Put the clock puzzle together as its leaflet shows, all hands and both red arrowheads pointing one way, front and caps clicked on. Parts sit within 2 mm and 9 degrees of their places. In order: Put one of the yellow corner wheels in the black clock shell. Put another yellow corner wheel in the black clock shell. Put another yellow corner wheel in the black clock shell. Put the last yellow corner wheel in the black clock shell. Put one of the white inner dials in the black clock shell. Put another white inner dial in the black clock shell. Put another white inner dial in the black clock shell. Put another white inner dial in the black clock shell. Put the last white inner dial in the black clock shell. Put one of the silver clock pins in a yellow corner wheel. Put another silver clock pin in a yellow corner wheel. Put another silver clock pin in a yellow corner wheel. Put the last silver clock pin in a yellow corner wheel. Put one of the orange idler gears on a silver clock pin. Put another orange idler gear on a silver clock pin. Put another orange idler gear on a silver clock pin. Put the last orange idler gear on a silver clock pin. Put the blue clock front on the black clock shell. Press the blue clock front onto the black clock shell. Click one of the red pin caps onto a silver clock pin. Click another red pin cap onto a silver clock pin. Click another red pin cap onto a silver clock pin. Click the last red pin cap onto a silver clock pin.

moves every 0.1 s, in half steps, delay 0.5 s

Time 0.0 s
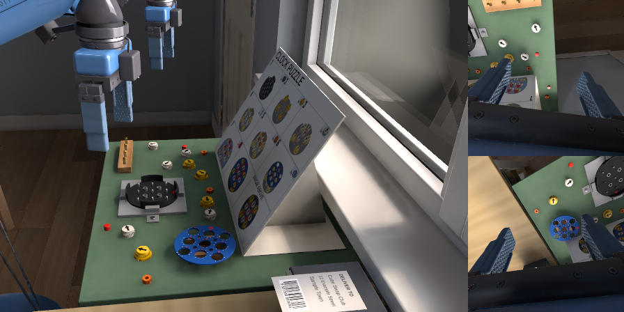C527 R457574411500600500513500599094e382539397 L461580526500600500513500599094e387543504

hold
R496500496500496498500 L498500496500504498500
R492502488500488496500 L496500488500512496500
R480508464500468490500 L492502470498532490500
R465514434502444482500 L485504448494556484500
R453516414504428478500 L477504430490572480500
R447518407506422476500 L477504422486580478500
R447520407510420476500 L479506424482580480500
R451520412512420478500 L481508426480578484500
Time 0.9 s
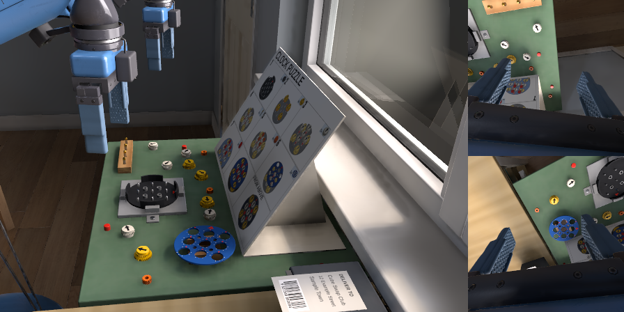C527 R456574409503600500506500600094e380540396 L461580524502600500521500598094e386543504

R455520418514424482500 L483508432480574488500
R463520432512438486500 L485508442482564492500
R473518448510454490500 L488508456486548494500
R484512470506472496500 L494504476490526498500
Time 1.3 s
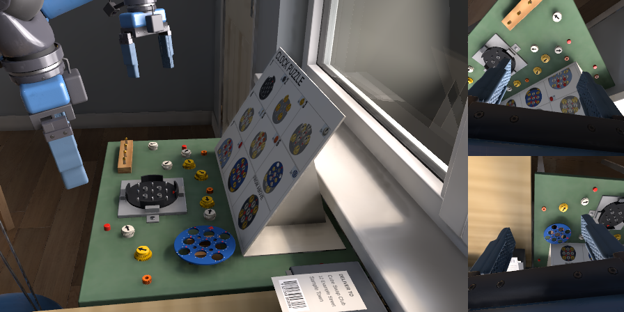C527 R446578390517598510453499588094e363545390 L456581509514598487569500572094e374545500

R494506488 L496500492496508500500
hold
hold
L500500502
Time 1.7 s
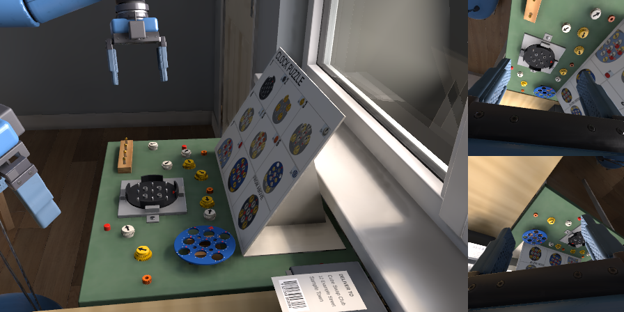C527 R437582373520593530416500554094e354546387 L452583495510594467596500528094e370546499

hold
B501500501
B506502509
B514505522
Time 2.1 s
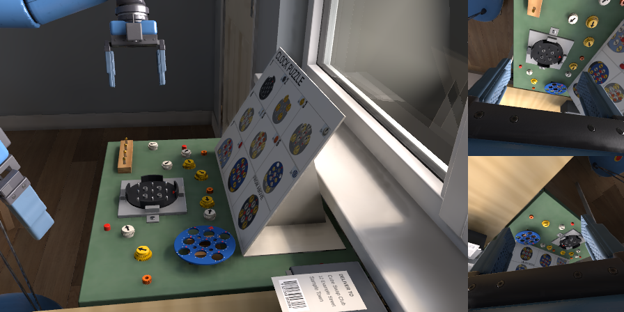C527 R435584370518593533412500547094e355546386 L452583493508593463598500521094e370546499

B521507534
B527509542
B530510546
B529510545
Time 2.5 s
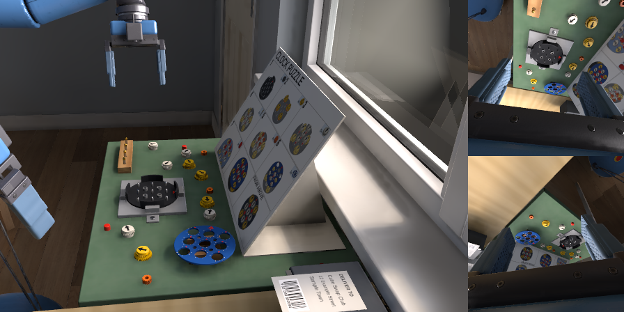C527 R436584371518593533411500546094e355546386 L452583493508593464598500522094e370546499

B524509539
B517506528
L492496498 B508503514
hold
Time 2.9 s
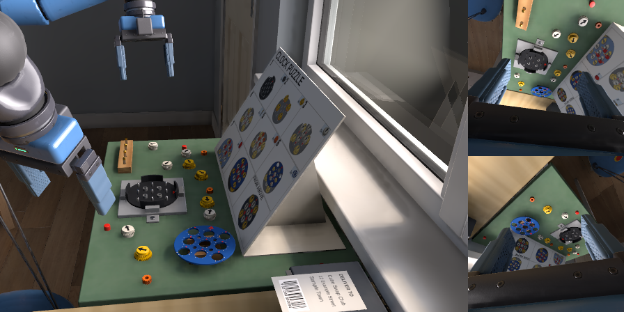C527 R454584384514593535407500537094e369546390 L456583508512593465595500532094e374546504

hold
hold
hold
hold
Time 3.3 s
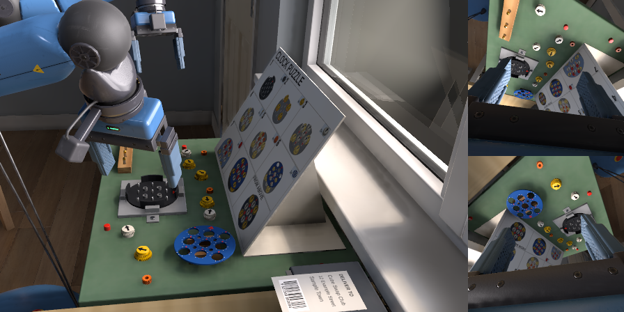C527 R470584400510593536404500527094e387546397 L460584523515593466591500542094e378546510

hold
hold
hold
hold
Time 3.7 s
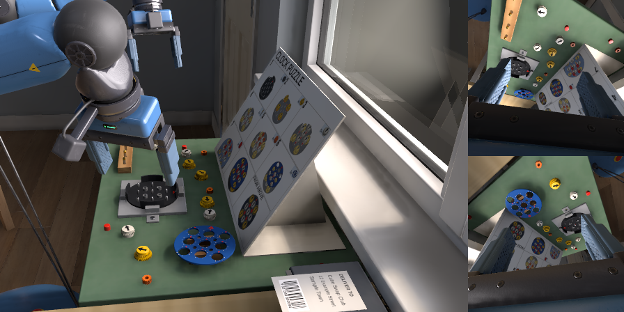C527 R469583399510593536404500527094e387546398 L458583522516593466591500542094e378546511

hold
R500506500 L500506500
R502518500e500518500 L502518500e500518500
R500532500e500536500 L500532500e502536500
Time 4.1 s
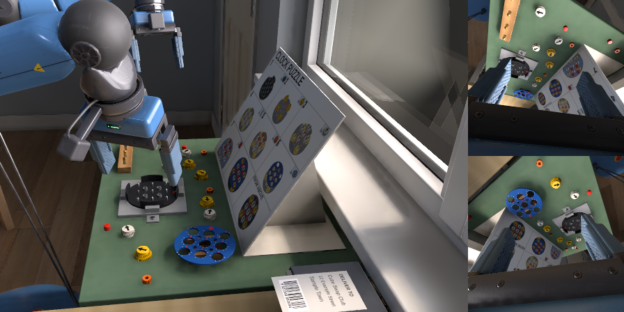C527 R469584400510593536404500527094e388546398 L459584523516593466591500542094e378546511

R500542500e500544500 L500542500e500544500
R500550500e498542500 L500550500e498542500
R500550500e498542500 L500550500e498540500
R500542500e500540500 L500542500e500540500
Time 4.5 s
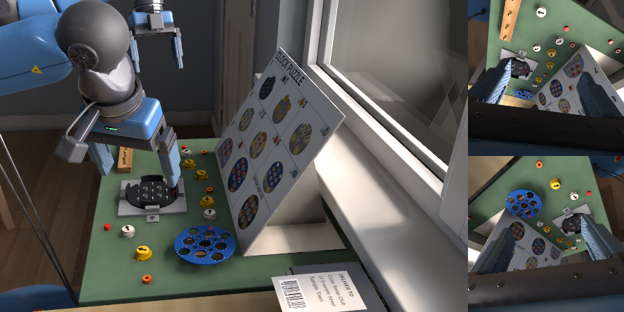C527 R469585399510593536404500527094e387546398 L459585523516593466591500542094e378546511

R500538500e500540500 L500538500e500540500
R500538500e500540500 L500538500e500540500
R500538500e500540500 L500538500e500540500
R500538500e500540500 L500538500e500540500
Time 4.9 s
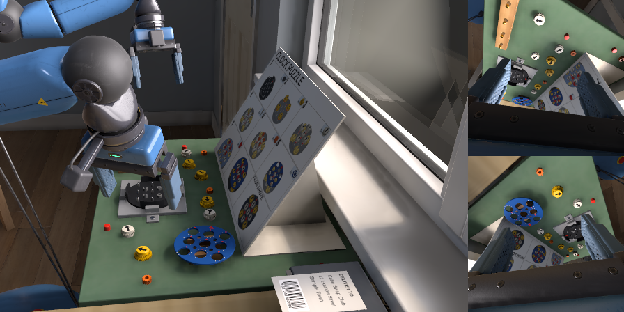C527 R469595399510593536404500527094e387554398 L459595523516593466591500542094e378554511

R500536500e500540500 L500536500e500540500
R500528500e502540500 L500530500e502540500
R500516500e502528499 L500516500e502528500
hold
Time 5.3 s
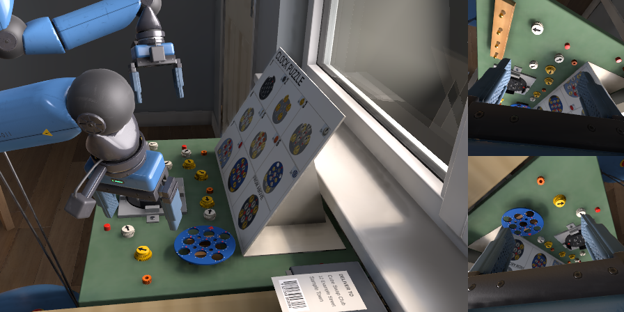C527 R469604399510593536404500527094e387563398 L459604523516593466591500542094e378563511

hold
R498500500
hold
L498500500500500500460
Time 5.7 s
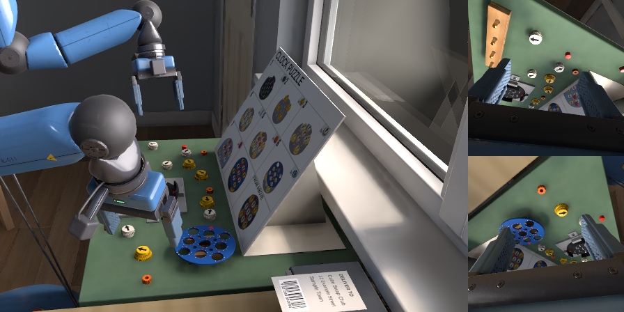C527 R469611399510593536404500527094e387572398 L459611523516593466591500542094e378572511

L503502497502500500460
L509504488503500503460
L525512465509498504500
L544522436515498508460
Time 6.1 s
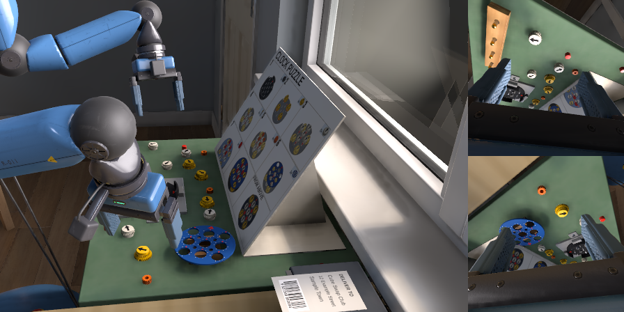C527 R469611399510593536404500527094e388573398 L459611523516593466591500542094e378573511

L559530415520498511460
L567534405524496510471
L570536401526496510500
L571534399524496512500
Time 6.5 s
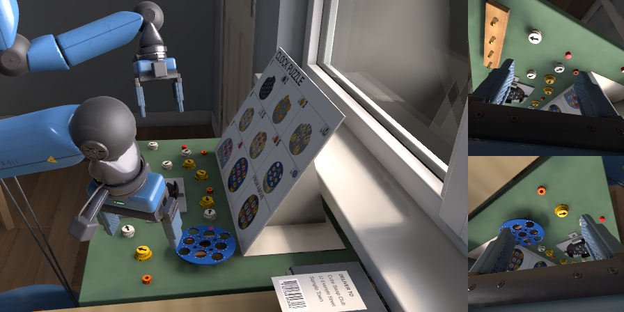C527 R469611399510593536404500527094e388573398 L461612520515594468591500542078e379573511

L562530412520498511500
L546528433517498508500
L528522459509498504500
L512512482
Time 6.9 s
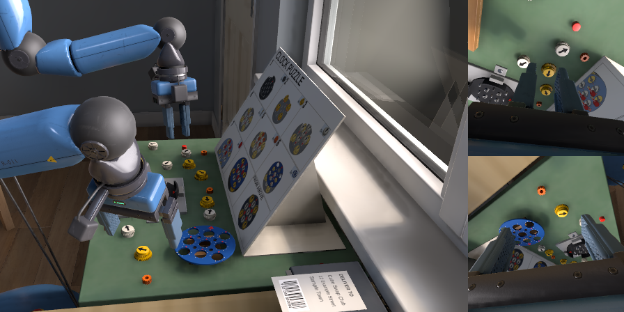C527 R469611399510593536404500527094e388573398 L474619502508598484590500544028e388572509

L503504497500500498500
hold
L500500502500500500500
L500500500
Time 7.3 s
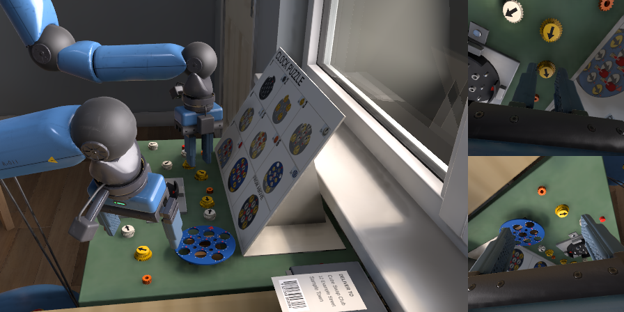C527 R469611399510593536404500527094e388573398 L486626484500600499589500546028e406566501

hold
L500502500
L499504504
L499508504
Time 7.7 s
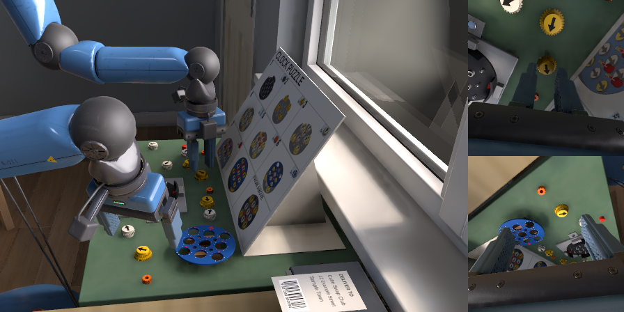C527 R469611399510593536404500527094e388573398 L486627483500600500589500546028e408565499

L500516502
L500516500
L500512500500500500486
L500508500
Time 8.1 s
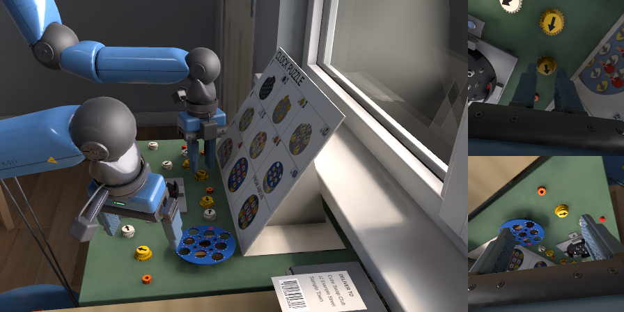C527 R469611399510593536404500527094e388573398 L487627483500600500589500546028e408565499

hold
hold
hold
hold
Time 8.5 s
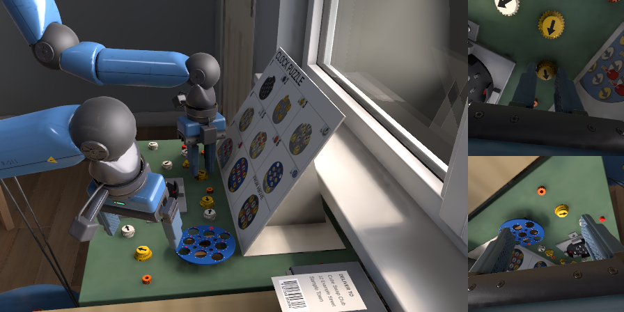C527 R469611399510593536404500527094e388573398 L486630484500600500589500546028e408565500

hold
L499494498500500500494
L499482498500498500500
L490468491500484500500
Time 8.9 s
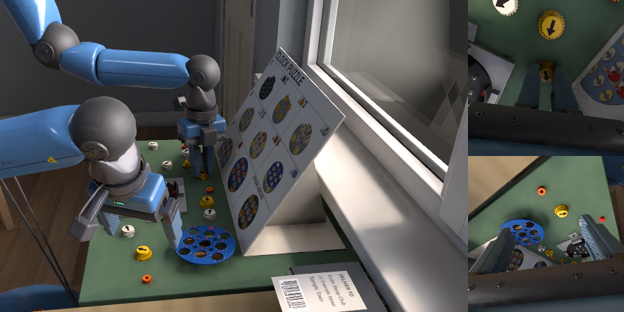C527 R469611399510593536404500527094e388573398 L487631484500600500589500546019e409565500

L475454482500466500500
L460458468500446500500
L446478457500428502500
L441494453500420502500
L442500456500422500500
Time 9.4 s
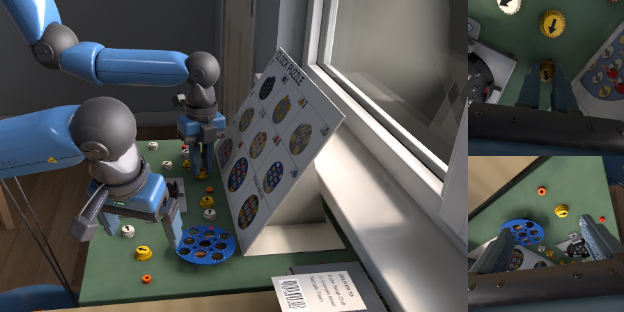C527 R469611399510593536404500527094e388573398 L486629483500600500588500548019e408565500

L457502465500438500500
L472506477500460502500
L486506489498480501500
hold
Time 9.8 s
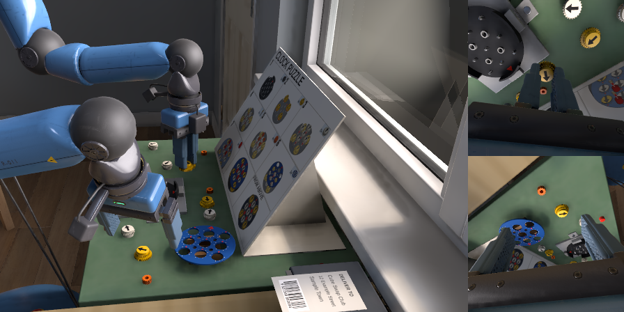C527 R469611399510593536404500527094e388573398 L477622476500600500558500582019e401568499

L500502500
hold
hold
hold
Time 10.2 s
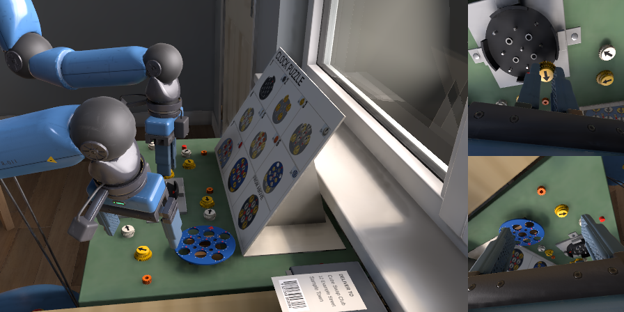C527 R469611399510593536404500527094e388573398 L468622469500600500521500598019e395570498

L500504500
L500508500500498500500
L500514500
L500516500
L498512501
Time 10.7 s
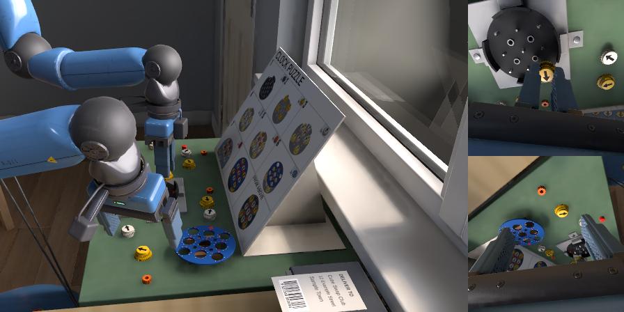C527 R469611399510593536404500527094e388573398 L468623469500600500520500598019e394570498

L500508500
L500504500
hold
hold
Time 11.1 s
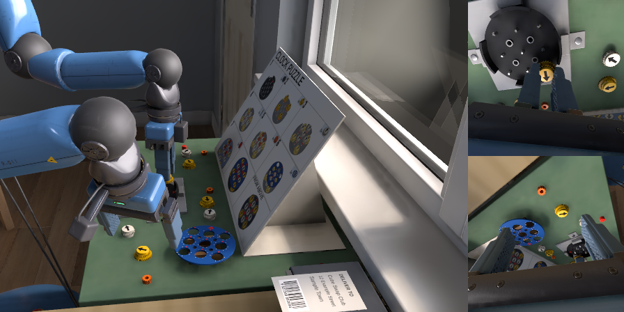C527 R469611399510593536404500527094e388573398 L468625469500600500519500598019e394570498

L500500500502500500510
L500500500502500500509
hold
hold
hold
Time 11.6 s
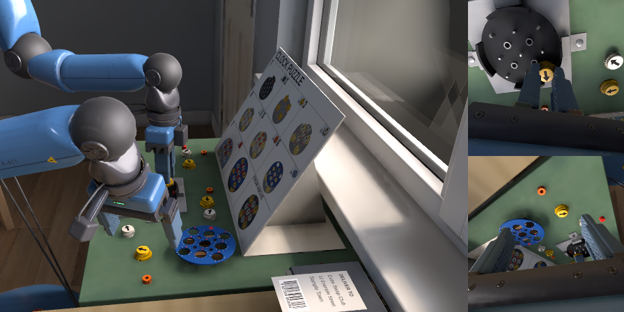C527 R469611399510593536404500527094e388573398 L468627469500600500519500598019e394570498

hold
L500496500
L500492500
L503486507
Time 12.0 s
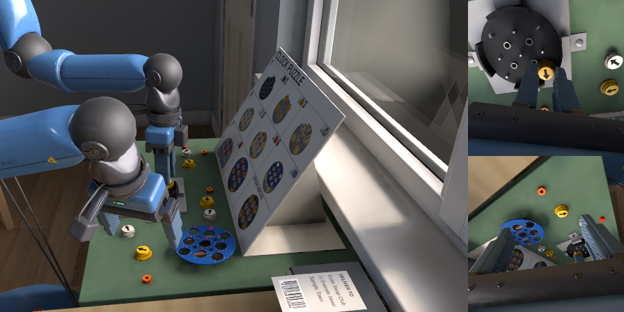C527 R469611399510593536404500527094e388573398 L468627469500600500519500598029e394570498

L506480520
L515480540
L525488567500502500500
L532496583
L534504592500502500500
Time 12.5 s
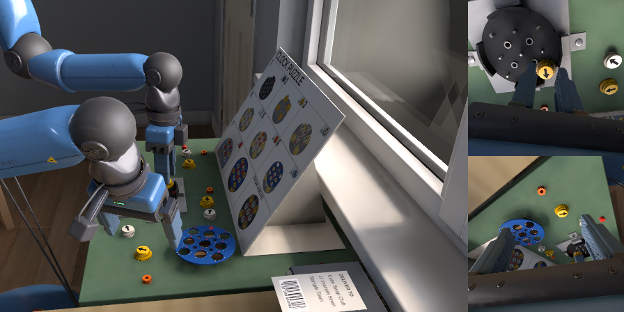C527 R469611399510593536404500527094e388573398 L468626469500600500519500598028e394570498

L531512581
L523518559500502498500
L513516534
L505512513
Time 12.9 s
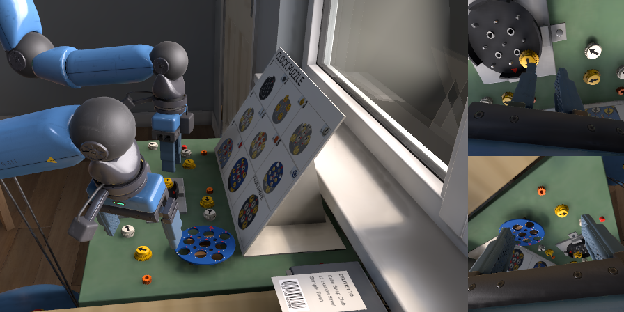C527 R469611399510593536404500527094e388573398 L472623478500600500520500598028e395570500

hold
hold
hold
L498506500
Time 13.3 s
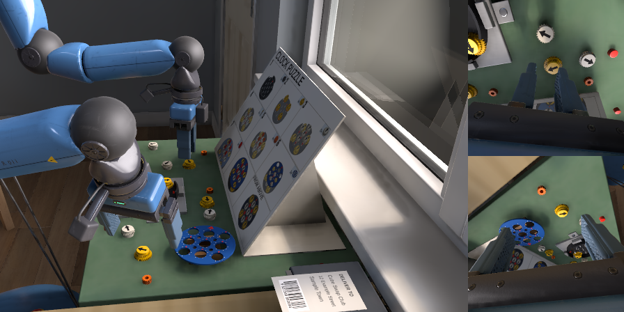C527 R469611399510593536404500527094e388573398 L478625495500600500521500598028e399569504

L498512500
L500516498
L500516498
L500512500
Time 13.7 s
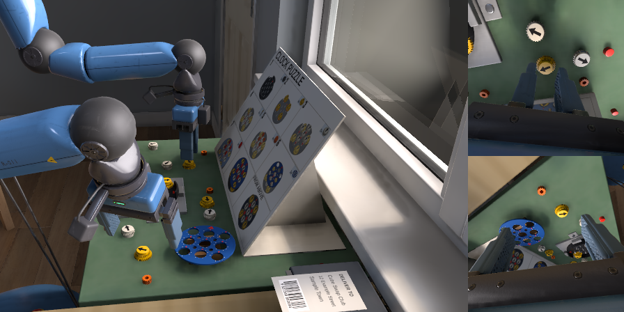C527 R469611399510593536404500527094e388573398 L479627497500600500522500598028e399569504

L500508500500500500486
hold
L500502500
hold
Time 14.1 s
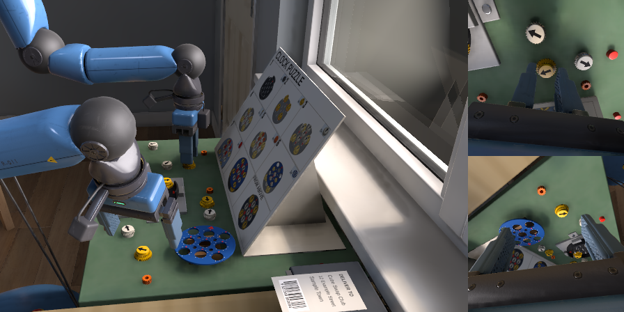C527 R469611399510593536404500527094e388573398 L479629496500600500522500598028e399569504

hold
hold
L498498500500500500494
L498488500500498500500
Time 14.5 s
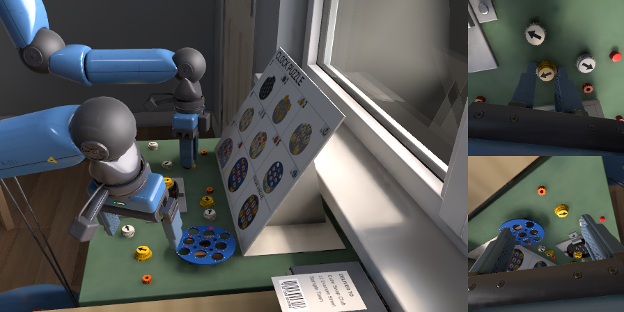C527 R469611399510593536404500527094e388573398 L479631496500600500522500598022e399569504

L495476495500494500500
L484460482500476502500
L469452464500454500500
L457466447500432500500
L445488436500416502500
L442498431500408502500
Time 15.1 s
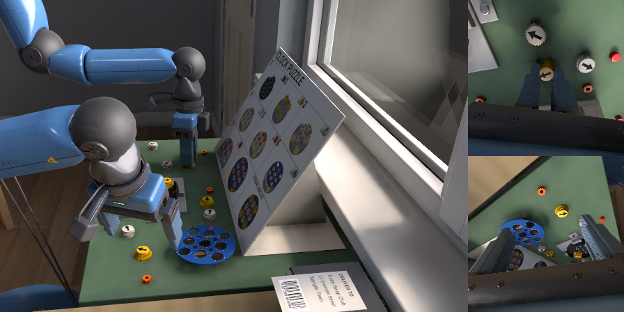C527 R469611399510593536404500527094e388574398 L479630496500600500521500598019e399569504

L442500431500408500500
L444500434498410500500
L447500438498418500500
L461504454500440500500
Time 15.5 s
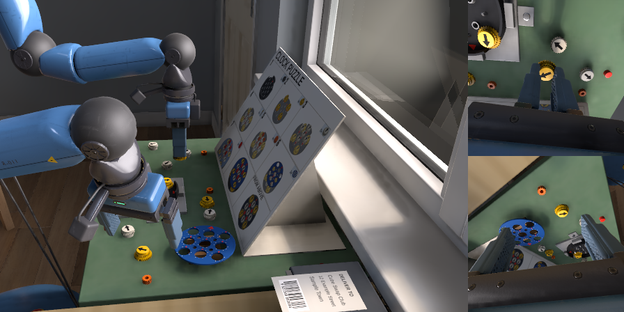C527 R469611399510593536404500527094e388573398 L472622489500600500488500599019e394571503

L478506472500462500500
L491506488498482501500
hold
hold
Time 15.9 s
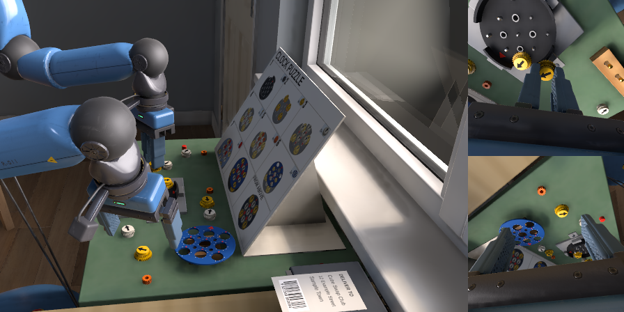C527 R469611399510593536404500527094e388573398 L460622474500600501428500569019e385572502

L500500500
hold
hold
L500504500500498500500
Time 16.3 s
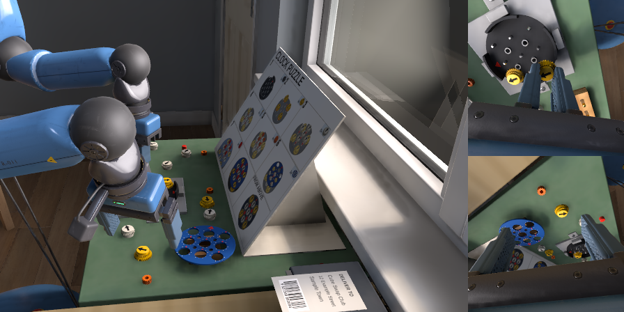C527 R469611399510593536404500527094e388573398 L454623467500600500410500543019e383573501

L500510502
L500514502500498498500
L500516500
L498512500
L500508500
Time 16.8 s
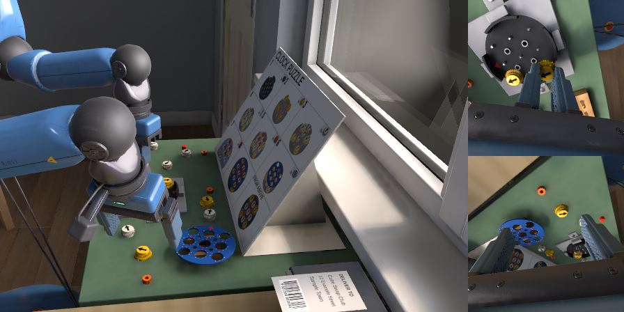C527 R469611399510593536404500527094e388573398 L454623467500600500410500543019e383573501

L500504500
hold
hold
L500500500500500500510
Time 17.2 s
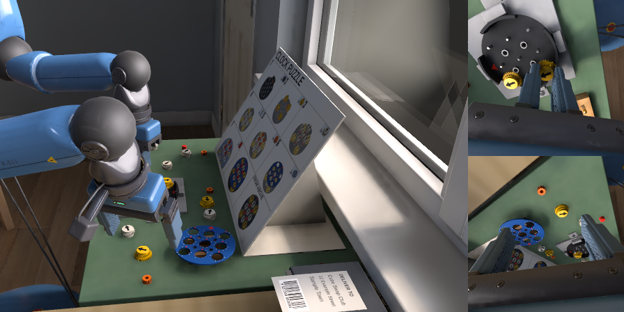C527 R469611399510593536404500527094e388573398 L454626467500600500409500541019e382573502

L500500500500500500509
hold
hold
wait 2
L500496500
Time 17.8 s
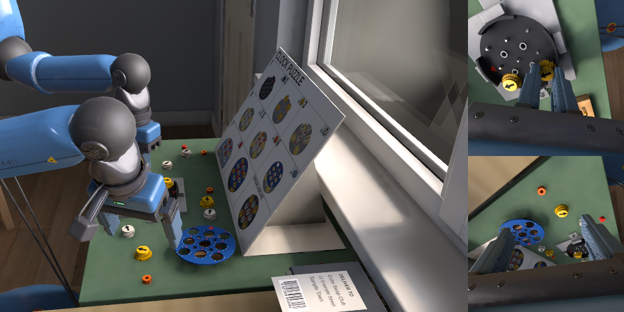C527 R469611399510593536404500527094e388573398 L454627467500600500409500541019e382573502

L500490500
L511484496500510500500
L531478491500526500500
L559480483500546500500
L588490473501568502500
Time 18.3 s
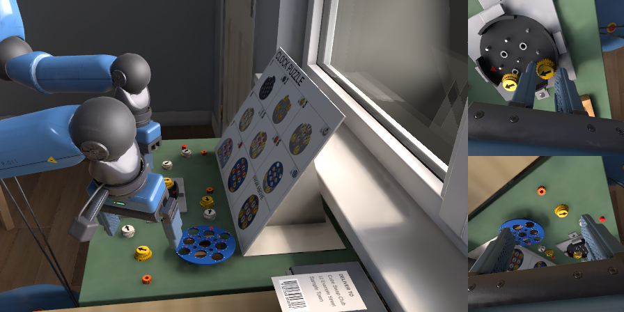C527 R469611399510593536404500527094e388573398 L454627467500600500409500541028e382573502

L608498468502584500500
L612500466500588500500
L599506472500578500500
L577516479498562500500
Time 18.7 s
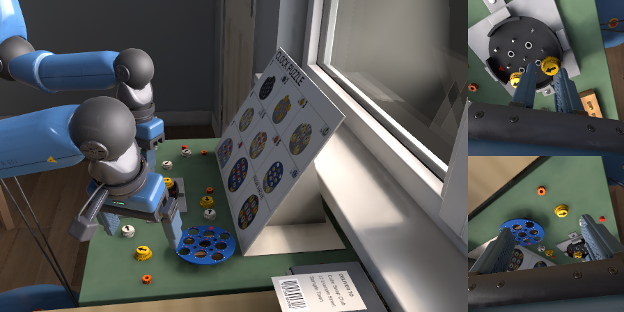C527 R469611399510593536404500527094e388573398 L457624466501600500413501550028e385572500

L548518487499542498500
L522514493499520498500
L507510497
hold
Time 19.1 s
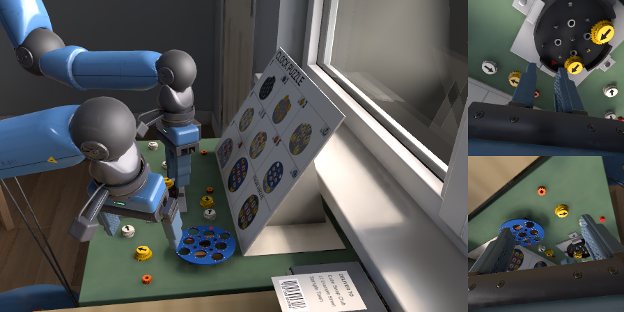C527 R469611399510593536404500527094e388573398 L479623460500600501455499589028e406565492

hold
hold
L500504500
L500510500
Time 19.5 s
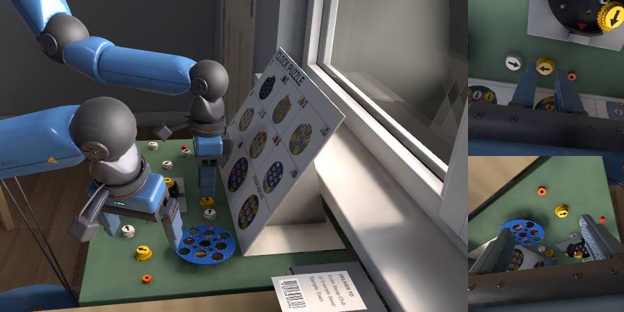C527 R469611399510593536404500527094e388573398 L491626456500600500487500599028e418558487

L500516500
L500516500
L498514501
L500508500500500500486
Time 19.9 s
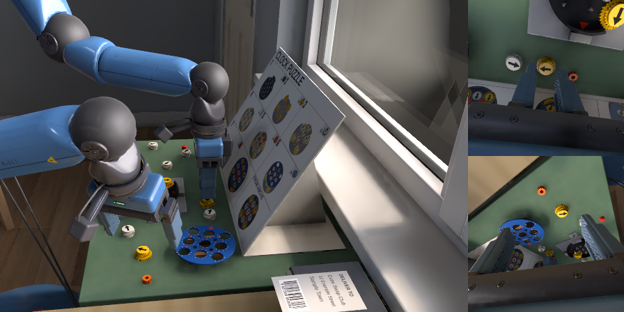C527 R469611399510593536404500527094e388573398 L491627456500600500487500599028e418558487

L500504500
L500500500
hold
hold
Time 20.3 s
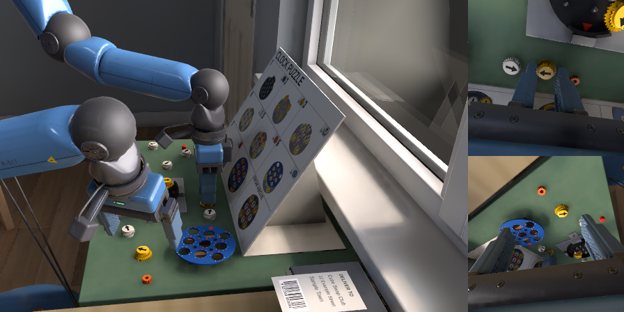C527 R469611399510593536404500527094e388573398 L491630456500600500487500599028e418557487

hold
L500498500
L498490500500500500493
L496478499500496500504
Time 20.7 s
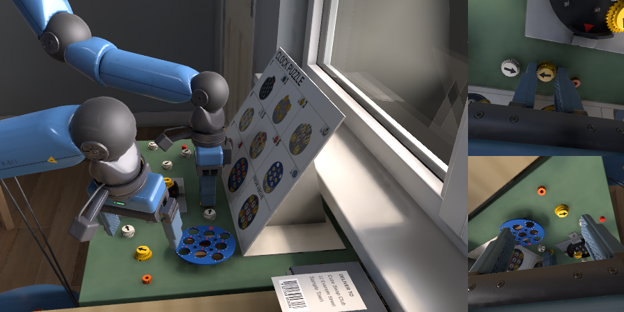C527 R469611399510593536404500527094e388573398 L491631456500600500487500599021e419557487

L490462500500480500500
L482452500502462500500
L472464498502440500500
L462484495500424500500
L460496497500416500500
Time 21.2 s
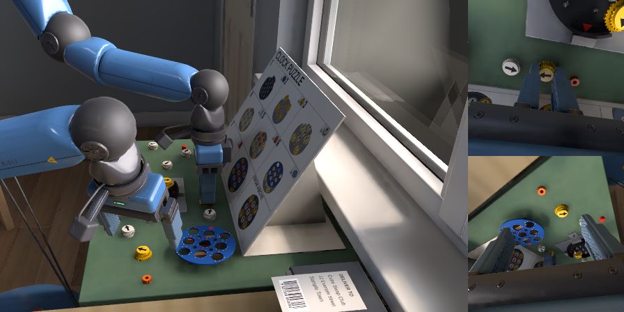C527 R469611399510593536404500527094e388573398 L491630456500600500486500599020e418557487

L459500499500414500500
L457500498500414500500
L458500496500414500500
L462502497500420500500
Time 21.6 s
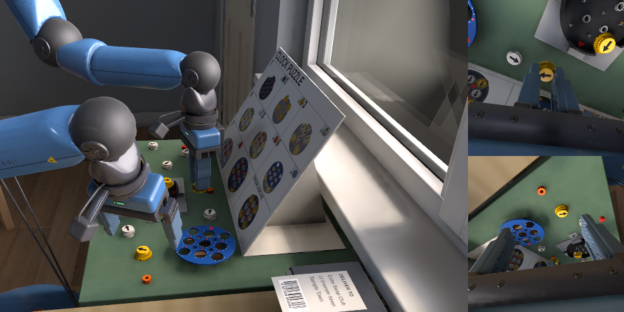C527 R469611399510593536404500527094e388573398 L486622456500600500453500588020e414560488

L468502497500430500500
L476504498500450500500
L486506499500470500500
hold
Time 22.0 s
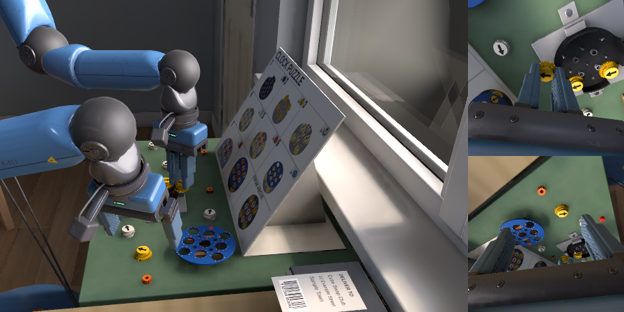C527 R469611399510593536404500527094e388573398 L477621455500600500409500541020e406565490

L500502500
hold
hold
L500500500
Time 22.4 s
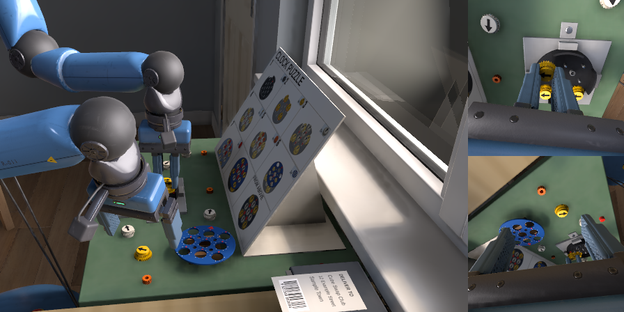C527 R469611399510593536404500527094e388573398 L470622455500600501400500497020e400567492

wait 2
L500504500498498500500
L500508500
L500514500
L500516500
L500512500
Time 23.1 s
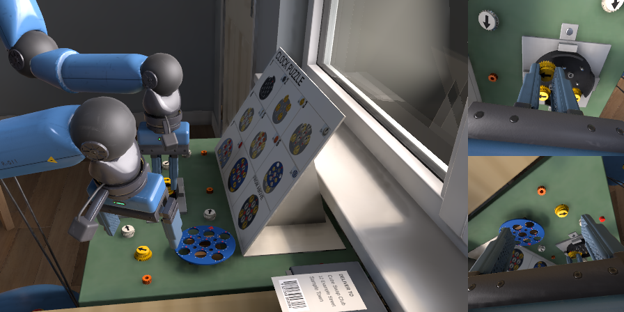C527 R469611399510593536404500527094e388573398 L470623455500600501400500494020e400568492

L500508500
hold
hold
hold
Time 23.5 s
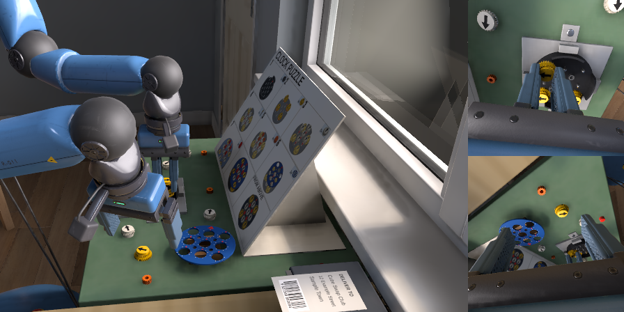C527 R469611399510593536404500527094e388573398 L470625455500600500400500493020e399568492

L500500500500500500510
L500500500500500500508
hold
hold
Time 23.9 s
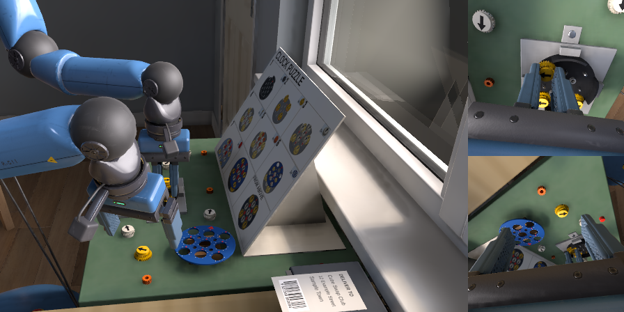C527 R469611399510593536404500527094e388573398 L470627455500600500400500493020e399568492

R500502502 L500496500
R499504506496500501500 L498490500
R494514517487502505460 L498484508502508500504
R490526533476502507460 L497478522504524501500
R486538544469502509460 L492480541506546499500
R484546552463504510500 L488488561509570498500
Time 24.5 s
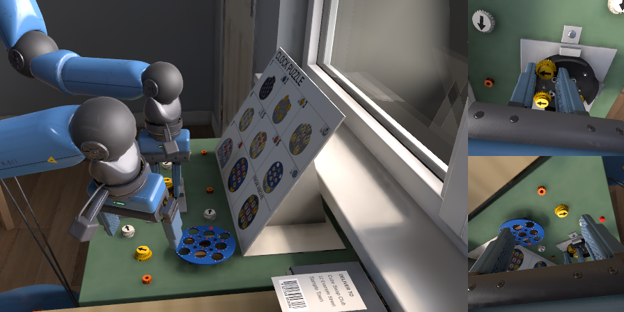C527 R469611399510593536404500527094e388573398 L470627455500600500400500493028e399568492

R485546548465504510500 L487496573511584496500
R488540534476502507460 L488498577512590494500
R494530519487502503464 L488498577512592493500
R496516507495500503500 L486496577510594490500
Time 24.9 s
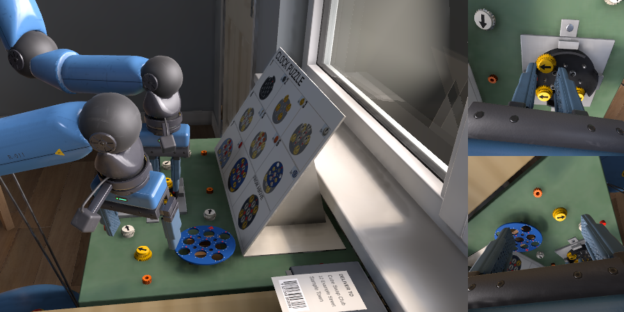C527 R468615403508596527404500527094e386574399 L470624457500600501400500502028e399568493

R500506502 L486492577509592490500
R500502502500500500500 L486488577507592489500
L487484575505592487500
R500498500 L489484573501588488500
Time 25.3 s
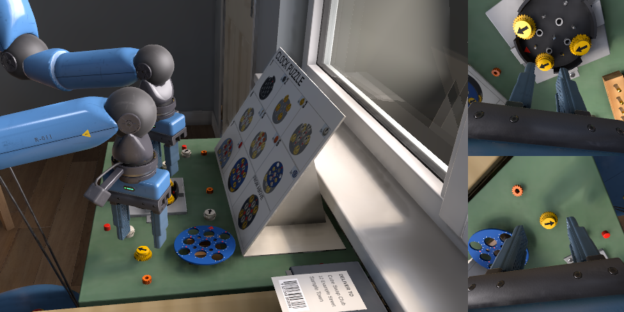C527 R465624413501600502405500530050e386574401 L468622472506600507418501557032e391571499

L490484571501584488500
L489484567499582487500
L489484565496582489500
L488482569496584491500
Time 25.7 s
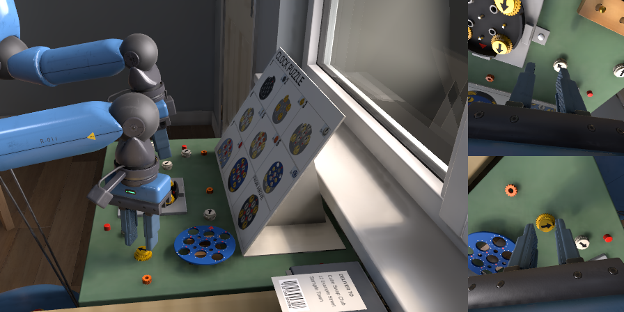C527 R465627414500600500405500530028e386574401 L465620489518598504475501597032e377574506

L490482570494584492500
L492484560494570492500
L494486546495554495500
R500500500 L494490525498532500500
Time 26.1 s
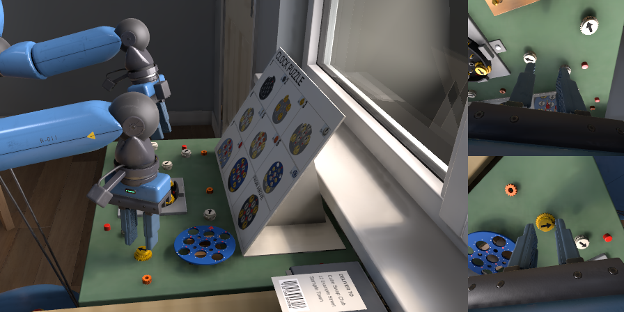C527 R465627414500600500405500530028e386574401 L462617504526596488539501592032e368574507

L498494510500512500500
hold
hold
R500504500
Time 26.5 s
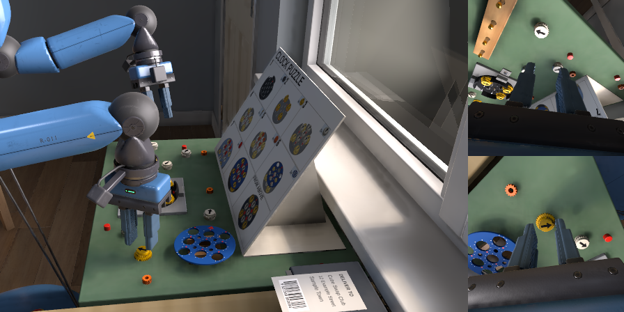C527 R465627414500600500405500530028e386574401 L460613519520593469584500555032e375574509

R500510502
R500516502
R500516500
R500512500
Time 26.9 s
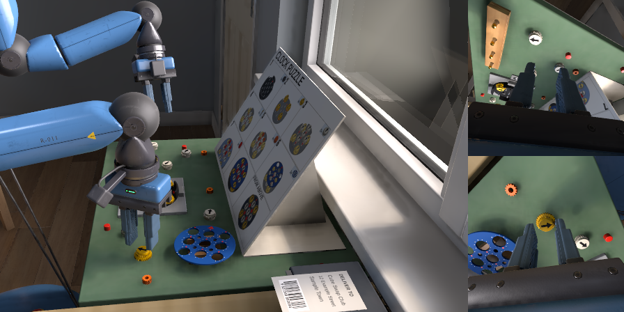C527 R465627414500600500405500530028e386574401 L459611522516593466591500542032e378573511

R500508500500500500486
R500504500
hold
R500500500 L500498500
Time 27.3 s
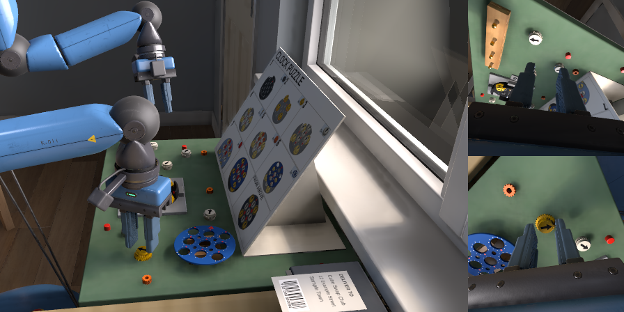C527 R465629414500600500405500530028e386574401 L459611522516593466591500542032e378573511

hold
hold
R500498500
R500488500500502500494
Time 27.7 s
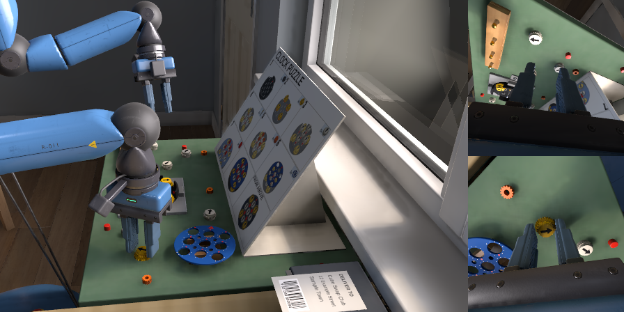C527 R465631414500600500405500530028e386574401 L459611522516593466591500542032e378573511

R500476502500506500500
R497462512500524500500
R495454523500544500500
R492466533500566500500
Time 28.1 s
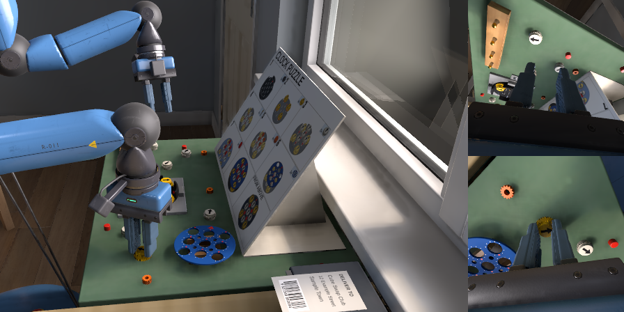C527 R465631414500600500405500530020e386574401 L459611522516593466591500542032e378573511

R491486541500582500500
R490496545500588500500
R490498545500590500500
R490500545502592500500
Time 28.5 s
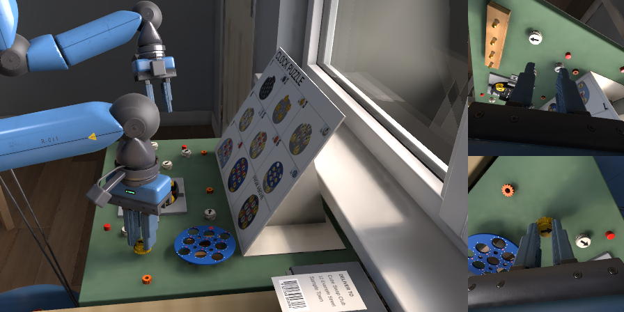C527 R465626415500600500408500538019e386574401 L459611522516593466591500542032e378573511

R490500545502592500500
R490500545500592500500
R490498545500592500500
R490498545500592500500
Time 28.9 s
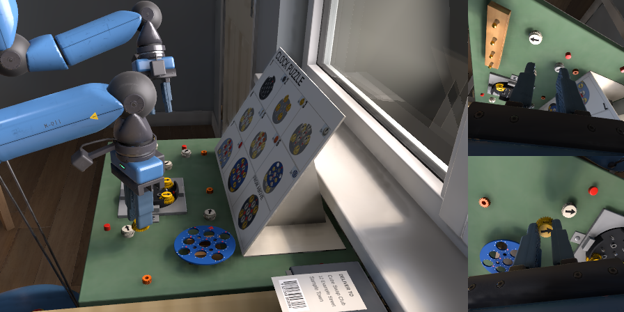C527 R463622424500600499443501582019e386574402 L459611522516593466591500542032e378573511

R490500543500592500500
R490500543500592500500
R490500545502590500500
R490500543502586500500
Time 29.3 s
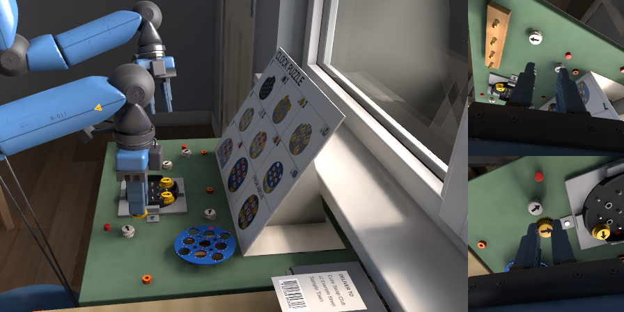C527 R460622434500600500509500600019e387573403 L459611522516593466591500542032e378573511

R491500539500580500500
R494504527500558500500
R496506516500534500500
R498504508500516500500
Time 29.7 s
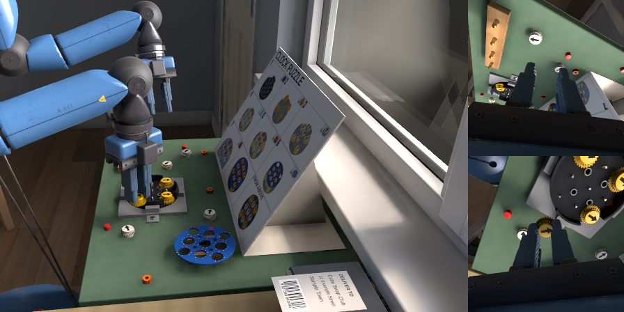C527 R458622443500600499571501570019e389573405 L459611522516593466591500542032e378573511

hold
hold
R500506498
R500510498500502498500
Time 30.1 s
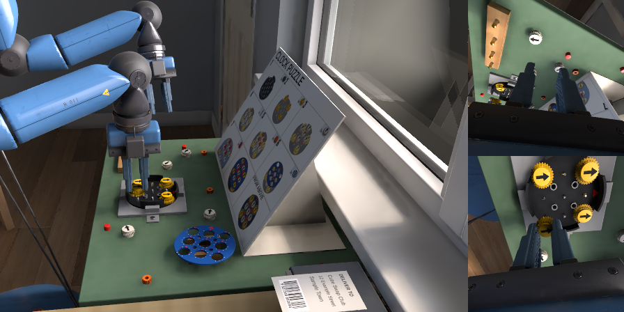C527 R456622452500600500598500521019e391573407 L459611522516593466591500542032e378573511

R500514500
R500516500
R498512500
R500508500
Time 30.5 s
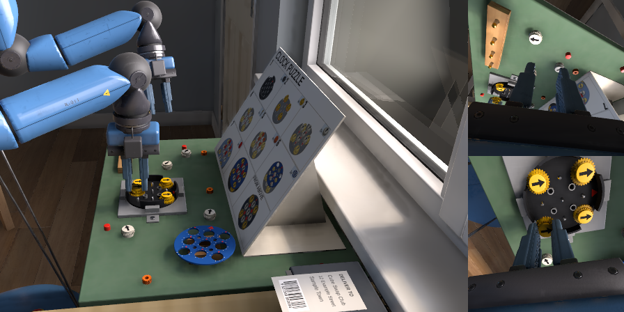C527 R456623453500600500599500514019e391573408 L459611522516593466591500542032e378573511

R500504500
hold
hold
R500500500500500500510
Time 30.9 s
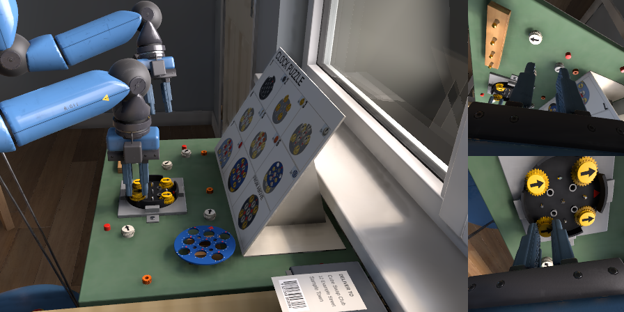C527 R456626452500600500599500513019e390573407 L459611522516593466591500542032e378573511

R500500500500500502509
hold
hold
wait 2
R500496500
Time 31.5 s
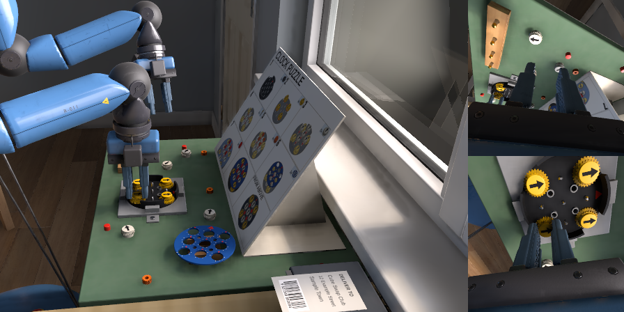C527 R456627452500600500599499513019e390573407 L459611522516593466591500542032e378573511

R500490500
R511484496500490498500
R530478493500474498500
R558480487500452500500
R587490481500430502500
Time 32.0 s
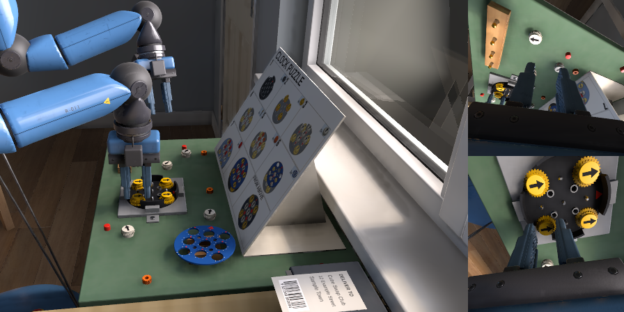C527 R456627452500600500599500513028e390573408 L459611522516593466591500542032e378573511

R606498477500414500500
R613502475500408500500
R600508476500418500500
R578516481500436498500
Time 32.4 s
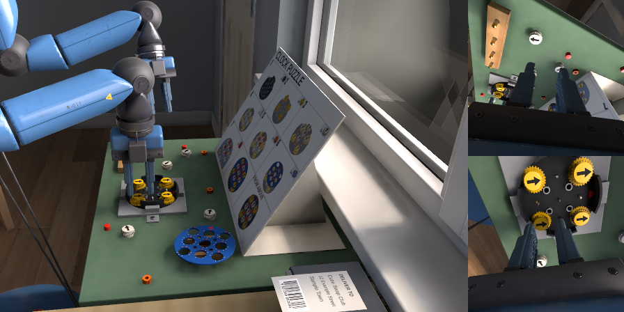C527 R459624452501600500597499522028e392573408 L459611522516593466591500542032e378573511

R548518488500458498500
R522514495500480498500
R507508497500494498500
hold
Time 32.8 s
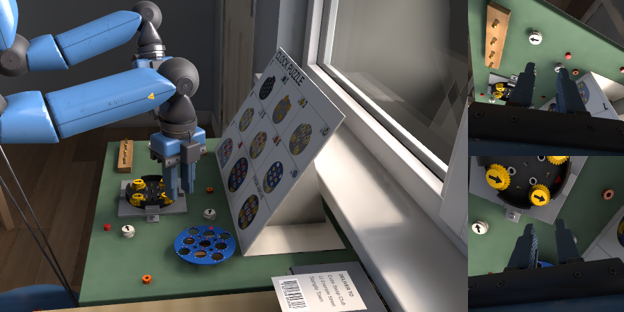C527 R481623447500600500567500574028e409568413 L459611522516593466591500542032e378573511

hold
R500502502
R499506504
R500512502
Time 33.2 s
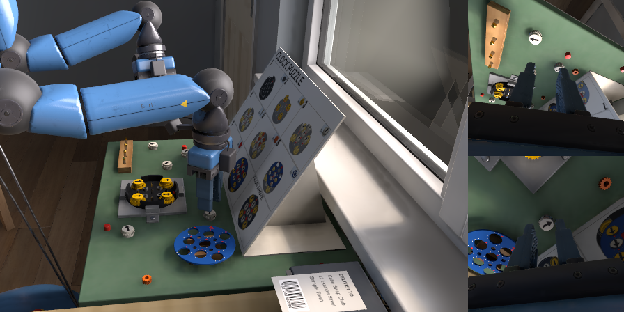C527 R493626444500600500539500592028e418564415 L459611522516593466591500542032e378573511

R498518500
R498516500
R500512500500500500486
R500506500
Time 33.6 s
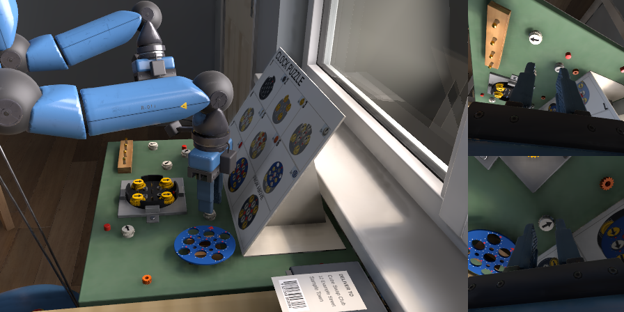C527 R493627444500600500538499592028e418564415 L459611522516593466591500542032e378573511

hold
hold
R500498500
R498488500500502500493
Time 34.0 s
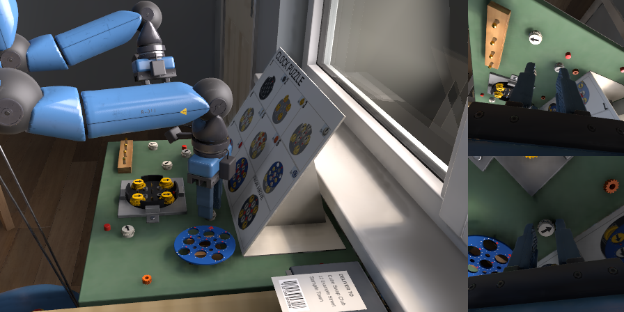C527 R493631444500600500538500592028e419564415 L459611522516593466591500542032e378573511

R494474501500506500504
R480460506500524500500
R464454512500546500500
R446466518498570501500
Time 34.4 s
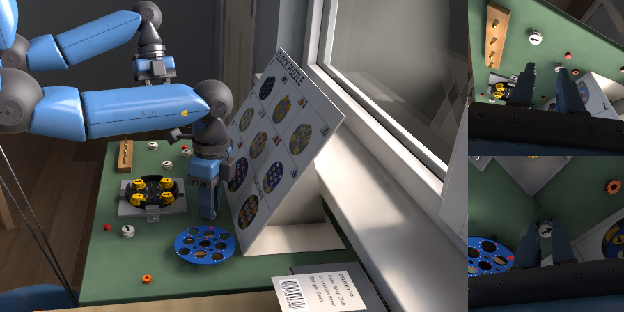C527 R493631444500600500538500592020e419563415 L459611522516593466591500542032e378573511

R433486522500586502500
R430498521500592500500
R430502521500592500500
R433502522500590502500
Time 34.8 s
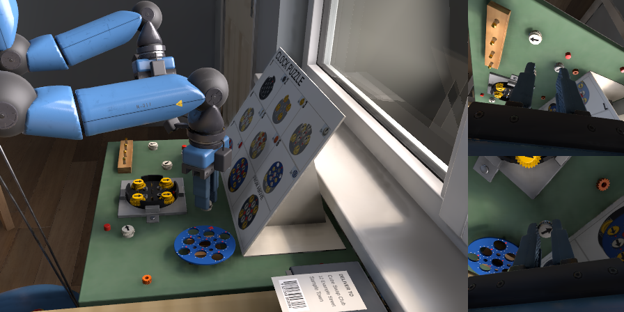C527 R490624445501600501550499586019e416565415 L459611522516593466591500542032e378573511

R438502521500582502500
R454504514500560500500
R472506508500538500500
R489504504502518500500
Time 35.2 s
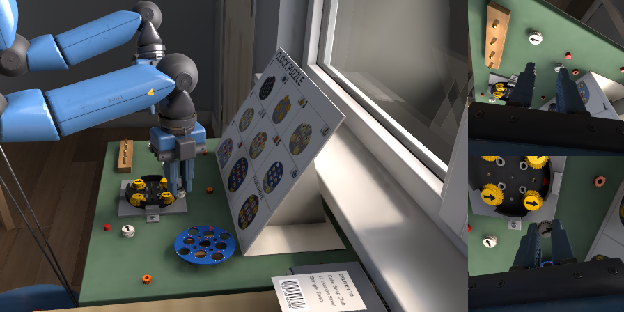C527 R476621450501600500592499539019e406569413 L459611522516593466591500542032e378573511

R498504501
hold
hold
hold
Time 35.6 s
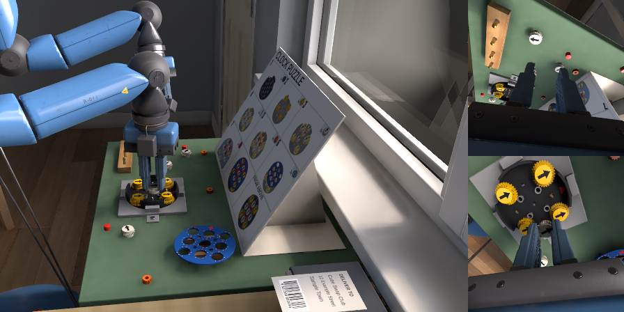C527 R464622453500600500599499487019e397571411 L459611522516593466591500542032e378573511

R500504500
R500508500
R500514500
R500516500
R500512500
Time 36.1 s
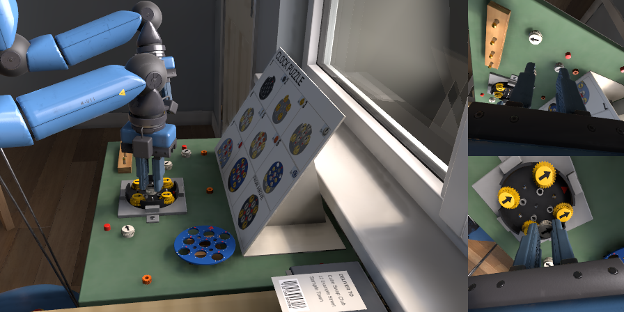C527 R463623454500600500598500482019e396572411 L459611522516593466591500542032e378573511

R500508500
hold
hold
hold
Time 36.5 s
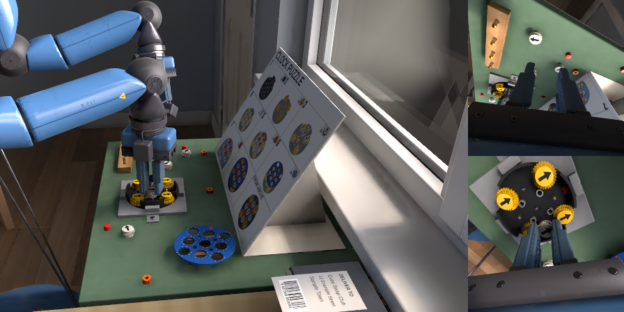C527 R463625454500600500598500482019e396572411 L459611522516593466591500542032e378573511

R500500500500500500510
R500500500500500500509
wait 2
R500496500 L502502499502498500500
R500492500 L505504495503494503500
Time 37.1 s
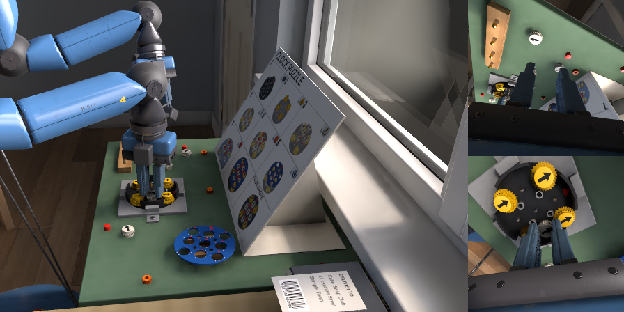C527 R463627454500600500598500482019e396572411 L459611522516593466591500542032e378573511

R499484494498492501504 L518514486511480507496
R500478484496478501500 L537526472522458513500
R502480472494456501500 L550538460526442520500
R504488458492432500500 L558546454529434525500
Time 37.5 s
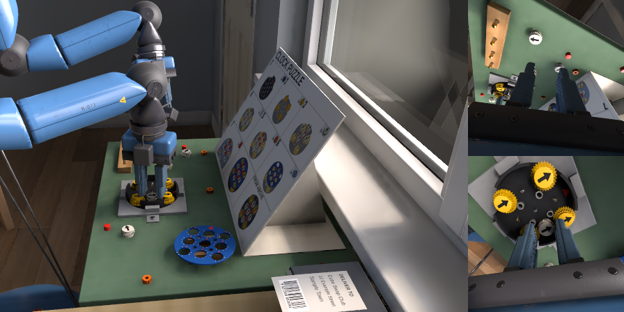C527 R463627454500600500598500482028e396572411 L459611522516593466591500542032e378573511

R506494448490418498500 L555544459525440524500
R507498444491412496500 L540538470516454520500
R505500444491410496500 L522528483507472512500
R504498446489410493500 L508516494503488505500
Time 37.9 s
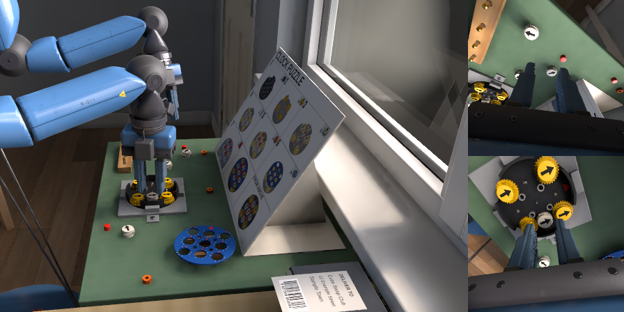C527 R463623452500600498600500494028e396572410 L465616518514597480579501562032e379573510

R504494446492408490500 L500506498
R505490444494408490500
R505488444496410489500
R507486444496410489500
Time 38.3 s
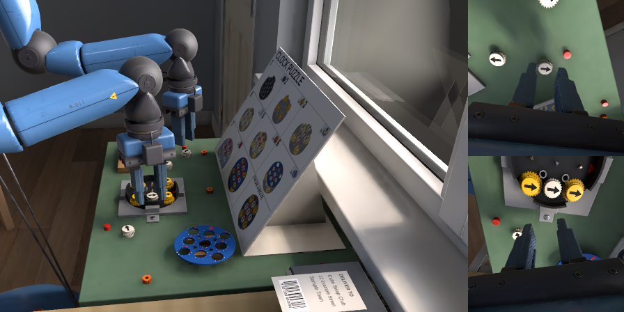C527 R465622440505600493584499554032e393573407 L475625510501600500549500587028e393571508

R506484446498410489500
R504484448501412488500
R504484448503414488500
R506484446505412489500
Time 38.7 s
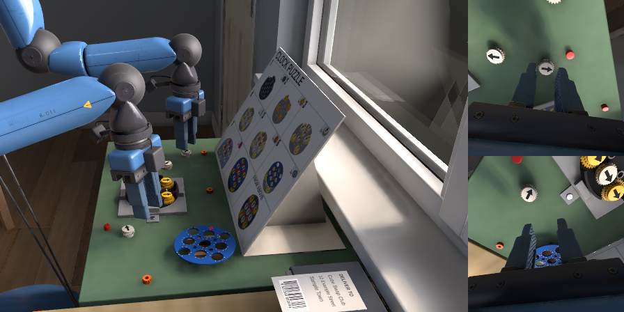C527 R466620428517598495530499595032e384574402 L476627510500600500546500589028e396570508

R506484446506412491500
R506484446506412493500
R505484450508418494500
R505484462507436496500
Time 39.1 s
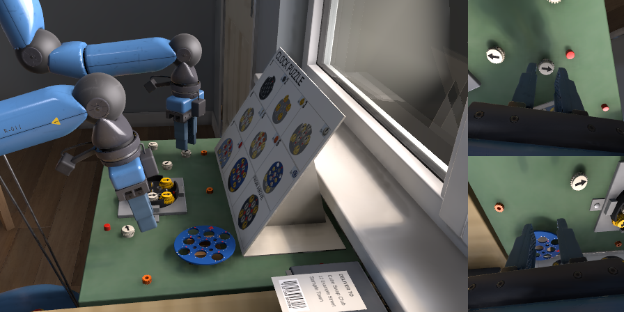C527 R467617416524596510464499593032e375574399 L476627510500600500546500589028e396570508

R502486474505456497500
R501492488500478498500
R501496496
hold
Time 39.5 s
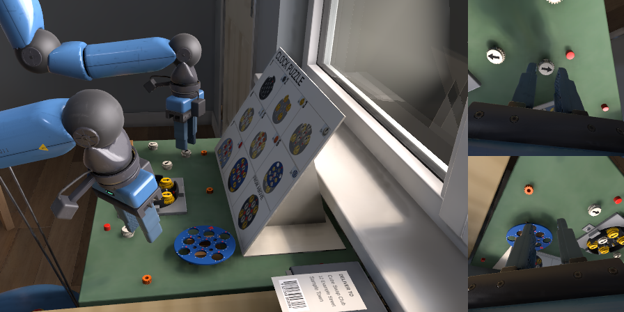C527 R469613404517594529415500552032e380574400 L476627510500600500546500589028e396570508

hold
L500504500
L500510500
L500516502
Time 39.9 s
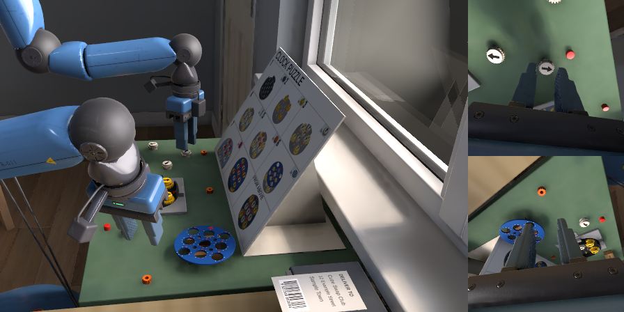C527 R469611399510593536404500527032e387574398 L476627510500600500546500589028e396570508

L500518502
L500514500
L500508500500500500486
hold
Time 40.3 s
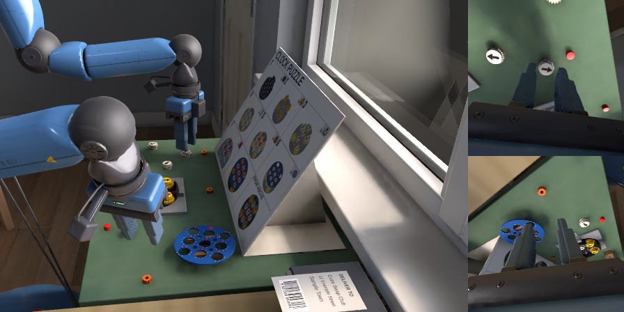C527 R469611399510593536404500527032e387573398 L476627510500600500546500589028e396570508

L500500500
hold
hold
hold
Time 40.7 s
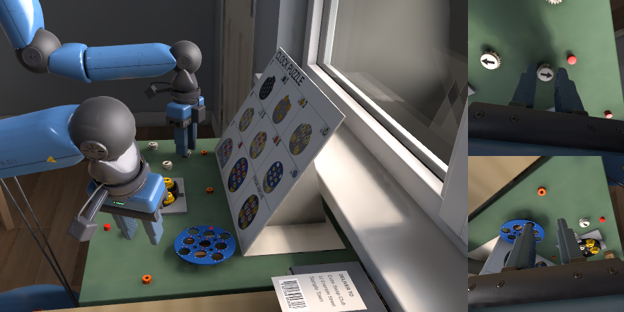C527 R469611399510593536404500527032e387573398 L476631510500600500546500589028e396570508

L500498500500500500494
L499490498
L497478493500504500500
L491462475500516500500
L482454453500532500500
L474466426500550500500
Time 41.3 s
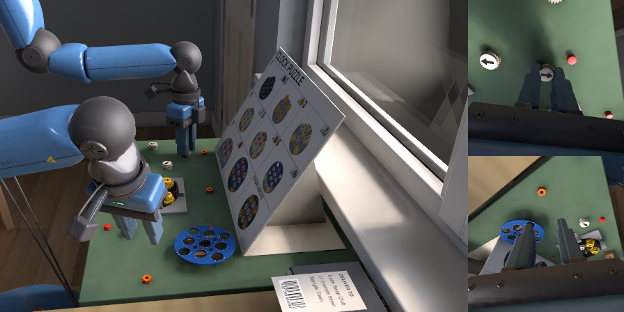C527 R469611399510593536404500527032e387573398 L476631510500600500546500589019e396570508

L466484406500562502500
L463494395500568502500
L463498395500568500500
L465502402498564500500
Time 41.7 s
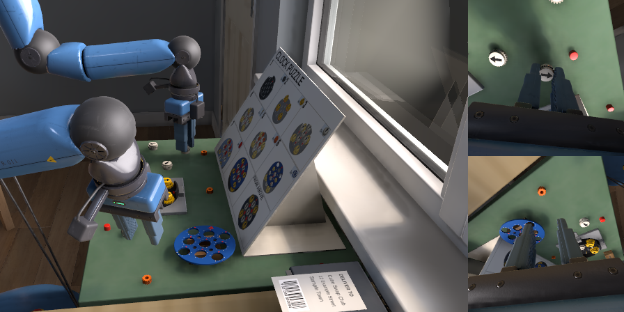C527 R469611399510593536404500527032e387573398 L475626507500600500551500586019e395571507

L469502413498558501500
L479504440500540502500
L487506466500522500500
L495506485498510500500
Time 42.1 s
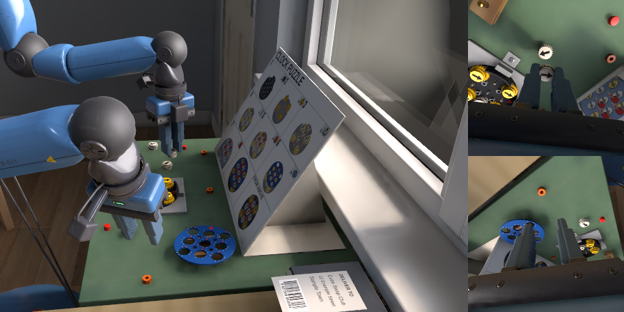C527 R469611399510593536404500527032e387573398 L468621488500600501583500556019e390572503

hold
hold
hold
hold
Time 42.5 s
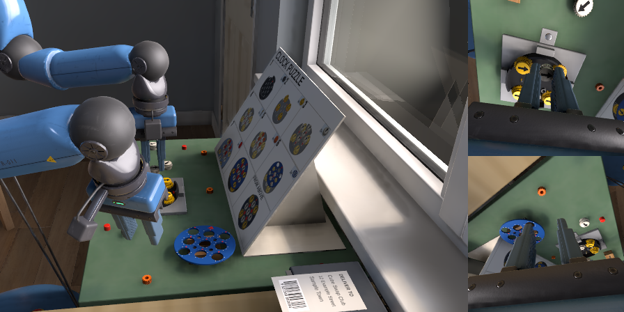C527 R469611399510593536404500527032e387573398 L462622470500600501598500518019e388572500

L500504500
L500510500
L498514500
L498516500
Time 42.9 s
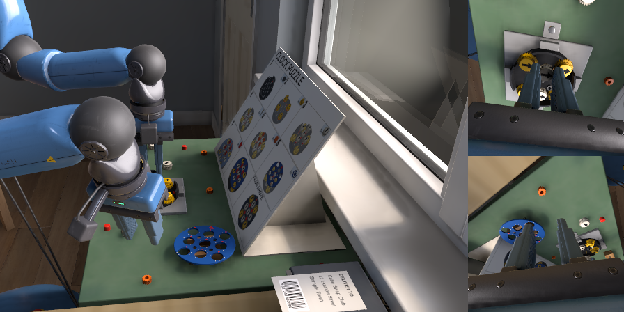C527 R469611399510593536404500527032e387573398 L461623468500600500599500513019e388572500

L500514500
L500508500
hold
hold
hold
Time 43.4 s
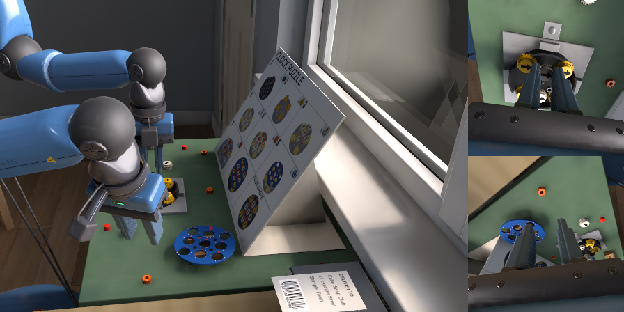C527 R469611399510593536404500527032e387573398 L461625468500600500599500514019e388572500

L500500500500500500510
L500500500500500500509
hold
hold
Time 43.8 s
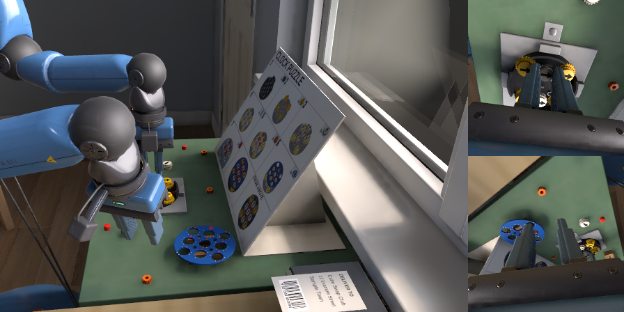C527 R469611399510593536404500527032e387573398 L461627468500600500599500514019e388572500

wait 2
L500496500
L500490502
L503484513
L506478534
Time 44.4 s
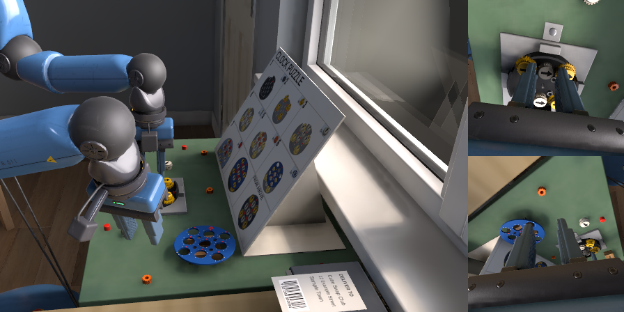C527 R469611399510593536404500527032e387573398 L461627468500600500599500514028e388572500

L512482562
L516494592
L516506600
L516516584
L510520554
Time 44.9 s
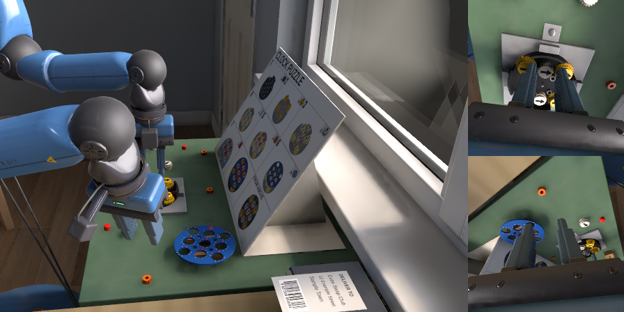C527 R469611399510593536404500527032e387573398 L461625469500600500599500513028e388572500

L505516524
L503508507
hold
L500500500
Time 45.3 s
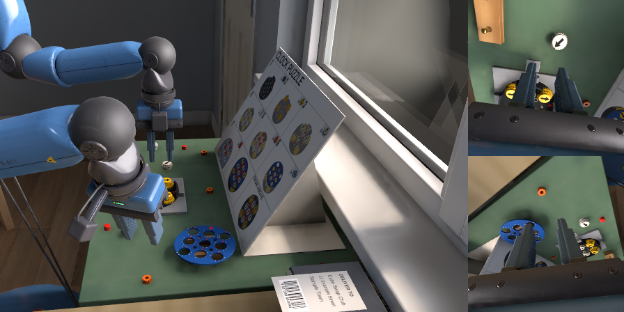C527 R469611399510593536404500527032e387573398 L464623487500600500599500514028e387572504

hold
hold
L498506500
L498510500
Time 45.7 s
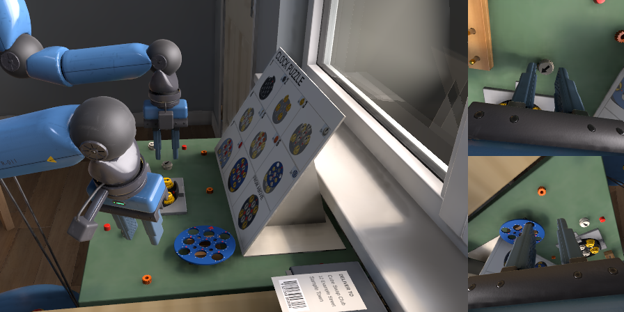C527 R469611399510593536404500527032e387573398 L466627494500600500599500513028e387572505

L498514500
L500516500
L500514500
L500510500500502500486
hold
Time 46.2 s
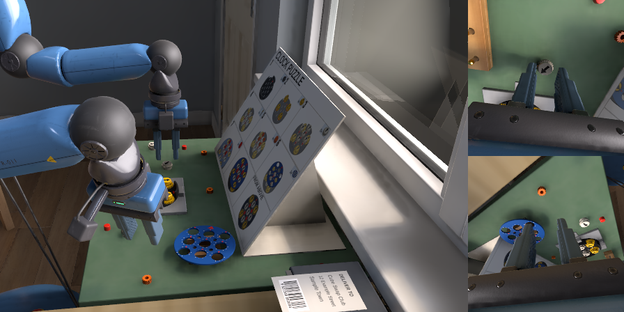C527 R469611399510593536404500527032e387573398 L466627494500600500599500514028e387572505

L500500500500500500500
hold
hold
hold
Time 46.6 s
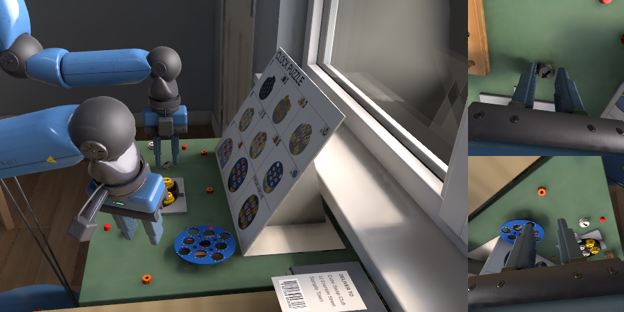C527 R469611399510593536404500527032e387573398 L466630494500600500599500514028e387572505

L500498500500500500494
L500490498500498500500
L501478496500494500500
L500462490500480500500
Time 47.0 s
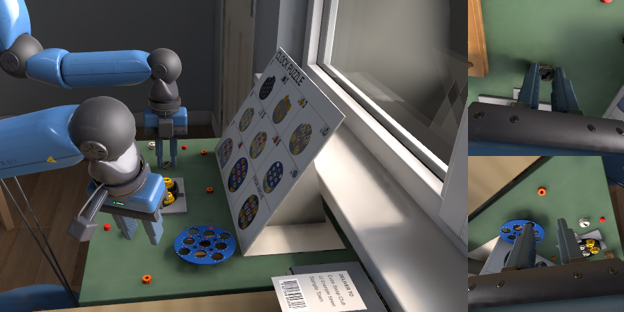C527 R469611399510593536404500527032e387573398 L466631494500600500599500513020e387572505

L501452480500462500500
L503464468500440500500
L503484462500424500500
L504496458500416500500
L504500456500412502500
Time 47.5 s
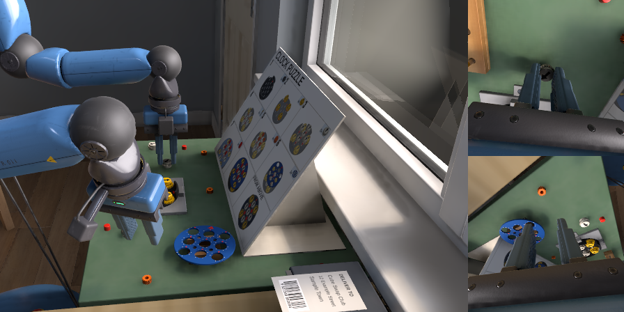C527 R469611399510593536404500527032e387573398 L466629493500600500599500515019e387572505

L506500456498412500500
L504500456498412500500
L504500456500414500500
L504498456500414500500
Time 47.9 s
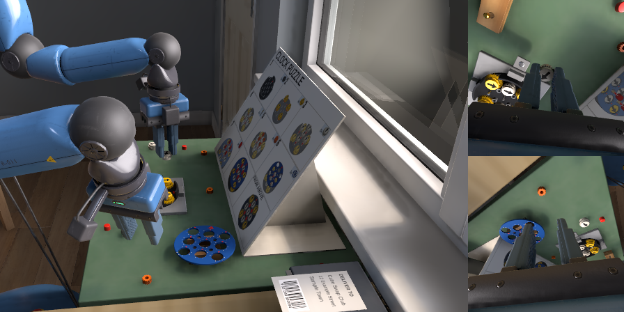C527 R469611399510593536404500527032e387573398 L466621487500600500584499555019e389572503

L504498456500412500500
L504500458498414500500
L505500460498418500500
L504502464500428500500
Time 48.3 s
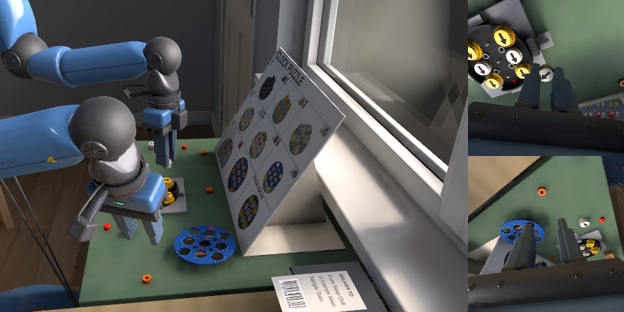C527 R469611399510593536404500527032e387573398 L467622477500600500532500595019e392571501

L502504474500448500500
L501504486500470500500
L501504494500488500500
hold
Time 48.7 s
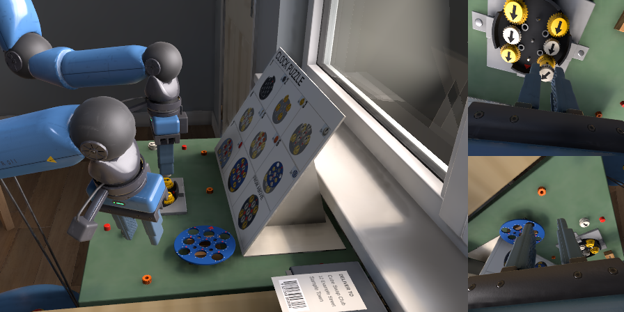C527 R469611399510593536404500527032e387573398 L469621468500600500467500594019e395570497

hold
L500500502
hold
L498500500
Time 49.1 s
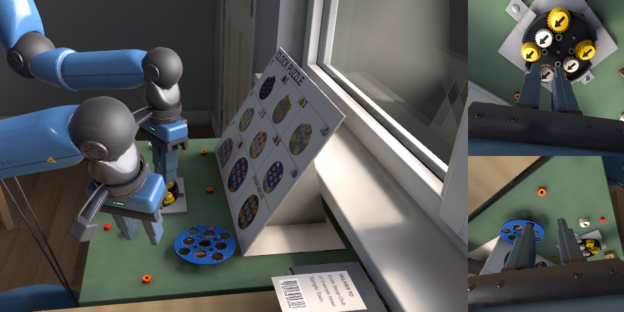C527 R469611399510593536404500527032e387574398 L469622462500600500433499574019e397569495

hold
L500504500
L500510500
L500514500
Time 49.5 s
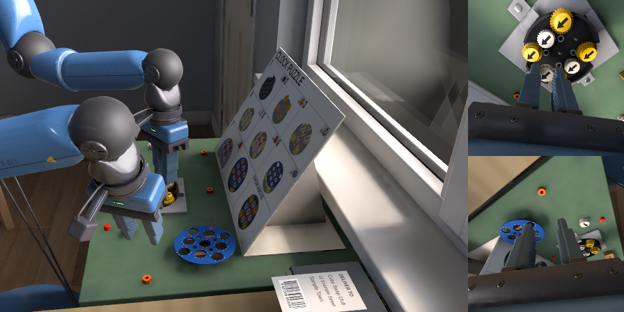C527 R469611399510593536404500527032e387573398 L469623462500600500432499573019e397569495

L498516500
L500512500
L500508500
hold
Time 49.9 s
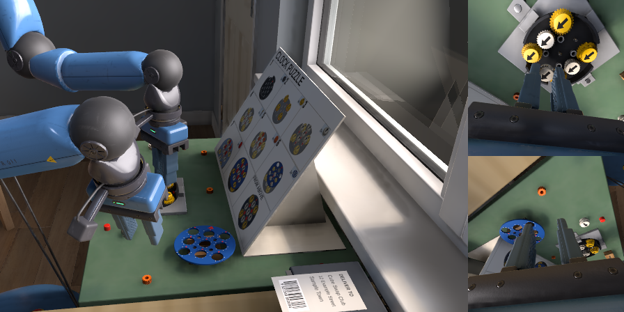C527 R469611399510593536404500527032e387573398 L469624462500600500432499573019e397569495

hold
hold
L500500500498498500510
L500500500498498500509
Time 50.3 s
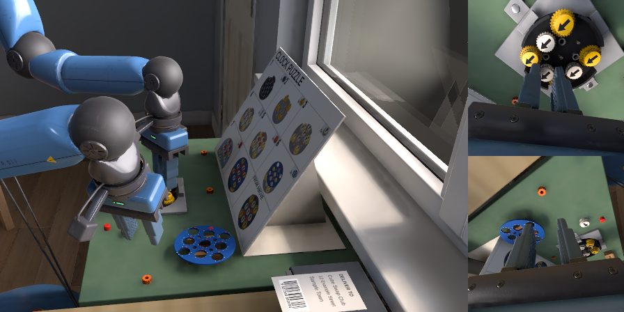C527 R469611399510593536404500527032e387573398 L469627462500600500432499573019e397569495

L500500502500500500500
hold
hold
hold
R497502505 L500496500
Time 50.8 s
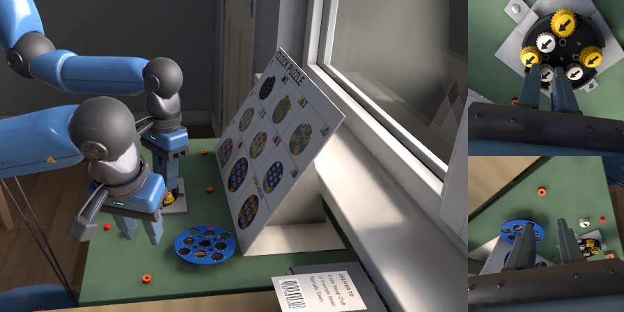C527 R469611399510593536404500527032e387573398 L469627462500600500431500573019e397569495

R493504513496500501500 L500492500
R484514533487500505496 L498484508500508498504
R471528565478502507500 L495478521503520497500
R459538589469504509500 L492480545506540493500
R454542600465504510500 L488486571507562489500
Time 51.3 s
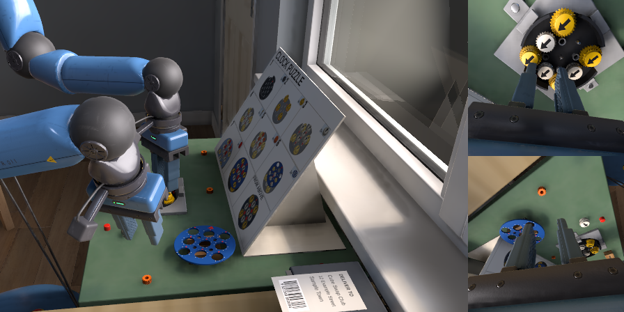C527 R469611399510593536404500527032e387573398 L469627462500600500432500573028e397569495

R458542593467502509500 L484492587506576485500
R467540572476502507500 L485496593504584482500
R477532546485502505500 L484494595504586482500
R489518520 L485488593502584484500
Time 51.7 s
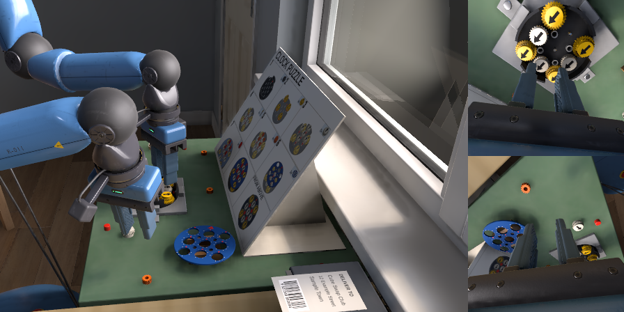C527 R464616410506597524404500528028e383574399 L469623465502600501440500580028e395570496

R499508506500500502500 L486482589498582483500
L486478587495582485500
R500500500 L486478587493580486500
L486478587491580488500
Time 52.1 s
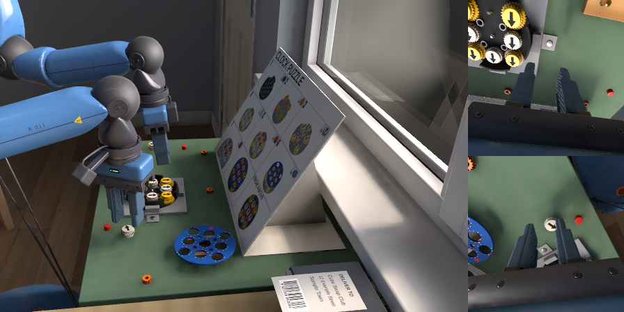C527 R456625428501600501405500530028e380574400 L465622484514599500495501600032e382573504

L487476583491576488500
L491478568492560492500
L494482546495542497500
L497488524499524498500
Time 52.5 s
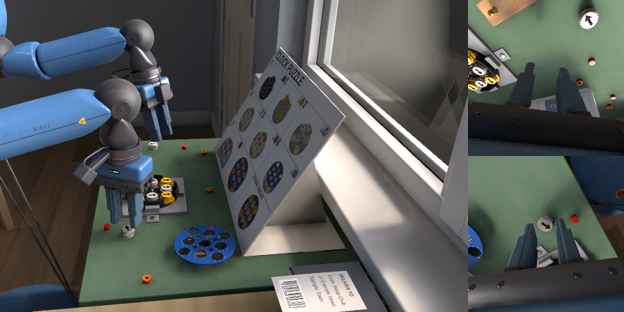C527 R455627429500600500405500530028e381574401 L462617504522596485554501584032e371574507

L498494508
hold
hold
hold
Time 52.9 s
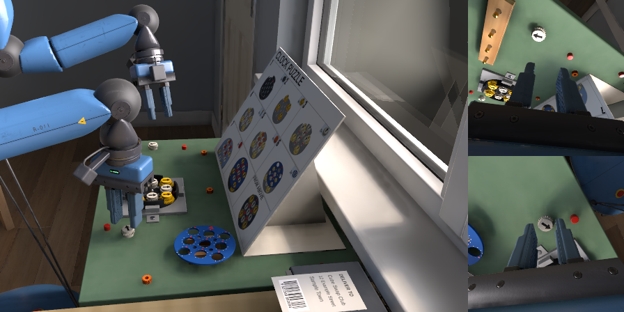C527 R455627429500600500405500530028e381574401 L459613520518593467588500548032e375574509

hold
R502504500
R502510500
R500514500
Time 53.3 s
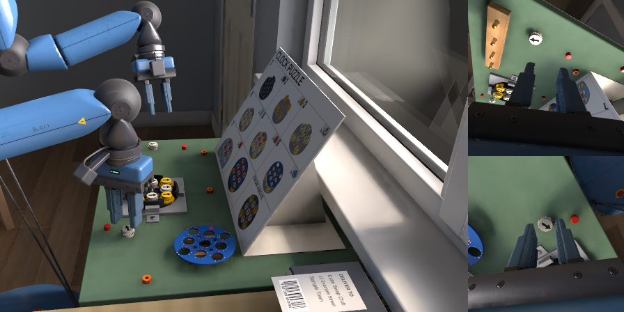C527 R455627429500600500405500530028e381574401 L459611522516593466591500542032e378574511

R500516500
R498514500
R500510502500500500486
hold
R500500500
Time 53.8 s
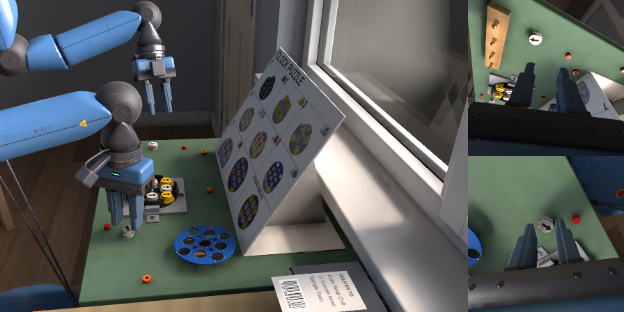C527 R456628429500600500405500530028e381574401 L459611522516593466591500542032e378574511

hold
hold
hold
R500498500
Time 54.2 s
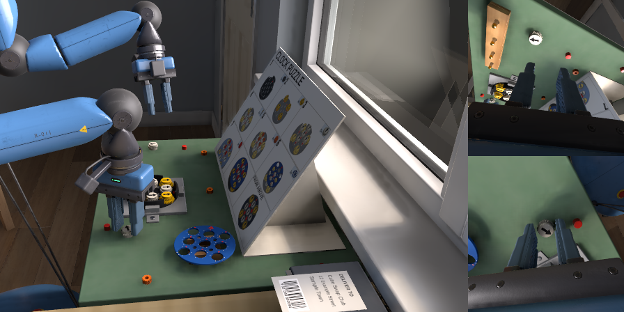C527 R455631429500600500405500530028e381574401 L459611522516593466591500542032e378574511

R500490500500502500493
R501478502500506500504
R503462513500520500500
R505452524500538500500
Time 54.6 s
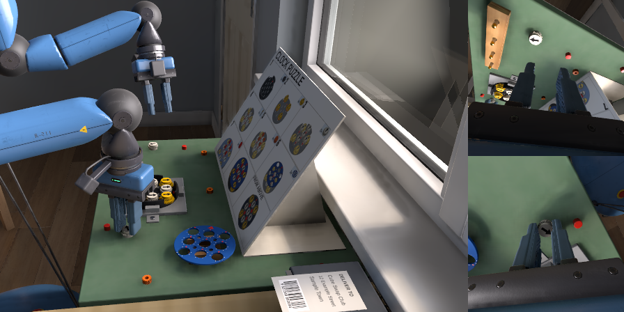C527 R455631429500600500405500530020e381574401 L459611522516593466591500542032e378574511

R508464537500560500500
R510484545500578500500
R511496550500586500500
R511500550500586500500
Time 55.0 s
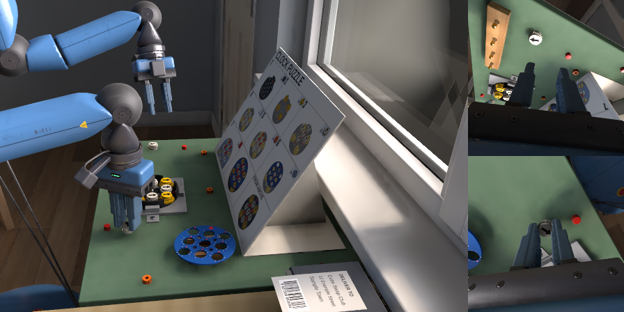C527 R456628430500600500406500534019e381574401 L459611522516593466591500542032e378574511

R511498552500586500500
R511498552500588500500
R509500549500588500500
R511500550502586499500
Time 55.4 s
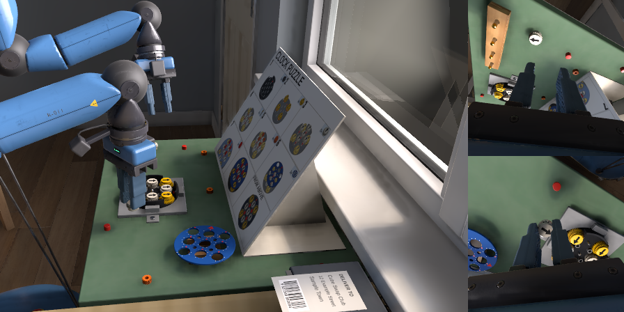C527 R457621438500600500433500574019e386574403 L459611522516593466591500542032e378574511

R512500548502582499500
R509500541500574500500
R505502530500552500500
R502506517500528500500
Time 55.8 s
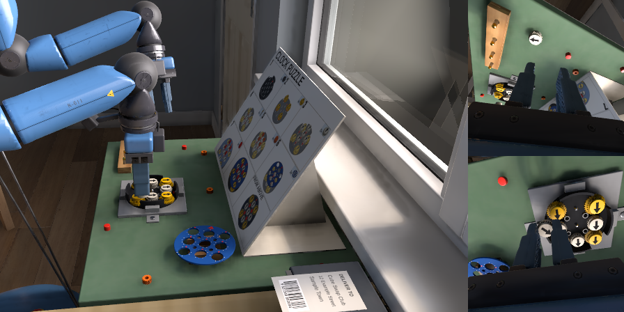C527 R460621450500600499493501600019e392573408 L459611522516593466591500542032e378574511

R501504506500512500500
R500502500500504500500
hold
hold
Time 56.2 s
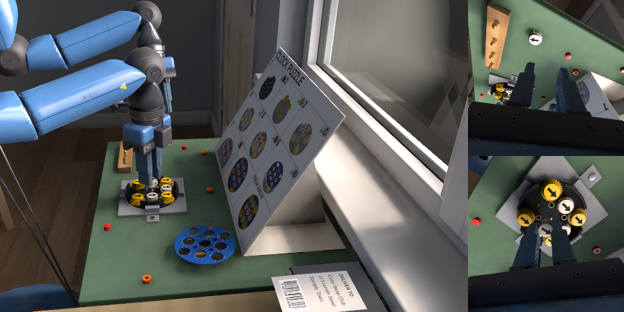C527 R462622459500600500549500587019e397571413 L459611522516593466591500542032e378574511

hold
R500504500
R500510500500502500500
R500514500
R500516500
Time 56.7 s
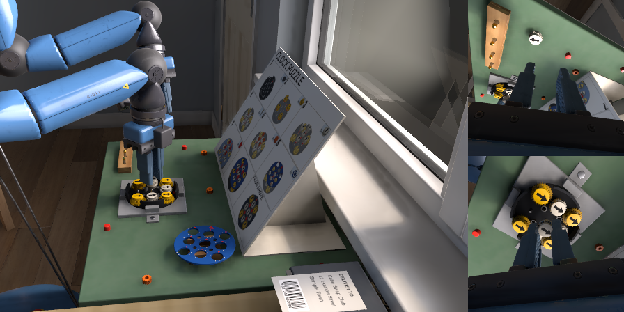C527 R462623461500600500556500583019e398571414 L459611522516593466591500542032e378574511

R500514500
R500508500
hold
hold
R498500500
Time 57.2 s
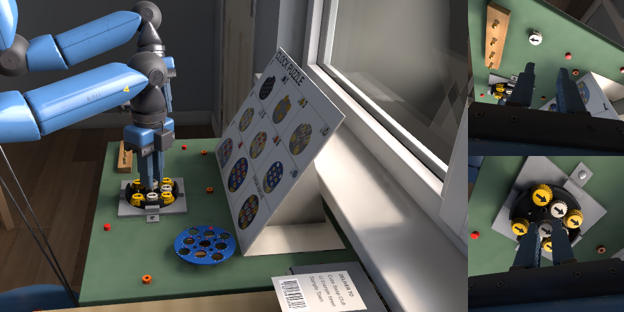C527 R462625461500600500557500582019e398571414 L459611522516593466591500542032e378574511

hold
R500500500500500500510
R500500500500500500509
hold
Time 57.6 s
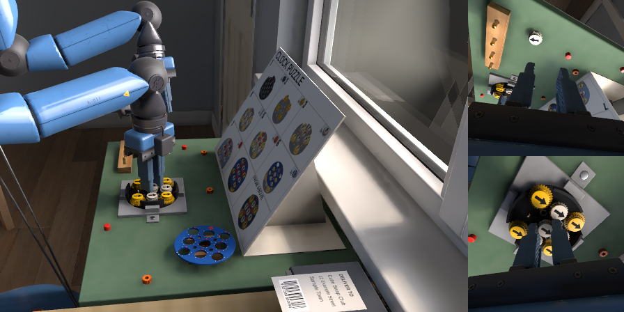C527 R462627461500600500557500582019e398571414 L459611522516593466591500542032e378574511

hold
hold
hold
R500498500
R500494500 L499502498501502502500
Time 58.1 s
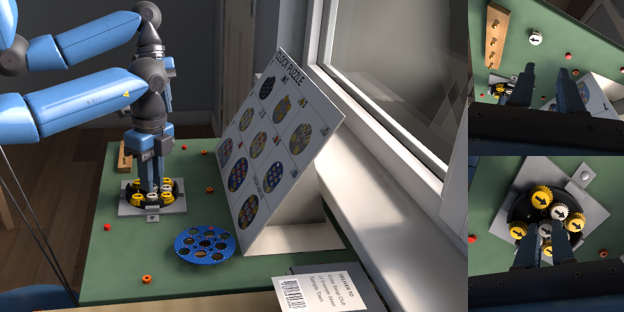C527 R462627461500600500557500582019e398571414 L459611522516593466591500542032e378574511

R500488498500498500504 L497508497507502504496
R502482484500486498500 L491520494517502508500
R504478466497472495500 L486532489526502512500
R505482442496448491500 L483542486534504514500
R508490420497428487500 L482546488536504514500
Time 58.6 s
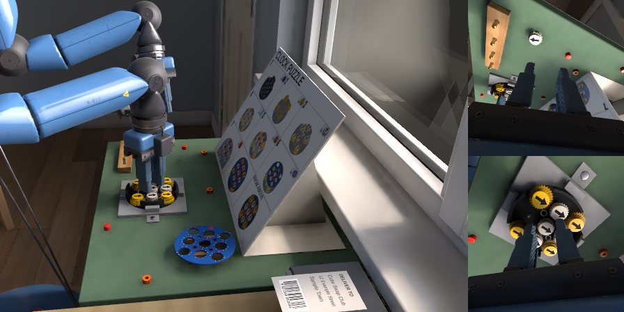C527 R462627461500600500557500582028e398571414 L459611522516593466591500542032e378574511

R509496406498418483500 L486544491530502511500
R510496404498414481500 L490536491521502509500
R509490406500416482500 L495522497
R511484410504420484500 L498510500502500500500
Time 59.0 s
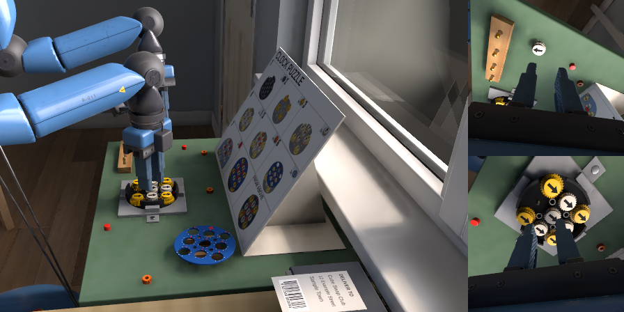C527 R463623456503600499543500590028e396571412 L457617521508598480592500540028e377574510

R510482414506422485500
R509480416508422485500
R509478416509422488500
R510478414510424490500
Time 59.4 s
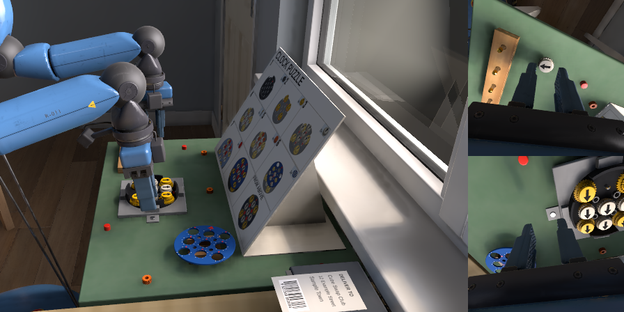C527 R465621435515599504483499598032e385574403 L454626518500600500592500538028e375574508

R510478422510430490500
R508478438510442494500
R506482458507460497500
R503488480502480499500 L500500500
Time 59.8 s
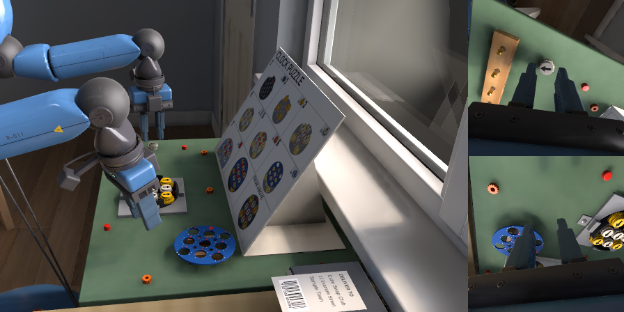C527 R467617416519596520430499572032e377574400 L454627518500600500592500538028e375574508

R499494494
hold
hold
hold
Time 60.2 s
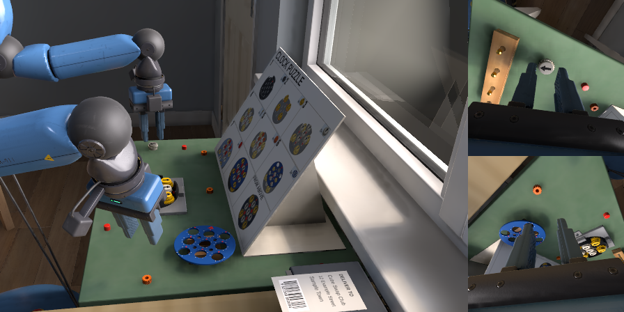C527 R469612401512593535405500532032e385574399 L454627518500600500592500538028e375574508

hold
L500504500
L500510502
L500516502
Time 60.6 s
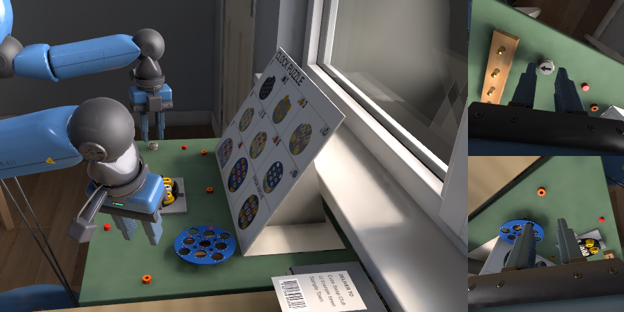C527 R469611399510593536404500527032e387574398 L454627518500600500592500538028e375574508

L500516500
L500514500
L500508500500500500486
L500504500
hold
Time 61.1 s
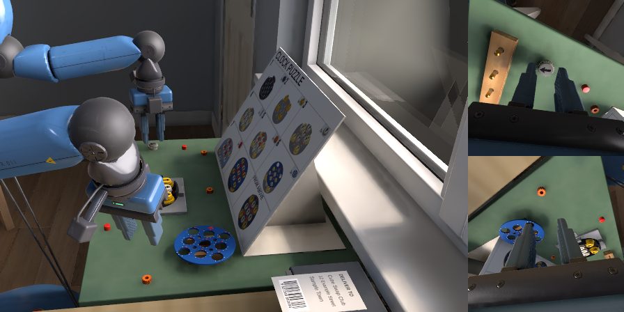C527 R469611399510593536404500527032e387574398 L454628519500600500592500538028e375574508

hold
L500498500
L498490500
L499478496500496500494
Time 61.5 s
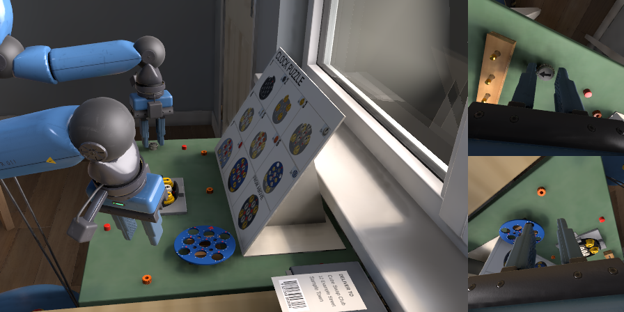C527 R469611399510593536404500527032e387574398 L454631519500600500592500538028e375574508

L499462485500480500500
L500452471500460500500
L502464455500440500500
L502484445500424500500
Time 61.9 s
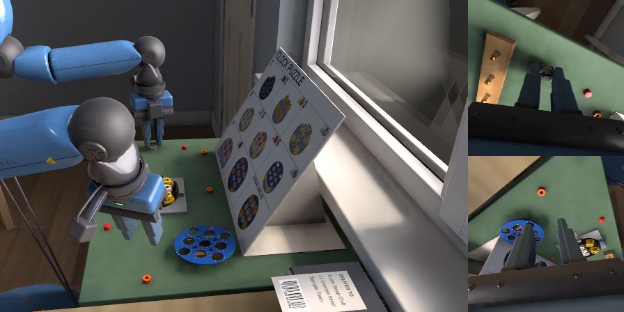C527 R469611399510593536404500527032e387574398 L454631519500600500592500538019e375574508

L501496441500416500500
L500500438500412500500
L500500438498412500500
L500500438498414500500
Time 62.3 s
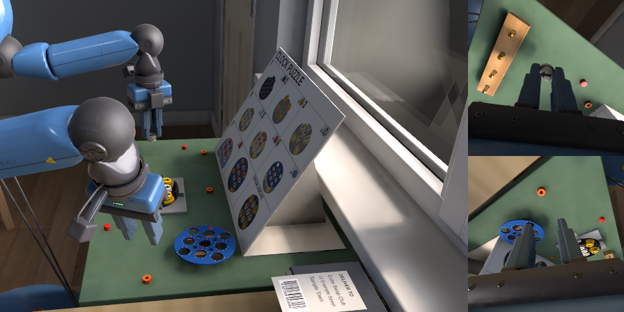C527 R469611399510593536404500527032e387574398 L454622514500600500582500557019e375574508

L500500436498412500500
L502498437498412500500
L502498439498412500500
L500500438500412500500
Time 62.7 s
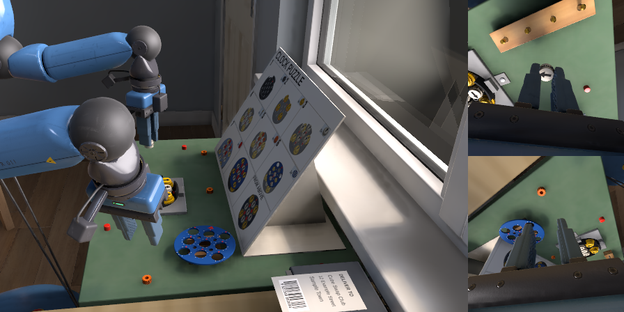C527 R469611399510593536404500527032e387574398 L454622501500600501531499595019e375574507

L500500438500414500500
L500500438498414500500
L500500438498412500500
L502498439498412500500
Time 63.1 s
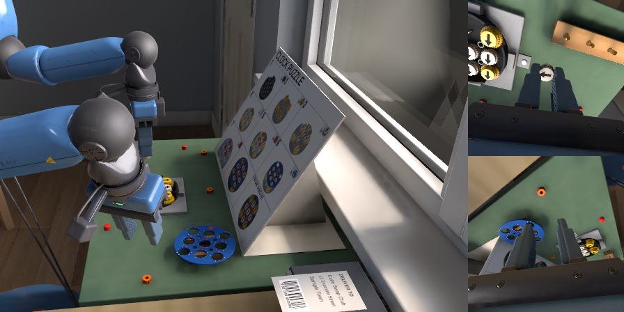C527 R469611399510593536404500527032e387574398 L455621487500600500466500594019e377574506

L501500443498418500500
L502502449500428500500
L500504465500448500500
L501504480498470500500
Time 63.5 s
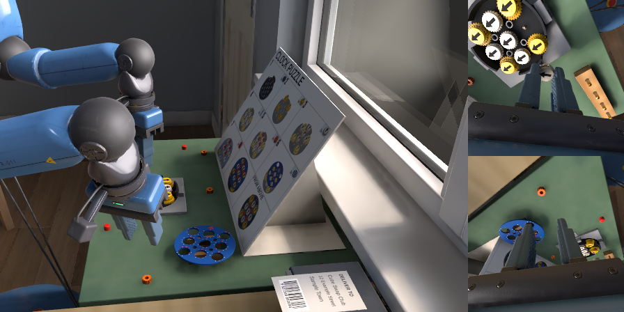C527 R469611399510593536404500527032e387574398 L455622473500600501416500554019e381573503

L500504492498488500500
L499502498
L498500500500500500500
L500500500
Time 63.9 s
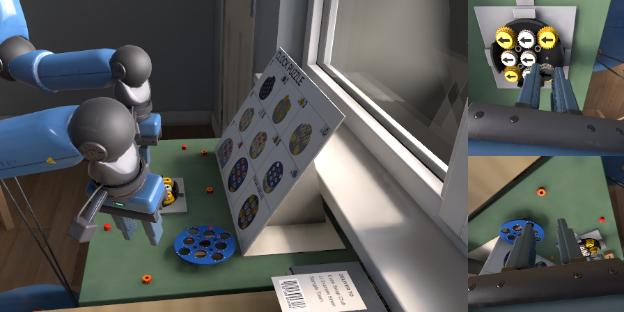C527 R469611399510593536404500527032e387574398 L455622461500600501400500499019e385572499

hold
hold
L498504501
L498510501
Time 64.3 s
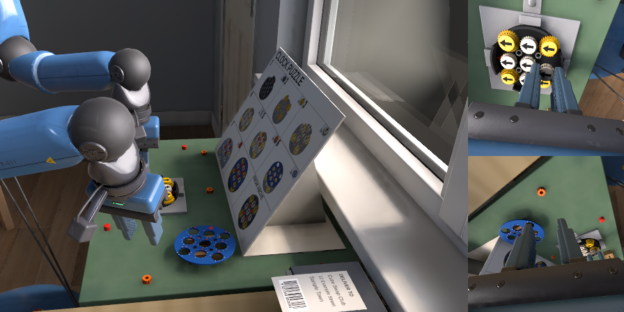C527 R469611399510593536404500527032e387574398 L455623460500600500400500490019e386572499

L498514500
L500516500
L500512500
L500508500
hold
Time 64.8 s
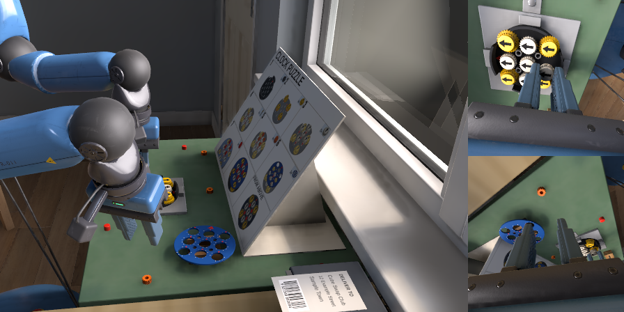C527 R469611399510593536404500527032e387574398 L455624460500600500400500490019e386572499

hold
hold
L500500500500500500510
L500500500500500500509
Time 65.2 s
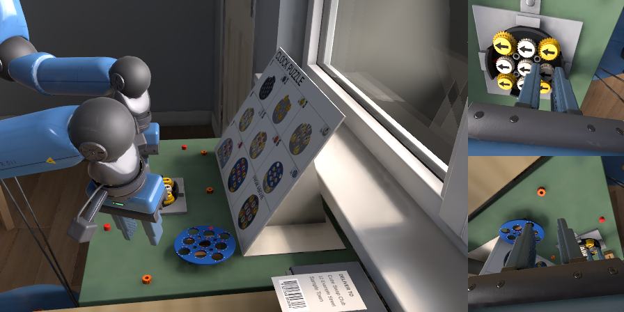C527 R469611399510593536404500527032e387574398 L455626460500600500400500490019e385572499

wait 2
L500494502
L500488502
L492480515500512500488
L483470537500532500500
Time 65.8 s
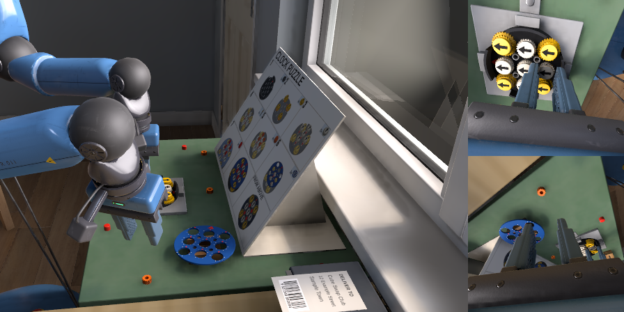C527 R469611399510593536404500527032e387574398 L455627460500600500400500490029e385572499

L473474564500554500500
L463486588500576500500
L459496599502586500500
L459500597502584500500
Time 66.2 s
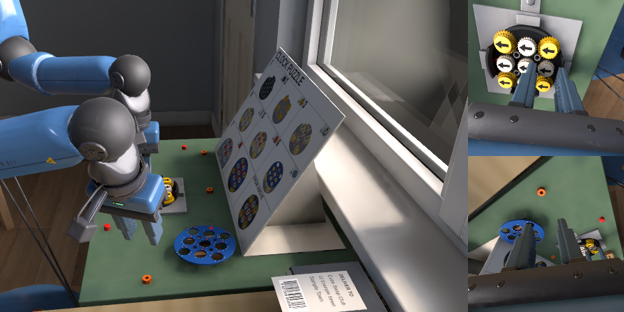C527 R469611399510593536404500527032e387574398 L455625460500600500400500491021e385572499

L465504578502568500500
L479508548502544500500
L491508522502522500500
L498506508
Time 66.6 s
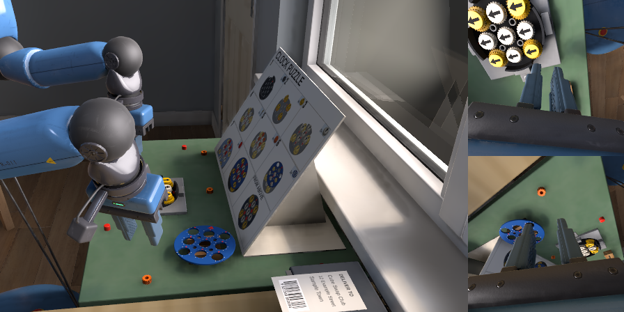C527 R469611399510593536404500527032e387574398 L448621476500600499407500537016e376574505

hold
hold
hold
L500506500
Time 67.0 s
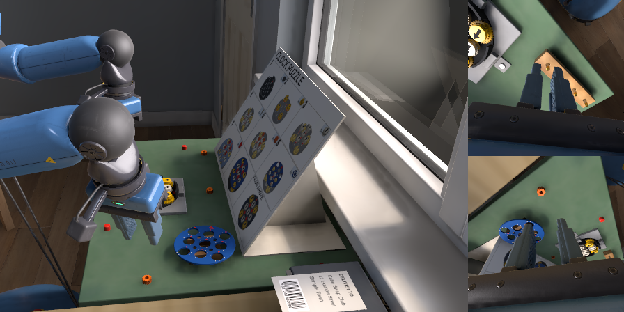C527 R469611399510593536404500527032e387574398 L442622490500600500431500573016e365574509

L500514500
L498520500
L498522500
L500518500
L500512502498500500484
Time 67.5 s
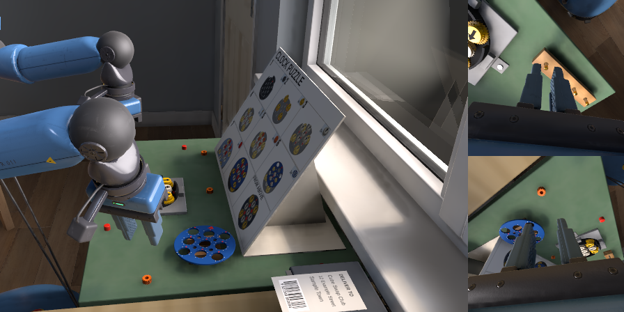C527 R469611399510593536404500527032e387574398 L442622490500600500432500574016e365574509

L500506500
L500502500
hold
hold
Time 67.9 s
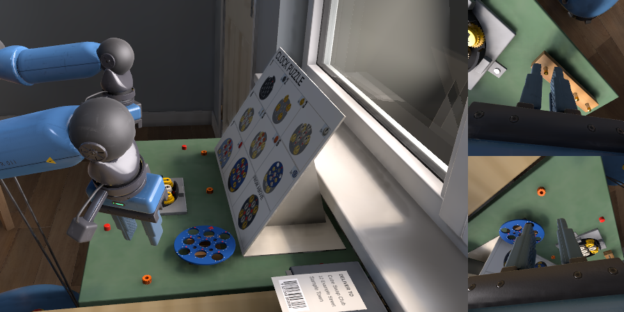C527 R469611399510593536404500527032e387574398 L442626490500600501432500574016e364574509

hold
L500498500
L500492500
L500482500
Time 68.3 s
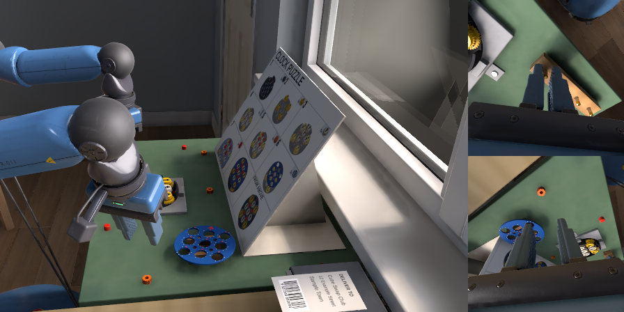C527 R469611399510593536404500527032e387574398 L442628491500600500432500574005e364574509

L501468496500504500500
L507460489500510500500
L519470470502526500500
L531484448501542502500
L543494428500558502500
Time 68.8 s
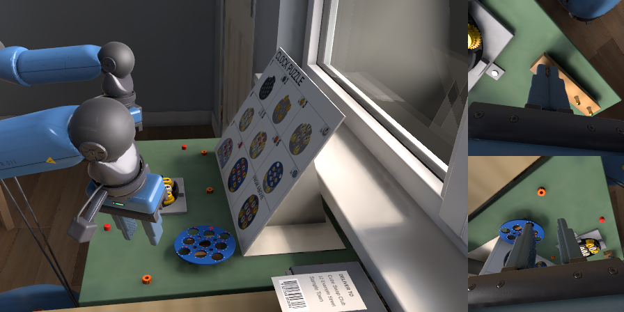C527 R469611399510593536404500527032e387574398 L442627491500600500432500574005e364574509

L550498417498570500500
L547500421498568500500
L541502429498558500500
L527504453498540500500
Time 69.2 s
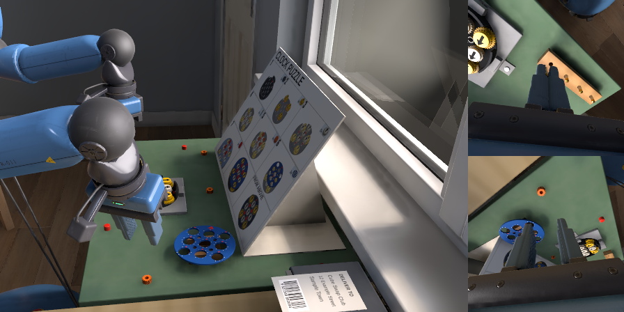C527 R469611399510593536404500527032e387573398 L444620487500600500440500580005e367574508

L514504476500522500500
L506502491
L502502499498502500500
hold
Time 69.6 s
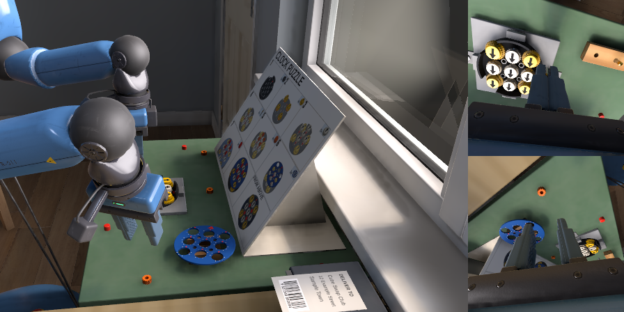C527 R469611399510593536404500527032e387574398 L454620471500600500484500599005e382573502

hold
hold
L498506500
L498514500502500499500
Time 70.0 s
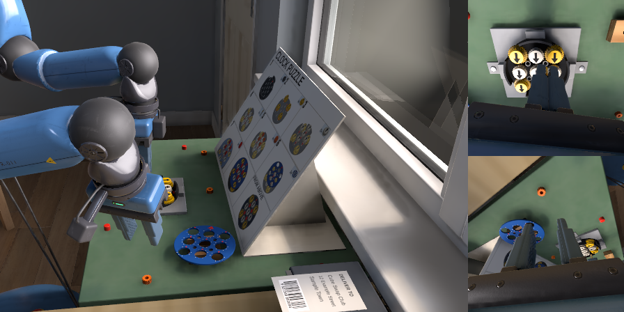C527 R469611399510593536404500527032e387574398 L458621464499600500504500600005e387572499

L500520500
L500522500500500500500
L500518500
L500512500
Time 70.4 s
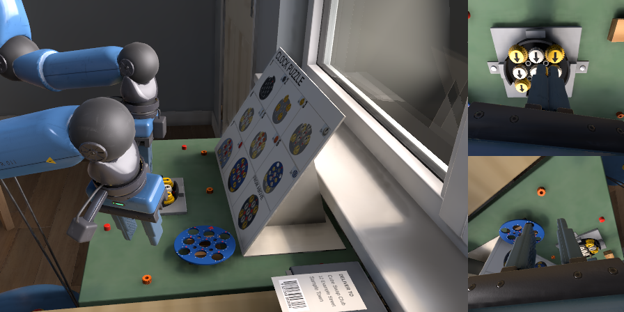C527 R469611399510593536404500527032e387574398 L458621464500600499505501600005e387572499

hold
hold
hold
L500500500500500500511
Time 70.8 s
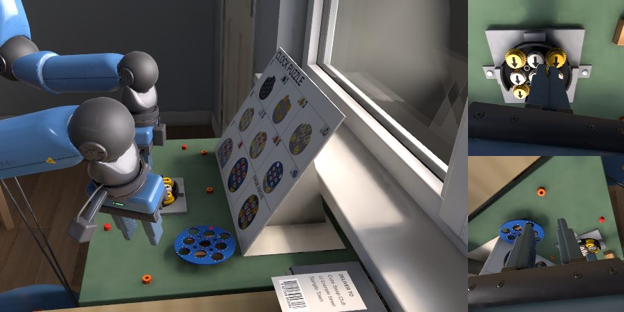C527 R469611399510593536404500527032e387574398 L458625464500600500505500600005e387572499

hold
hold
hold
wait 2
L500496500
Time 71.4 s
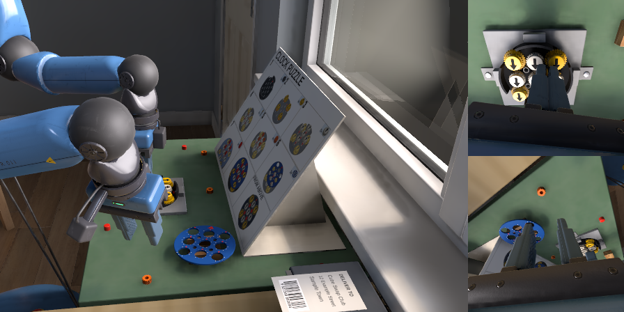C527 R469611399510593536404500527032e387574398 L458627464500600500505500600005e387572499

L500490500
L497480505
L492472515
L481474537500502500500
L466484566500504500500
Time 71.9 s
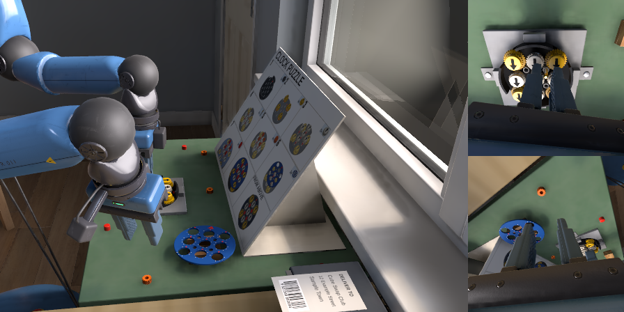C527 R469611399510593536404500527032e387574398 L458627464500600500505500600016e387572499

L455494588500506500500
L450498599500508500500
L452500602502508500500
L454502592502506500500
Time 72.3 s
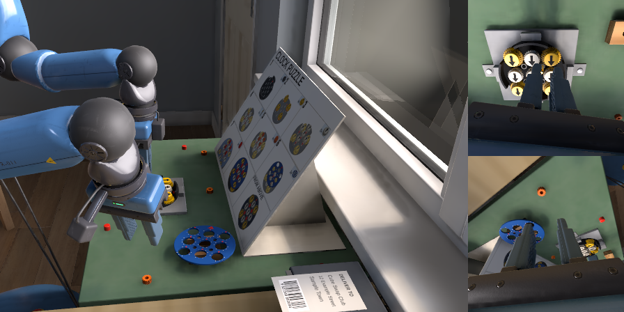C527 R469611399510593536404500527032e387574398 L457622466500600500505500600016e386572500

L465506572502504500500
L479508545502504500500
L491508521
L496506507
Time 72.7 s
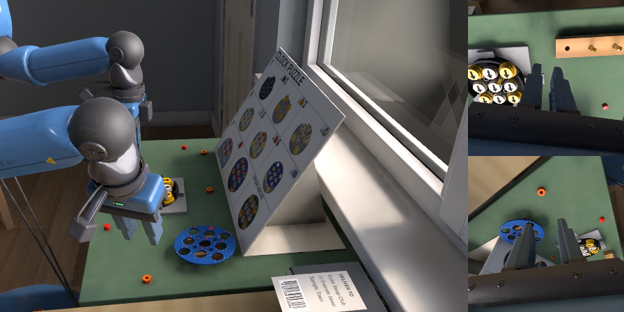C527 R469611399510593536404500527032e387574398 L447620486500600499510500600016e373574507

hold
hold
hold
L500506500
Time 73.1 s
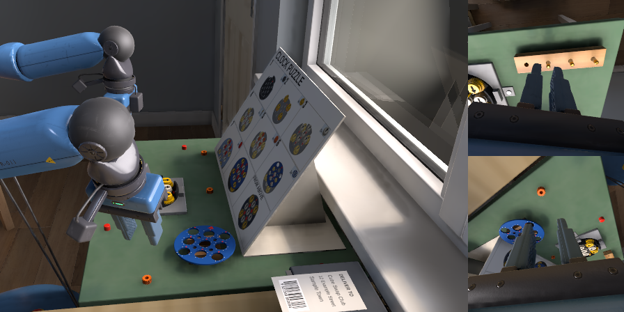C527 R469611399510593536404500527032e387574398 L441622499500600500513500599016e362574508

L500514500
L500520500
L500522500
L500518500
L500512500498500500484
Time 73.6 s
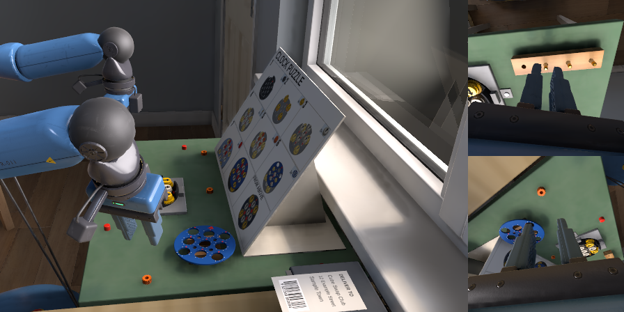C527 R469611399510593536404500527032e387574398 L440622499500600500513500599016e362573508

L500506500
L500502500500500500500
hold
L500498500
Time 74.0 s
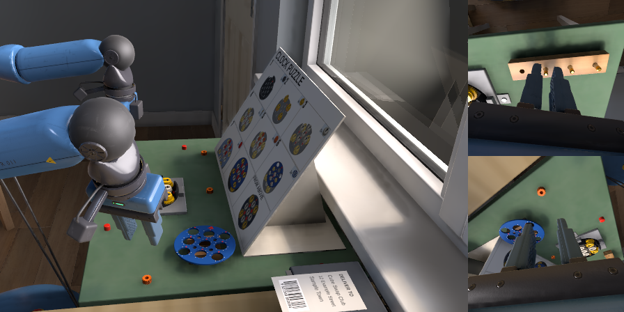C527 R469611399510593536404500527032e387574398 L440627499500600501513500599016e361573508

L500490500
L500478498
L504466493
L513460480500504500500
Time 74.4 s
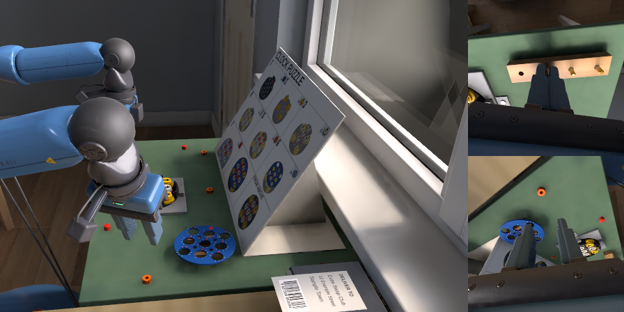C527 R469611399510593536404500527032e387573398 L440628499500600500513500599005e361573508

L533470456500510500500
L551488430500516502500
L563498412500520502500
L569500405500520500500
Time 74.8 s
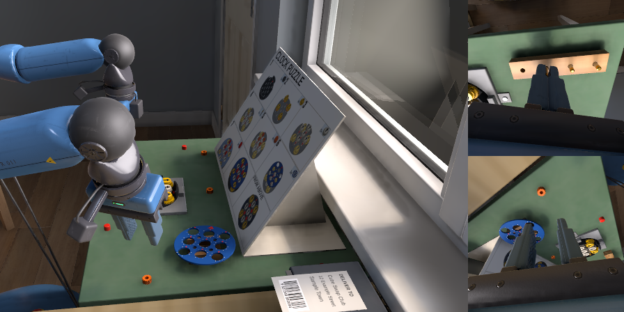C527 R469611399510593536404500527032e387574398 L441625499500600500513500599005e361573508

L567500405498520500500
L562500412498518500500
L544502436499514498500
L527504463499508498500
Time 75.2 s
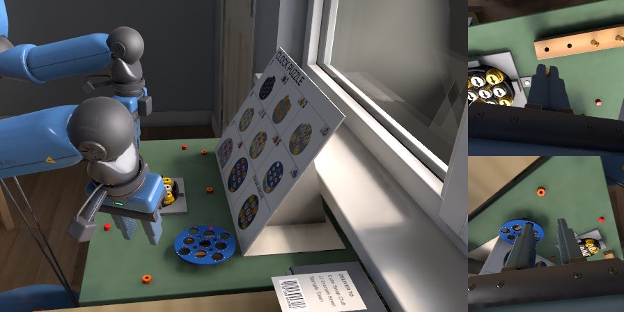C527 R469611399510593536404500527032e387574398 L449620488499600500522500598005e370574507

L512504484498504500500
L503504497
hold
hold
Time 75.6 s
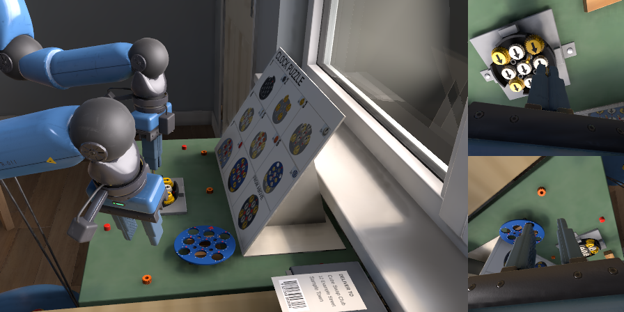C527 R469611399510593536404500527032e387574398 L463620468499600501536500593005e389572500

hold
L500506500
L500512500
L498518500
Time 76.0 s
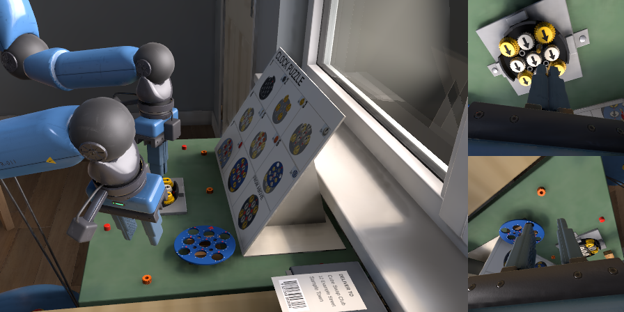C527 R469611399510593536404500527032e387574398 L465621465500600500538500592005e393570497

L498522500
L500518500
L500510500
L500506500
hold
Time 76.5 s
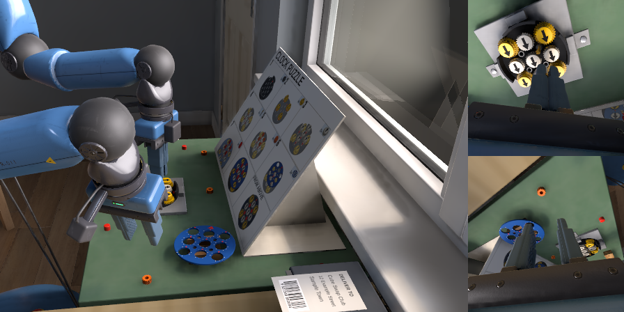C527 R469611399510593536404500527032e387574398 L465622465500600500538500592005e393571497

hold
L500500500500500500511
hold
hold
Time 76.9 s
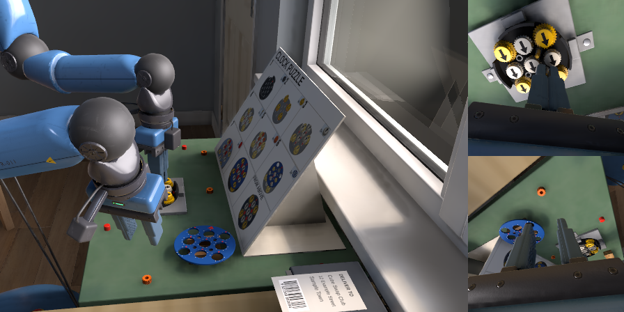C527 R469611399510593536404500527032e387574398 L465626465500600500538500592005e392571497

hold
hold
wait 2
L500494500
L498486501
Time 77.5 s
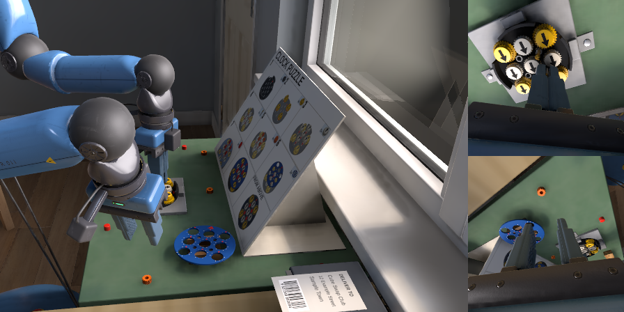C527 R469611399510593536404500527032e387574398 L465627465500600500538500592010e392571497

L494476509500498500500
L487470522500494500500
L473478547500486500500
L457490572500480500500
L447498588500474500500
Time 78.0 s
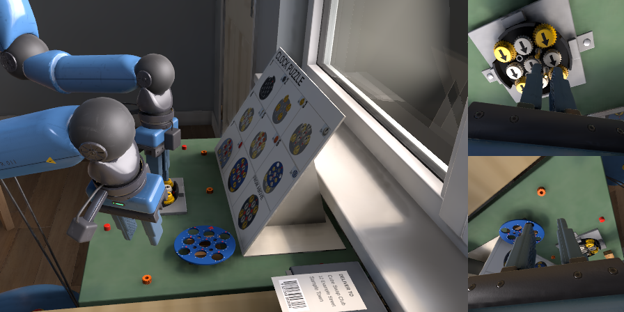C527 R469611399510593536404500527032e387574398 L465626465500600500538500592016e392571497

L443500596502472500500
L441500597502472500500
L441500597500472500500
L446502590500474500500
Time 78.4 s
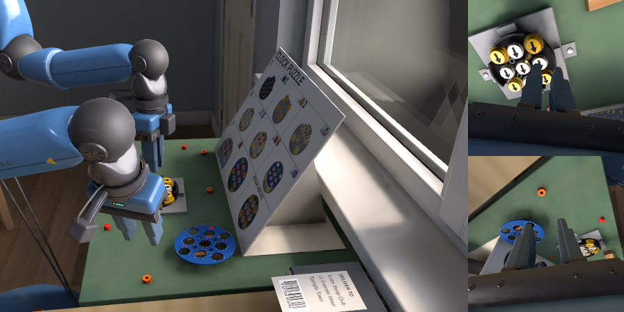C527 R469611399510593536404500527032e387573398 L461621472500600500531500595016e388572500

L453502577502478500500
L467506552502486500500
L483508529502492500500
L495508513
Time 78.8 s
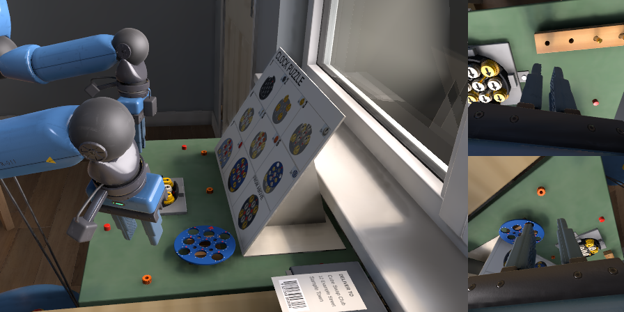C527 R469611399510593536404500527032e387574398 L448620493500600500511500599016e372574507

hold
L500502500
hold
hold
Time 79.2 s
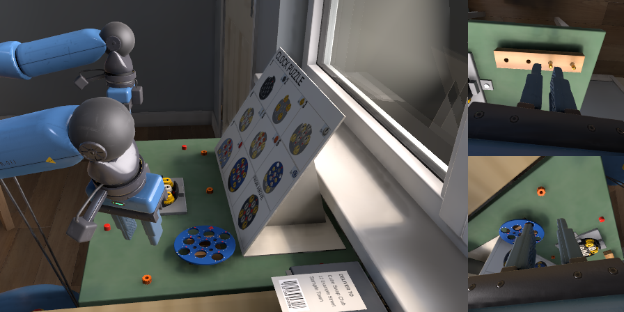C527 R469611399510593536404500527032e387573398 L439621507500600499497501600016e360573507

L500506500
L500514500
L500520500
L500522500
L500518500
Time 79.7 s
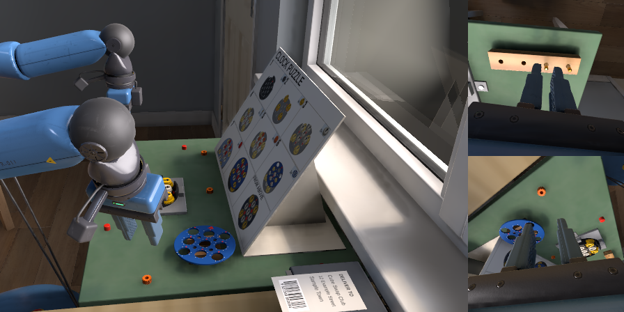C527 R469611399510593536404500527032e387574398 L439622508500600500496500600016e359573507

L500512500500500500484
L500506500
hold
hold
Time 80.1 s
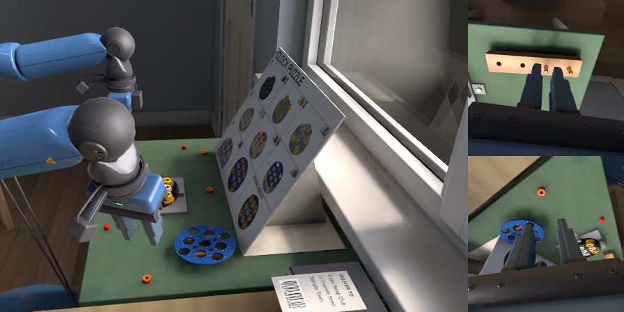C527 R469611399510593536404500527032e387574398 L439625508500600500496500600016e359573507

hold
hold
L500498500
L500490500
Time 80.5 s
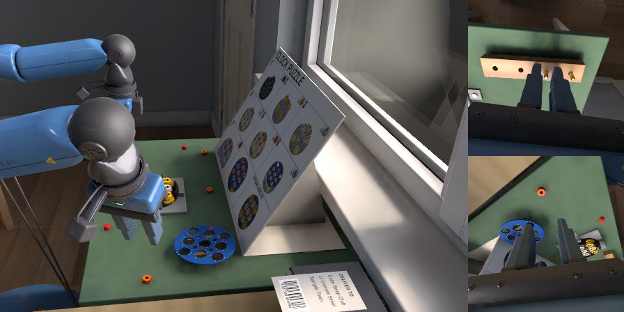C527 R469611399510593536404500527032e387574398 L439628508500600500496500600013e359573507

L500476498
L502458490
L509446479500502500500
L519458453500506500500
L530478425500508500500
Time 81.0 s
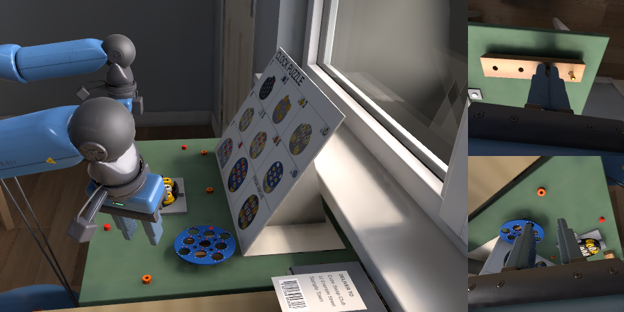C527 R469611399510593536404500527032e387574398 L439628508500600500496500600005e359573507

L536492406500508502500
L540498396498510501500
L541500393498510500500
L541500393498510500500
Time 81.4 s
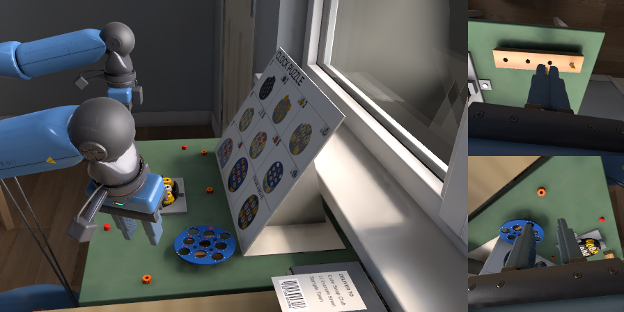C527 R469611399510593536404500527032e387573398 L440620506500600500496500600005e361573508

L541502394498510500500
L538506400498510500500
L531514421498508500500
L521520445
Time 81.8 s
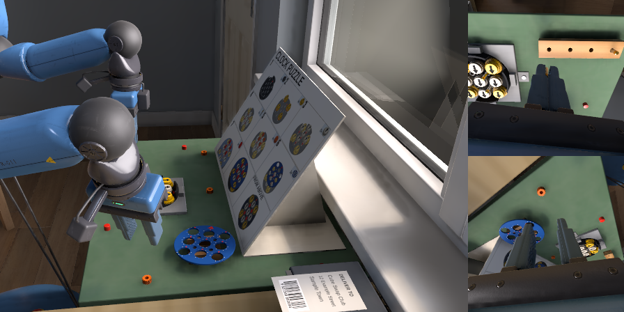C527 R469611399510593536404500527032e387574398 L447617487500600501503499600005e372574507

L511518472498502500500
L504510491
hold
hold
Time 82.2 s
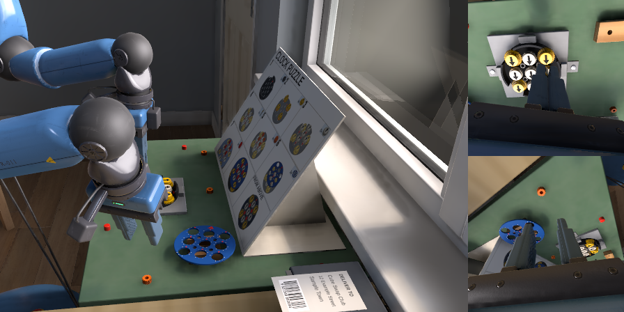C527 R469611399510593536404500527032e387574398 L456617464500600501511499599005e386572499

hold
hold
L500508500
L500514500
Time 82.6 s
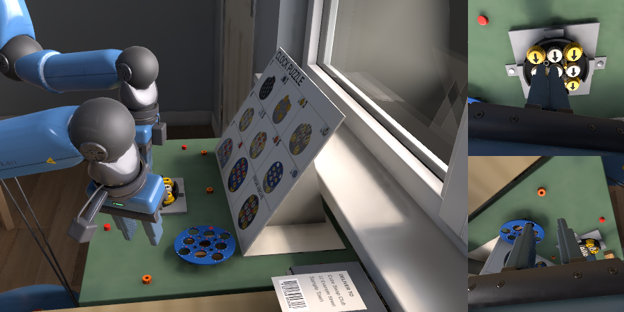C527 R469611399510593536404500527032e387574398 L459621456500600500513500599005e390571496

L500520500
L500522500
L500518500
L500512500
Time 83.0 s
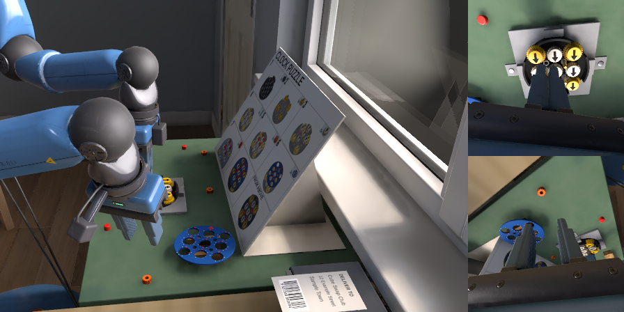C527 R469611399510593536404500527032e387574398 L459621456500600500513500599005e390571496

hold
hold
L502502500
hold
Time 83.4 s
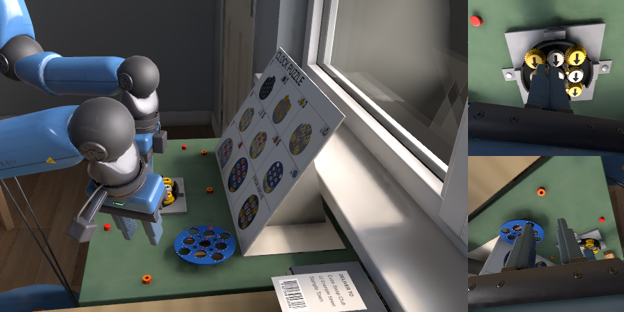C527 R469611399510593536404500527032e387574398 L459625456500600500513500599005e390571496

hold
L500500500500500500511
hold
hold
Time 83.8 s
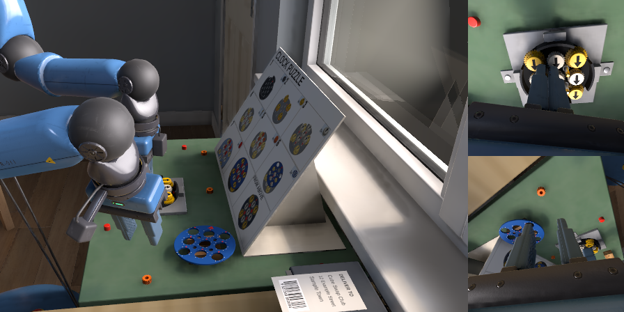C527 R469611399510593536404500527032e387574398 L459627456500600500513500599005e390571496

hold
hold
L498492500
L498486501
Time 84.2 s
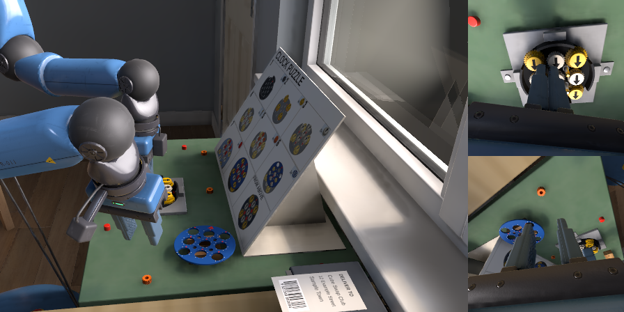C527 R469611399510593536404500527032e387574398 L459627456500600500513500599005e390571496

L495476511
L492470525502498500500
L482478551500494500500
L471490580500490500500
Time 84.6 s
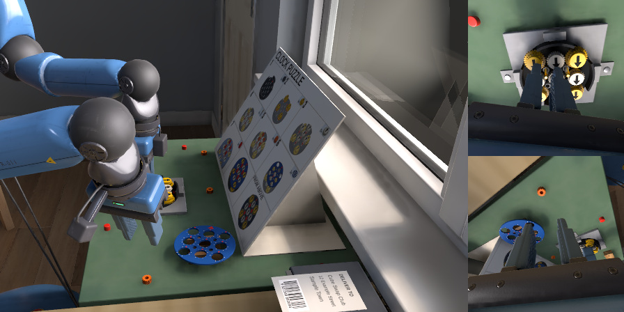C527 R469611399510593536404500527032e387574398 L459627457500600500513500599016e390571496

L465498599500488500500
L463500606500486500500
L462500610502486500500
L462500610502486500500
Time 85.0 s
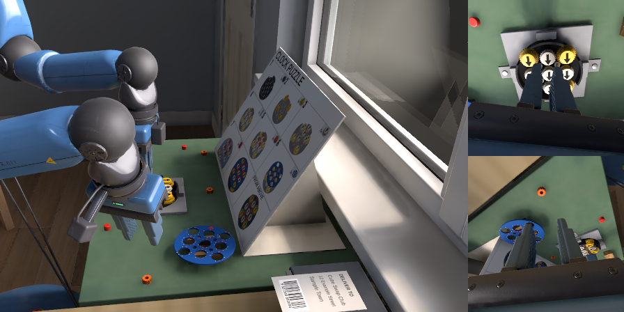C527 R469611399510593536404500527032e387574398 L458621460500600500512500599016e389571497

L460500610502486500500
L461500608502486500500
L464502601502488500500
L470504587502490500500
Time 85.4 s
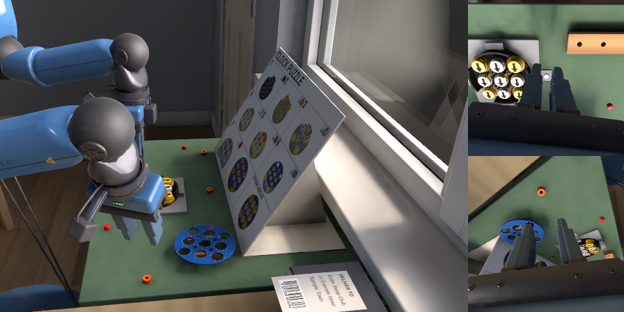C527 R469611399510593536404500527032e387574398 L450620482500600499502501600016e377574505

L478506561502492500500
L488508532
L497508514
hold
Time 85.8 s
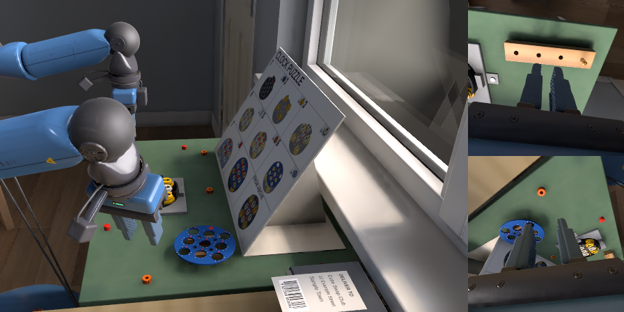C527 R469611399510593536404500527032e387574398 L442620506500600499492501600016e364574508

hold
hold
L500508500
L500514500
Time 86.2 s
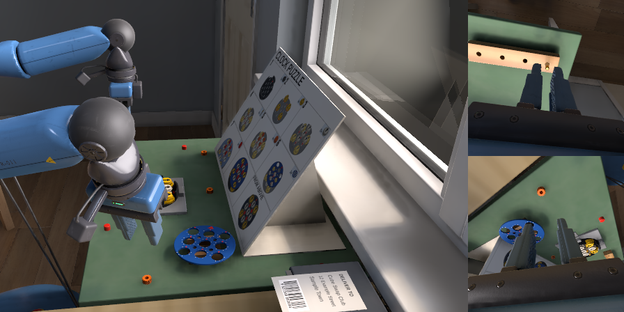C527 R469611399510593536404500527032e387574398 L438622517500600500487500599016e359573506

L500520500
L500522500
L498518500
L500512500500500498484
hold
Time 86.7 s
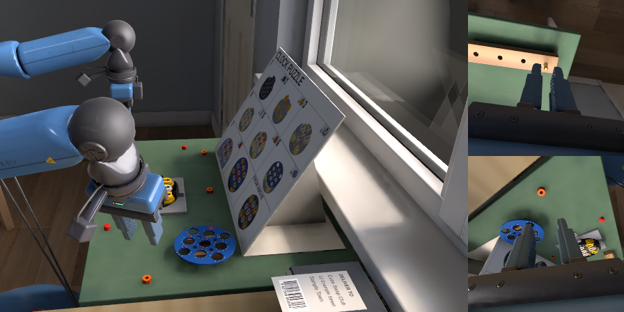C527 R469611399510593536404500527032e387574398 L438623517500600500487500599016e359573506

L500502500
hold
hold
hold
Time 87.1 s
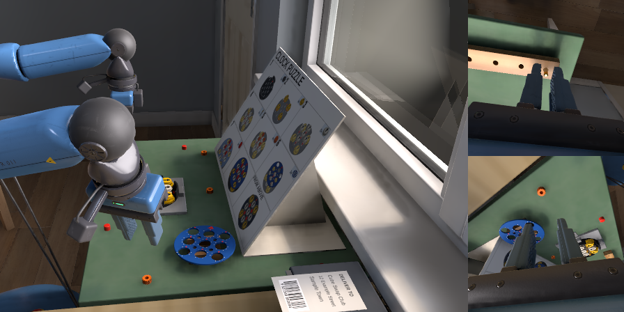C527 R469611399510593536404500527032e387574398 L438627517500600500487500599016e359573506

hold
hold
L500498500
L500490500
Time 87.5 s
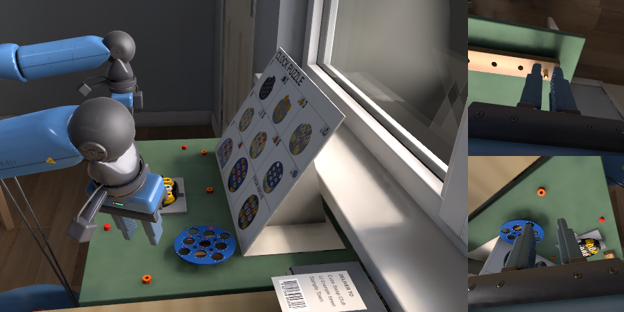C527 R469611399510593536404500527032e387574398 L438628517500600500487500599016e358573506

L500478498
L504458491
L509446479500502502500
L521458455500506502500
L532478432500508500500
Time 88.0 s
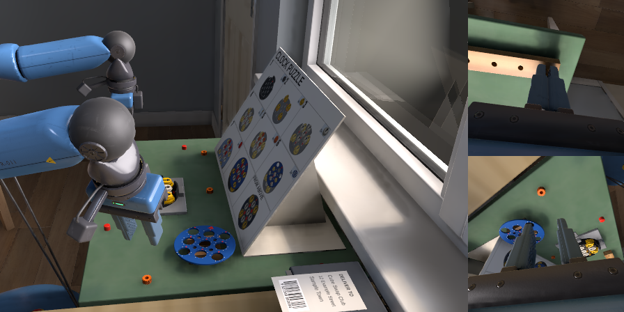C527 R469611399510593536404500527032e387574398 L438628517500600500487500599005e358573506

L543490413500510500500
L547496402498512500500
L548500398498514500500
L548502398498514500500
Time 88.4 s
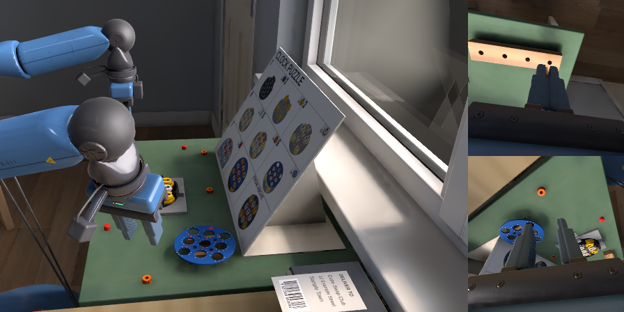C527 R469611399510593536404500527032e387573398 L439620515500600500488500599005e360573506

L549500396498512500500
L551500397498512500500
L548504400498512500500
L544508408498512500500
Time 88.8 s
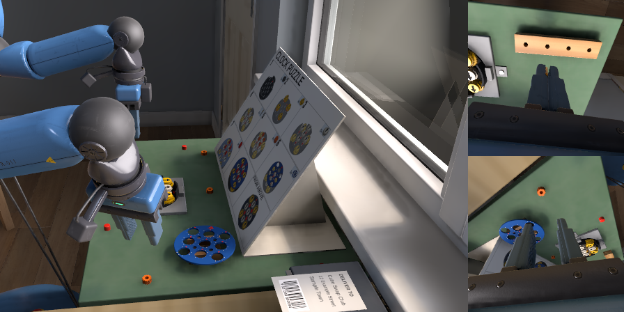C527 R469611399510593536404500527032e387574398 L447617497500600501495499600005e370574507

L535514428498510500500
L524518450500506500500
L512516474
L504510493498502500500
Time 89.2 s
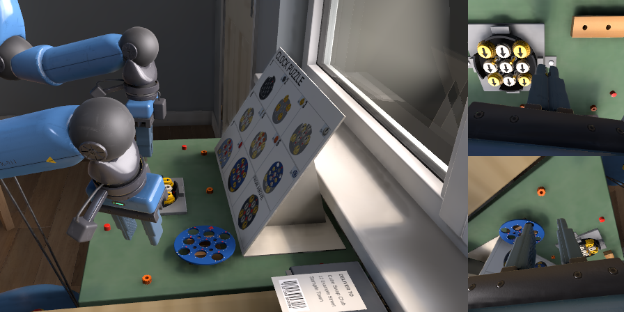C527 R469611399510593536404500527032e387574398 L458617475500600501505499600005e384573502

hold
hold
L500500500
hold
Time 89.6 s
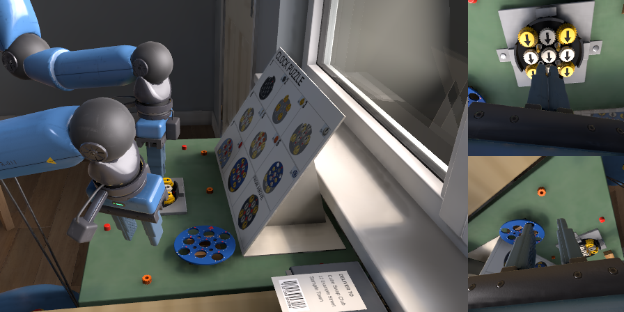C527 R469611399510593536404500527032e387574398 L466620459500600501512499599005e395570495

hold
L500506500
L500512500
L500518500
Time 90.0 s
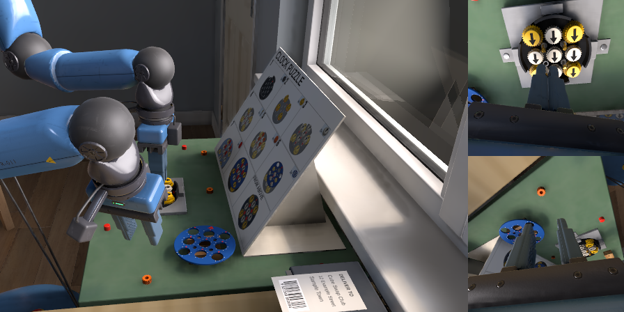C527 R469611399510593536404500527032e387574398 L466621458500600500513500599005e396569494

L500522500
L500518500
L500512500
L500506500
hold
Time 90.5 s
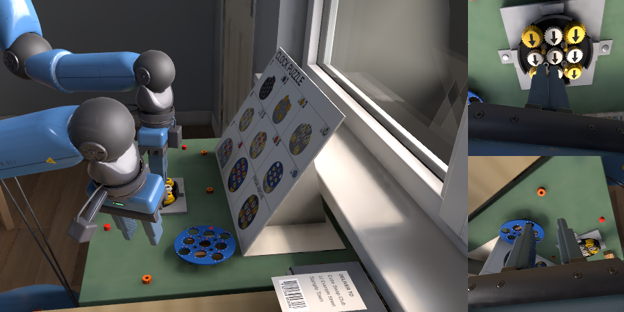C527 R469611399510593536404500527032e387574398 L466623458500600500513500599005e396569494

hold
L500500500500500500511
hold
hold
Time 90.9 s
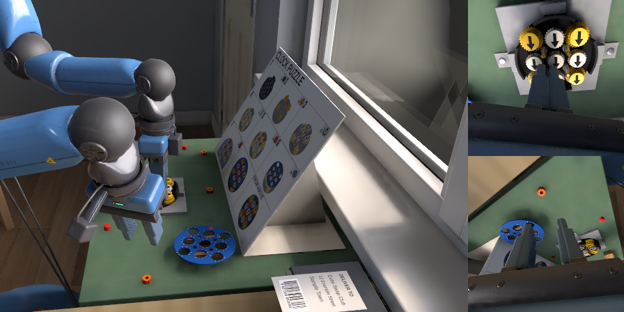C527 R469611399510593536404500527032e387574398 L466627458500600500513500599005e395569494

hold
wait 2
L500496500
L500492500
L504482501500498500500
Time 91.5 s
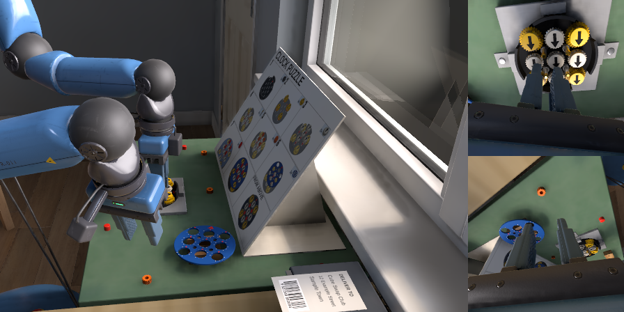C527 R469611399510593536404500527032e387574398 L466627458500600500513500599016e395569494

L511472505500496500500
L530472513500492500506
L556484523500484500500
L579496531500476500500
L590506537500474500500
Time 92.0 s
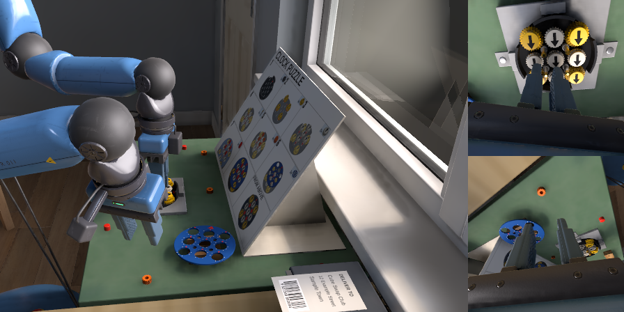C527 R469611399510593536404500527032e387574398 L467626458500600500513500599016e395569494

L581518533500478500500
L558530524500482500500
L534532514500488498500
L515522508
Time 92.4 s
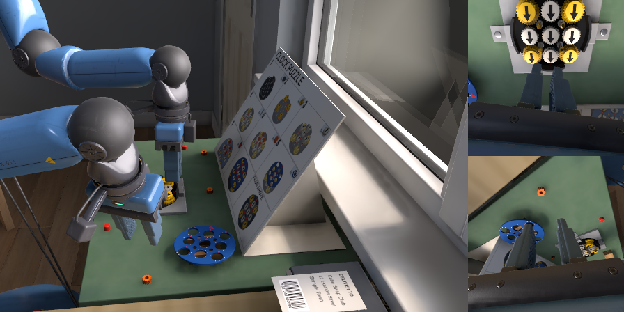C527 R469611399510593536404500527032e387574398 L476621461500600500504500600020e401568493

L504510501
hold
hold
L498500500
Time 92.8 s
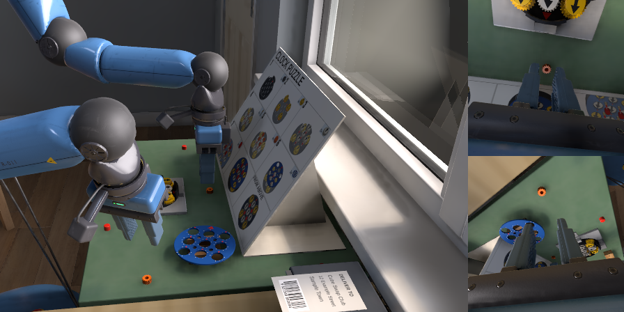C527 R469611399510593536404500527032e387574398 L491626468499600500488500599022e415561492

hold
L498504500
L498508500
L498512500
L500516500
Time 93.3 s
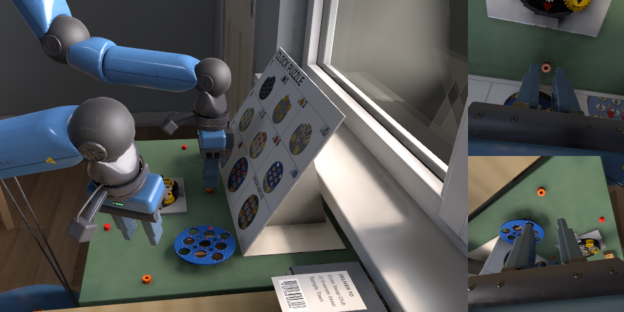C527 R469611399510593536404500527032e387574398 L492628468500600500487500599022e417560492

L500516500
L500512500
L500506500500500500487
hold
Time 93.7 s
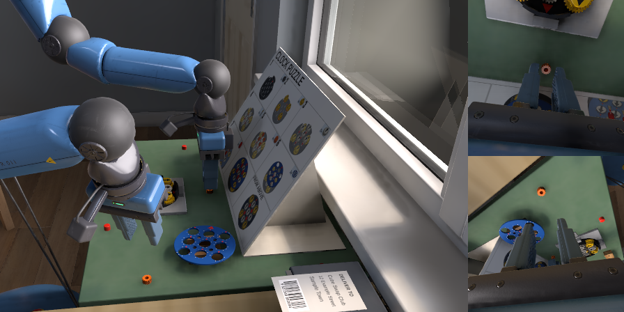C527 R469611399510593536404500527032e387574398 L492629468500600500487500599022e416560492

hold
hold
hold
hold
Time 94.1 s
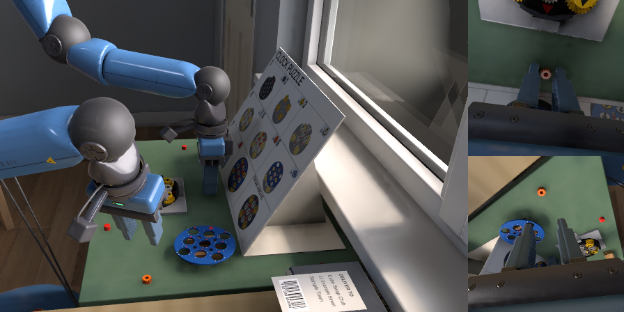C527 R469611399510593536404500527032e387574398 L492633468500600500487500599022e417560492

L498494500
L496480501500500500495
L478462497
L446442494
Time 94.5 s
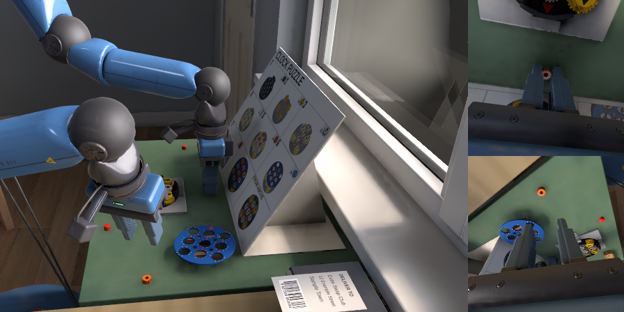C527 R469611399510593536404500527032e387574398 L492633468500600500487500599014e417560492

L416446491
L396470488
L402492488
L430504492
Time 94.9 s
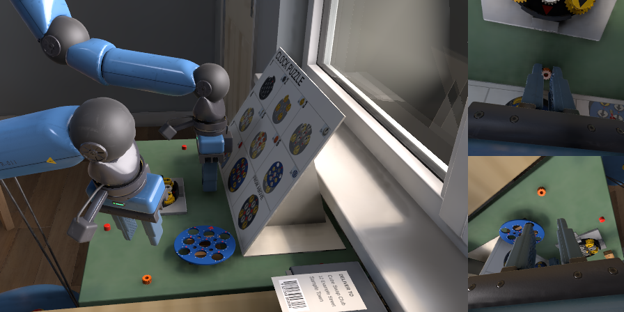C527 R469611399510593536404500527032e387574398 L491630468500600500487500599014e416560492

L462508495
L484506498
hold
hold
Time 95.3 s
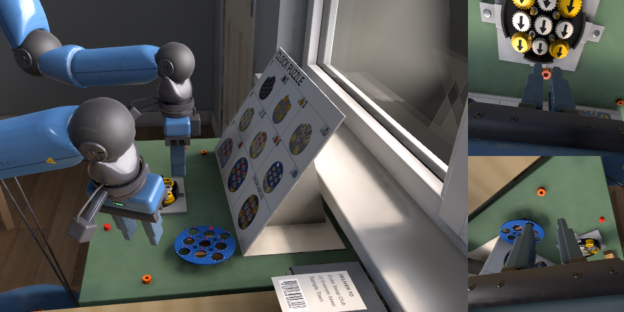C527 R469611399510593536404500527032e387574398 L473621466501600500487500599014e401568495

L500500500
hold
hold
L500502500
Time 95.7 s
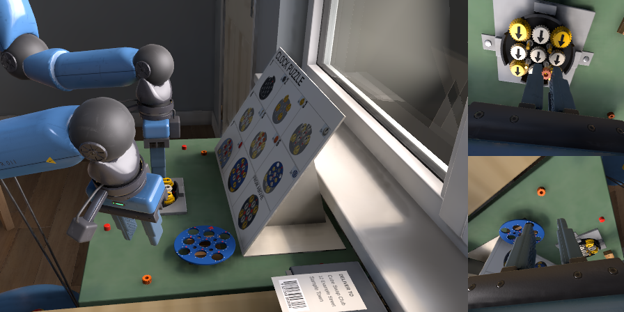C527 R469611399510593536404500527032e387573398 L465622465500600500487500599014e393571497

L500506500
L500510500
L500510500
L500508500
L500506500
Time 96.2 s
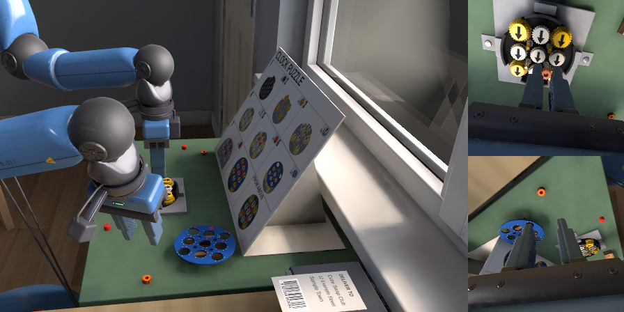C527 R469611399510593536404500527032e387574398 L465622465500600500487500599014e393571497

hold
hold
hold
L500506502
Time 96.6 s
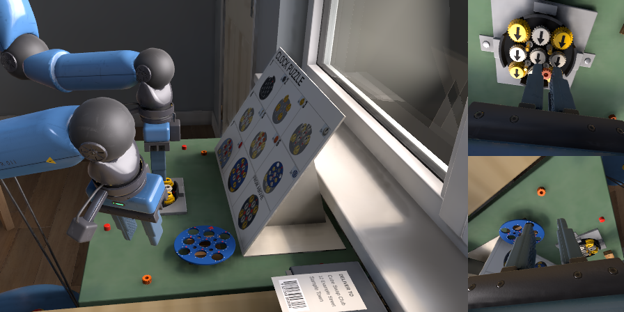C527 R469611399510593536404500527032e387574398 L465624465500600500487500599014e393571497

L500512502
L500512500
L500508500500500500510
L500502500500500500508
hold
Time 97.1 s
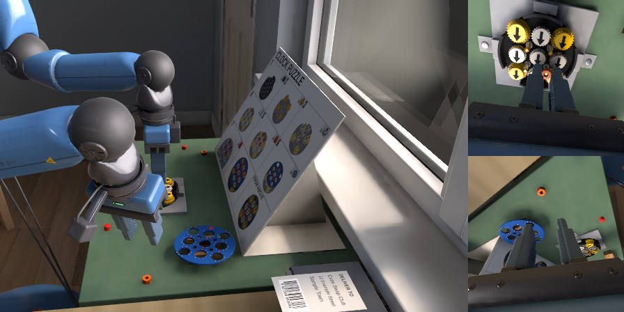C527 R469611399510593536404500527032e387574398 L465625465500600500487500599014e393571497

hold
hold
hold
hold
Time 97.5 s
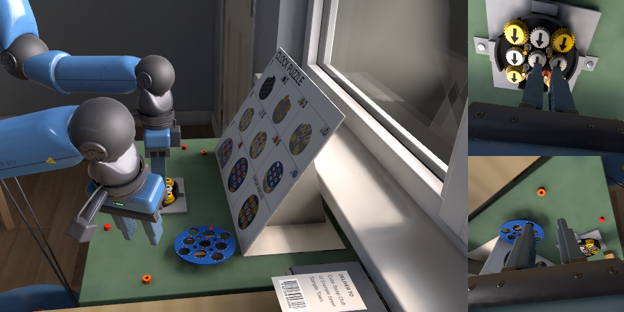C527 R469611399510593536404500527032e387574398 L465627465500600500487500599014e392571497

L498494500
L500486500
L503476507
L508468518
L519474541
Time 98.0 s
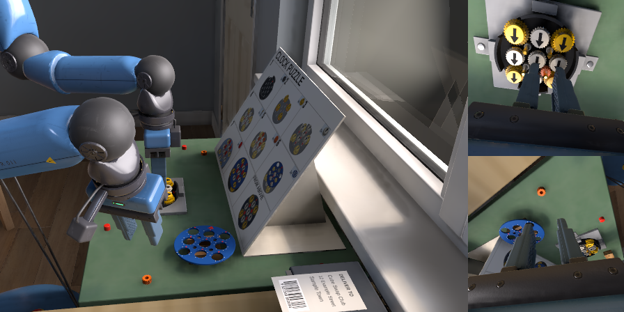C527 R469611399510593536404500527032e387574398 L465627465500600500487500599022e392571497

L530488566
L537496587
L543498598
L546500601
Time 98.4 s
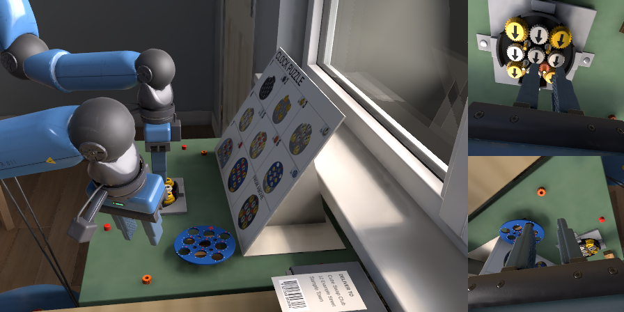C527 R469611399510593536404500527032e387574398 L466623466500600500487500599022e393571498

L544502601
L543506598
L540514591
L533524571
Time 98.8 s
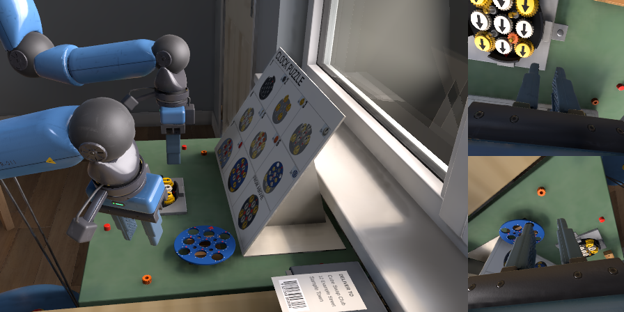C527 R469611399510593536404500527032e387574398 L473620482500600500487500599022e395570500

L522534548
L511530525
L503516507
L500506500
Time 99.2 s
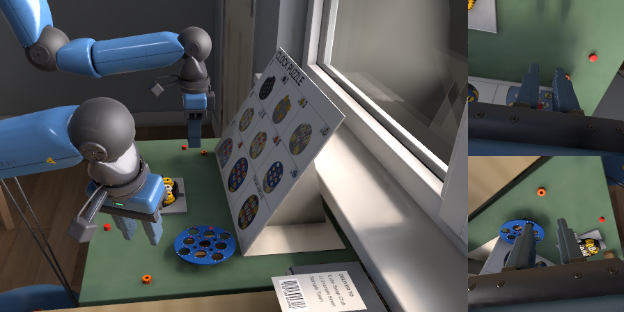C527 R469611399510593536404500527032e387574398 L482622503500600499487500599022e402568506

hold
hold
L500504500
L500510500
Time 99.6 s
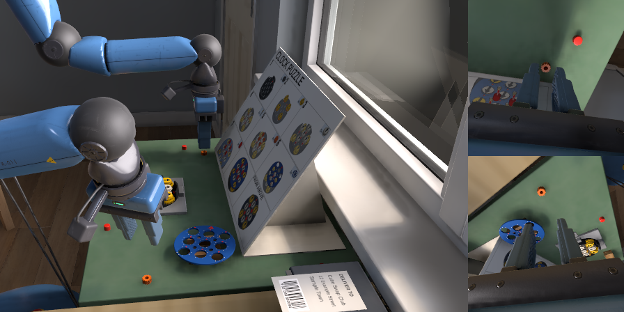C527 R469611399510593536404500527032e387574398 L487628513500600500487500599022e407566509

L500516500
L500518500
L500514500
L500508500500500500487
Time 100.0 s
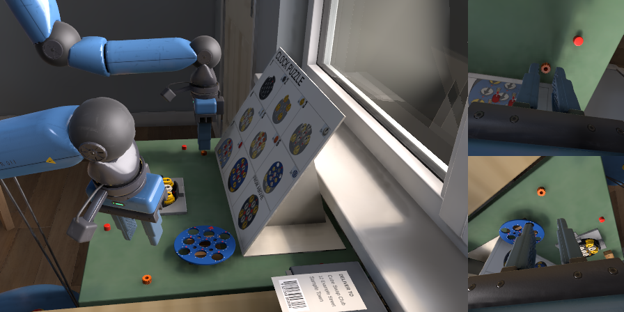C527 R469611399510593536404500527032e387574398 L487628513500600500487500599022e407566509

hold
hold
hold
hold
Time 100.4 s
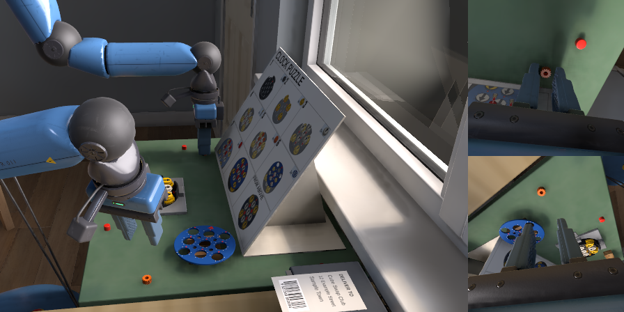C527 R469611399510593536404500527032e387574398 L487632513500600500487500599022e407566509

hold
hold
L499490498500500500495
L496478493
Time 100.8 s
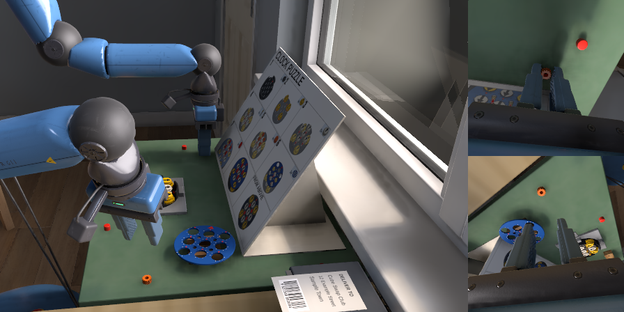C527 R469611399510593536404500527032e387574398 L487633513500600500487500599014e407566509

L487458476
L475442457
L460452433
L448474412
L442490403
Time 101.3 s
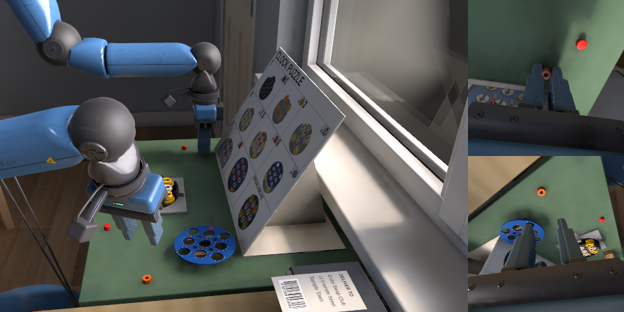C527 R469611399510593536404500527032e387574398 L486631512500600500487500599014e407566509

L442496403
L442500403
L442500403
L445502409
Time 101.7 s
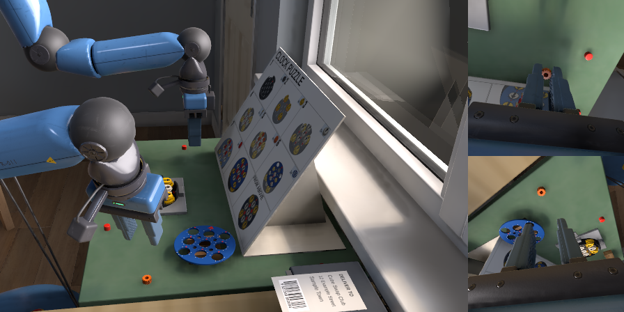C527 R469611399510593536404500527032e387573398 L480621501500600500487500599014e401568506

L453502419
L468506443
L482506469
L493504488
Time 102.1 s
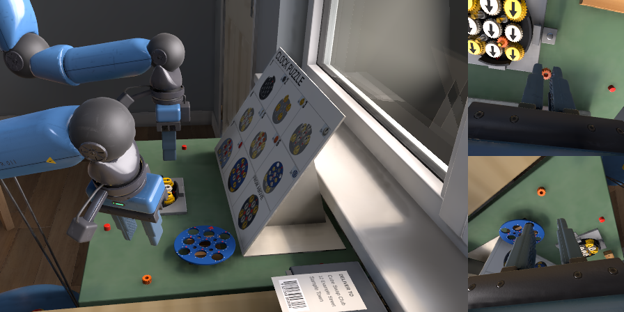C527 R469611399510593536404500527032e387574398 L467620479500600501487499599014e392571502

L497502497
L500502500
hold
hold
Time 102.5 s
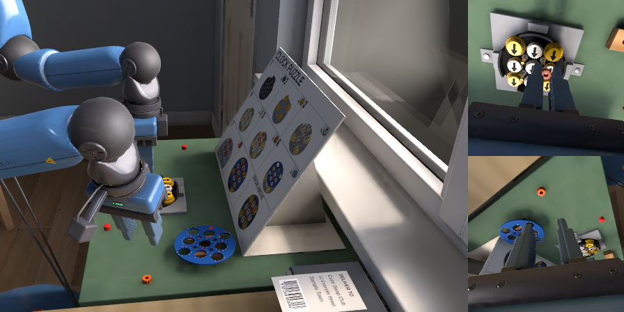C527 R469611399510593536404500527032e387573398 L459621465500600501487499599014e387572499

hold
L500502500
L500506500
L500510500
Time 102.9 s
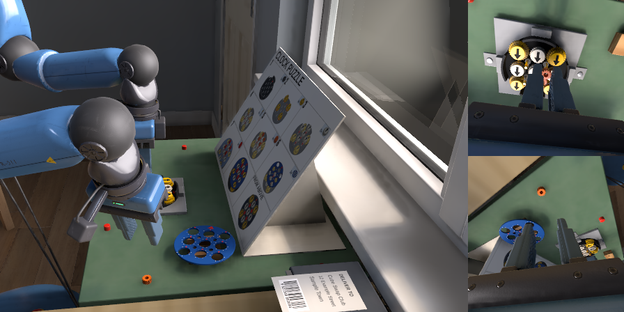C527 R469611399510593536404500527032e387574398 L458622464500600500487500599014e387572499

L498510500
L498508500
L500504500
L500502500
hold
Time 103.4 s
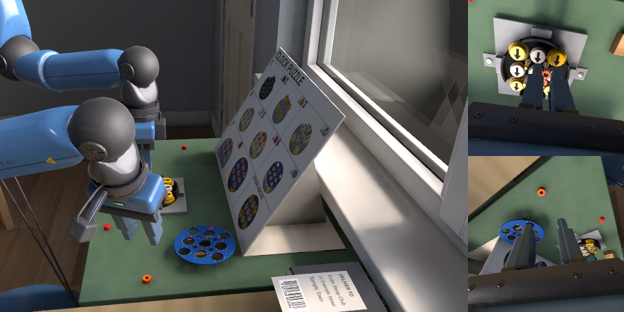C527 R469611399510593536404500527032e387574398 L458623464500600500487500599014e387572499

hold
L500506500
L500512500
L500512500
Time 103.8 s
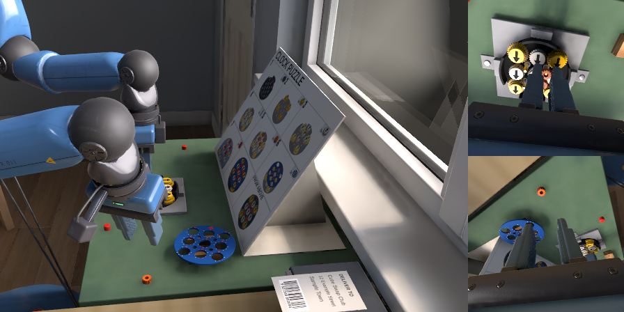C527 R469611399510593536404500527032e387574398 L458624464500600500487500599014e387572499

L500506500500500500510
L500502500500500500508
hold
hold
hold
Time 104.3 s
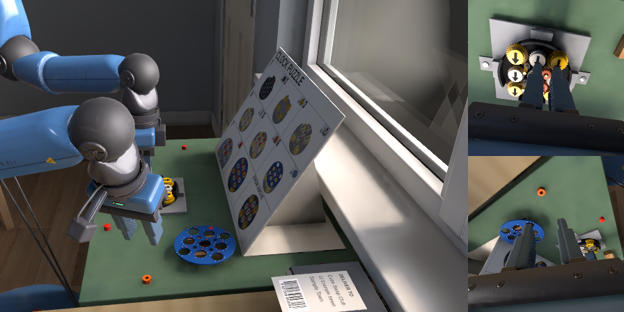C527 R469611399510593536404500527032e387574398 L458626464500600500487500599014e387572499

hold
hold
L500492500
L501480502
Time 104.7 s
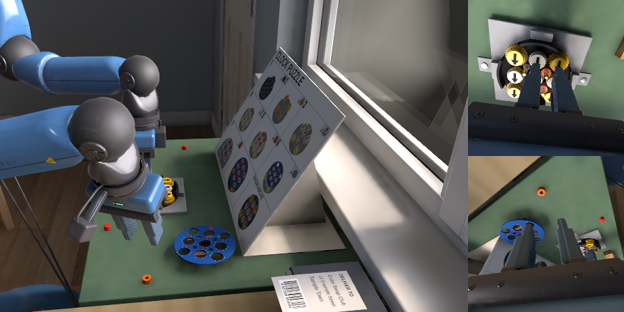C527 R469611399510593536404500527032e387574398 L458627464500600500487500599023e387572499

L507466512501504496500
L519458525502510492500
L536468549501518488500
L551484573500524482500
L555494593499526477500
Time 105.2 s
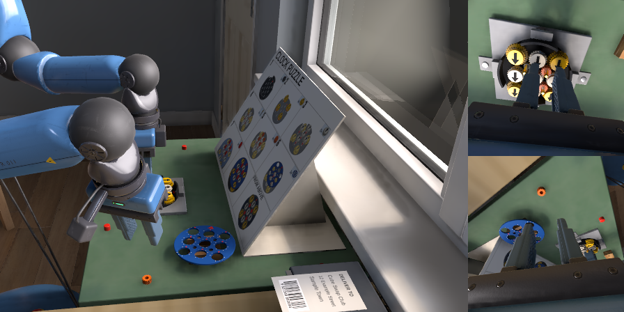C527 R469611399510593536404500527032e387574398 L458626464500600500487500599022e387572499

L553496600499528477500
L552496604499528477500
L549498606497528477500
R500500500 L552498604495530476500
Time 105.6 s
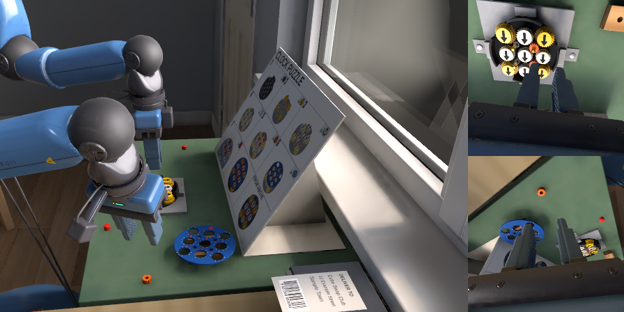C527 R469611399510593536404500527032e387573398 L464618472507600500497500600022e387572500

L554496603495530476500
L563496599493530476500
L571496592491530475500
L582496581489530475500
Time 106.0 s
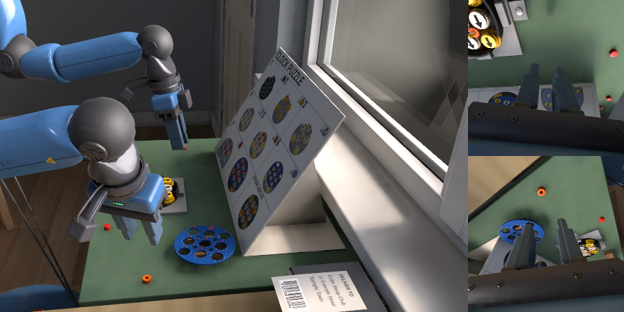C527 R469611399510593536404500527032e387574398 L476618494523597495518501598022e384573505

L591498566489532477500
L597506543488530479500
L598514521488526481500
L583528505489520485500
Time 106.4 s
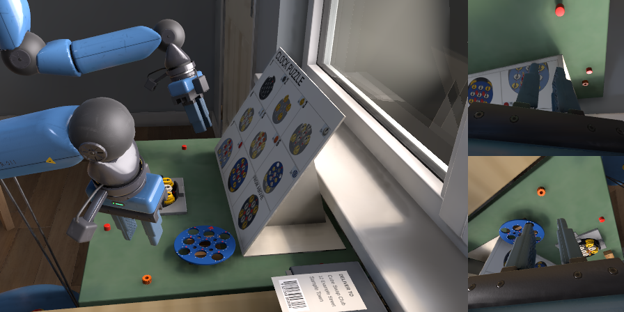C527 R469611399510593536404500527032e387574398 L488617516537591483540501592022e387572510

L564540498492514490500
L536536494497508495500
L512522494
L501510496500500500500
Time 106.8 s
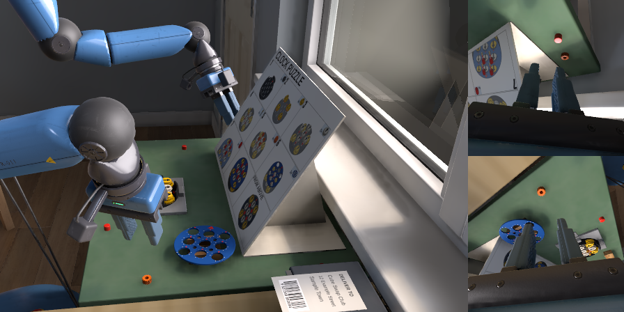C527 R469611399510593536404500527032e387574398 L509618528546582465560500580022e404567520

hold
hold
hold
L498504500
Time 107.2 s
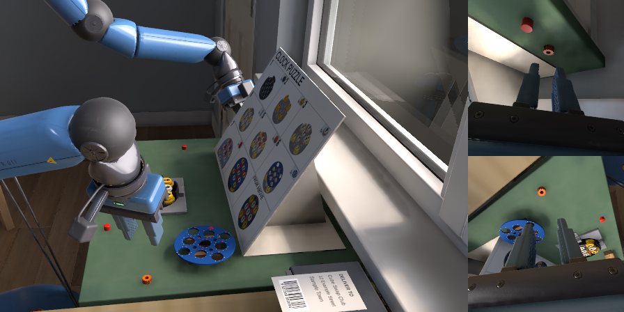C527 R469611399510593536404500527032e387573398 L520625528547577457568500573022e421556527

L498506500
L498512500
L498518500
L500518500
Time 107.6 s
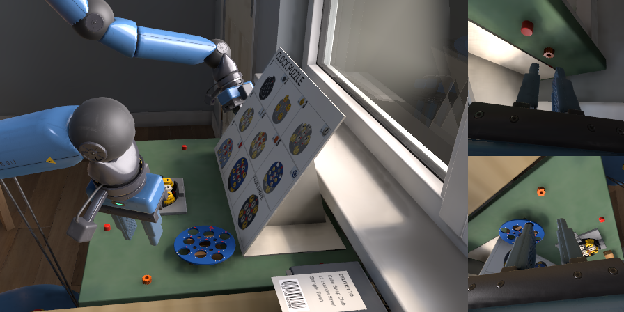C527 R469611399510593536404500527032e387573398 L520626528547577457568500574022e422556527

L500512500500500500487
L500506500
hold
hold
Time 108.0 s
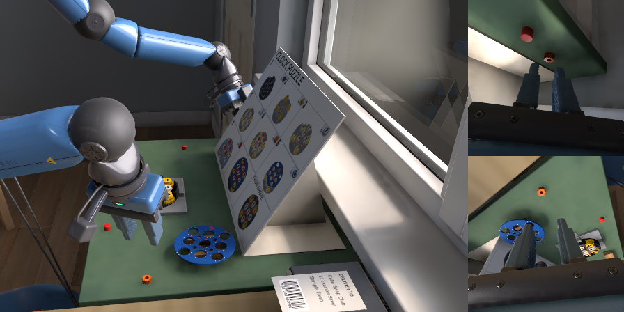C527 R469611399510593536404500527032e387573398 L520628528547577457568500574022e422555527

hold
hold
L500498500500500500495
L498490501
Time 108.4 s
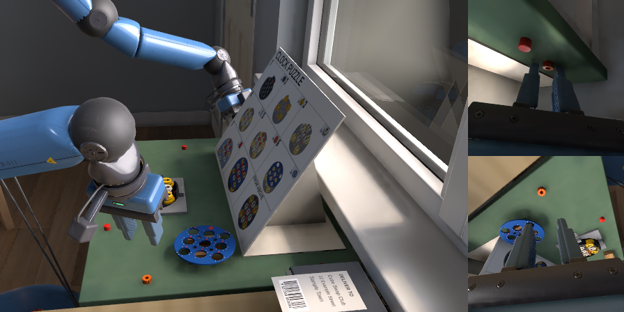C527 R469611399510593536404500527032e387574398 L520631528547577457568500574020e423554527

L494478501
L477460501
L461444501
L435450495
L409464485498498500500
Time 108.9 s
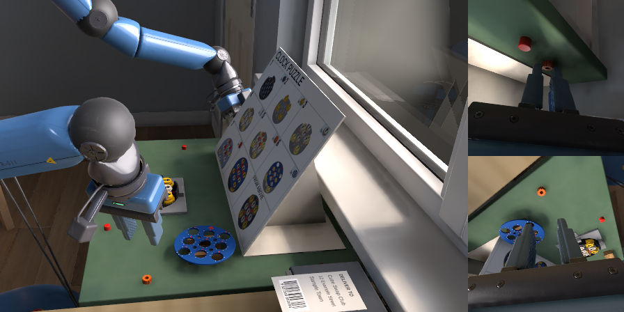C527 R469611399510593536404500527032e387574398 L520630528547577457568500574014e423554527

L397482466
L402492446500498500500
L415498425500498500500
L431502408498498500500
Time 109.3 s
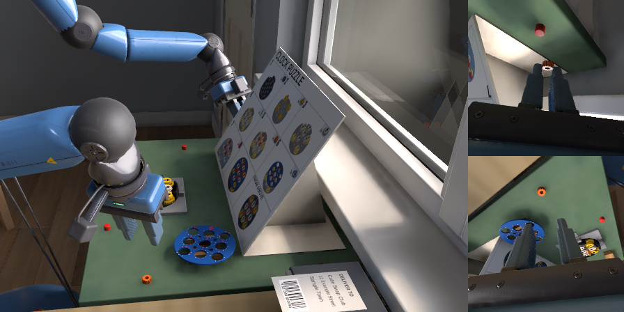C527 R469611399510593536404500527032e387574398 L514621528548577457567499574014e415560525

L448502398498498500500
L459500392500498500500
L468500390500498500500
L472500389498496500500
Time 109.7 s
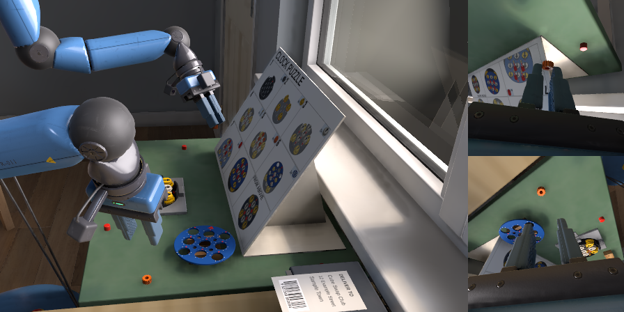C527 R469611399510593536404500527032e387574398 L493617520549577458566499575014e392571516

L473500387
L473500387498498500500
L468500392
L462502399500498500500
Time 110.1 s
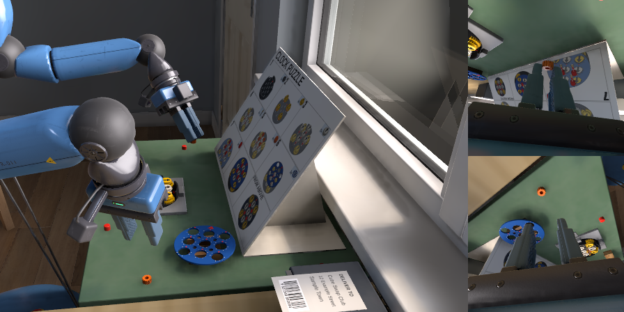C527 R469611399510593536404500527032e387573398 L482617497549577460564499577014e375574508

L464506418
L472508444498498501500
L482508469
L493508488
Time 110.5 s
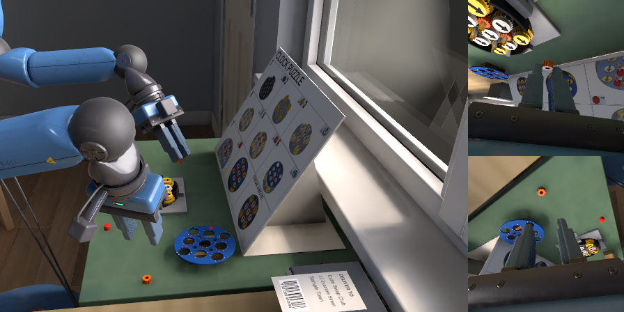C527 R469611399510593536404500527032e387573398 L476617472551577461562499578014e368574508

hold
hold
hold
L500502500
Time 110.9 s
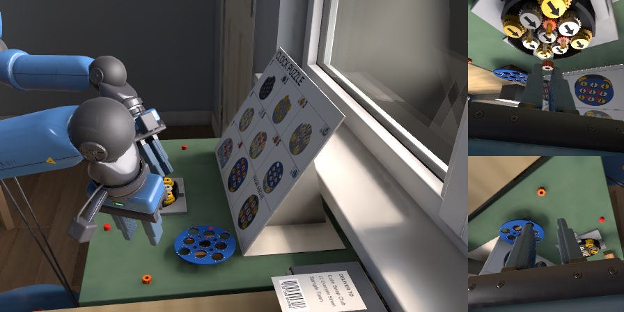C527 R469611399510593536404500527032e387574398 L469619457551577461561500580014e365574509

L500506500
L500510500
L500510502
L500508502
L500506500
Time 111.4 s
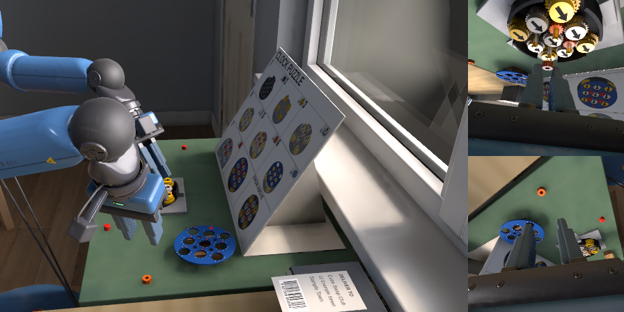C527 R469611399510593536404500527032e387574398 L468620456551577461561500579014e365574510

hold
L500500500
hold
hold
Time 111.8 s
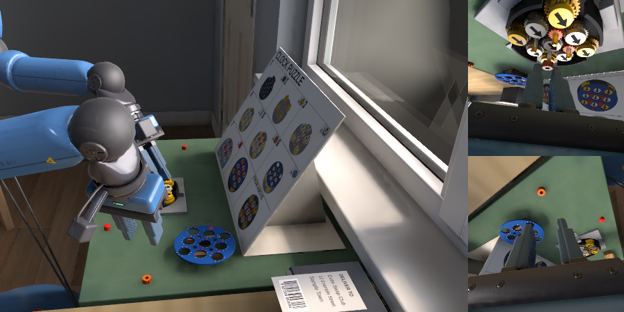C527 R469611399510593536404500527032e387574398 L468622456551577461561500579014e365574510

L500506500
L500512500
L500510500
L500506500500500498510
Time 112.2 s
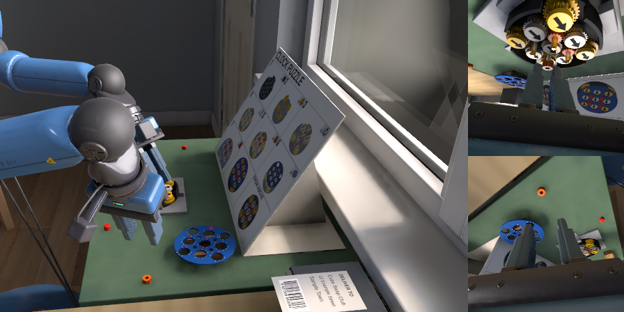C527 R469611399510593536404500527032e387574398 L468622456551577461561500579014e365574510

L500502500500500498508
hold
hold
hold
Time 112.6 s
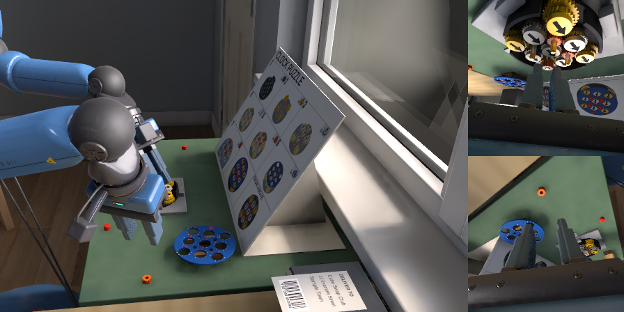C527 R469611399510593536404500527032e387574398 L468624456551577461561500579014e365574510

R500502500498504501500 L500494500
R500508500493512503489 L500486502
R500524498482530506500 L498474510501502502500
R500536498473548512500 L497468522501506502510
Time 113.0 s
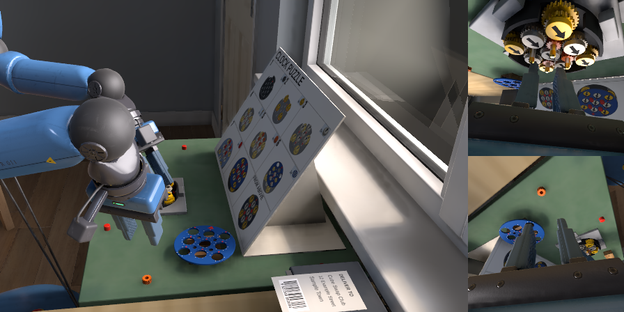C527 R469611399510593536404500527032e387574398 L468625456551576461561500579024e365574510

R500546498469562519500 L493476548505510505500
R501552496468566523500 L489490575506516508500
R501548496475552519500 L488498596508520510500
R500540498484536515500 L487498608512522511500
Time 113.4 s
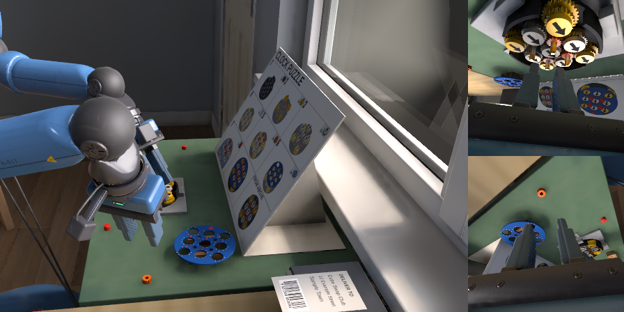C527 R469612399511594534405500531032e387574398 L468623456551576461561500579022e364574510

R500524498494518509500 L486494612512524511500
R498512500498506501500 L484490613512524511500
R500504500500502500500 L484486613514524509500
L484484613514524509500
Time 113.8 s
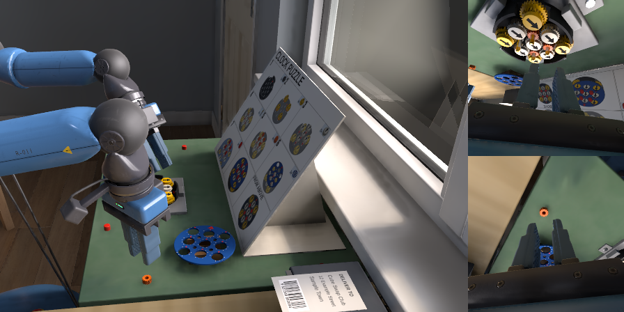C527 R469622398506600508426499568021e387574399 L467618466545579460567500574023e363574509

R500498500 L487484610514524509500
L488484604514522509500
L489484584513518507500
L491486557509512504500
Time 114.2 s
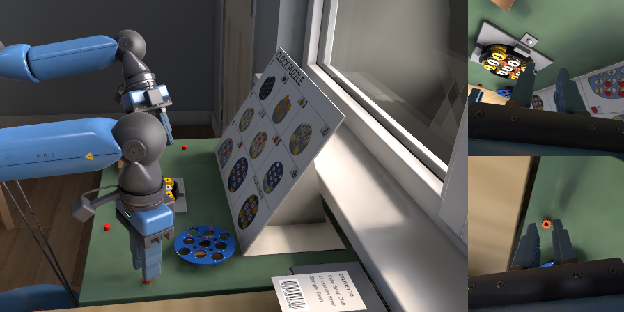C527 R469628398500600500439500579021e389573400 L464617491532586459579500562032e366574507

L495492530
L500496510
hold
hold
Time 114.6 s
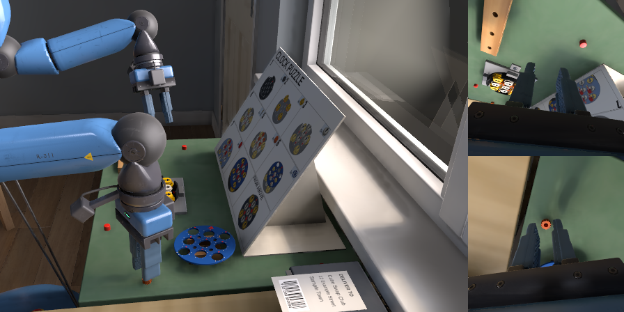C527 R469628398500600500439500580021e390573400 L460613514519591463588500547032e375574509

hold
R500504500
R500510500
R500516500
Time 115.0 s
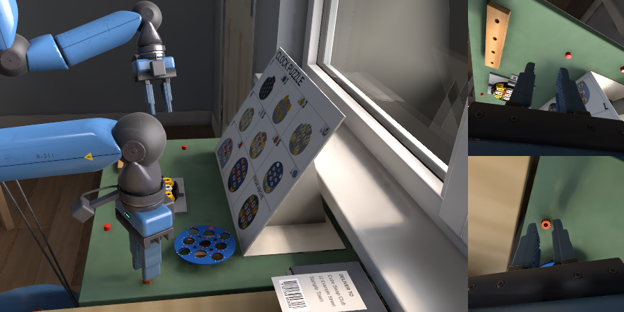C527 R469628398500600500439500580021e390573400 L459611522516593466591500542032e378573511

R500518500
R500514500
R500508500500500500488
hold
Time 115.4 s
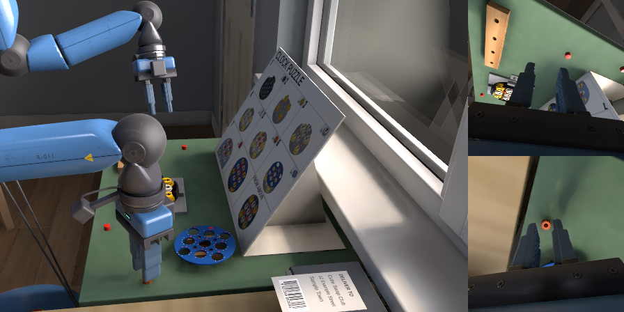C527 R469629398500600500439500579021e390573400 L459611522516593466591500542032e378573511

R500500500 L500498500500502500500
hold
hold
hold
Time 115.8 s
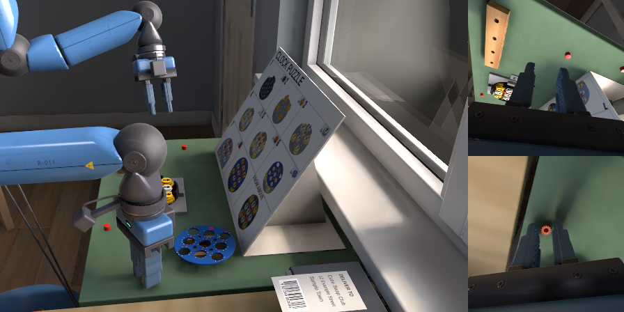C527 R469633398500600500439500579021e390573400 L459611522516593466591500542032e378573511

R500498500500500500495
R500490502
R498476508
R493456529500506500500
R490442553500514500500
R485454581500522500500
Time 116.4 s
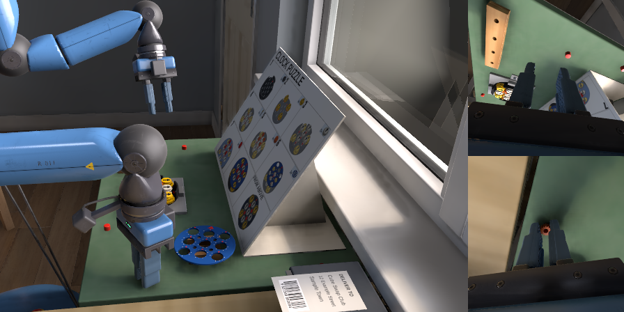C527 R469633398500600500439500579014e390573400 L459611522516593466591500541032e379573511

R482476603500526500500
R480492612500528502500
R481498617502530500500
R481500617502530500500
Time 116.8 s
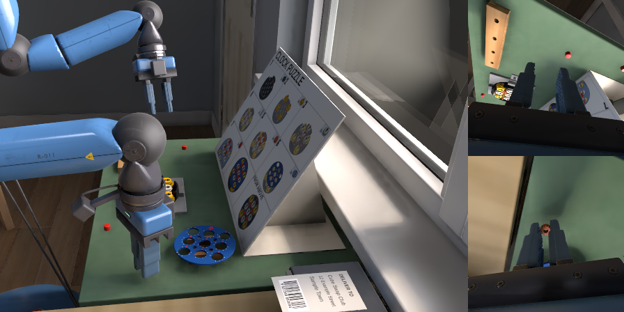C527 R469627401500600500441500581014e389573400 L459611522516593466591500541032e379573511

R480500614502530500500
R481500609502528500500
R484502597502524500500
R488504569502518500500
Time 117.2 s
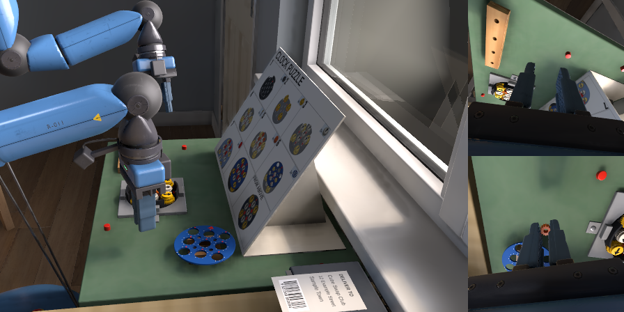C527 R465621422500600499457501590014e389573402 L459611522516593466591500541032e379573511

R495506540502510500500
R498506516
R499504504500502500500
L498500500
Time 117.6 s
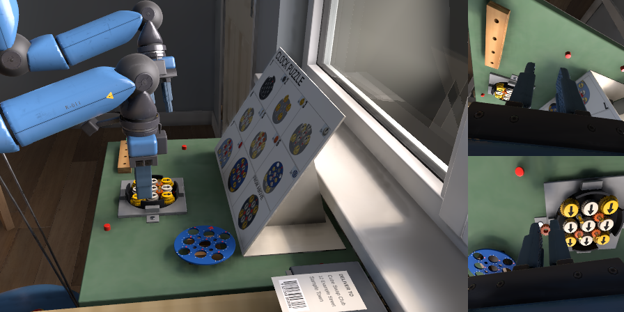C527 R461621446500600499478501597014e392573407 L459611522516593466591500541032e379573511

hold
hold
hold
R500500500
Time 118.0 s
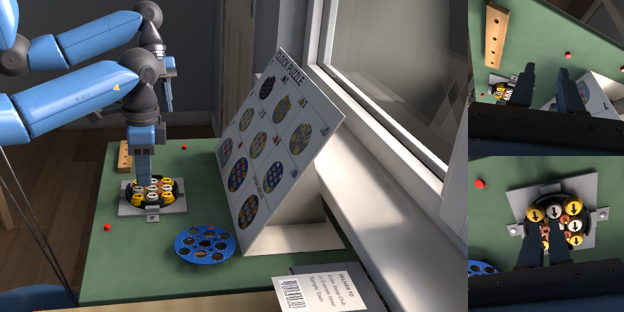C527 R459622457500600500486500599014e394572411 L459611522516593466591500541032e379573511

R502504500
R502508500
R500510500
R500510500
R500506500
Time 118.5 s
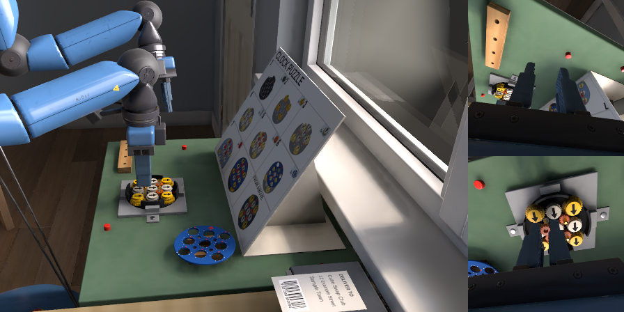C527 R459622457500600500487500599014e394572411 L459611522516593466591500541032e378573511

R500502500
hold
hold
R500506500
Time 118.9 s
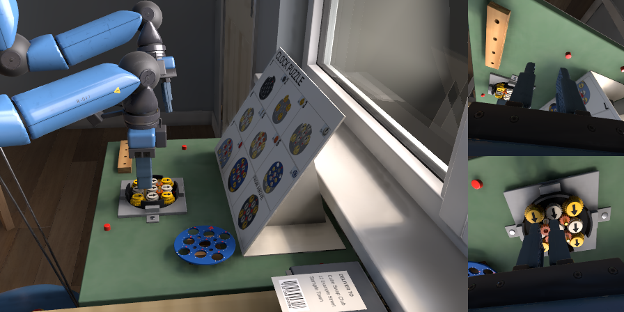C527 R459623457500600500487500599014e395572411 L459611522516593466591500541032e378573511

R500514500
R500512500
R498506500500500500510
R498502500500500500508
hold
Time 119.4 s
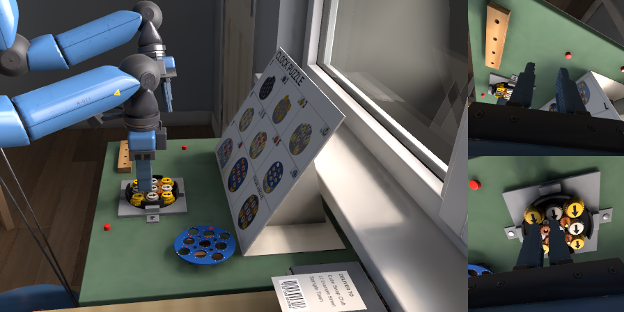C527 R459624457500600500487500599014e395572411 L459611522516593466591500541032e378573511

hold
hold
hold
hold
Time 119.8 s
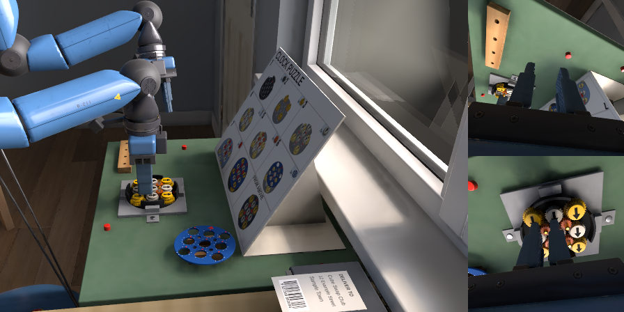C527 R459627457500600500487500599014e394572411 L459611522516593466591500541032e378573511

R500494500
R500486500
R505474495501504502500
R511466486500512508540
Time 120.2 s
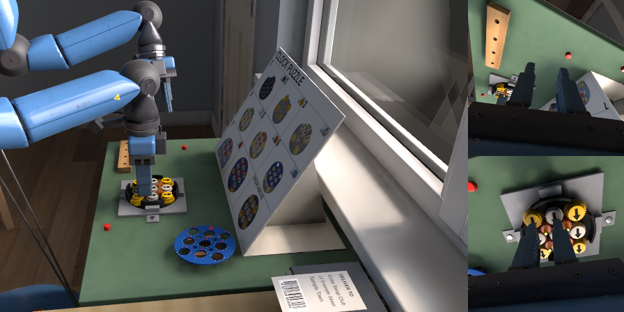C527 R459627457500600500487500599022e394572411 L459611522516593466591500541032e378573511

R529474466499528520540
R546484445501546533540
R557490431505558542540
R563492422510564545540
R565494416516568545537
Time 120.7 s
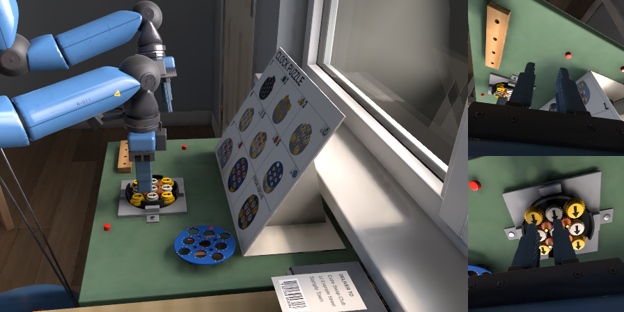C527 R460624456499600500488500599022e395572411 L459611522516593466591500541032e378573511

R564494418521568542500
R564496420526566539500
R560500426527562533500
R544508442524548522500
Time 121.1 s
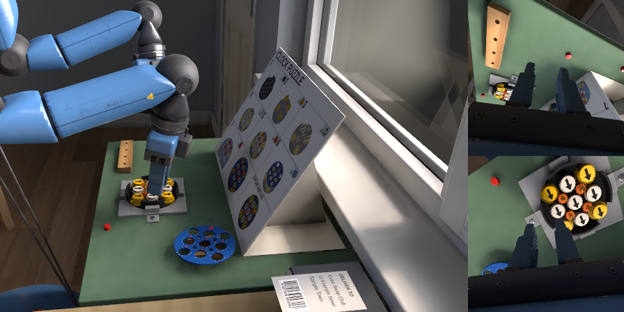C527 R469620446477597505520499598035e408568412 L459611522516593466591500541032e378573511

R529516464516530512500
R514514483507516506500
R503508495
hold
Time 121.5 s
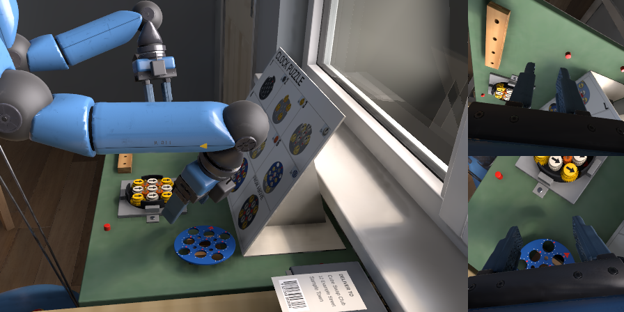C527 R483619428457582538566500575072e429559402 L459611522516593466591500541032e378573511

hold
hold
R500500500
R500500500500498500460 L500500498500498500500
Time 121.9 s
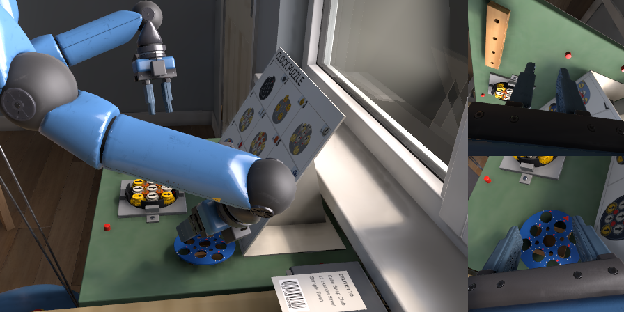C527 R490621419461571559583500555072e439551393 L459611522516593466591500541032e378573511

R499498498499492498500 L502500492502492500500
R493496494493482494500 L506502481505482503540
R484496488485460486500 L515506454512460509500
R477496482477436476500 L523510427517438514500
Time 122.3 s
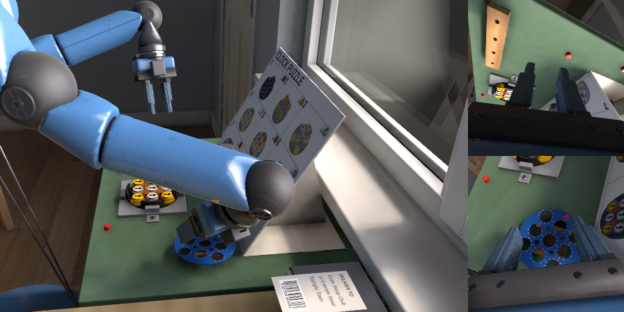C527 R490622419461571559583500555072e439551393 L459611522516593466591500541032e378573511

R474498478477424468500 L526510416520426519500
R474502478479422464500 L527510412518422521500
R473504475484418461500 L527512408513418524500
R473504475491414459500 L528512404510416527500
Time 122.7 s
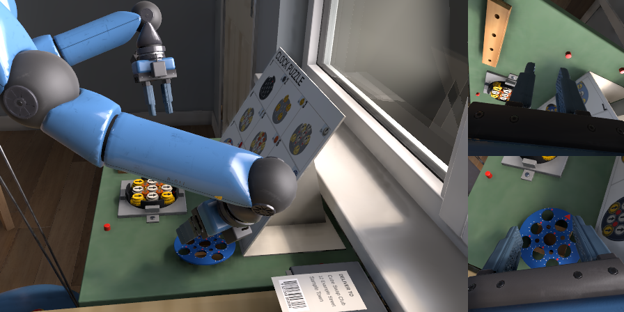C527 R490621418459573554579500561069e439551394 L460612520517594469588500547032e377574510

R471500473500412455500 L531510400505412530500
R469494472506410454500 L532508399501410531500
R469486472514410456500 L530506396495408532500
R469480472522410458500 L530504396489408530500
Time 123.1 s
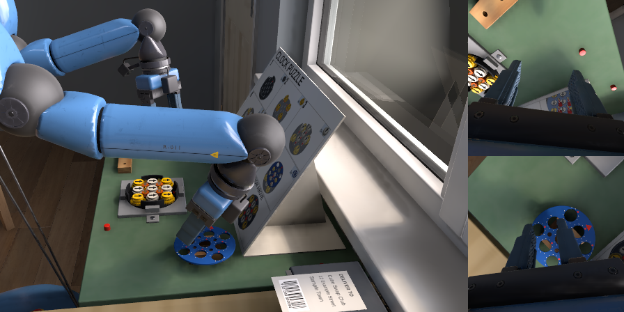C527 R485621413458589518537499593032e430558401 L465614503514599491552500585072e379573507

R469476472529408462500 L532504397482408527500
R471474475534410469500 L532506399478410524500
R476474478534422477500 L532506399472408522500
R481476483528440484500 L534506397469408518500
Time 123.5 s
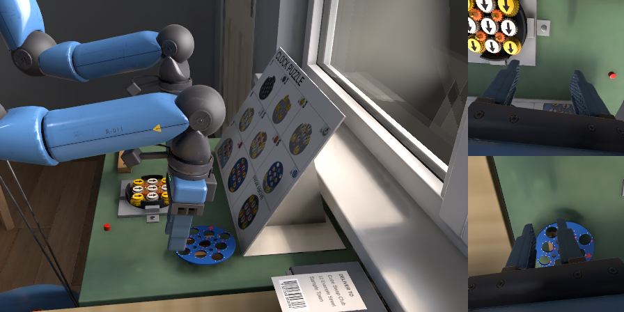C527 R479621408487599497471499596032e407570402 L472617481494600500489499599072e399569500

R490482490518462492500 L534506399467408511500
R495490495507482497500 L534504397466406504500
L534506399465408500500
R498498501500500500500 L533506401464410494500
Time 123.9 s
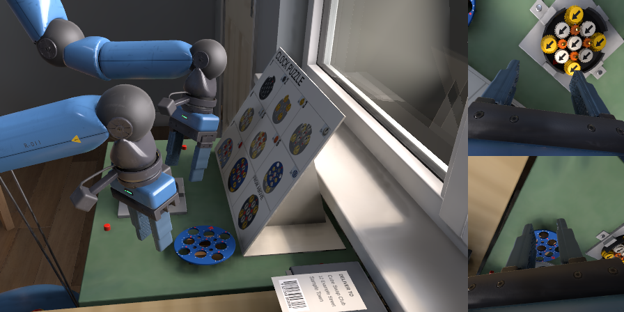C527 R472615402511598519417499555032e387574399 L479618458479596479428499570072e415561494

L528504416469420491500
L521504437478438491500
L515502462488462491500
L509502486493482494500
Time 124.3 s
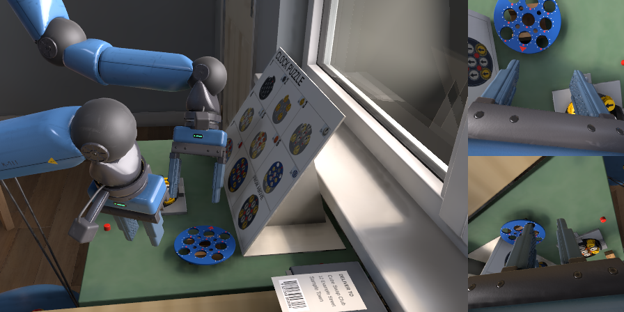C527 R469611399510593536404500527032e388573398 L486620435496586449400500507072e413562492

L504500499
hold
hold
hold
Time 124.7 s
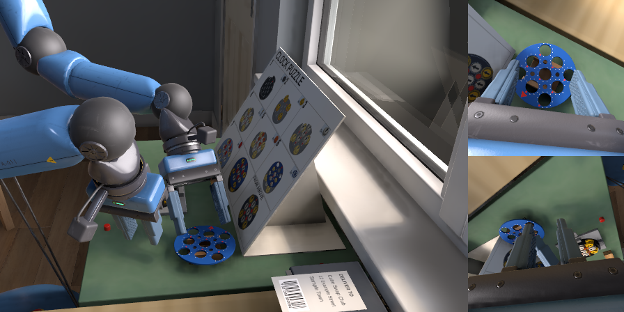C527 R469611399510593536404500526032e388573398 L492621416532574440412499452072e404566489

L500500500
L500506500
L500512502
L500516502
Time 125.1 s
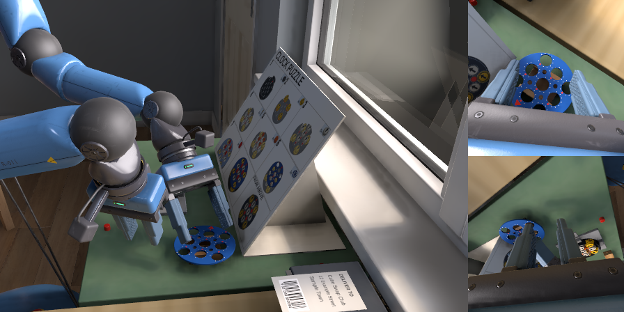C527 R469611399510593536404500526032e388573398 L493622414539571441416500445072e402566489

L500518502
L500516500
L500510500500500500485
hold
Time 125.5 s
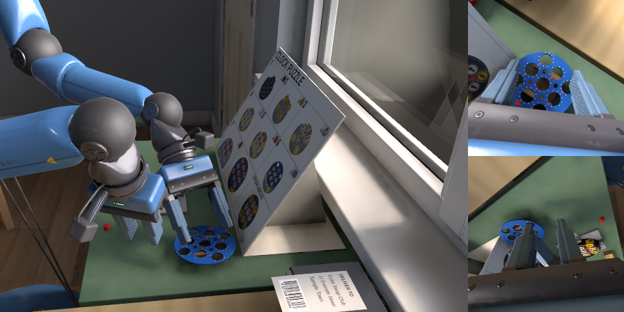C527 R469611399510593536404500527032e388573398 L493623414539571441416500445072e402566489

hold
hold
hold
hold
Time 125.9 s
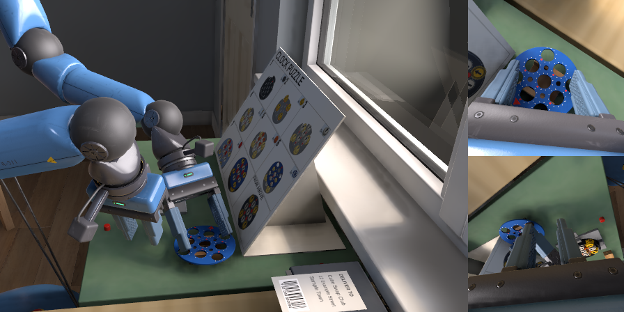C527 R469611399510593536404500527032e388573398 L493626414539571441416500445072e403566488

L500498500
L500492500500500500496
L497482503500502500500
L488468516500512500500
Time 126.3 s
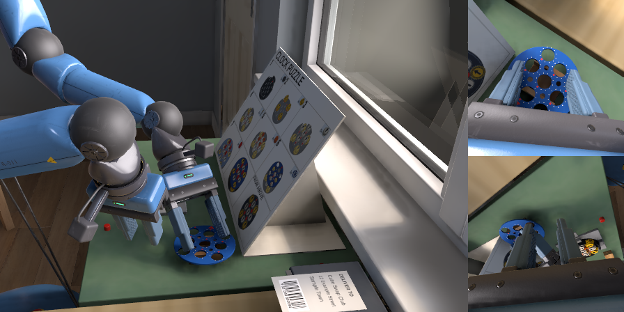C527 R469611399510593536404500527032e388573398 L493626414539571441416500445060e403566488

L476462531500524500500
L461472555500542500500
L446486576500560500500
L437496588500570500500
L434500591500574502500
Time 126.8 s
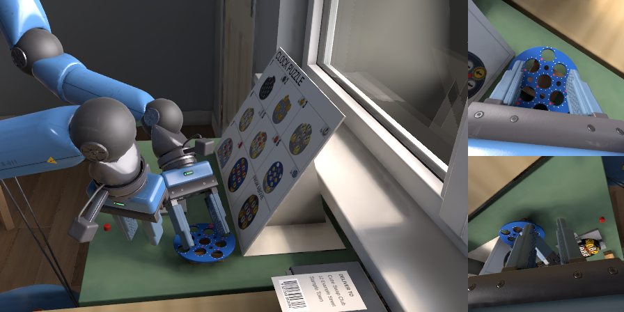C527 R469611399510593536404500527032e388573398 L493625415538571441416500446060e403566489

L434500591500576502500
L434498591500576502500
L437500586500570502500
L445502578500562502500
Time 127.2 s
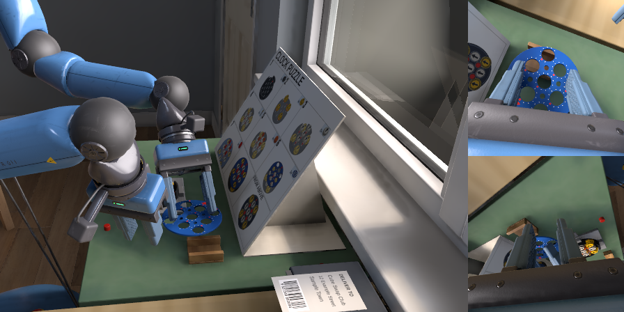C527 R469611399510593536404500527032e388573398 L485619426519571432404501473060e399568496

L460504556501544502500
L476504531502526500500
L489504514500514500500
L497504503
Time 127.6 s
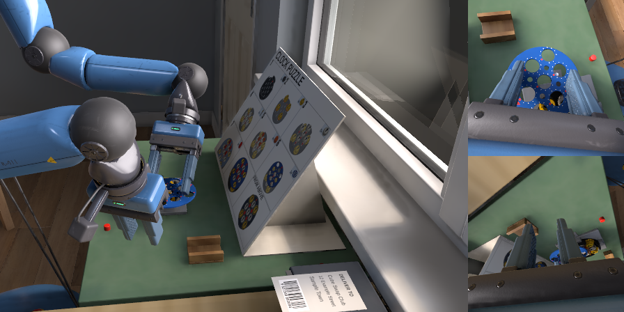C527 R469611399510593536404500527032e388573398 L470619446481571432404501528060e403567501

hold
hold
hold
L500506500
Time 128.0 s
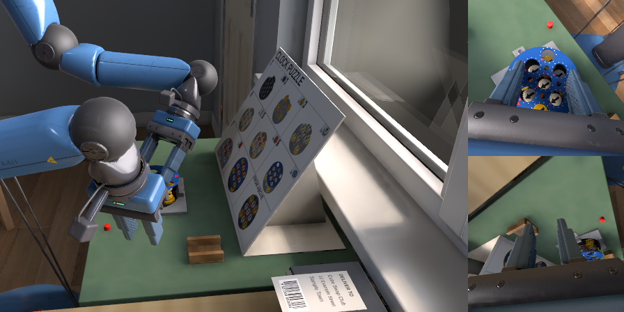C527 R469611399510593536404500527032e388573398 L461619458459571442418500558060e407566503

L498512500502498499500
L500518500
L500520500500500500500
L500516500
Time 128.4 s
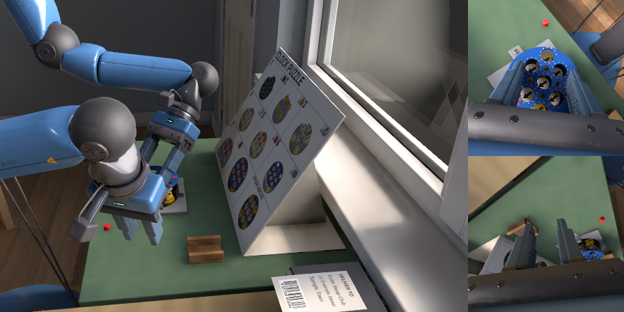C527 R469611399510593536404500527032e388573398 L461620459458570443420500560060e407566502

L500510500
L500504500
hold
hold
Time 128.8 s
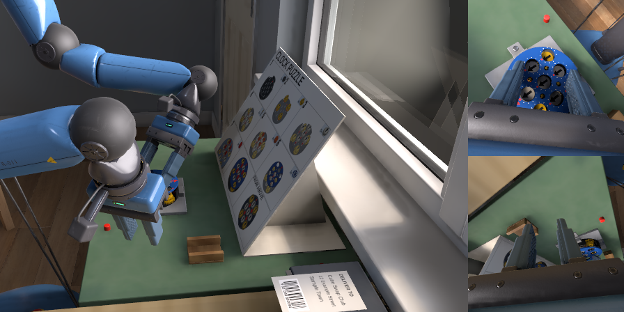C527 R469611399510593536404500527032e388573398 L461623459458571443419500559060e407566502

L500504500500500500510
L500504500500500500509
hold
hold
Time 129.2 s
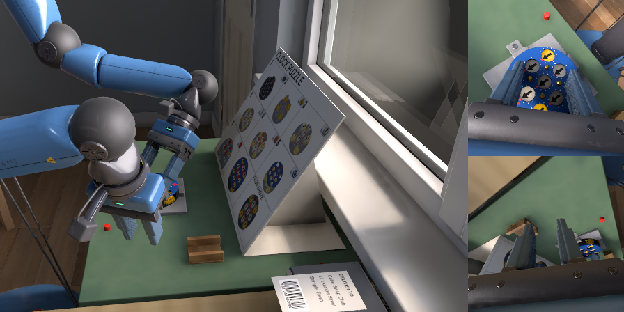C527 R469611399510593536404500527032e388573398 L461625459458571443419500559060e408565502

L500500500
L500494500502500499500
L500488500507500496500
L500488502515500489500
L501494502525500481500
L503500503537500472500
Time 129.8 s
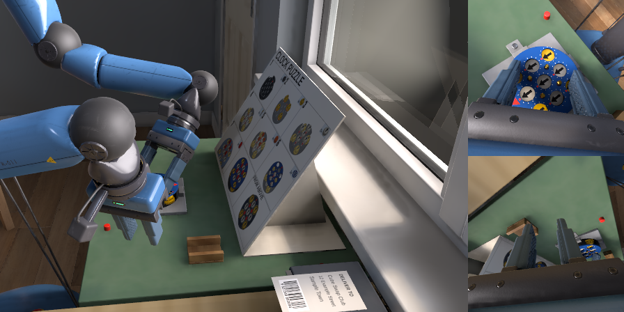C527 R469611399510593536404500527032e388573398 L461625459458571443419500559069e408565502

L503504505545500465500
L503506505549500464500
L503506505547500466500
L503506505540500470500
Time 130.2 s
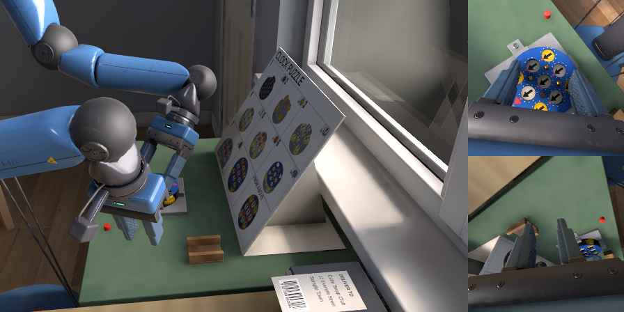C527 R469611399510593536404500527032e388574398 L461623459461576447419500559069e406567502

L503508505532500477500
L501508502520500486500
L500510500508500494500
L500516502
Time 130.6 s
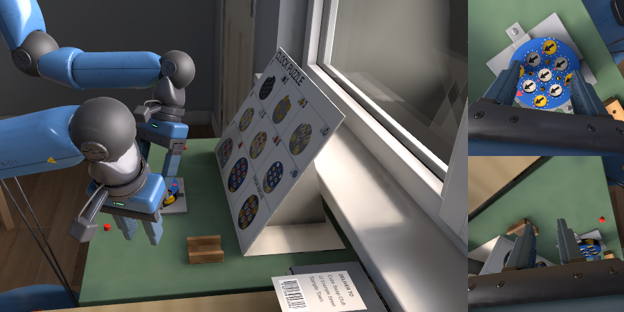C527 R469611399510593536404500527032e388573398 L462624460482595476419500559069e396570499

L500520500
L500528502
L500532502
L500532502
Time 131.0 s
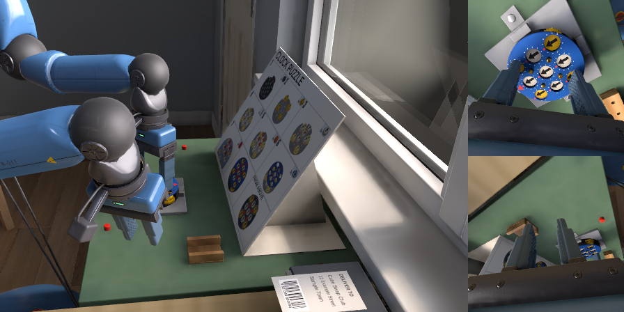C527 R469611399510593536404500527032e388573398 L462625461499600499419500559069e391571497

L500530502
L500522502500500500500
L500512502
L500508502
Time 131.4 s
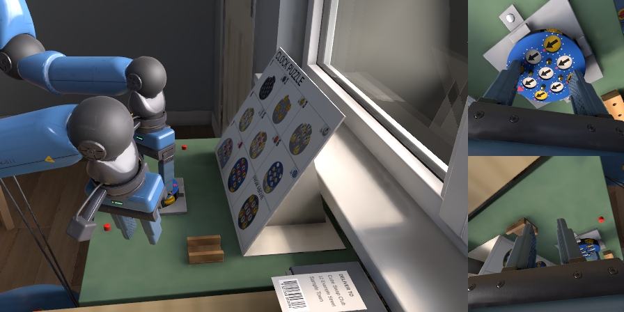C527 R468611399510593536404500527032e388573398 L462626461500600500419500559069e391571497

L500504502
hold
hold
L500494500
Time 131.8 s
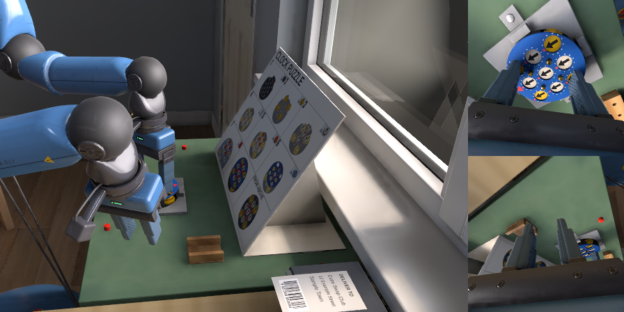C527 R469611399510593536404500527032e387573398 L462626461500600500419500559069e391571497

L501482502500502500460
L507468512502510499460
L515460526502522499460
L527470553505544495500
L534486582508566492460
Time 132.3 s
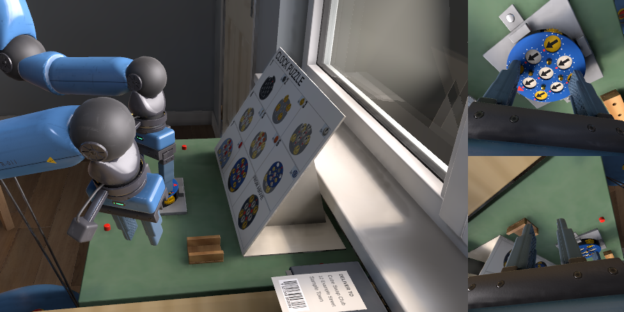C527 R469611399510593536404500527032e388574398 L462626461500600500419500559069e391571497

L535496598509578490500
L533498604507584487500
L531498606504588484500
L531498606502588484500
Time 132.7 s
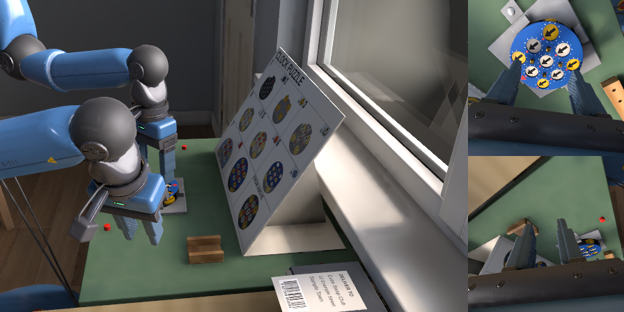C527 R469611399510593536404500527032e388574398 L464620464501600501425500566059e392571497

L538498603501584486500
L549498600499584485500
L563498593495582487500
L574498587495578487500
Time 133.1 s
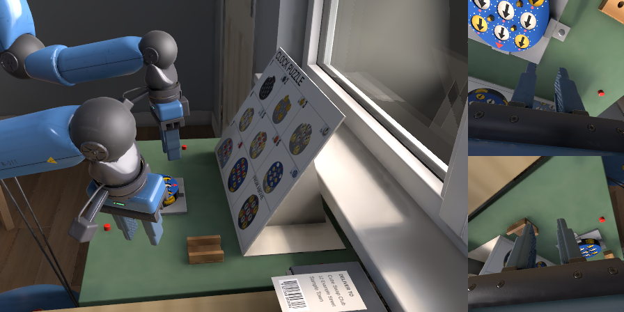C527 R469611399510593536404500527032e388573398 L471618484510599503471500596026e389572502

L584502579494572488500
L591510570494564492500
L582522554493550494500
L566538536495536495500
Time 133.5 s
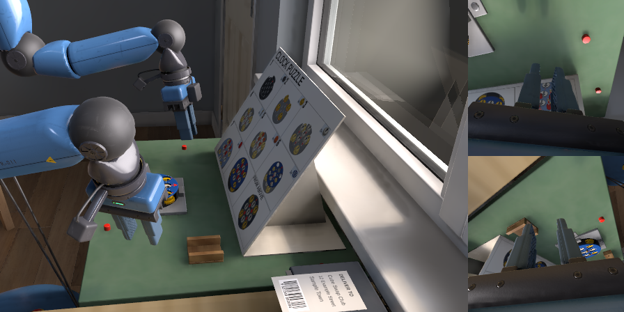C527 R469611399510593536404500527032e388573398 L480618506520598492535500594019e389572508

L537538519499522498500
L515524508
L502512499
hold
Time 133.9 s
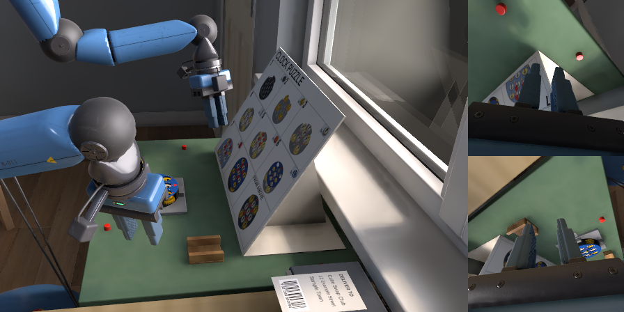C527 R469611399510593536404500527032e388573398 L498619524519595475579500562019e410564518

hold
L500500500
hold
L500504500
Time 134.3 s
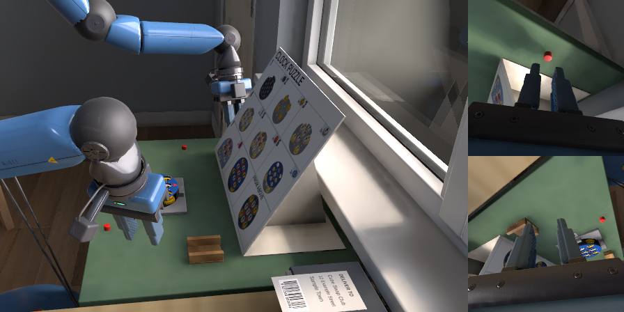C527 R469611399510593536404500527032e388573398 L507626530515594469589501546019e423555524

L500510500
L500516500
L500520500
L498518500
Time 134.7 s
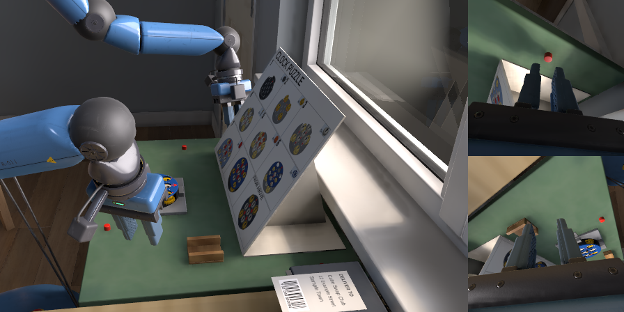C527 R469611399510593536404500527032e388573398 L507627529516594470589500546019e423555524

L500514500500500498481
hold
hold
L498500500
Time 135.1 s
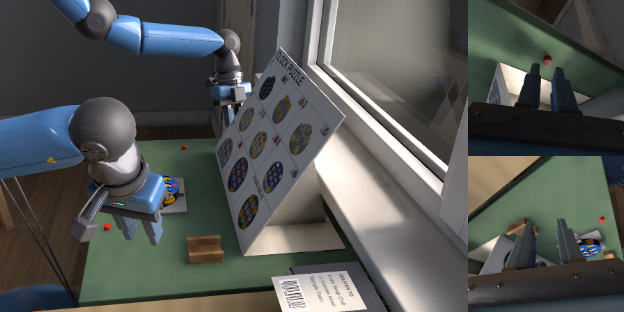C527 R469611399510593536404500527032e388573398 L507629529516594470589500546019e424554524

hold
hold
L500500500
L498492500
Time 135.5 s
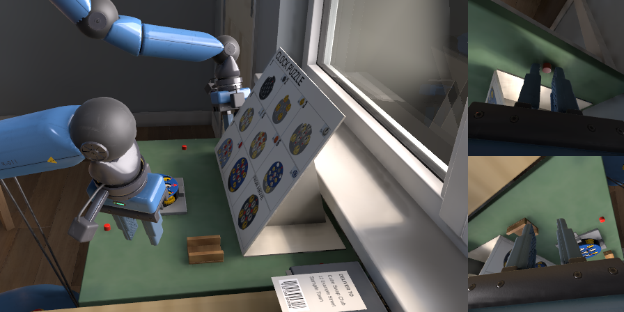C527 R469611399510593536404500527032e388573398 L507632529516594470589500546019e425554524

L496480499
L483464492500496500500
L467446482500490500500
L447442471500484500500
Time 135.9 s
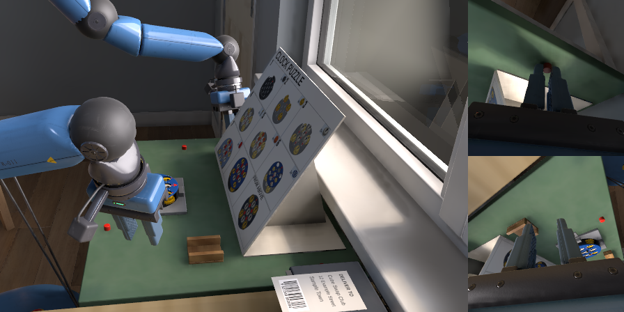C527 R469611399510593536404500527032e388573398 L507632529516594470589499546010e424554524

L426454454500474502500
L414470437498466501500
L413486422498460500500
L422498412498454500500
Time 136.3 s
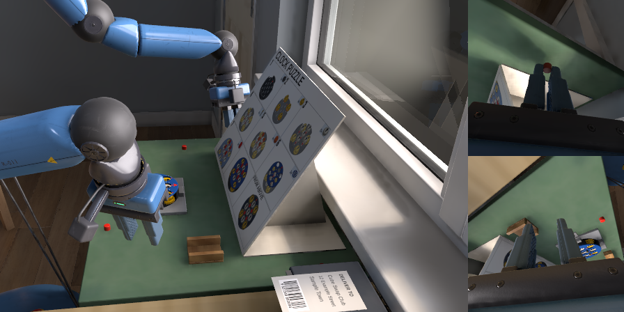C527 R469611399510593536404500527032e388573398 L506628529517594470588499547010e421557523

L437502399500448500500
L451500392500446502500
L463500387498446501500
L471502385498446500500
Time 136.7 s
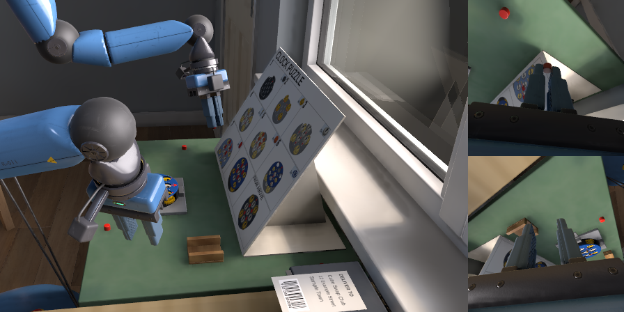C527 R469611399510593536404500527032e388573398 L491618519522594474577499563010e401568515

L473504387498446500500
L471506393498448500500
L475512414498458500500
L479516442498472500500
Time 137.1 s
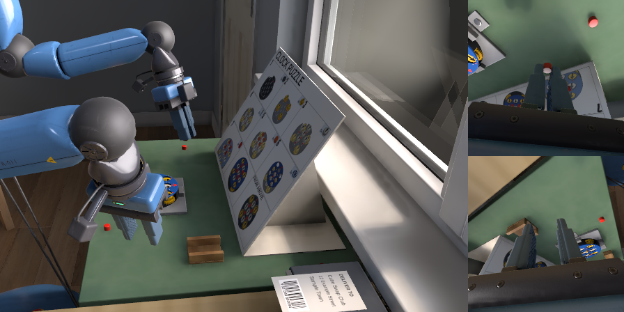C527 R469611399510593536404500527032e388573398 L477617498530594485548499588010e380573507

L488514471498486500500
L496510491
L499504498500498502500
hold
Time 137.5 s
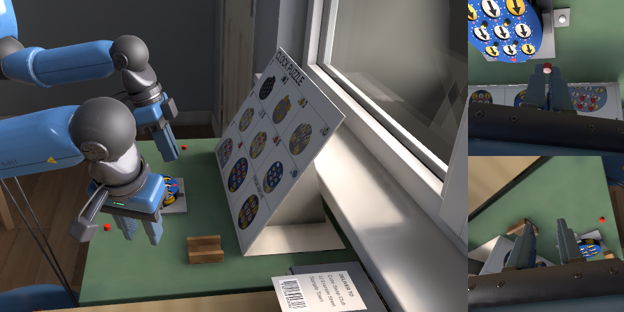C527 R469611399510593536404500527032e388573398 L471618473534594498510499600010e377574505

L500500500500500500500
hold
hold
L500502500
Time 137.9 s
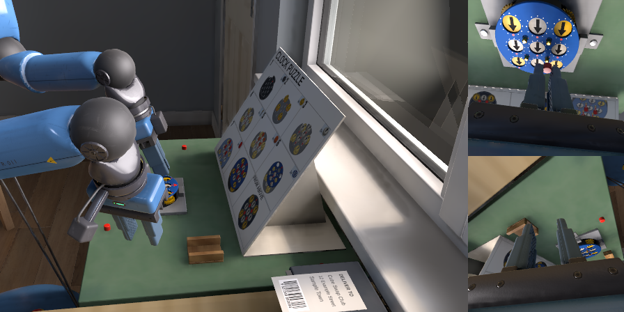C527 R469611399510593536404500527032e388573398 L468621465535594502496500600010e378573503

L500508500
L500512500
L500512500
L498512500
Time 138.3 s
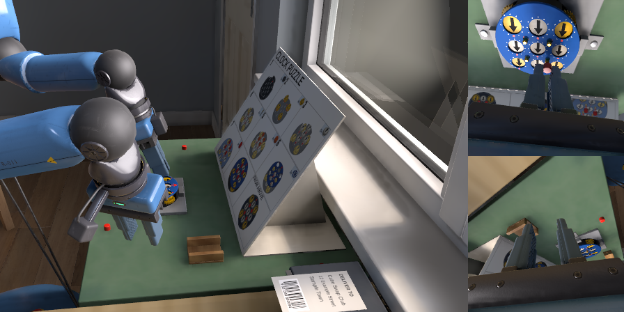C527 R469611399510593536404500527032e388573398 L468621465534594502496500600010e378573503

L498512500
L498516501
L497522503
hold
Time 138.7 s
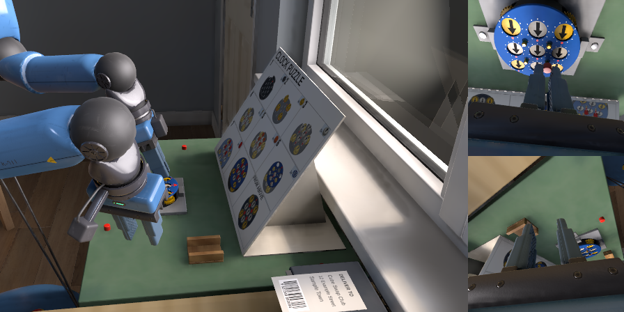C527 R469611399510593536404500527032e388573398 L468623465534594502496500600010e378573503

hold
L499514504
L500510502
L500510502
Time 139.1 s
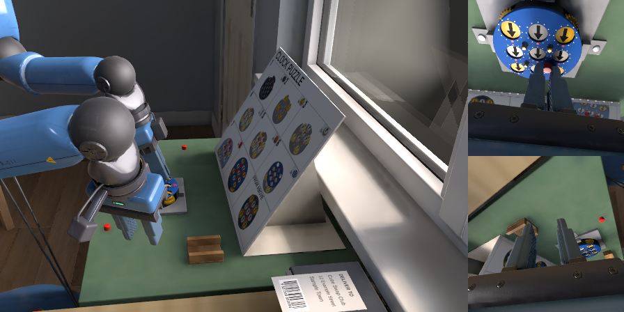C527 R469611399510593536404500527032e388573398 L468624465535594502496500600010e378573503

hold
hold
hold
L500506502
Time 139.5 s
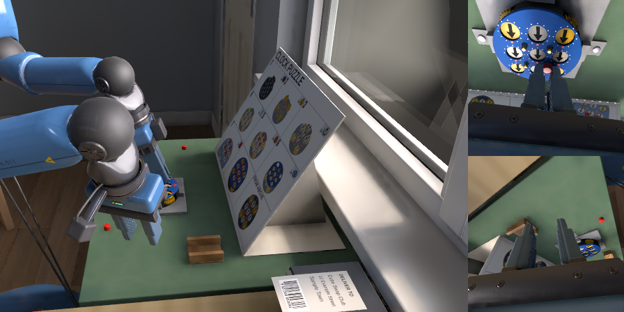C527 R469611399510593536404500527032e388573398 L467624465535594502496500600010e378573503

L500502502500500502510
L500502502500500502508
hold
hold
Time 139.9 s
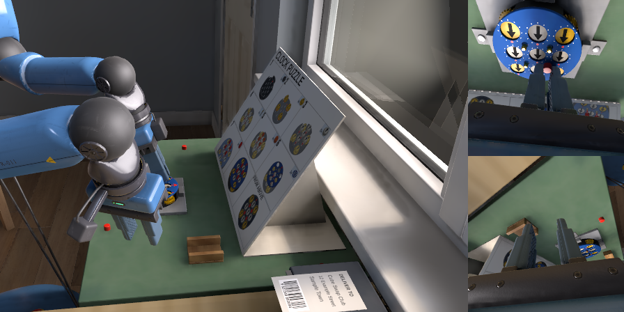C527 R469611399510593536404500527032e388574398 L468624465535594502496500600010e378574503

L500498500
L500494500
L500488500
L502480511
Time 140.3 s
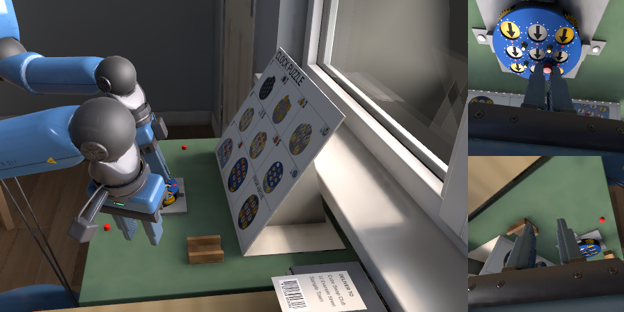C527 R469611399510593536404500527032e388574398 L468624465534594501496500600010e378574503

L504474526499498504500
L506482555500498510500
L510492582500496516500
L511498601500496518500
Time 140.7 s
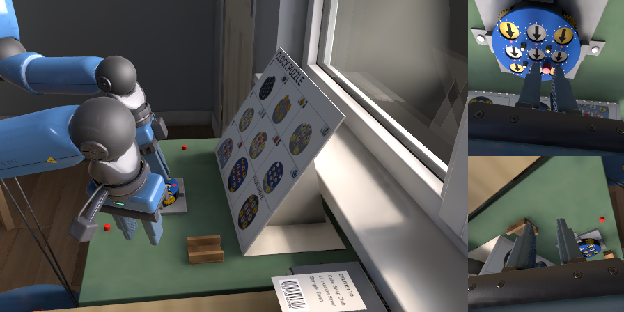C527 R469611399510593536404500527032e388574398 L467624465534594501496500600018e378574503

L514500610499494520500
L513502612499494520500
L514504610499494520500
L512510609499494520500
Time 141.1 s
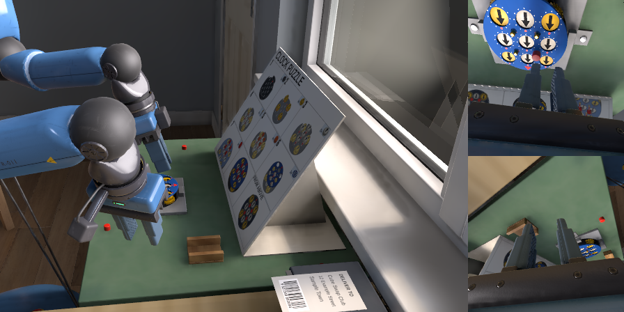C527 R469611399510593536404500527032e388573398 L468619471531595501495500600018e378573504

L511516601500496518500
L508528580499496514500
L506536555500498510500
L504530528
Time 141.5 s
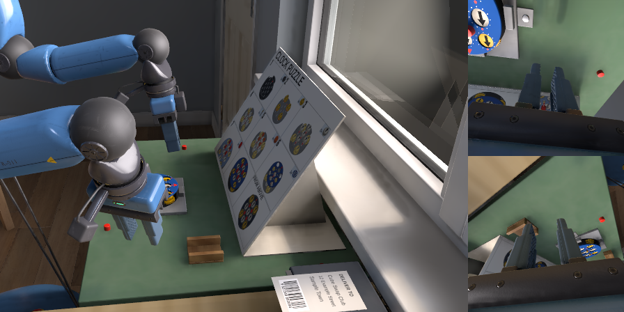C527 R469611399510593536404500527032e388573398 L471619495516599501491500600018e383573505

L502518509
L500508500502500500500
hold
hold
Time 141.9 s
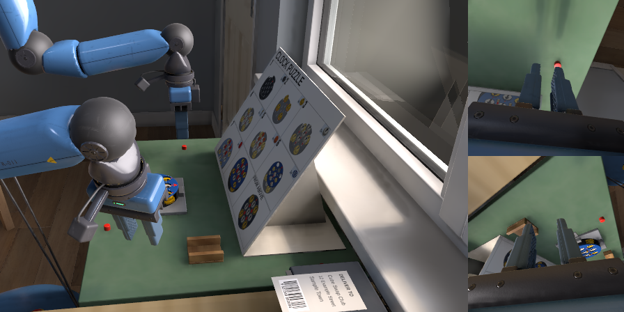C527 R469611399510593536404500527032e388573398 L473623516503600499488501599018e392571509

hold
L498506500
L498512500
L498518500
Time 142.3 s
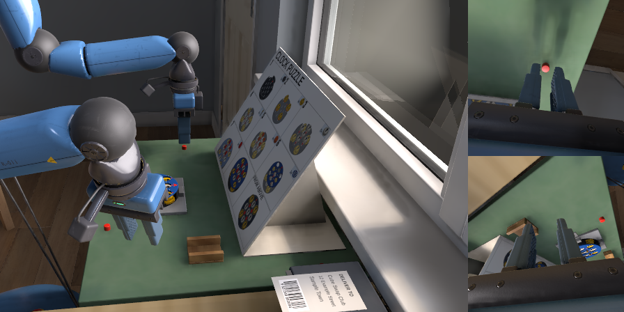C527 R469611399510593536404500527032e388573398 L474628520500600500488500599018e394571510

L500520500
L500516500
L500510500500500500482
hold
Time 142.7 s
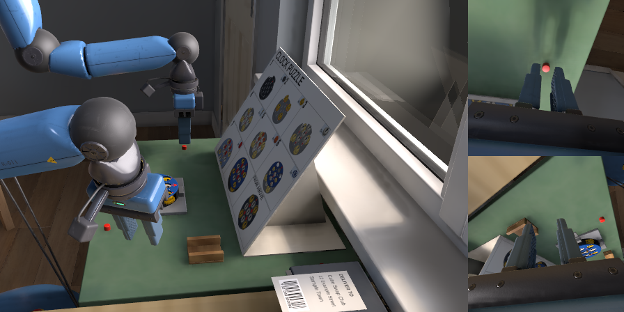C527 R469611399510593536404500527032e388573398 L474629519500600500488500599018e394571510

hold
hold
hold
hold
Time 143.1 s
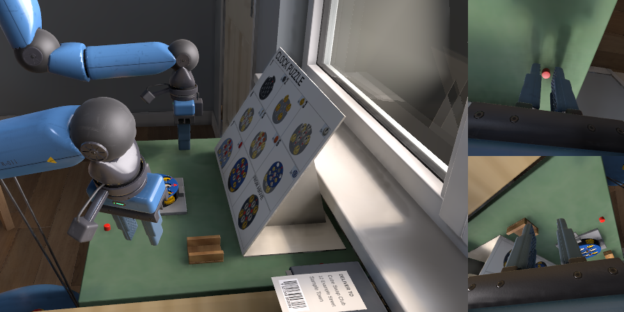C527 R469611399510593536404500527032e388573398 L474633519500600500488500599018e394571510

hold
L500490500
L497476493
L492456473
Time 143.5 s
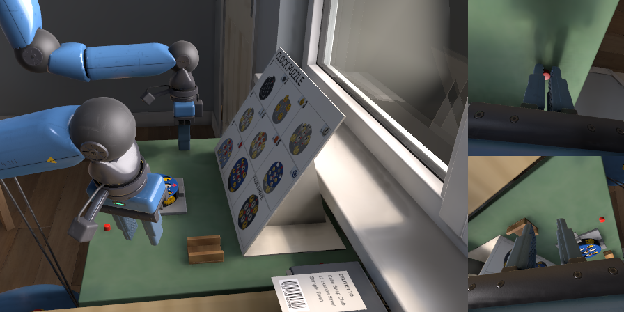C527 R469611399510593536404500527032e388573398 L474633519500600500488500599011e394571510

L485442451
L477452423
L472474401
L470490390
L470496388
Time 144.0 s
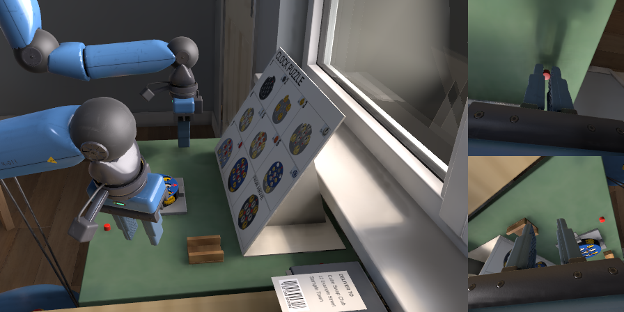C527 R469611399510593536404500527032e388573398 L473629518500600500488500599011e394571510

L468500388
L468502390
L471502397
L474502408
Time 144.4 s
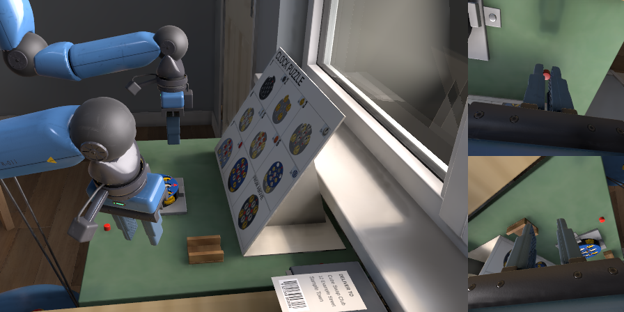C527 R469611399510593536404500527032e388573398 L468621500501600501488499599011e389572506

L480504434
L488506462
L495506485
hold
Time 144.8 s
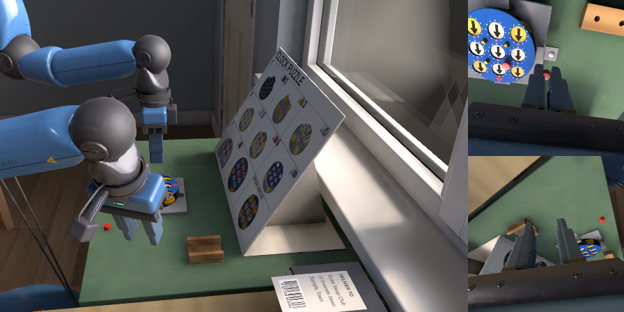C527 R469611399510593536404500527032e388573398 L462621476500600501488499599011e387572502

hold
L500500500500498500500
hold
hold
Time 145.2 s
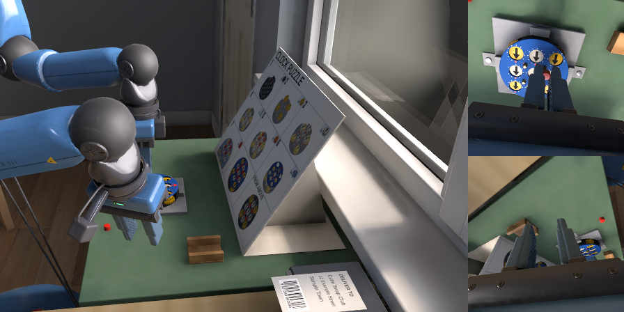C527 R469611399510593536404500527032e388573398 L458622464500600501488499599011e387572499

L500504500
L500508500
L500510500
L500512500
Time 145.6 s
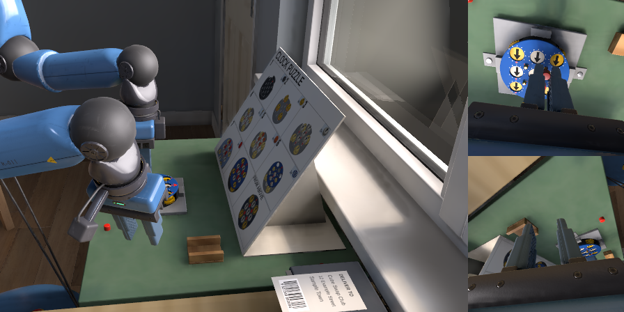C527 R469611399510593536404500527032e388573398 L458622464500600500487500599011e387572499

L500512500
L500512500
L498514501
L496518501
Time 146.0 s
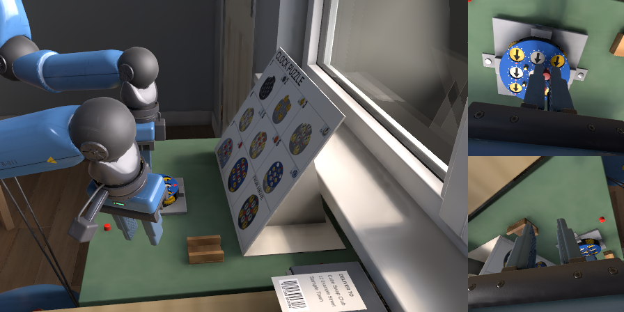C527 R469611399510593536404500527032e388573398 L458623464500600500487500599011e387572499

L495518503
hold
L500512502500500502500
L500508502
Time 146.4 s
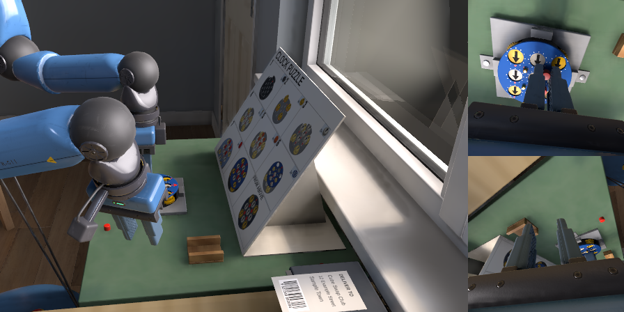C527 R469611399510593536404500527032e388573398 L458625464500600500487500599011e387572499

hold
hold
hold
L500504502
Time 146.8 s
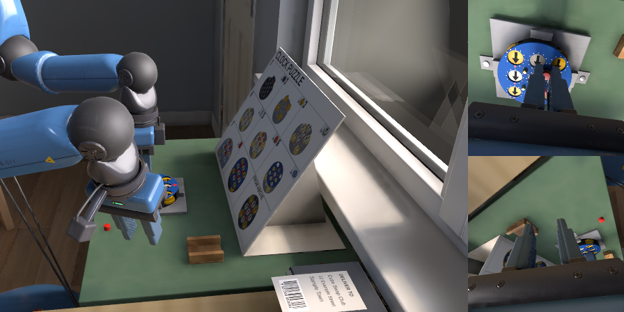C527 R469611399510593536404500527032e388573398 L458625464501600500487500599011e387572499

L500502500500500500510
L500502500500500500508
hold
hold
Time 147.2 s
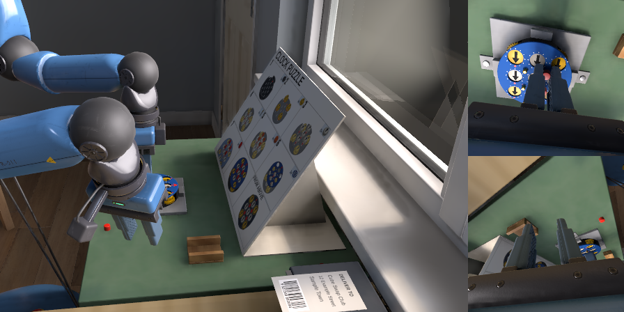C527 R469611399510593536404500527032e388574398 L458625464500600500487500599011e387572499

hold
hold
R500500500 L500498500
R508502502502502500500 L500492500
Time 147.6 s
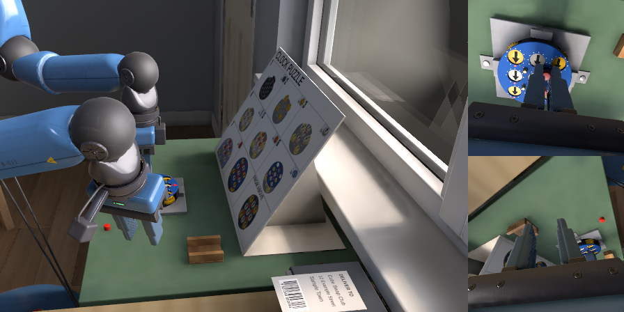C527 R469611399510593536404500527032e388574398 L458625464500600500487500599011e387572499

R520506501502508499487 L499484504500502500513
R547512501505518497500 L500472516500512498500
R574518501509530496500 L500464535501522494500
R596520493512540494500 L501474566499540487500
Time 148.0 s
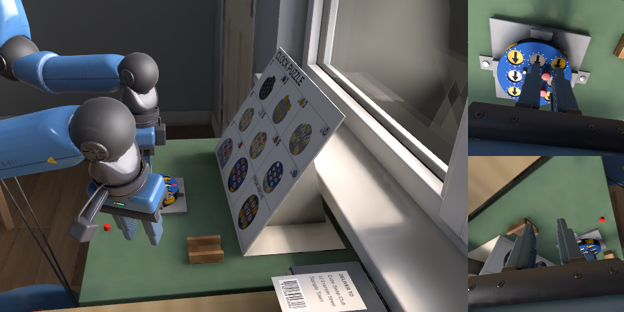C527 R469611399510593536404500527032e388574398 L458626464500600500487500599019e387572499

R607520488512548493500 L503486593498558483500
R612520487512550491500 L502492607496566481500
R611520489513548489500 L501494613495570478500
R610518497511546488500 L503490612492570480500
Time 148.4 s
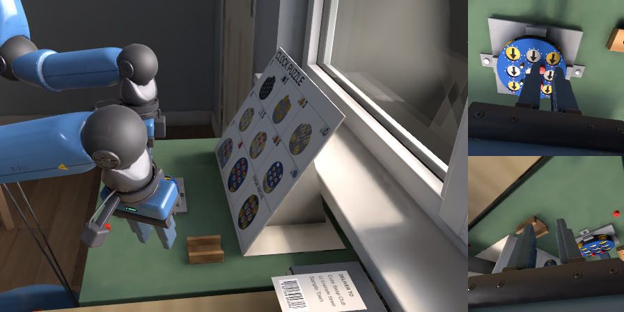C527 R477613399515591538407500536023e390573397 L458621466502600500493500600019e386572500

R608516504507544487500 L503486610490568481500
R609512517507540489500 L503484610488568483500
R609506527507536489500 L502482607487566487500
R605504535502532490500 L503482587488554489500
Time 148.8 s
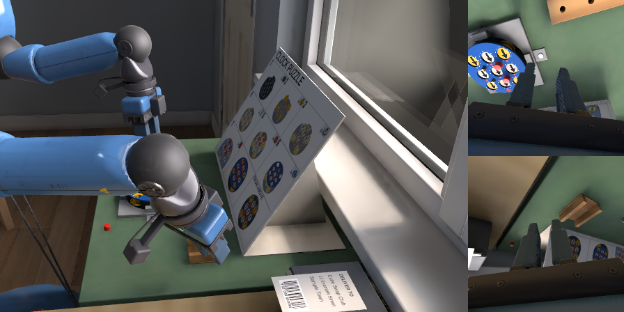C527 R500618397532586538424499565019e402571394 L459618487513599493536501593032e375574506

R599504541502528490500 L502484562491538494500
R578510536502522492500 L502490535497522497500
R551518526501514494500 L501494513
R527516515501508496500
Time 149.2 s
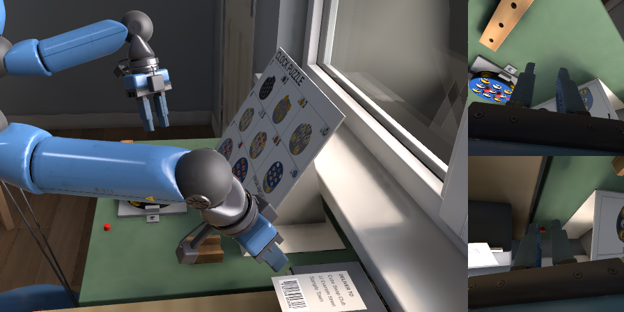C527 R524622399550581531448499585019e414567394 L459614511519595476578501563032e370574507

R509510504 L498498500
L498500500500500500500
L500500500
hold
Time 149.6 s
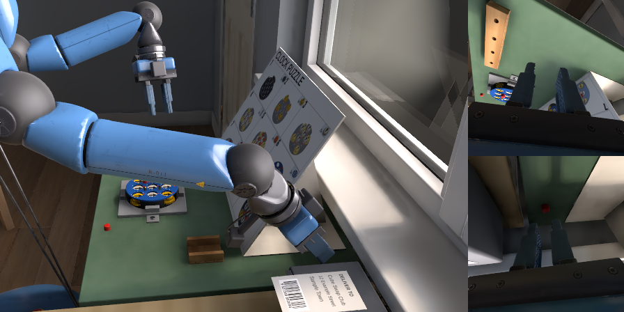C527 R543624408559577523465500593019e429559397 L459612522516593466591500542032e378573511

hold
R500504502
R500508502
R500514500
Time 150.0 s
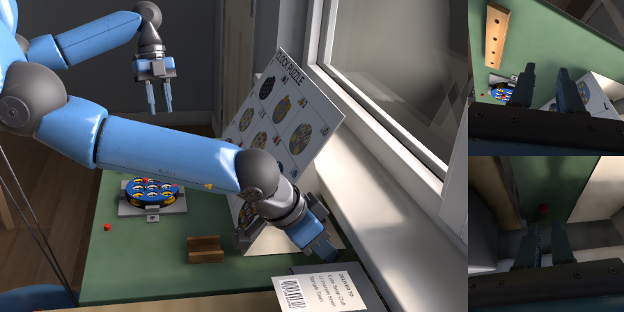C527 R545626409561576522467500594019e434556398 L459611522516593466591500541032e378573511

R500520500
R500518500
R498512500500500500481
R498506500
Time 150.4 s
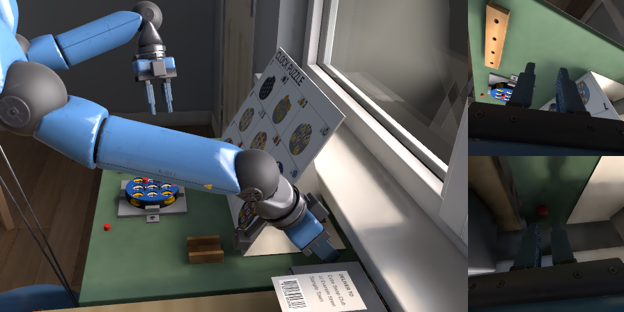C527 R545627409561577522467500594019e434556398 L459611522516593466591500542032e378573511

hold
R500500500
R500498500
R498488500
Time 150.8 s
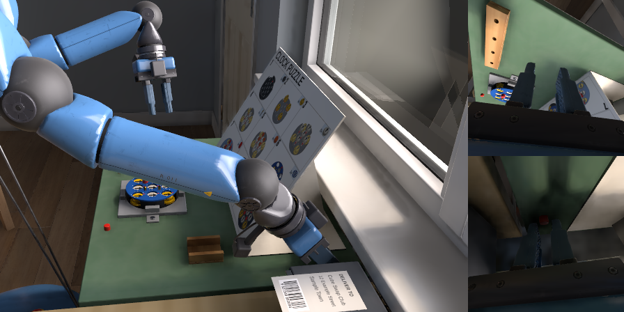C527 R545630409561576522467500594019e436554398 L459611522516593466591500542032e378573511

R495476497
R476458488
R458442478500498500500
R431450472500494500500
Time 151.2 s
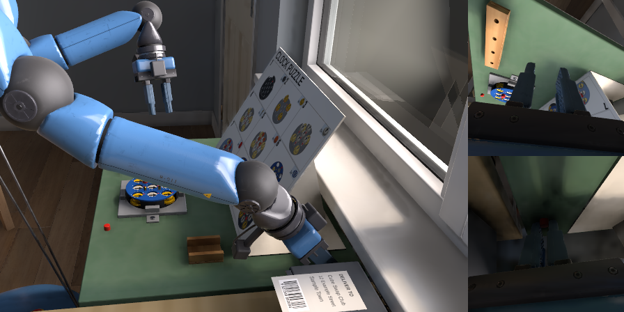C527 R545631409561576522467500594011e436554398 L459611522516593466591500542032e378573511

R406468470500488500500
R388486476500484500500
R383496489500480500500
R383502508502474500500
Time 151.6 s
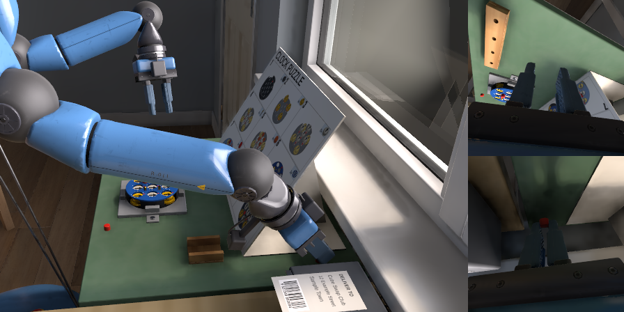C527 R541624407560577521467500594011e430558398 L459611522516593466591500542032e378573511

R385502525502470500500
R389502538500466500500
R389502544500464500500
R392512541502464500500
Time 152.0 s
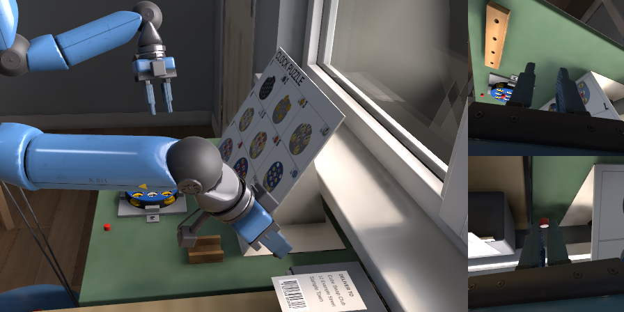C527 R520618401558577527458500591011e410568396 L459611522516593466591500542032e378573511

R395528535502464500500
R418544524502472500500
R448556513500482500500
R474548504500490500500
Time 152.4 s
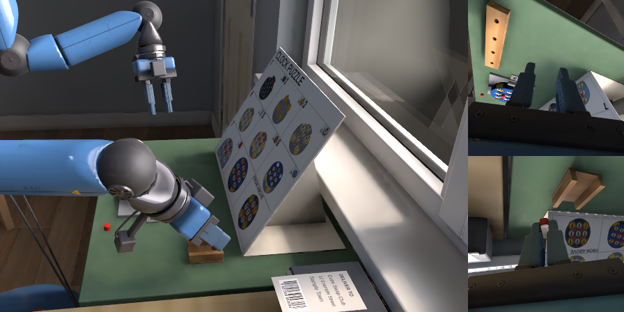C527 R496618407551577539439500579011e389573398 L459611522516593466591500542032e378573511

R489530502
R498512500
R500504500
R500500500
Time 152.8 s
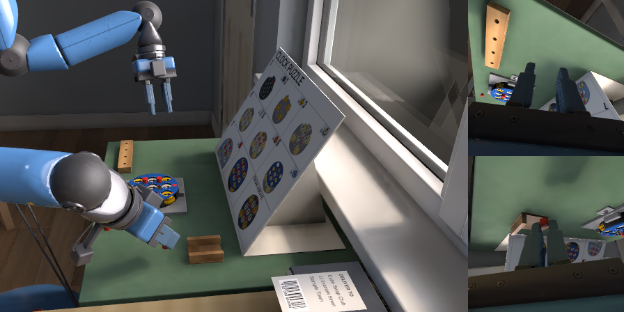C527 R476625413541576550423500563011e375574401 L459611522516593466591500542032e378573511

hold
R500500500500500500510
R500500500500500500508
hold
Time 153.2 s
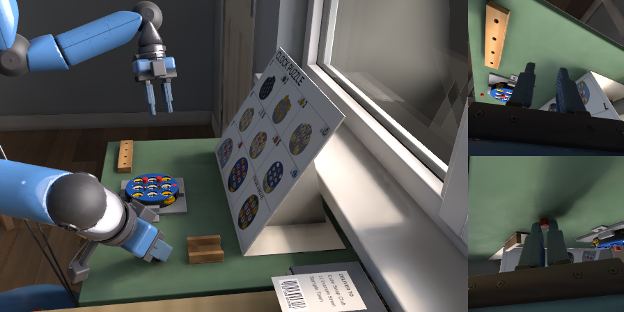C527 R474631413539577551421500561011e374574401 L459611522516593466591500542032e378573511

hold
R500498500
R500494500
R500486500
R498476500495504505500
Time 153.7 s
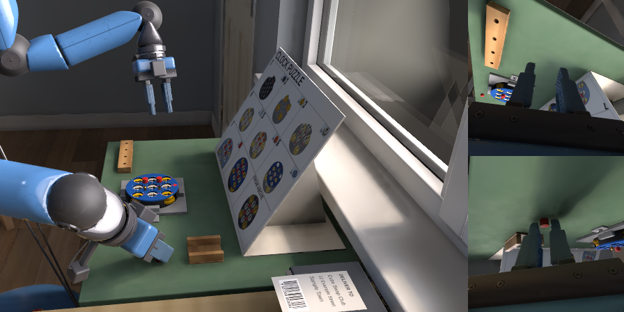C527 R474631413539577551421500561020e374574401 L459611522516593466591500542032e378573511

R498468500487510511500
R499476498477518521500
R497492495469526530500
R497500493465532537500
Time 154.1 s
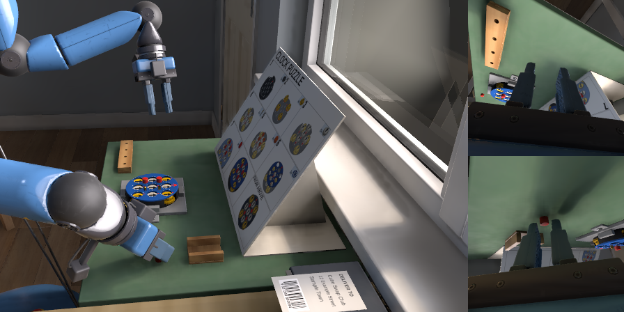C527 R474630413539577551421500561019e374574401 L459611522516593466591500542032e378573511

R497506495466534541500
R497506495470532540500
R497506495474528539500
R497506495481520530500
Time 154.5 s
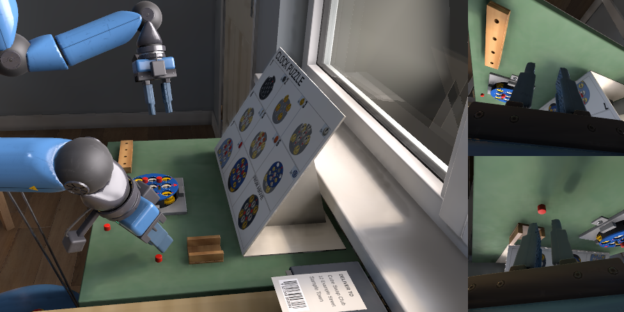C527 R473625413534587537428499569019e373574401 L459611522516593466591500542032e378573511

R499506498490512518500
R498506500496506507500
R500504500
hold
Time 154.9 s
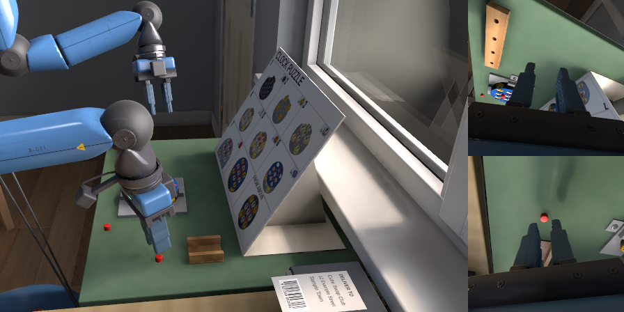C527 R472626412511599508447499585019e384574400 L459611522516593466591500542032e378573511

R500502500
hold
hold
R500504500
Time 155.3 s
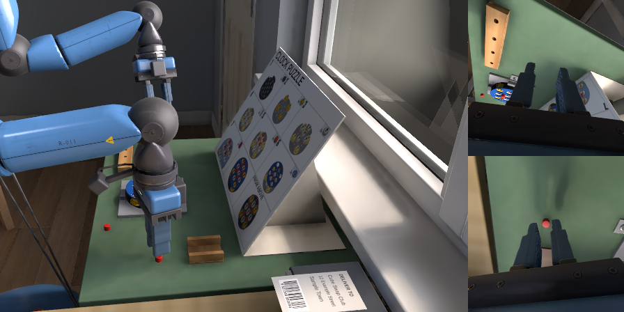C527 R472628411500600500454500589019e393573402 L459611522516593466591500542032e378573511

R498510500
R498518500
R500520500
R500516500
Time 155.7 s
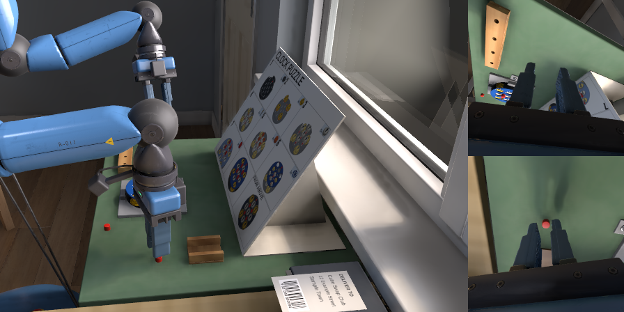C527 R472628411500600500454500589019e393573402 L459611522516593466591500542032e378573511

R500510500500500500482
hold
hold
hold
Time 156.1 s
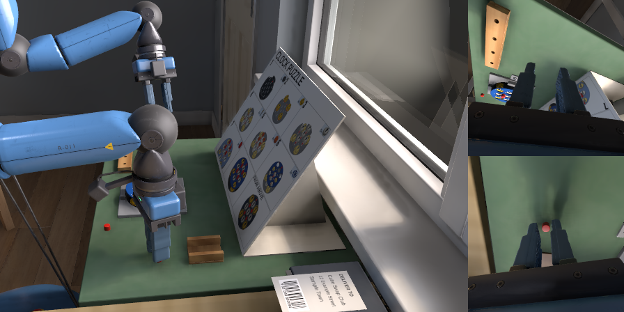C527 R472631411500600500454500589019e393573402 L459611522516593466591500542032e378573511

R500500500
hold
R500498500
R500488502500498500500
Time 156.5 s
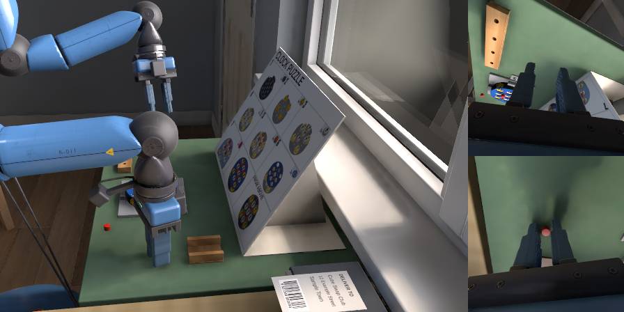C527 R472633411500600500454500589019e393573402 L459611522516593466591500542032e378573511

R500476508500494500500
R495456530500478500500
R494440554500458500500
R489452582500438500500
R487476602500422500500
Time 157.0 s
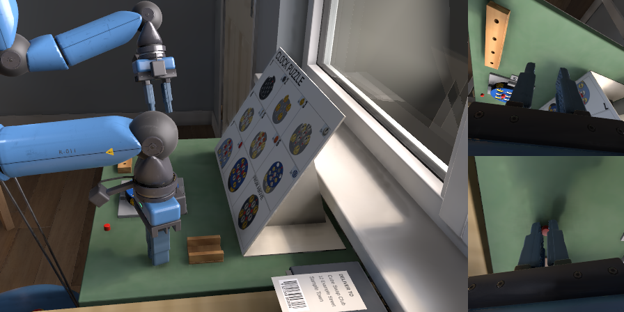C527 R472633411500600500454500589011e393573402 L459611522516593466591500542032e378573511

R486492612500416502500
R486498614501414502500
R487500608502418500500
R488502598502426500500
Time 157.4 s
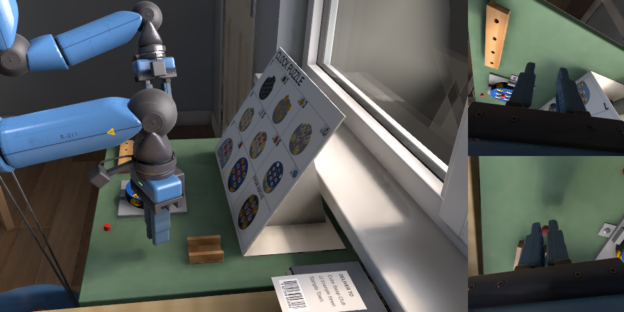C527 R471624418500600500439500579011e393573403 L459611522516593466591500542032e378573511

R490504570502446500500
R495504540502468500500
R498506518502486500500
hold
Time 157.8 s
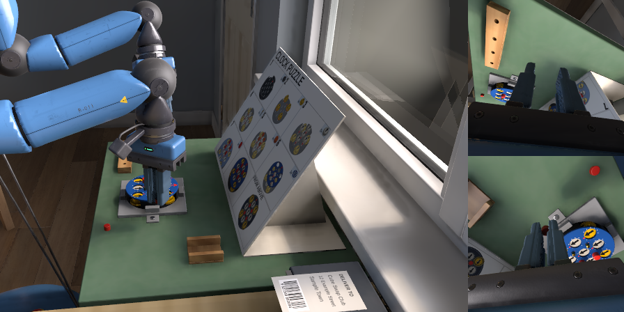C527 R468621441500600499405500530011e397572408 L459611522516593466591500542032e378573511

hold
hold
R500504500
R502508500
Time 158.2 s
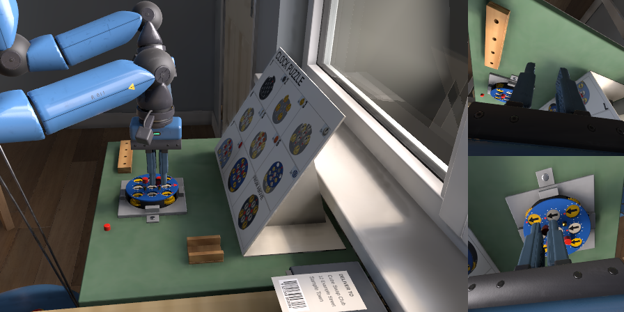C527 R466621457500600500401500488011e400570413 L459611522516593466591500542032e378573511

R502510500
R500512500
R500514500
R498512500
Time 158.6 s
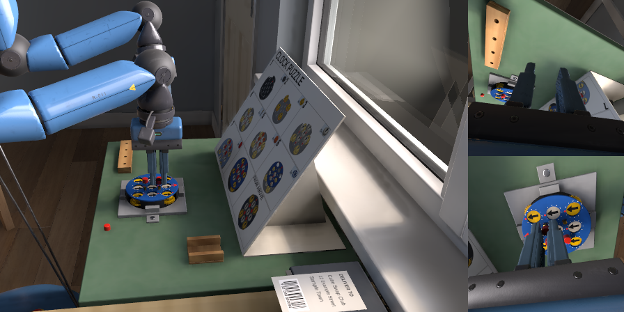C527 R466622458500600500401500487011e400570414 L459611522516593466591500542032e378573511

R497514497
R497520497
R497520497
hold
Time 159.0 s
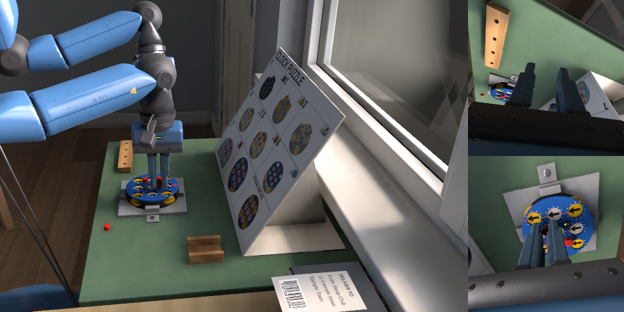C527 R467624458500600500401500487011e400570414 L459611522516593466591500542032e378573511

R499514498
R499510498
hold
hold
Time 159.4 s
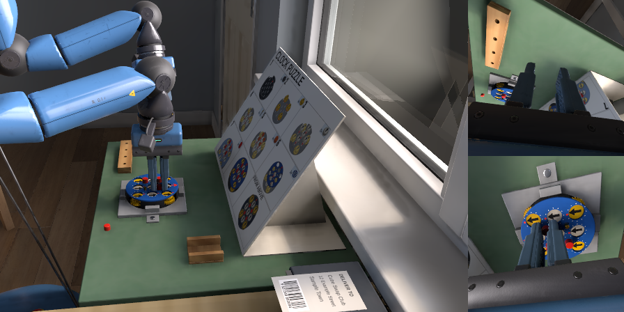C527 R466625458500600500401501487011e400570414 L459611522516593466591500542032e378573511

R498508500
hold
hold
R498504500
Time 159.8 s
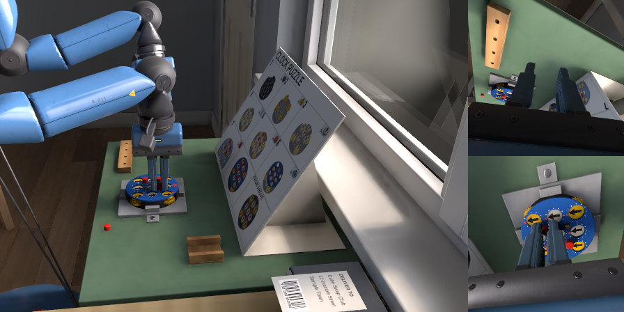C527 R467625458500600500401500487011e400570414 L459611522516593466591500542032e378573511

R500502500500500500510
R500500500500500500508
hold
hold
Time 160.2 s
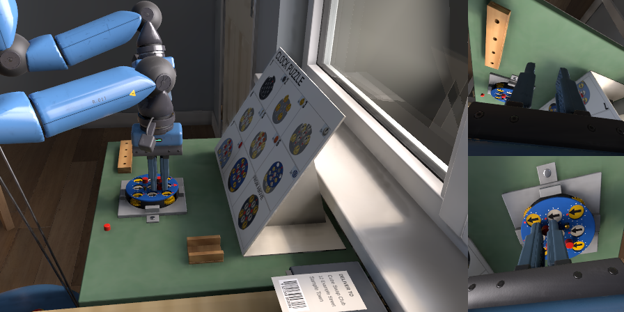C527 R467625458500600500401500487011e400570414 L459611522516593466591500542032e378574511

hold
hold
hold
R500492500
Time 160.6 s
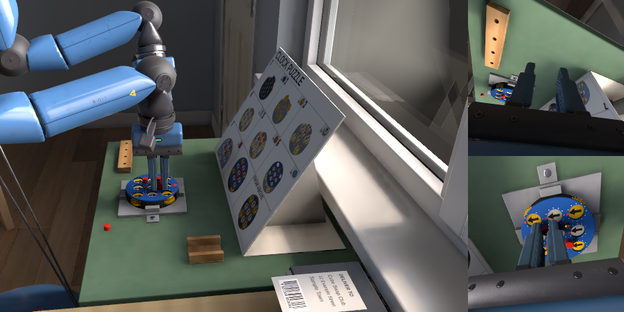C527 R467625458500600500401500487011e400570414 L459611522516593466591500542032e378574511

R497484497500502500500
R489474487500512500500
R476468472500528500500
R456476449500550500500
R440490431500568500500
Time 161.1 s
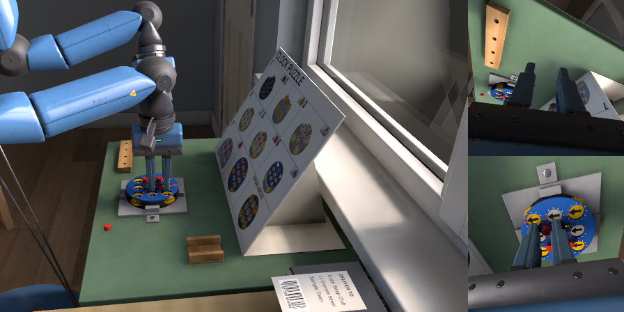C527 R466625458500600500401500487019e400570414 L459611522516593466591500542032e378573511

R432506423500578500500
R434518423498578501500
R447534438498564501500
R462544458500544500500
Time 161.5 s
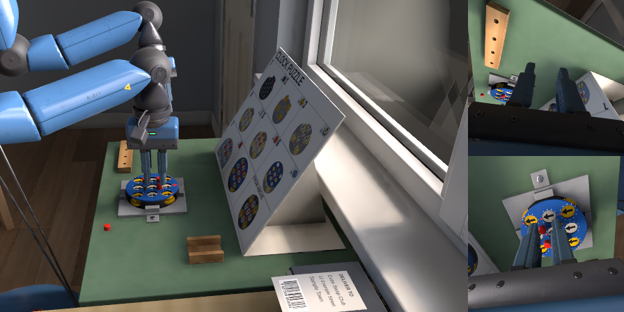C527 R464620455500600500400500497019e397571411 L459611522516593466591500542032e378573511

R481536477500522500500
R494520492500508502500
R498508500
R500502500
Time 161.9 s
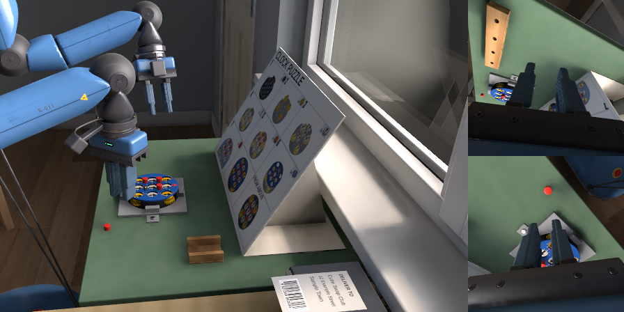C527 R450620439500600500414500551019e381574401 L459611522516593466591500542032e378573511

hold
hold
R500506500
R500512500
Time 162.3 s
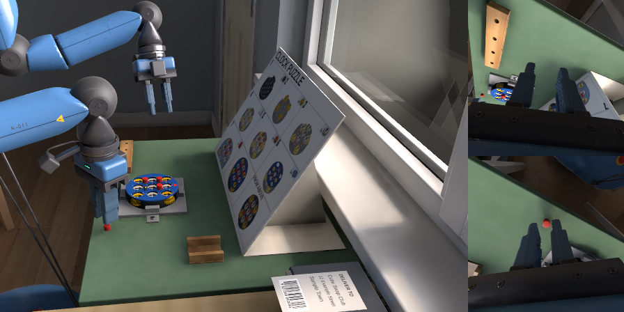C527 R445628433500600500426500568019e374574397 L459611522516593466591500542032e378573511

R500518500
R500520500
R500516500
R500510500500500498481
R500504500
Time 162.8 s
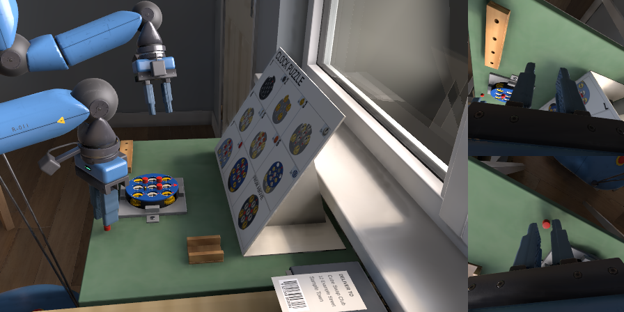C527 R445629433500600500426500568019e374574397 L459611522516593466591500542032e378573511

hold
hold
hold
hold
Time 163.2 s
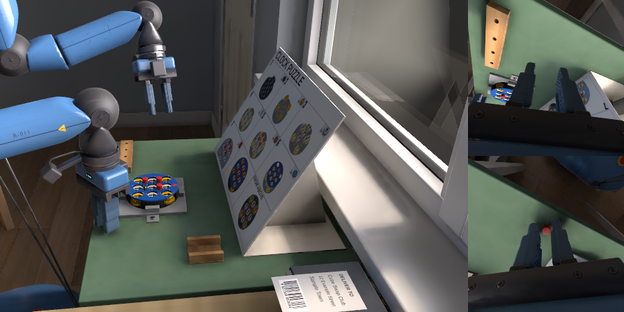C527 R445633433499600500426500568019e374574397 L459611522516593466591500542032e378573511

hold
R500492502
R503478505500504500500
R512458519500516500500
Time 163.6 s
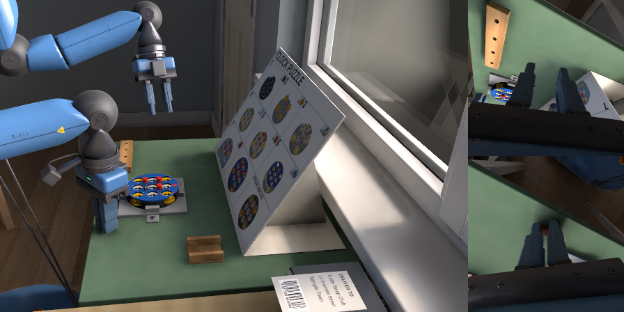C527 R445633433500600500426500568011e373574397 L459611522516593466591500542032e378573511

R522444538500532500500
R535452560500550502500
R546470576500564502500
R547486579500566500500
R543498570500558500500
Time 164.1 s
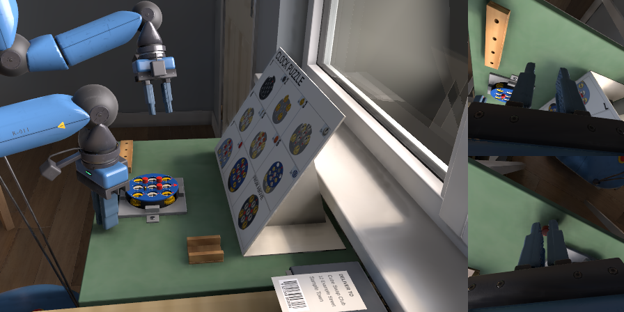C527 R446630434500600500428500570011e374574397 L459611522516593466591500542032e378573511

R530504548500540500500
R515504524502522499500
R504504509
R500502502500502500500
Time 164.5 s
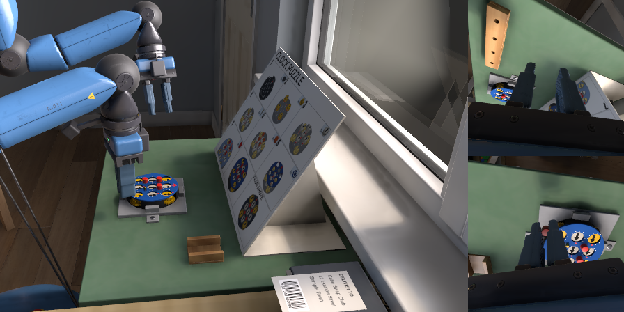C527 R454621448500600500461500592011e385574404 L459611522516593466591500542032e378573511

hold
hold
R500504500
R500508500
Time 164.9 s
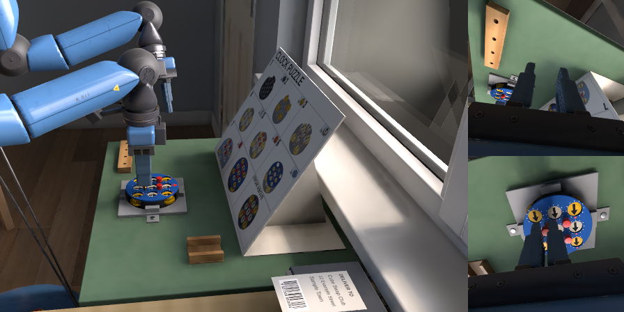C527 R459622457500600500487500599011e394572411 L459611522516593466591500542032e378573511

R500510498
R500512498
R498512500
R498512500
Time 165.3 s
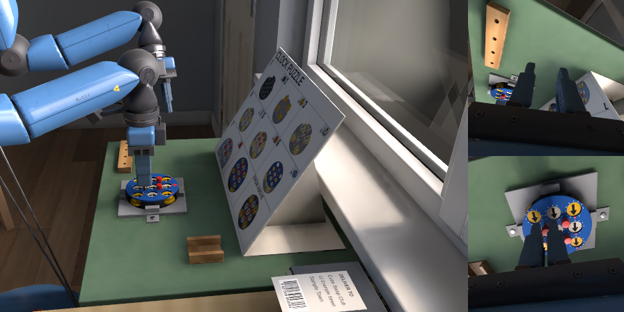C527 R459622457500600500487500599011e395572411 L459611522516593466591500542032e378573511

R498514500
R497518497
R497520497
hold
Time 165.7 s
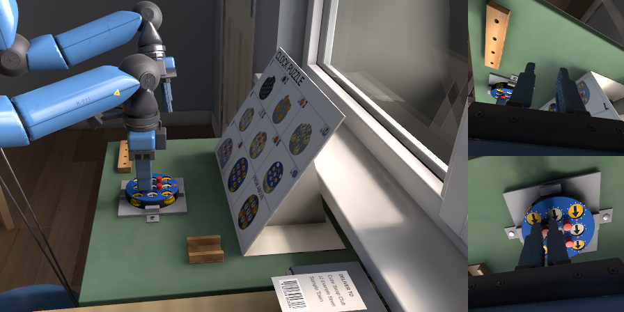C527 R459625457500600500487500599011e394572411 L459611522516593466591500542032e378573511

R499512498
R499508498
hold
hold
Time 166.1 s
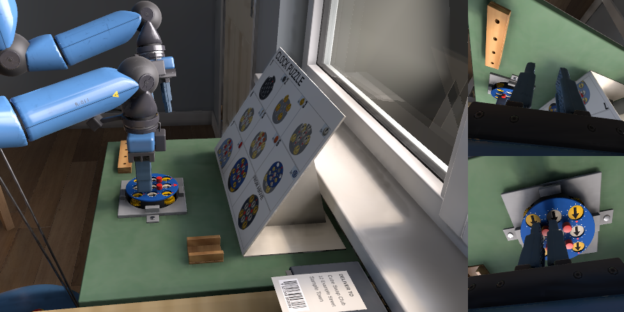C527 R459625457501600500487500599011e394572411 L459611522516593466591500542032e378573511

hold
R500504500
R500502500500500500510
R500500500500500500508
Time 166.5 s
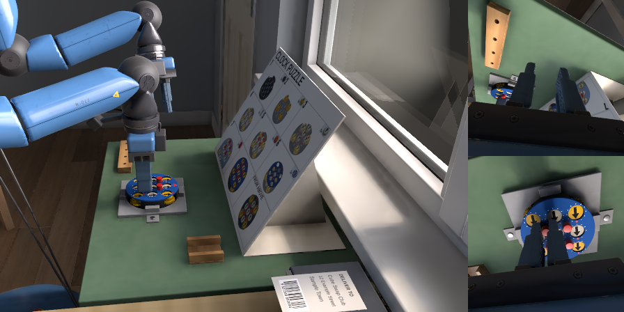C527 R459625457500600500487500599011e394572411 L459611522516593466591500542032e378574511

hold
hold
hold
R500492500
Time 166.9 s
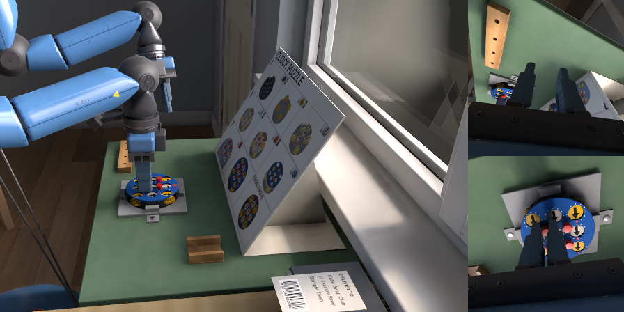C527 R459625457500600500487500599011e394572411 L459611522516593466591500542032e378574511

R499484498500498500540
R489470493501490496540
R474458488502478490540
R457450480504462482540
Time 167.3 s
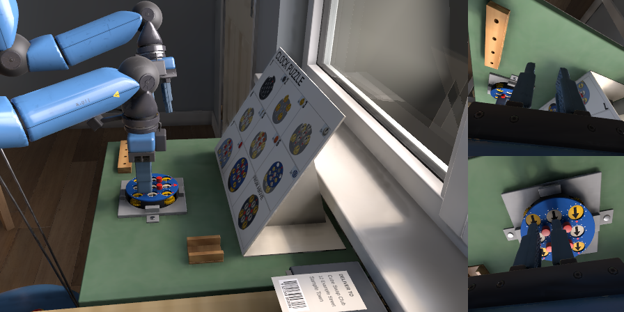C527 R459625457500600500487500599019e394572411 L459611522516593466591500542032e378574511

R445446473507452477540
R448440476509454479536
R461440481508464485500
R480458489504480493500
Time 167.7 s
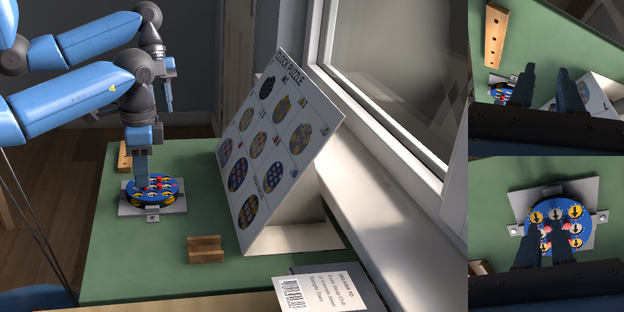C527 R458620456503600501481500598023e393572410 L459611522516593466591500542032e378573511

R495478497
R500490502
R500496500500500500500
hold
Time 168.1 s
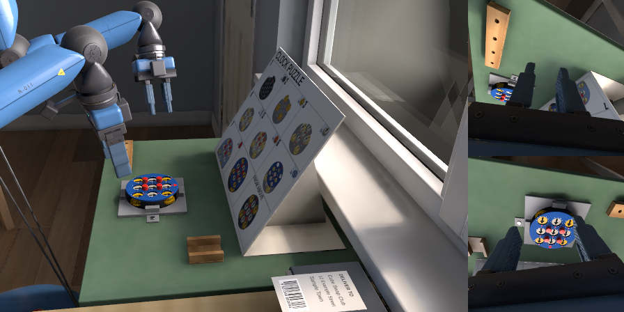C527 R447608451516598509451500587080e379574400 L459611522516593466591500542032e378573511

hold
hold
hold
hold
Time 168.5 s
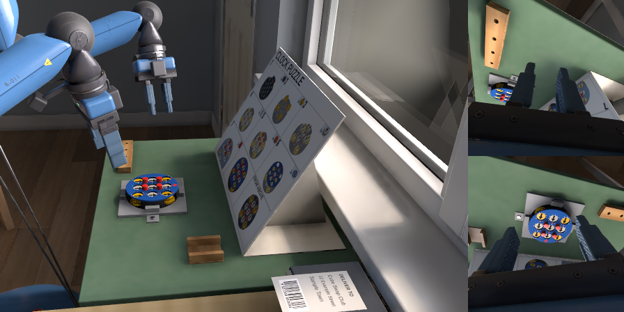C527 R446603450518598511446500584081e376574397 L459611522516593466591500542032e378573511

hold
hold
hold
hold
hold
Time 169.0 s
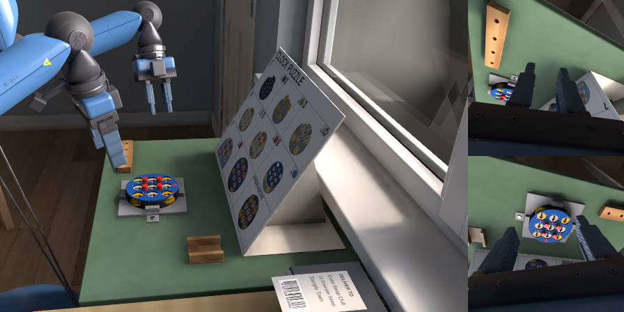C527 R445603450518598511446500584081e376574397 L459611522516593466591500542032e378573511

hold
hold
hold
hold
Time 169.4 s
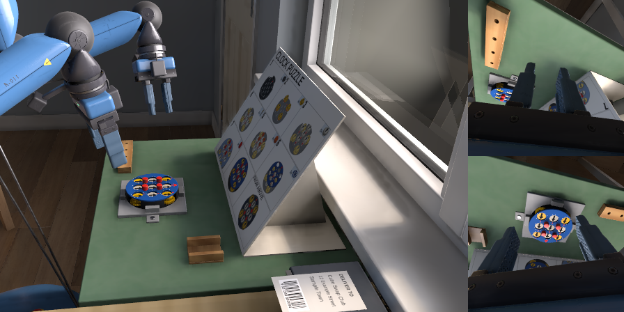C527 R445603450518598511446500584081e376574397 L459611522516593466591500542032e378573511

hold
hold
hold
hold
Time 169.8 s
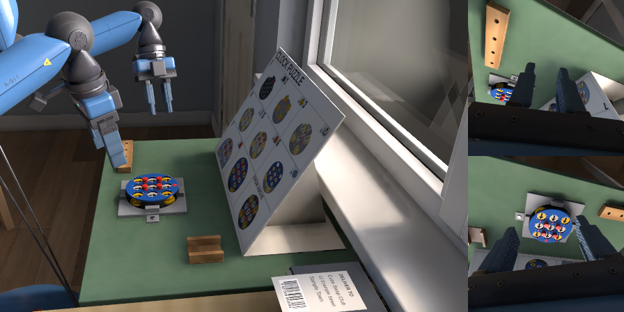C527 R445603450518598511446500584081e376574397 L459611522516593466591500542032e378573511

done
